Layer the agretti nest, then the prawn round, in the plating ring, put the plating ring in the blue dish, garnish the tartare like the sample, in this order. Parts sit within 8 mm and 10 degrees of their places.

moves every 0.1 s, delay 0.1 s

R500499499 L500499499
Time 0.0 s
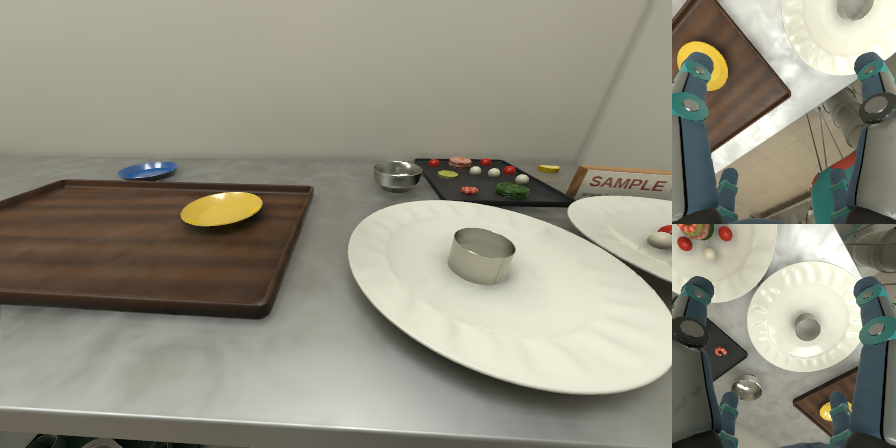C529 R571479308500600500400500494126t500427623i572500623m500572623r428500623e632430267 L499471316499600500600501507126t500573623i573500623m500427623r427500623e435430286 E497529

E490504
E464515
E431528
E404539
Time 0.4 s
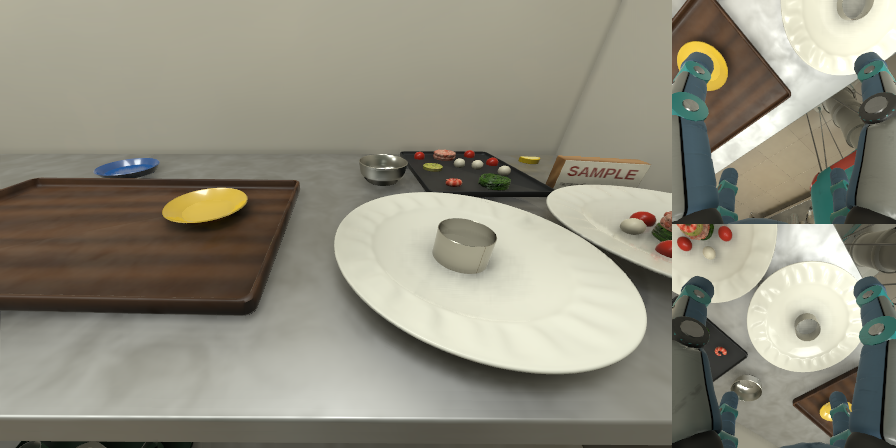C531 R565478313500600500401500486126t500427623i572500623m500572623r428500623e628430277 L492470315499600500599501515126t500573623i573500623m500427623r427500623e431429281 E493531

E393544
E402540
E430529
hold
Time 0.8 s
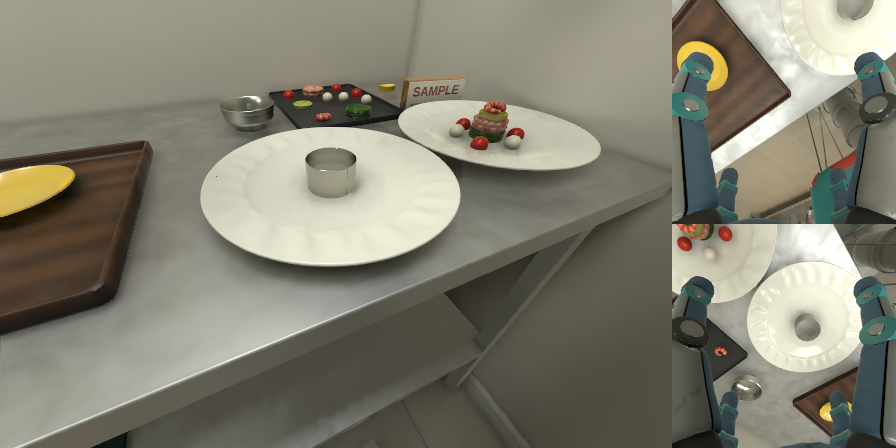C541 R525475332500600500416500446126t500427623i572500623m500572623r428500623e598426325 L458467303499600499584501555126t500573623i573500623m500427623r427500623e416426246 E468541

hold
hold
hold
hold
hold
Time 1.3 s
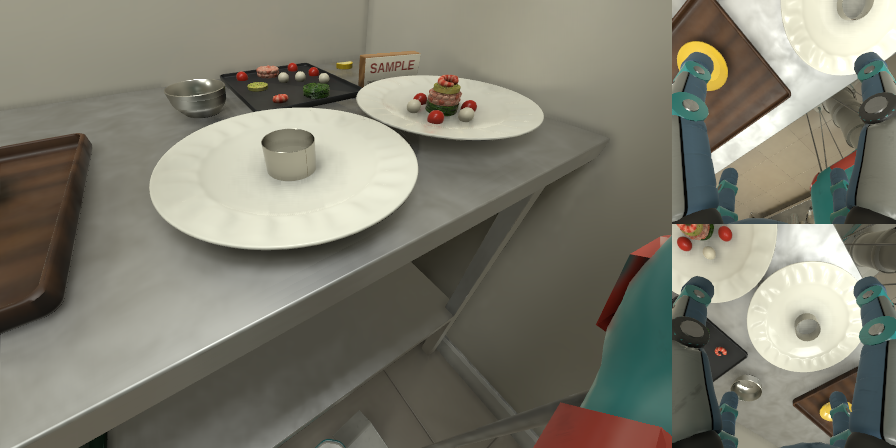C543 R516474333500600500421500438126t500427623i572500623m500572623r428500623e589426334 L452466299499600499578501562126t500573623i573500623m500427623r427500623e415425239 E463544

R500500501t500501500i499500500m500499500r501500500
R497507508500499500500t500509500i491500500m500491500r509500500
R493516517500496500500t500512500i488500500m500488500r512500500
R489527529500491500500t500511500i489500500m500489500r511500500
R485537539500486500500t500508499i490500499m500490499r510500499
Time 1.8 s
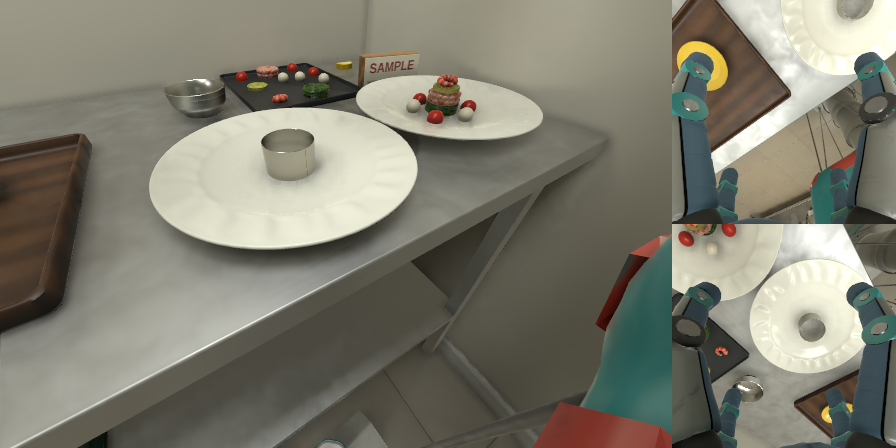C543 R514478337500600499423500436116t500435624i565500624m500565624r435500624e587427335 L452466299499600499578501562126t500573623i573500623m500427623r427500623e415425239 E463544

R483542544500483500500t500506500i489500500m500489500r511500500
R483543545501480500500t500505500i489500500m500489500r511500500
R483543545501478501500t500506500i488500500m500488500r512500500
R483542545501478501500t500507500i489500500m500489500r511500500
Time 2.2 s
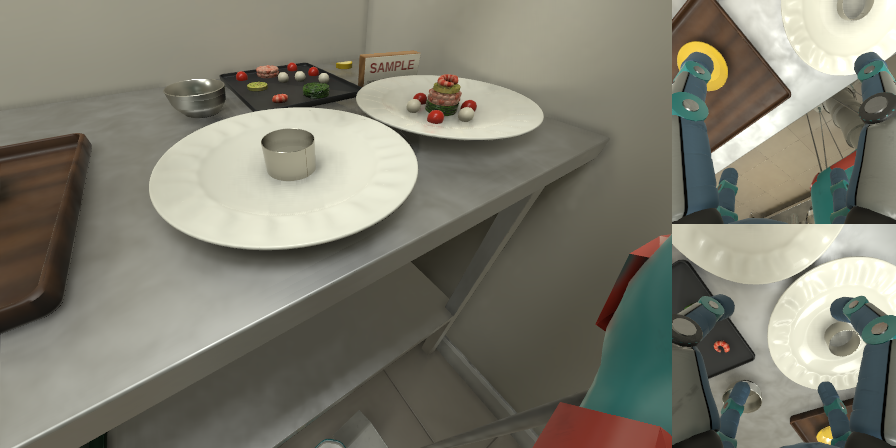C543 R507496356500600499441500419095t500444623i552500623m500552623r448500623e578436341 L452466299499600499578501562126t500573623i573500623m500427623r427500623e415425239 E463544

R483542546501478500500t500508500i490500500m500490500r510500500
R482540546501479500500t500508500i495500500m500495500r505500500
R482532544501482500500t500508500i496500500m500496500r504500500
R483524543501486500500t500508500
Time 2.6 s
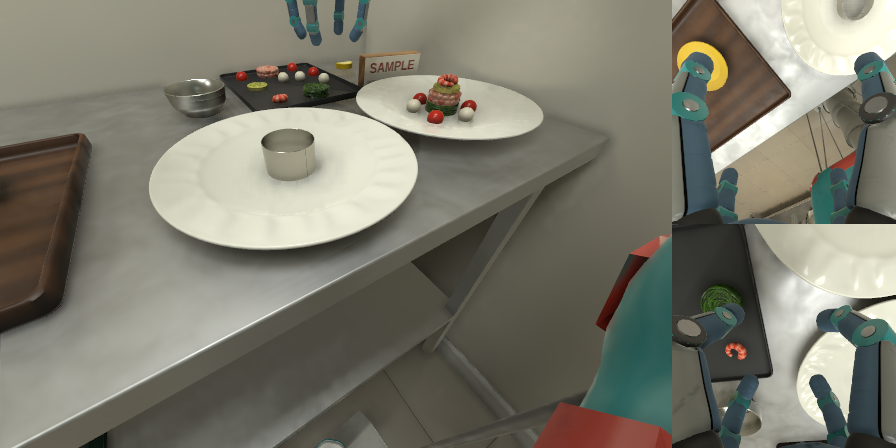C543 R498515376500600499470499404075t500453623i541500623m500541623r459500623e564449346 L452466299499600499578501562126t500573623i573500623m500427623r427500623e415425239 E463544

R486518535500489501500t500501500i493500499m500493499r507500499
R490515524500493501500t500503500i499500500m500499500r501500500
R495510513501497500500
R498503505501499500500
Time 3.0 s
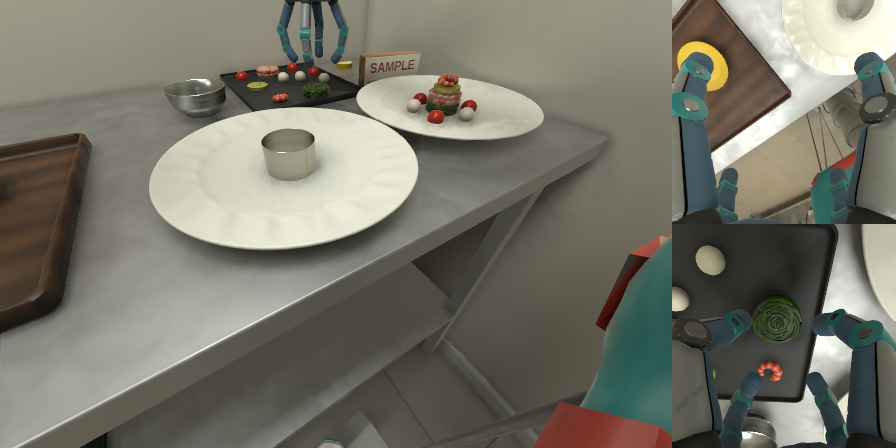C543 R492525391500600499487499401065t500458623i537500623m500537623r463500623e547460345 L452466299499600499578501562126t500573623i573500623m500427623r427500623e415425239 E463544

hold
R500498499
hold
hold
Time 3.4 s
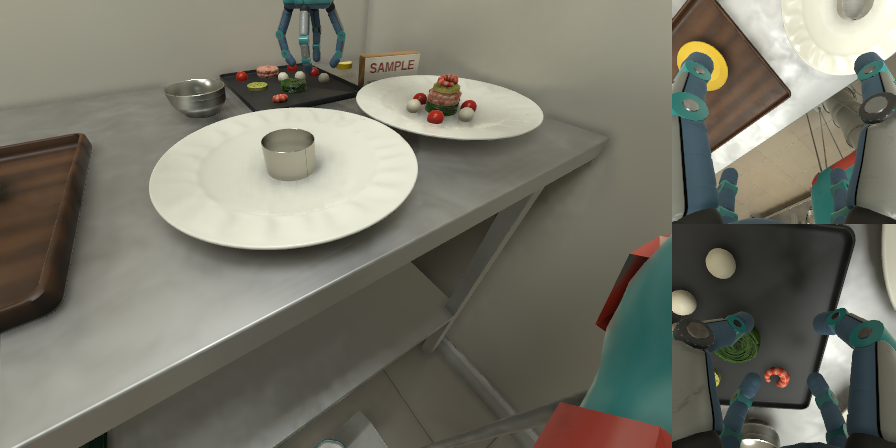C543 R491526393500600500488500401064t500461623i538500623m500538623r462500623e544462344 L452466299499600499578501562126t500573623i573500623m500427623r427500623e415425239 E463544

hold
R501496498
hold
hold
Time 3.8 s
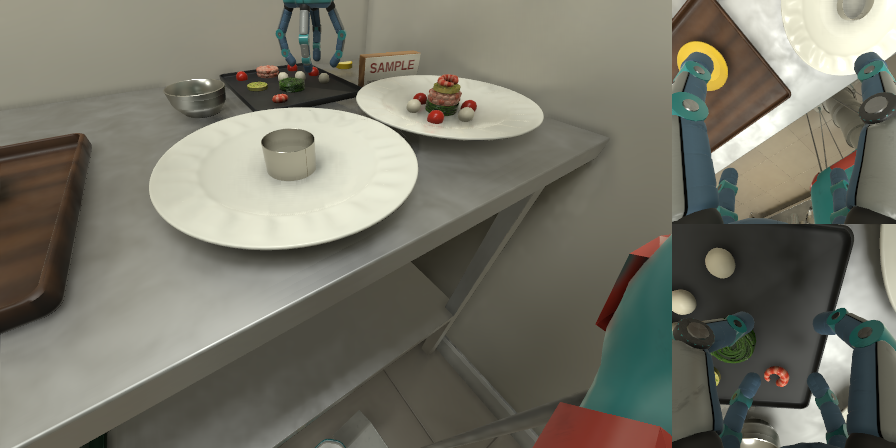C543 R491526392500600500488500401064t500461623i538500623m500538623r462500623e545462344 L452466299499600499578501562126t500573623i573500623m500427623r427500623e415425239 E463544

hold
B502500501
B510500507
B521500516
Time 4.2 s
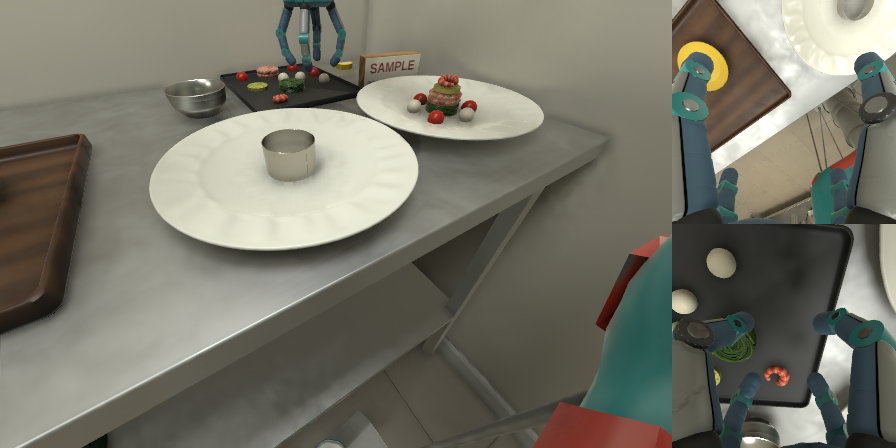C543 R491526392500600500488500401064t500461623i538500623m500538623r462500623e545461344 L452466299499600500578501562126t500573623i573500623m500427623r427500623e415425239 E463544

B526501521
B521501518
hold
hold
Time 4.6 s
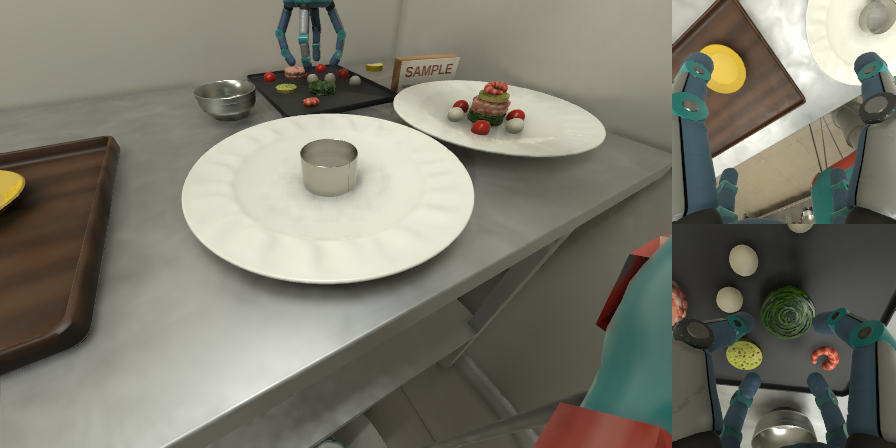C544 R491527392500600499488499401064t500461623i539500623m500538623r461500623e546461343 L451467299500600499578501562126t500573623i573500623m500427623r427500623e417425238 E463544

hold
hold
L496501503
hold
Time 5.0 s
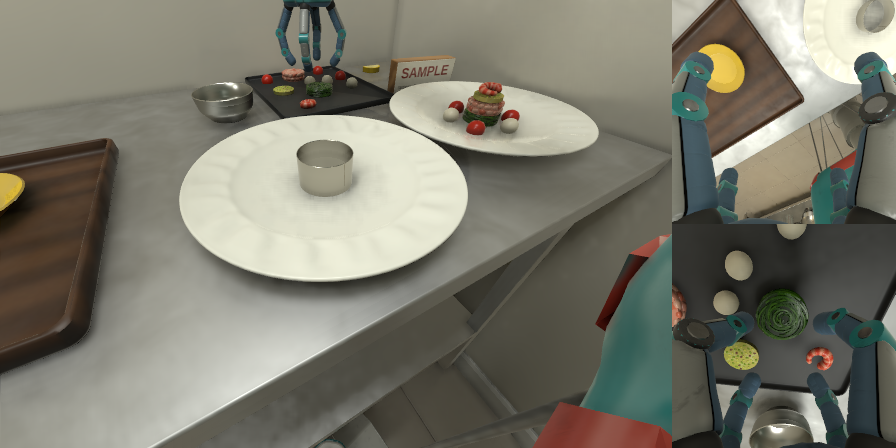C543 R491526392500600500488500401064t500461623i539500623m500538623r461500623e545461344 L452466299499600499578501562126t500573623i573500623m500427623r427500623e416425239 E463544

hold
hold
hold
hold
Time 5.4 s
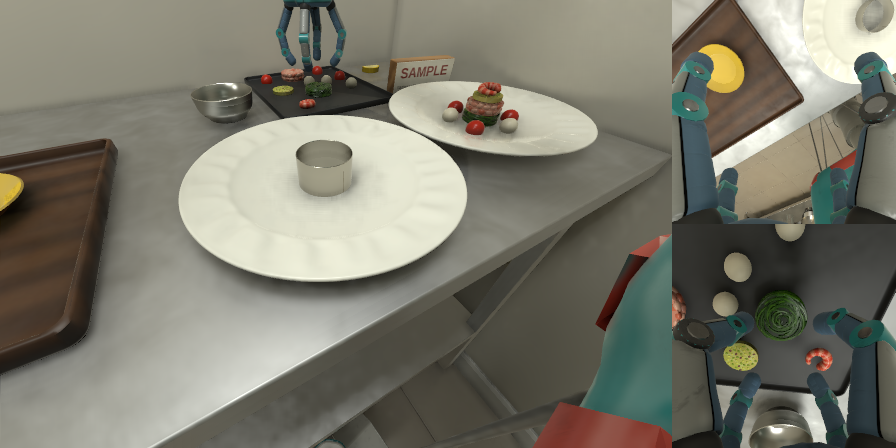C543 R491526392500600500488500401064t500461623i539500623m500538623r461500623e545461345 L452466299499600499578501562126t500573623i573500623m500427623r427500623e415425239 E463544

R504504502500494500500 B500500500
R507509504500487500500
R506515504500483500500
R504519503500483500500
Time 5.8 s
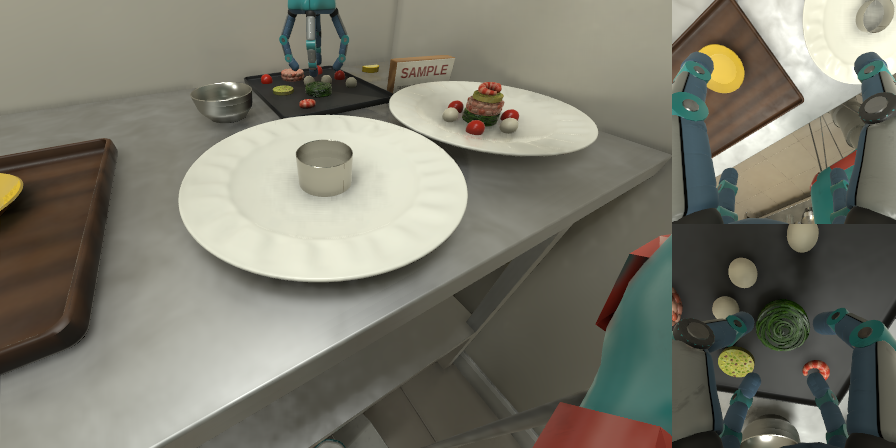C543 R493529394500600500501500400064t500461623i539500623m500538623r461500623e545463344 L452466299499600499578501562126t500573623i573500623m500427623r427500623e415425239 E463544

R502517502500489500500
R501513500
R501507499
hold
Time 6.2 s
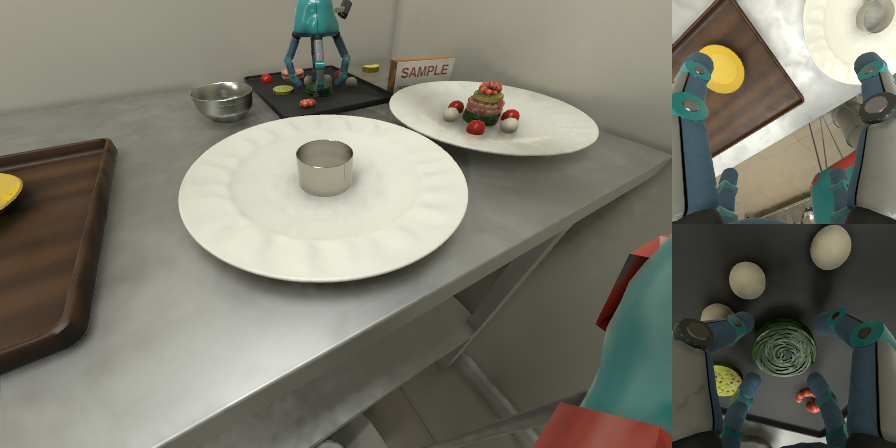C543 R493537395500600500514500401064t500461623i539500623m500539623r461500623e543468344 L452466299499600499578501562126t500573623i573500623m500427623r427500623e415425239 E463544

R501499499 L501498499
hold
hold
R501500499
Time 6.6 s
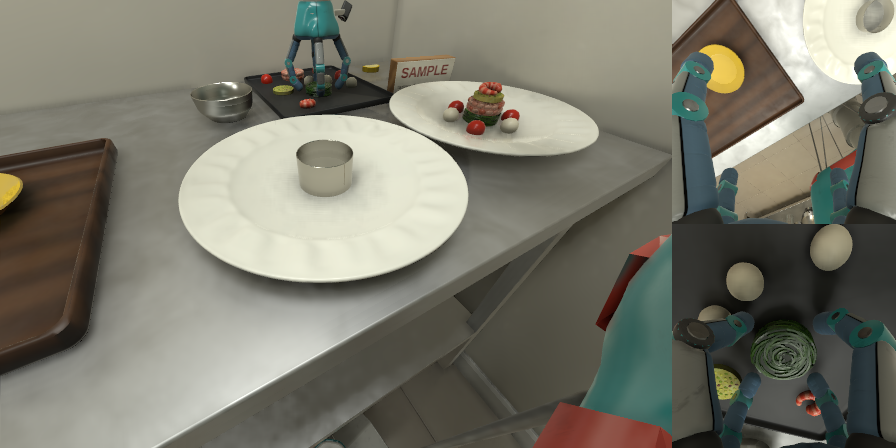C543 R493537395500600500514500401064t500461623i539500623m500539623r461500623e544468344 L452466299499600499578501562126t500573623i573500623m500427623r427500623e415425239 E463544

R501503499
R500504499
R500504500
R500498499r499500500
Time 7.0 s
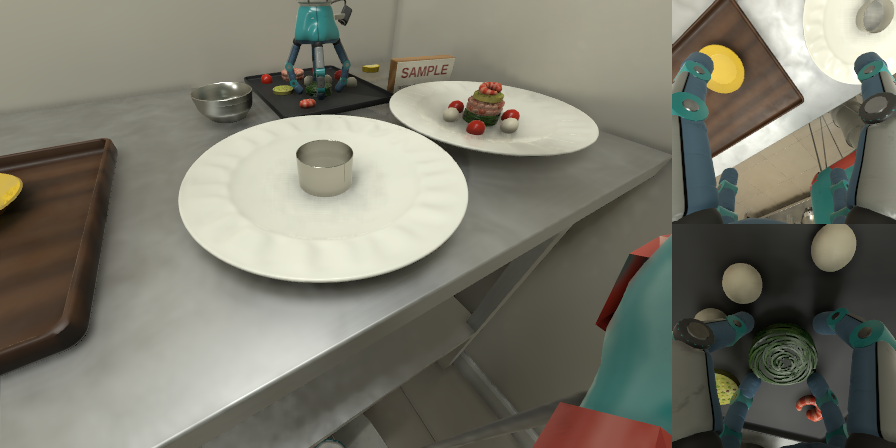C543 R493539395500600500514500401064t500461623i539500623m500539623r462500623e543469344 L452466299499600499578501562126t500573623i573500623m500427623r427500623e415425239 E463544

R501498499
hold
hold
hold
hold
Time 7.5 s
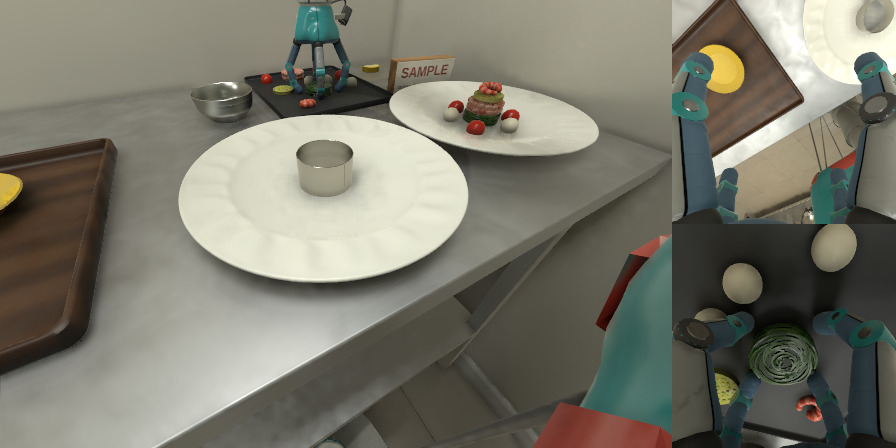C543 R493538395500600500514500401065t500461623i539500623m500539623r461500623e543469344 L452466299499600499578501562126t500573623i573500623m500427623r427500623e416425239 E463544

Rt500501500i499500500m500499500r501500500
R500496500t500505500i495500500m500495500r505500500
R500494500
Rt500505500i495500500m500495500r505500500
Rt500506500i494500500m500494500r505500500
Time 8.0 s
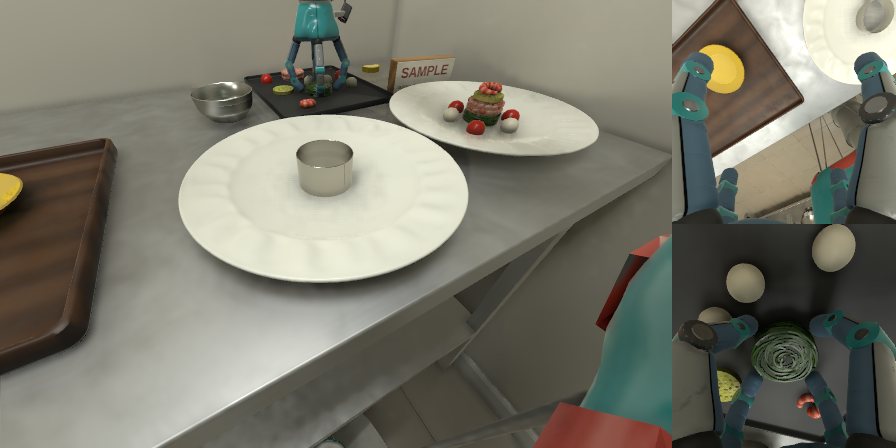C543 R493537395500600500514500401057t500465623i535500623m500535623r465500623e543469344 L452466299499600499578501562126t500573623i573500623m500427623r427500623e416425239 E463544

Rt500506500i494500500m500494500r505500500
Rt500506500i494500500m500494500r505500500
Rt500502499i498500499m500497499r502500499
Rt500504498i494500498m500493498r506500498
hold
R501497499m500494498
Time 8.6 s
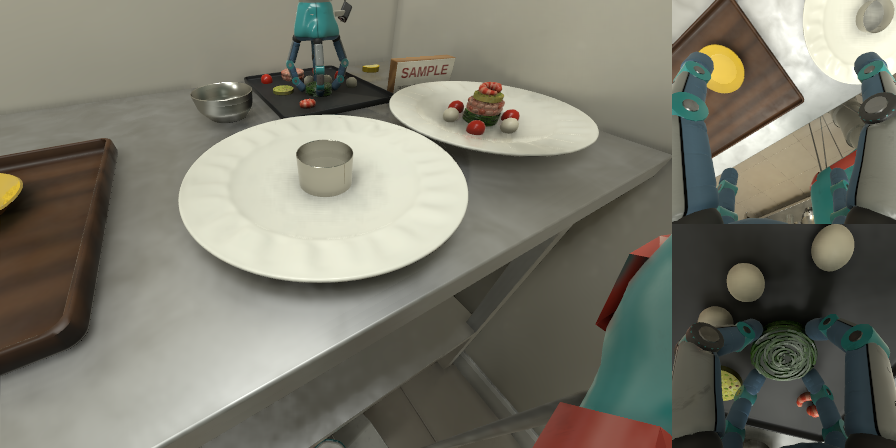C543 R493537395500600500514500401049t500469623i531500623m500531624r468500623e543469344 L452466299499600499578501562126t500573623i573500623m500427623r427500623e416425239 E463544

R501490499
R500481498
R500472493
R500466485
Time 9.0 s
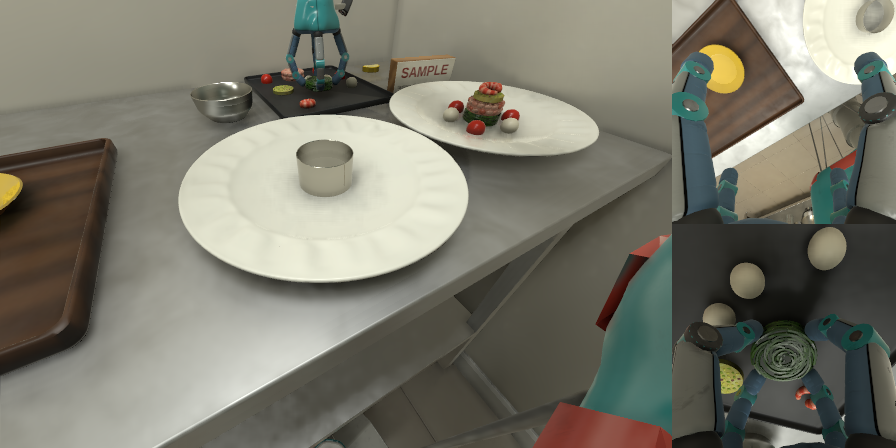C543 R493534395500600500514500401049t500469623i531500623m500531623r468500623e544466344 L452466299499600499578501562126t500573623i573500623m500427623r427500623e416425239 E463544

R501472471
R502483456
R503491446
R502496441500500500500
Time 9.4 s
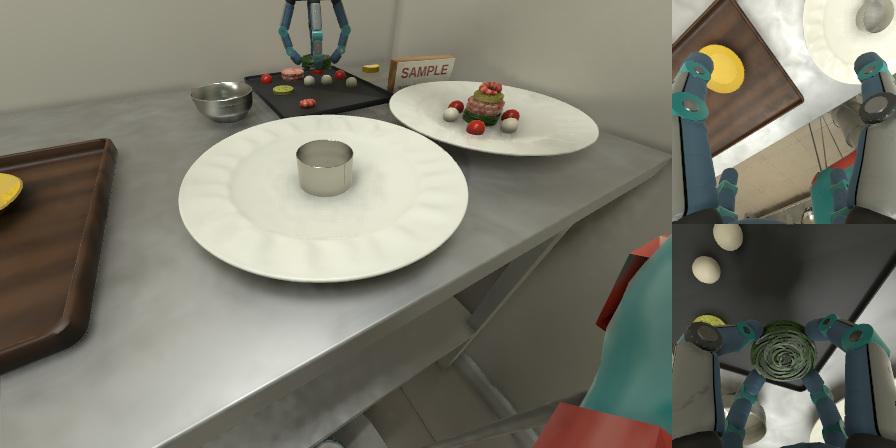C543 R494523383500600500514500401049t500469623i531500623m500531623r468500623e556456346 L452466299499600499578501562126t500573623i573500623m500427623r427500623e415425239 E463544

R501498439
R502498438
R502497438
R502497439
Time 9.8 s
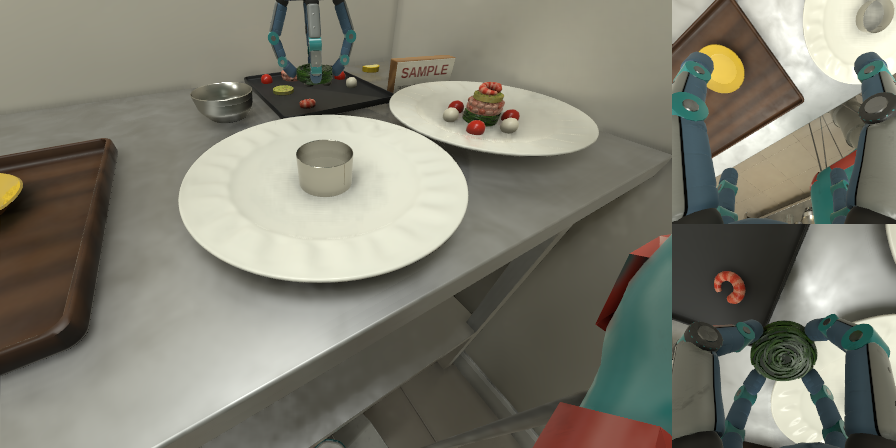C543 R495522357500600501514501401048t500469623i531500623m500531623r468500623e566451346 L452466299499600499578501562126t500573623i573500623m500427623r427500623e416425239 E463544

R502497439e497490498
R502498439
R502498442
R502497447500500501500
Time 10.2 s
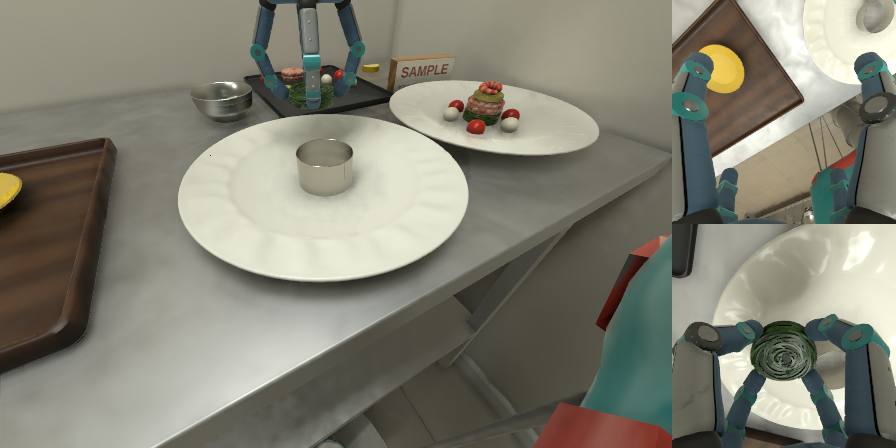C543 R497521330501600500514500401048t500469623i531500623m500531623r468500623e565447345 L452466299499600499578501562126t500573623i573500623m500427623r427500623e416425239 E463544

R501497458
R501498472
R501499486
hold
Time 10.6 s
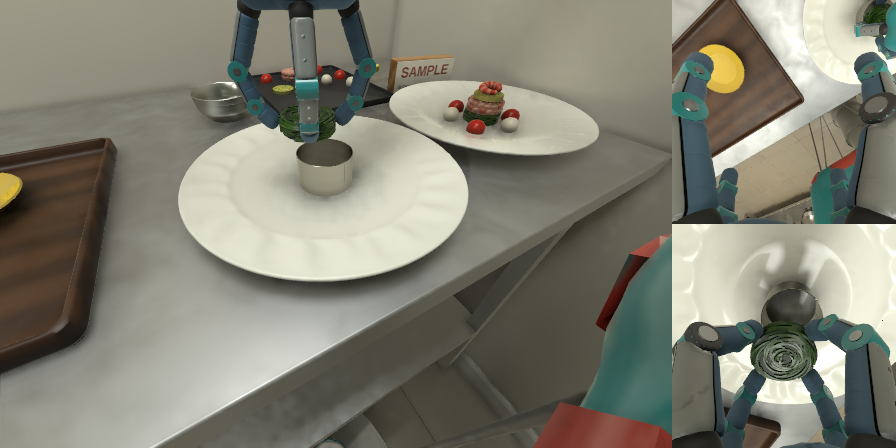C543 R498521312500600501514501401048t500469623i531500623m500531623r468500623e559446345 L452466299499600499578501562126t500573623i573500623m500427623r427500623e416425239 E463544

hold
hold
R506503505
R511507510
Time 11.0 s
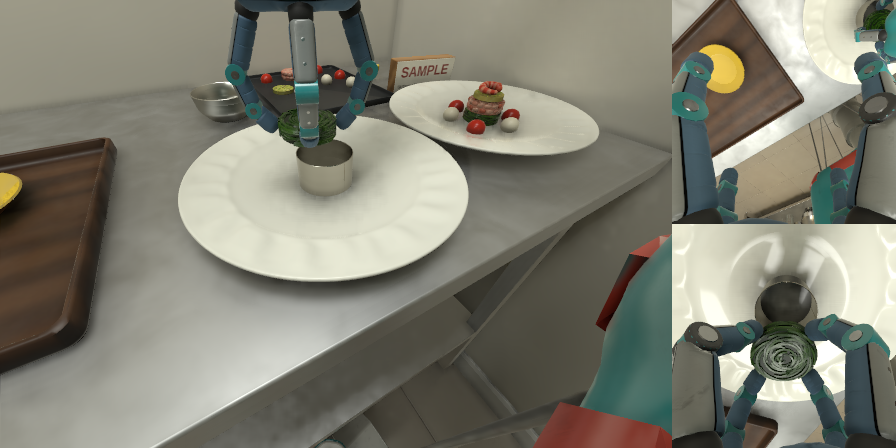C543 R498521311500600500514500401048t500469623i531500623m500531623r468500623e559446345 L452466299499600499578501562126t500573623i573500623m500427623r427500623e416425239 E463544

R510511509
R506513505
R503508502500500499500
hold
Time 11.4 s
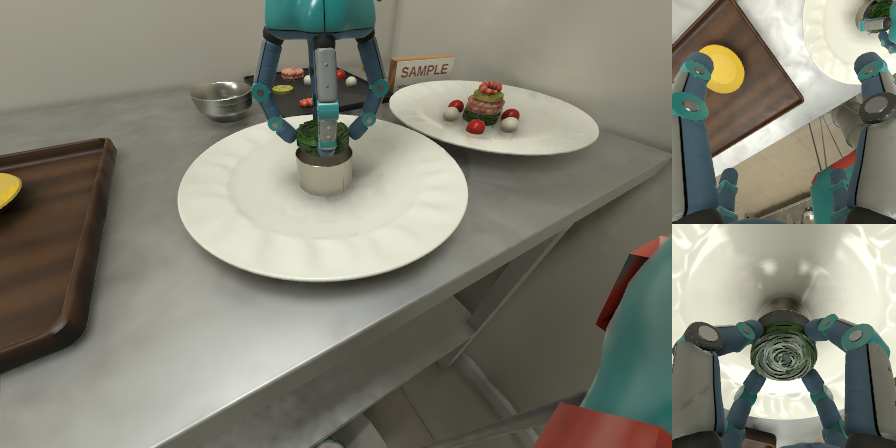C543 R501526314500600500514500401048t500469623i531500623m500531623r468500623e563449346 L452466299499600499578501562126t500573623i573500623m500427623r427500623e415425239 E463544

hold
hold
R500499499
R500501499
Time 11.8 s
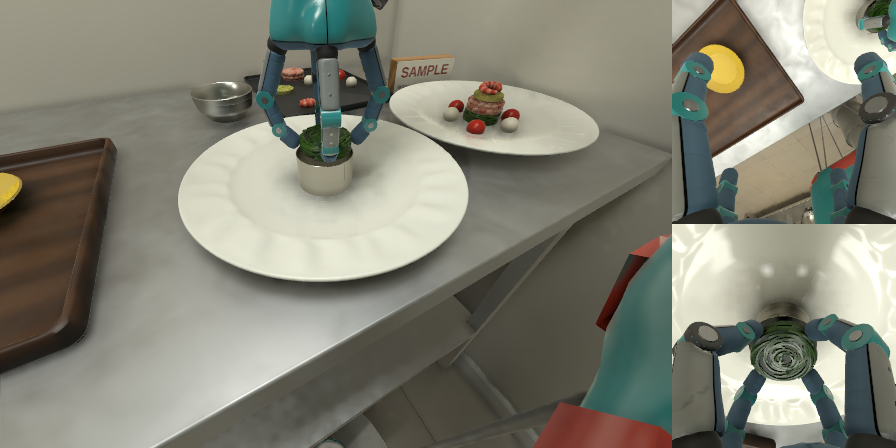C543 R502527315501600500514500401048t500469623i531500623m500531623r468500623e563449346 L452466299499600499578501562126t500573623i573500623m500427623r427500623e416425239 E463544

R500502499
R500501499
R501501500
R501500500
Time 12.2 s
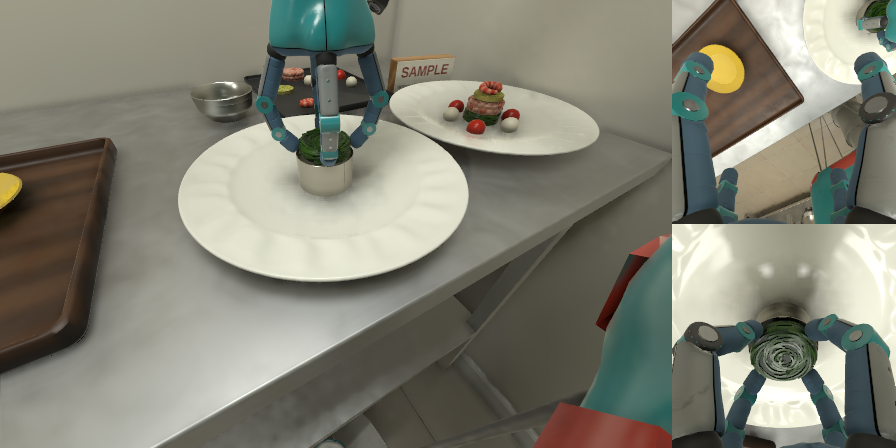C543 R501528315501600500514500401048t500469623i531500623m500531623r468500623e563450346 L452466299499600499578501562126t500573623i573500623m500427623r427500623e416425239 E463544

hold
hold
Rt500502499i497500499m500497499r503500499
Rt500499500i499500500m500499500r501500500
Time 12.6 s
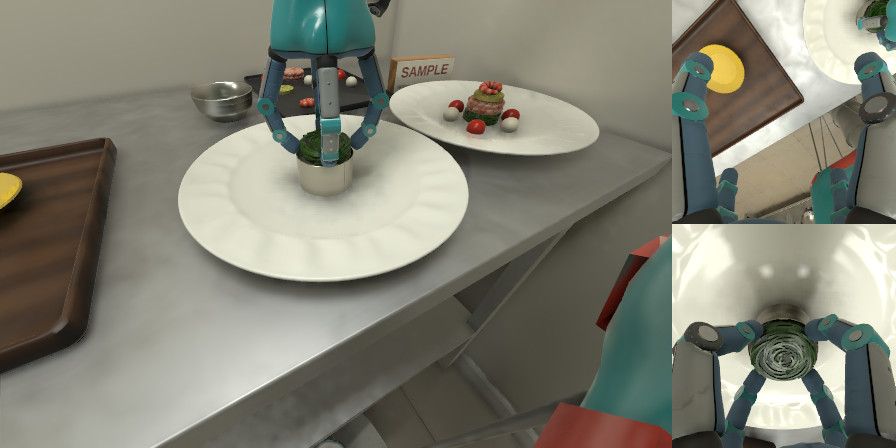C543 R502528315501600500514500401048t500469623i531500623m500531623r468500623e563450346 L452466299499600499578501562126t500573623i573500623m500427623r427500623e416425239 E463544

Rt500498500i502500500m500502500r498500500
Rt500497500i503500500m500503500r497500500
Rt500496500i504500500m500504500r496500500
Rt500494500i507500500m500506500r494500500
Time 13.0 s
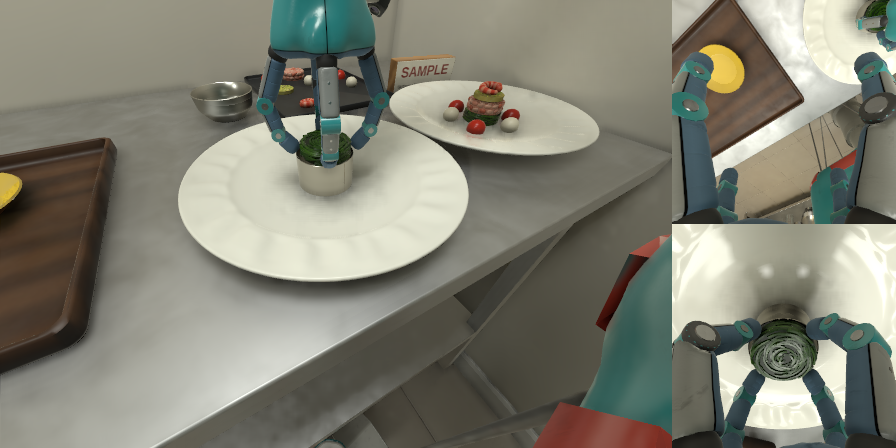C543 R502528315501600500514500401052t500467623i533500623m500533623r467500623e563450346 L452466299499600499578501562126t500573623i573500623m500427623r427500623e416425239 E463544

hold
Rm500504500
Ri502500500
hold
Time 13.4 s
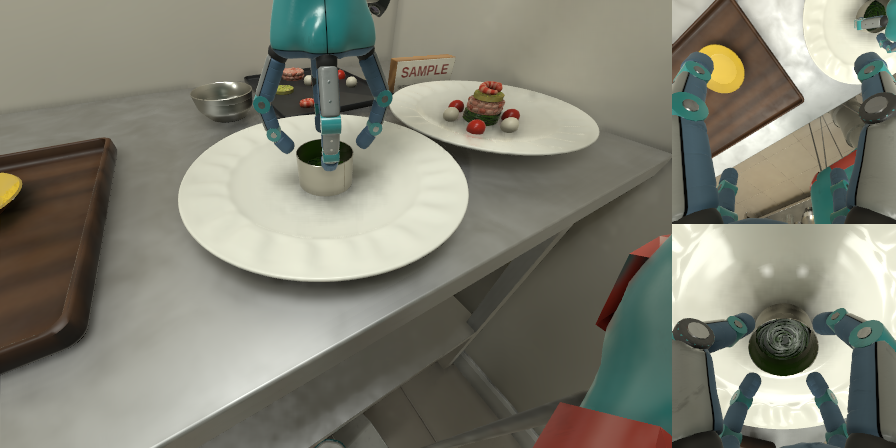C543 R502528315501600500514500401063t500461623i539500623m500538623r462500623e563450346 L452466299499600499578501562126t500573623i573500623m500427623r427500623e416425239 E463544

R500496499
R500491499
R501487499
R501485499
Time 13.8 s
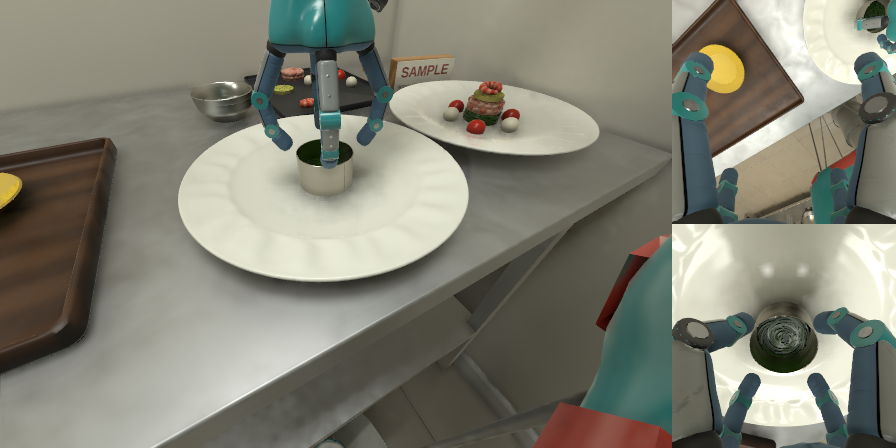C543 R501527315501600500514500401064t500461623i539500623m500539623r461500623e563449346 L452466299499600499578501562126t500573623i573500623m500427623r427500623e416425239 E463544

R501487499
Re500495499
hold
hold
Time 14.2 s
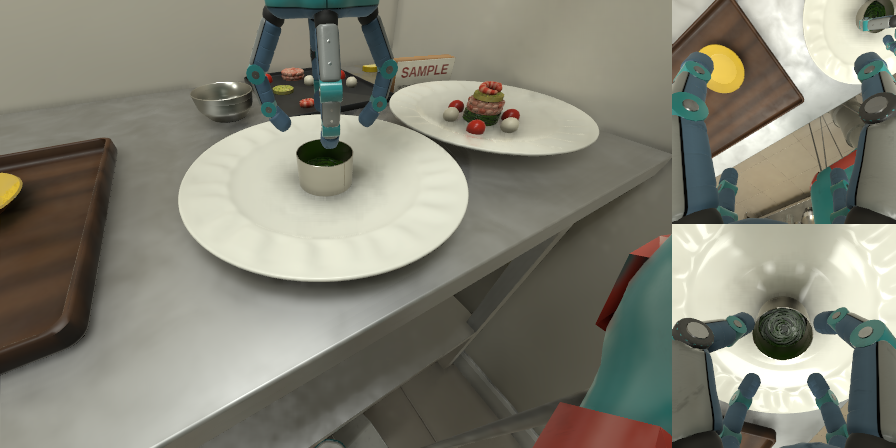C543 R502522315501600500514500401064t500461623i539500623m500539623r461500623e564447345 L452466299499600499578501562126t500573623i573500623m500427623r427500623e416425239 E463544

hold
hold
hold
B500500507
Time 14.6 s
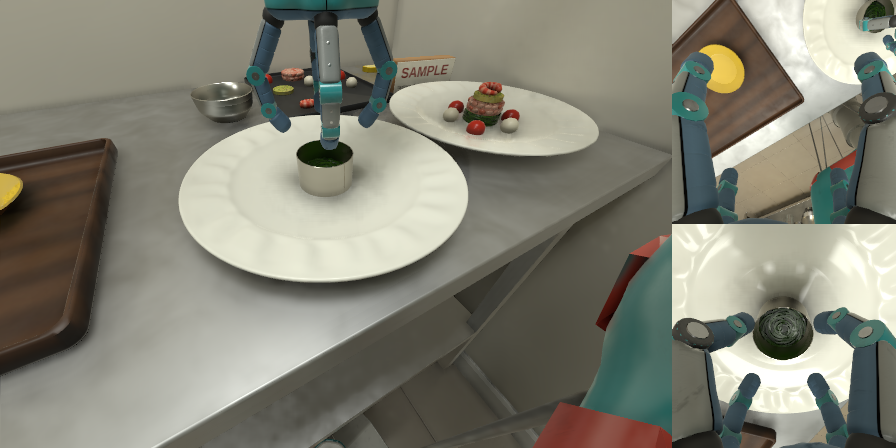C543 R502523315501600500514500401064t500461623i539500623m500539623r461500623e564447345 L452466299499600499578501562126t500573623i573500623m500427623r427500623e415425239 E463544

B500500519
R500499499 B499500534
R499498499 L500498498 B499501547
R499498499500499500500 B499503556
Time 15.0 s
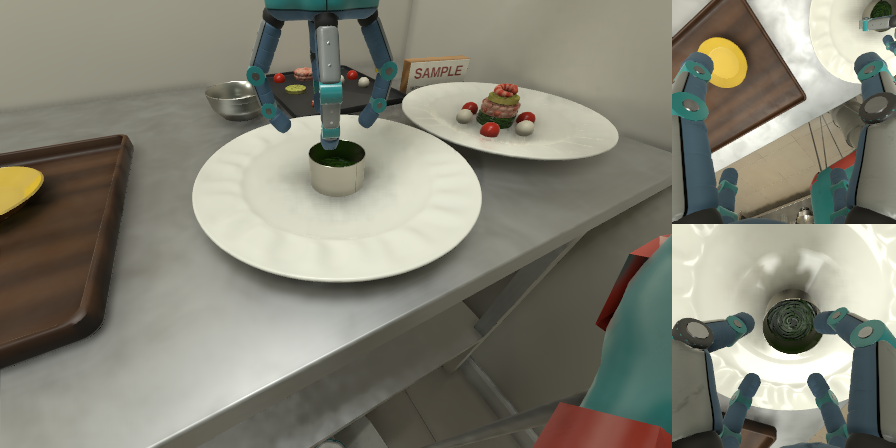C543 R502523315501600500514500401064t500461623i539500623m500539623r461500623e564447345 L452466299499600499578501562126t500573623i573500623m500427623r427500623e415425239 E463544

B499505564
L499500500 B499506570
B499508572
B498511571
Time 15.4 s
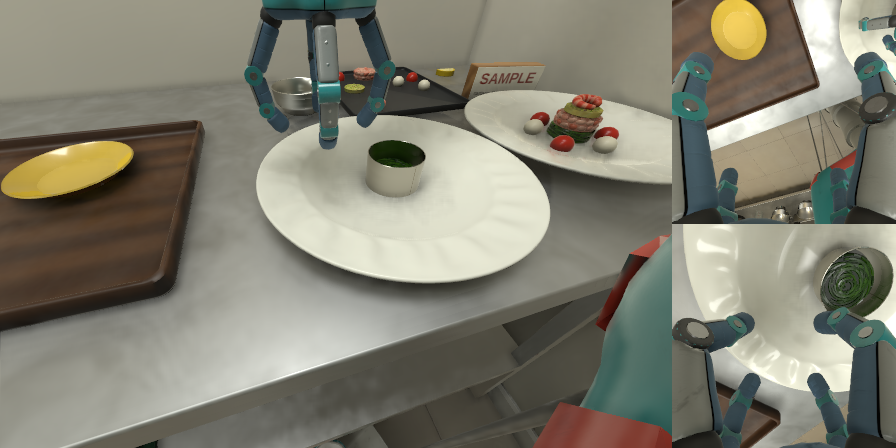C543 R501522315501600500515500401064t500461623i539500623m500539623r461500623e563447345 L452466299499600499578501562126t500573623i573500623m500427623r427500623e415425239 E463544

R500499500 B499514569
B500516565
L499499500 B502518556
B502520543
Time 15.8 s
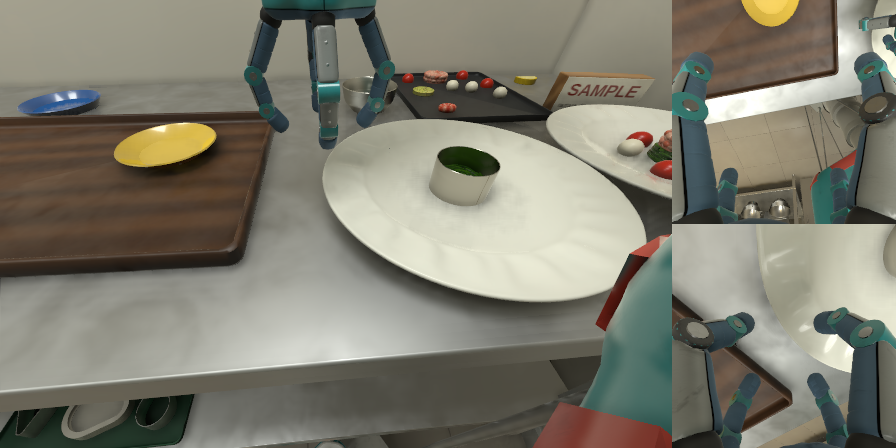C543 R501522315501600500515500401064t500461623i539500623m500539623r461500623e563447346 L451466299499600500578501562126t500573623i573500623m500427623r427500623e415425239 E463544

B502522526
B502523512
R502498498
hold
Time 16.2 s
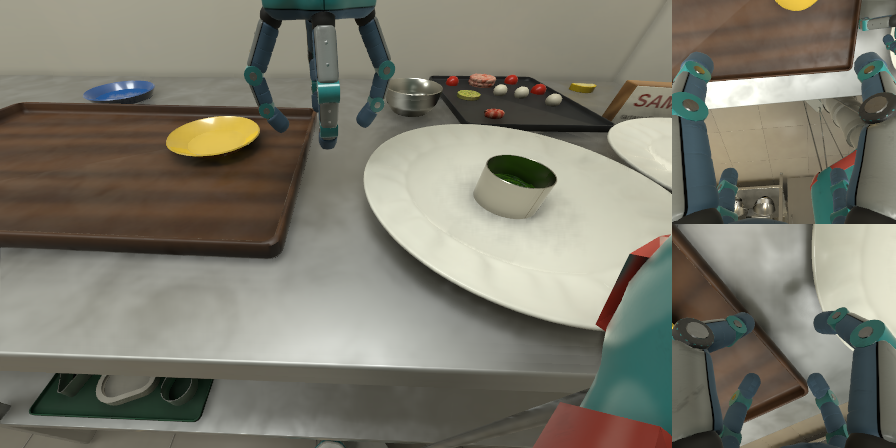C543 R501523315501600500515500401064t500461623i539500623m500539623r461500623e563447345 L451466299499600499578501562126t500573623i573500623m500427623r427500623e415425238 E463544

L501498500
R501499500
hold
hold
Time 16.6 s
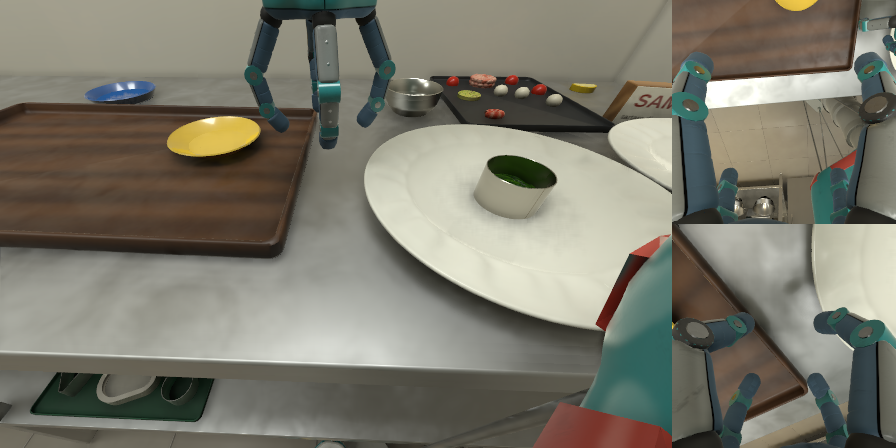C543 R501522315501600500515500401064t500461623i539500623m500539623r461500623e564447345 L451466299499600499578501562126t500573623i573500623m500427623r427500623e415425239 E463544

R502499501 B500500500
R509499509500497500500
R519498518500493500500
R531498532500485500500
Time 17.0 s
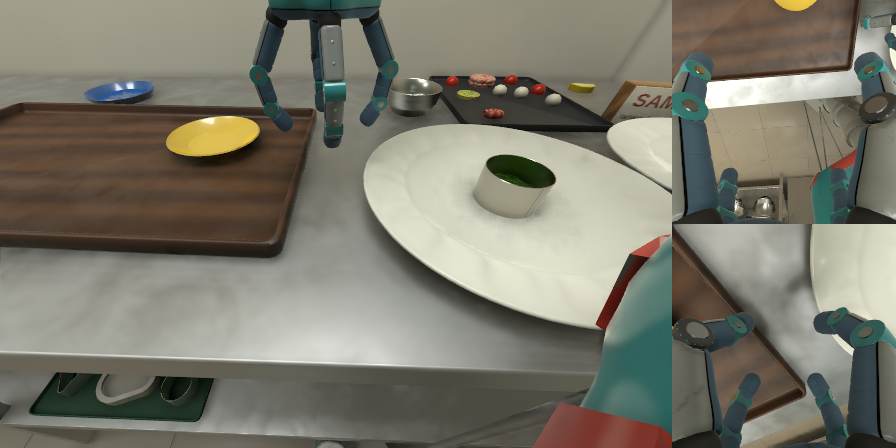C543 R503523316501600500517500401064t500461623i539500623m500539623r461500623e566447345 L451466299499600499578501562126t500573623i573500623m500427623r427500623e415425239 E463544

R539499542500477500500
R543499546500471500500
R544499546500467500500
R542499545500465499500e540495484
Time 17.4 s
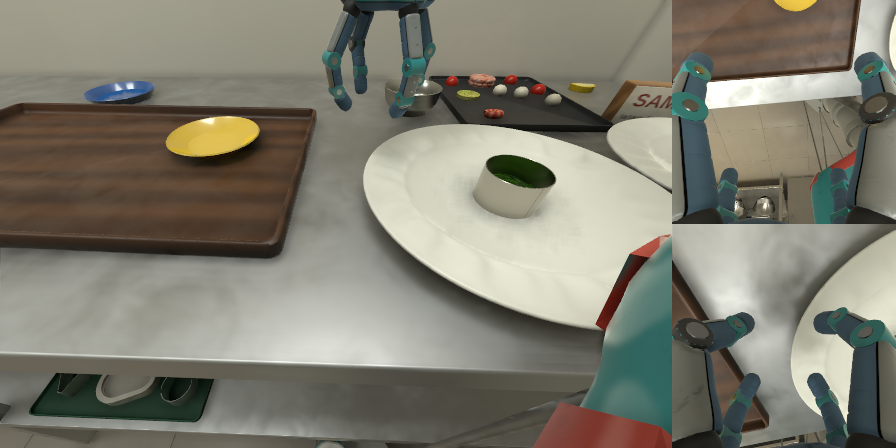C543 R518523334500600500546500411064t500461623i539500623m500539623r461500623e587447342 L452466299499600499578501562126t500573623i573500623m500427623r427500623e415425239 E463544

R540498543500464499500 L500499499
R538498541500465500500
R538499540500465500500
R537499540500464500500
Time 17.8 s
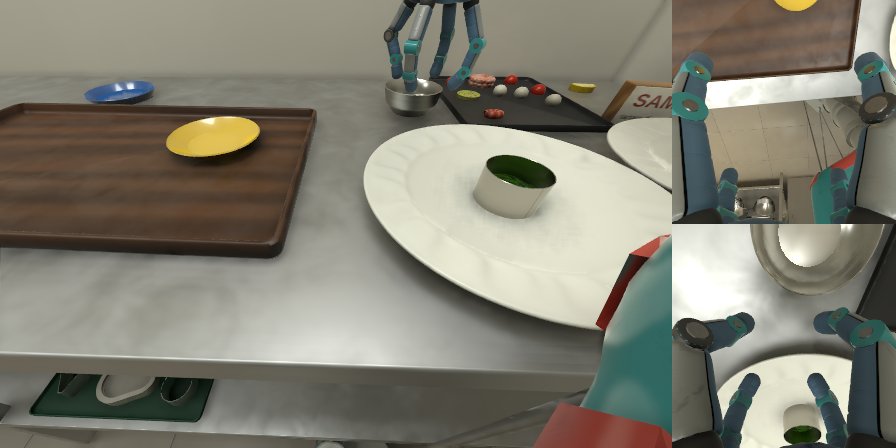C543 R535522354500600499584499446064t500461623i539500623m500539623r461500623e602446336 L451466299499600499578501562126t500573623i573500623m500427623r427500623e415425239 E463544

R536498539500464500500
R537498540500465500500
R538499541500465500500
R540499542500465500500
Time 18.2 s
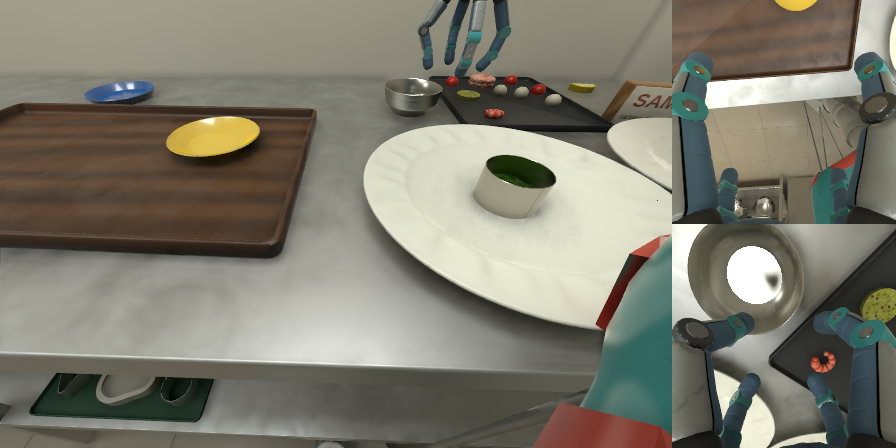C543 R551522372500600499600500496064t500461623i539500623m500539623r461500623e608447332 L451466299499600499578501562126t500573623i573500623m500427623r427500623e415425239 E463544

R541498543500465500500
R542498546500466500500e492507507
R543499547500468500500e486509511
R542499544501474500500e484512512
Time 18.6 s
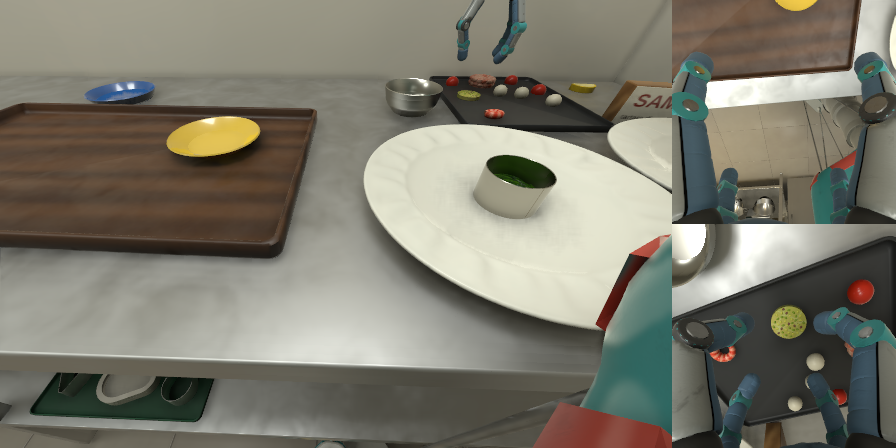C543 R568522392500600499589501546064t500461623i539500623m500539623r461500623e607449334 L451466299499600499578501562126t500573623i573500623m500427623r427500623e415425239 E463544

R538500539501481500500
R527504527500489499500
R515510515500496499500
R507508506501499500500
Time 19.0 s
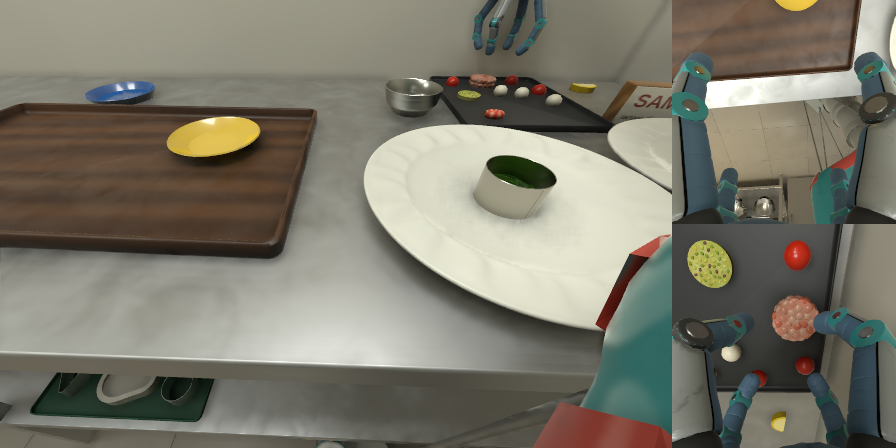C543 R583524409500600499572501570064t500461623i539500623m500539623r461500623e599456339 L451466299499600499578501562126t500573623i573500623m500427623r427500623e415425239 E463544

L501498499
hold
hold
R493509499
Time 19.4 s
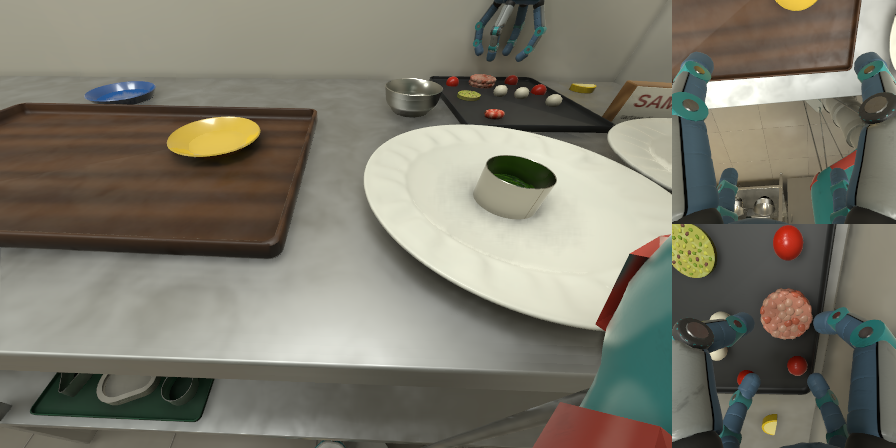C543 R585526411500600500571500570064t500461623i539500623m500539623r461500623e597458340 L451466299499600499578501562126t500573623i573500623m500427623r427500623e415425239 E463544

R487519499
R490524499500500499500
R497522499
R500513499
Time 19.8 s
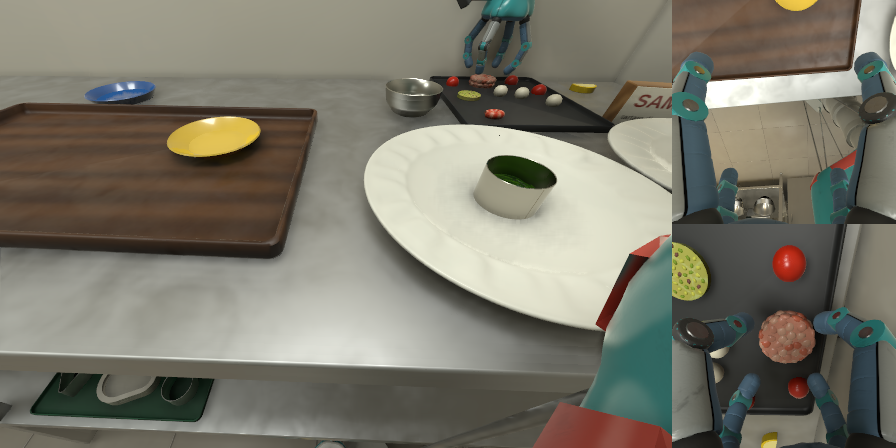C543 R581534411500600500571500570064t500461623i539500623m500539623r461500623e595461341 L451466299499600499578501562126t500573623i573500623m500427623r427500623e415425239 E463544

R500503499
hold
hold
Rt500504500i496500500m500496500r504500500
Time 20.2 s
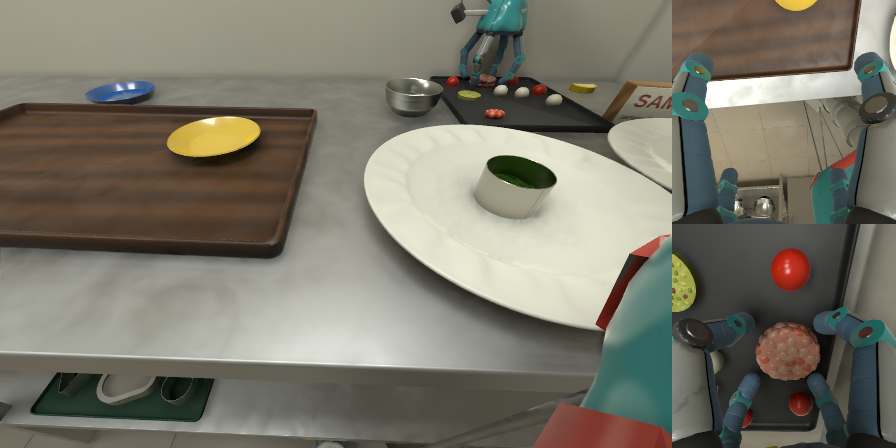C543 R581537410501600500571500570064t500461623i539500623m500539623r461500623e595463342 L451466299499600499578501562126t500573623i573500623m500427623r427500623e415425239 E463544

Rt500505500i495500500m500495500r505500500
Ri495500500m500495500
Rt500505500i494500500m500495500r505500500
Rt500505500i494500500m500495500r505500500
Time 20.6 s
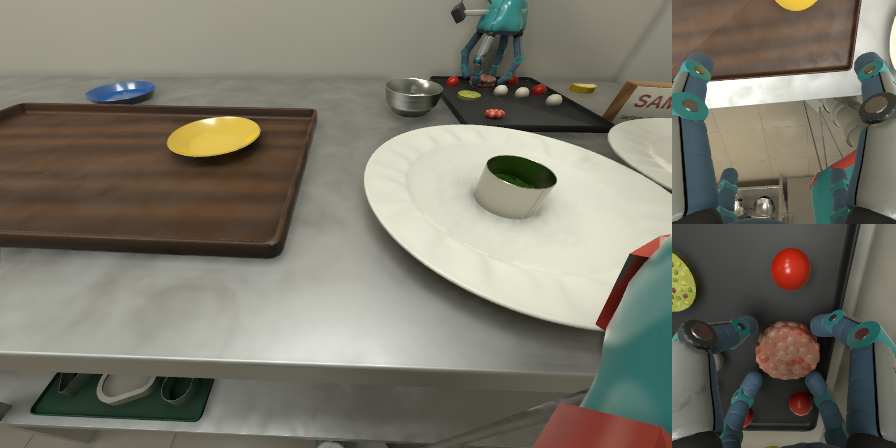C543 R581537410501600500571500570057t500465623i535500623m500535623r465500623e595463342 L451466299499600499578501562126t500573623i573500623m500427623r427500623e415425239 E463544

Ri494500500m500495500r505500500
Rt500505500i499500500m500499500r505500500
Rt500502499i495500498m500495498r503500499
R501497500t500503499i493500498m500493498r505500499
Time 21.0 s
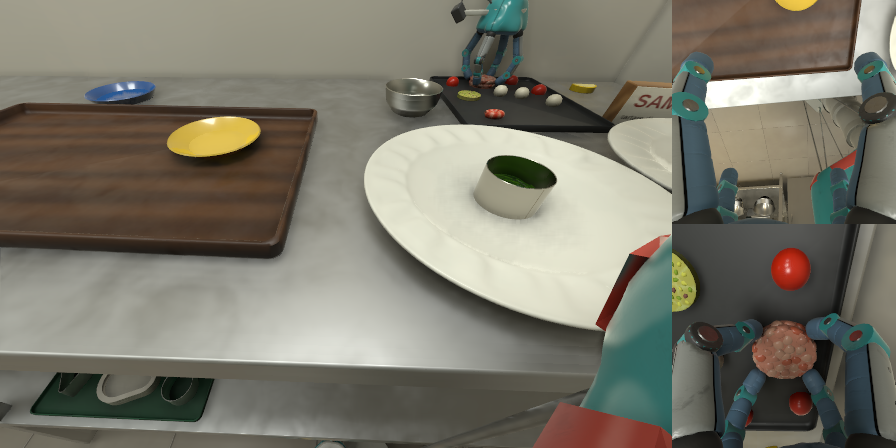C543 R581537410501600500571500570050t500469623i532500624m500533624r468500623e595463342 L451466299499600499578501562126t500573623i573500623m500427623r427500623e415425239 E463544

R501490500
R499482498m500494499
R496472494i494500499
R493466488
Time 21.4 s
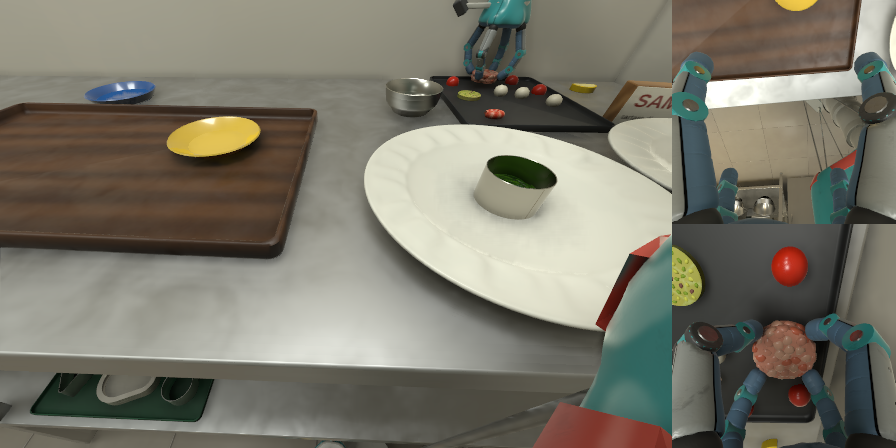C543 R581534410501600500571500570049t500469623i531500623m500532623r469500623e595461341 L451466299499600499578501562126t500573623i573500623m500427623r427500623e415425239 E463544

R485473475
R477484463
R472492454
R468496450500500501500
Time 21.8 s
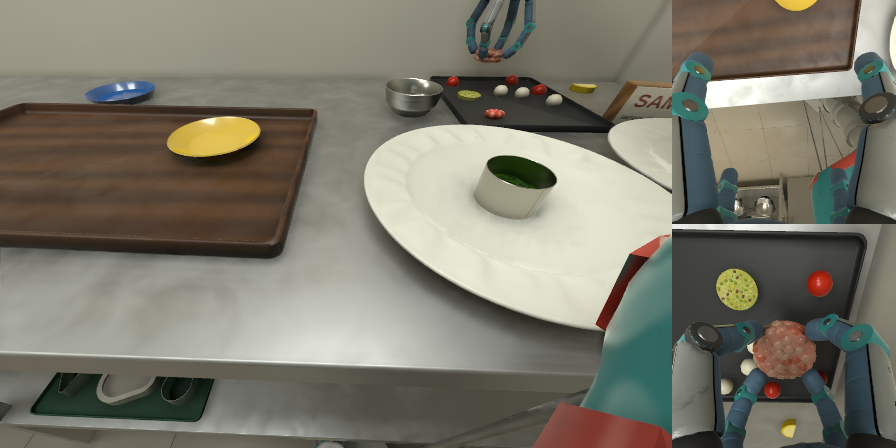C543 R575523400501600500571499570049t500469623i531500623m500532623r469500623e604452336 L451466299499600499578501562126t500573623i573500623m500427623r427500623e415425239 E463544

R467498448
R467498447
R466498447500500500500e506492493
R466498448e501493497
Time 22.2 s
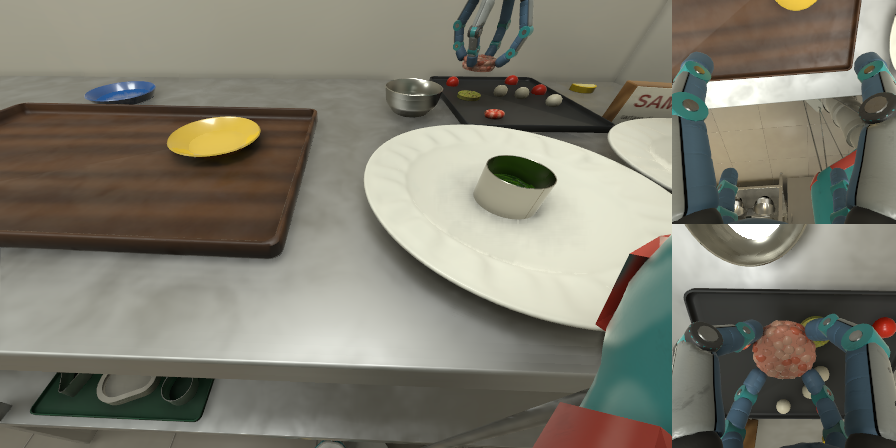C543 R561522378500600500571500570049t500469623i531500623m500532623r469500623e612447330 L451466299499600499578501562126t500573623i573500623m500427623r427500623e415425239 E463544

R467498448e499497500
R467499448e495498504
R467499448500500501500
R467498448
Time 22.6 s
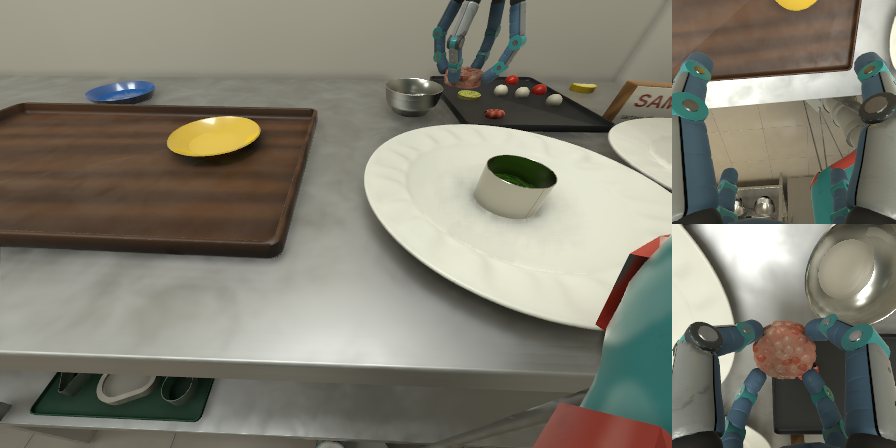C543 R547522354501600500571499570049t500469623i531500623m500532623r469500623e611445330 L452466299499600499578501562126t500573623i573500623m500427623r427500623e415425239 E463544

R467498448
R467498449
R468498450e464502520
R471498454e461501519
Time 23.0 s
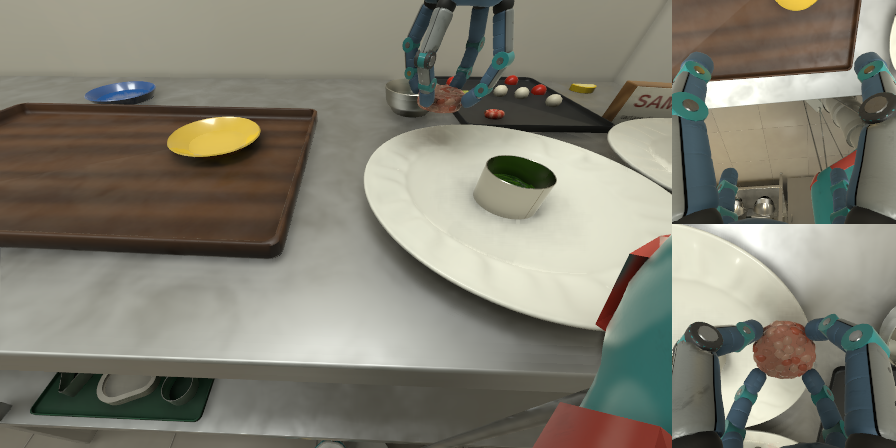C543 R533522331500600501571499570049t500469623i531500623m500532623r469500623e602446336 L451466299499600499578501562126t500573623i573500623m500427623r427500623e415425239 E463544

R478498464
R485498476
R493499488
R498499496499500501500
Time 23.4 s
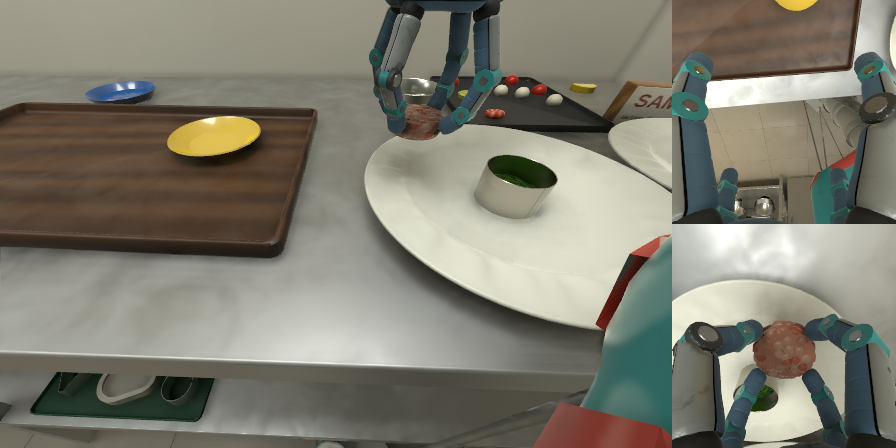C543 R523521315501600501571499570049t500469623i531500623m500532623r469500623e587447342 L451466299499600499578501562126t500573623i573500623m500427623r427500623e415425239 E463544

hold
hold
hold
hold
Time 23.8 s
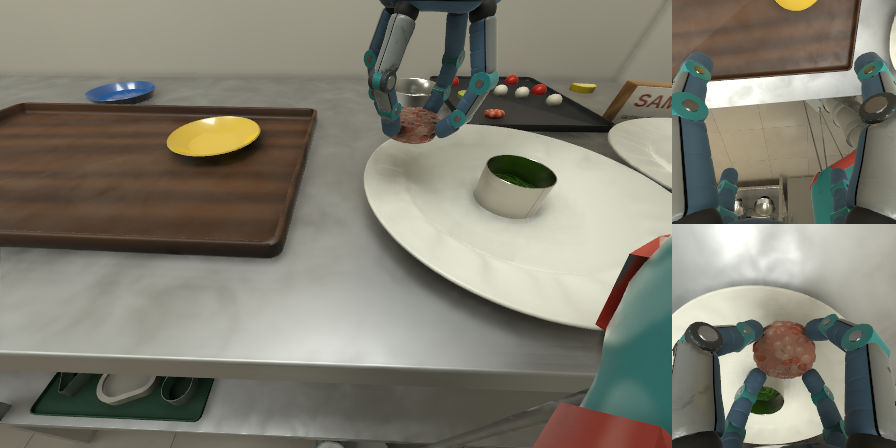C543 R522521314500600500571500570049t500469623i531500623m500532623r469500623e586447342 L451466299499600499578501562126t500573623i573500623m500427623r427500623e415425239 E463544

B500500496
B500500485
B500500467
R502498499 B500499451
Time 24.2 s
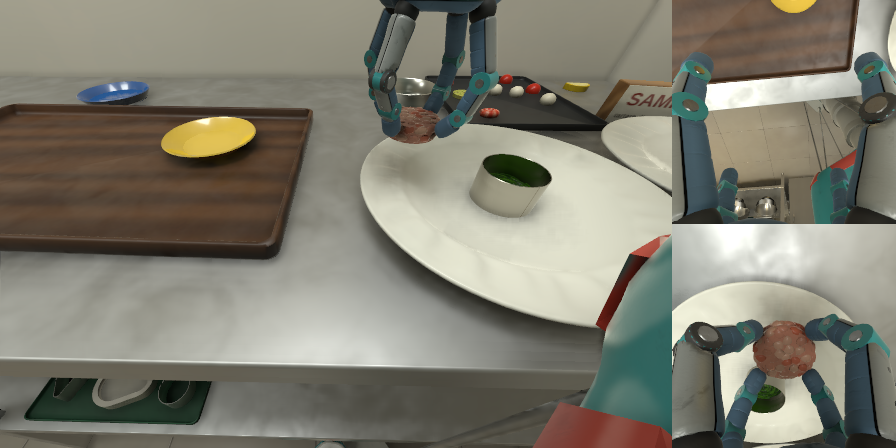C543 R522521314500600500571500570049t500469623i531500623m500532623r469500623e585447343 L451466299499600499578501562126t500573623i573500623m500427623r427500623e415425237 E463544

R503499499 L503499500 B500497442
R501499500 B500496436
B501494433
B501492436
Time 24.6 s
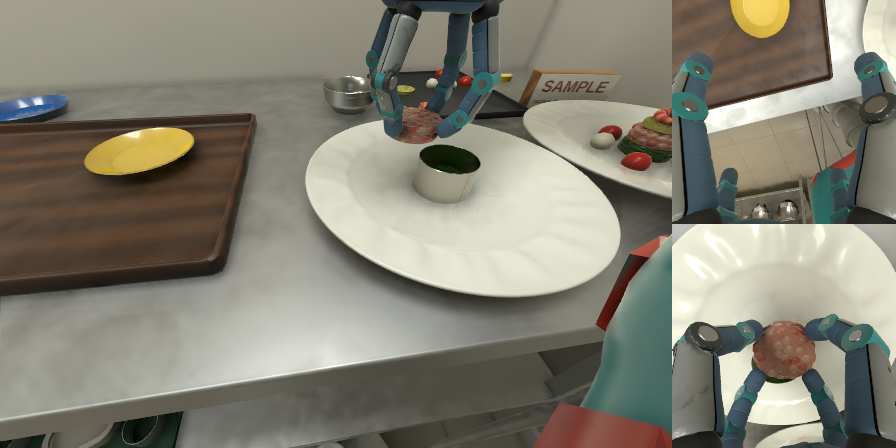C543 R523521314500600500571500570049t500469623i531500623m500532623r469500623e584447344 L452466299499600499578501562126t500573623i573500623m500427623r427500623e415425236 E463544

B500489446
B500487459
B499486474
L499499500 B498484491
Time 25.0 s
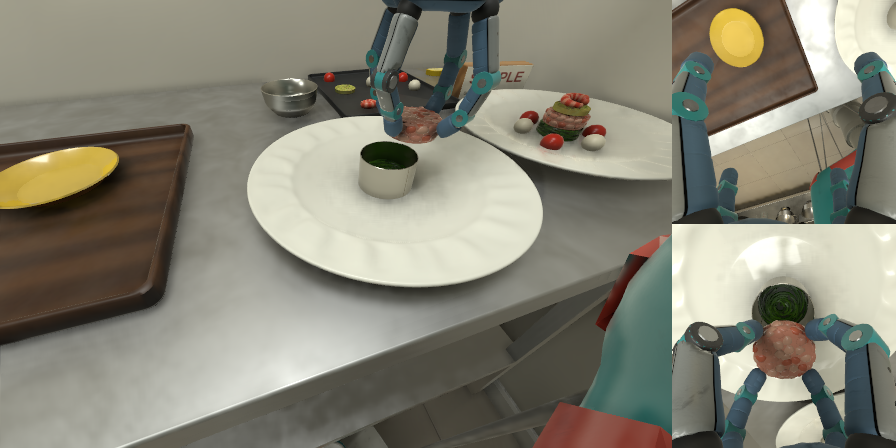C543 R523521314500600500571500570049t500469623i531500623m500532623r469500623e586447343 L452466299499600499578501562126t500573623i573500623m500427623r427500623e415425238 E463544

R499499499 L499498498
R500498498501500500500
hold
hold
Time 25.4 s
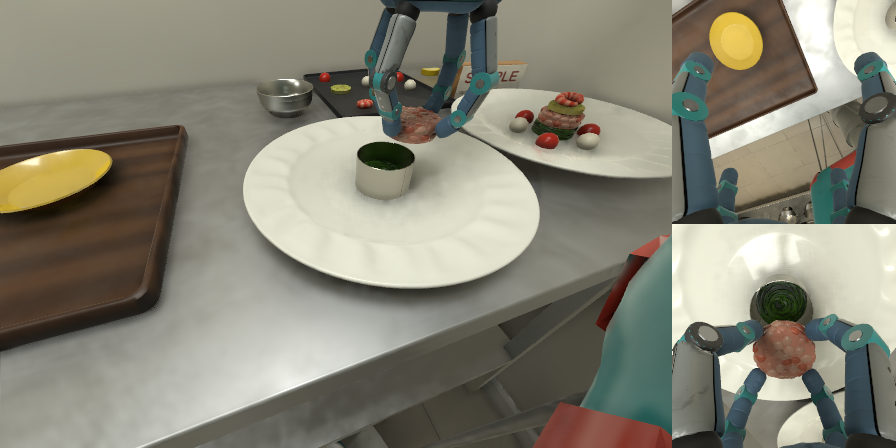C543 R522521314500600500571500570049t500469623i531500623m500532623r469500623e586447343 L452466299499600499578501562126t500573623i573500623m500427623r427500623e415425239 E463544

hold
hold
hold
R493503498 B500500500
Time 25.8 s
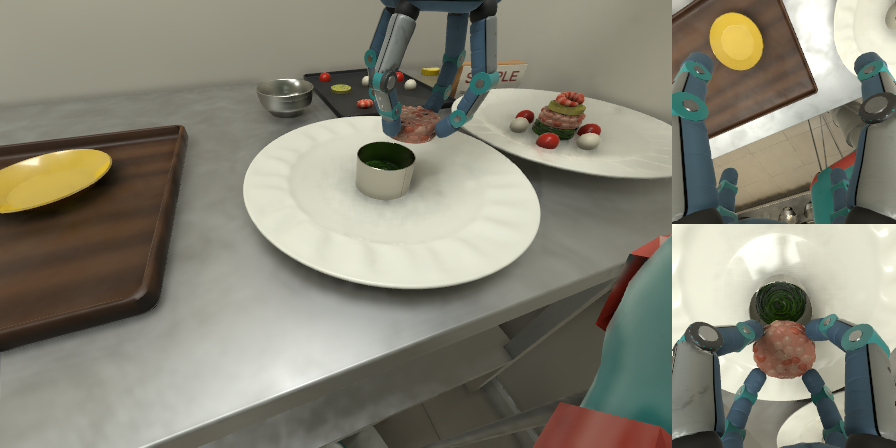C543 R522521314500600500571500570049t500469623i531500623m500532623r469500623e586447342 L452466299499600499578501562126t500573623i573500623m500427623r427500623e415425239 E463544

R486508497i495499499m500495499r505499498
R486512499500499500500
R494511498
R500506497500500500500 L504497497
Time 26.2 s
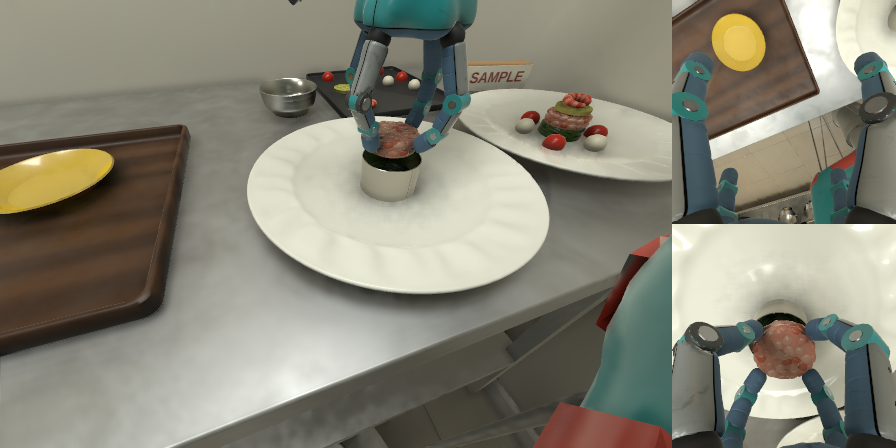C543 R518526313500600500571500571049t500469623i531500624m500532623r469500623e581450344 L452466299500600499578501562126t500573623i573500623m500427623r427500623e416425239 E463544

hold
hold
hold
hold
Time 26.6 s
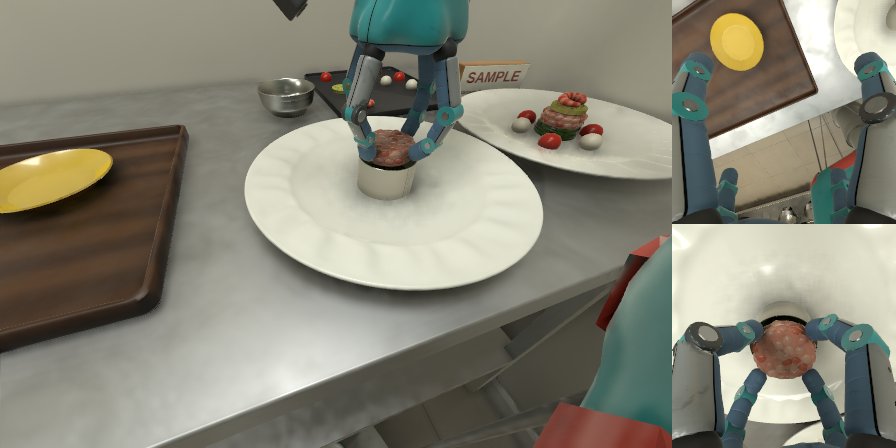C543 R517527313500600500571500571049t500469623i531500624m500532623r469500623e579451345 L452466299499600499578501562126t500573623i573500623m500427623r427500623e416425238 E463544

hold
R499500500
R499501500 L499499500
R500502499
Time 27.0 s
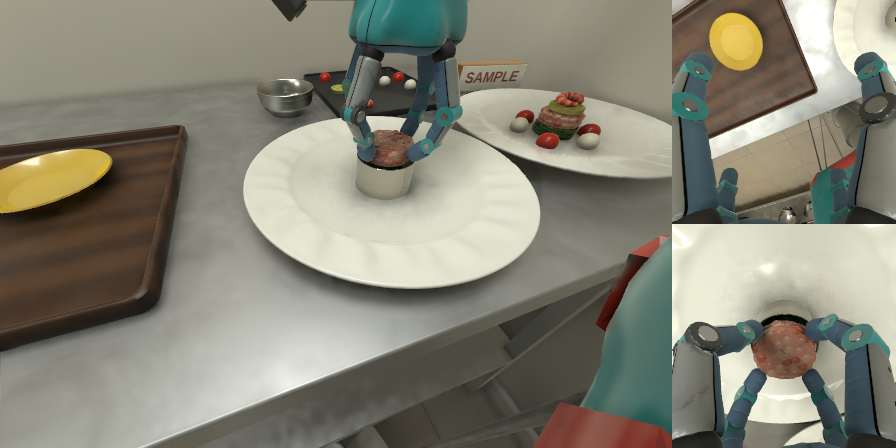C543 R517527313500600500571500571049t500469623i531500624m500532623r469500623e579451345 L452466299499600499578501562126t500573623i573500623m500427623r427500623e416425239 E463544

R501502499
R501501499
hold
hold
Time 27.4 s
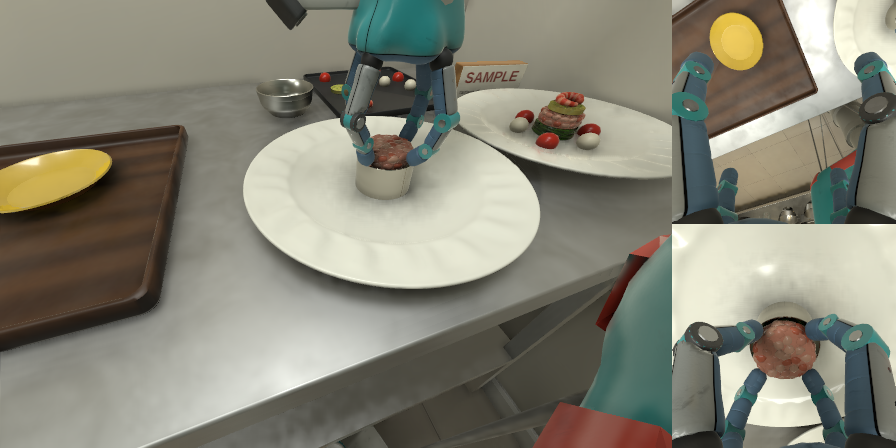C543 R517528313500600500571500571049t500469623i531500624m500532623r469500623e579452345 L452466299499600499578501562126t500573623i573500623m500427623r427500623e415425239 E463544

hold
Rt500502499i497500499m500498499r502500499
R500499500t500501500i499500500m500499500r501500500
Rt500498500i502500500m500501500r499500500
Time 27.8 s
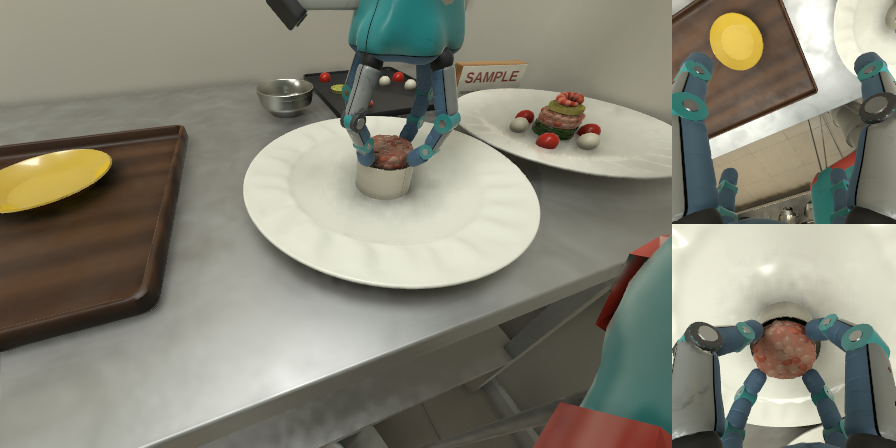C543 R517528313500600500571500571050t500469623i531500624m500532623r469500623e579452345 L452466299499600499578501562126t500573623i573500623m500427623r427500623e415425239 E463544

Rt500497500i503500500m500503500r497500500
Rt500496500i504500500m500504500r496500500
Rt500492500i508500500m500508500r492500500
Rt500491500i509500500m500508500r491500500
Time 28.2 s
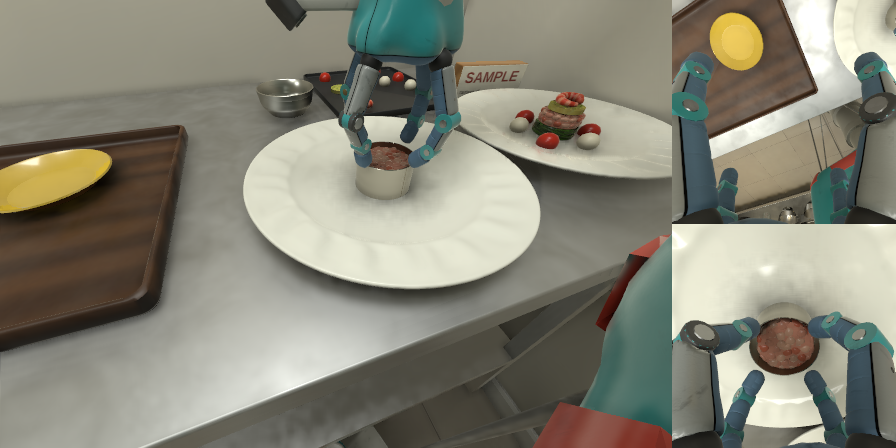C543 R517528313500600500571500571056t500465623i535500624m500535623r466500623e579452345 L452466299499600499578501562126t500573623i573500623m500427623r427500623e415425239 E463544

hold
hold
hold
hold
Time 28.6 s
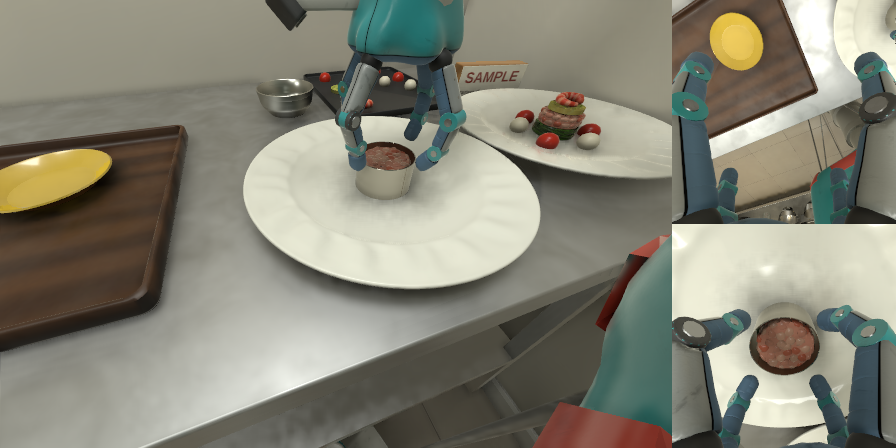C543 R517528313500600500571500571071t500458623i542500624m500542623r458500623e579452345 L452466299499600499578501562126t500573623i573500623m500427623r427500623e415425239 E463544

hold
R501507499
R501514499
R500510500
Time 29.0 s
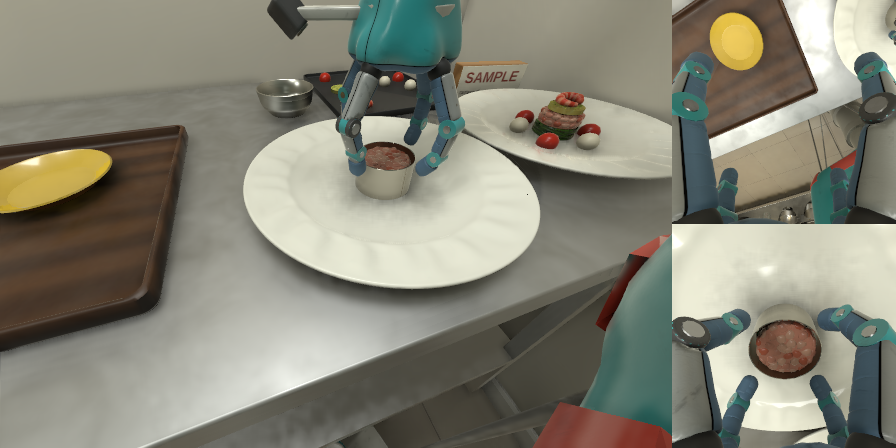C543 R517531313500600500571500571071t500457623i543500624m500542623r458500623e579453345 L452466299499600499578501562126t500573623i573500623m500427623r427500623e415425239 E463544

hold
hold
hold
Rt500505500i495500499m500495500r505500500
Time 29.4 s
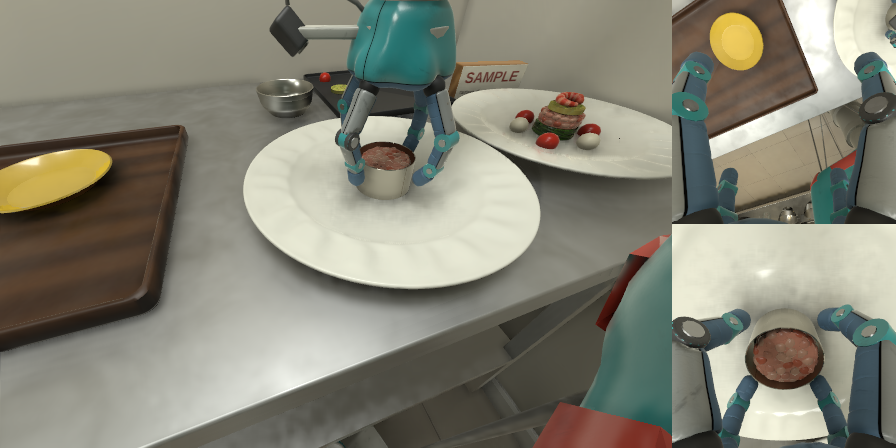C543 R517533313500600500571500571071t500457623i543500624m500542623r458500623e578455346 L452466299499600499578501562126t500573623i573500623m500427623r427500623e415425239 E463544

hold
Rt500505500i495500500m500495500
Rt500505500i495500500m500495500r505500500
Rt500505500i495500500m500495500r505500500
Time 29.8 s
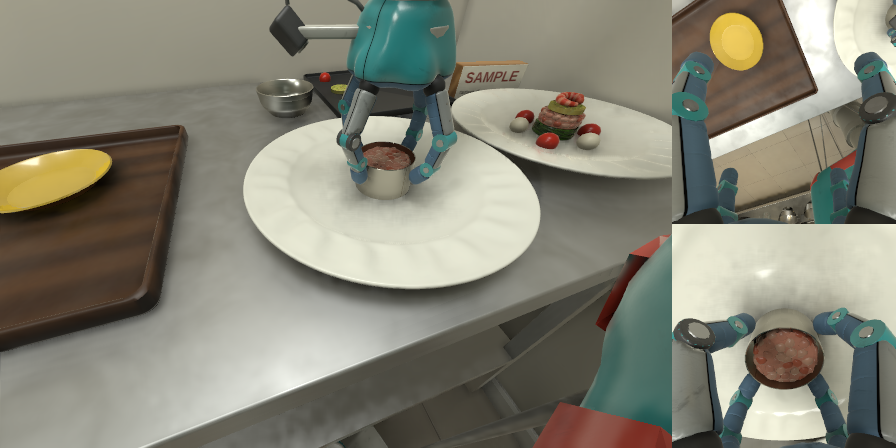C543 R517533313500600500571500571062t500462623i538500623m500538623r462500623e578455346 L452466299499600499578501562126t500573623i573500623m500427623r427500623e415425239 E463544

Rt500505500i495500500m500495500
Rt500501500i499500500m500499500r500500501
Rt500503499i495500499m500494498r505500499
R501495499
R501487499
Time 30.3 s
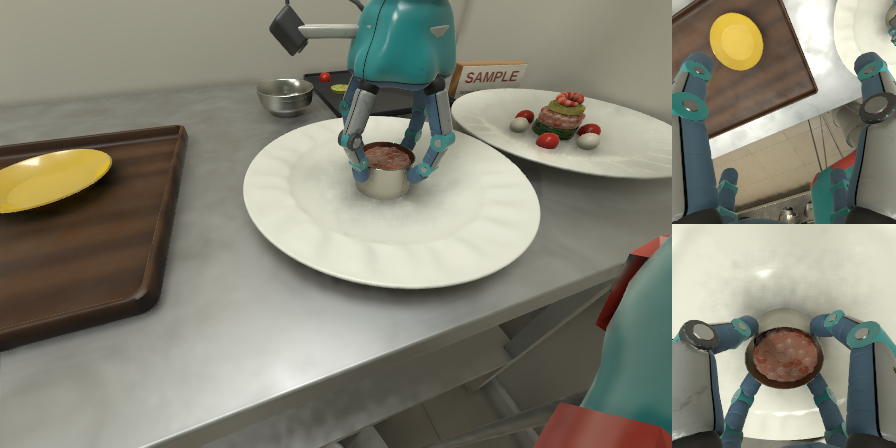C543 R517533313500600500571500571058t500465623i536500623m500536624r464500623e578455346 L452466299499600499578501562126t500573623i573500623m500427623r427500623e415425239 E463544

R500480499t500504499m500495499
R500478499
R500477499
R501475499
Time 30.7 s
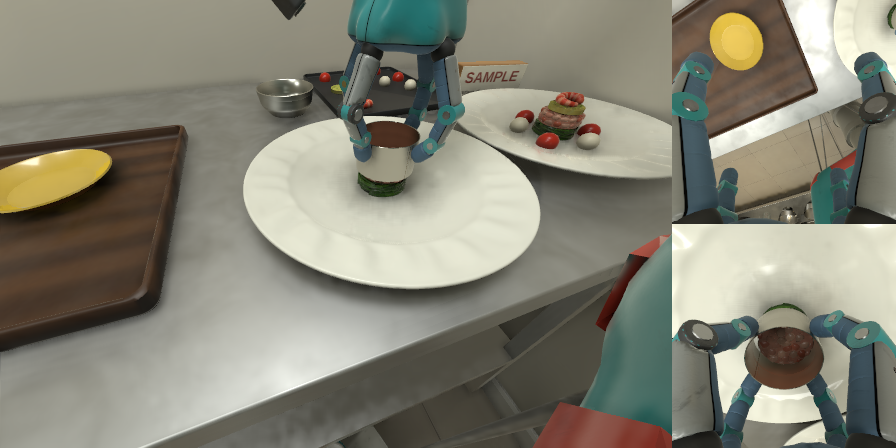C543 R517526313500600500571500571057t500465623i535500623m500536623r465500623e579451345 L452466299499600499578501562126t500573623i573500623m500427623r427500623e415425239 E463544

R501479499e506486497
R501489500e503491498
hold
hold
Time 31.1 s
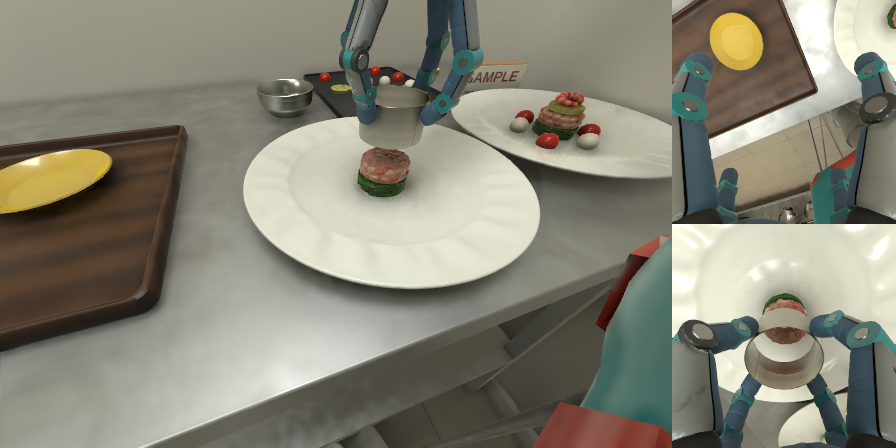C543 R517518313500600500571500571057t500465623i535500623m500536623r465500623e581446344 L452466299499600499578501562126t500573623i573500623m500427623r427500623e415425239 E463544

R500499499
B500500502
B499500507
B499500515
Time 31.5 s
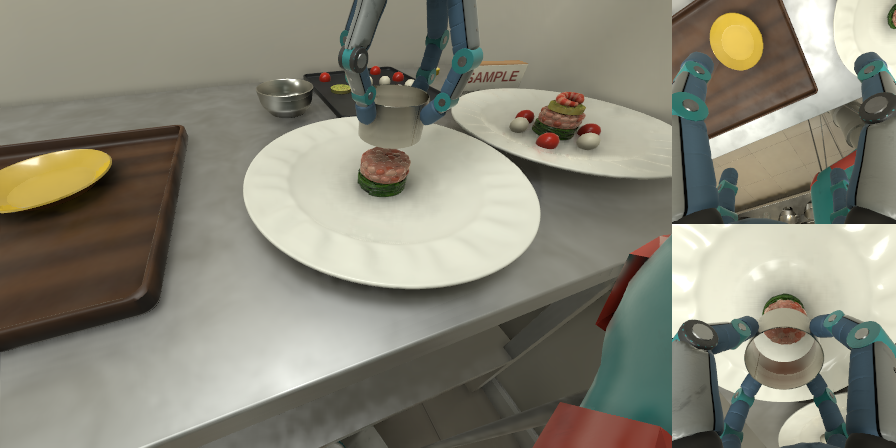C543 R517518313500600500571500571057t500465623i535500623m500536623r465500623e581446344 L452466299499600499578501562126t500573623i573500623m500427623r427500623e415425239 E463544

B499500523
B498501530
R500499499 L500499498 B497502536
B496503542
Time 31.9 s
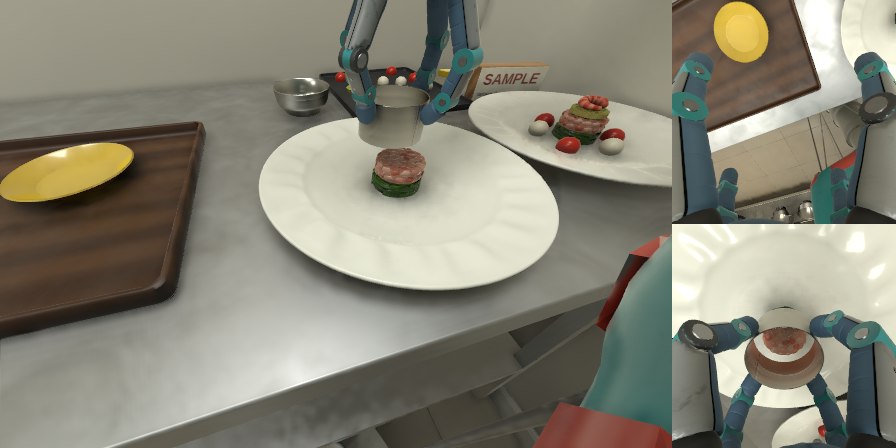C543 R517518313500600500571500571057t500465623i535500623m500536623r465500623e581446344 L452466299499600499578501562126t500573623i573500623m500427623r427500623e415425239 E463544

R499499500 B496504548
B496506555
L499499500 B496507561
R500499500500499500500 B495509568
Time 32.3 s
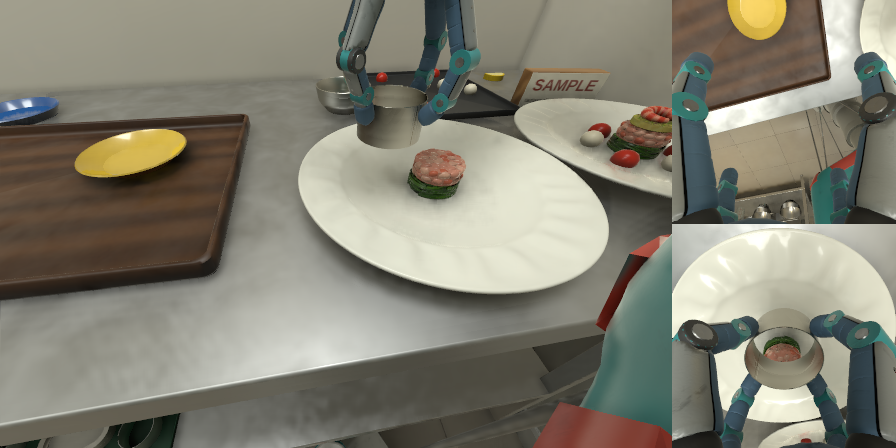C543 R517518313500600500571500571057t500465623i535500623m500536623r465500623e580446344 L451466299499600499578501562126t500573623i573500623m500427623r427500623e415425239 E463544

B494511573
B495513580
B496515587
R498499500 L497499500 B495516589
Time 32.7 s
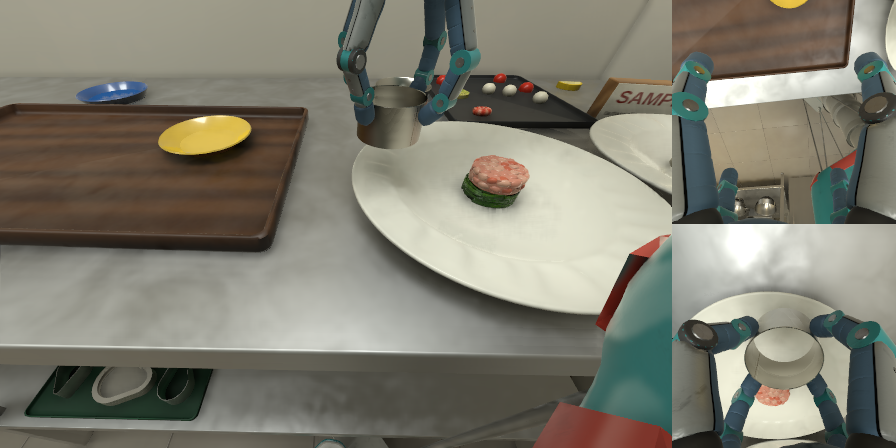C543 R517518314500600500570500571057t500465623i535500623m500536623r465500623e580446344 L451466299499600499578501562126t500573623i573500623m500427623r427500623e415425239 E463544

B495519590
R501498499 B495521591
B495524588
B494526589
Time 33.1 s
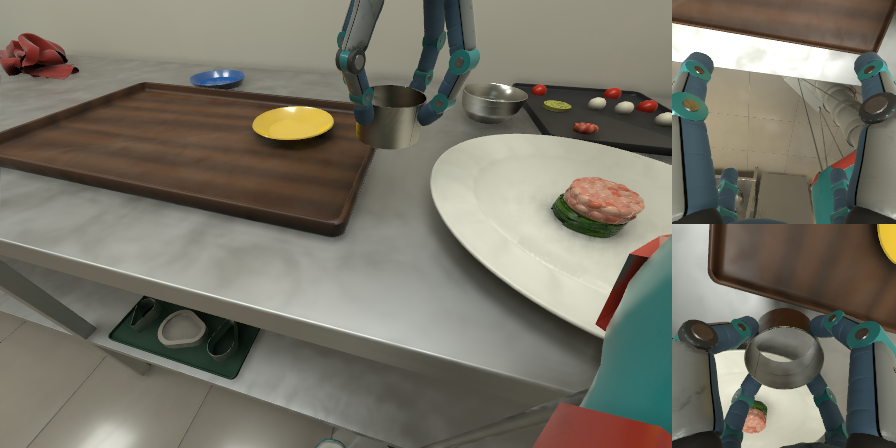C543 R516518313500600500570500571057t500465623i535500623m500536623r465500623e580446344 L451466299499600499578501562126t500573623i573500623m500427623r427500623e415425239 E463544

B494529588
B494532585
B494535583
B494537578
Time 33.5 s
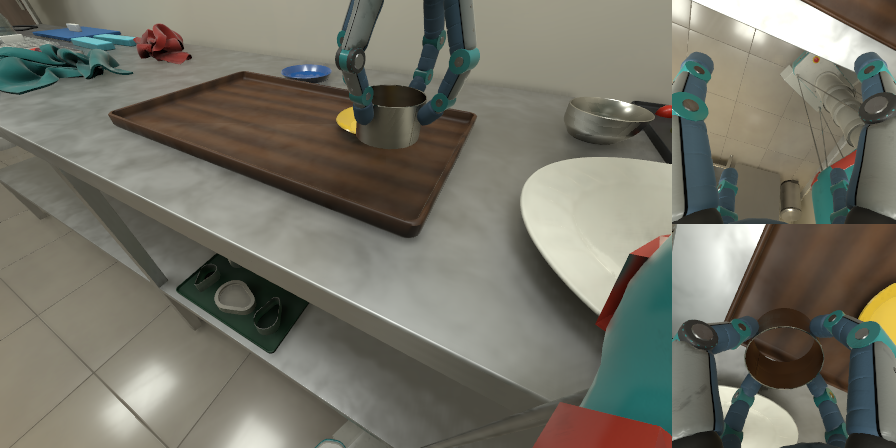C543 R516518313500600500570500571057t500465623i535500623m500536623r465500623e580446344 L451466299499600499578501562126t500573623i573500623m500427623r427500623e415425239 E463544

B494540572
B493543564
B493545559
R501499499 B493547560
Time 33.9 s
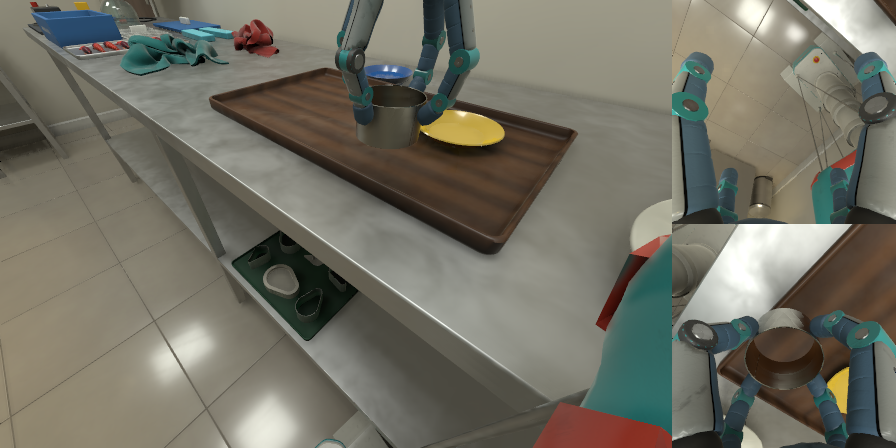C543 R516518313500600500570500571057t500465623i535500623m500536623r465500623e580446344 L451466299499600499578501562126t500573623i573500623m500427623r427500623e415425238 E463544

B494549553
B494551542
B494554531
R503498499500501501500 B494555530
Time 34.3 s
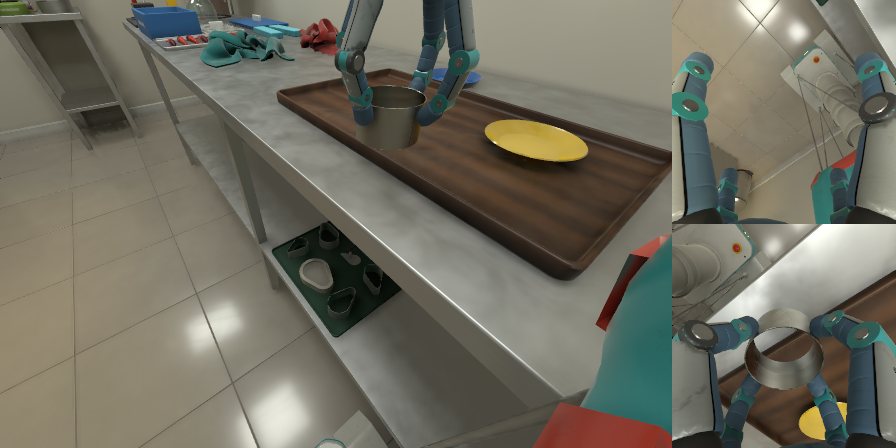C543 R516518313500600500570500571057t500465623i535500623m500536623r465500623e580446344 L451466299500600499578501562126t500573623i573500623m500427623r427500623e415425238 E463544

B494555538
R500498499500500500500 B495556537
B497557532
L502499500
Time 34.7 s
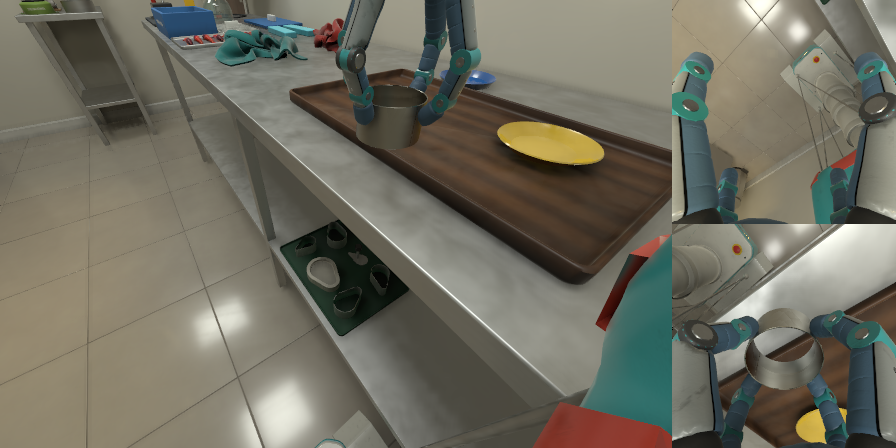C543 R517518313500600500571500571057t500465623i535500623m500536623r465500623e581446344 L451466299499600499578501562126t500573623i573500623m500427623r427500623e415425238 E463544

hold
R500499499
hold
hold
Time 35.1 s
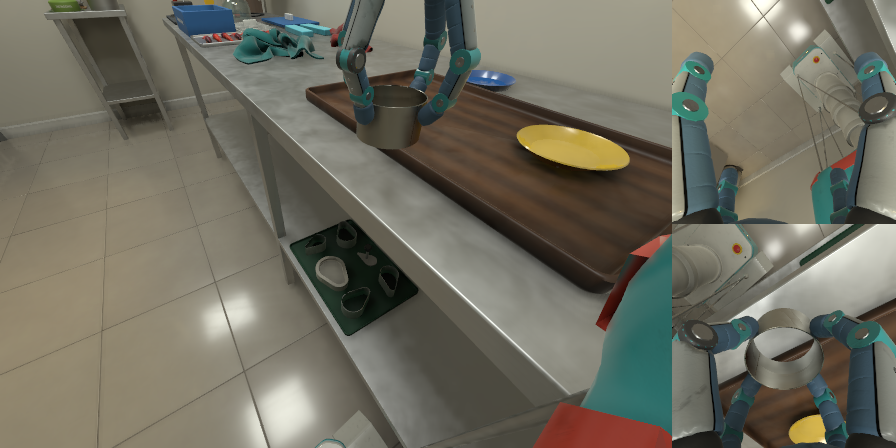C543 R517518313500600500571500571057t500465623i535500623m500536623r465500623e581446343 L451466299499600499578501562126t500573623i573500623m500427623r427500623e415425238 E463544

L501498498
hold
hold
hold
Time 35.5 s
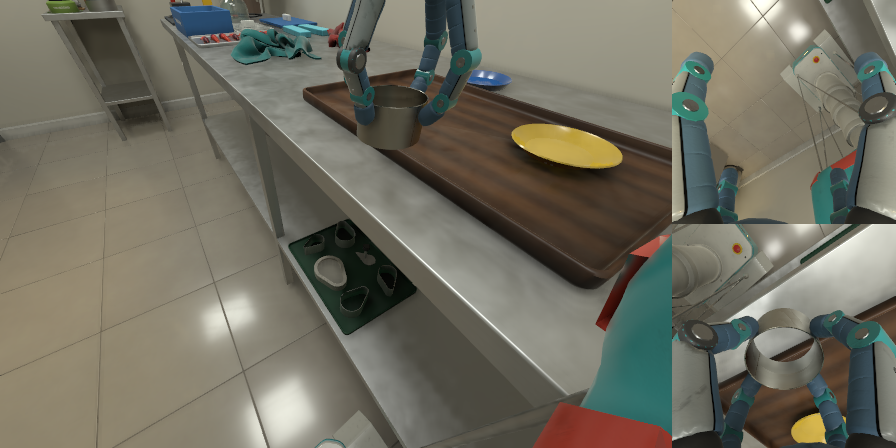C543 R517518313500600500571500571057t500465623i535500623m500536623r465500623e581446344 L451466299499600499578501562126t500573623i573500623m500427623r427500623e415425238 E463544

hold
R508498508 B500500500
R515499521
R524498531
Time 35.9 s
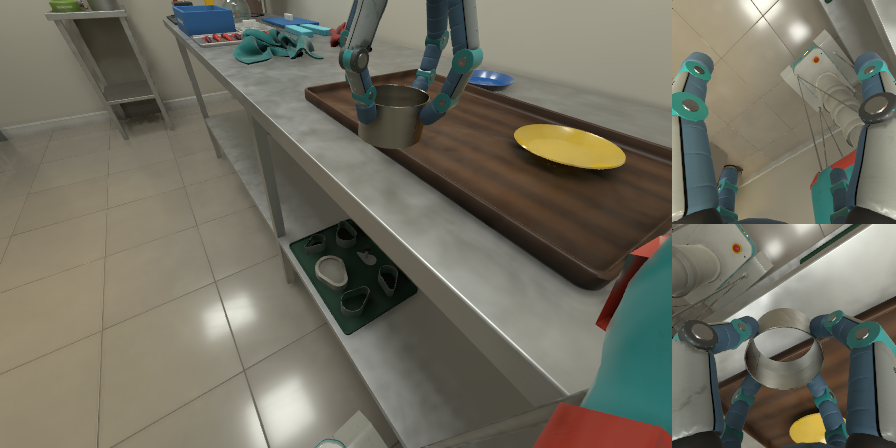C543 R518518315500600500571500571057t500465623i535500623m500536623r465500623e583446343 L452466299499600499579501562126t500573623i573500623m500427623r427500623e416425238 E463544

R535499543500501500500 L504500502500502500500
R541500549 L505500505
R539498547 L503498499
R535497547 L499497495500499500500
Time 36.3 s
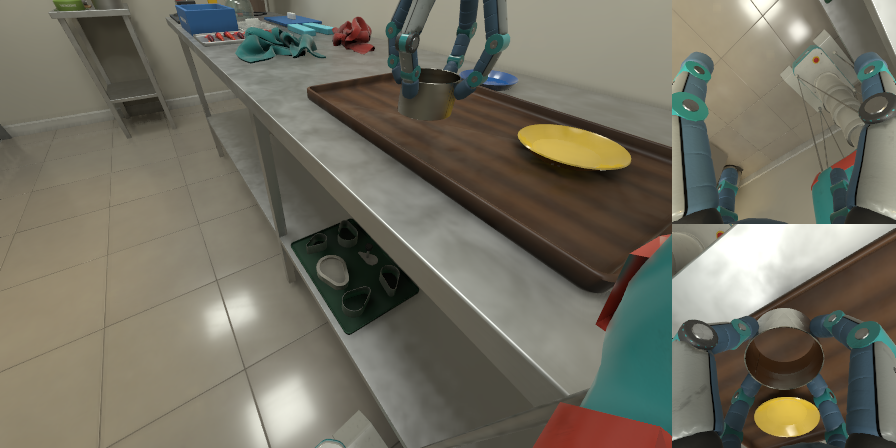C543 R531518332499600499571501570057t500465623i535500623m500536623r465500623e602445335 L452466299499600499579501561126t500573623i573500623m500427623r427500623e416425238 E463544

R533498550500499499500 L497499497
R534500552
R535499551
R536498549
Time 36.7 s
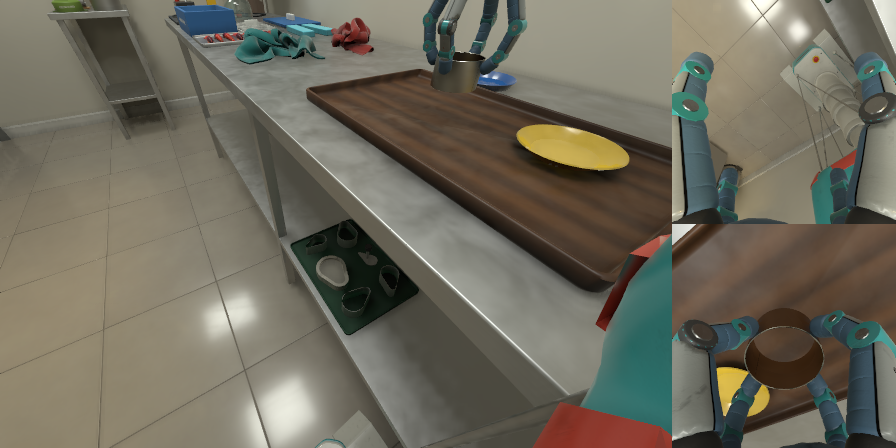C543 R546518355500600499571501571057t500465623i535500623m500536623r465500623e612445329 L451466299500600499579501562126t500573623i573500623m500427623r427500623e415425238 E463544

R536498549e499498500 L500498498
R535499550e495500504
R535498551501499499500
R537499550
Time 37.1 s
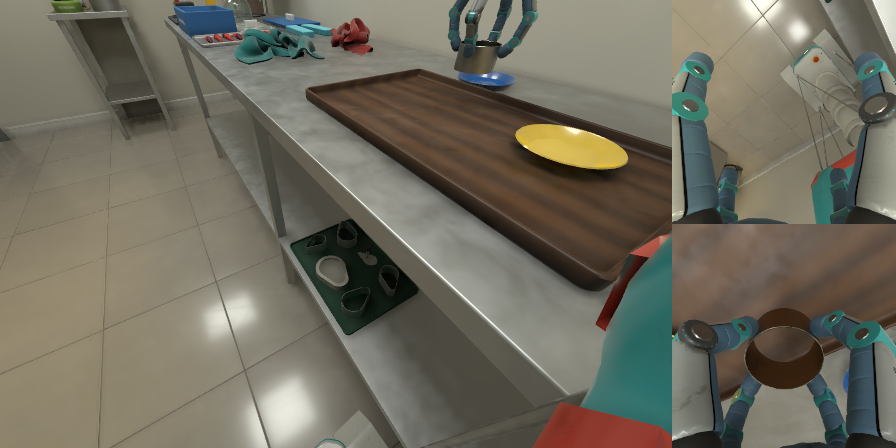C543 R560518378499600499571501571057t500465623i535500623m500536623r465500623e612445329 L451466299499600499579501562126t500573623i573500623m500427623r427500623e415425239 E463544

R536498549
R534498548
R532499545
R526503535
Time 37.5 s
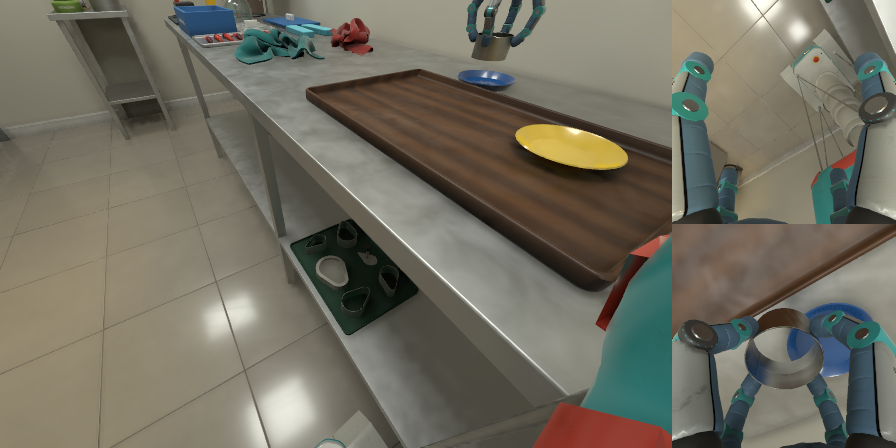C543 R575518401500600500570500571057t500465623i535500623m500536623r465500623e605450335 L451466299499600499579501562126t500573623i573500623m500427623r427500623e415425239 E463544

R519509524
R511515512
R504519504
R501513500
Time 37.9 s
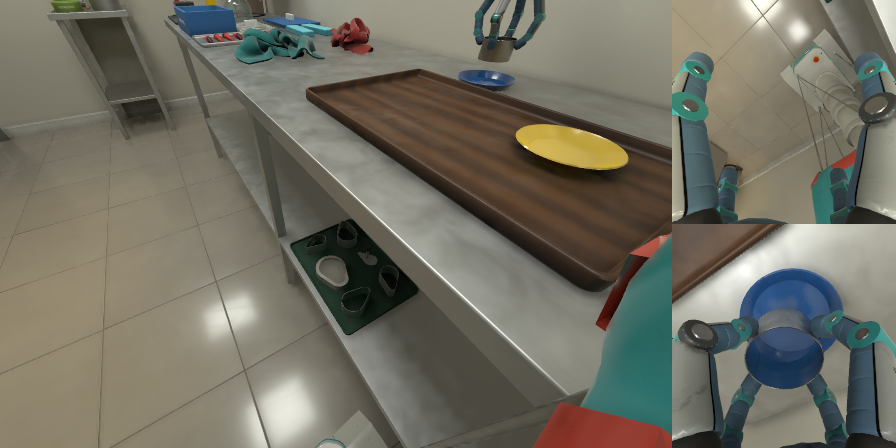C543 R583523412500600500570500571057t500465623i535500623m500536623r465500623e595458341 L451466299500600499579501562126t500573623i573500623m500427623r427500623e415425239 E463544

hold
R501498499
hold
R501499500
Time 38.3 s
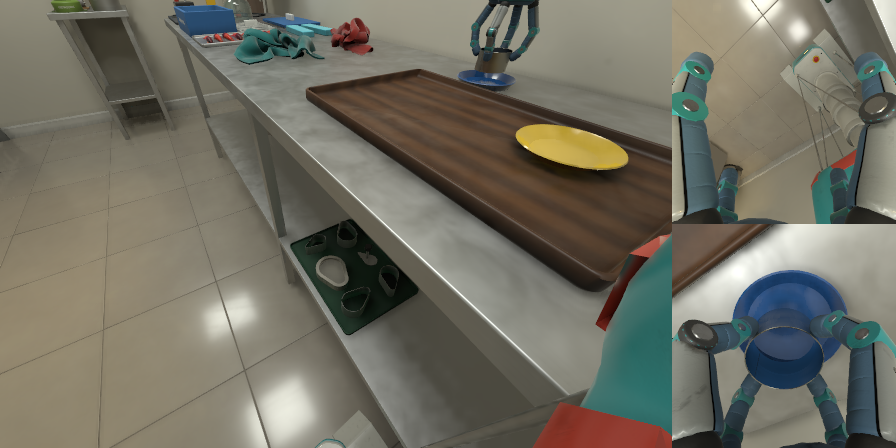C543 R584527412500600500570499571057t500465623i535500623m500536623r465500623e595460341 L451466299500600499579501562126t500573623i573500623m500427623r427500623e415425239 E463544

R501503502
R501507504499500501500
R500510503
R500511501
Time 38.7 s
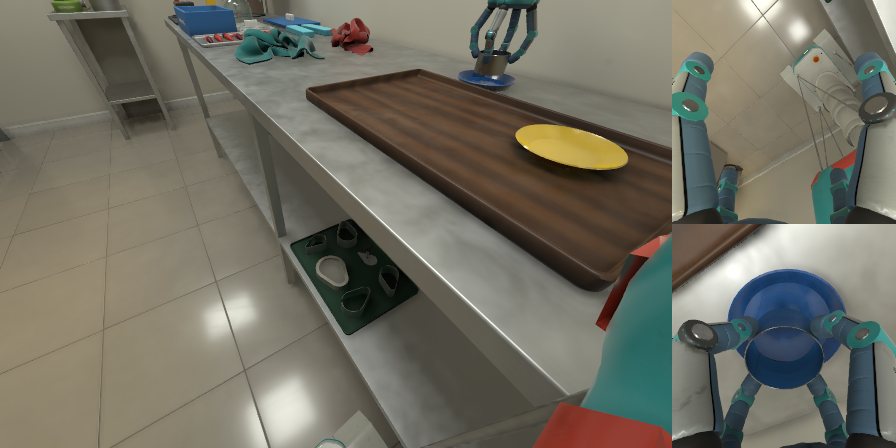C543 R584528414500600500570500571057t500465623i535500623m500536623r465500623e593462342 L451466299499600499579501562126t500573623i573500623m500427623r427500623e415425239 E463544

R501506500
R501500499
hold
hold
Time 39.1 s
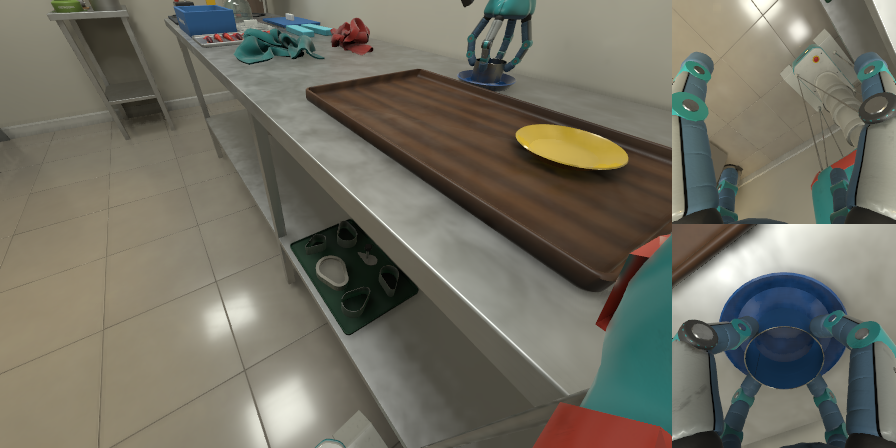C543 R584532414499600500570501571057t500465623i535500623m500536623r465500623e591464343 L451466299500600499579501562126t500573623i573500623m500427623r427500623e415425239 E463544

hold
R501500499
R500502499
R500503500
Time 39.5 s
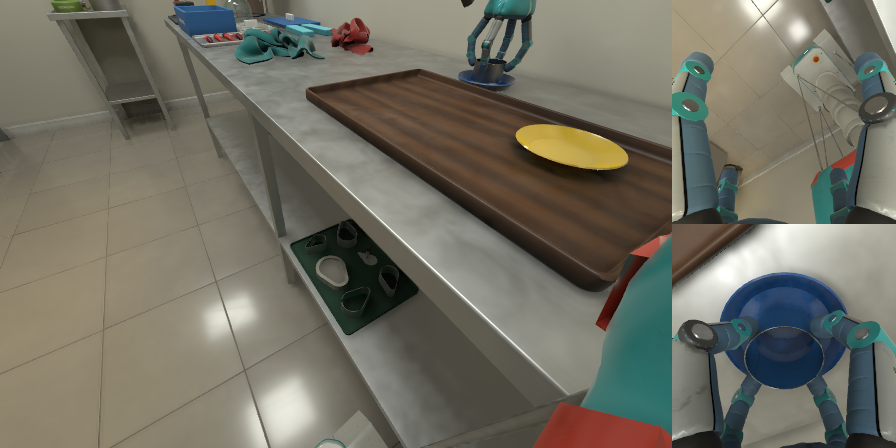C543 R584532414500600500570501571057t500465623i535500623m500536623r465500623e591464343 L451466299500600499579501562126t500573623i573500623m500427623r427500623e415425239 E463544

R501503500
R501503499
R500503499
R500498499
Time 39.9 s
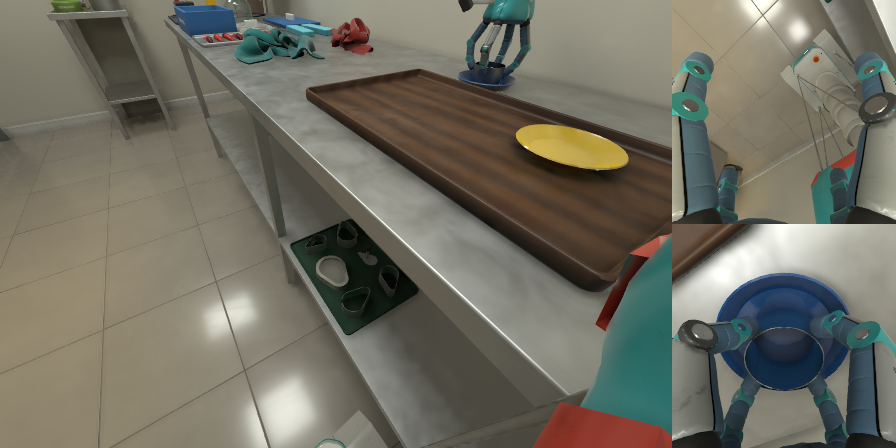C543 R584534414499600500570501571057t500465623i535500623m500536623r465500623e591465343 L451466299500600499579501562126t500573623i573500623m500427623r427500623e415425239 E463544

hold
hold
hold
hold
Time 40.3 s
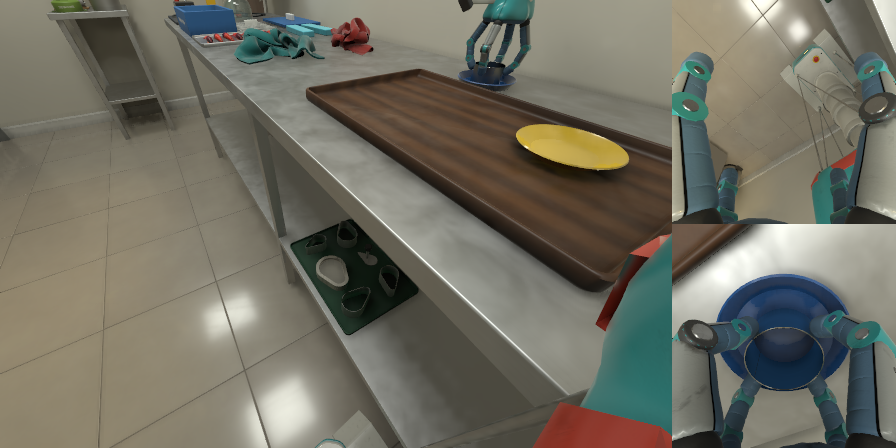C543 R584534414500600500570501571057t500465623i535500623m500536623r465500623e591465343 L451466299500600499579501562126t500573623i573500623m500427623r427500623e415425238 E463544

hold
Rt500502500i497499500m500497500r503500500
Rt500501500i499500500m500499500r501500500
Rt500499500i501500500m500501500r499500500
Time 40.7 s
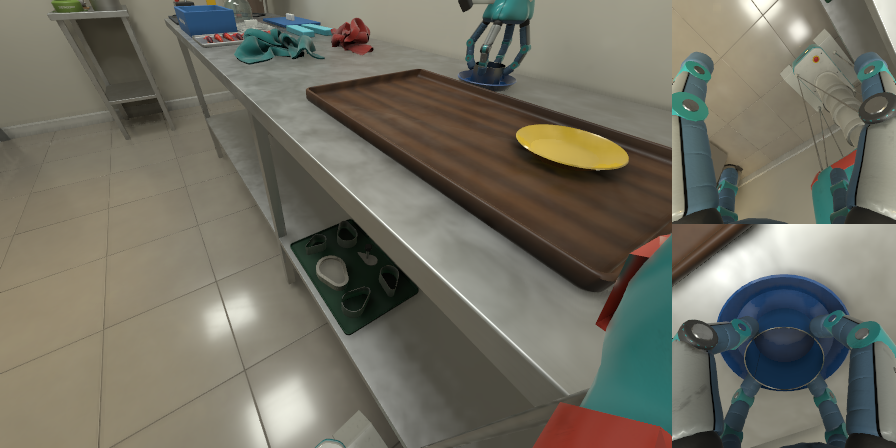C543 R584534414500600500570501571057t500465623i535500623m500536623r464500623e591465343 L451466299500600499579501562126t500573623i573500623m500427623r427500623e415425239 E463544

Rt500497500i503500500m500503500r497500500
Rt500496500i504500500m500504500r496500500
Rt500494500i506500500m500506500r494500500
hold
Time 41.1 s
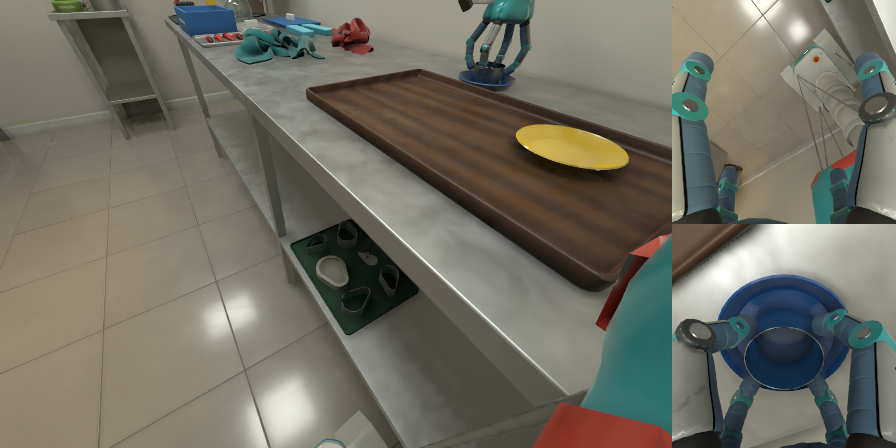C543 R584534414500600500570501571062t500462623i538500623m500538623r462500623e591465343 L451466299500600499579501562126t500573623i573500623m500427623r427500623e415425239 E463544

Rm500503500r497500500
hold
hold
R500495499
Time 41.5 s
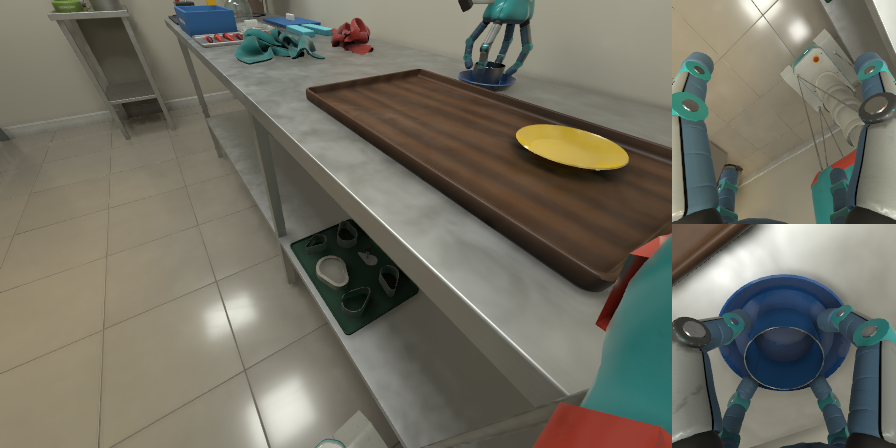C543 R584534414500600500570501571071t500458623i542500623m500542623r458500623e591465343 L451466299500600499579501562126t500573623i573500623m500427623r427500623e415425239 E463544

R500485499
R498477498
R493475495
R485479490
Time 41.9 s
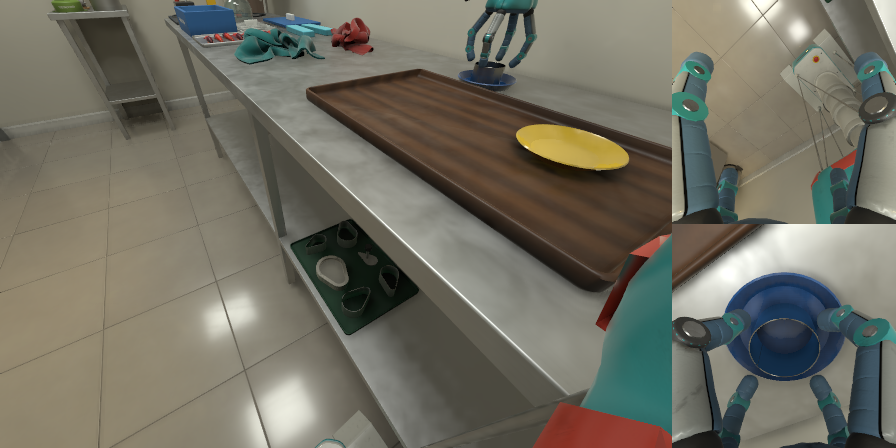C543 R583528414500600500570501571071t500458623i542500623m500542623r458500623e592462343 L451466299500600499579501562126t500573623i573500623m500427623r427500623e415425239 E463544

R474487484501499500500
R464493478
R459495475
R460495476500499500500
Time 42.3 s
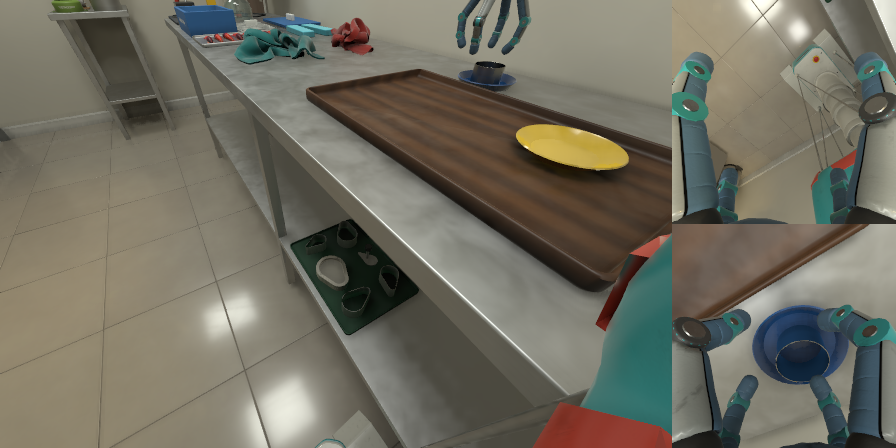C543 R572523407500600501569500572071t500458623i542500623m500542623r458500623e598455340 L451466299499600499579501562126t500573623i573500623m500427623r427500623e415425239 E463544

R466496480
R476496486
R489497492
hold
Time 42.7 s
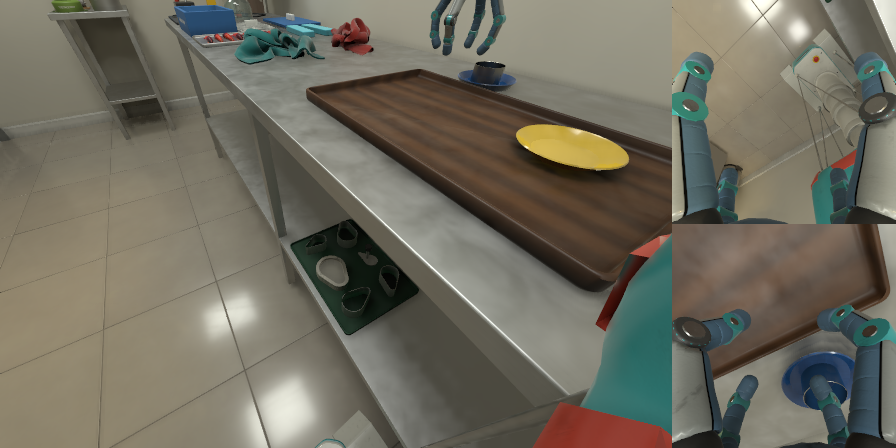C543 R558521398500600501569500573071t500458623i542500623m500542623r458500623e599452339 L451466299500600499579501562126t500573623i573500623m500427623r427500623e415425239 E463544

hold
hold
hold
B499500497
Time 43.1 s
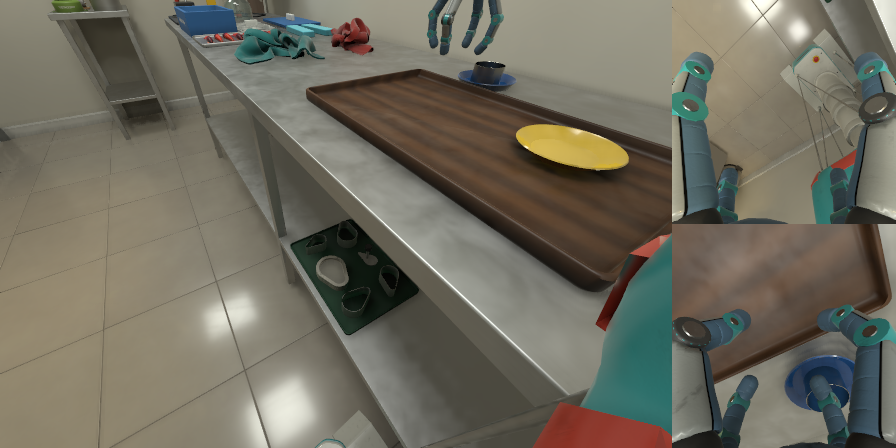C543 R557521398500600500569500573071t500458623i542500623m500542623r458500623e599452339 L451466299500600499579501562126t500573623i573500623m500427623r427500623e415425239 E463544

B495500487
B489500470
R504498498 B483500454
L504497498 B479499443
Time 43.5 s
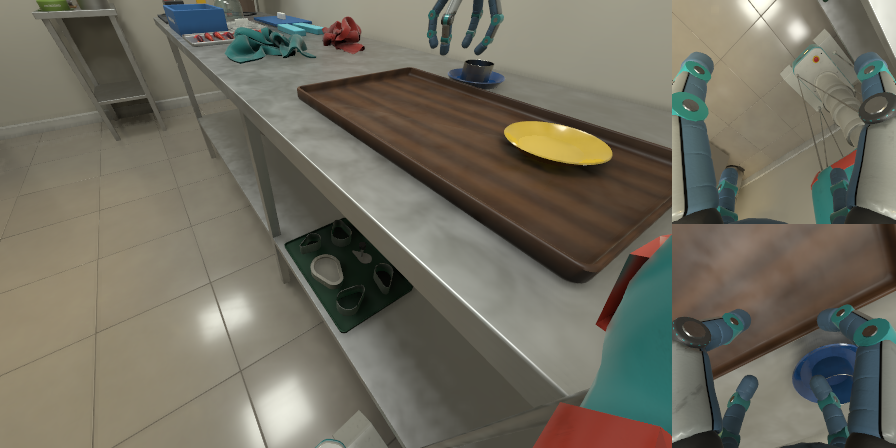C543 R557521397500600500569500573071t500458623i542500623m500542623r458500623e599452338 L451466299500600499579501562126t500573623i573500623m500427623r427500623e416425238 E463544

B476497434
R500499500 L500500501 B476496428
B477495424
R502499500500501500500 B480493428
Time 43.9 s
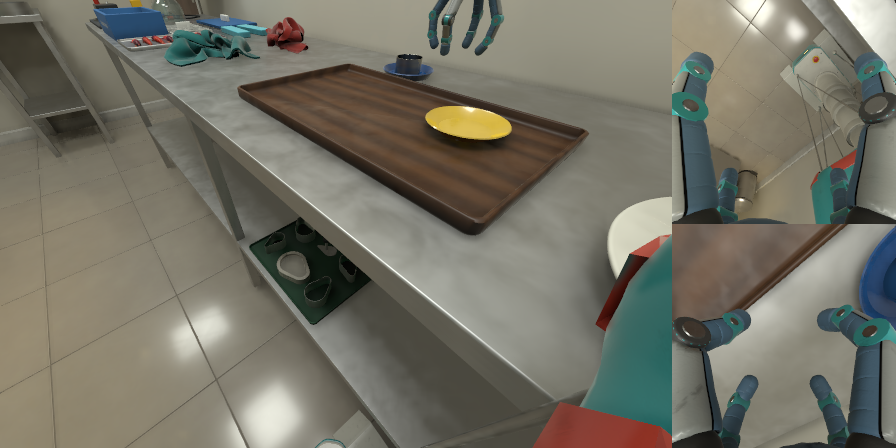C543 R558521398500600500569500573071t500458623i542500623m500542623r458500623e599452339 L451466299499600499579501562126t500573623i573500623m500427623r427500623e415425239 E463544

B485492437
R499499501 B491490451
R498500501 B497489470
L498499500 B500488478
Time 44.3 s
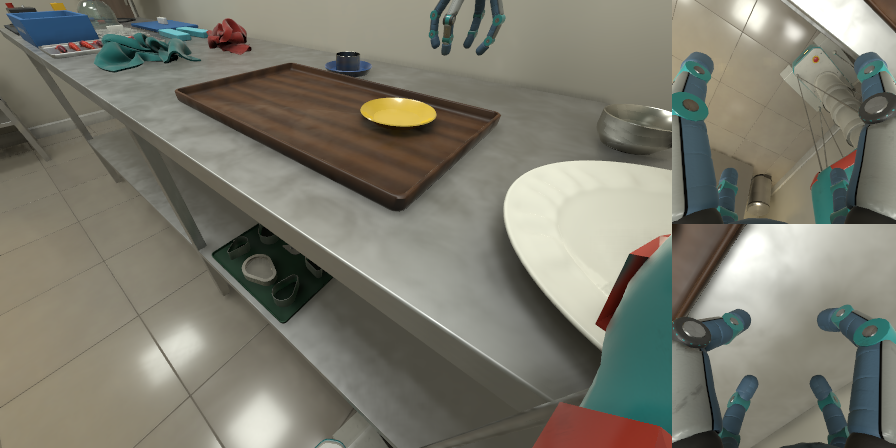C543 R558521398500600500569500572071t500458623i542500623m500542623r458500623e599452339 L452466299499600499579501562126t500573623i573500623m500427623r427500623e415425239 E463544

B500487475
B501487463
B502486450
L502499500 B502484444
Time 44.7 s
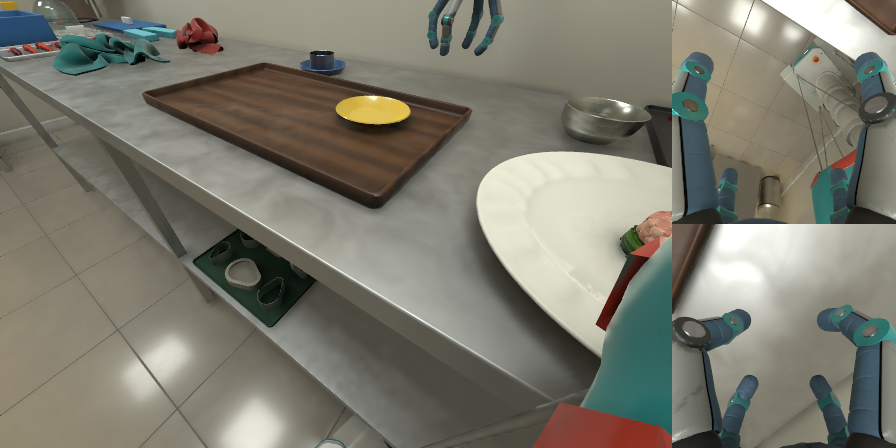C543 R558521398500600500569500572071t500458623i542500623m500542623r458500623e599452339 L451466299500600499579501562126t500573623i573500623m500427623r427500623e415425239 E463544

R499500501 L499500502 B503482437
B504481429
B505478432
B505475435
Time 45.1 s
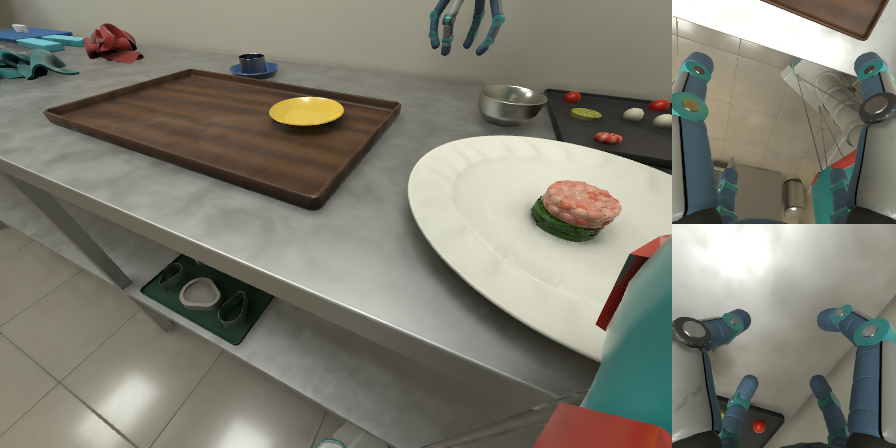C543 R558521398500600500570500572071t500458623i542500623m500542623r458500623e599452339 L452466299499600499579501562126t500573623i573500623m500427623r427500623e415425239 E463544

B505474438
B504471448
L500499500 B503469454
B503467460
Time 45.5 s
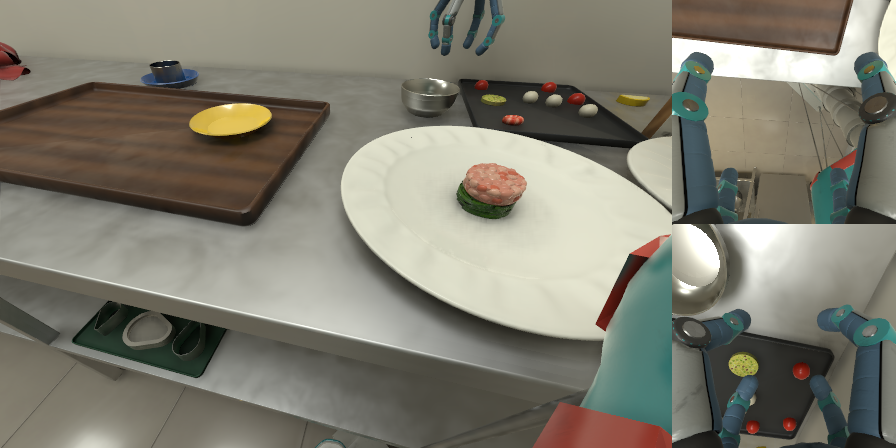C543 R558521398500600500569500572071t500458623i542500623m500542623r458500623e599452339 L452466299499600499579501562126t500573623i573500623m500427623r427500623e415425239 E463544

B503465470
R499499501 B502464485
R497498500500499500500
L499498497
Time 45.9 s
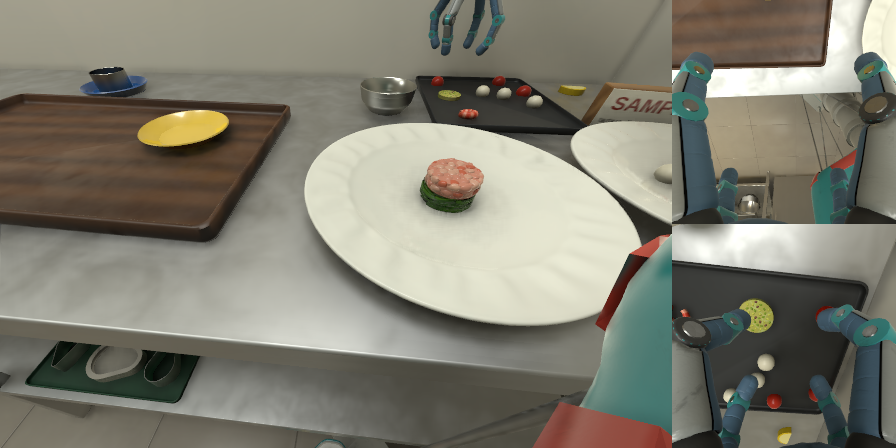C543 R558521398500600500569500572071t500458623i542500623m500542623r458500623e599452338 L452466299499600499579501562126t500573623i573500623m500427623r427500623e415425239 E463544

hold
hold
hold
hold
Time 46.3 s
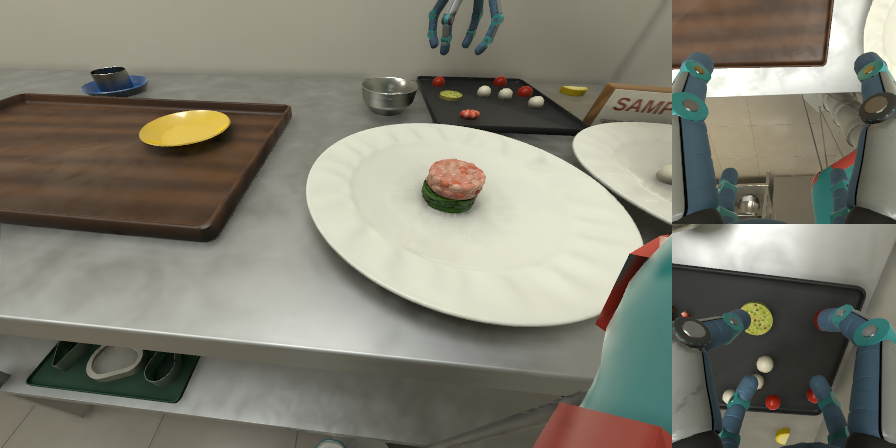C543 R557521398500600500569500573071t500458623i542500623m500542623r458500623e599452339 L451466299499600499579501562126t500573623i573500623m500427623r427500623e415425239 E463544

hold
hold
hold
R504505510500499500500t500508500i492500500m500492500r507500500 B500500500
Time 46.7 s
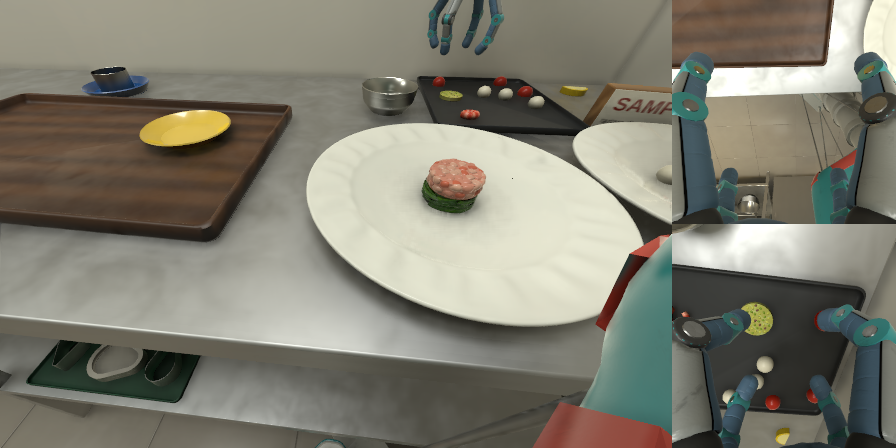C543 R558521398500600500569500573071t500458623i542500623m500542623r458500623e599452339 L451466299499600499579501562126t500573623i573500623m500427623r427500623e415425239 E463544

R508511521500497500500t500512500i488500500m500488500r512500500
R509514525500495500500t500512500i488500500m500488500r512500500
R507511521500494500500t500512500i488500500m500488500r512500500
R506506511t500502499i496500499m500496499r503500499 L501498499
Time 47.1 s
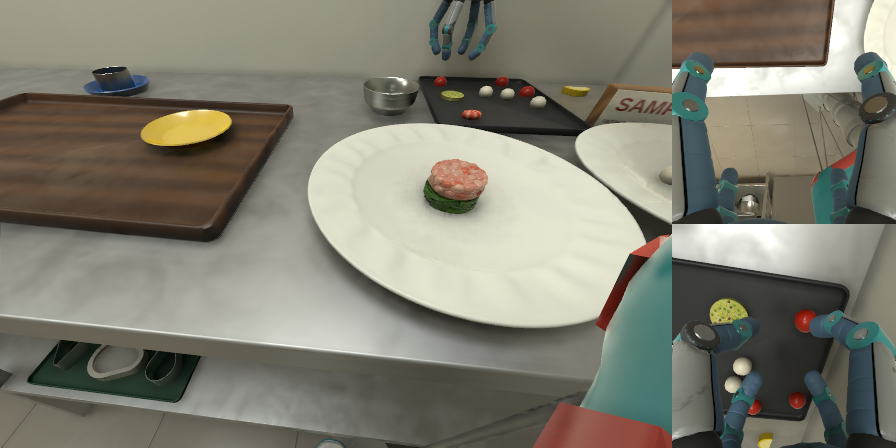C543 R560525405500600500566500575052t500468623i533500623m500533623r467500623e593457342 L451466299499600499579501562126t500573623i573500623m500427623r427500623e415425239 E463544

R503501503t500504499i494500499m500494499r506500499
Rt500501500i498500500m500498500r502500500
Rt500505499i495500499m500495499r505500499
Ri496500499
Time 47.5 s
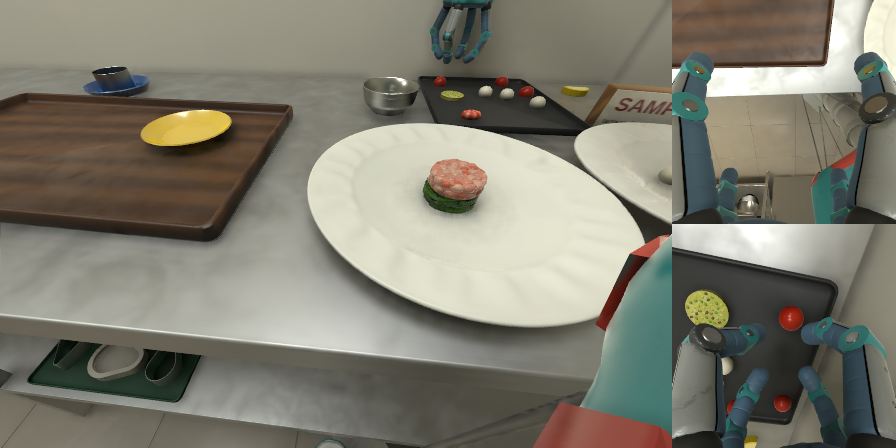C543 R561527409500600500564500577040t500473622i527500623m500526623r473500622e590459343 L452466299499600499579501562126t500573623i573500623m500427623r427500623e415425239 E463544

Rt500500501i499500500m500499500r501500500
R500499500t500501500i497500499m500497499r503500499
R497504502500499500500t500499501i500500501m500500501r500500501
R494510503t500502499i496500499m500496499r503500499
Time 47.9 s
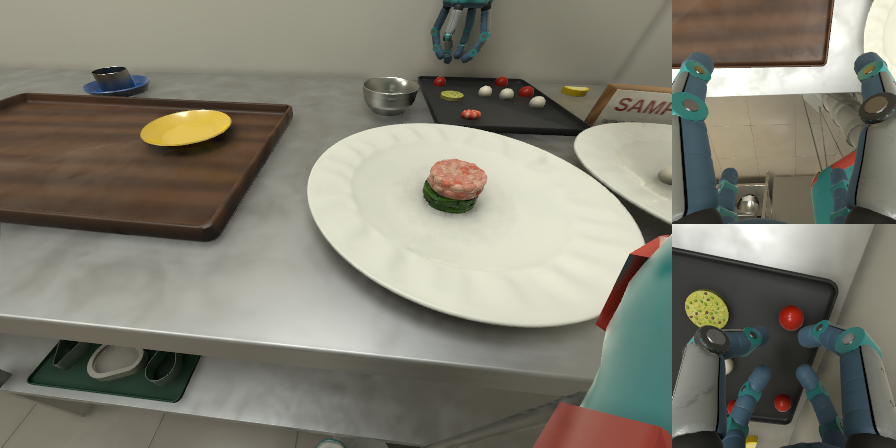C543 R561527409500600500564500577035t500475623i524500622m500524622r476500622e590459343 L452466299500600499579501562126t500573623i573500623m500427623r427500623e415425239 E463544

R493516503t500501500i500500501m500500501r500500501 L500499499
R495520502t500503499i497500499m500497499r503500499
R497518501t500499501i502500501m500502501r499500501
R499512500
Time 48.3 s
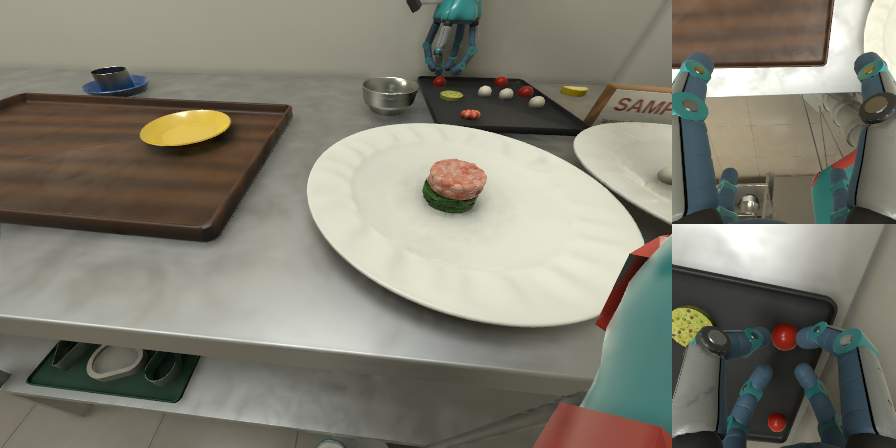C543 R558534410500600500563500578031t500477622i522500622m500522622r477500622e586464345 L451466299500600499579501562126t500573623i573500623m500427623r427500623e415425239 E463544

R500506500r498500501
hold
hold
Rm500501500
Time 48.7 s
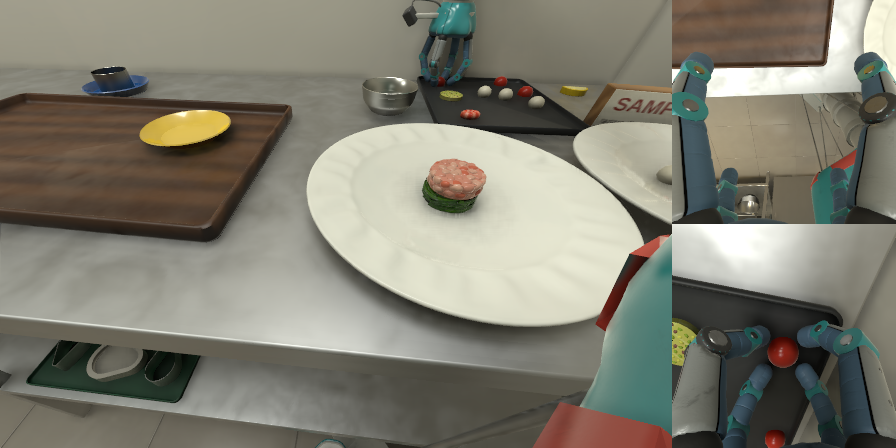C543 R558538411500600500563500578034t500476623i523500623m500523623r476500623e584466345 L451466299500600499579501562126t500573623i573500623m500427623r427500623e415425239 E463544

Rt500504500i496500500m500496500r503500500
Rt500505500i495500500m500495500r504500500
Rt500505500r504500500
Rt500505500i495500500m500495500r504500500
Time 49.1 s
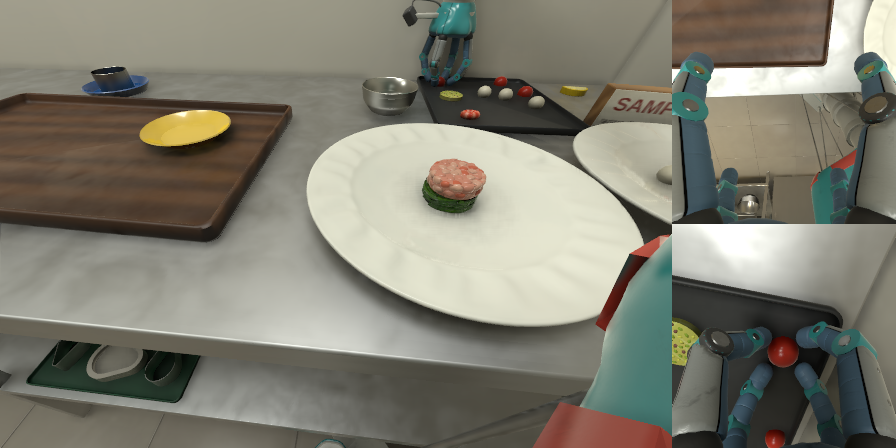C543 R558538411500600500563500578029t500479623i521500623m500521623r478500623e584466345 L451466299500600499579501562126t500573623i573500623m500427623r427500623e415425239 E463544

Rt500505500i495500500m500495500r504500500
Rt500505500i495500500m500495500r504500500
Rt500505500i495500500m500495500r505500500
Rt500500499i497500500m500500499r505500500
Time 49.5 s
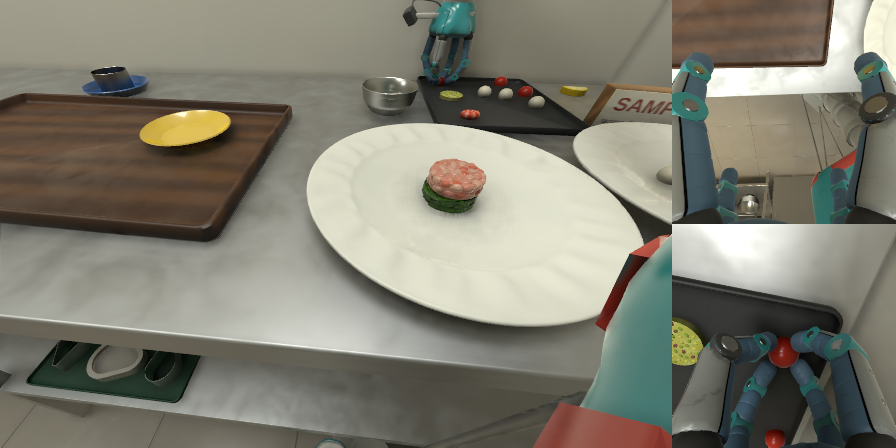C543 R558538411500600500563500578020t500484624i516500623m500517624r482500623e584466345 L451466299500600499579501562126t500573623i573500623m500427623r427500623e415425239 E463544

Rt500503498i497500498m500496498r502500499
Rt500506497i492500496m500491496r506500497
Rt500505498i493500496m500492497r505500497
R500498499i495500498m500494498
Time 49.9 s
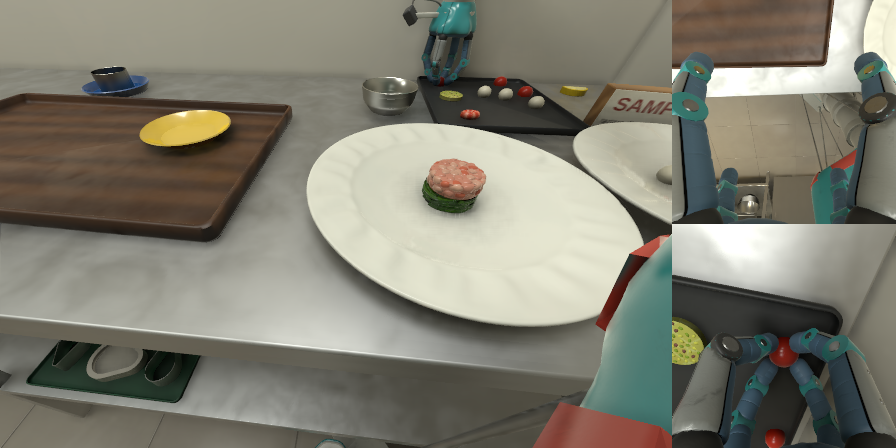C543 R558538411500600500563500578017t500485623i515500623m500516623r484500623e584466345 L451466299500600499579501562126t500573623i573500623m500427623r427500623e415425239 E463544

Rr504500498
R501497499
R501496499
hold
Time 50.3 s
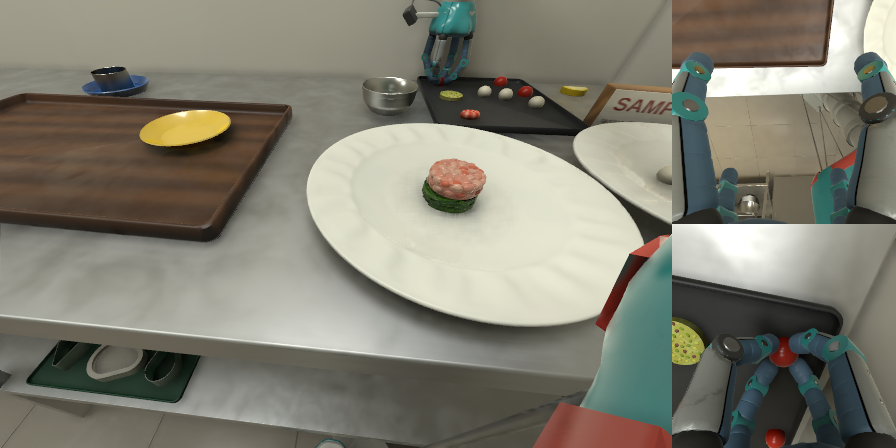C543 R558538410500600500563500578017t500485623i515500623m500515623r484500623e585466345 L451466299500600499579501562126t500573623i573500623m500427623r427500623e415425239 E463544

R500496500
R500496500
R500496499
Ri494500497r505500497
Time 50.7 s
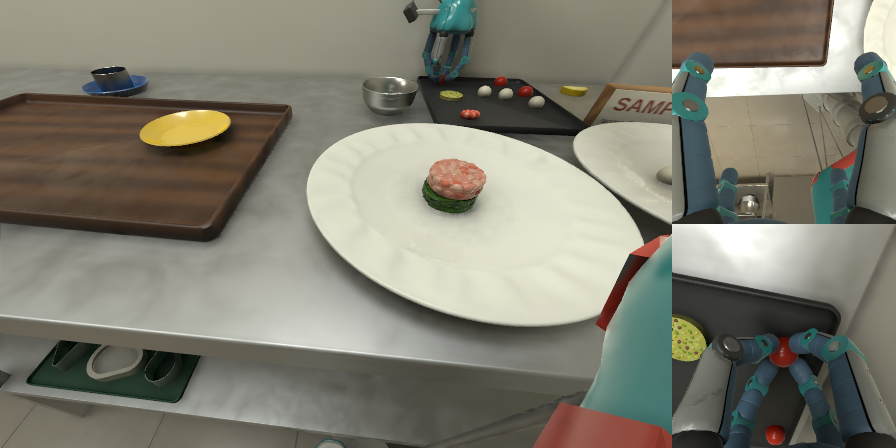C543 R558537411500600500563500578016t500485623i515500623m500515623r484500623e585465345 L451466299500600499579501562126t500573623i573500623m500427623r427500623e415425239 E463544

hold
Rm500494497
Rr505500498
R500497499
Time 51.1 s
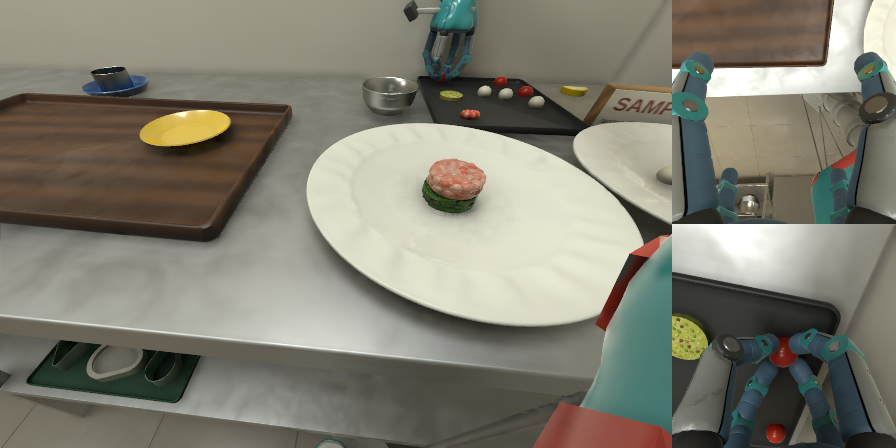C543 R558537410500600500563500578016t500485623i514500623m500515623r484500622e585465345 L451466299500600499579501562126t500573623i573500623m500427623r427500623e415425239 E463544

R500493499
R500487499i494500497m500494497
R499478496500499500500r506500498
R497470489
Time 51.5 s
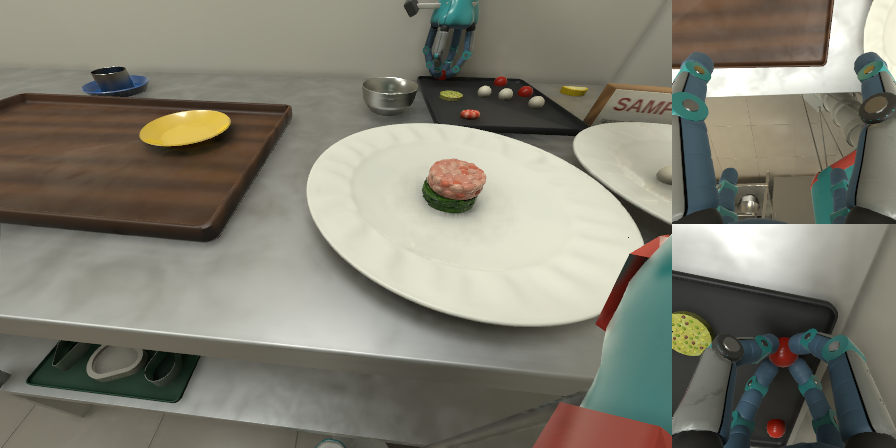C543 R558534410500600500563500578016t500485623i514500623m500515623r484500622e585464345 L451466299500600499579501562126t500573623i573500623m500427623r427500623e415425239 E463544

R492474475500498500500
R488483461500496500500
R484492451500495500500
R480497445500494500500
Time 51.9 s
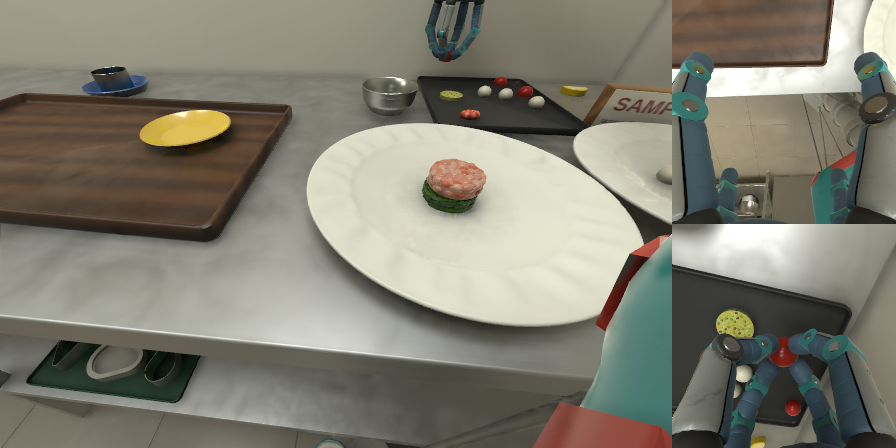C543 R555524400500600500560499580016t500485623i514500623m500515623r484500623e595455341 L451466299500600499579501562126t500573623i573500623m500427623r427500623e415425239 E463544

R479498442500493500500
R479498441499493500500e513487490
R479499441499492500500e510490492
R479499442499492501500e506495495
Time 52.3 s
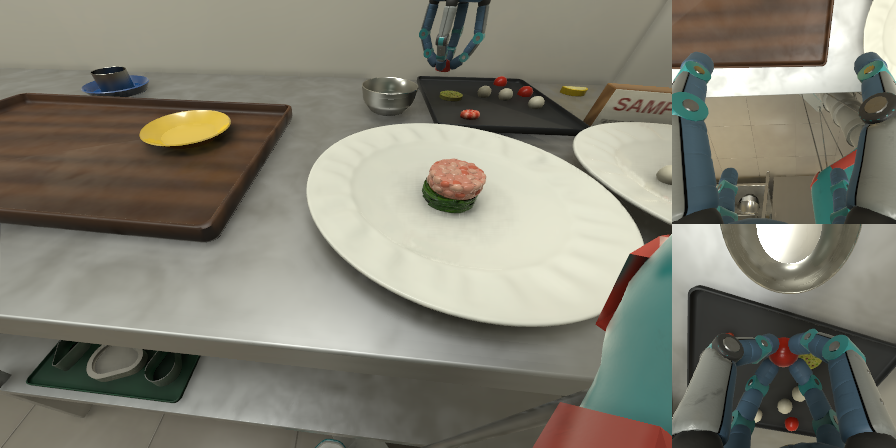C543 R546524376501600501552499585016t500485623i514500623m500515623r484500623e604449335 L451466299500600499579501562126t500573623i573500623m500427623r427500623e415425239 E463544

R479499442499493501500
R480499442500493500500
R480499442500493500500
R479499442499493500500
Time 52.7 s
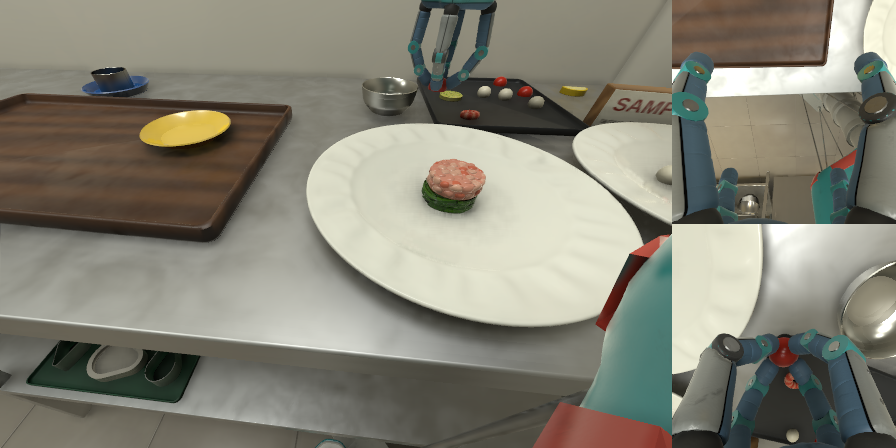C543 R538524350500600501542499591016t500485623i514500623m500515623r484500623e606448334 L451466299499600499579501562126t500573623i573500623m500427623r427500623e415425239 E463544

R480499444499494500500
R482500449500496500500e478502513
R487502461500497501500
R491504475
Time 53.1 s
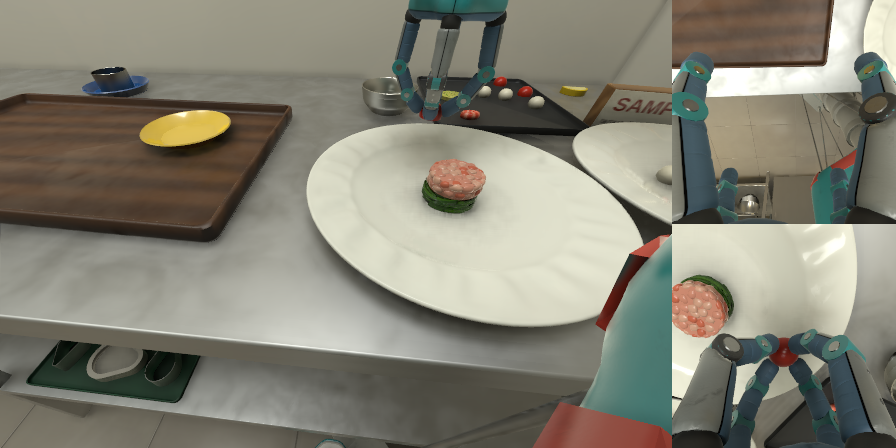C543 R530524325501600501534499594016t500485623i514500623m500515623r484500623e598449339 L451466299499600499579501562126t500573623i573500623m500427623r427500623e415425239 E463544

R496503488
R500500497499500500500
hold
hold
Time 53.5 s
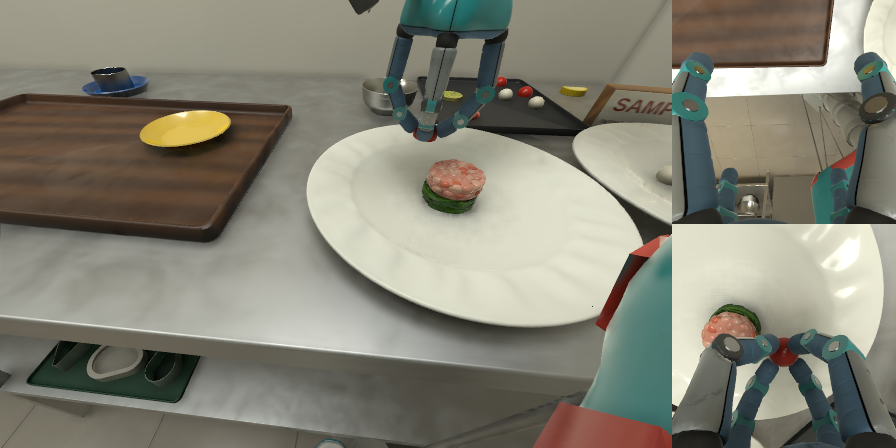C543 R527526319500600500532500595016t500485623i514500623m500515623r484500623e594450341 L451466299500600499579501562126t500573623i573500623m500427623r427500623e415425239 E463544

R500511499500499500500
R500524499
R501527499500499500500
R501522499
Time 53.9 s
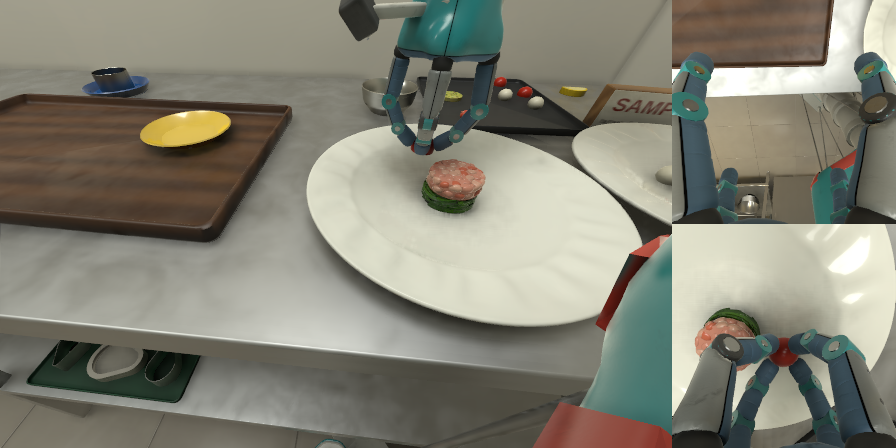C543 R527531319500600500532500595016t500485623i514500623m500515623r484500623e593454342 L451466299500600499579501562126t500573623i573500623m500427623r427500623e415425239 E463544

R501512499
R500503499
hold
hold
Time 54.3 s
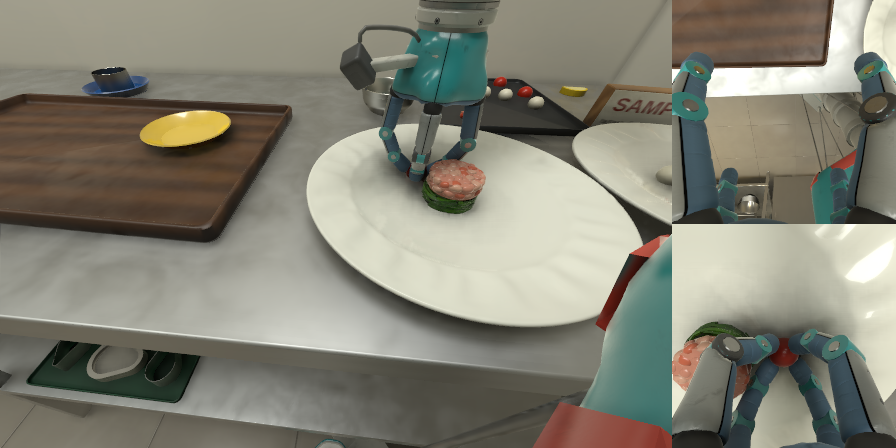C543 R528537319500600500531500595016t500485623i514500623m500515623r484500623e591458343 L451466299500600499579501562126t500573623i573500623m500427623r427500623e415425239 E463544

hold
hold
R500499500
hold
R500500500
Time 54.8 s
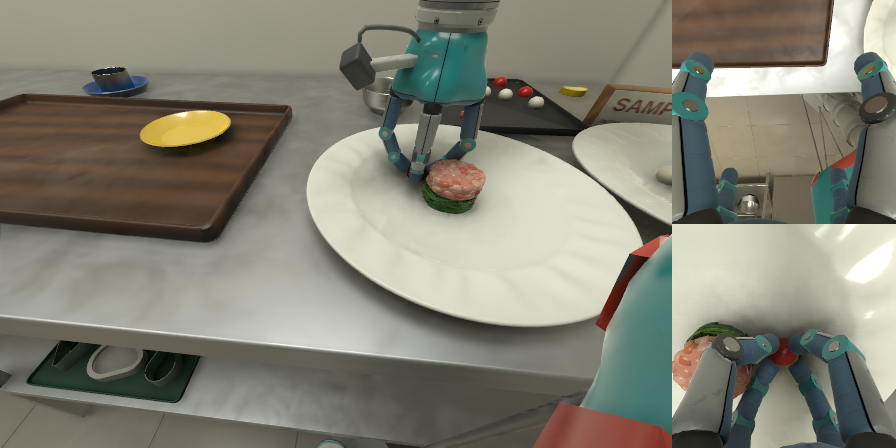C543 R528537319500600500531500595016t500485623i514500623m500515623r484500623e591458343 L451466299500600499579501562126t500573623i573500623m500427623r427500623e415425239 E463544

hold
hold
Ri496500498m500495498r505500498
Rt500501499i499500499m500498499r502500499
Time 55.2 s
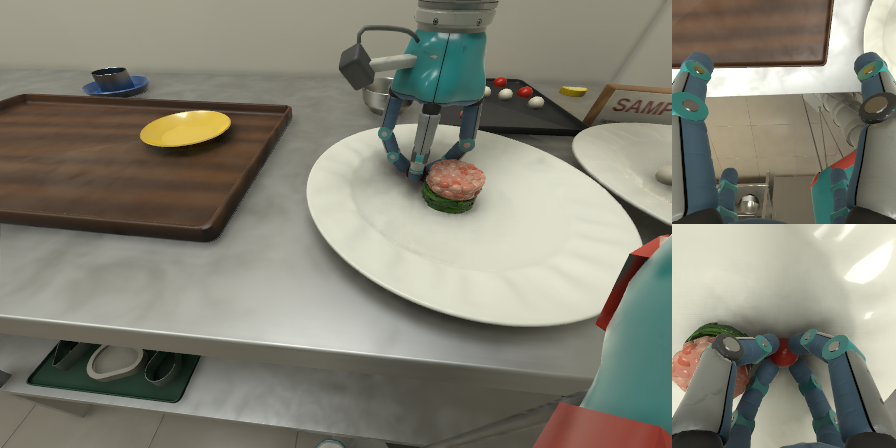C543 R527537319500600500531500595016t500485623i514500623m500515623r484500623e591458343 L451466299499600499579501562126t500573623i573500623m500427623r427500623e415425239 E463544

Rt500499500i501500500m500501500r499500500
Rt500498500i502500500m500502500r498500500
Rt500497500i503500500m500503500r496500500
Rt500495500i504500500m500505500r495500500
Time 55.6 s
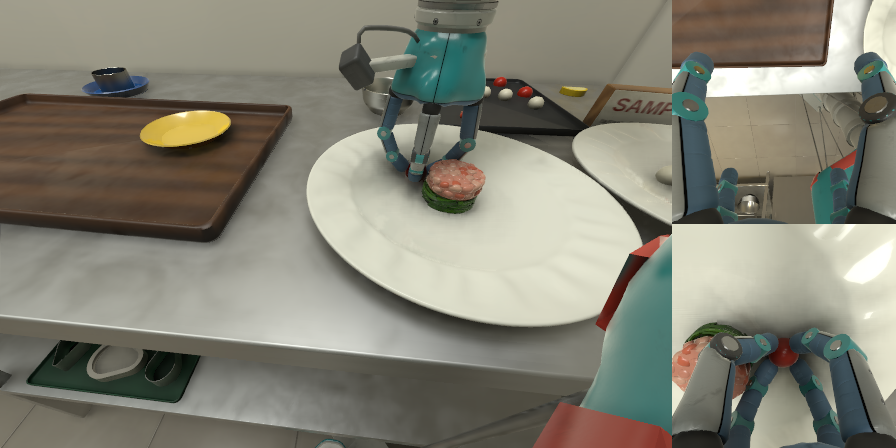C543 R527537319500600500531500595019t500484623i516500623m500516623r483500623e591458343 L451466299500600499579501562126t500573623i573500623m500427623r427500623e415425239 E463544

Rt500492500i507500500m500507500r492500500
Rt500494500r495500500
Ri505500500
hold
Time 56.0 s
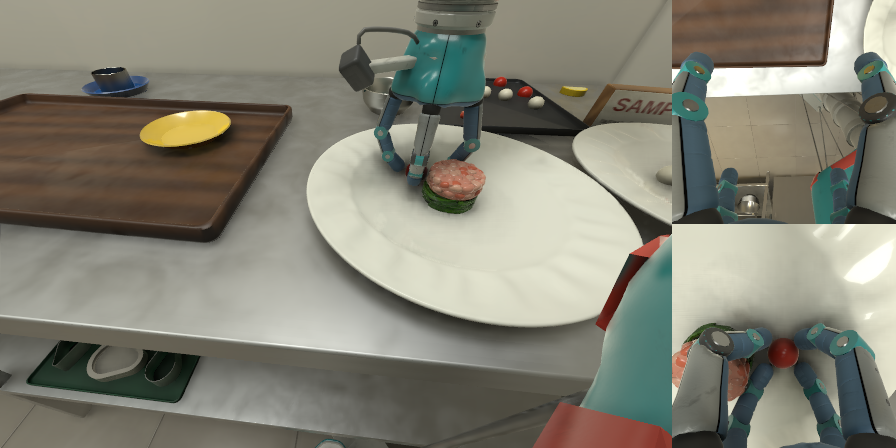C543 R527538319500600500531500595032t500477623i521500623m500522623r477500623e591458343 L451466299500600499579501562126t500573623i573500623m500427623r427500623e415425239 E463544

R500496500
R500487499
R501477500
R505470505
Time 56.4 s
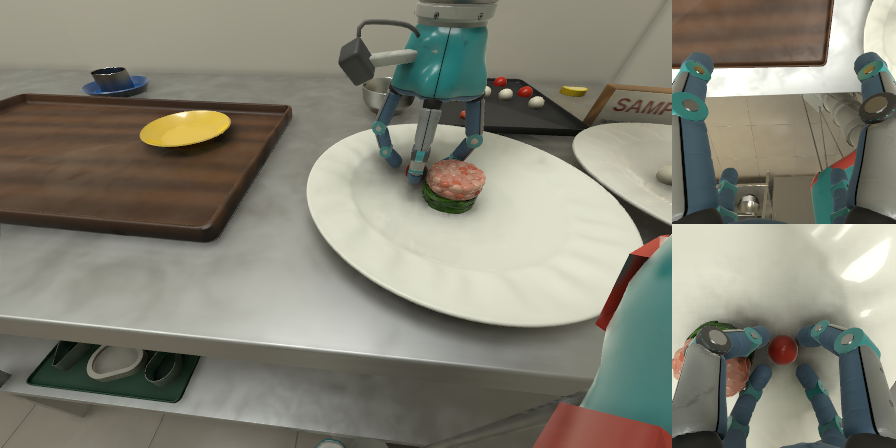C543 R527536319500600500531500595034t500476623i524500623m500524623r476500623e592457342 L451466299500600499579501562126t500573623i573500623m500427623r427500623e415425239 E463544

R511470512500502500500
R521479524500504500500
R529490536500506499500
R535497542500508499500
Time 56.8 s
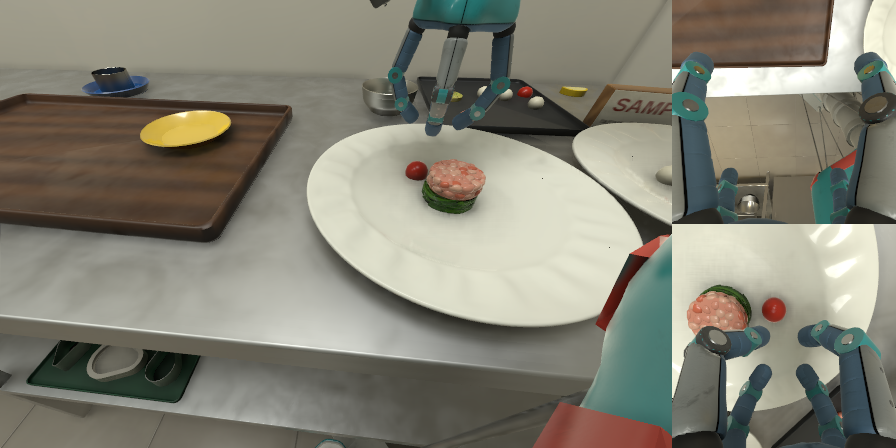C543 R532524325500600500534500594034t500476623i524500623m500524623r476500623e601449337 L451466299500600499579501562126t500573623i573500623m500427623r427500623e415425239 E463544

R538498546500509500500
R539498547500509500500
R539499547501509500500
R538499547501510500500
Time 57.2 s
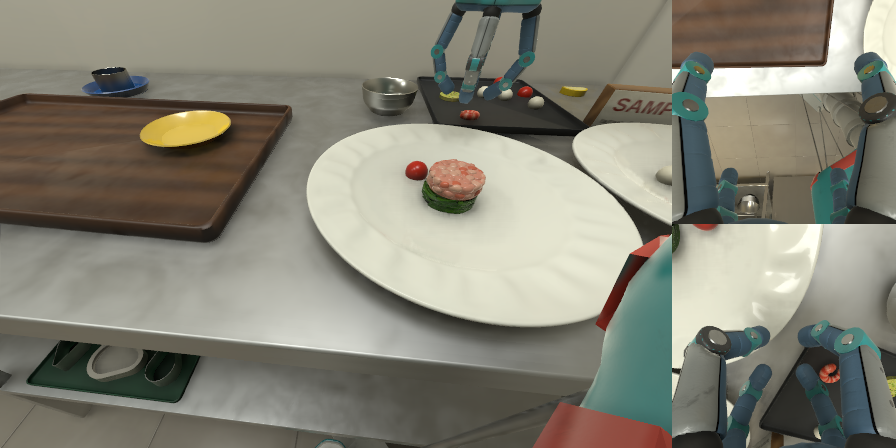C543 R547524345500600499546500589034t500476623i524500623m500524623r476500623e614446328 L451466299500600499579501562126t500573623i573500623m500427623r427500623e415425239 E463544

R539499547500511499500
R539499547500510499500
R538499547501510500500
R538499546501510500500
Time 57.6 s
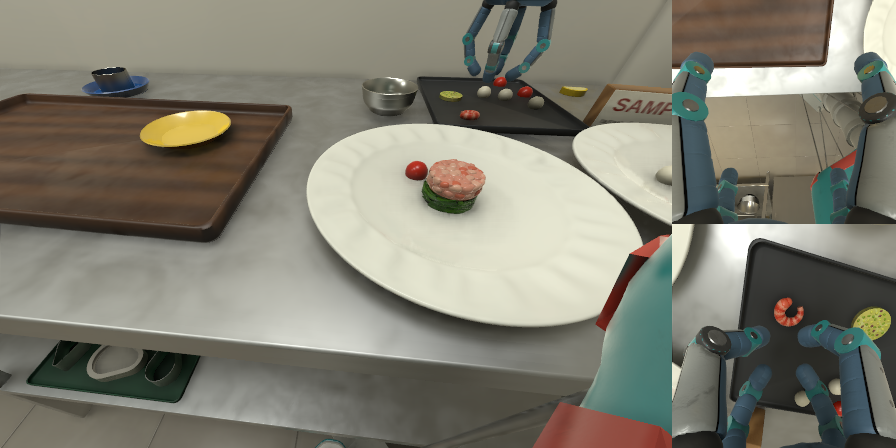C543 R564524367500600500559500581034t500476623i524500623m500524623r476500623e618446324 L451466299500600499579501562126t500573623i573500623m500427623r427500623e415425239 E463544

R538498546500509500500e491503509
R538498547500509500500
R537498548501508500500
R536500544501506499500
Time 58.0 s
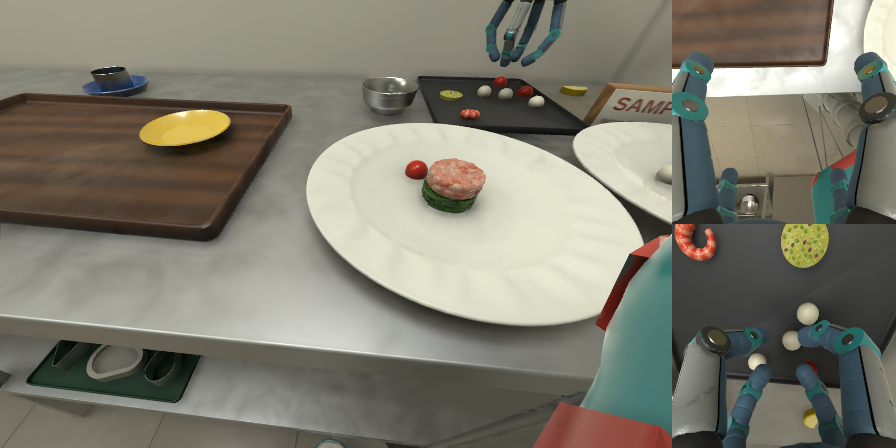C543 R580523388500600500570501571034t500476623i524500623m500524623r476500623e614447328 L451466299499600499579501562126t500573623i573500623m500427623r427500623e415425239 E463544

R532501539501505499500
R523506527
R514510515
R506506506
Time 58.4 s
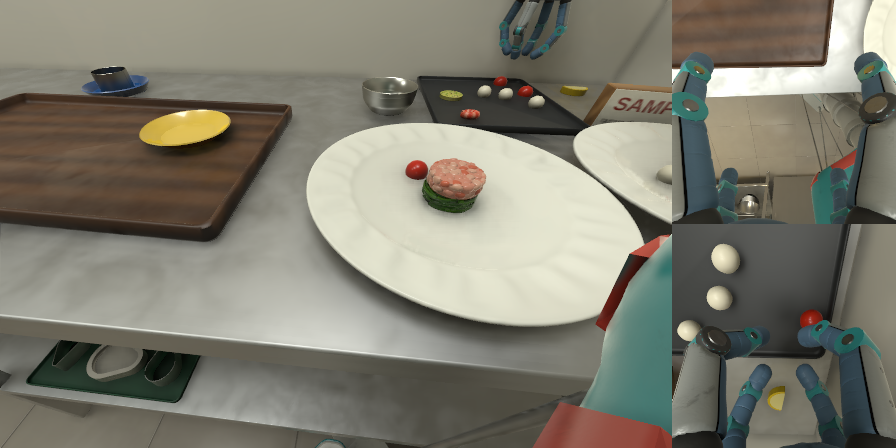C543 R593525405500600500575500566034t500476623i524500623m500524623r476500623e606454335 L451466299500600499579501562126t500573623i573500623m500427623r427500623e415425239 E463544

R502501501
R501498500
hold
hold
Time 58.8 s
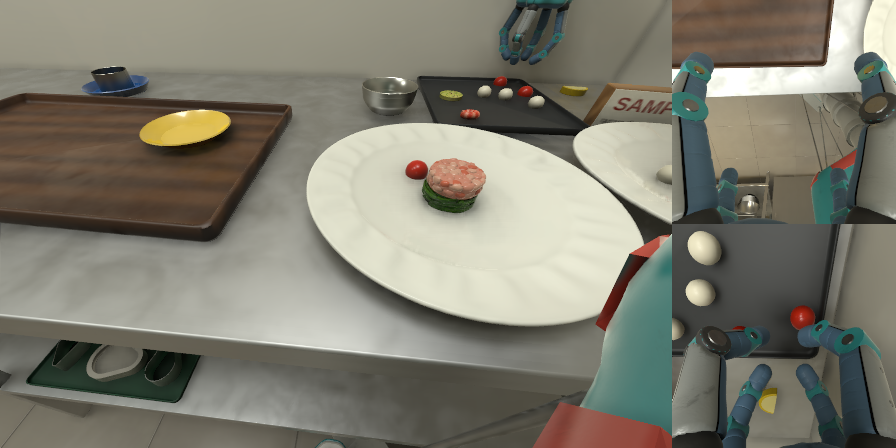C543 R594527407500600500575499566034t500476623i524500623m500524623r476500623e604456337 L451466299500600499579501562126t500573623i573500623m500427623r427500623e415425239 E463544

R493506505502500498500
R488514511503501496500
R490520509503501496500
R495520505
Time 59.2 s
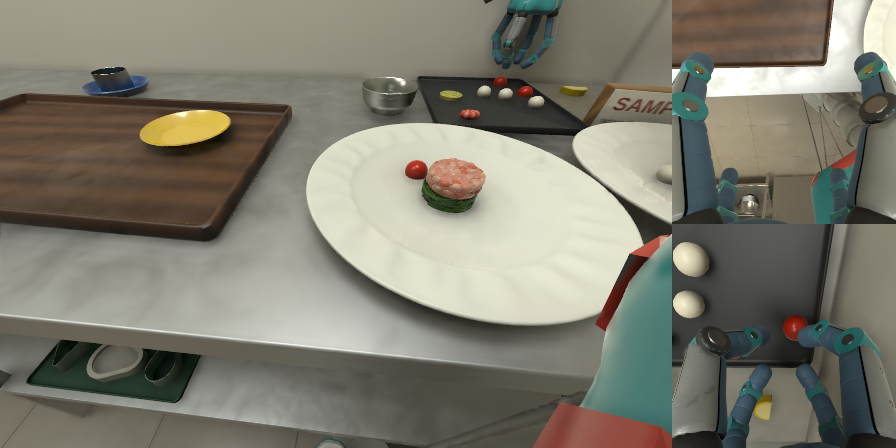C543 R591531410503600503575496566034t500476623i524500623m500524623r476500623e601458339 L451466299499600499579501562126t500573623i573500623m500427623r427500623e415425239 E463544

R499512501501500499500
R501503499
hold
hold
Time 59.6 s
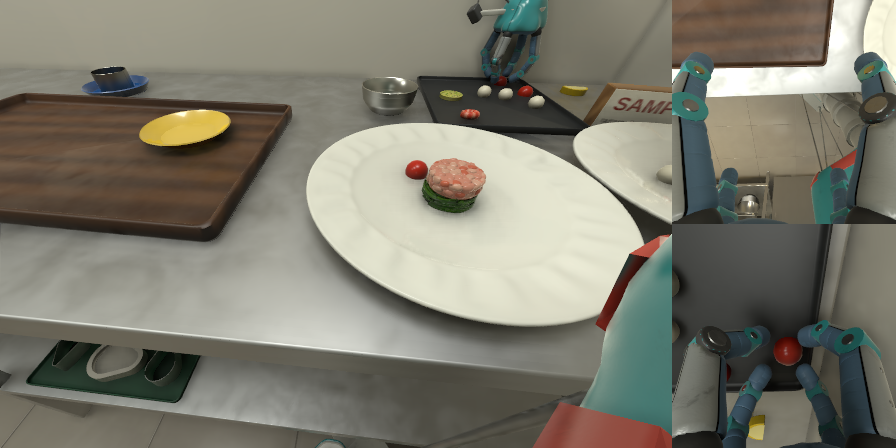C543 R590537411506600504575493565034t500476623i524500623m500524623r476500623e599461340 L451466299499600499579501562126t500573623i573500623m500427623r427500623e415425239 E463544

R498499497
R495498495
R494498494
R495498495
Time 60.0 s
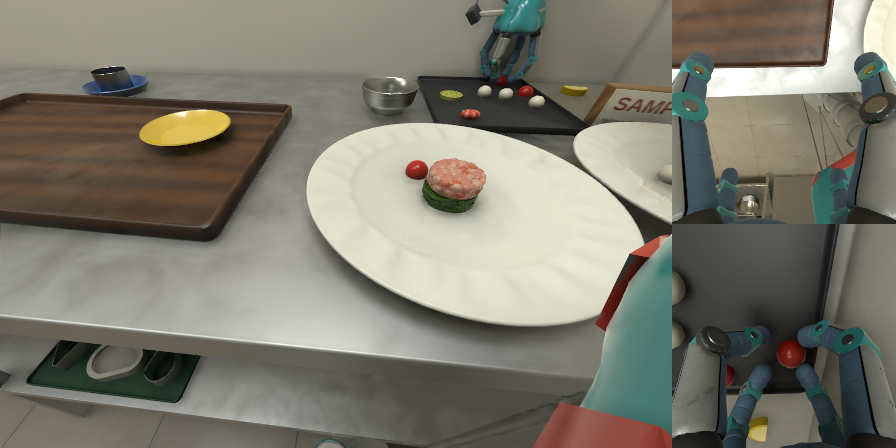C543 R589537410506600505575493565034t500476623i524500623m500524623r476500623e600461339 L451466299499600499579501562126t500573623i573500623m500427623r427500623e415425239 E463544

R495499495
R495499495
R498497497499500501500
R502495501498500503500
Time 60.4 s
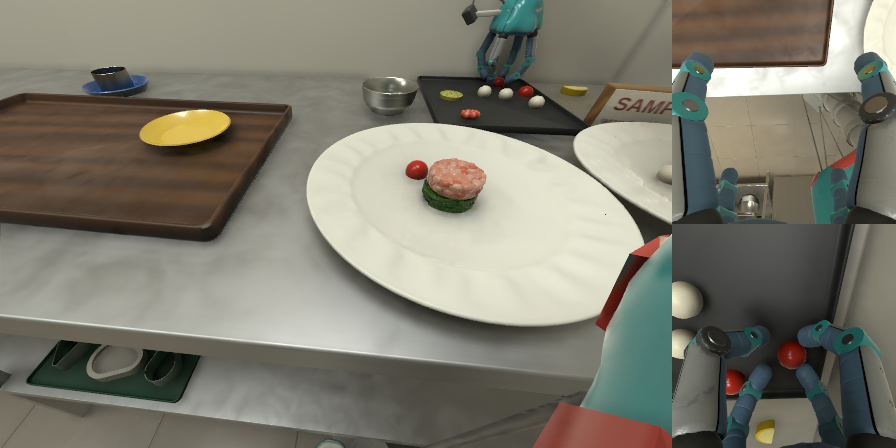C543 R587537408506600505575493565035t500476623i524500623m500524623r476500623e601459338 L451466299500600499579501562126t500573623i573500623m500427623r427500623e415425239 E463544

R505495503497500504500
R505495503497500504500
R503495502
R502497500500500501500
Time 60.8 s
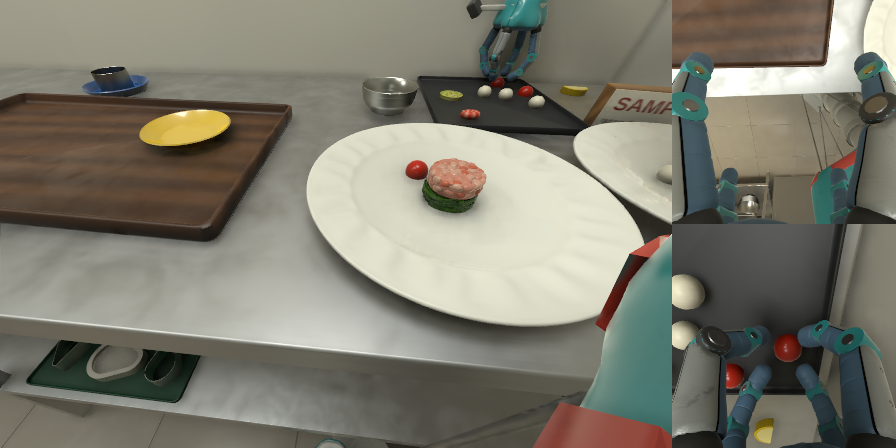C543 R588535409501600501576499565035t500476623i524500623m500524623r476500623e600461339 L451466299499600499579501562126t500573623i573500623m500427623r427500623e415425239 E463544

hold
hold
R501505500
R503511500499500500500
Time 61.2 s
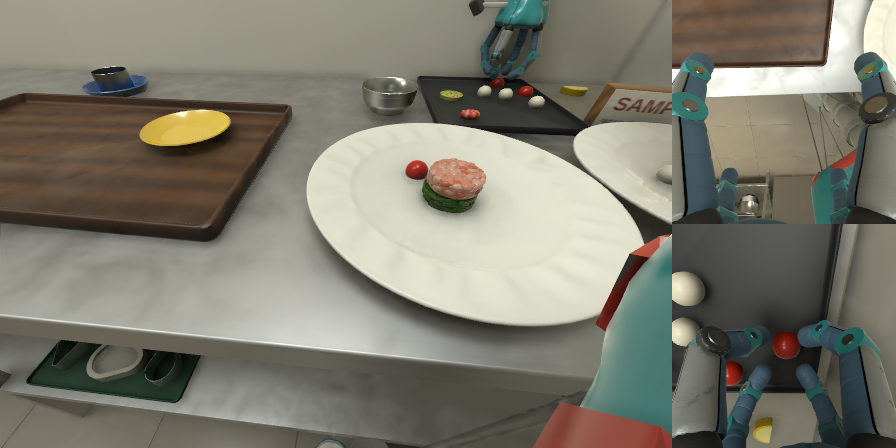C543 R588535409500600500576500565035t500476623i524500623m500524623r476500623e600461339 L451466299499600499579501562126t500573623i573500623m500427623r427500623e415425239 E463544

R502508499
R501502499
hold
hold
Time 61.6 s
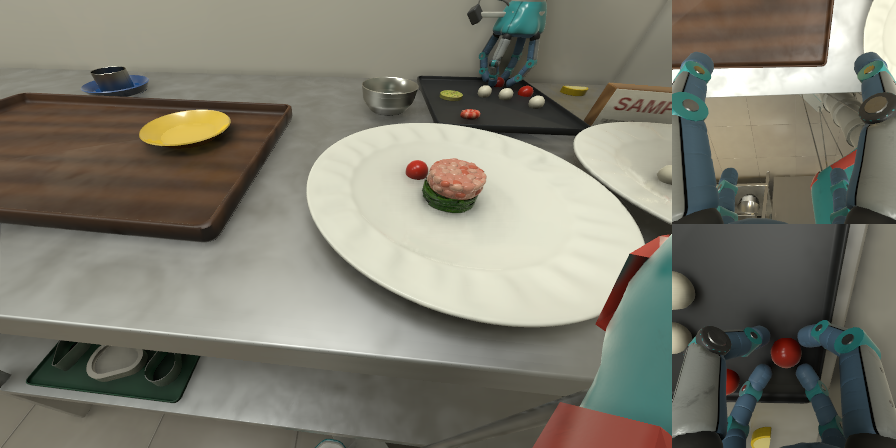C543 R589538409500600499576500565035t500476623i524500623m500524623r476500623e599463340 L451466299500600499579501562126t500573623i573500623m500427623r427500623e415425239 E463544

Rt500504500i497500500m500497500r503500500
Rt500505500i496500500m500496500
Rm500496500r504500500
Rt500505500i496500500m500496500r504500500
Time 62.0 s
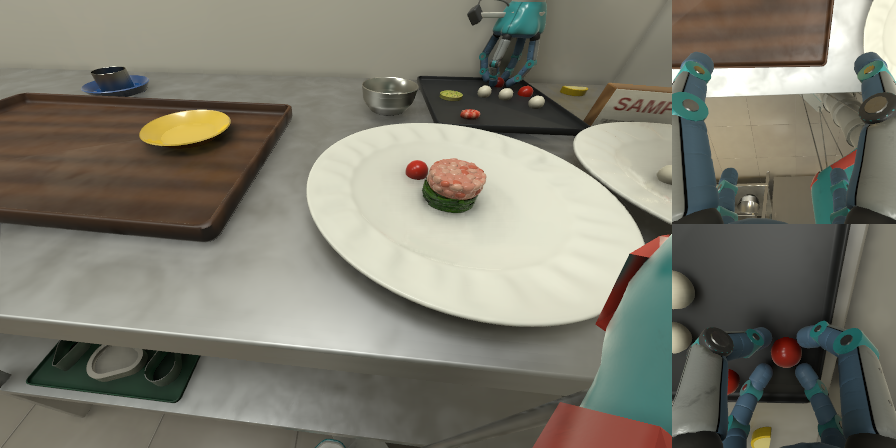C543 R589538409500600499576500565030t500479623i522500623m500522623r478500623e599463340 L451466299500600499579501562126t500573623i573500623m500427623r427500623e415425239 E463544

Rt500505500i496500500m500496500r504500500
Ri496500500m500496500r504500500
Rt500505500i496500500m500495500r504500500
Rt500505500i496500500m500495500r504500500
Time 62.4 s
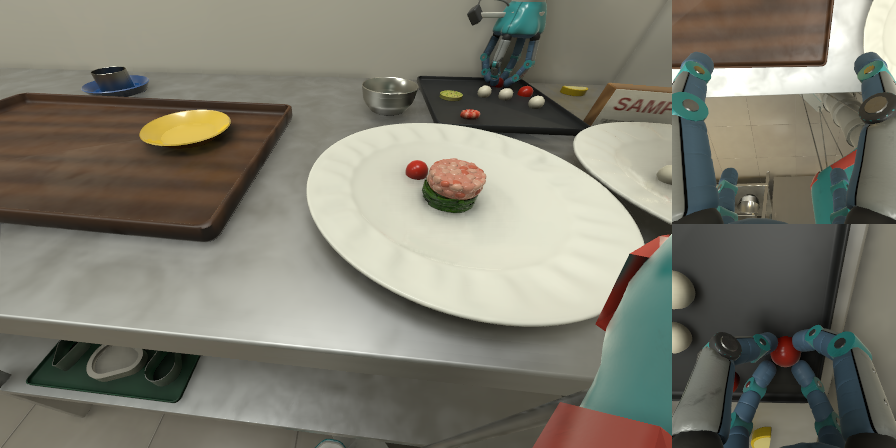C543 R589538409500600499576500565020t500484623i518500623m500518623r482500623e599463340 L451466299500600499579501562126t500573623i573500623m500427623r427500623e415425239 E463544

Rt500499500i496500500m500501500r504500500
Rt500499499i501500500m500500499r504500500
Rt500502499i499500499m500497499r501500500
Rt500507498i493500497m500491497r505500497
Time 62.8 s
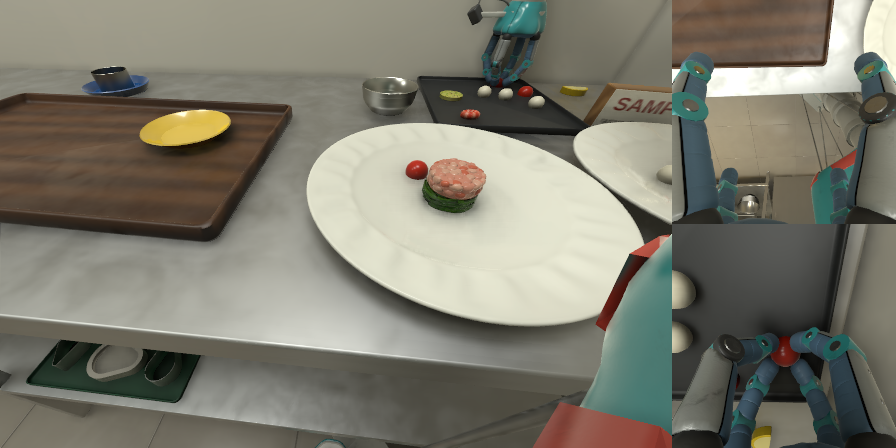C543 R589538409500600500576500565019t500485623i516500624m500518624r485500623e599463340 L451466299500600499579501562126t500573623i573500623m500427623r427500623e415425239 E463544

Ri493500498m500492498r504500498
R500498500i494500498r504500498
Rt500504498m500493497
R500498499
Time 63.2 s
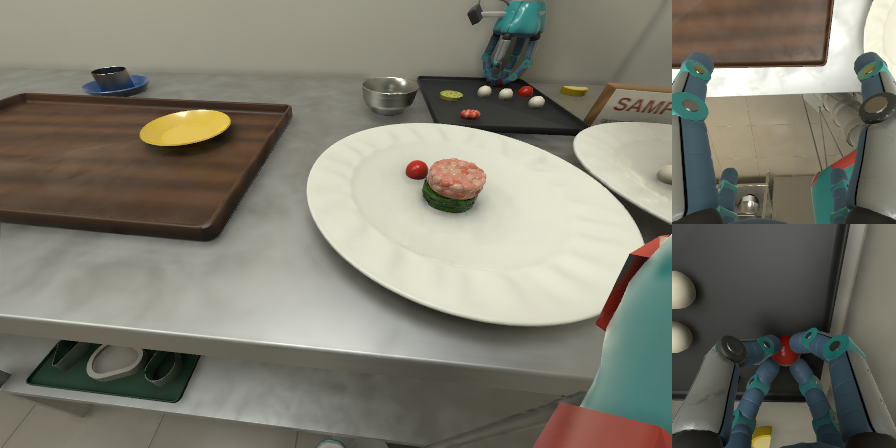C543 R589538409500600500576500565016t500487623i515500623m500516624r486500623e598463340 L451466299500600499579501562126t500573623i573500623m500427623r427500623e415425239 E463544

R501497499
R501496500
R500496500
R500496499
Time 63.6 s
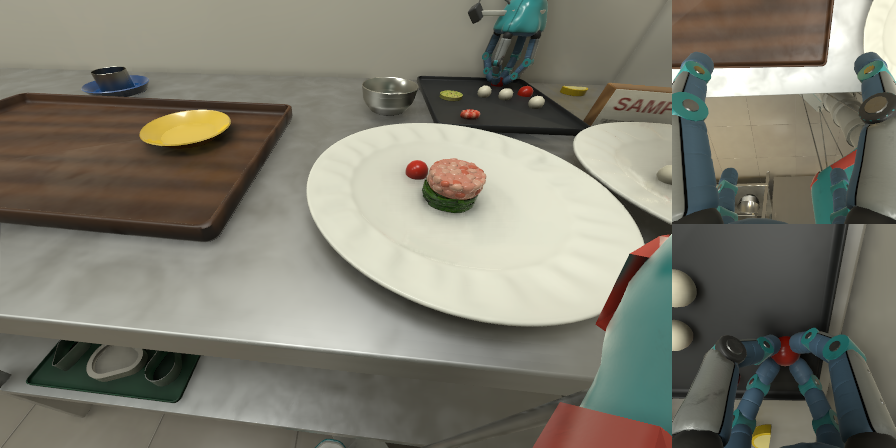C543 R589537409500600500576500565015t500487623i515500623m500516624r486500623e599463340 L451466299500600499579501562126t500573623i573500623m500427623r427500623e415425239 E463544

R501496499
hold
R500498499
hold
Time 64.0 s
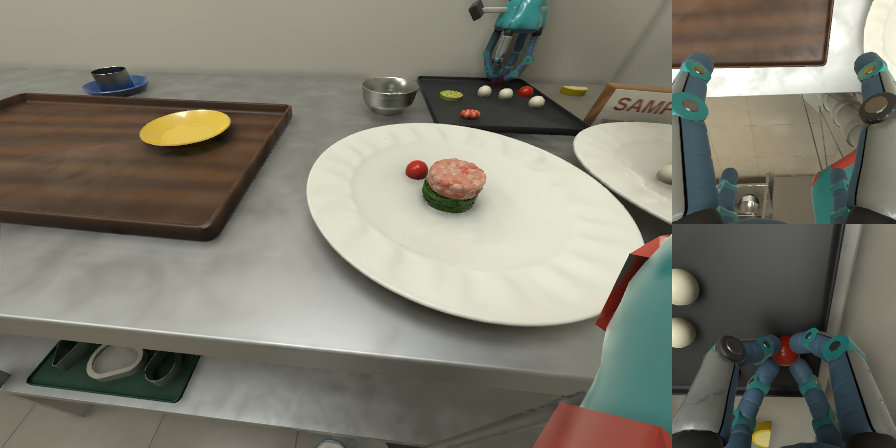C543 R589536409500600500576500565015t500487623i515500623m500516624r486500623e599462340 L451466299499600499579501562126t500573623i573500623m500427623r427500623e415425239 E463544

hold
R501492499
R501486499
R500489500
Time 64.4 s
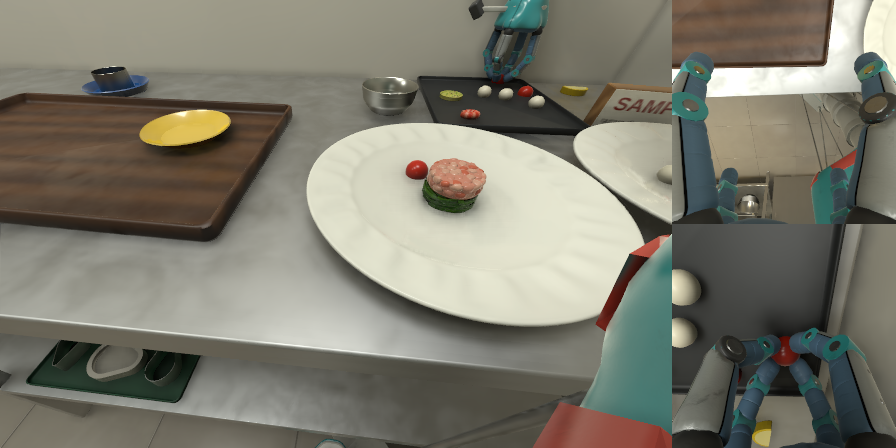C543 R589535409500600499576500566015t500487623i515500623m500516624r486500623e599462340 L451466299500600499579501562126t500573623i573500623m500427623r427500623e415425239 E463544

R500495500
hold
hold
hold
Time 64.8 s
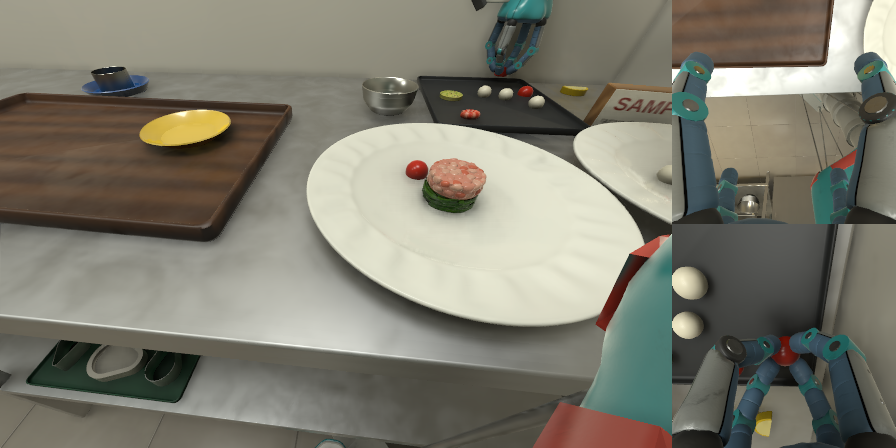C543 R589533409500600499576500566015t500487623i515500623m500516624r486500623e599461339 L451466299500600499579501562126t500573623i573500623m500427623r427500623e415425239 E463544

R500496499e500496500 L500496499e499499500
R500491499e501493499 L500491499e499495501
R501485499e502490499 L501485499e499490501
R501481499e502486499 L501481498e500486501
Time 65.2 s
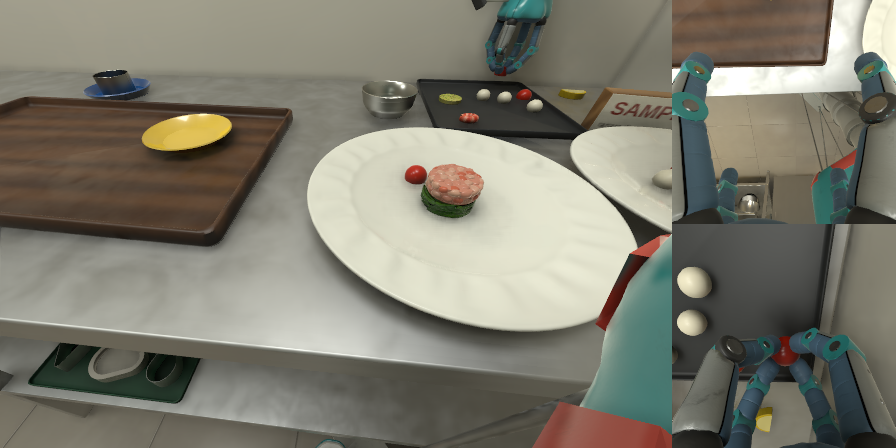C543 R589533409500600500576500566015t500487623i515500623m500516624r486500623e600461339 L451466299499600499579501562126t500573623i573500623m500427623r427500623e415427239 E463544

R501477500e502483499 L501477499e501483501
R500473500e502481499 L500473499e502481501
R500475499e502481499 L501475499e501481500
R501479499m499493497r503500499e501482499 L501479499e500482501
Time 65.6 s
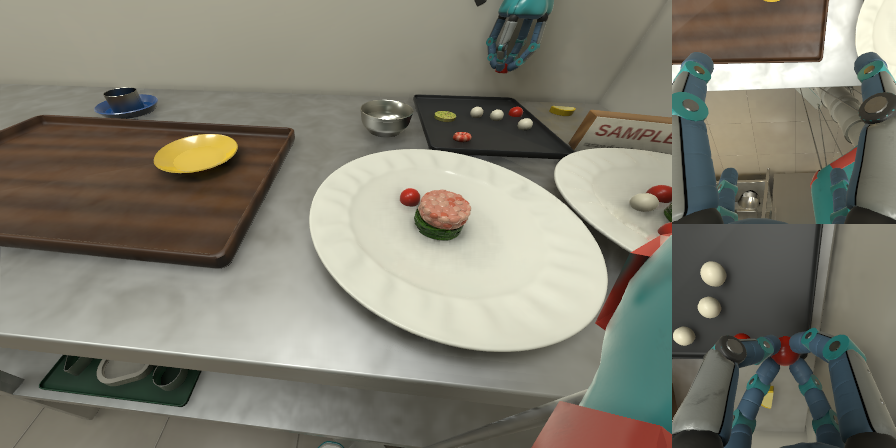C543 R589531409500600500576500566015t500487623i515500623m500516624r486500623e600463339 L451464299500600499579501562126t500573623i573500623m500427623r427500623e416428239 E463544

R501478499e501481499 L501478499e500481501
R500477500m499493497e501481499 L500477499e500480500
R500479499m499493497e501482500 L500479499e500482500
R500481499m499493497e500483500 L501481499e500483501
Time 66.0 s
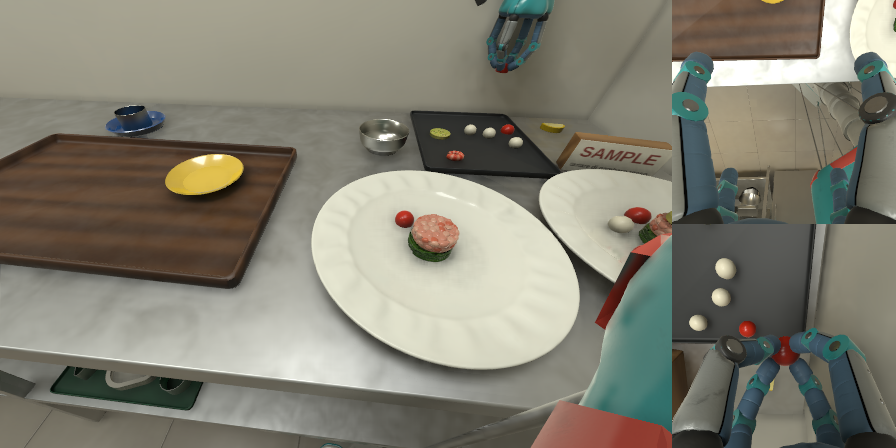C543 R589531409500600500576500565015t500487623i515500623m500516624r486500623e600464339 L451464299499600499579501562126t500573623i573500623m500427623r427500623e416429239 E463544

R500480500m499493497e501482500 L501480500e500482501
R500478500m499493497e501481499 L500478500e500481501
R501477499m499493497e501481499 L500477499e500481500
R501479499t500505498m499493497e501482499 L501479498e500482500
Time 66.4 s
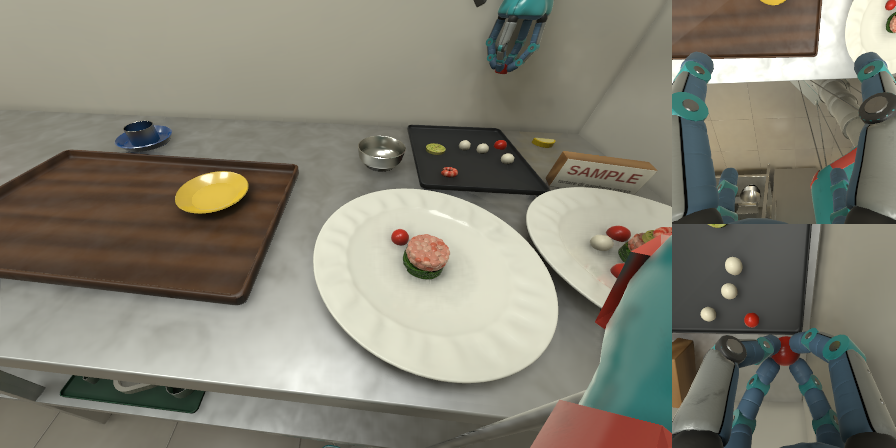C543 R589532409500600500576500566015t500487623i515500623m500516624r486500623e600465339 L451464299500600499579501562126t500573623i573500623m500427623r427500623e416429240 E463544

R501480499m499493497e501482499 L501480499e500482500
R501480499m499493497e501482499 L500480499e500483501
R500480500m499492497e501483500 L500480499e499483501
R500478500m499492496r504500498e501482500 L501479499e500481501
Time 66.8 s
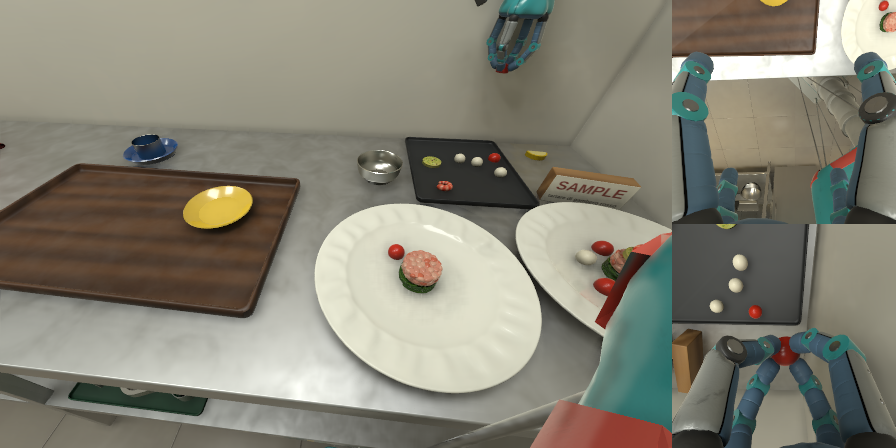C543 R589531409500600499576500565015t500487623i515500623m500516624r486500623e601465339 L451464299499600499579501562126t500573623i573500623m500427623r427500623e416430240 E463544

R500478499i495501498m498492496e501481499 L501478499e500481501
R501479499i495501498m498492496e501482499 L501479499e499482501
R501481499m498492496e501482500 L501481499e499482501
R500484499m498492496e500484500 L501484499e498484501
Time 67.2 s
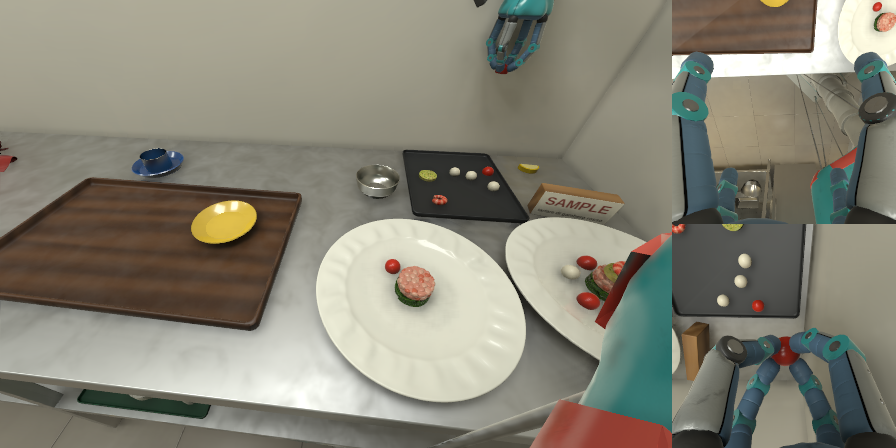C543 R589532409500600499576500565015t500487623i515500623m500516623r486500623e601466339 L451465299499600499579501562126t500573623i573500623m500427623r427500623e415431240 E463544

R500489499i495501498m498492497e500490500 L500489499e498490501
Ri495501498m498492497e500497499
Ri495501498m498492497
R501498500m498492496
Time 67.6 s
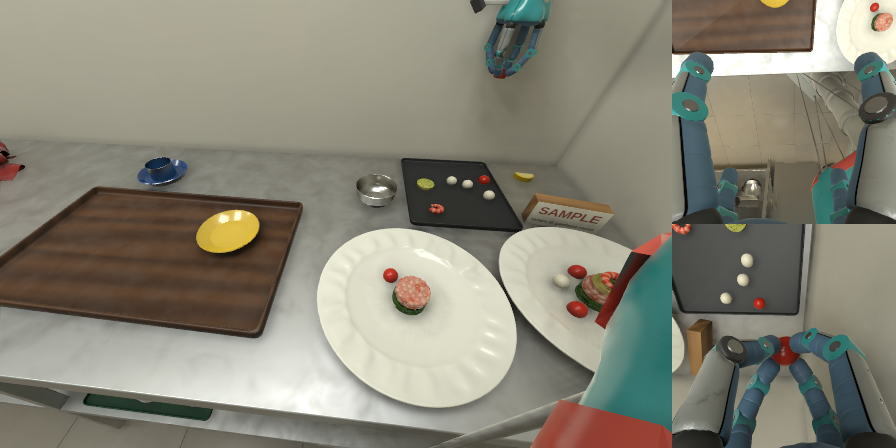C543 R589534409500600499576500565015t500487623i515500623m500516624r486500623e601467339 L451467299499600499579501562126t500573623i573500623m500427623r427500623e415431240 E463544

Rm498492496
Rm498492496
R500498498m498492496
R496502491501500500500m498492496
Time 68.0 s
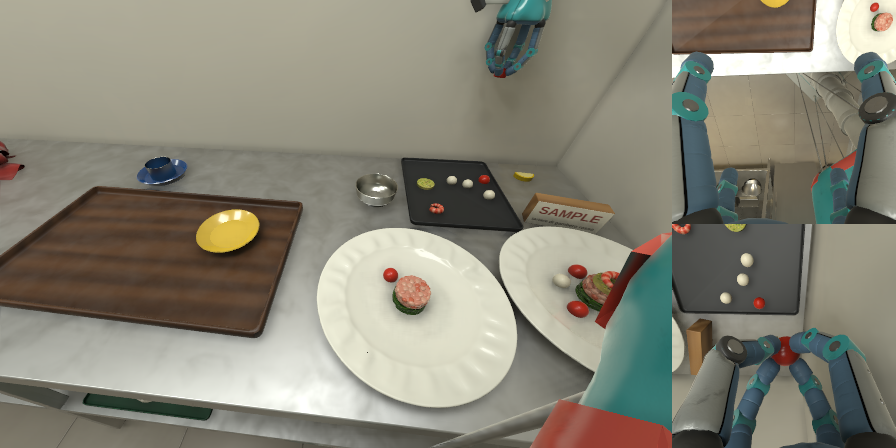C543 R589533409500600499576501566015t500487623i515500623m500516623r486500623e601467339 L451466299499600499579501562126t500573623i573500623m500427623r427500623e415431240 E463544

R492508481m498492496
R487514466i495501498m498492497
R482519455i495501498m498492497
R479522449t500505497i494501497m498492496
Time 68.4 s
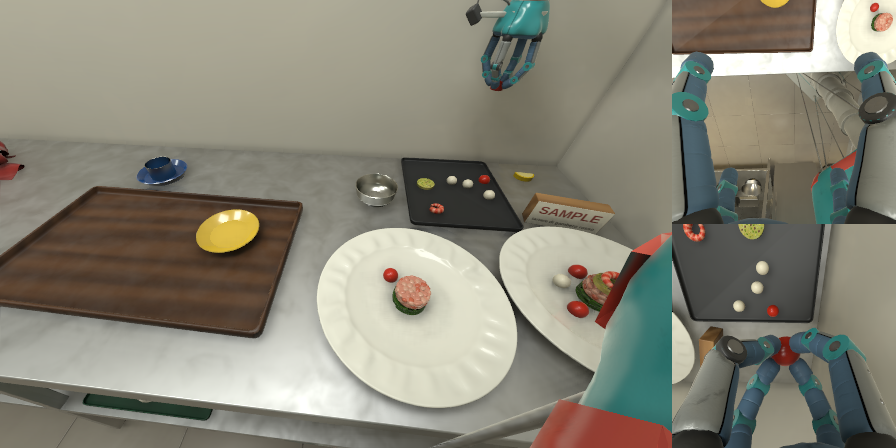C543 R584539398500600500576500565015t500487623i515500623m500516623r486500623e608464334 L451466299499600499579501562126t500573623i573500623m500427623r427500623e415431240 E463544

R477524447500499500500i494501497m498491496
R476524446i494501497m498491496
R476524446i495501497m498492496
R477524447m498492496r504500498
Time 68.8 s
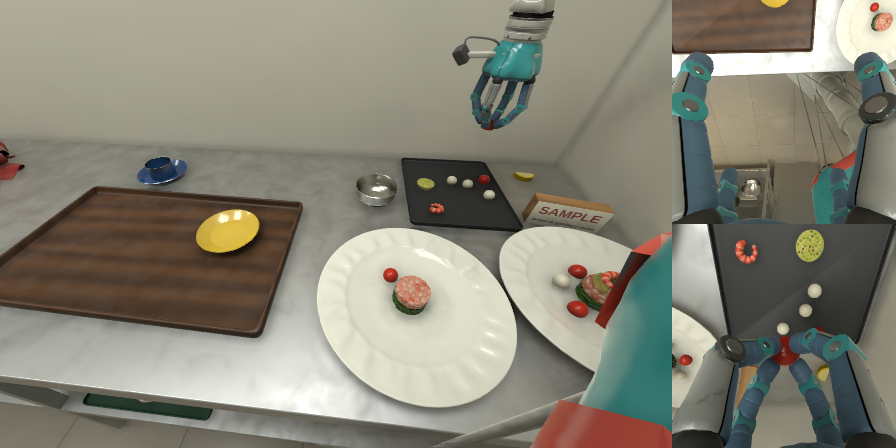C543 R575550375500600500575499566015t500487623i515500623m500516623r486500623e617460328 L451466299499600499579501562126t500573623i573500623m500427623r427500623e415431240 E463544

R478525446i495501498m498492496
R477524447i495501498m498492496
R477524447i495501498m498492496
R477524447i495501498m498493497r503500499
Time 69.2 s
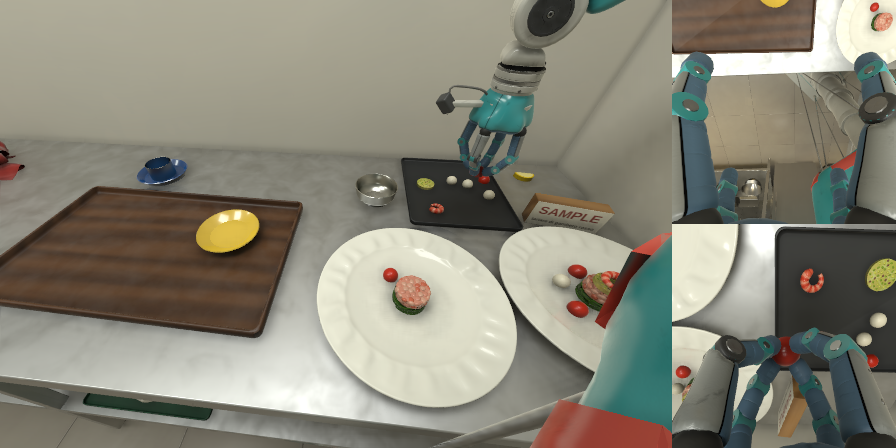C543 R565561352500600500575500566015t500487623i515500623m500516623r486500622e618462327 L451466299499600499579501562126t500573623i573500623m500427623r427500623e415431240 E463544

R477523447t500504498i495501498m499493497
R477521446501501500500i495501498m499493497e490528507
R477518446i496501498m499493497
R476513447i496501498m498493497
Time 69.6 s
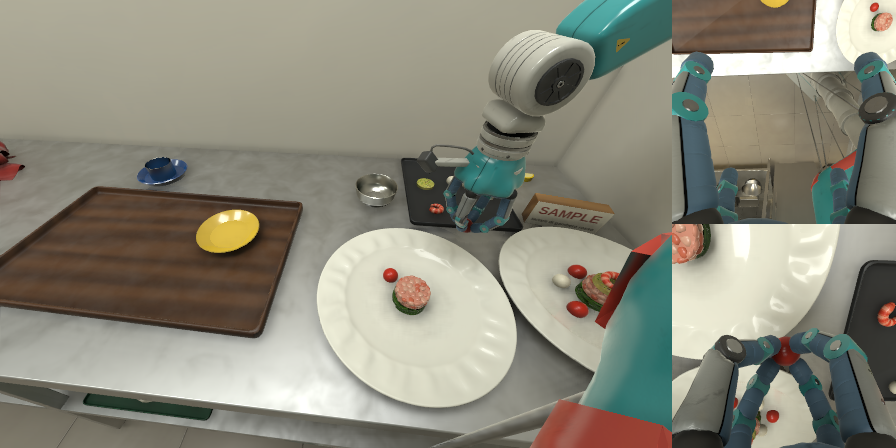C543 R555572328500600500575499566015t500487623i515500623m500516623r486500623e615473330 L451466299499600499579501562126t500573623i573500623m500427623r427500623e415431240 E463544

R477510448i496501498m498493497
R483508460500500501500i496501499m498493497
R490508474i496501499m499493497
R495505487i496501499m499493497
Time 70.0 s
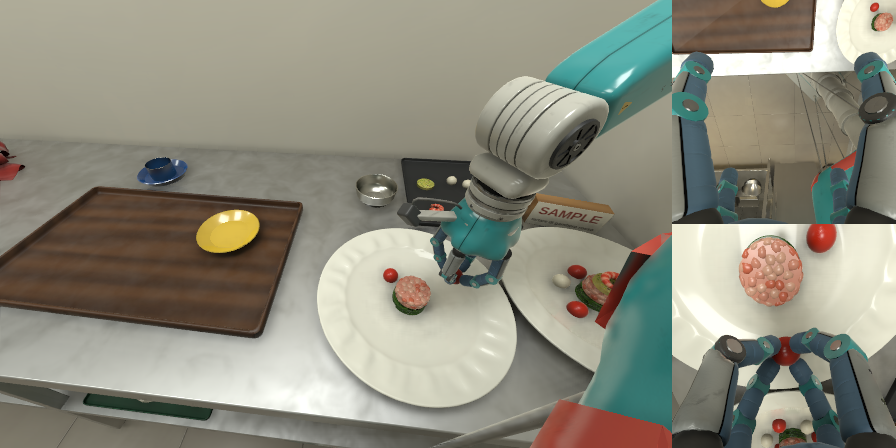C543 R547576308500600500575500566015t500487623i516500623m500516623r486500623e609489330 L451467299499600499579501562126t500573623i573500623m500427623r427500623e415431240 E463544

Ri495501498m499493497
Ri495501498m499493497
Ri495501498m499493497
R501500500i495501498m499493497
R501509501500501500500i496501498m498493497
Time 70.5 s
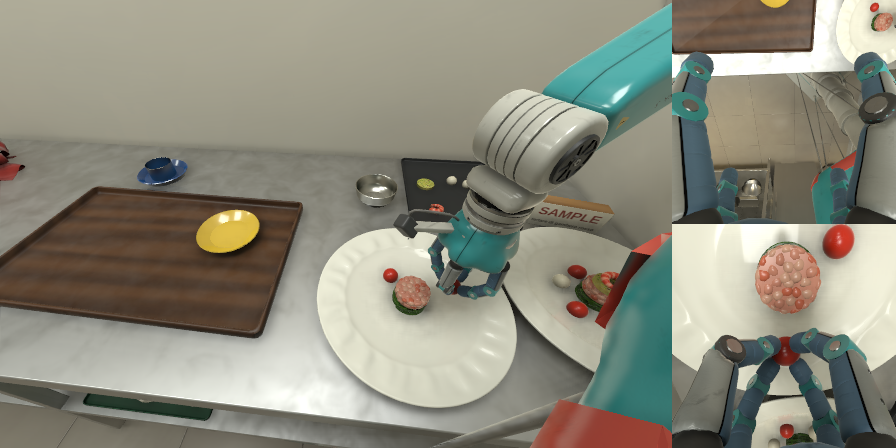C543 R546577306500600500576500566015t500487623i515500623m500516623r486500623e608493330 L451467299499600499579501562126t500573623i573500623m500427623r427500623e415431240 E463544

R500521501500502500500i496501498m498493497
R500525500500502500500i496501498m498493497
R501523499i496501498m498493497
R501514500i496501498m498493497
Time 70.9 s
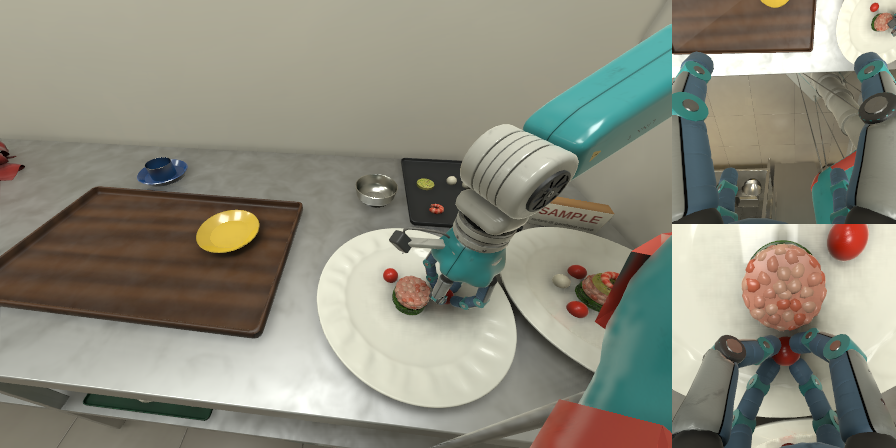C543 R546587306500600500577500564015t500487623i515500623m500516623r486500623e607497328 L451467299499600499579501562126t500573623i573500623m500427623r427500623e415431240 E463544

Ri496501498m498493497
R500499499i496501498m498493497
Ri496501498m498493497
Rt500503499i496501499m499494498r503500499
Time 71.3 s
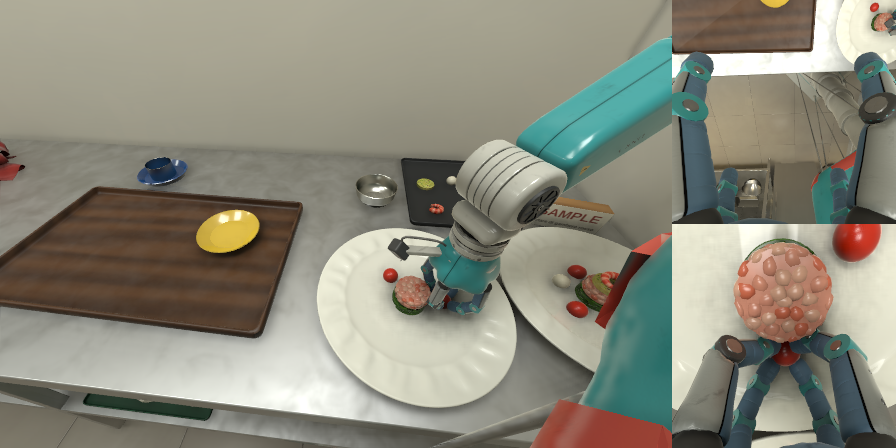C543 R546589306500600500577500564015t500487623i515500623m500516623r486500623e606500328 L451467299499600499579501562126t500573623i573500623m500427623r427500623e415431240 E463544

Rt500501499i499500499m500498499r501500499
Rt500499500i501500500m500501500r499500500
Rt500498500i502500500m500502500r498500500
Rt500497500i503500500m500503500r496500500
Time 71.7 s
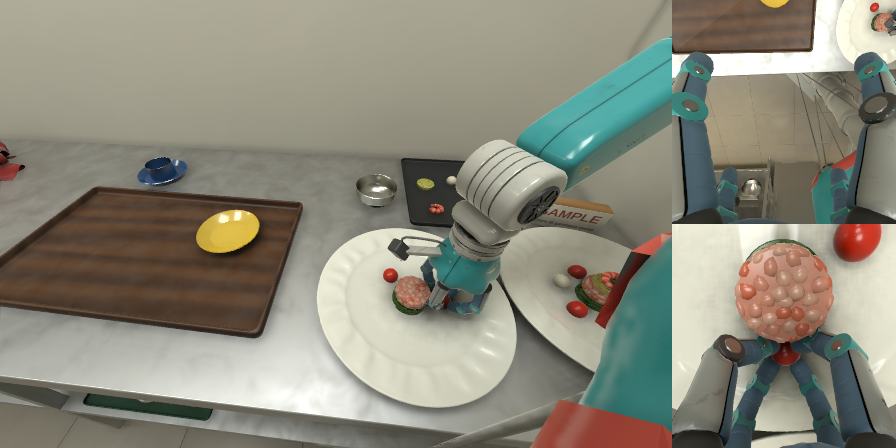C543 R546589306500600500577500564018t500486623i517500623m500517624r485500623e606500328 L451467299499600499579501562126t500573623i573500623m500427623r427500623e415431240 E463544

Rt500496500i504500500m500504500r495500500
Rt500491500i507500500m500507500r493500500
Rr494500500
hold
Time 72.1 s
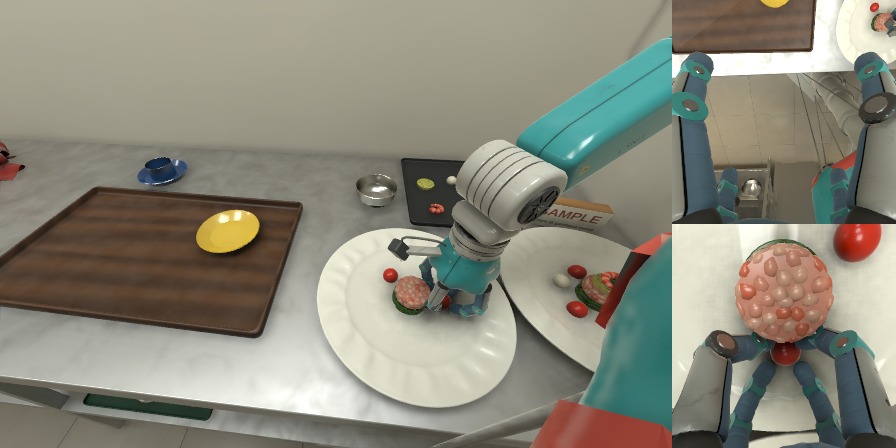C543 R546589306500600500577500564029t500480623i521500623m500522623r480500623e606500328 L451467299499600499579501562126t500573623i573500623m500427623r427500623e415431240 E463544

Rm500501500r497500501
R501498499
R500489499
R500478500
R502471507
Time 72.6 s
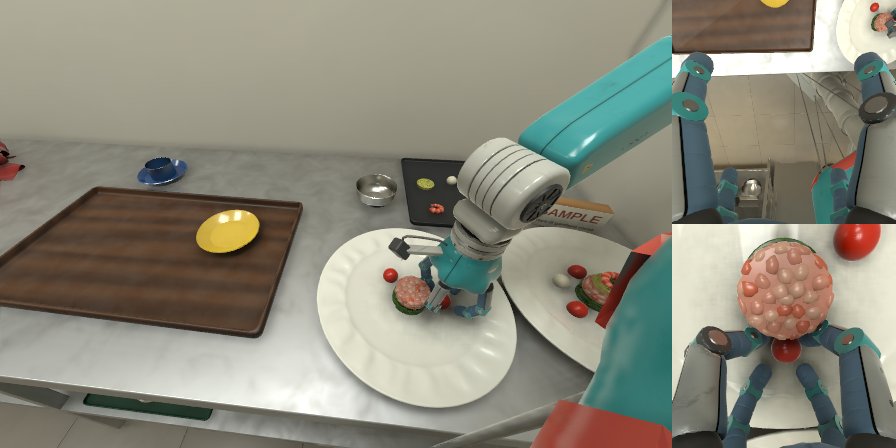C543 R546587306500600500577500564035t500476623i524500623m500524623r476500623e606499328 L451467299499600499579501562126t500573623i573500623m500427623r427500623e415431240 E463544

R503470515
R506479530
R510490544
R512496554e504473505
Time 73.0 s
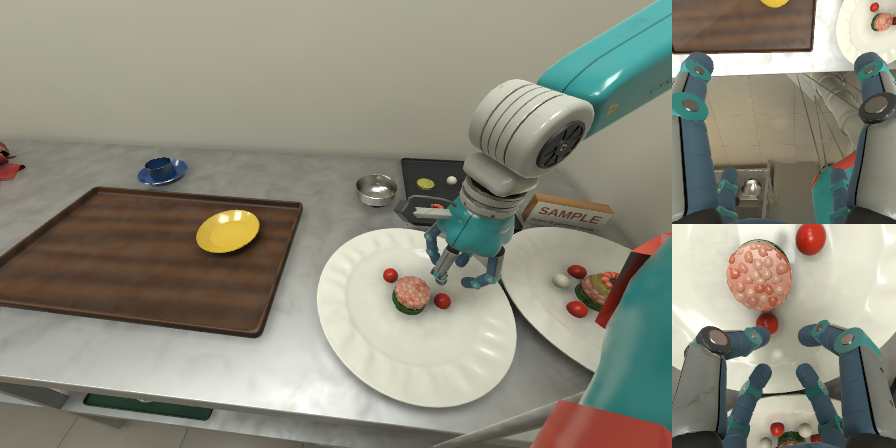C543 R547576314500600500577500564034t500476623i524500623m500524623r476500623e609488331 L451467299499600499579501562126t500573623i573500623m500427623r427500623e415431241 E463544

R513498558499499500500
R513499559
R513498560
R513498559
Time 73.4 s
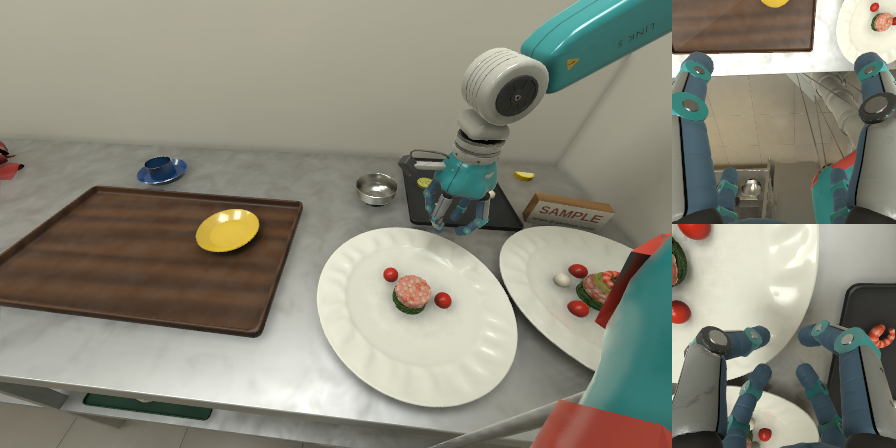C543 R552575339500600499577500564034t500476623i524500623m500524623r476500623e611478332 L451466299499600499579501562126t500573623i573500623m500427623r427500623e415431240 E463544

R513499559
R513499559500499499500
R513499559
R512500556501499500500
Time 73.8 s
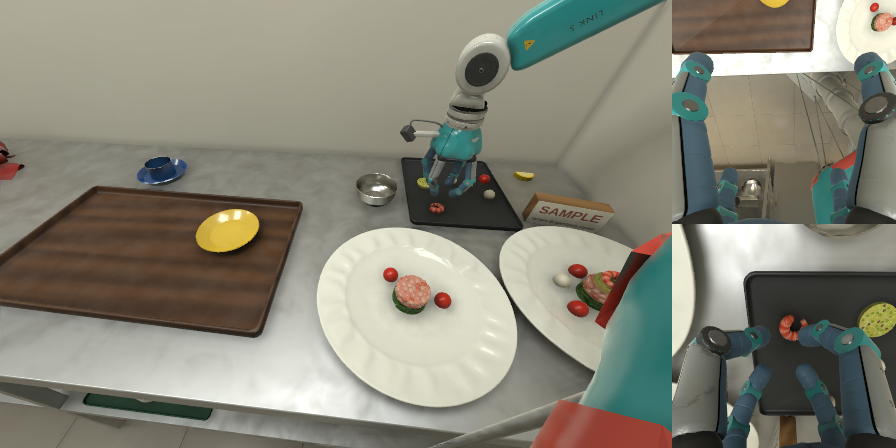C543 R557575366500600499576500564034t500476623i524500623m500524623r476500623e607478335 L451466299499600499579501562126t500573623i573500623m500427623r427500623e415431240 E463544

R512501549
R509506534
R506511518
R503508507
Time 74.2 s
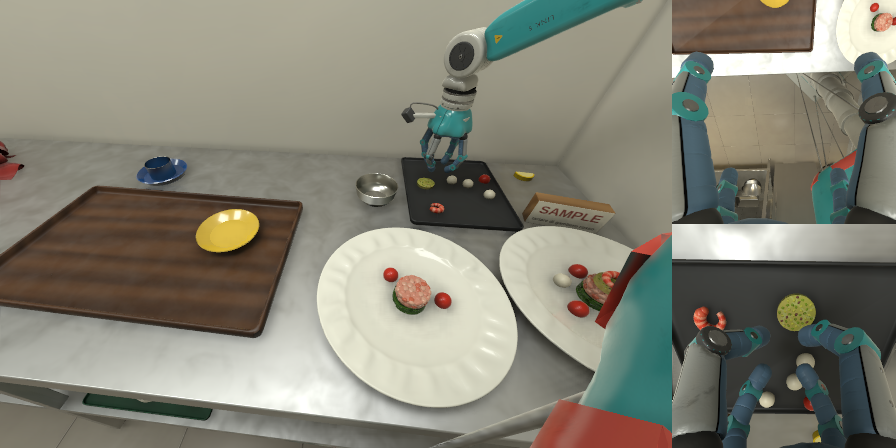C543 R561577387500600500576500565034t500476623i524500623m500524623r476500623e598484337 L451466299499600499579501562126t500573623i573500623m500427623r427500623e415431240 E463544

R501502502500500500500
hold
hold
R498502499t500497500i503500500m500503500r497500500
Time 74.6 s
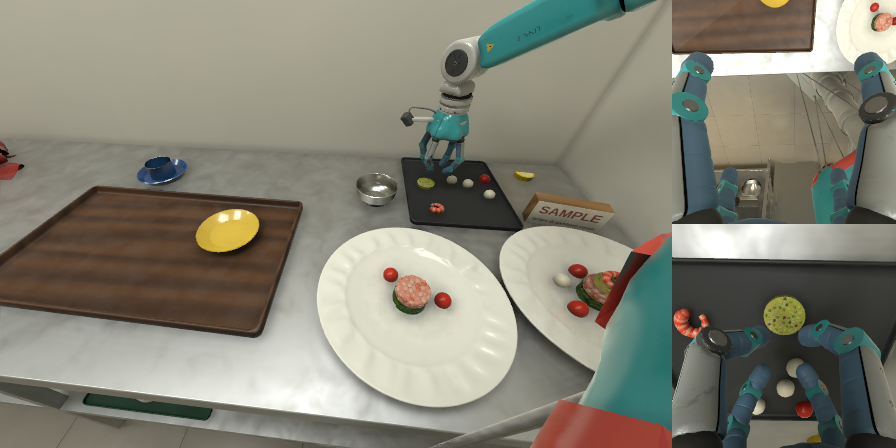C543 R561579389500600500576500565034t500476623i524500623m500524623r476500623e596487338 L451466299499600499579501562126t500573623i573500623m500427623r427500623e415431240 E463544

R495506500t500491500i509500500m500509500r491500500
R492510500
R492513500501499500500
R495516500
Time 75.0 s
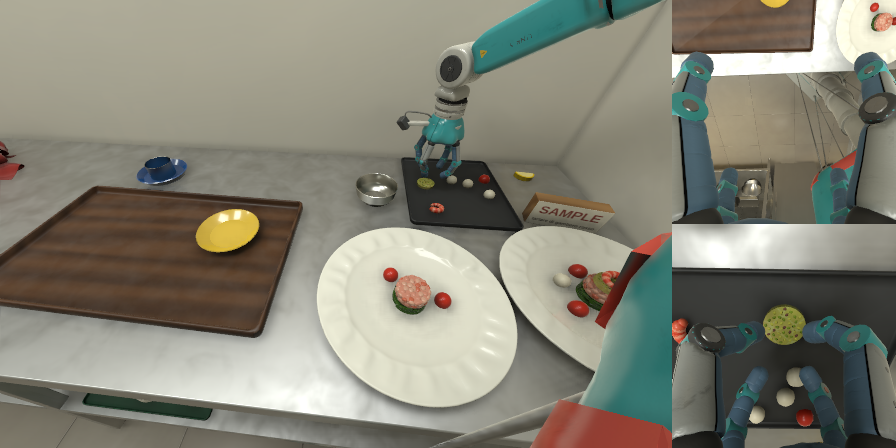C543 R559582389500600500576500565047t500469623i530500623m500530624r470500624e594489338 L451466299499600499579501562126t500573623i573500623m500427623r427500623e415431240 E463544

R499516500
R500512499
R501508499
hold
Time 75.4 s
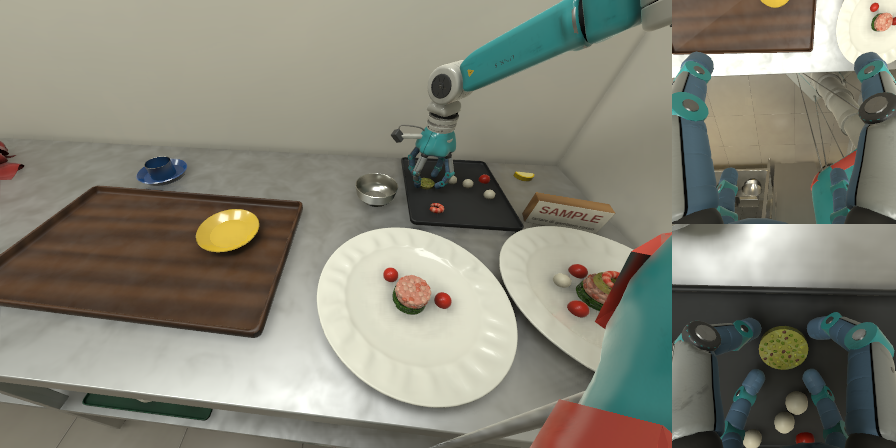C543 R557589389500600500575500566052t500467623i533500623m500533624r467500624e589494338 L451466299499600499579501562126t500573623i573500623m500427623r427500623e415431240 E463544

hold
R500499499
hold
Rt500504500i496500500m500495500r505500500
Rt500505500i495500500m500494500r506500500
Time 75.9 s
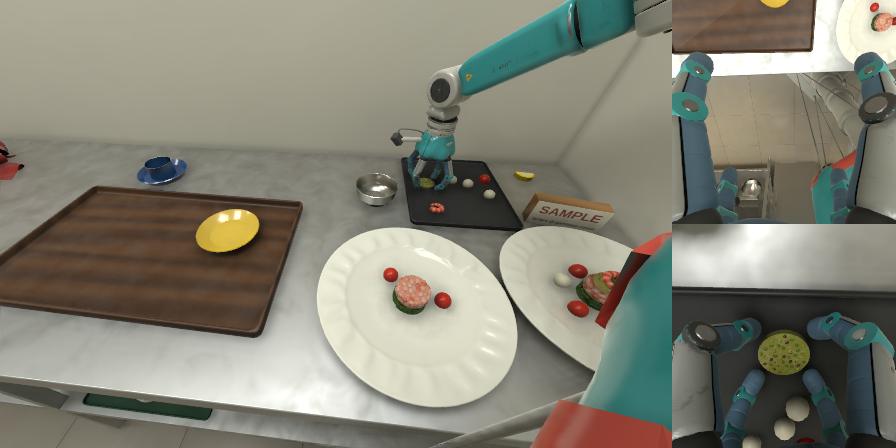C543 R558591389500600501575500566052t500467623i533500623m500533624r467500624e589495337 L451466299499600499579501562126t500573623i573500623m500427623r427500623e415431240 E463544

Rt500505500
Rt500505500i495500500m500494500r506500500
Rt500505500i495500500m500494500r506500500
Rt500505500i495500500m500494500r506500500
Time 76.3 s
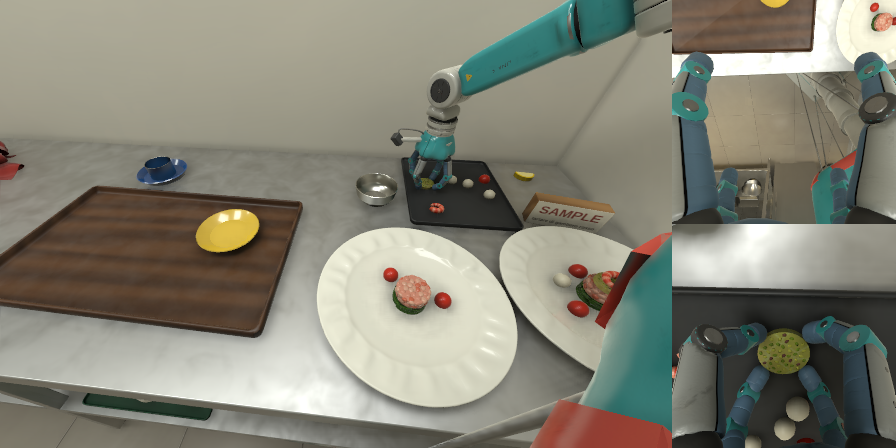C543 R558591389500600501575500566040t500473623i528500623m500527624r473500624e589495337 L451466299499600499579501562126t500573623i573500623m500427623r427500623e415431240 E463544

Rt500499500i495500500m500499499r501500499
Rt500503499i496500499m500494498r506500498
R501500499t500504498i495500498m500492497r507500497
Rt500505498i496500498m500493498
hold
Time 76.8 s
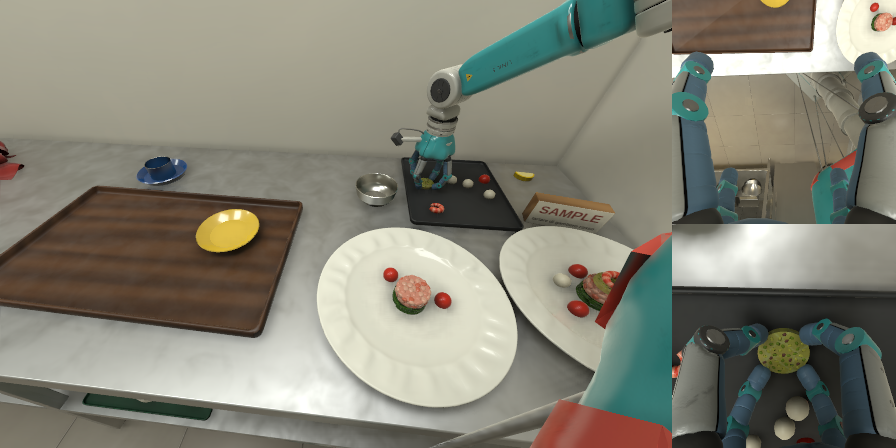C543 R558591389500600501575500566038t500474623i526500623m500525624r475500624e589495337 L451466299499600499579501562126t500573623i573500623m500427623r427500623e415431240 E463544

hold
hold
R500500499
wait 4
R500491499
R500482499
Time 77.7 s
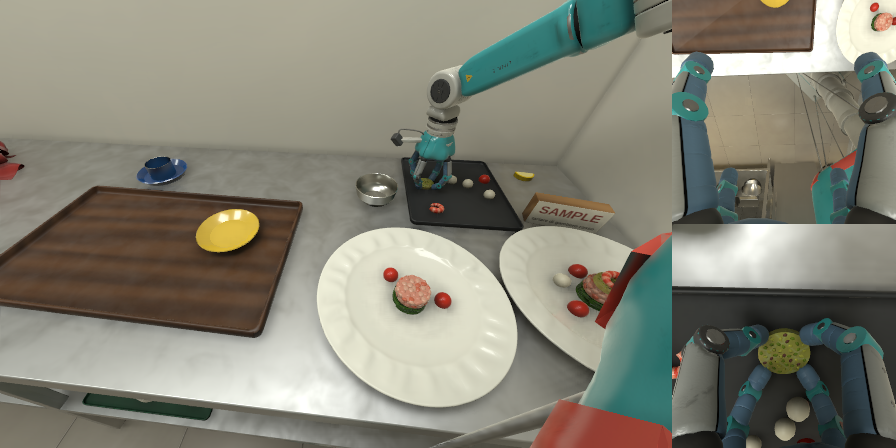C543 R558591389500600501575499566037t500475623i526500623m500525624r475500623e589495337 L451466299499600499579501562126t500573623i573500623m500427623r427500623e415431240 E463544

R499471495
R497465486
R493472472
R489483459
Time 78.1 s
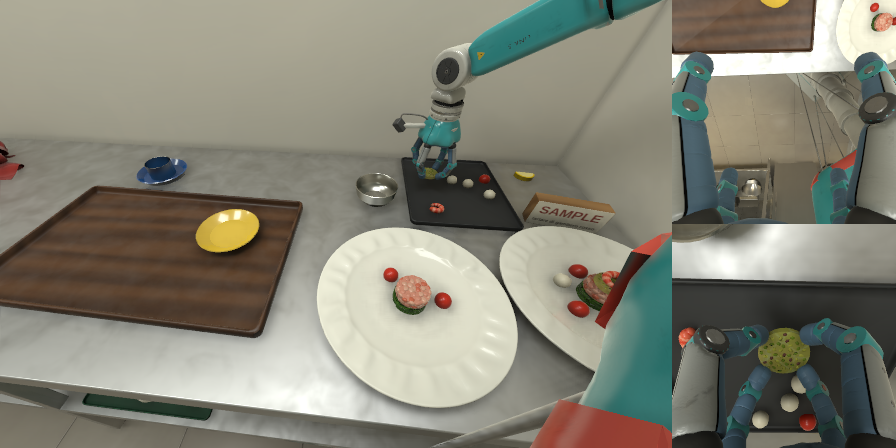C543 R557580386500600501575500566037t500475623i526500623m500525624r475500623e596487338 L451466299499600499579501562126t500573623i573500623m500427623r427500623e415431240 E463544

R487492449
R485497444
R484499441
R484498440
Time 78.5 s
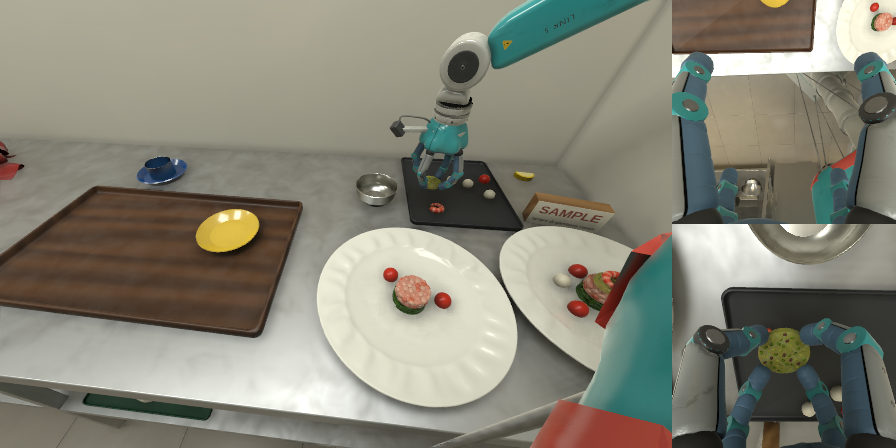C543 R552576365500600501575499566037t500475623i526500623m500525624r475500623e604480336 L451466299499600499579501562126t500573623i573500623m500427623r427500623e415431240 E463544

R483498441
R484499441
R484499441
R484499441
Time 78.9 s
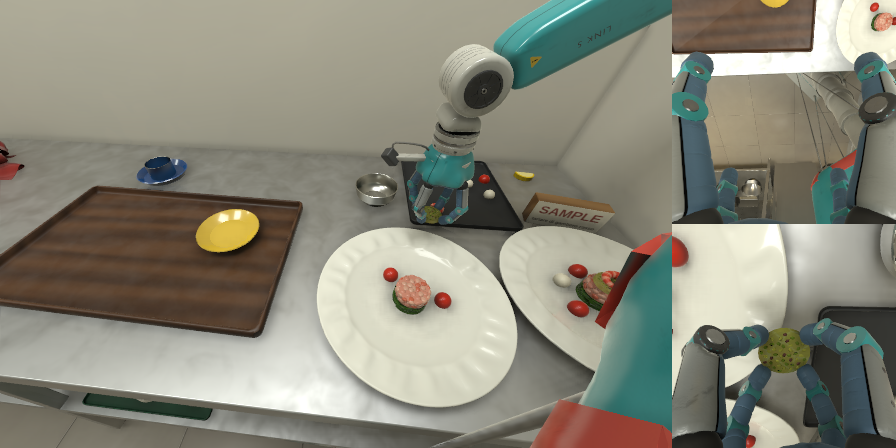C543 R545576339500600500575500566037t500475623i526500623m500525624r475500623e606481334 L451466299499600499579501562126t500573623i573500623m500427623r427500623e415431240 E463544

R485499443
R486498448
R489498460
R493499473
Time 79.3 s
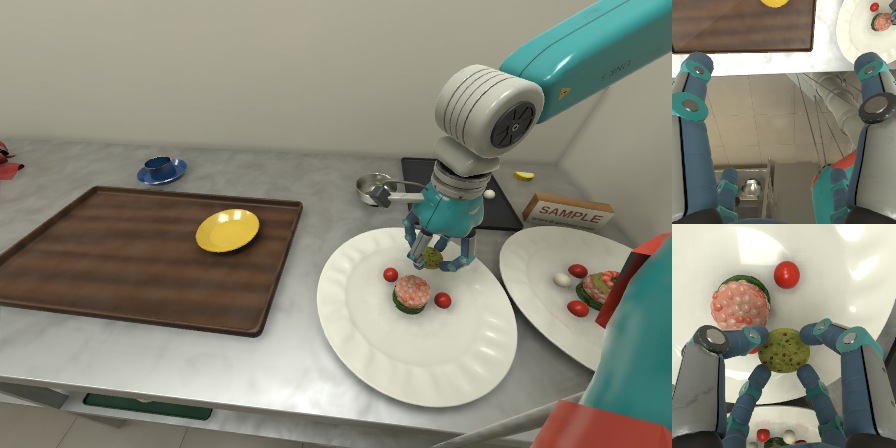C543 R539575315500600500575500566037t500475623i526500623m500525624r475500623e602491334 L451466299499600499579501562126t500573623i573500623m500427623r427500623e415431240 E463544

R497500486e494506501
hold
hold
hold
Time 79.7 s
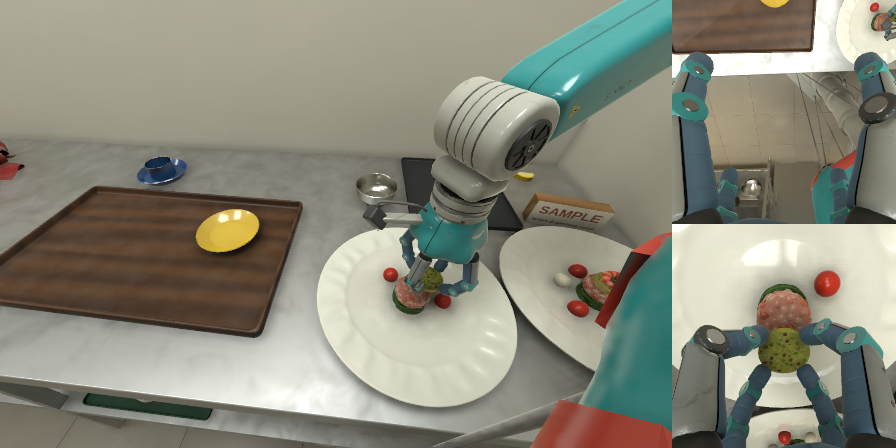C543 R537575307500600500575500566037t500475623i526500623m500525624r475500623e600495334 L451466299499600499579501562126t500573623i573500623m500427623r427500623e415431240 E463544

R494503500
R488508500500500501500
R490512500i495500498
R495513500
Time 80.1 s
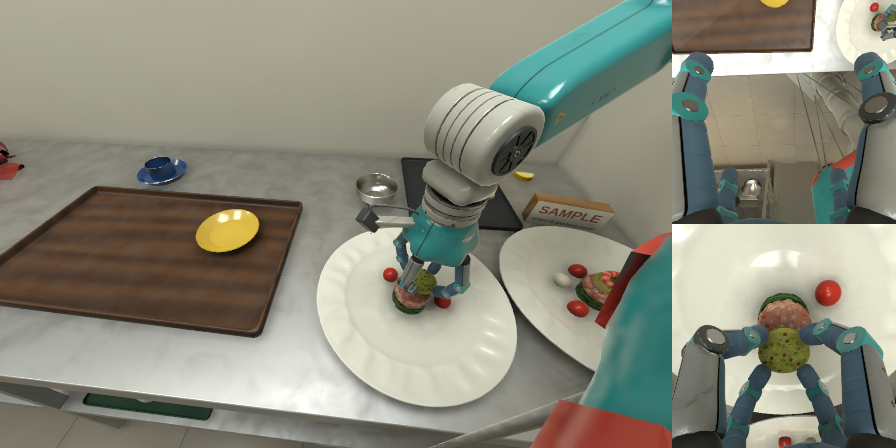C543 R534577307500600500575500566037t500475623i526500623m500525624r475500623e597497334 L451466299499600499579501562126t500573623i573500623m500427623r427500623e415431240 E463544

R499507499
hold
R501499499
hold
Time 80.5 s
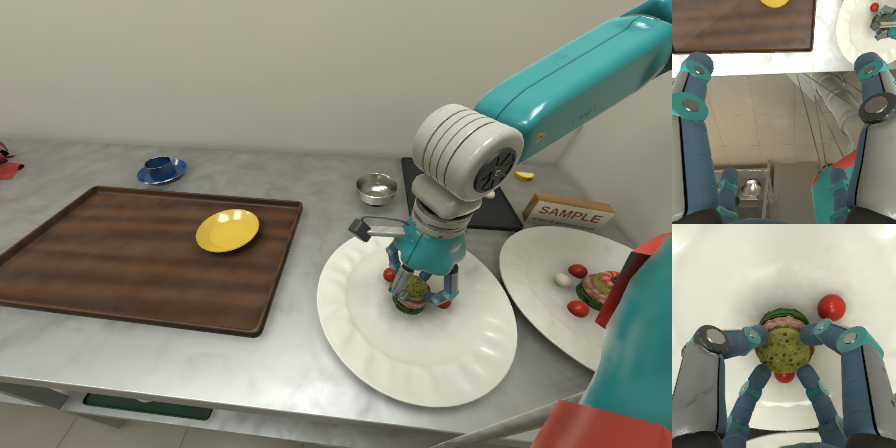C543 R533581307500600500575501566037t500475623i526500623m500525624r475500623e596500333 L451466299499600499579501562126t500573623i573500623m500427623r427500623e415431240 E463544

Rt500503499i496500499m500495498r504500499
Rt500501500i499500500m500498500r501500500
Rt500499500i501500500m500501500r499500500
Rt500498500i502500500m500502500r498500500
Rt500497500i503500500m500504500r497500500
Rt500496500i505500500m500505500r496500500
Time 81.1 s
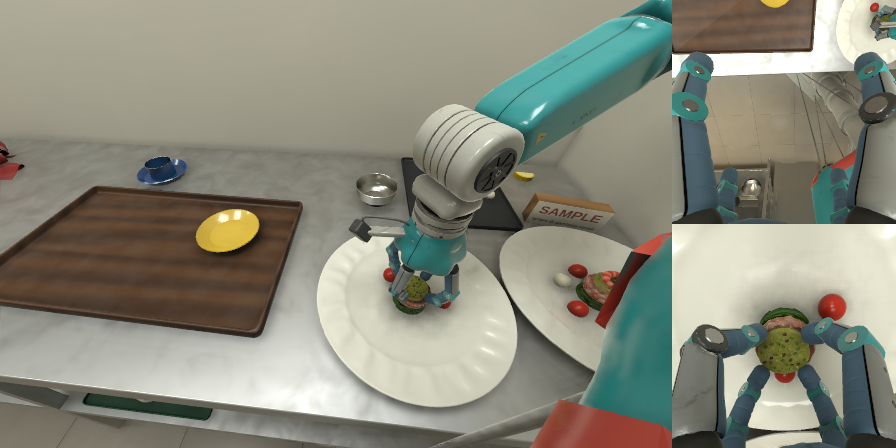C543 R533581307500600500575500566040t500473623i527500623m500527624r473500624e596500333 L451466299499600499579501562126t500573623i573500623m500427623r427500623e415431240 E463544

Rt500495500i505500500m500507500r494500500
Rt500496500
Rm500503499
hold
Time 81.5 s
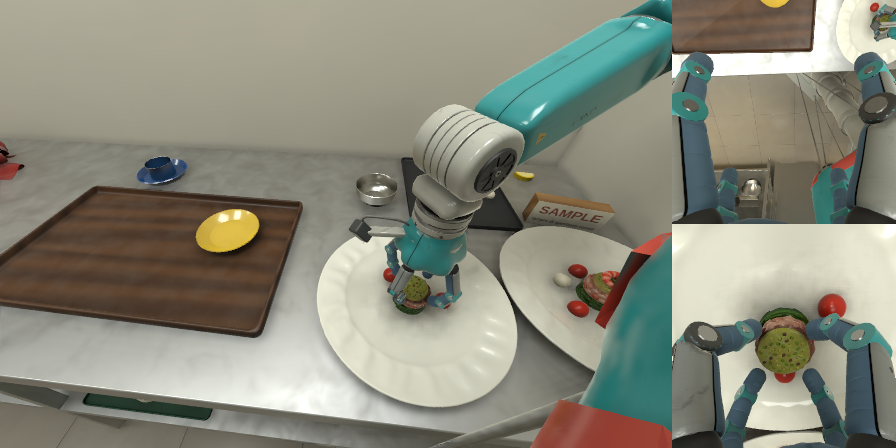C543 R533581307500600500575500566052t500467623i532500623m500533624r467500624e596500333 L451466299499600499579501562126t500573623i573500623m500427623r427500623e415431240 E463544

R500498500i501500500
R500492500
R501485500500501500500
R505480504500503500500
R512478512500507500500
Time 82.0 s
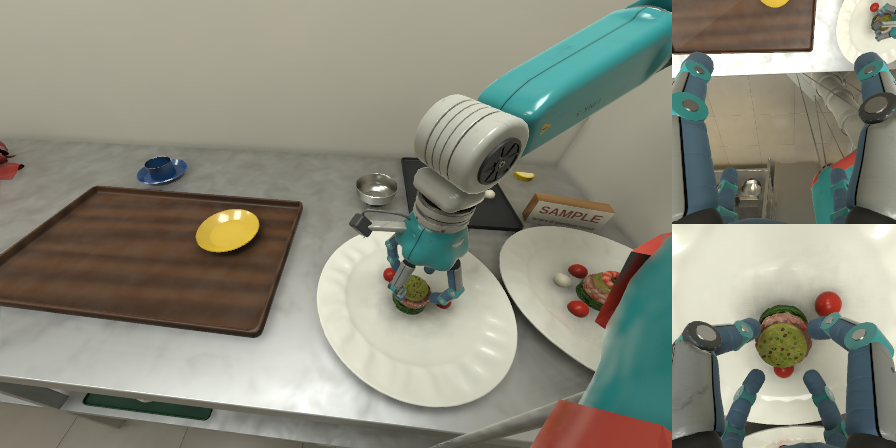C543 R533578307500600500576500565053t500467623i533500623m500533623r467500624e596498334 L451466299499600499579501562126t500573623i573500623m500427623r427500623e415431240 E463544

R523484524500513500500
R533493534500520500500
R539498540500526500500
R541499543500529500500
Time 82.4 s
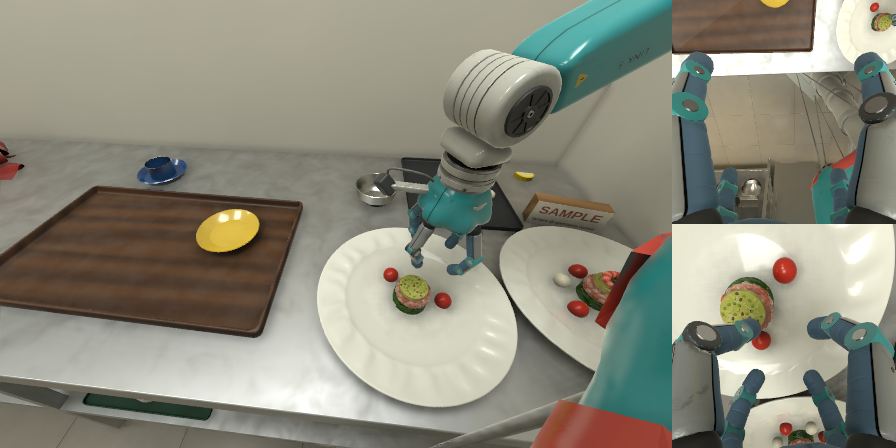C543 R542572318500600500587500549053t500467623i533500623m500533623r467500624e607487333 L451466299499600499579501562126t500573623i573500623m500427623r427500623e415431240 E463544

R540499542500530500500
R539498541501531500500
R538498540501532500500
R538499539500532500500
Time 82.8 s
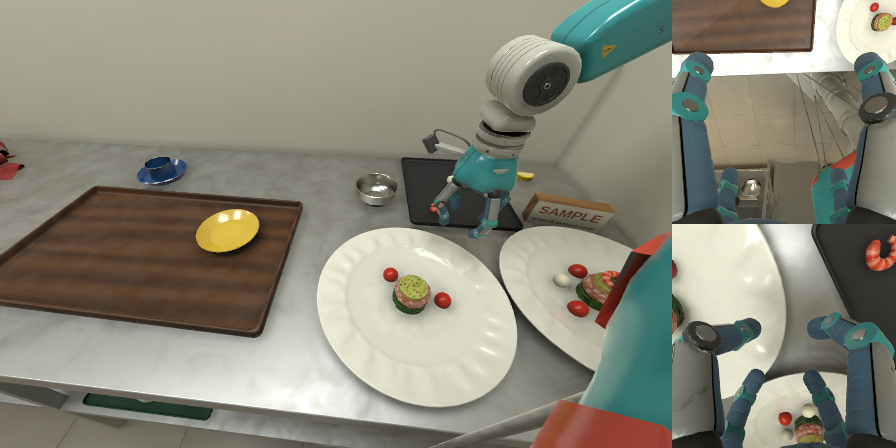C543 R559572337500600500600500505053t500467623i533500623m500533623r467500624e617474328 L451466299499600499579501562126t500573623i573500623m500427623r427500623e415431240 E463544

R539499539500531500500
R539498541500531500500e503490498
R540498542500531499500
R539499542501529499500
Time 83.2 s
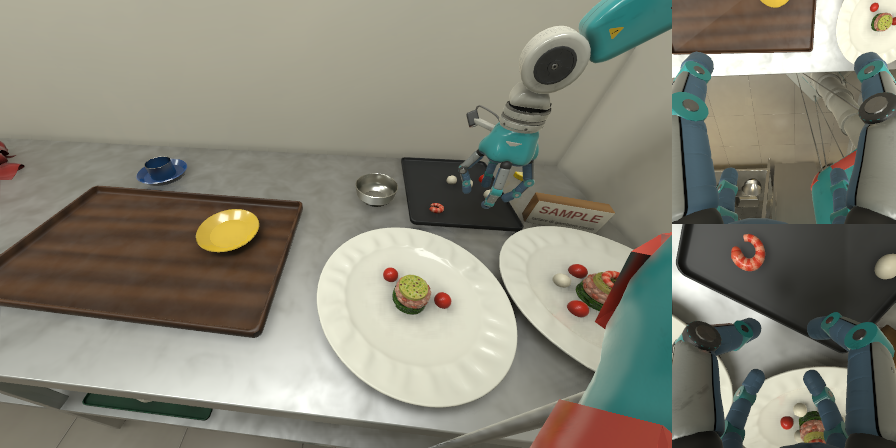C543 R576572355499600499591500458053t500467623i533500623m500533623r467500624e620468326 L451466299499600499579501562126t500573623i573500623m500427623r427500623e415431240 E463544

R534503536501523500500
R527506528500516500500
R516512516500510500500
R507517505501506500500
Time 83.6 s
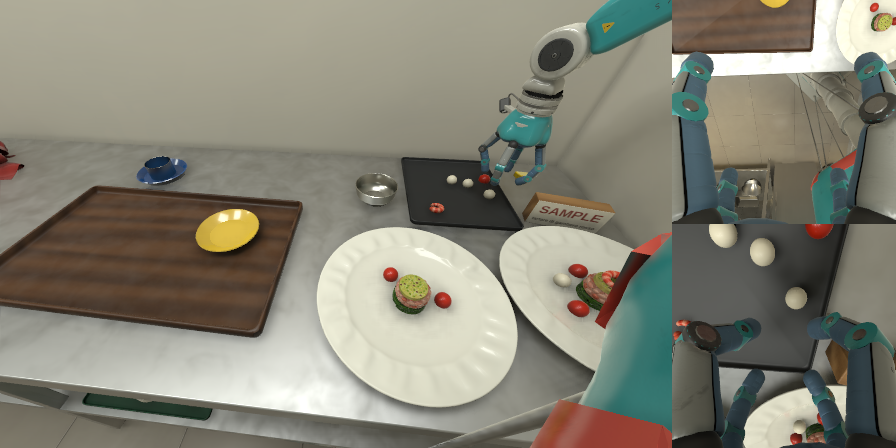C543 R590574372500600499570500428053t500467623i533500623m500533623r467500624e620471326 L451466299499600499579501562126t500573623i573500623m500427623r427500623e415431240 E463544

R502512500501503499500
hold
R500499500500500500500
hold
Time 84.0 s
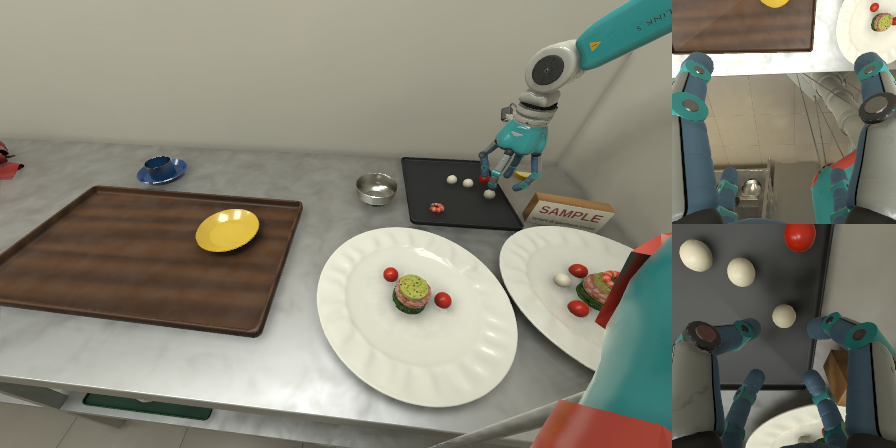C543 R592579374500600500565500424053t500467623i533500623m500533623r467500624e618475327 L451466299499600499579501562126t500573623i573500623m500427623r427500623e415431240 E463544

hold
R500501502t500504500i496500500m500496500r505500499
R501505505t500505500i495500500r506500499
R501510508t500505500m500495500
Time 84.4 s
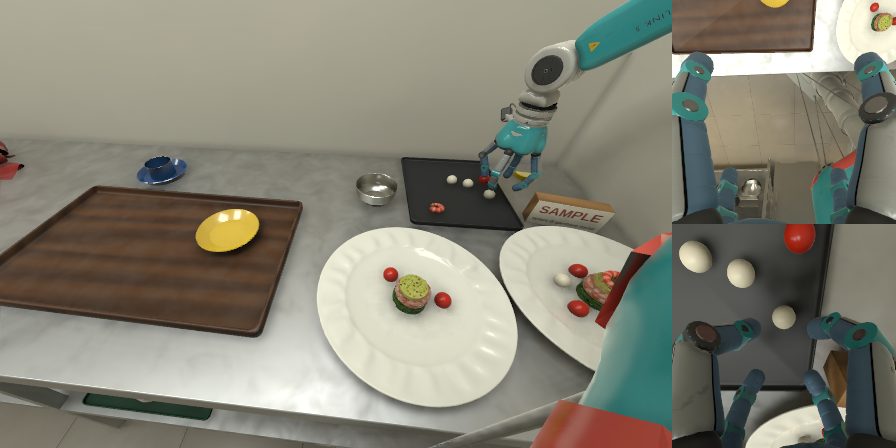C543 R592579374500600500565500424052t500468623i533500623m500533623r467500624e618476327 L451466299499600499579501562126t500573623i573500623m500427623r427500623e415431240 E463544

R501513508t500505500i495500500m500496500r505500500
R501515505t500504500i495500500m500496500r504500500
R501516502m500496500
R501513500t500503499i496500499m500495499r504500499
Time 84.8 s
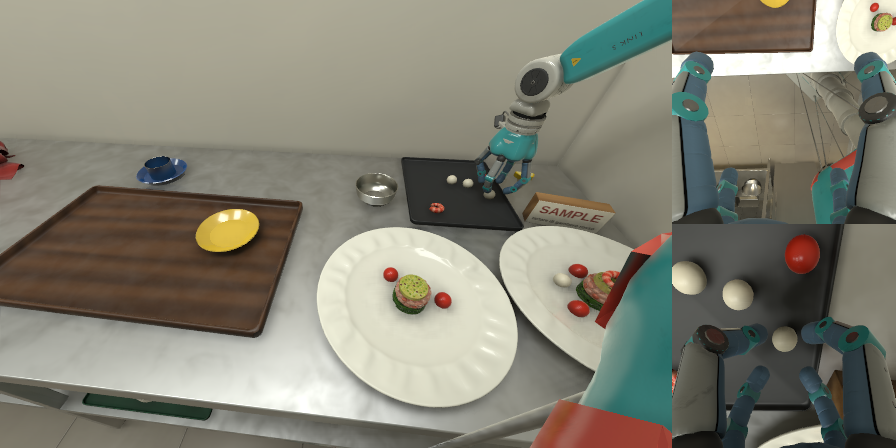C543 R592585377500600500566500424040t500474623i527500623m500528623r474500623e615482328 L451466299499600499579501562126t500573623i573500623m500427623r427500623e415431240 E463544

R501508499t500501500i499500500m500498500r501500500
Rt500503499i496500499m500497499r504500499
Rt500499501i500500501m500500501r500500501
hold
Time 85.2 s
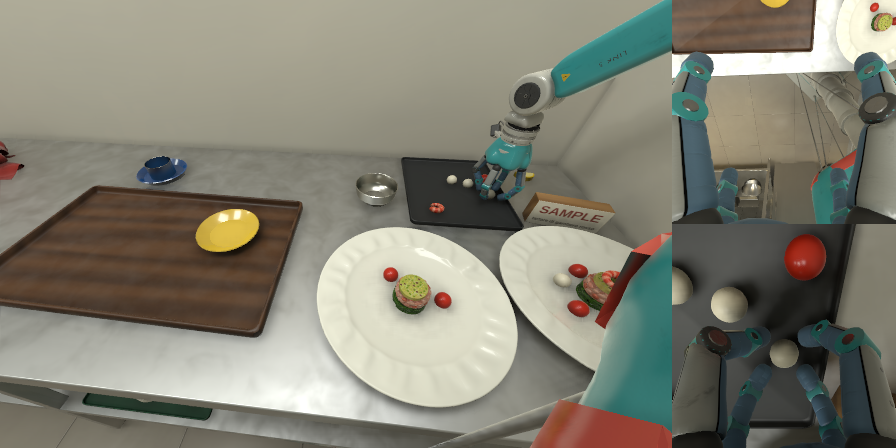C543 R592590377500600500566500424034t500477623i524500623m500524623r476500623e614486328 L451466299499600499579501562126t500573623i573500623m500427623r427500623e415431240 E463544

hold
Rt500504500i496500500m500496500r504500500
Rt500506500i494500500m500494500r505500500
Rt500506500r506500500
Rt500506500i494500500m500495500r505500500
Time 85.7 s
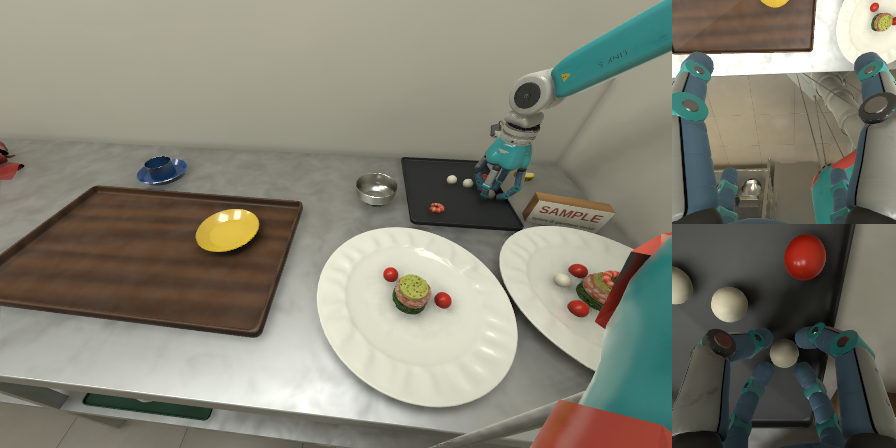C543 R592589377500600500566500424027t500480624i520500623m500521623r480500623e614486328 L451466299499600499579501562126t500573623i573500623m500427623r427500623e415431240 E463544

Rt500506500i494500500m500494500r506500500
Rt500506500i494500500m500494500r506500500
Rt500502500m500499500r504500500
Rt500504498i494500497m500494497r506500497
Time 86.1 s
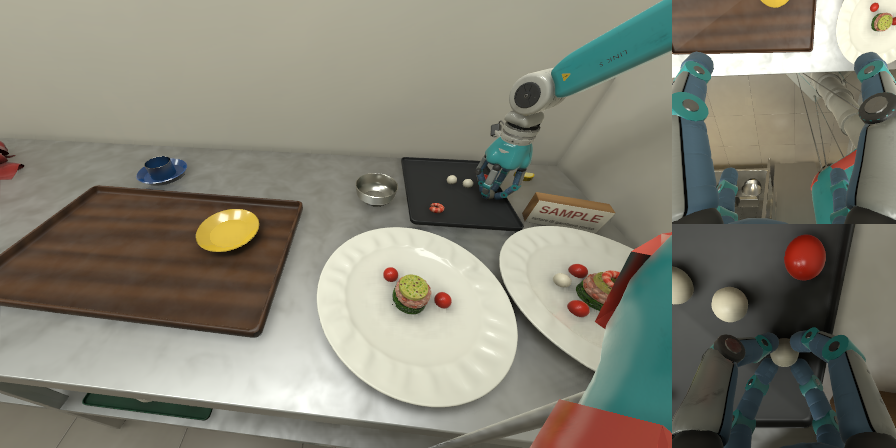C543 R592589377500600500566500424019t500485624i516500624m500517624r484500624e614486328 L451466299499600499579501562126t500573623i573500623m500427623r427500623e415431240 E463544

R500499500t500504497i494500496r506500496
R500492500
R499482499
R496471495
R490466489
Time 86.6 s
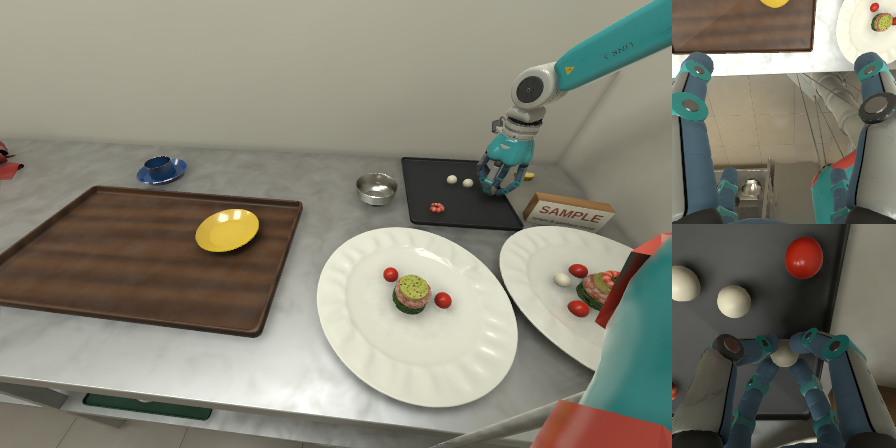C543 R592586377500600500566500425018t500485623i515500623m500517623r484500623e615483328 L451466299499600499579501562126t500573623i573500623m500427623r427500623e415431240 E463544

R479474479
R468486469
R460494463
R456497460
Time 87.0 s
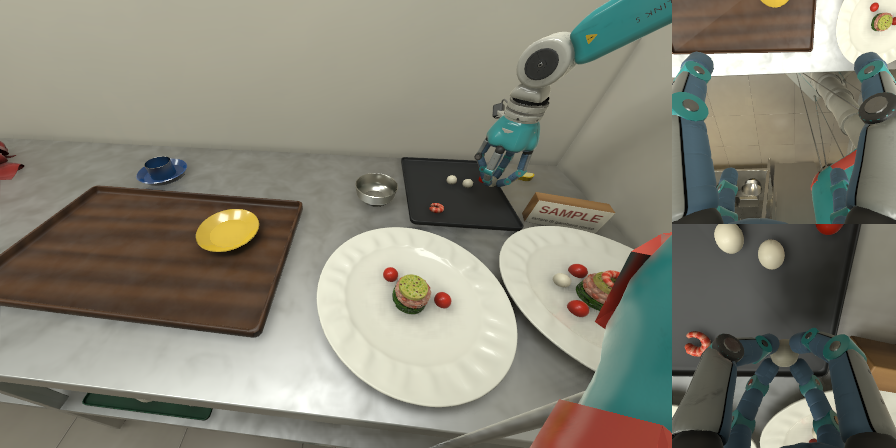C543 R583576369500600500566500425018t500485623i515500623m500516623r484500623e618473327 L451466299499600499579501562126t500573623i573500623m500427623r427500623e415431241 E463544

R454499458
R454500457
R455499458e488513508
R454499458500501501500
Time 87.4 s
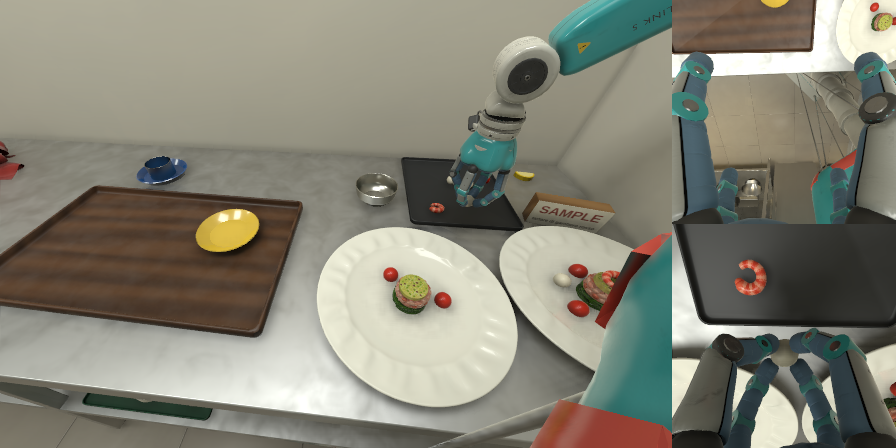C543 R564575350500600500566499425018t500485623i515500623m500516623r484500623e616475328 L451466299499600499579501562126t500573623i573500623m500427623r427500623e415431240 E463544

R454500458
R455500458
R455499458
R455499458
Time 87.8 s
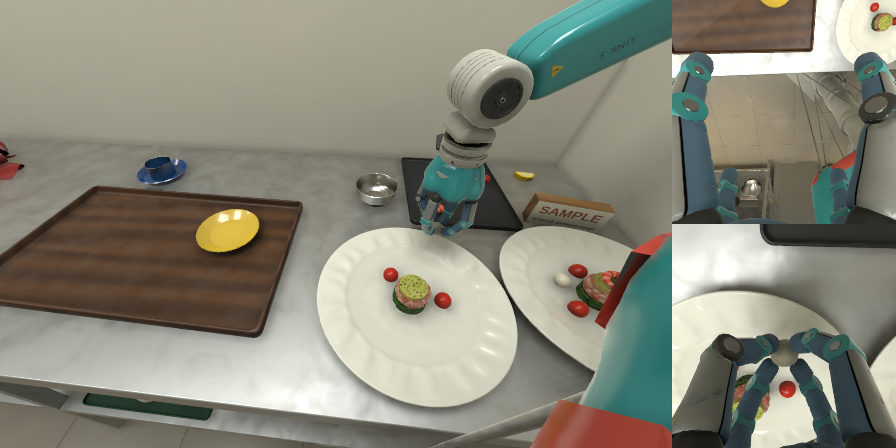C543 R544575331500600500565500424018t500485623i515500623m500516623r484500623e608486332 L451466299499600499579501562126t500573623i573500623m500427623r427500623e415431240 E463544

R456499459
R460500462e461531503
R470503472e468523501
R482505482501500500500
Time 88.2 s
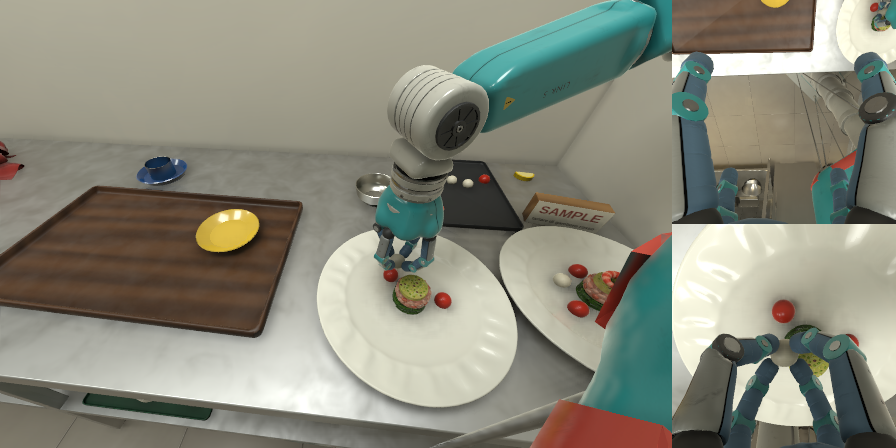C543 R525575313500600499565500424018t500485623i515500623m500516623r484500623e592501334 L451466299499600499579501562126t500573623i573500623m500427623r427500623e415431240 E463544

R492503491
R498501497500500501500
hold
hold
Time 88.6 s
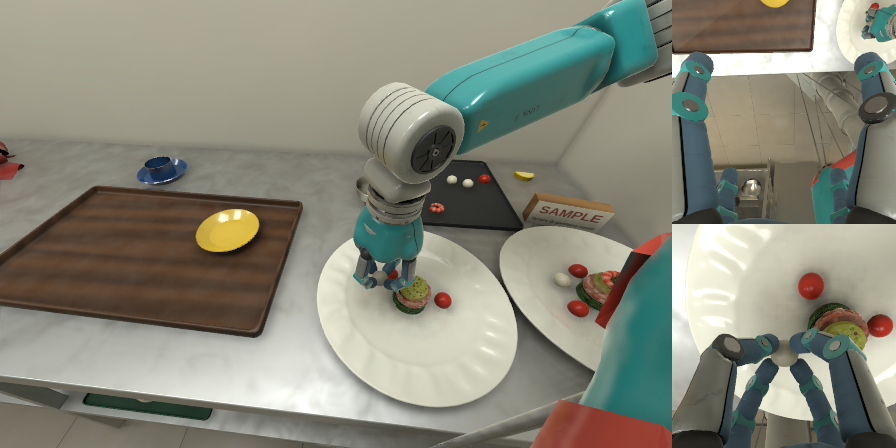C543 R520577308500600500565500424018t500485623i515500623m500516623r484500623e586505333 L451466299499600499579501562126t500573623i573500623m500427623r427500623e415431240 E463544

R501510500
R502522500
R502525499500500499500
R501522499
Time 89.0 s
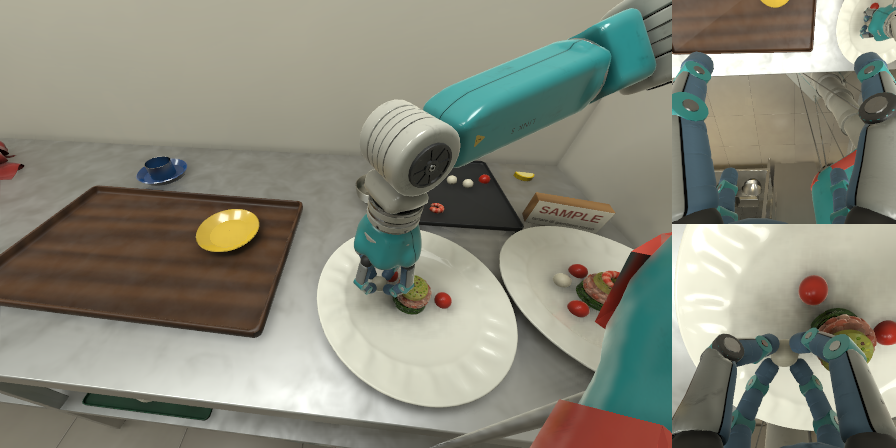C543 R520582309499600500565500424018t500485623i515500623m500516623r484500623e587508332 L451466299499600499579501562126t500573623i573500623m500427623r427500623e415431240 E463544

R500513499
hold
hold
hold
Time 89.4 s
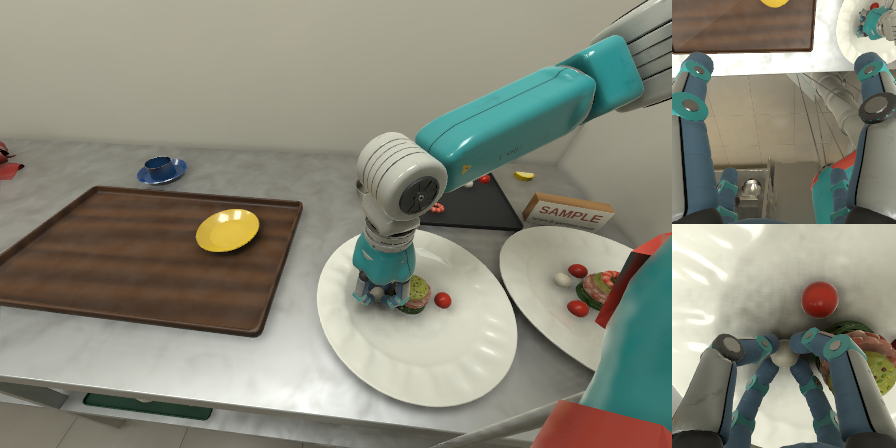C543 R520588308500600500566500424017t500485623i516500623m500516623r484500623e586511330 L451466299499600499579501562126t500573623i573500623m500427623r427500623e415431240 E463544

R500499500
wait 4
Ri495500498m500494497r505500498
hold
hold
Rt500502499i497500499m500496498r503500499
Rt500501500i499500500m500499500r501500500
Rt500499500i501500500m500501500r499500500
Rt500498500i502500500m500502500r498500500
Rt500496500i504500500m500503500r496500500
Rt500494500i505500500m500505500r495500500
Rt500493500i506500500m500507500r493500500
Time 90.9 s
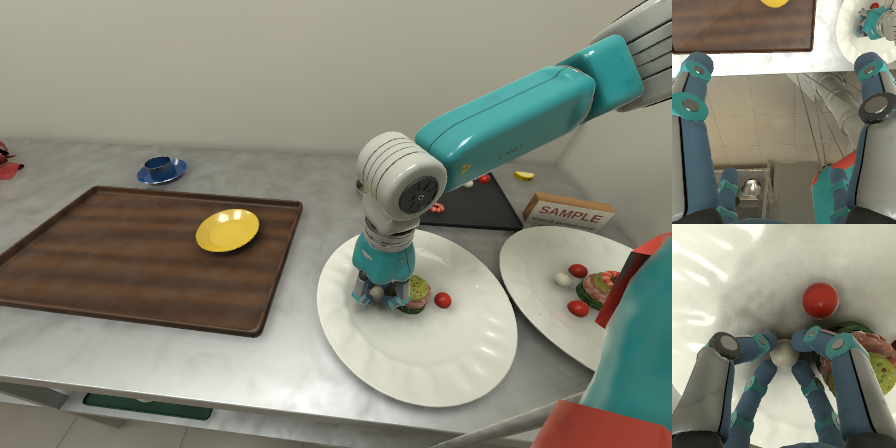C543 R520588309500600500565500424023t500482623i518500623m500519623r481500623e586511330 L451466299499600499579501562126t500573623i573500623m500427623r427500623e415431240 E463544

Ri505500500m500504500r495500500
Rt500497500
hold
R500497499
R501491499
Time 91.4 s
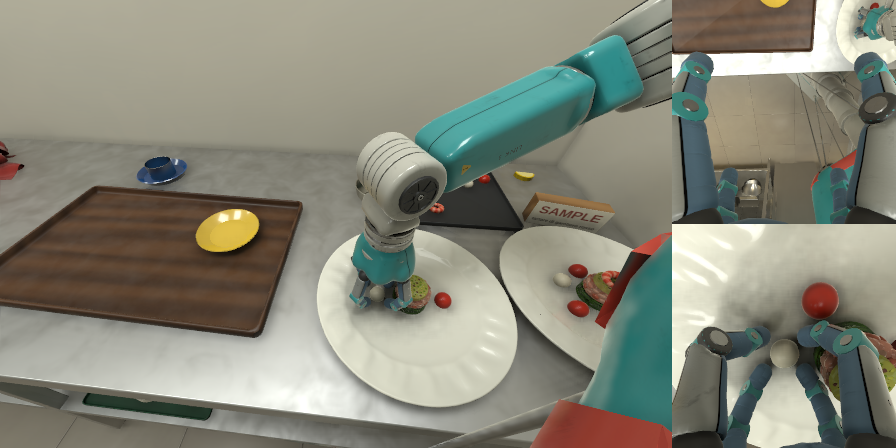C543 R520588309500600500565500424034t500476623i524500623m500524623r476500623e586511330 L451466299499600499579501562126t500573623i573500623m500427623r427500623e415431240 E463544

R501484500
R501476500
R502471501
R506474508500498500500
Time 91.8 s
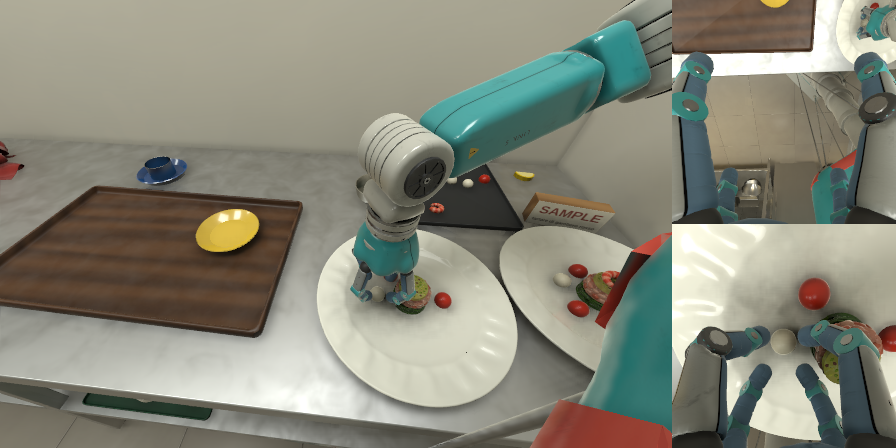C543 R520582308500600500565500424034t500476623i524500623m500524623r476500623e587508332 L451466299499600499579501562126t500573623i573500623m500427623r427500623e415431240 E463544

R513482517500495500500
R524491531500491500500
R533496542500487500500
R537498548499483500500
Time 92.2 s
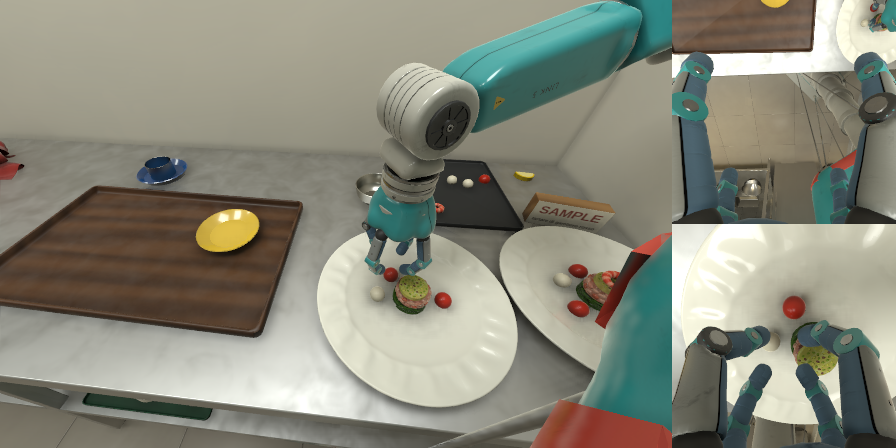C543 R526574317500600500571500430034t500476623i524500623m500524623r476500623e594499334 L451466299499600499579501562126t500573623i573500623m500427623r427500623e415431240 E463544

R538499549499481500500
R538498550500479500500
R538498550500478500500
R538499550500477500500
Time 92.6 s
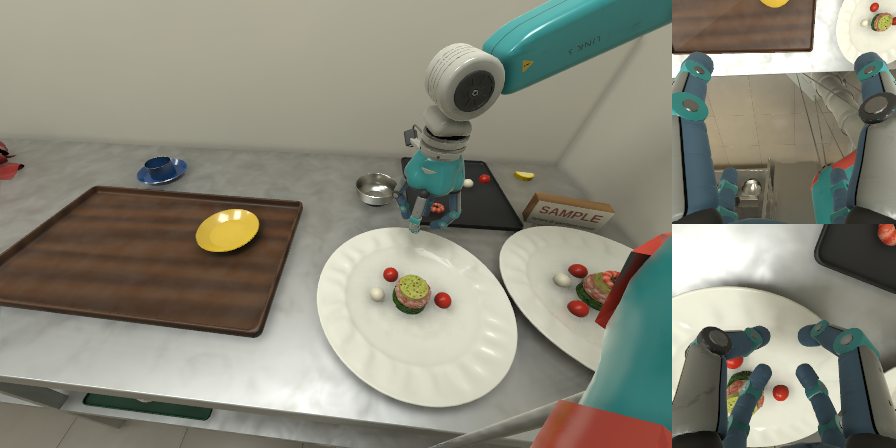C543 R542574339500600500588500452034t500476623i524500623m500524623r476500623e605484334 L451466299499600499579501562126t500573623i573500623m500427623r427500623e415431240 E463544

R538499550500477500500
R538498550500477500500e503489500
R538498550500478500500e499493502
R538498550500479500500e497500502
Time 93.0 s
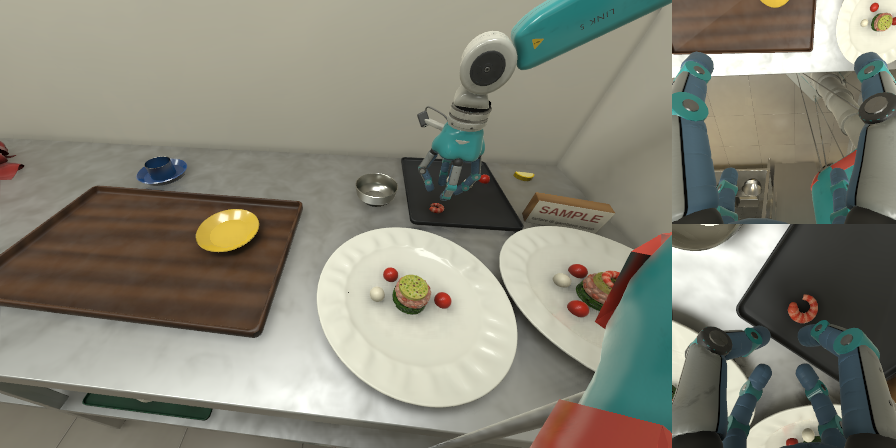C543 R558574362500600500599500483034t500476623i524500623m500524623r476500623e610477333 L451466299499600499579501562126t500573623i573500623m500427623r427500623e415431240 E463544

R537499549500481500500
R533500543500484499500
R527502535500488499500
R517508522500492500500
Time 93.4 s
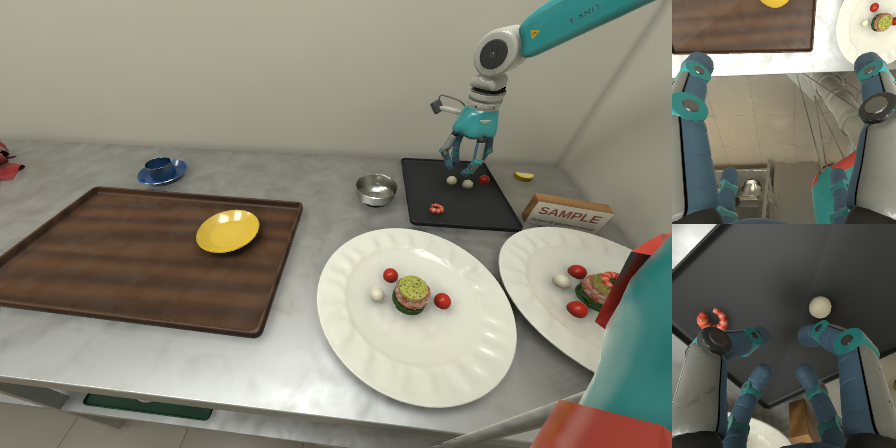C543 R573575383500600499599500511034t500476623i524500623m500524623r476500623e607480334 L451466299499600499579501562126t500573623i573500623m500427623r427500623e415431240 E463544

R508514509501495500500
R503509502
hold
R501499499500500500500
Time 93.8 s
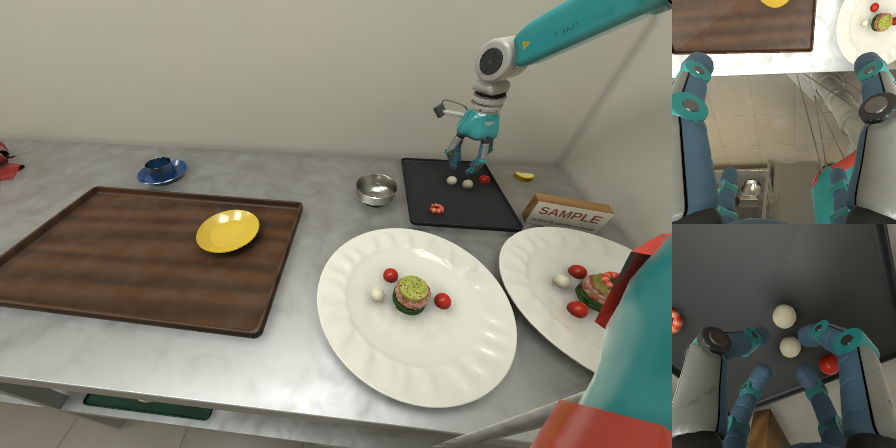C543 R578579390500600500598500519034t500476623i524500623m500524623r476500623e604485335 L451466299499600499579501562126t500573623i573500623m500427623r427500623e415431240 E463544

hold
hold
R493508504
R488518507
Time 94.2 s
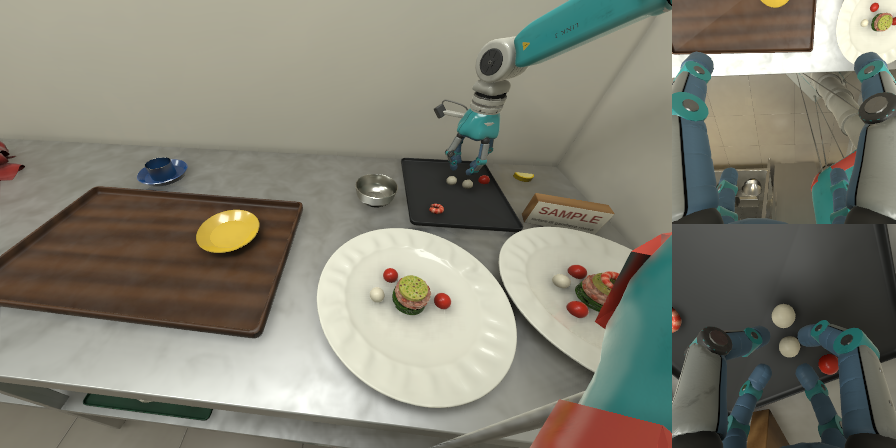C543 R578580390500600500598500519034t500476623i524500623m500524623r476500623e603485335 L451466299499600499579501562126t500573623i573500623m500427623r427500623e415431240 E463544

R491523505
R497522502
R501513499
hold
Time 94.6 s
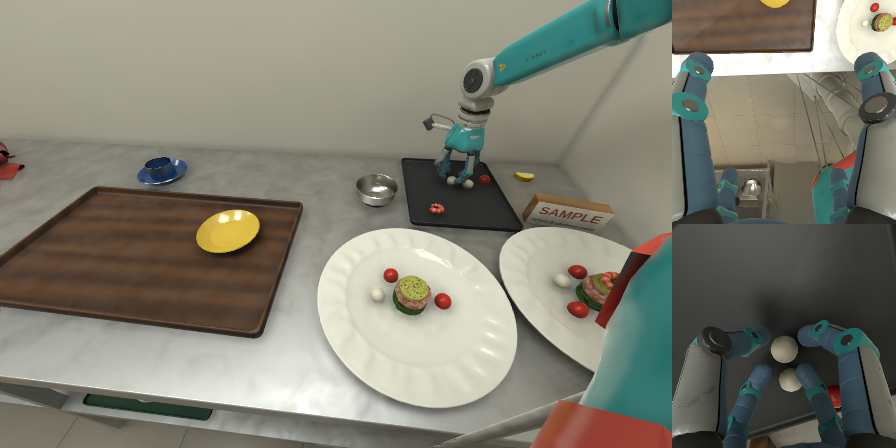C543 R574589392500600499598500519034t500476623i524500623m500524623r476500623e595494336 L451467299499600499579501562126t500573623i573500623m500427623r427500623e415431240 E463544

hold
hold
R500499500t500505500i495500500m500496500r504500500
Rm500495500r505500500
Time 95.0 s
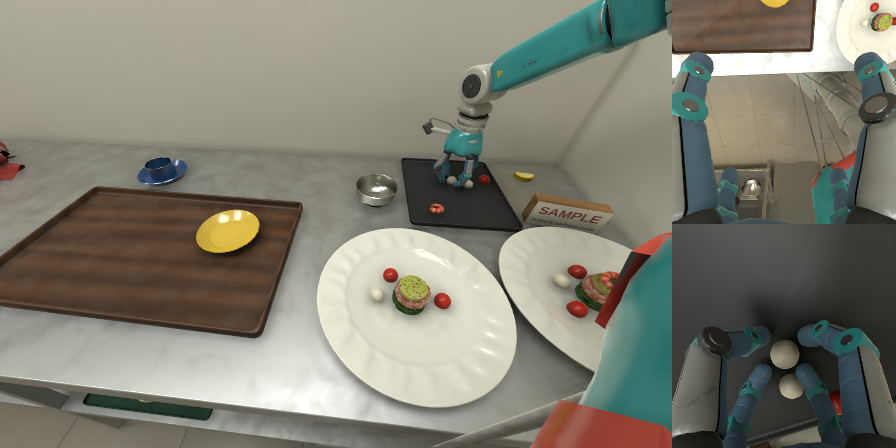C543 R574590392500600500598500519034t500476623i524500623m500524623r476500623e595495336 L451466299499600499579501562126t500573623i573500623m500427623r427500623e415431240 E463544

Rt500505500i495500500r505500500
Rt500505500i494500500m500495500r505500500
Rt500505500i494500500m500495500r505500500
Rt500505500i494500500m500495500r505500500
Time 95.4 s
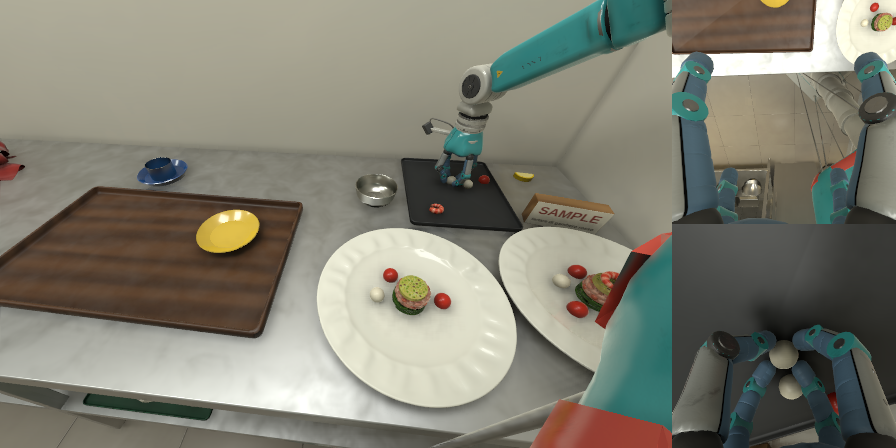C543 R574590392500600500598500519022t500483623i518500624m500518623r481500623e595495336 L451466299499600499579501562126t500573623i573500623m500427623r427500623e415431240 E463544

Rt500502500i494500500m500499500r503500500
Rt500503498i496500498m500496498r505500498
R500498499t500504498i494500497m500494497r507500497
R500491499
R500481499i495500497r506500497
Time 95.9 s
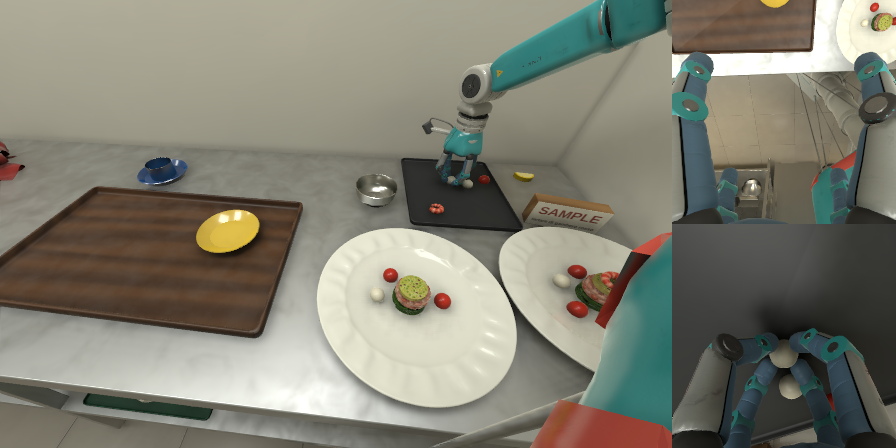C543 R574590392500600500598500519019t500485623i515500624m500517623r483500624e595495336 L451466299499600499579501562126t500573623i573500623m500427623r427500623e415431240 E463544

R498472495
R495467487
R489474475
R483485463
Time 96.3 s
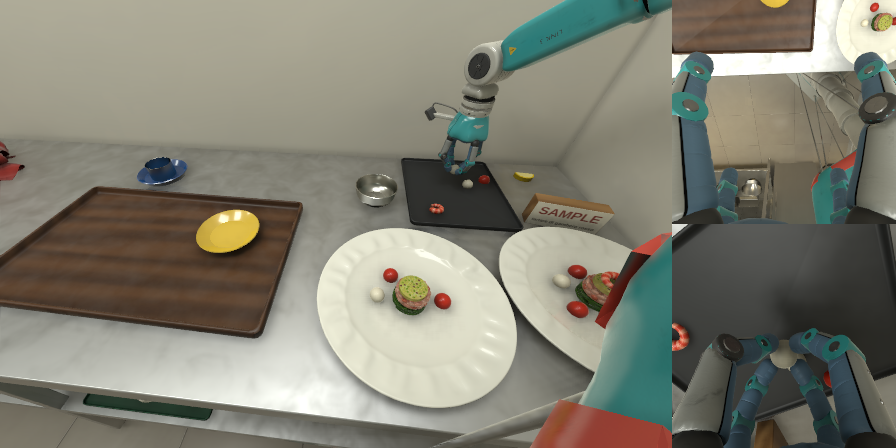C543 R573579390500600500598500519018t500485623i515500623m500517623r483500623e602485336 L451466299499600499579501562126t500573623i573500623m500427623r427500623e415431240 E463544

R478493453500500500500
R475497448
R474499446
R474499446500500500500
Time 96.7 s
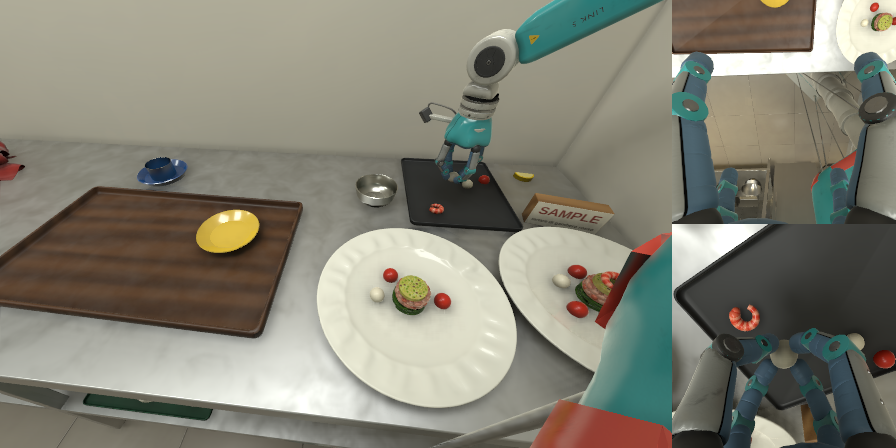C543 R564575370500600500598500519018t500485623i515500623m500517623r483500623e609477333 L451466299499600499579501562126t500573623i573500623m500427623r427500623e415431240 E463544

R474499446
R474499446
R474499446
R474500447
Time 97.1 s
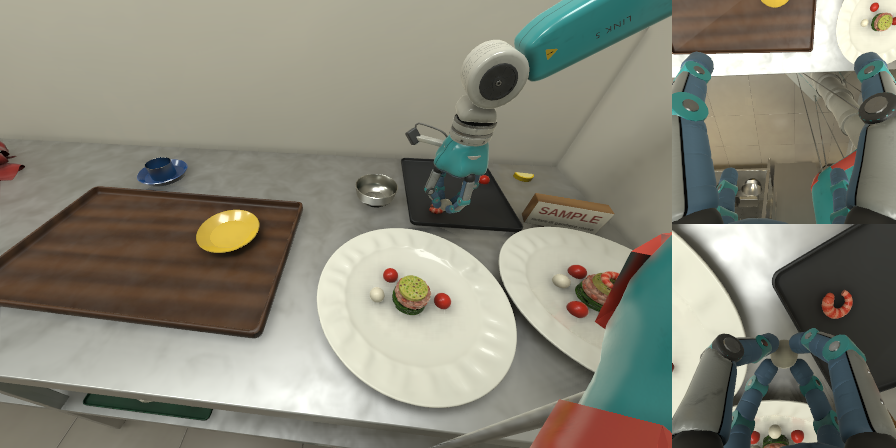C543 R553575347500600501598500519018t500485623i515500623m500517623r483500623e610478332 L451466299499600499579501562126t500573623i573500623m500427623r427500623e415431240 E463544

R475500449e489518504
R478500453e486520504
R483502465
R490505478
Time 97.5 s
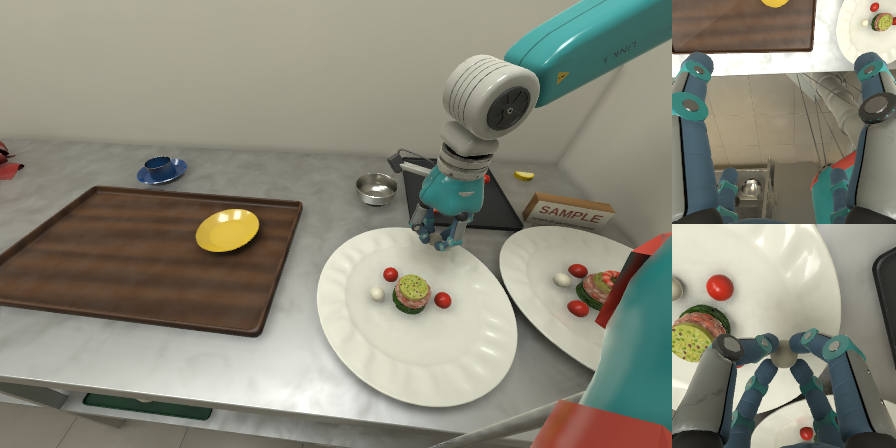C543 R543575324500600500598499519018t500485623i515500623m500517623r483500623e606485334 L451466299499600499579501562126t500573623i573500623m500427623r427500623e415431240 E463544

R495503489
hold
hold
R501499500
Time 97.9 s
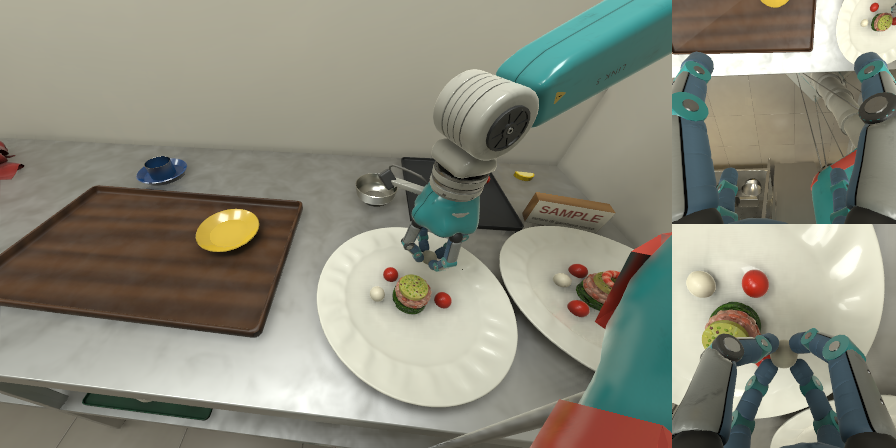C543 R540577318501600500598499519018t500485623i515500623m500517623r483500623e603490334 L451466299499600499579501562126t500573623i573500623m500427623r427500623e415431240 E463544

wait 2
R500511500500499500500
R500523500500498501500
R500526499
R501522500501499500500
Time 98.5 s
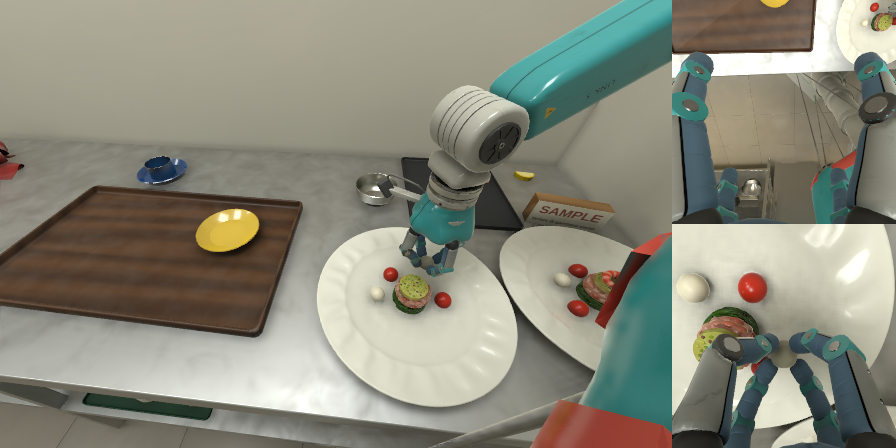C543 R540582318500600500598500520018t500485623i515500623m500517623r483500623e602493333 L451466299499600499579501562126t500573623i573500623m500427623r427500623e415431240 E463544

R501513499
hold
hold
hold
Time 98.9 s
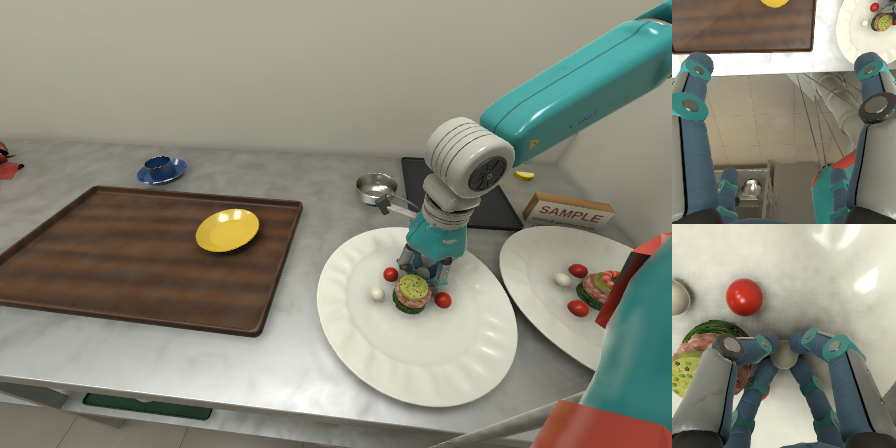C543 R540588318500600501598500521018t500485623i515500623m500517623r483500623e601497332 L451466299499600499579501562126t500573623i573500623m500427623r427500623e415431240 E463544

R500499500t500503499i496500499m500496499r504500499
Rt500501500i499500500m500499500r501500500
Rt500499500i501500500m500501500r499500500
Rt500498500i502500500m500502500r498500500
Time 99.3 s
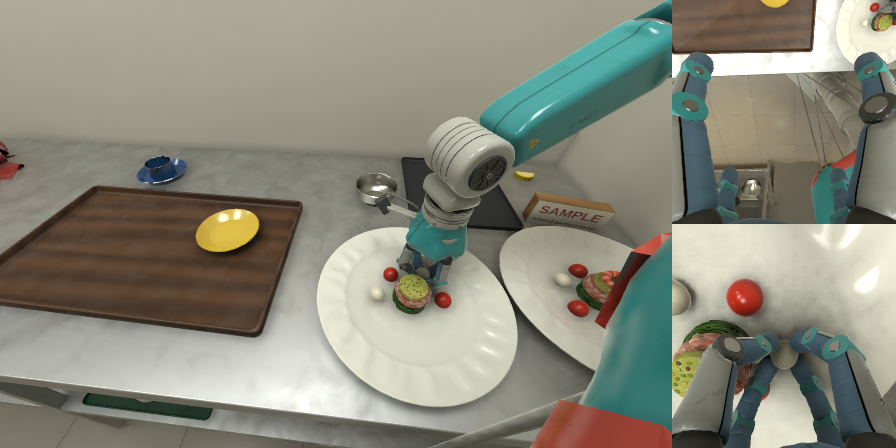C543 R540588318500600500598500521019t500485624i516500624m500518624r483500624e601497332 L451466299499600499579501562126t500573623i573500623m500427623r427500623e415431240 E463544

Rt500496500i503500500m500503500r497500500
Rt500495500i505500500m500504500r496500500
Rt500493500i507500500m500507500r493500500
R500499499m500504500r496500500
hold
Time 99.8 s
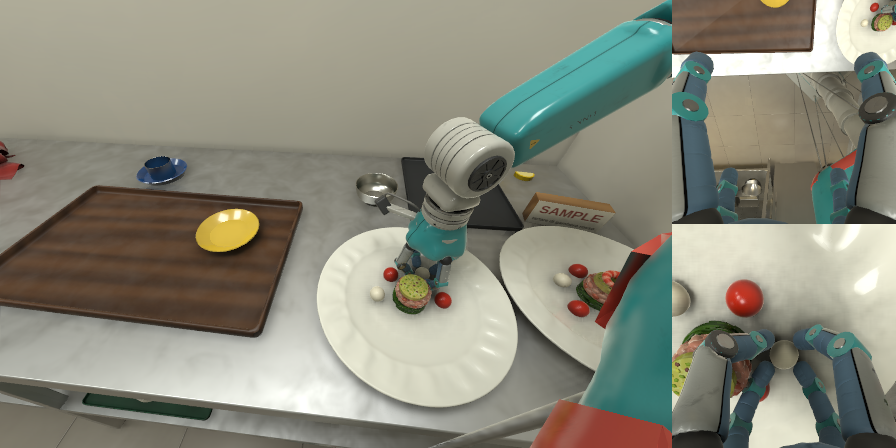C543 R540588318500600501598500521029t500479624i520500624m500521623r479500623e601497332 L451466299499600499579501562126t500573623i573500623m500427623r427500623e415431240 E463544

hold
R501496500
R500484500
R500472501
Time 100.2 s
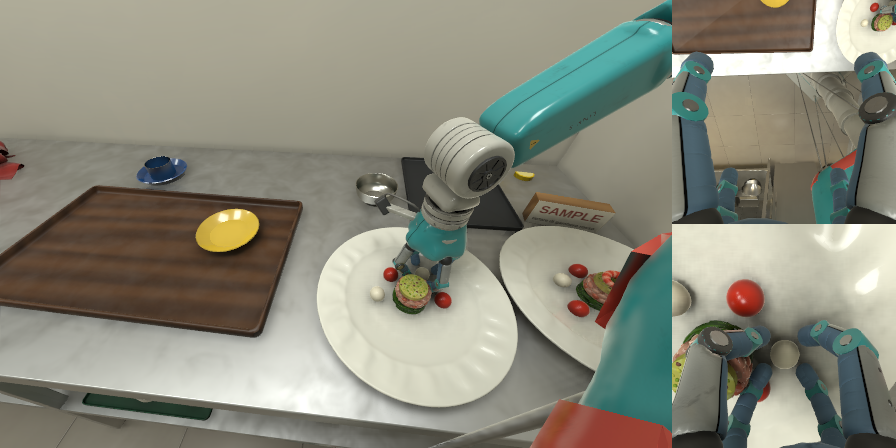C543 R540588318500600500598500521034t500476624i524500624m500524623r476500624e601497332 L451466299499600499579501562126t500573623i573500623m500427623r427500623e415431240 E463544

R505469505
R510474512500501500500
R519484525500502500500
R527493537499503500500
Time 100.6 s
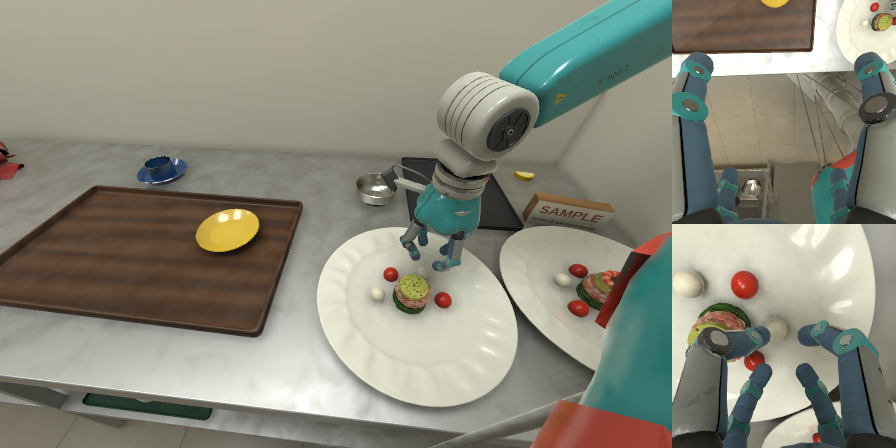C543 R542577321500600501598500521034t500476624i524500624m500524623r476500624e605488333 L451466299499600499579501562126t500573623i573500623m500427623r427500623e415431240 E463544

R532498544499503500500e515474496
R534499547500504500500e512477496
R535499548500505500500e510481496
R535499547500505500500
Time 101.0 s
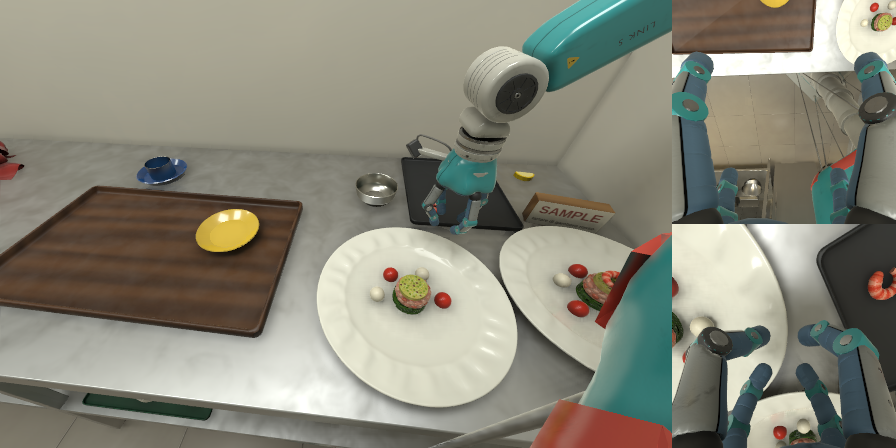C543 R554575340500600500599500516034t500476624i524500624m500524623r476500624e612477331 L451466299499600499579501562126t500573623i573500623m500427623r427500623e415431240 E463544

R535498547500504500500
R535498548500504500500
R535498548500504500500
R534499547500504500500
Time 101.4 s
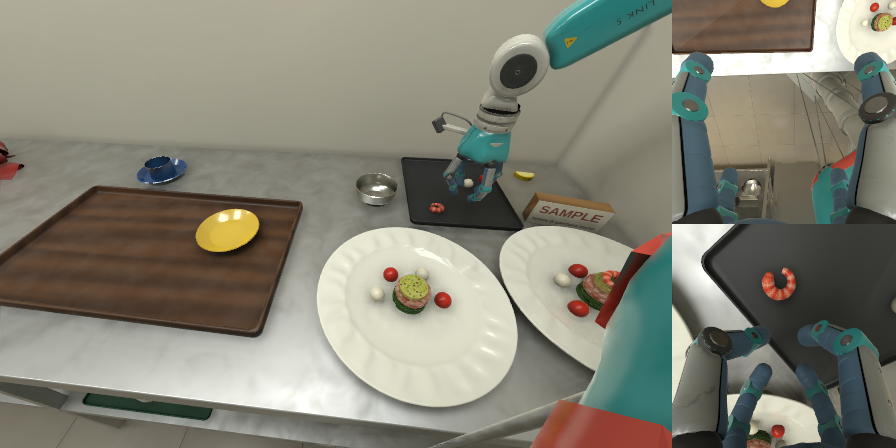C543 R569575362500600500600500508034t500476624i524500624m500524623r476500624e614473330 L451466299499600499579501562126t500573623i573500623m500427623r427500623e415431240 E463544

R532499543500504500500
R528500538500503500500
R520505526
R511510514
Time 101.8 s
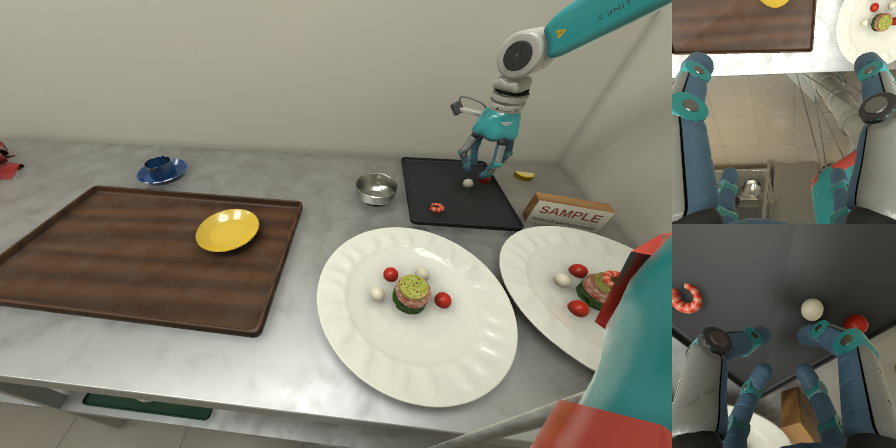C543 R583575382499600499600501502034t500476624i524500624m500524623r476500624e611477332 L451466299499600499579501562126t500573623i573500623m500427623r427500623e415431240 E463544

R505507505
hold
hold
hold
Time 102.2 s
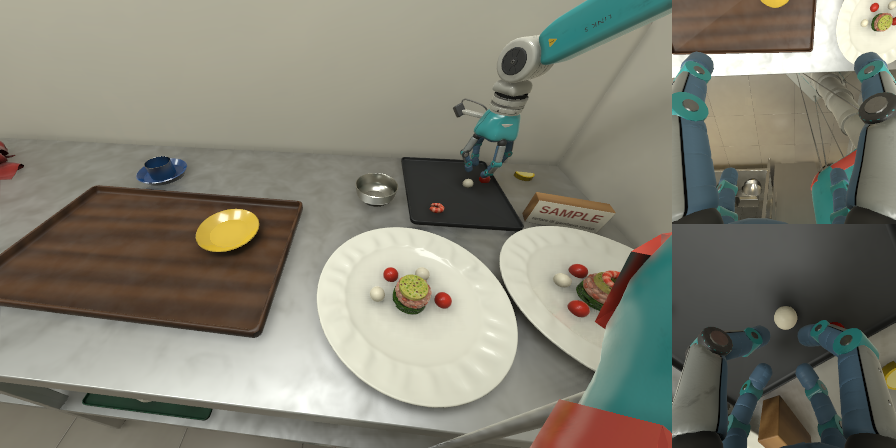C543 R585579386499600499600501502034t500476624i524500624m500524623r476500624e609481332 L451466299499600499579501562126t500573623i573500623m500427623r427500623e415431240 E463544

R496510505501501499500
R493520509
R494524506
R498522502
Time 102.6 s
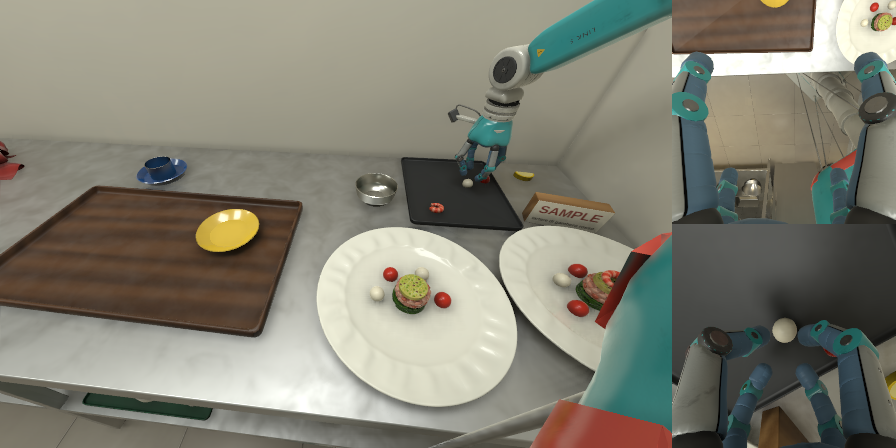C543 R584583388500600500600500502034t500476624i524500624m500524623r476500624e605486334 L451466299499600499579501562126t500573623i573500623m500427623r427500623e415431240 E463544

R501513499
R501503499
hold
hold
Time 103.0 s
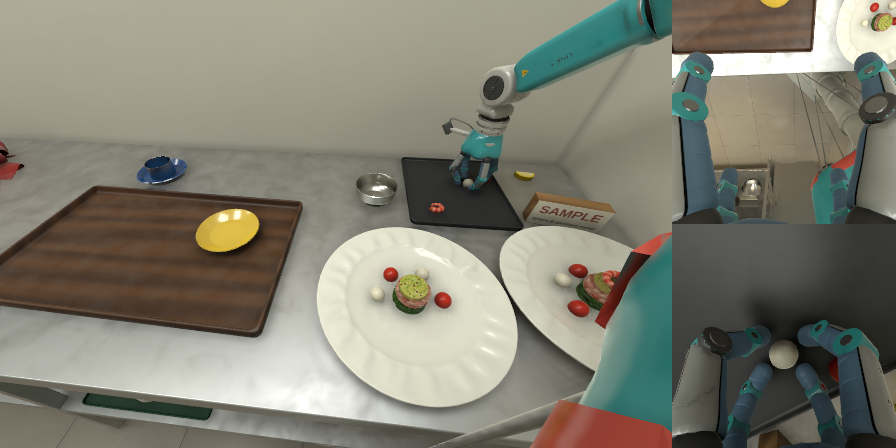C543 R583590388500600500600500502034t500476624i524500624m500524623r476500624e602491334 L451466299499600499579501562126t500573623i573500623m500427623r427500623e415431240 E463544

Rt500505500i495500500m500495500r505500500
Rt500506500i494500500m500494500r506500500
Rt500506500i494500500r506500500
Rt500506499i494500499m500494499r506500499
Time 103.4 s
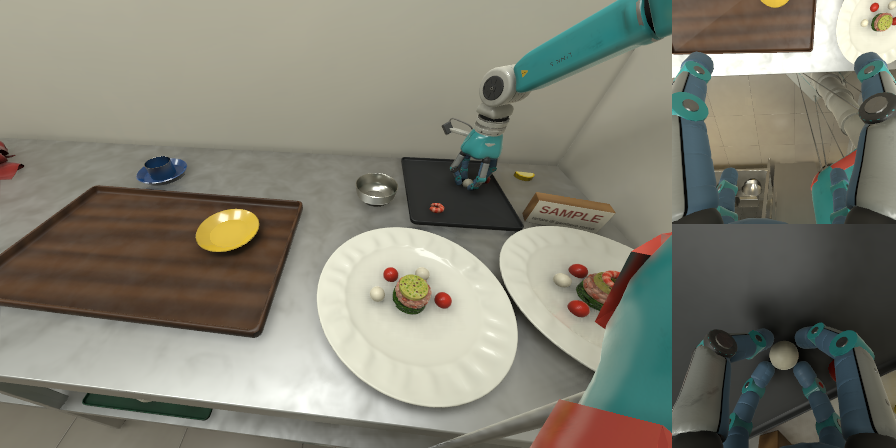C543 R583590388500600500600500502026t500481624i520500624m500520624r480500624e602491334 L451466299499600499579501562126t500573623i573500623m500427623r427500623e415431240 E463544

Rt500506499i494500499m500494499r506500499
Rt500506500i494500500m500494500r506500500
Rt500502499i497500499m500497499r503500499
Rt500503498i495500497m500494497r506500497
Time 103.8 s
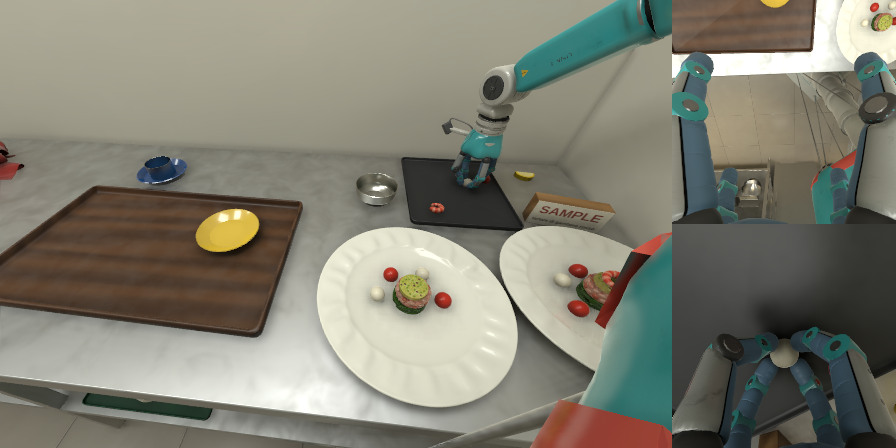C543 R583589388500600500600500502019t500485624i516500624m500517624r483500624e602491334 L451466299499600499579501562126t500573623i573500623m500427623r427500623e415431240 E463544

R501498499
R501491500m500495497
R500482499
R497471493500501500500
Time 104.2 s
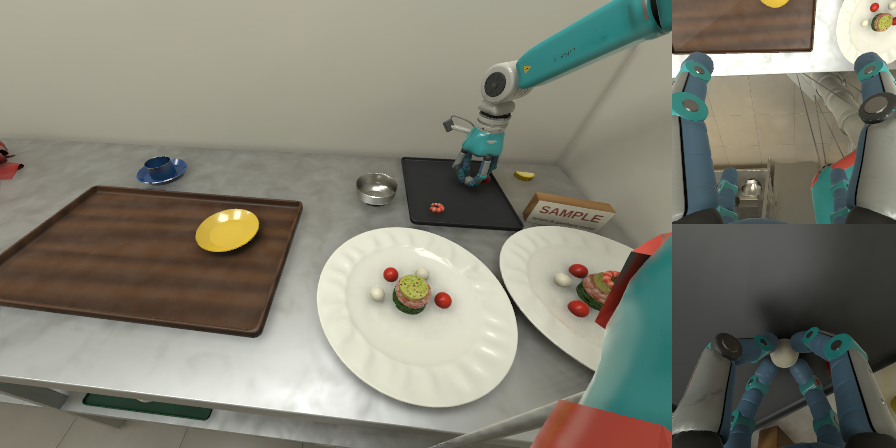C543 R583587388500600500600500502018t500484623i516500623m500516623r484500623e603490334 L451466299499600499579501562126t500573623i573500623m500427623r427500623e415431240 E463544

R493466485500502500500
R486473472500503500500
R479485459500504500500
R475494449500505500500
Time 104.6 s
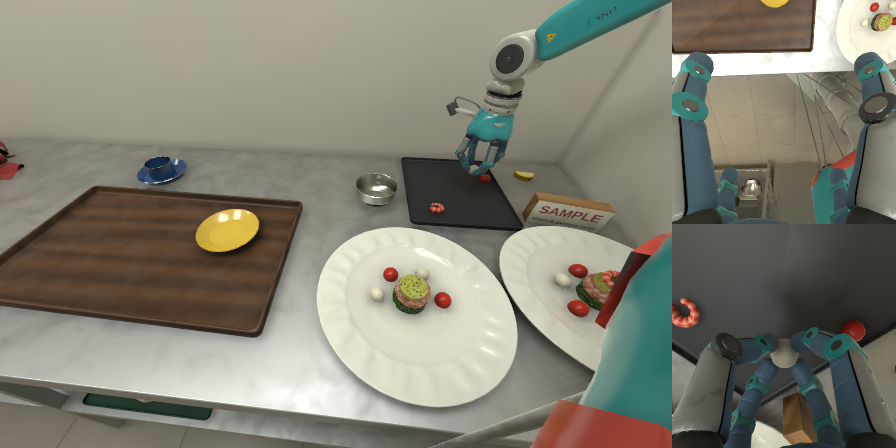C543 R579576379501600501600499498018t500484623i516500623m500516623r484500623e610478332 L451466299499600499579501562126t500573623i573500623m500427623r427500623e415431240 E463544

R472498445500506501500
R472499443500507501500
R471499442500507501500
R471500442500507500500
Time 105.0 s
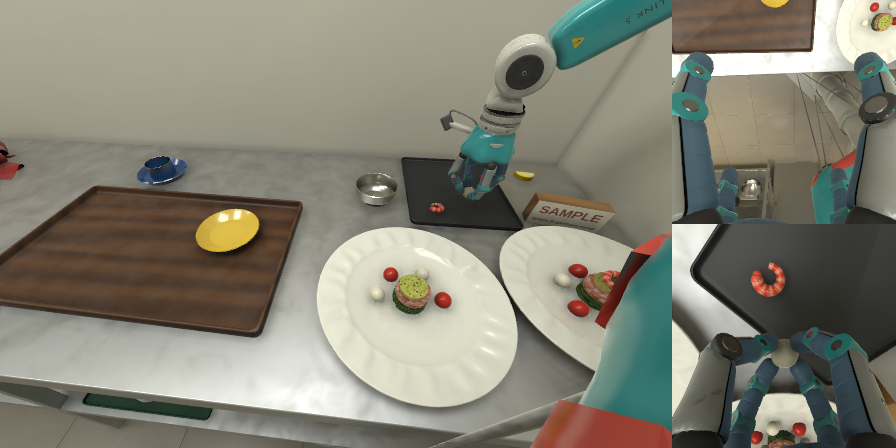C543 R567575355500600501599500489018t500484623i516500623m500516623r484500623e615472330 L451466299499600499579501562126t500573623i573500623m500427623r427500623e415431240 E463544

R471500443500508500500e497509502
R471499443500508501500e493515503
R471499444500508501500e491522503
R472499444499507500500
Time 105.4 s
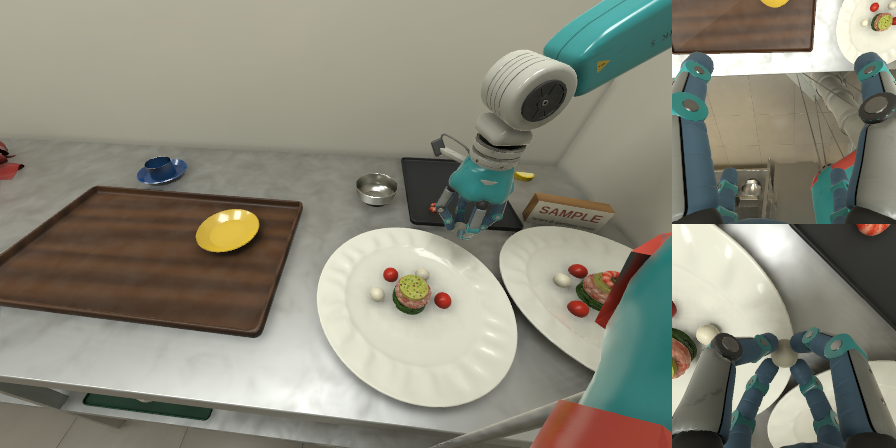C543 R555575330500600501598500478018t500484623i516500623m500516623r484500623e614476330 L451466299499600499579501562126t500573623i573500623m500427623r427500623e415431240 E463544

R472499444499507500500
R472500445500506500500
R474500449500505500500
R481502461500504500500
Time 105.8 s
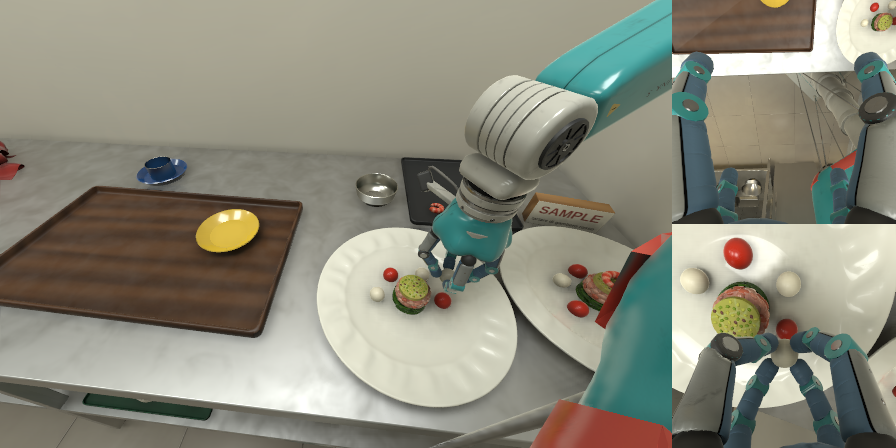C543 R543575305500600500595500470018t500484623i516500623m500516623r484500623e607492330 L451466299499600499579501562126t500573623i573500623m500427623r427500623e415431240 E463544

R489505475
R495504488
Re496502501
hold
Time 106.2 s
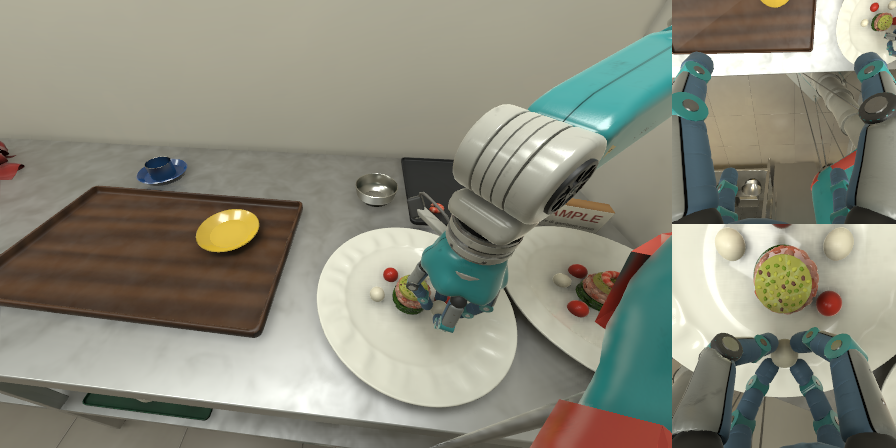C543 R539577296500600500594500467018t500484623i516500623m500516623r484500623e601504329 L451466299499600499579501562126t500573623i573500623m500427623r427500623e415431240 E463544

hold
R501511500500501501500
R501522500
R501525499
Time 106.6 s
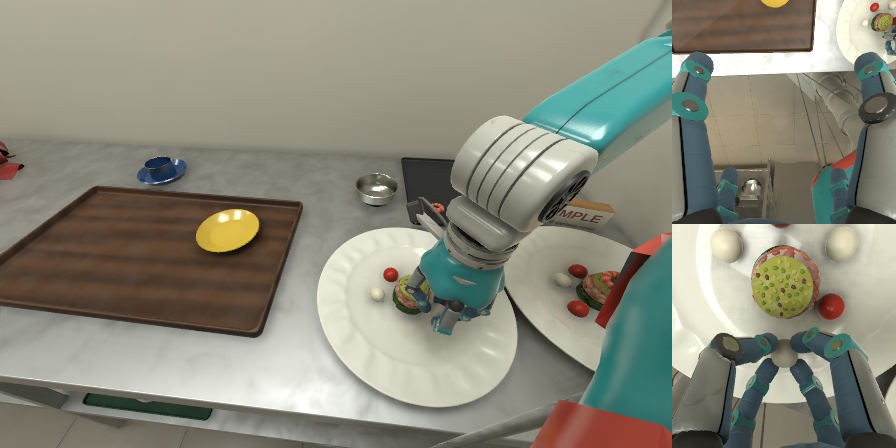C543 R539581296500600500594500466018t500484623i516500623m500516623r484500623e601504328 L451466299499600499579501562126t500573623i573500623m500427623r427500623e415431240 E463544

R500522499
R500513499
hold
hold
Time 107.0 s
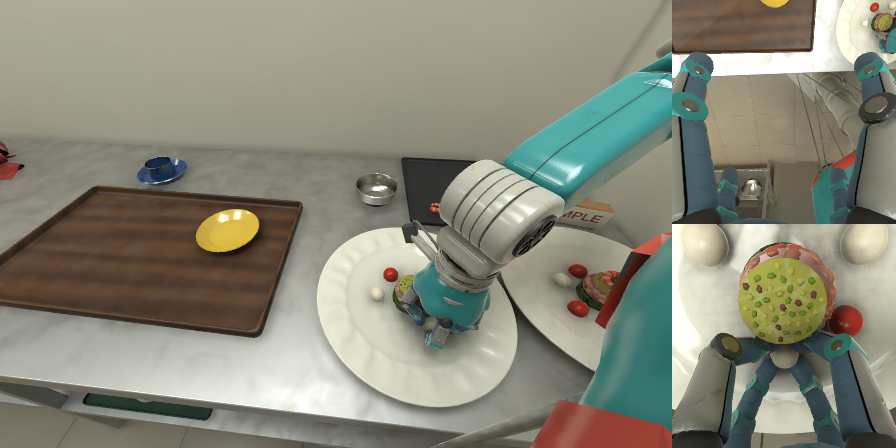C543 R539589296500600500594500466018t500484623i516500623m500516623r484500623e600509326 L451466299499600499579501562126t500573623i573500623m500427623r427500623e415431240 E463544

Ri497500499m500497499r504500498
Rt500501500i499500500m500499500r501500500
Rt500499500i501500500m500501500r499500500
Rt500498500i502500500m500502500r498500500
Rt500496500i503500500m500503500r497500500
Rt500495500i505500500m500505500r496500500
Rt500494500i506500500m500506500r493500500
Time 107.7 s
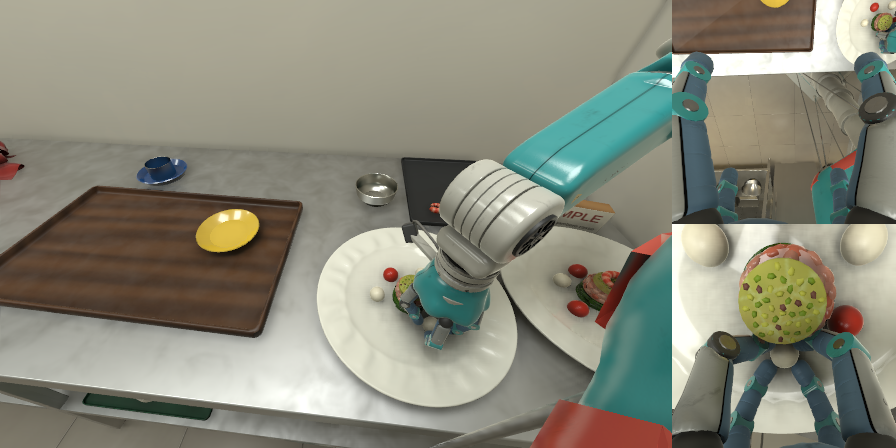C543 R539589296499600500594501466024t500481623i519500623m500519623r482500623e600509326 L451466299499600499579501562126t500573623i573500623m500427623r427500623e415431240 E463544

hold
Rt500497500r496500500
hold
R501498499
R500492499
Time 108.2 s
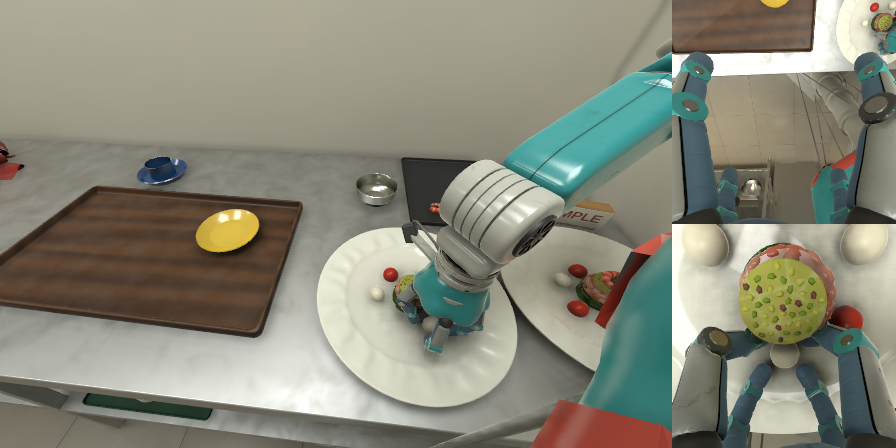C543 R539589296499600500594501466034t500476623i524500623m500524623r476500623e600509326 L451466299499600499579501562126t500573623i573500623m500427623r427500623e415431240 E463544

R500484500
R500476500
R501471501
R506474507e505479509
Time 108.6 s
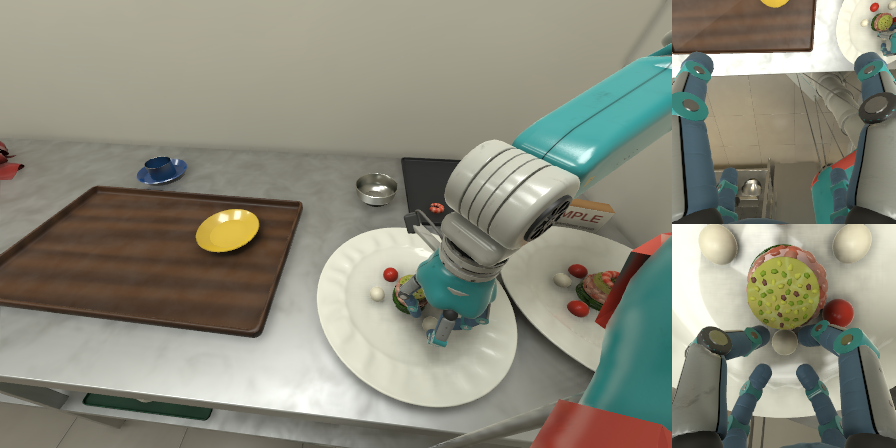C543 R538582296499600500594501466035t500476623i524500623m500524623r476500623e601506327 L451466299499600499579501562126t500573623i573500623m500427623r427500623e415431240 E463544

R512481516500499500500
R521490531500497499500
R529496543500496499500
R534498549499495500500
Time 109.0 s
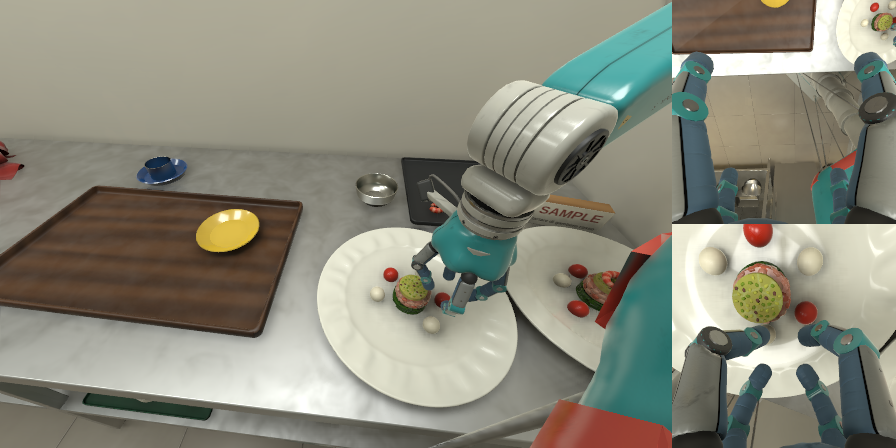C543 R544574304500600500595500468035t500476623i524500623m500524623r476500623e606494330 L451466299499600499579501562126t500573623i573500623m500427623r427500623e415431240 E463544

R535498551499494500500
R535499552500494500500
R535499552500494500500
R535498552500493500500
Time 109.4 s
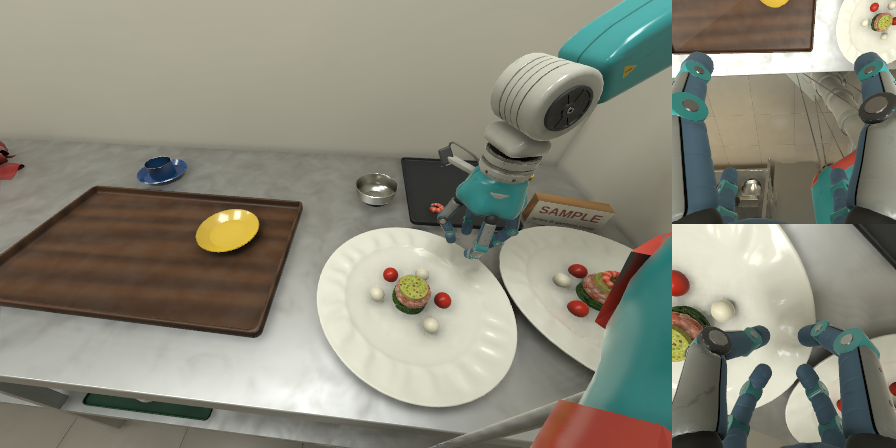C543 R558574327500600500597500476035t500476623i524500623m500524623r476500623e616476329 L451466299499600499579501562126t500573623i573500623m500427623r427500623e415431240 E463544

R535498552500493500500
R535499551500493500500
R535499551500492500500
R535498552500492499500
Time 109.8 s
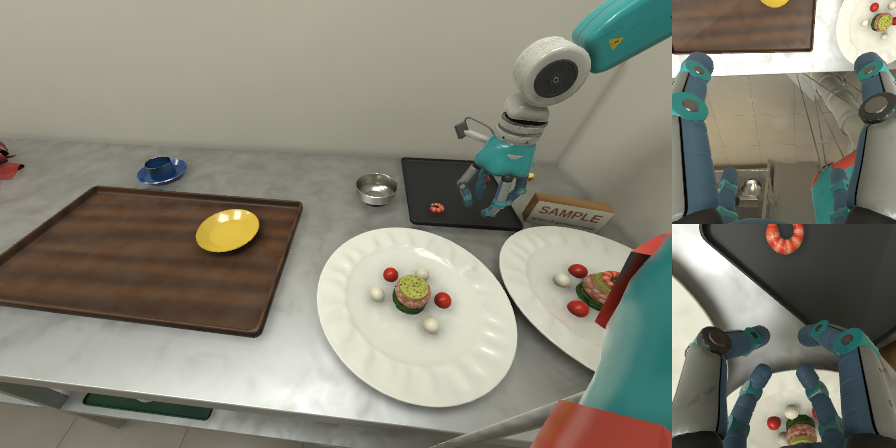C543 R573574350500600500599500485035t500476623i524500623m500524623r476500623e619469327 L451466299499600499579501562126t500573623i573500623m500427623r427500623e415431240 E463544

R535498552500493499500
R535499551500494500500e491510507
R534499550500494500500
R531499546500495500500
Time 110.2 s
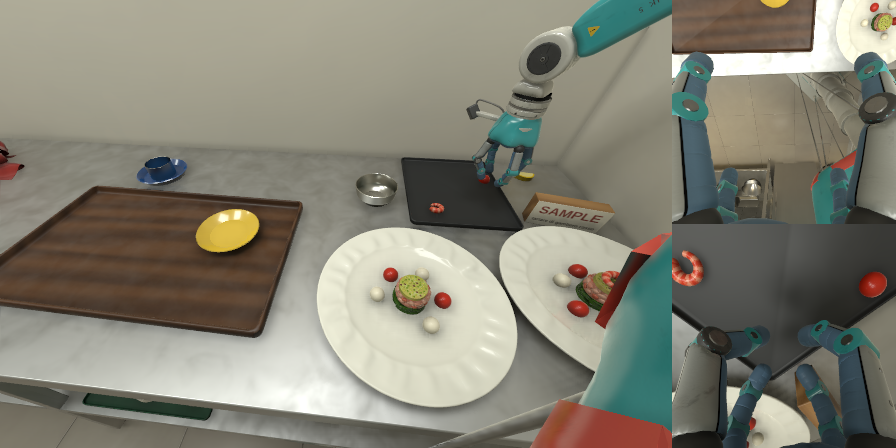C543 R588575374500600499600500495035t500476623i524500623m500524623r476500623e616471329 L451466299499600499579501562126t500573623i573500623m500427623r427500623e415431240 E463544

R527501538500496500500
R518508524
R509513511501499499500
R504509503501499499500
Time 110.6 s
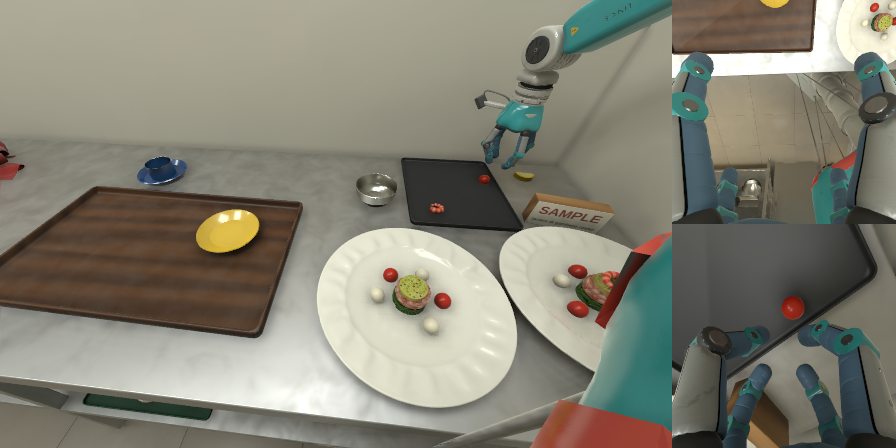C543 R598577391500600499600500501035t500476623i524500623m500524623r476500623e610481332 L451466299499600499579501562126t500573623i573500623m500427623r427500623e415431240 E463544

hold
R501499499
hold
R499500500
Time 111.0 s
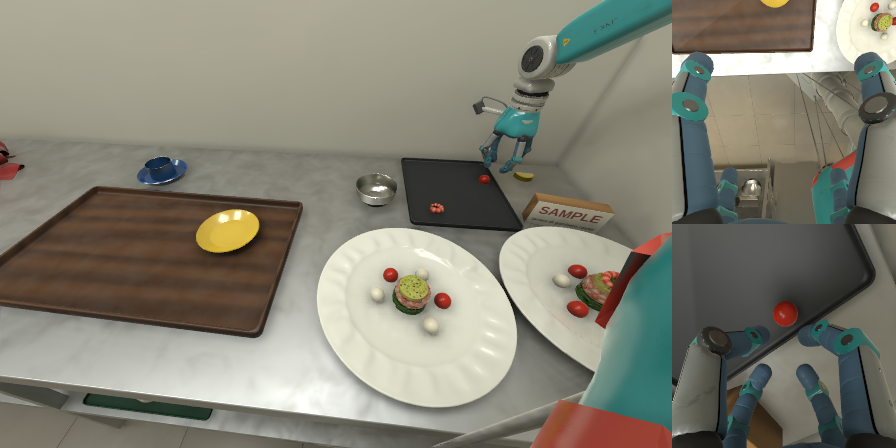C543 R599579392500600500600500502035t500476623i524500623m500524623r476500623e608484333 L451466299499600499579501562126t500573623i573500623m500427623r427500623e415431240 E463544

R493506505
R488513509
R490519507
R496520504
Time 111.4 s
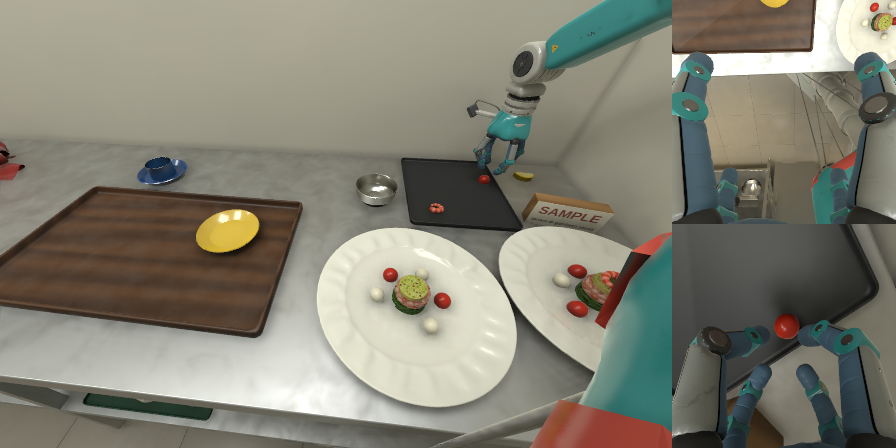C543 R596582394500600500600500502035t500476623i524500623m500524623r476500623e604488334 L451466299499600499579501562126t500573623i573500623m500427623r427500623e415431241 E463544

R499512501
hold
hold
hold
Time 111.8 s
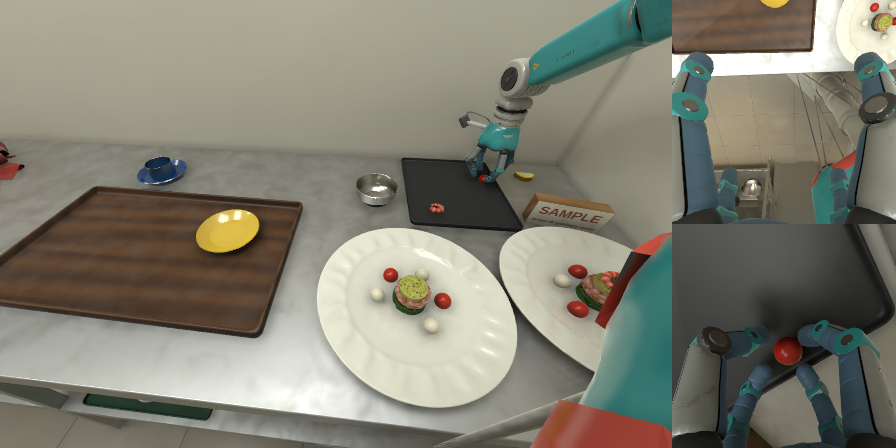C543 R595588395501600500600499502035t500476623i524500623m500524623r476500623e598494334 L451466299499600499579501562126t500573623i573500623m500427623r427500623e415431240 E463544

R497499499
R494499499
R493498499
R494498499500500501500
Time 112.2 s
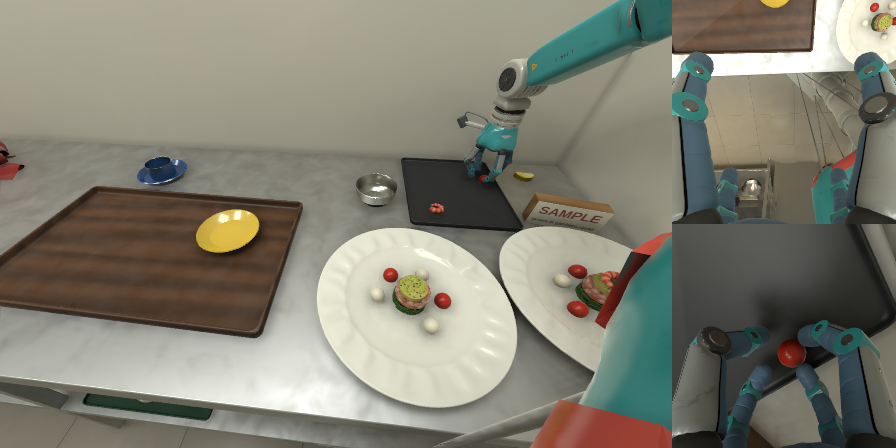C543 R593588395501600500600499502035t500476623i524500623m500524623r476500623e598494334 L451466299499600499579501562126t500573623i573500623m500427623r427500623e415431240 E463544

R498497499
R502496499
R506495500
R506495499
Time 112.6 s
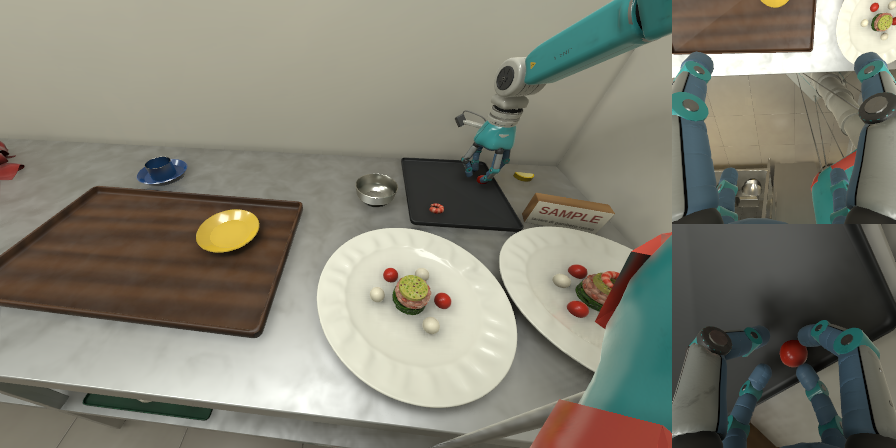C543 R592588395500600500600500502035t500476623i524500623m500524623r476500623e599493334 L451466299499600499579501562126t500573623i573500623m500427623r427500623e415431240 E463544

R504496499
R502498500
hold
hold
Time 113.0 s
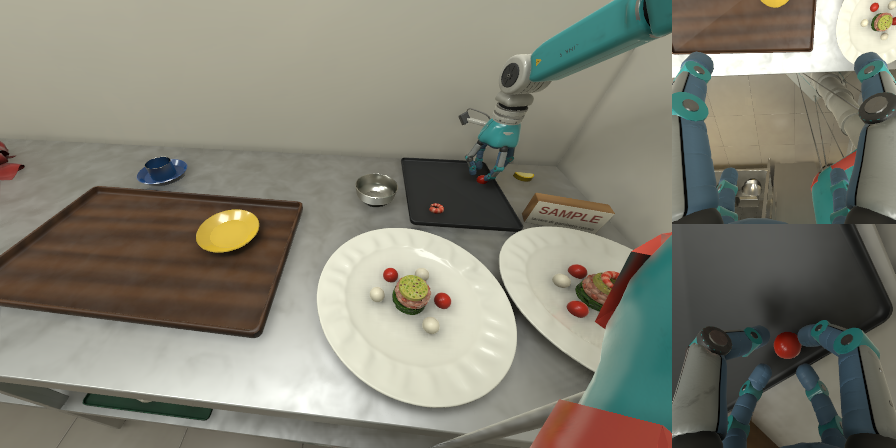C543 R594587395500600500600500502035t500476623i524500623m500524623r476500623e600492334 L451466299499600499579501562126t500573623i573500623m500427623r427500623e415431240 E463544

R500500499500489499500
R500501499500478498500
R500501500499474498500
R501501500499474498500
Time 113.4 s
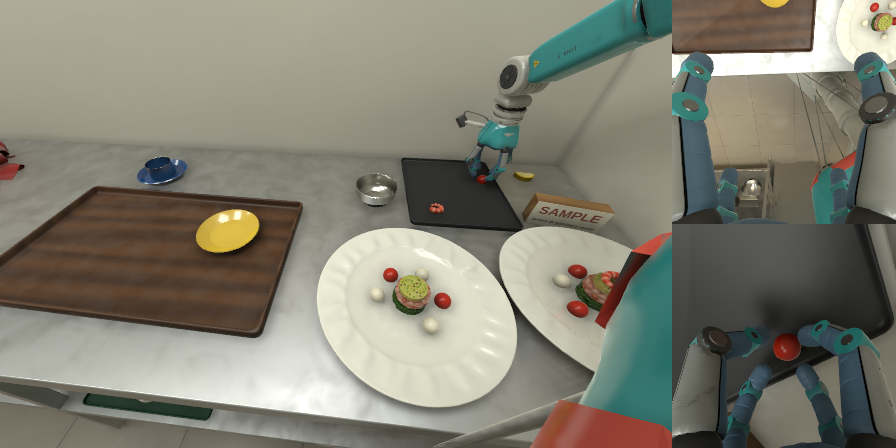C543 R594587395501600500598499518035t500476623i524500623m500524623r476500623e599493334 L451466299499600499579501562126t500573623i573500623m500427623r427500623e415431240 E463544

R500501499499475497500
R500502499499475497500
R500503499498479498500
R501504499498485499500
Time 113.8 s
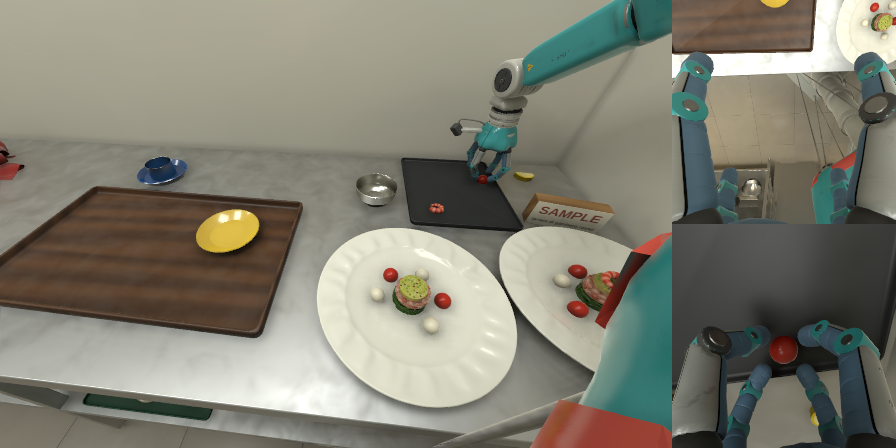C543 R594588395505600500584496554035t500476623i524500623m500524623r476500623e598494335 L451466299499600499579501562126t500573623i573500623m500427623r427500623e415431240 E463544

R501502500499492499500
R500500499500498500500
hold
hold
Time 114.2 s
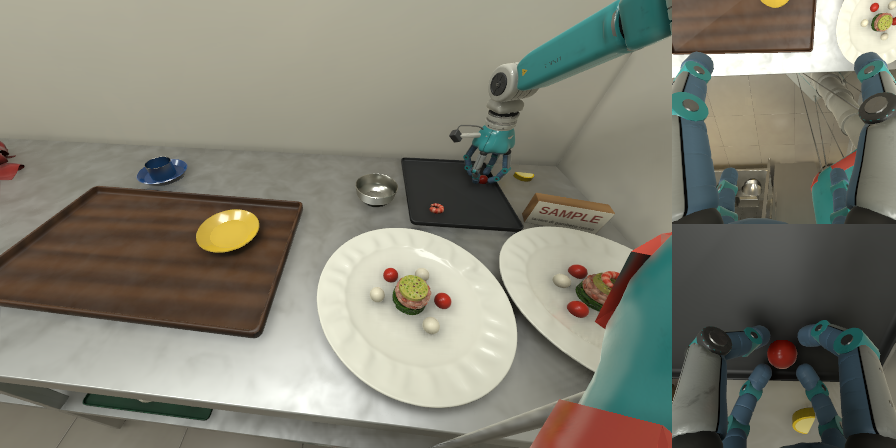C543 R594590395507600499575496566035t500476623i524500623m500524623r476500623e596496335 L451466299499600499579501562126t500573623i573500623m500427623r427500623e415431240 E463544

hold
hold
Rt500506500i495500500m500495500r505500500
hold
Rt500506500i495500500m500495500r505500500
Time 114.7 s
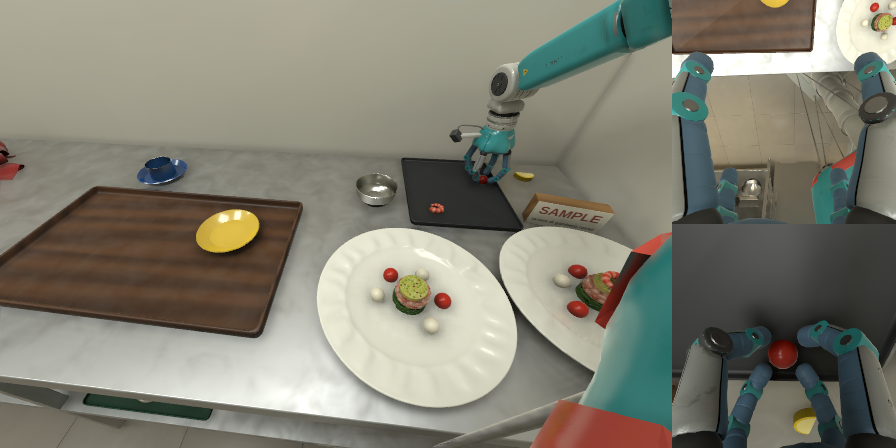C543 R594590395506600499576496565031t500478623i522500623m500523623r477500623e596496335 L451466299499600499579501562126t500573623i573500623m500427623r427500623e415431240 E463544

Rt500506500i495500500m500495500r506500500
Rt500506500i495500500m500495500r506500500
Rt500506500i495500500m500495500r506500500
Rt500506500i494500500m500494500r501500500
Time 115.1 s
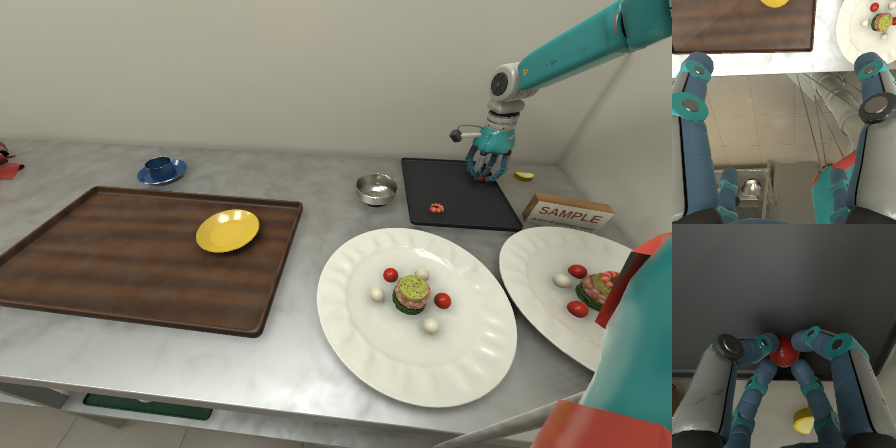C543 R594590395506600499576496565018t500486624i517500623m500517624r483500624e596496335 L451466299499600499579501562126t500573623i573500623m500427623r427500623e415431240 E463544

Rt500506500i494500500m500500499
Rt500500499i494500499m500500499r500500499
Rt500502499i497500499m500497499r503500499
Rt500506497i494500497m500489496r508500497
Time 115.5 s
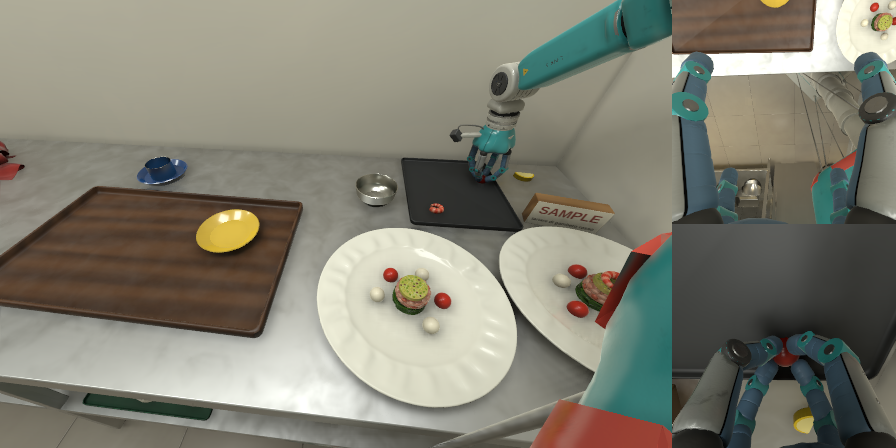C543 R594590395506600499576496565016t500489624i512500624m500518624r483500624e596495335 L451466299499600499579501562126t500573623i573500623m500427623r427500623e415431240 E463544

Rt500507497i494500496m500488496r509500496
hold
Rm500491496
R501498500m500491496
R501497499
R500497499
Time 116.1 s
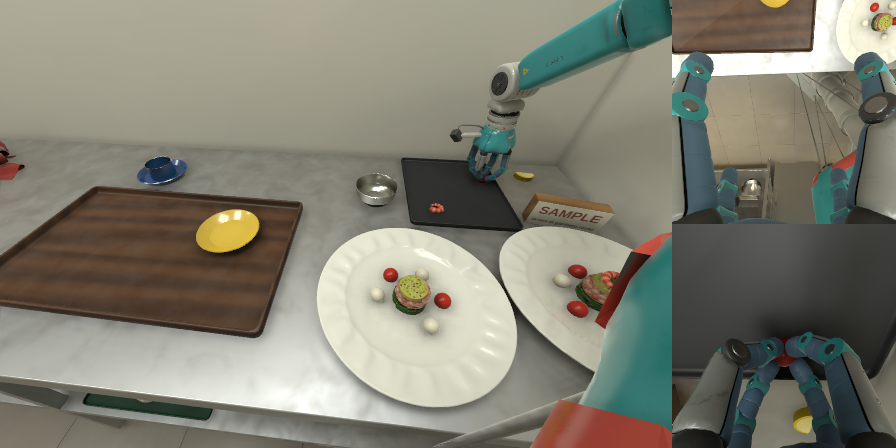C543 R594590395506600499576496565012t500490623i511500622m500516624r485500623e596496335 L451466299499600499579501562126t500573623i573500623m500427623r427500623e415431240 E463544

R500497499
R500496500
R501495500
hold
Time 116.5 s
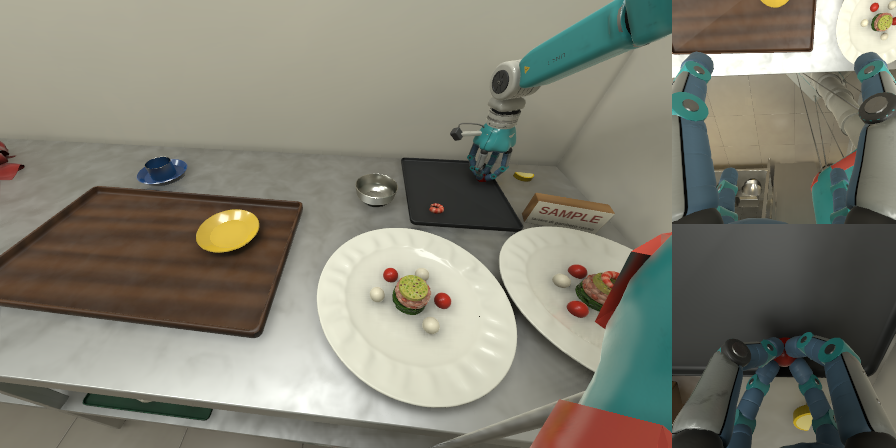C543 R594589395506600499576496565012t500490623i511500622m500516624r485500623e597495335 L451466299499600499579501562126t500573623i573500623m500427623r427500623e415431240 E463544

hold
R500498499i496501499m499490496r508501497
hold
hold
R501494499i495501498m499490496r508501497
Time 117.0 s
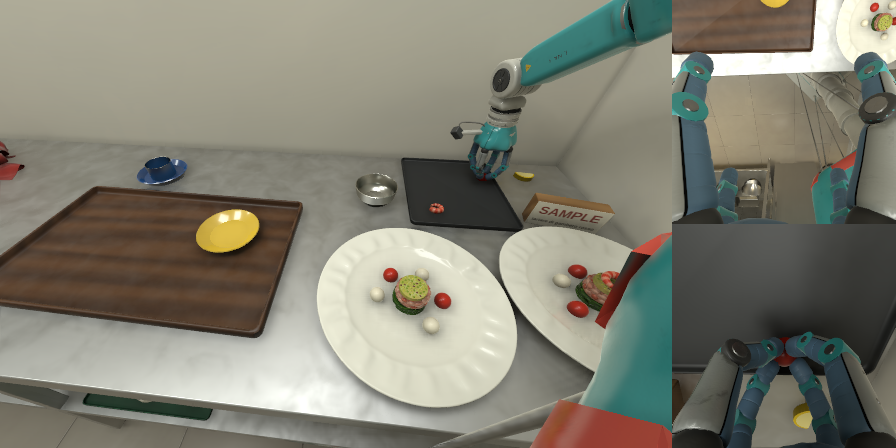C543 R594588395506600499576496565012t500490623i511500623m500516624r485500623e597494335 L451466299499600499579501562126t500573623i573500623m500427623r427500623e415431240 E463544

R500487499
R497476496
R493468490501501500500
R484473476501503500500i495501497m499490495r508501496
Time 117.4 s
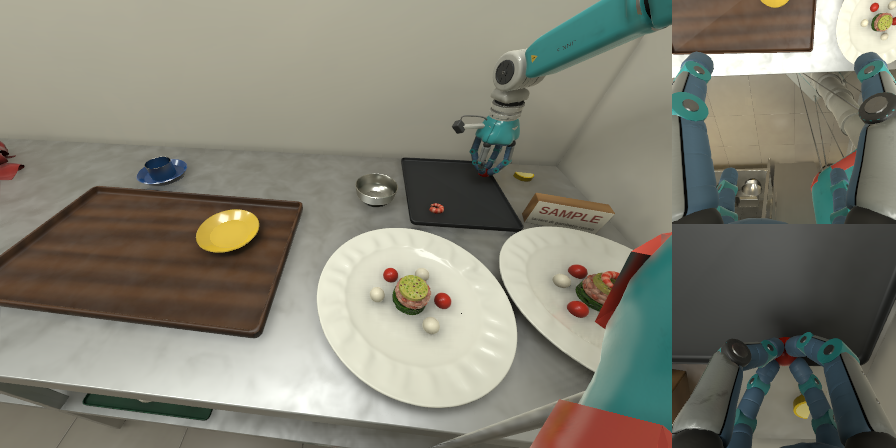C543 R593583394506600499576496565012t500490623i511500623m500516624r485500624e601489335 L451466299499600499579501562126t500573623i573500623m500427623r427500623e415431240 E463544

R473484462500505501500t500504498i495501497m499490495r508501496
R466493453500507501500i495501498m499490495r508501496
R462498449500508501500i496501498m499490495r508501496
R460499447501508502500t500503499i497501499m499492496r506501497
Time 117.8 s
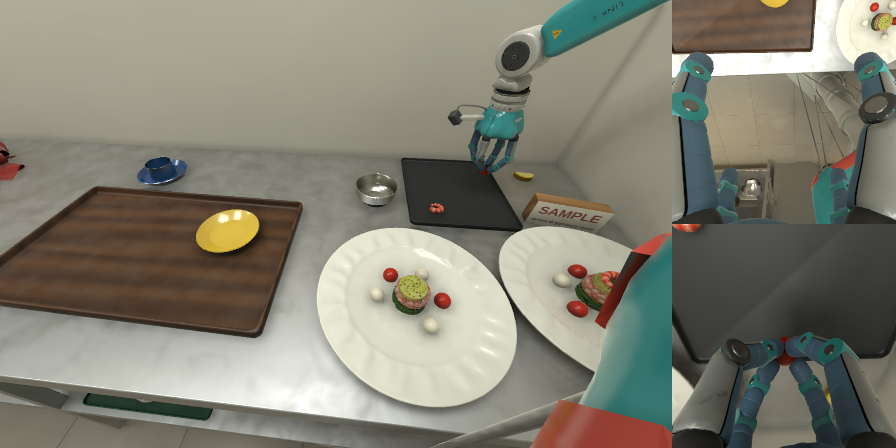C543 R583575380506600500580495560012t500490623i511500623m500516624r485500623e611475332 L451466299499600499579501562126t500573623i573500623m500427623r427500623e415431241 E463544

R461499446501509502500i497501499r506501497
R461499446500510501500i497501499r506501497
R461500447500510501500i497501498r506501497e494505504
R461500447500510502500i497501498r506501497
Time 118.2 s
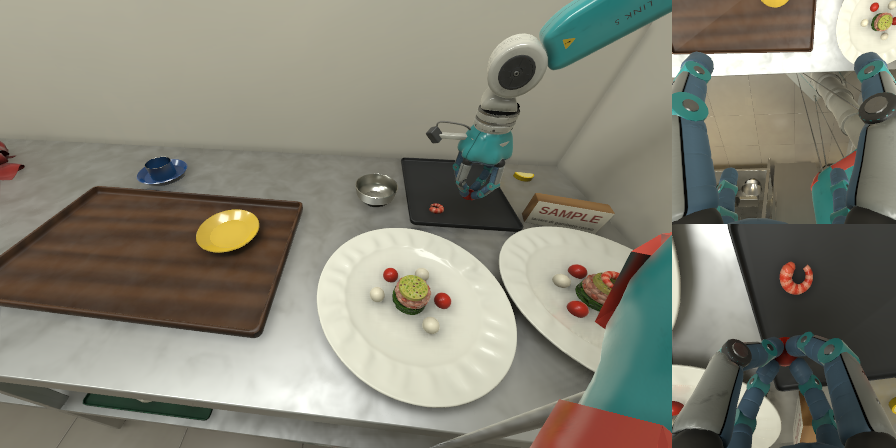C543 R566575356504600500587496549012t500490624i511500623m500516624r485500623e613473331 L451466299499600499579501562126t500573623i573500623m500427623r427500623e415431241 E463544

R461499447500510502500i497501498r506501497
R462499447500510501500i497501498r506501497
R462499448500510501500i497502499r506501497
R462499448500509502500i497502499r506501497
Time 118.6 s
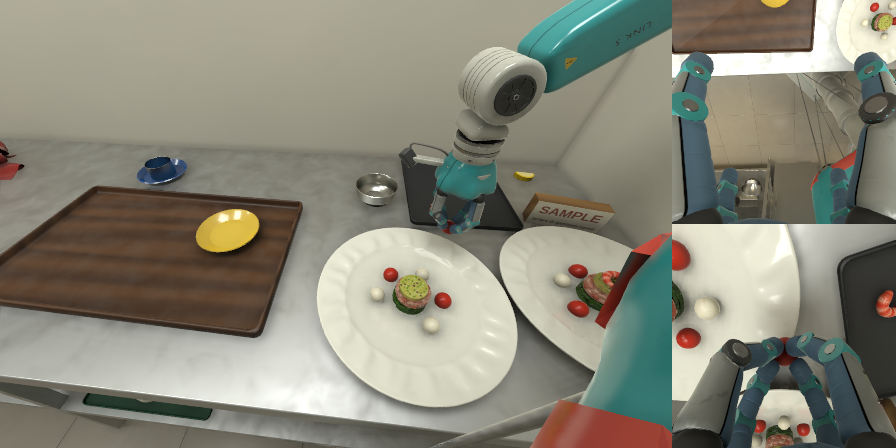C543 R550575332503600500593498536012t500490624i511500623m500516624r485500623e609480333 L451466299499600499579501562126t500573623i573500623m500427623r427500623e415431240 E463544

R462500448500509502500i497502499r506501497
R462500448500508501500i497502498r506501497e465540502
R465499452501507501500i497502498r506502497e462539500
R474501464i497502499r506502497
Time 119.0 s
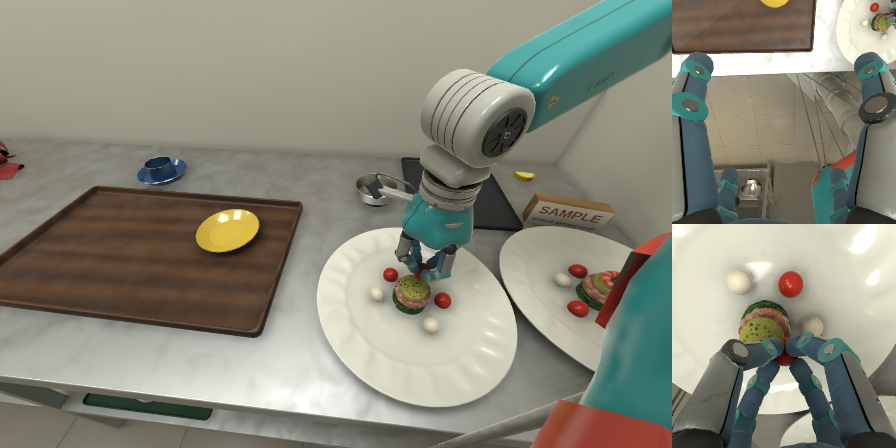C543 R533575309501600500597499524012t500490624i511500623m500516624r485500623e597496334 L451466299499600499579501562126t500573623i573500623m500427623r427500623e415431240 E463544

R483504476500503500500i497502499r506502497
R492502488i497501499r506502497
R499500496i497501499r506502497
Ri497501499r506502498
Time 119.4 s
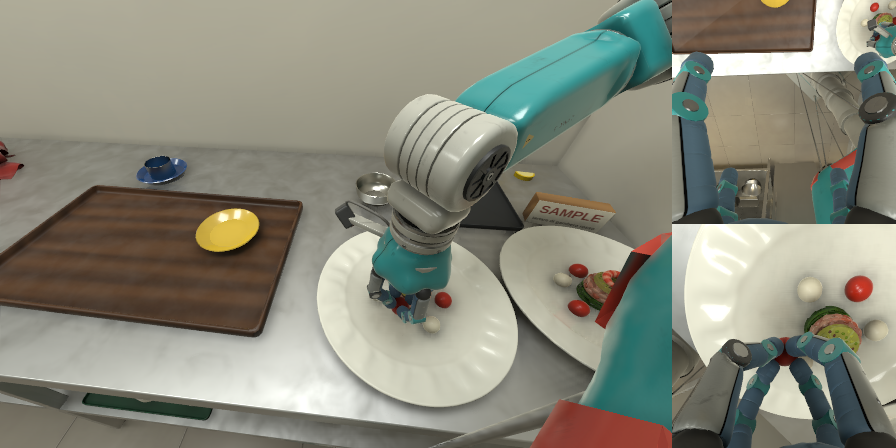C543 R525576298500600500598499519012t500490624i511500623m500516624r485500623e587506333 L451466299499600499579501562126t500573623i573500623m500427623r427500623e415431240 E463544

Ri497501499r506502498
R500501499i497501499r506502498
R500511499500502500500i497501499m500491496r506502497
R501522498500505501500i497501499r506502497
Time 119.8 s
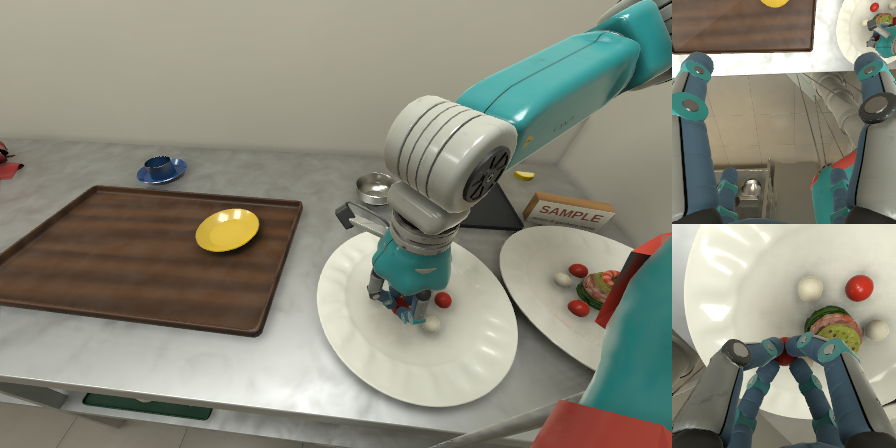C543 R525576297500600500598500519012t500490624i511500623m500516624r485500623e587506333 L451466299499600499579501562126t500573623i573500623m500427623r427500623e415431240 E463544

R501525498500504501500i497501498r506502497
R501522499500502500500i497501498r506502497
R501513500500501500500i497502498r506502497
Ri497501499r506502497
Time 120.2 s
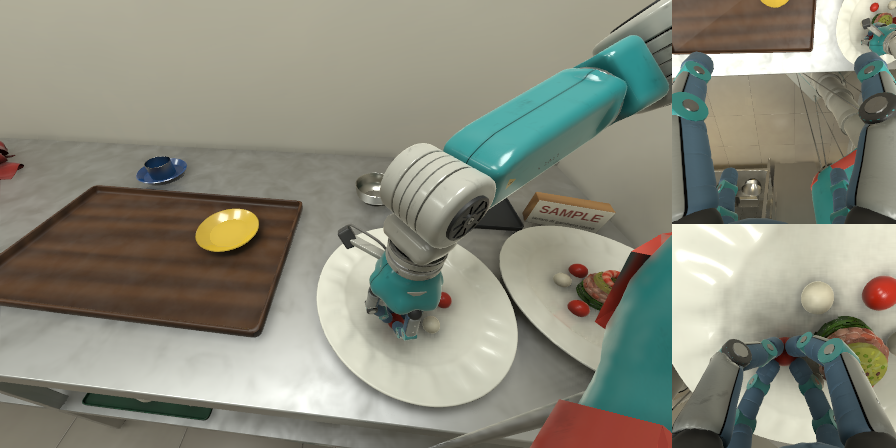C543 R525586297500600500599500514012t500490624i511500623m500516624r485500623e587511329 L451466299499600499579501562126t500573623i573500623m500427623r427500623e415431240 E463544

Ri497501499r506502497
Rt500504498i497502499r507502497
Rt500503498i497501499m500493497r505501498
Rt500501499i499500499m500498499r502500499
Rt500499500i501500500m500501500r499500500
Rt500498500i503500500m500502500r498500500
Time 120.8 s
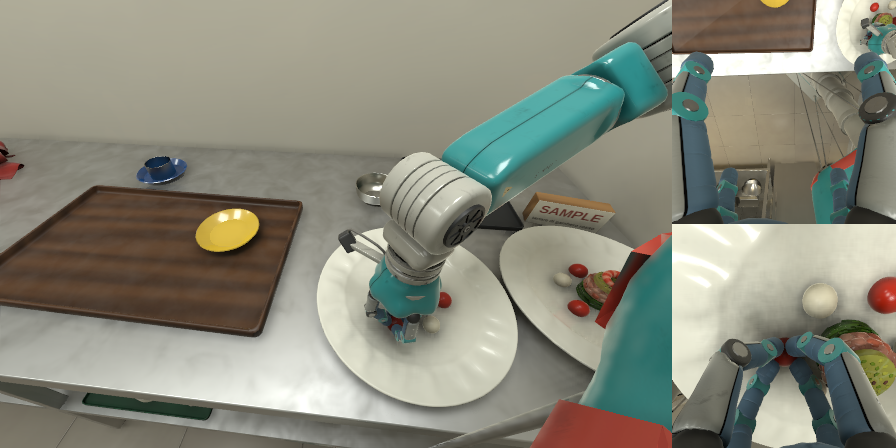C543 R525587297500600500599500513013t500490623i511500623m500516624r485500623e587512329 L451466299499600499579501562126t500573623i573500623m500427623r427500623e415431240 E463544

Rt500496500i504500500m500503500r497500500
Rt500495500i505500500m500504500r495500500
Rt500486500i511500500m500511499r487500500
Rt500489500m500508499r490500500
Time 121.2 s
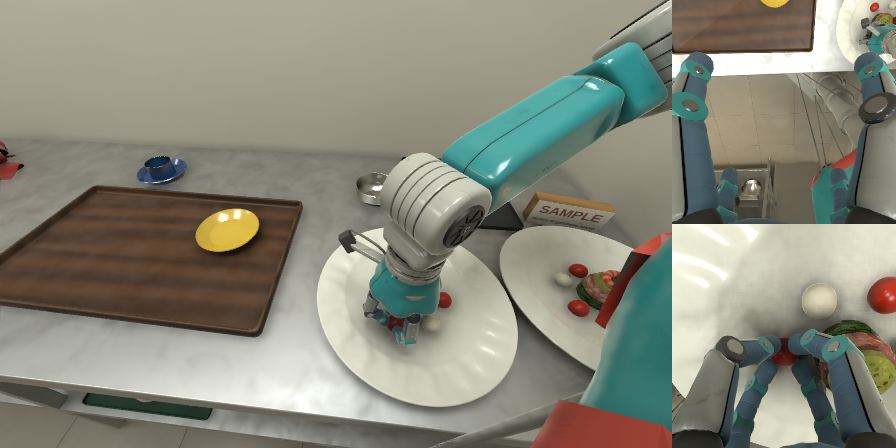C543 R525588297500600500599500513019t500486623i515500623m500519624r482500623e587512329 L451466299499600499579501562126t500573623i573500623m500427623r427500623e415431240 E463544

R500498499m500503500r496500501
Rr501500500
R500496499r502500500
R500486500m500499500
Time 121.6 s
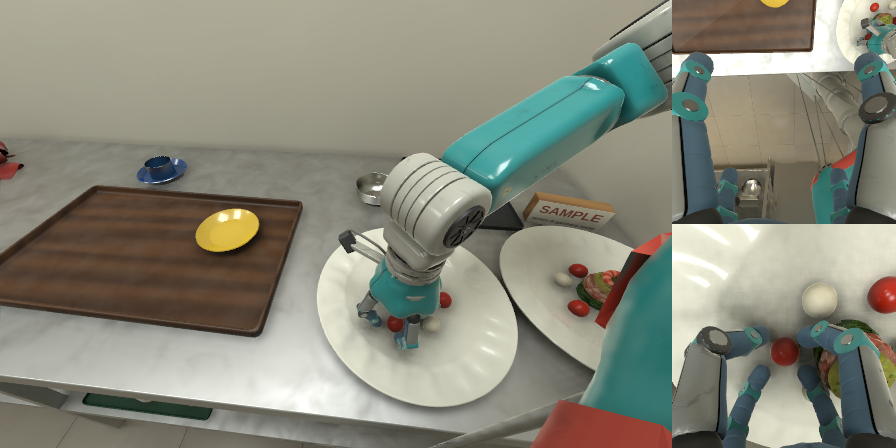C543 R525588297500600500599500513036t500475623i524500623m500525623r474500623e587512329 L451466299499600499579501562126t500573623i573500623m500427623r427500623e415431240 E463544

R500473500
R500463499
R500462499
R500475500
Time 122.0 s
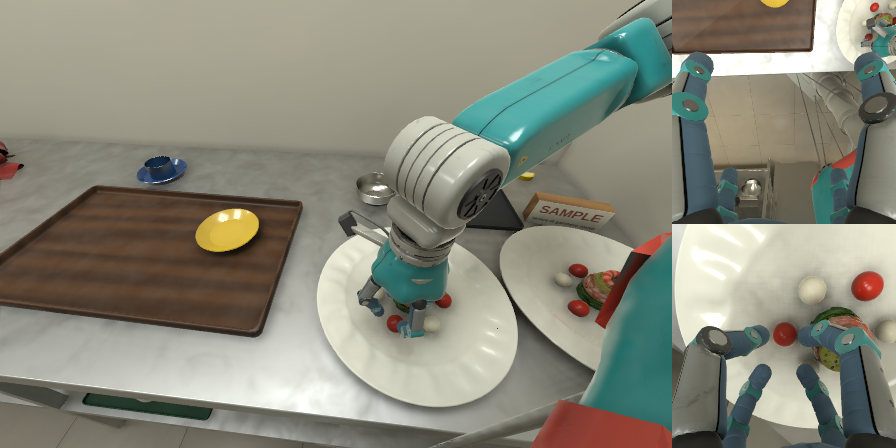C543 R525577297500600500599500513036t500475623i524500623m500525623r475500623e588508331 L451466299499600499579501562126t500573623i573500623m500427623r427500623e415431240 E463544

R501491499
hold
hold
Ri501500501
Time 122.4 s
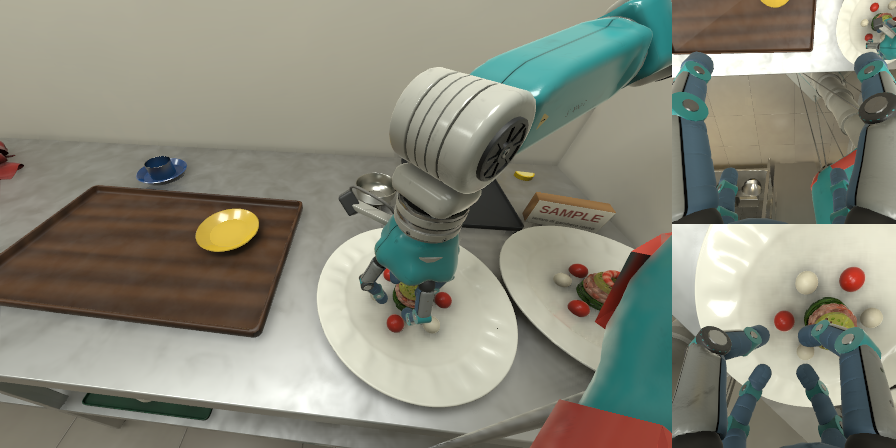C543 R525571297500600500599500513036t500475623i524500623m500525623r475500623e588505333 L451466299499600499579501562126t500573623i573500623m500427623r427500623e415431240 E463544

Rt500493502i511500503m500507502r490500503
Rt500478504i535500503m500522504r467500504
Rt500463502i557500494m500538502r446500496
Rt500463499i559500484m500541498r441500484
Rt500471496i541500483m500530496r457500482
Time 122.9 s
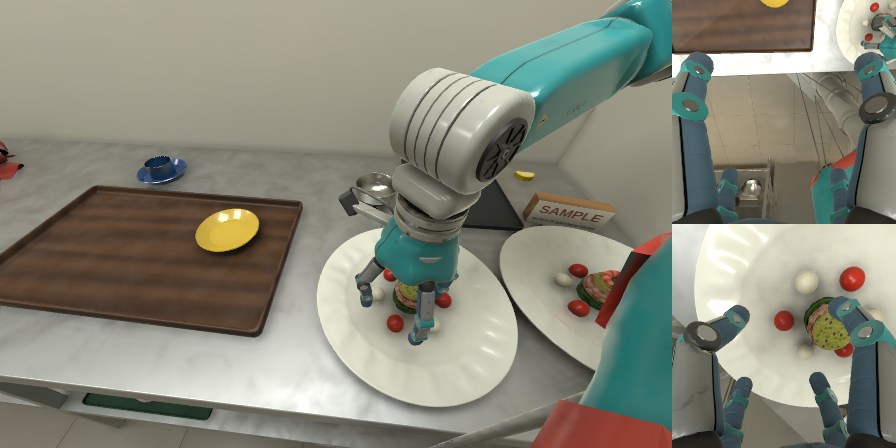C543 R525571297500600500599500513088t500448627i564500626m500550628r438500626e588505333 L451466299499600499579501562126t500573623i573500623m500427623r427500623e415431240 E463544

Rt500486497m500516496
Rt500494498i510500493r489500492
Rt500498499
R501499501t500503499m500497499
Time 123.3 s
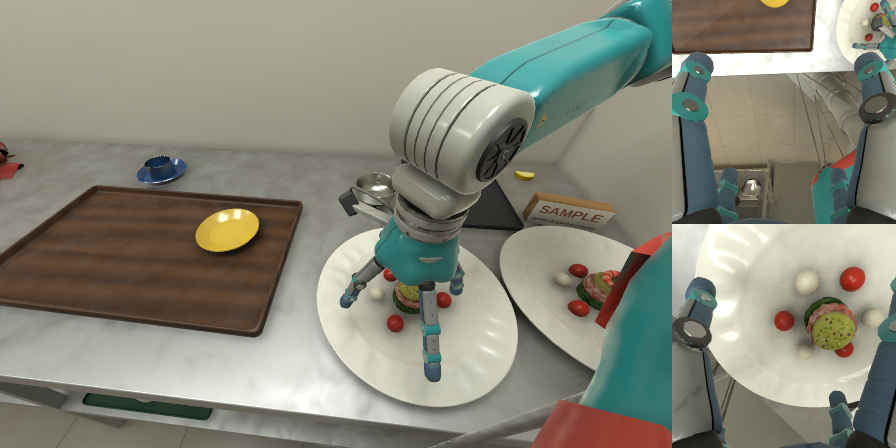C543 R525571297500600500599500513126t500428624i595500610m500572624r405500610e588505333 L451466299499600499579501562126t500573623i573500623m500427623r427500623e415431240 E463544

R506498510t500512500m500489500
R512498521t500512500m500489500
R520499534500498500500t500511500m500489500
R527499545500497500500t500507499m500490499e531463503
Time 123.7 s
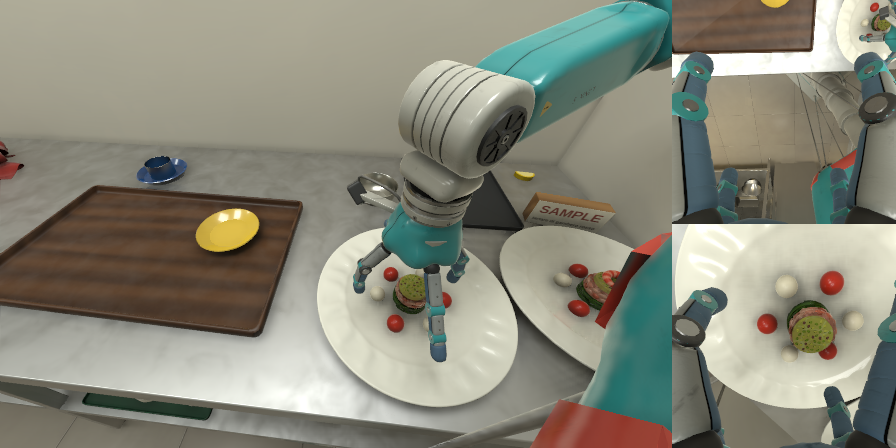C543 R529571304500600500599500514109t500439624i596500609m500562624r404500609e591501334 L451466299499600499579501562126t500573623i573500623m500427623r427500623e415431240 E463544

R531498552500497500500t500505499m500490499e531459501
R532498554500497500500t500505500m500489500e527462498
R531499554500496500500t500505500m500488499
R531499554500496500500t500507500m500487496
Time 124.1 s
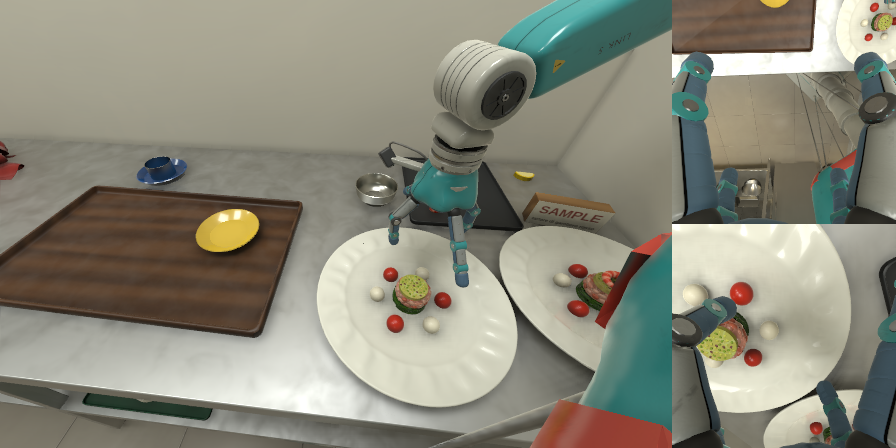C543 R541572327500600500598500518090t500446623i596500609m500550623r404500609e604485334 L451466299499600499579501562126t500573623i573500623m500427623r427500623e415431240 E463544

R532498554500496500500t500508500m500488493
R531498553500496500500t500508500m500486489
R529498550500496500500t500508498m500488491
R526500544500497500500t500508496m500495495
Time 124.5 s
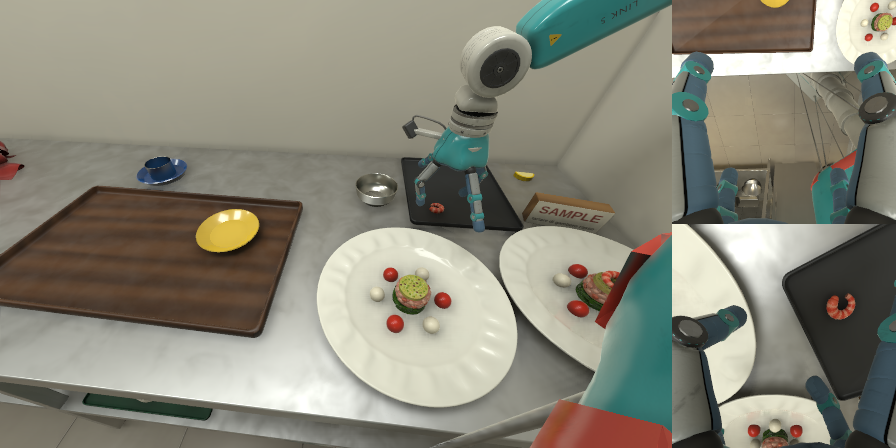C543 R554572351500600500597500524064t500455623i596500609m500533614r404500609e610476333 L451466299499600499579501562126t500573623i573500623m500427623r427500623e415431240 E463544

R519509531500498500500t500509492m500496498
R511519517500498500500t500512490m500497500
R505523506t500511493m500499500
R501522501501499500500t500504500i499500501m500496499r501500501
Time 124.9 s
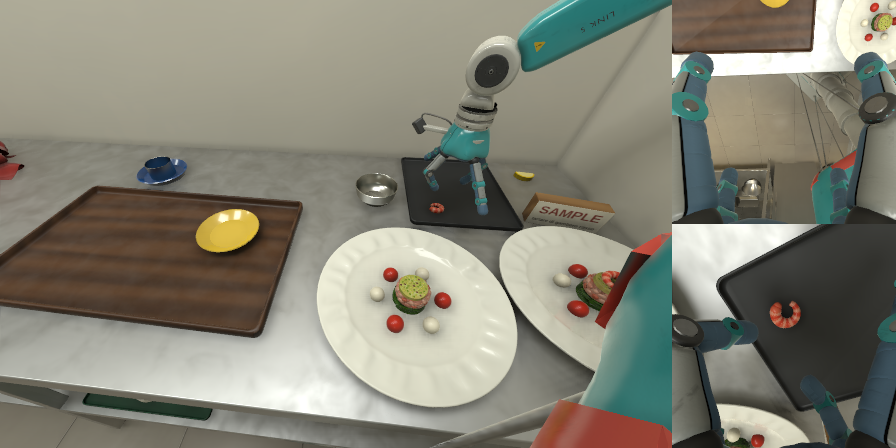C543 R561578364499600499596501527046t500468614i596500608m500528611r404500609e610477333 L451466299499600499579501562126t500573623i573500623m500427623r427500623e415431240 E463544

R500513499t500495503i500500499m500499500r500500499
Rt500499499i500500499
R501499499t500502496i501500499
Rt500505496
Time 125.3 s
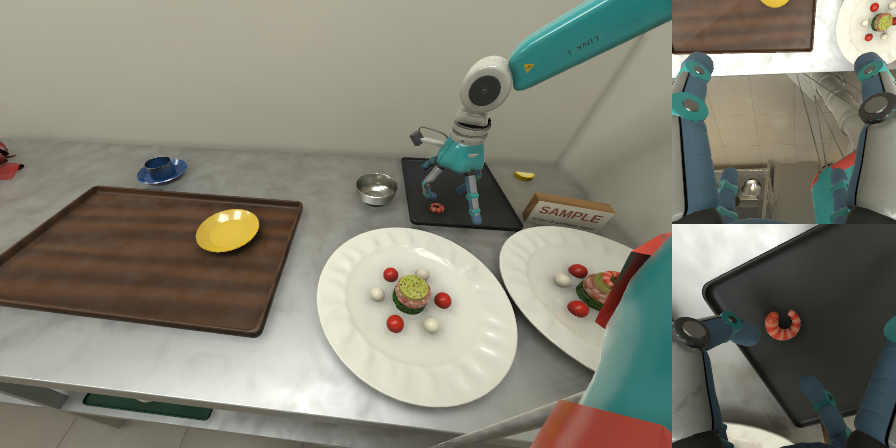C543 R561583364499600500596501527044t500468614i595500609m500526611r406500611e608482333 L451466299499600499579501562126t500573623i573500623m500427623r427500623e415431240 E463544

Rt500500499m500499500
Rt500500499i497500503m500496499r498500498
R497504501t500502500i499500501m500499500r496500497
R492514504500500499500t500505499i497500502m500497499r498500498
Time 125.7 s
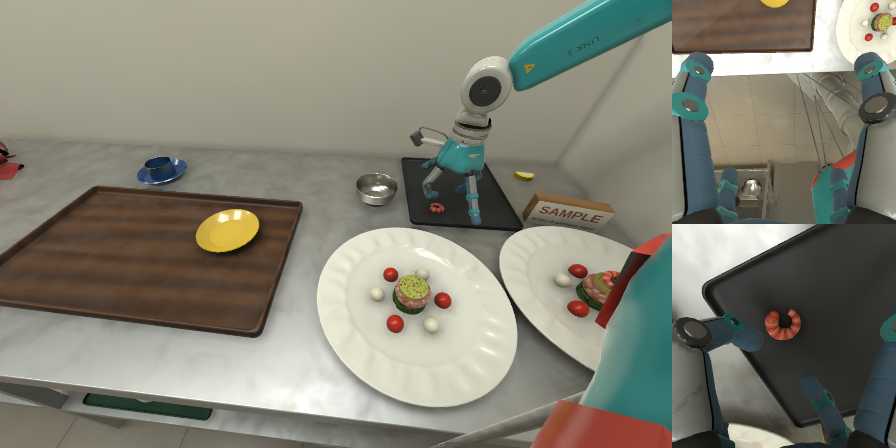C543 R561583364499600500596501527041t500471611i596500609m500525611r408500612e608482333 L451466299499600499579501562126t500573623i573500623m500427623r427500623e415431240 E463544

R491522505t500498500i501500499m500501500r496500497
R495524503t500501500m500502500
R499518500
R501508498t500502500r497500497
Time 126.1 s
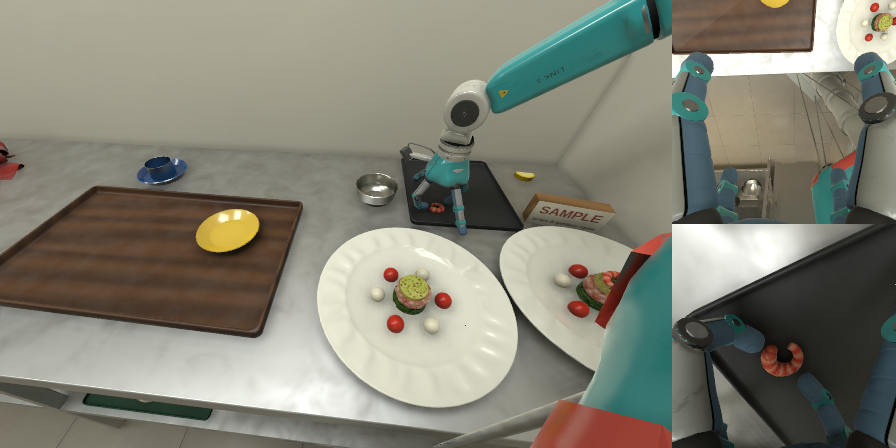C543 R558592365500600500596500527040t500472611i596500608m500525611r406500611e603489334 L451466299499600499579501562126t500573623i573500623m500427623r427500623e415431240 E463544

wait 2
R500498500r498500498
Rr498500498
hold
R500498500
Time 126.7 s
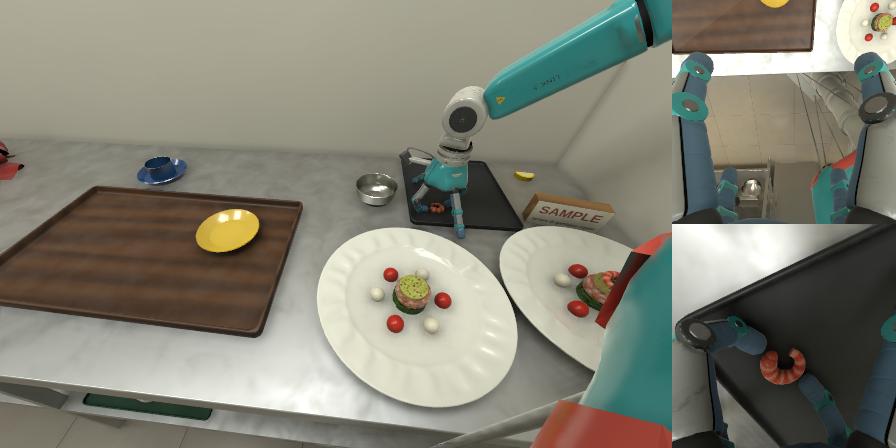C543 R558594365500600500596500527039t500474611i597500608m500526611r407500611e602491334 L451466299499600499579501562126t500573623i573500623m500427623r427500623e415431240 E463544

Rr498500498
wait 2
Rt500505500m500495500r496500496
hold
Rt500505500
Rt500503500m500495500
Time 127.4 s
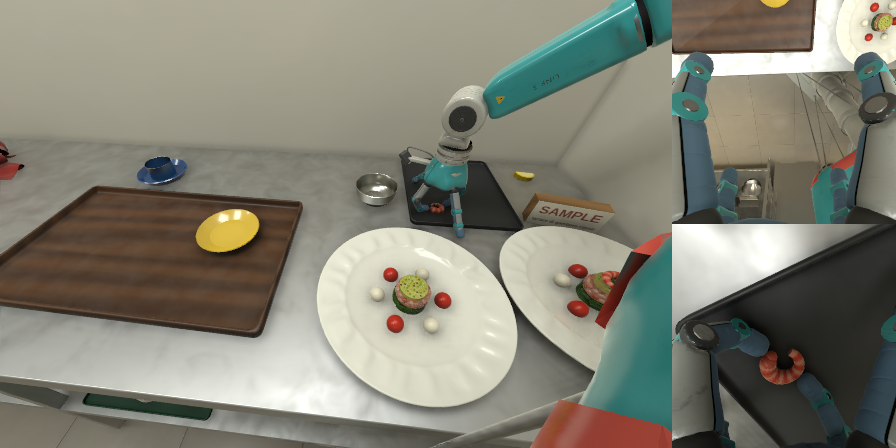C543 R558593366500600500596500527033t500477611i597500608m500524611r408500612e602491334 L451466299499600499579501562126t500573623i573500623m500427623r427500623e415431240 E463544

Rt500503500m500495500
Rt500499499m500499499
Rt500501498i497500503m500496497r498500498
Ri495500504r501500500
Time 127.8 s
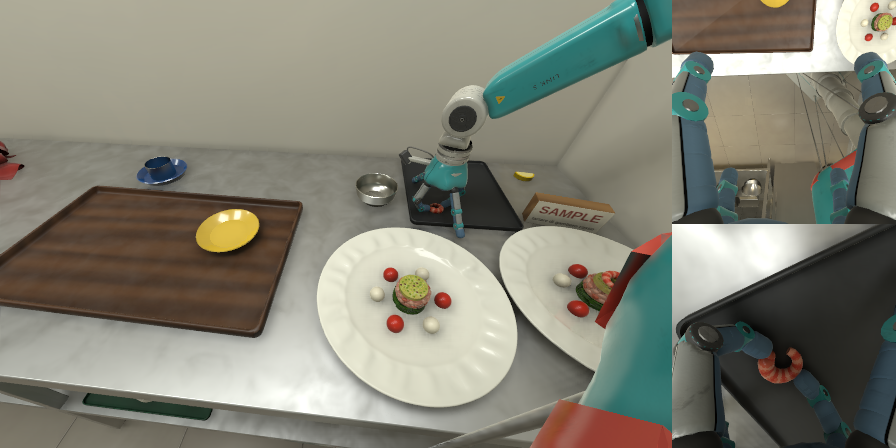C543 R558593366500600500596500527029t500479611i597500608m500521611r408500612e602491334 L451466299499600499579501562126t500573623i573500623m500427623r427500623e415431240 E463544

Rt500503498i495500504m500495498r502500502
Rt500503499i495500504m500496499r502500501
Ri495500504r501500501
Ri495500504r501500501
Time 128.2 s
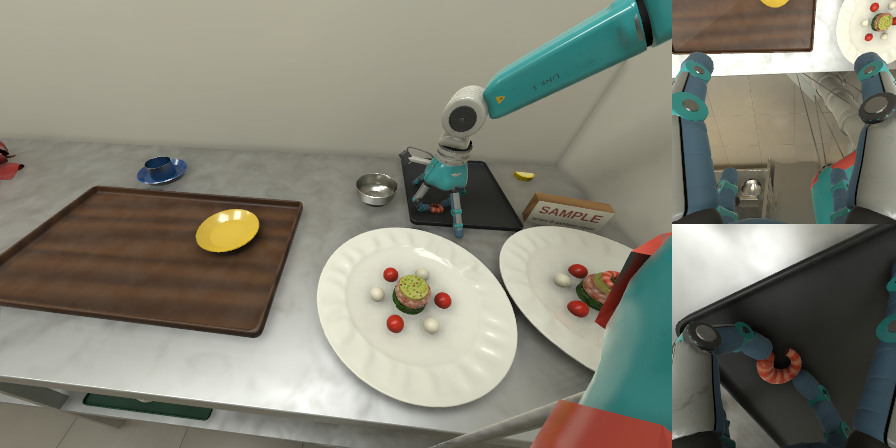C543 R558593366500600500596500527027t500479610i591500613m500520610r411500615e602491334 L451466299499600499579501562126t500573623i573500623m500427623r427500623e415431240 E463544

Rt500503499i494500504m500495498r504500502
Rr502500501
Ri495500503r502500501
R501493499t500504499i494500504r504500503
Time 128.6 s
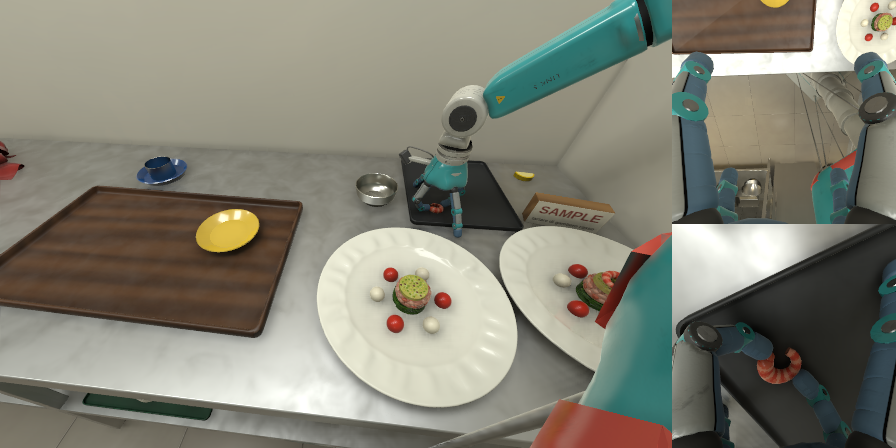C543 R558593366500600500596500527026t500479611i588500615m500519611r414500616e602491334 L451466299499600499579501562126t500573623i573500623m500427623r427500623e415431240 E463544

R501482499m500494497r506500503
R498470497500496500500t500504498i494500503r505500503
R496463492500490500500r502500501
R493466486499482500500i497500502m500493497r503500501
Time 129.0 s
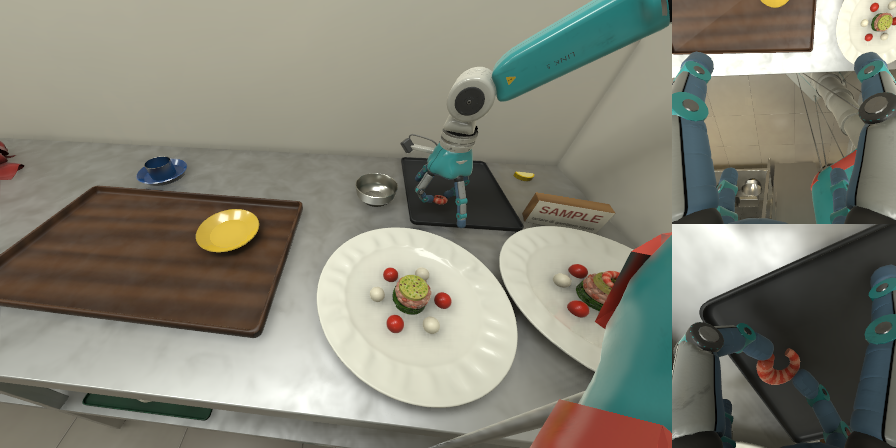C543 R557584365500600500595500532026t500480611i581500619m500519611r419500619e605486334 L451466299499600499579501562126t500573623i573500623m500427623r427500623e415431240 E463544

R490477479499474500500i496500502
R488487476499470500500i496500502
R488494477500469500500t500504498i498500501r503500501e499493502
R489498478500468500500i498500501m500493496
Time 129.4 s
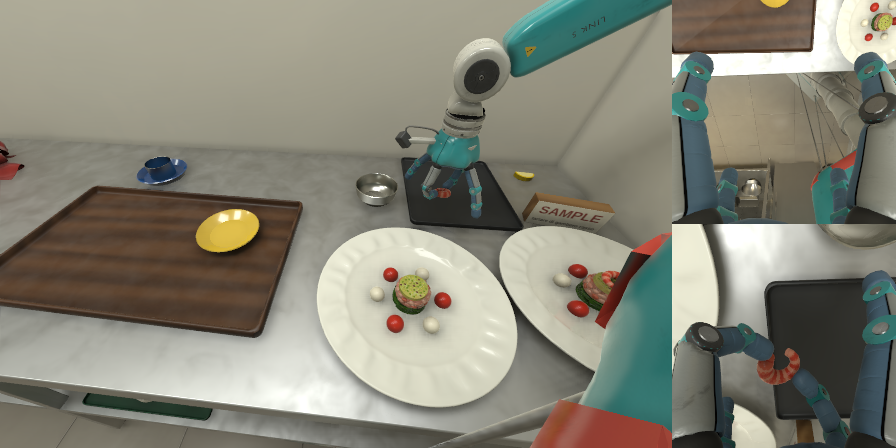C543 R553576356500600500575500566025t500480611i577500621m500519611r422500620e608479334 L451466299499600499579501562126t500573623i573500623m500427623r427500623e415431240 E463544

R489498478499468500500
R490499478499469500500
R490499480500469500500
R490499480500469500500
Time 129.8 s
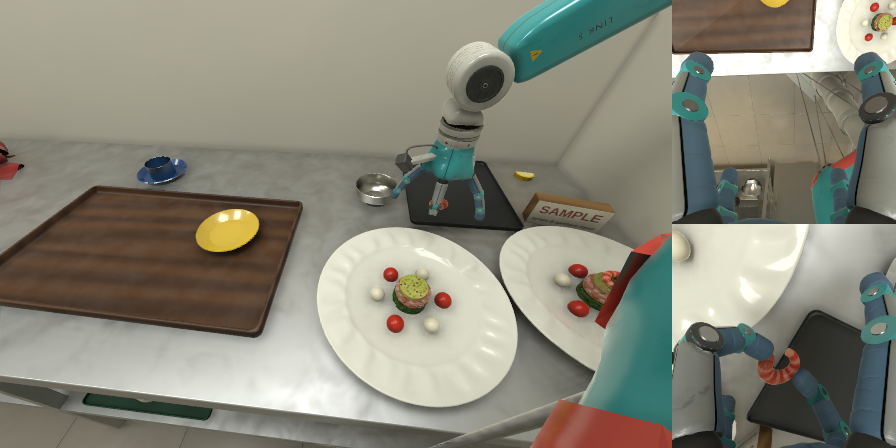C543 R549576346500600500536500593025t500480611i576500622m500519611r424500621e606478335 L451466299499600499579501562126t500573623i573500623m500427623r427500623e415431240 E463544

R490499480499469500500
R490499480499468500500
R490499480500468500500
R491499481500469500500
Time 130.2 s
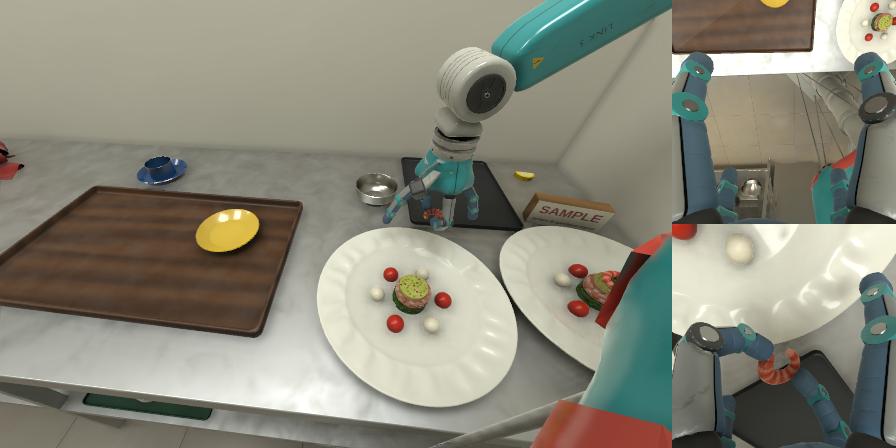C543 R544576338500600500487500599025t500480611i576500622m500519611r424500621e604479336 L451466299499600499579501562126t500573623i573500623m500427623r427500623e415431240 E463544

R491499481500469500500
R490499479500469500500
R489499479500469500500e487502506
R489499479500468500500e486502506
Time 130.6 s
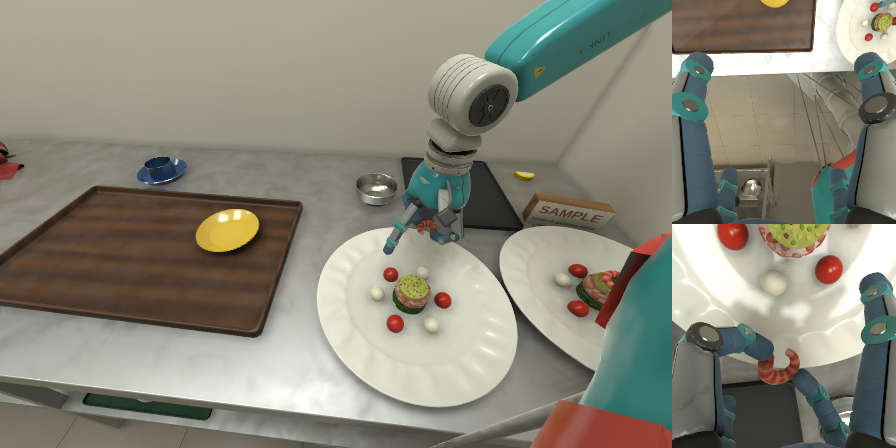C543 R540576329500600500443500582025t500480611i576500622m500519611r424500621e601481337 L451466299499600499579501562126t500573623i573500623m500427623r427500623e415431240 E463544

R489498477499468500500
R489498475499469499500
R487499474500469500500
R487499474500473500500
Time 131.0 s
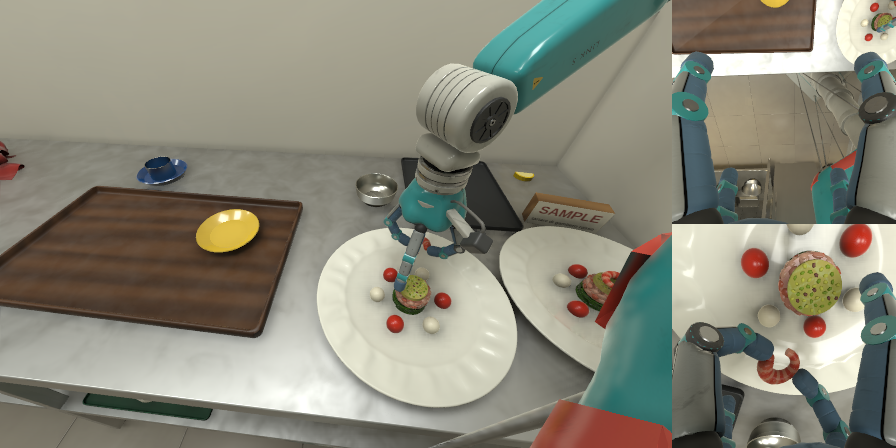C543 R535576318500600500411500546025t500480611i576500622m500519611r424500621e594483339 L451466299499600499579501562126t500573623i573500623m500427623r427500623e415431240 E463544

R488499477500480500500
R492499483500487500500
R497499492
hold
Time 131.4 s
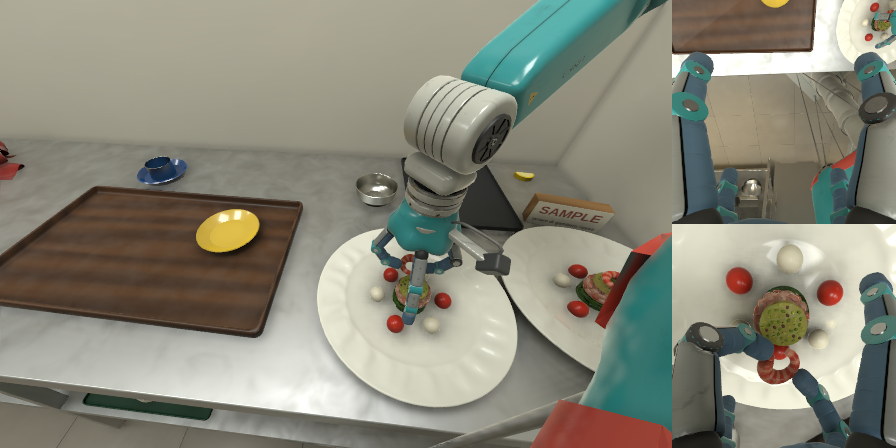C543 R531576310500600500402500520025t500480611i576500622m500519611r424500621e587487341 L451466299499600499579501562126t500573623i573500623m500427623r427500623e415431240 E463544

hold
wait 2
R500500499
hold
hold
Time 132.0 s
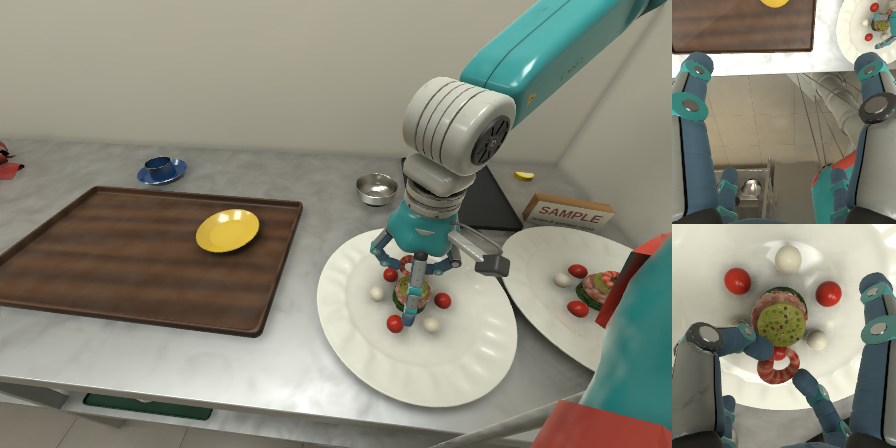C543 R531576310500600500402500520025t500480611i576500622m500519611r424500621e587487341 L451466299499600499579501562126t500573623i573500623m500427623r427500623e415431240 E463544

hold
R503500496500489500500
R505502494500478500500
R506502493500474500500t500503499m500492495r501500501
R505502494500473500500
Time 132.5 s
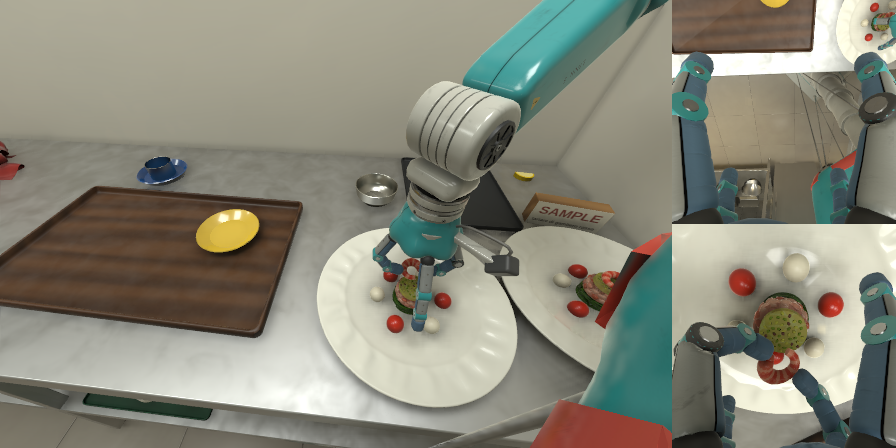C543 R532577309500600500400500504025t500480611i576500622m500519611r424500621e586487341 L451466299499600499579501562126t500573623i573500623m500427623r427500623e415431240 E463544

R504504495500473500500
R503505496500475500500
R502507497500480500500
R502509498500485500500e489499503
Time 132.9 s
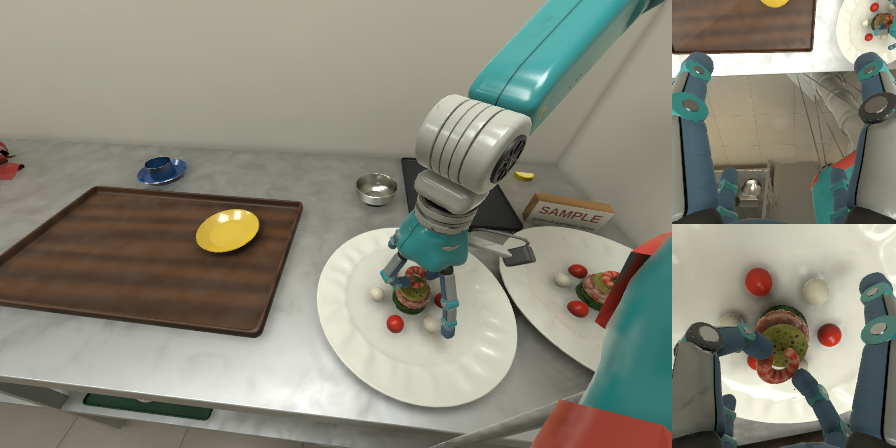C543 R533579307500600500406500465025t500480611i576500622m500518611r425500622e584486342 L451466299499600499579501562126t500573623i573500623m500427623r427500623e415431240 E463544

R501506499500492500500
hold
hold
hold
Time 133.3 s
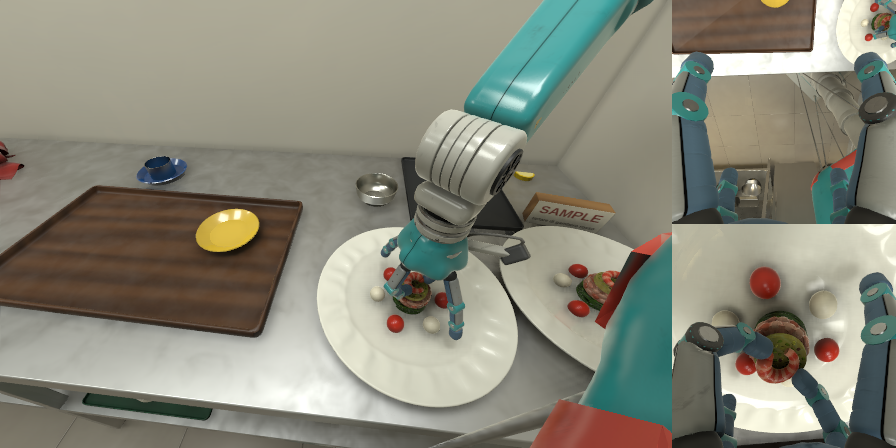C543 R534582306500600500412500452025t500480612i576500622m500518610r425500622e581486342 L451466299499600499579501562126t500573623i573500623m500427623r427500623e415431240 E463544

R501498499500501500500
R501497499500503500500t500504498m500494497
R500497500500508500500
R500497500500512500500
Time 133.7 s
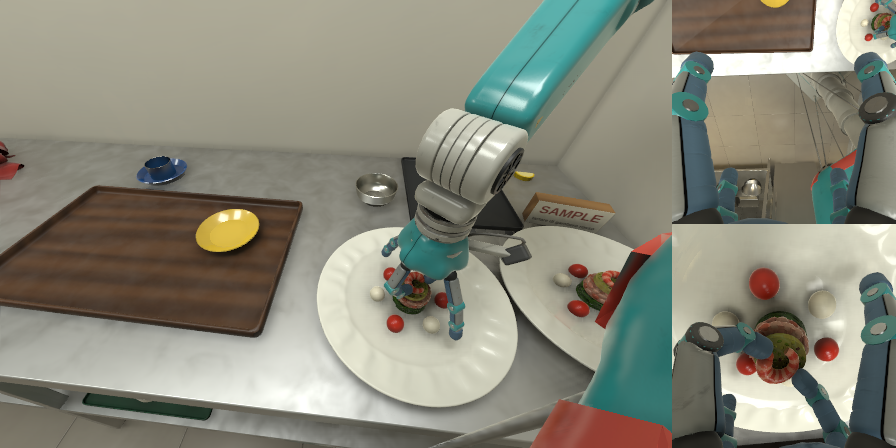C543 R534581306500600500411500454025t500480612i576500622m500518610r425500622e581485342 L451466299499600499579501562126t500573623i573500623m500427623r427500623e415431240 E463544

R500498499500516500500
R500499499500518500500
R499499500500519500500
R499499500500519500500
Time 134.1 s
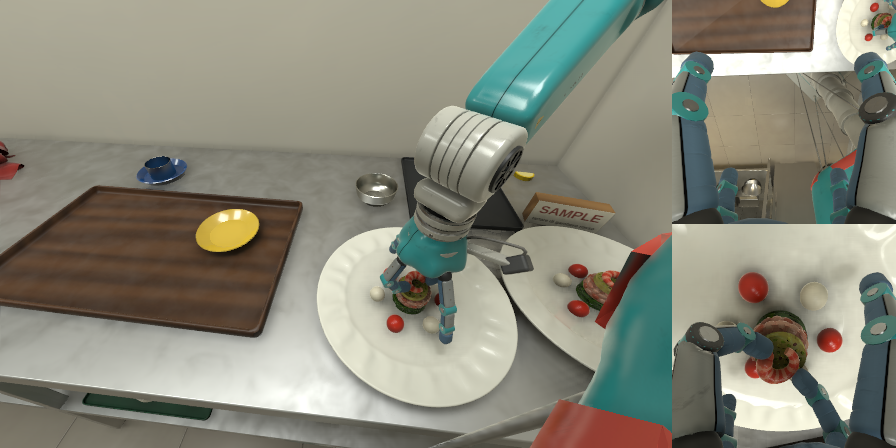C543 R533581306500600500403500475025t500480612i576500622m500518611r425500622e583487342 L451466299499600499579501562126t500573623i573500623m500427623r427500623e415431240 E463544

R500499500501519500500
R500499500501519500500
R500499499500517500500
R500500500500513501500
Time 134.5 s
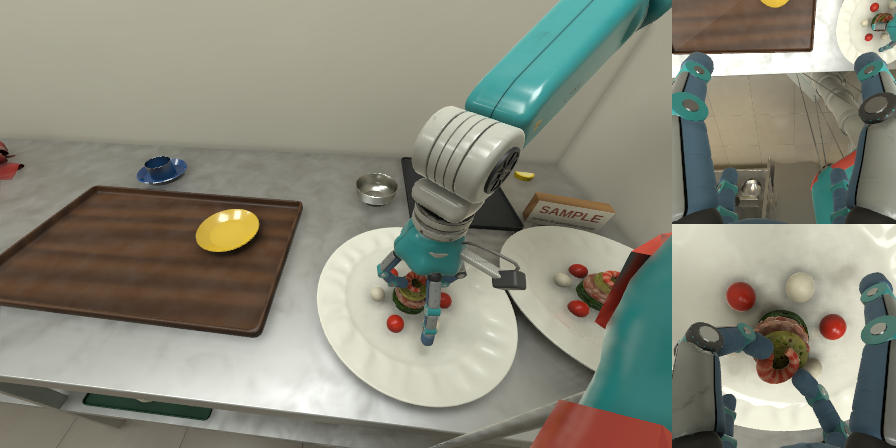C543 R533581306500600500400500504025t500480612i576500622m500518611r425500622e585489340 L451466299499600499579501562126t500573623i573500623m500427623r427500623e415431240 E463544

R500501500500508500500
R500500500500503500500
R500500499
hold
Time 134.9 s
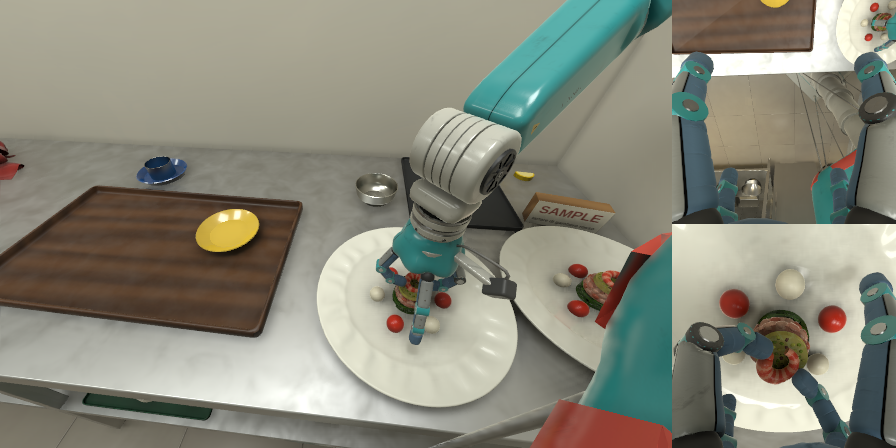C543 R533581307500600500402500517025t500480612i576500622m500518611r425500622e586491340 L451466299499600499579501562126t500573623i573500623m500427623r427500623e415431240 E463544

hold
Rm500496498
Rt500501499m500498499
Rt500499500m500501500
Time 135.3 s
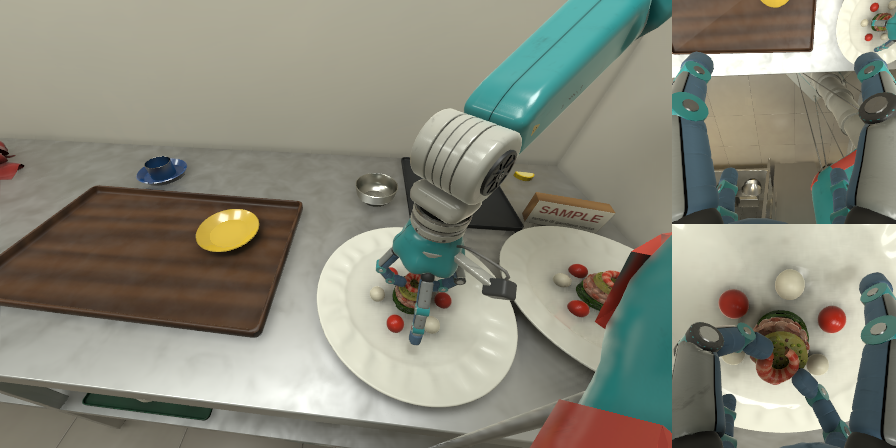C543 R533582307500600500401500517025t500480612i576500622m500518611r425500622e586491340 L451466299499600499579501562126t500573623i573500623m500427623r427500623e415431240 E463544

Rt500497500m500502500
Rt500496500m500504500
Rt500495500m500505500
Rt500494500i510500495m500508500r490500495
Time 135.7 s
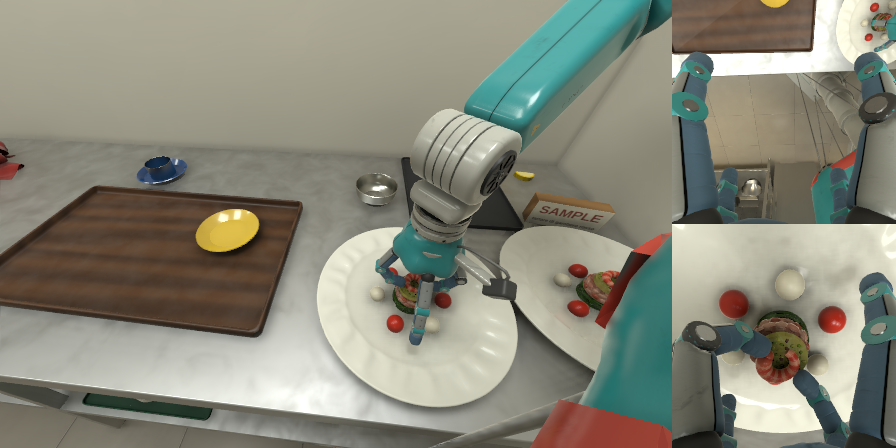C543 R533582307500600500401500517029t500477612i576500622m500520611r425500622e586491340 L451466299499600499579501562126t500573623i573500623m500427623r427500623e415431240 E463544

Ri514500492r486500492
Ri514500491r484500490
Ri510500493
R500497499i508500493r491500493
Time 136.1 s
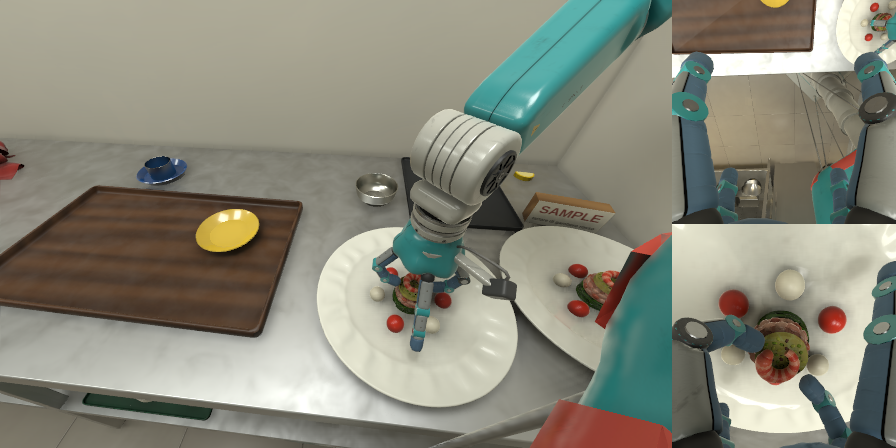C543 R533582307500600500401500517042t500472612i587500616m500527611r413500616e586491340 L451466299499600499579501562126t500573623i573500623m500427623r427500623e415431240 E463544

R501488499
R502478501i504500497
R505470509
R510466518r499500499
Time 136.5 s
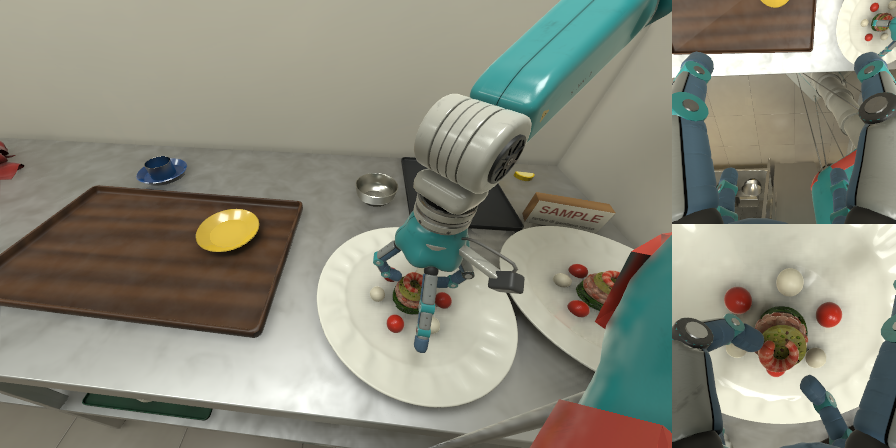C543 R533577307500600500401500517043t500471612i595500610m500528611r405500609e587488340 L451466299499600499579501562126t500573623i573500623m500427623r427500623e415431240 E463544

R518472531
R525481542
R528486548
R528488548
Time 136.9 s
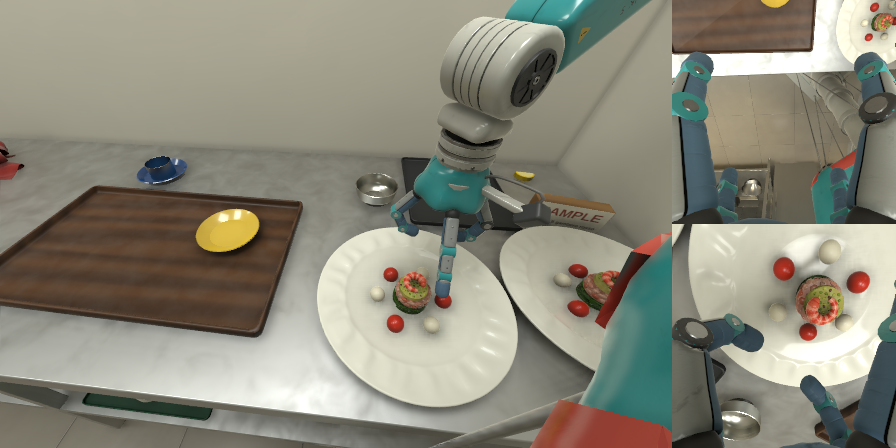C543 R540566320500600500401500517043t500471612i596500609m500528611r404500609e598472339 L451466299499600499579501562126t500573623i573500623m500427623r427500623e415431240 E463544

R524490541
R518493531
R510496517
hold
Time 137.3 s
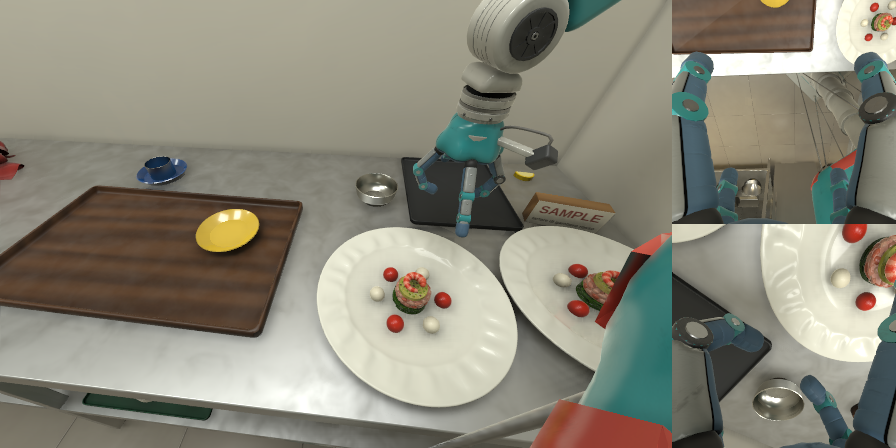C543 R550562339500600500402500517043t500471612i596500609m500528611r404500609e607463335 L451466299499600499579501562126t500573623i573500623m500427623r427500623e415431240 E463544

hold
R500498499
hold
hold
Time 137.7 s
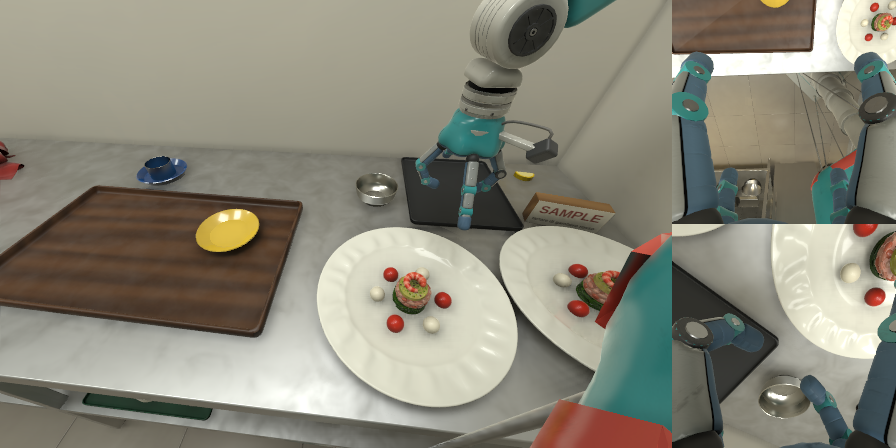C543 R551562340500600500401500517043t500471612i596500609m500528611r404500609e608462335 L451466299499600499579501562126t500573623i573500623m500427623r427500623e415431240 E463544

hold
hold
hold
hold
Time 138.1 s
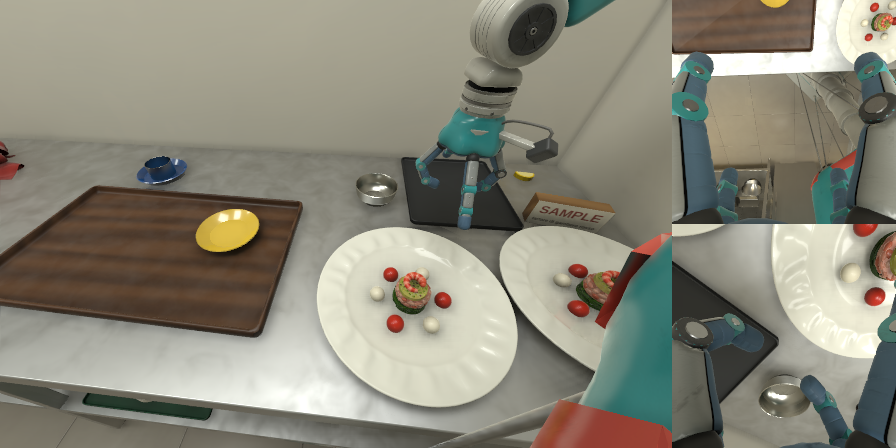C543 R551561340500600500401500517043t500471612i596500609m500528611r404500609e608462335 L451466299499600499579501562126t500573623i573500623m500427623r427500623e415431240 E463544

hold
hold
hold
hold
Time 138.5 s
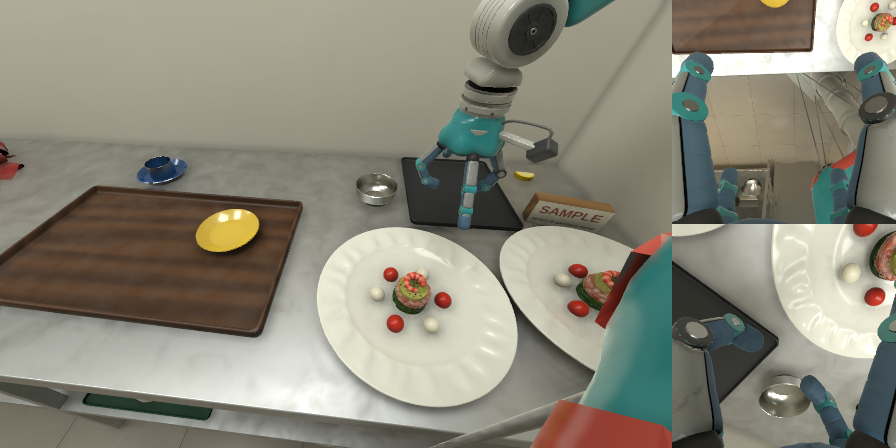C543 R551561340500600500401500517043t500471612i596500609m500528611r404500609e608462335 L451466299499600499579501562126t500573623i573500623m500427623r427500623e415431240 E463544

done
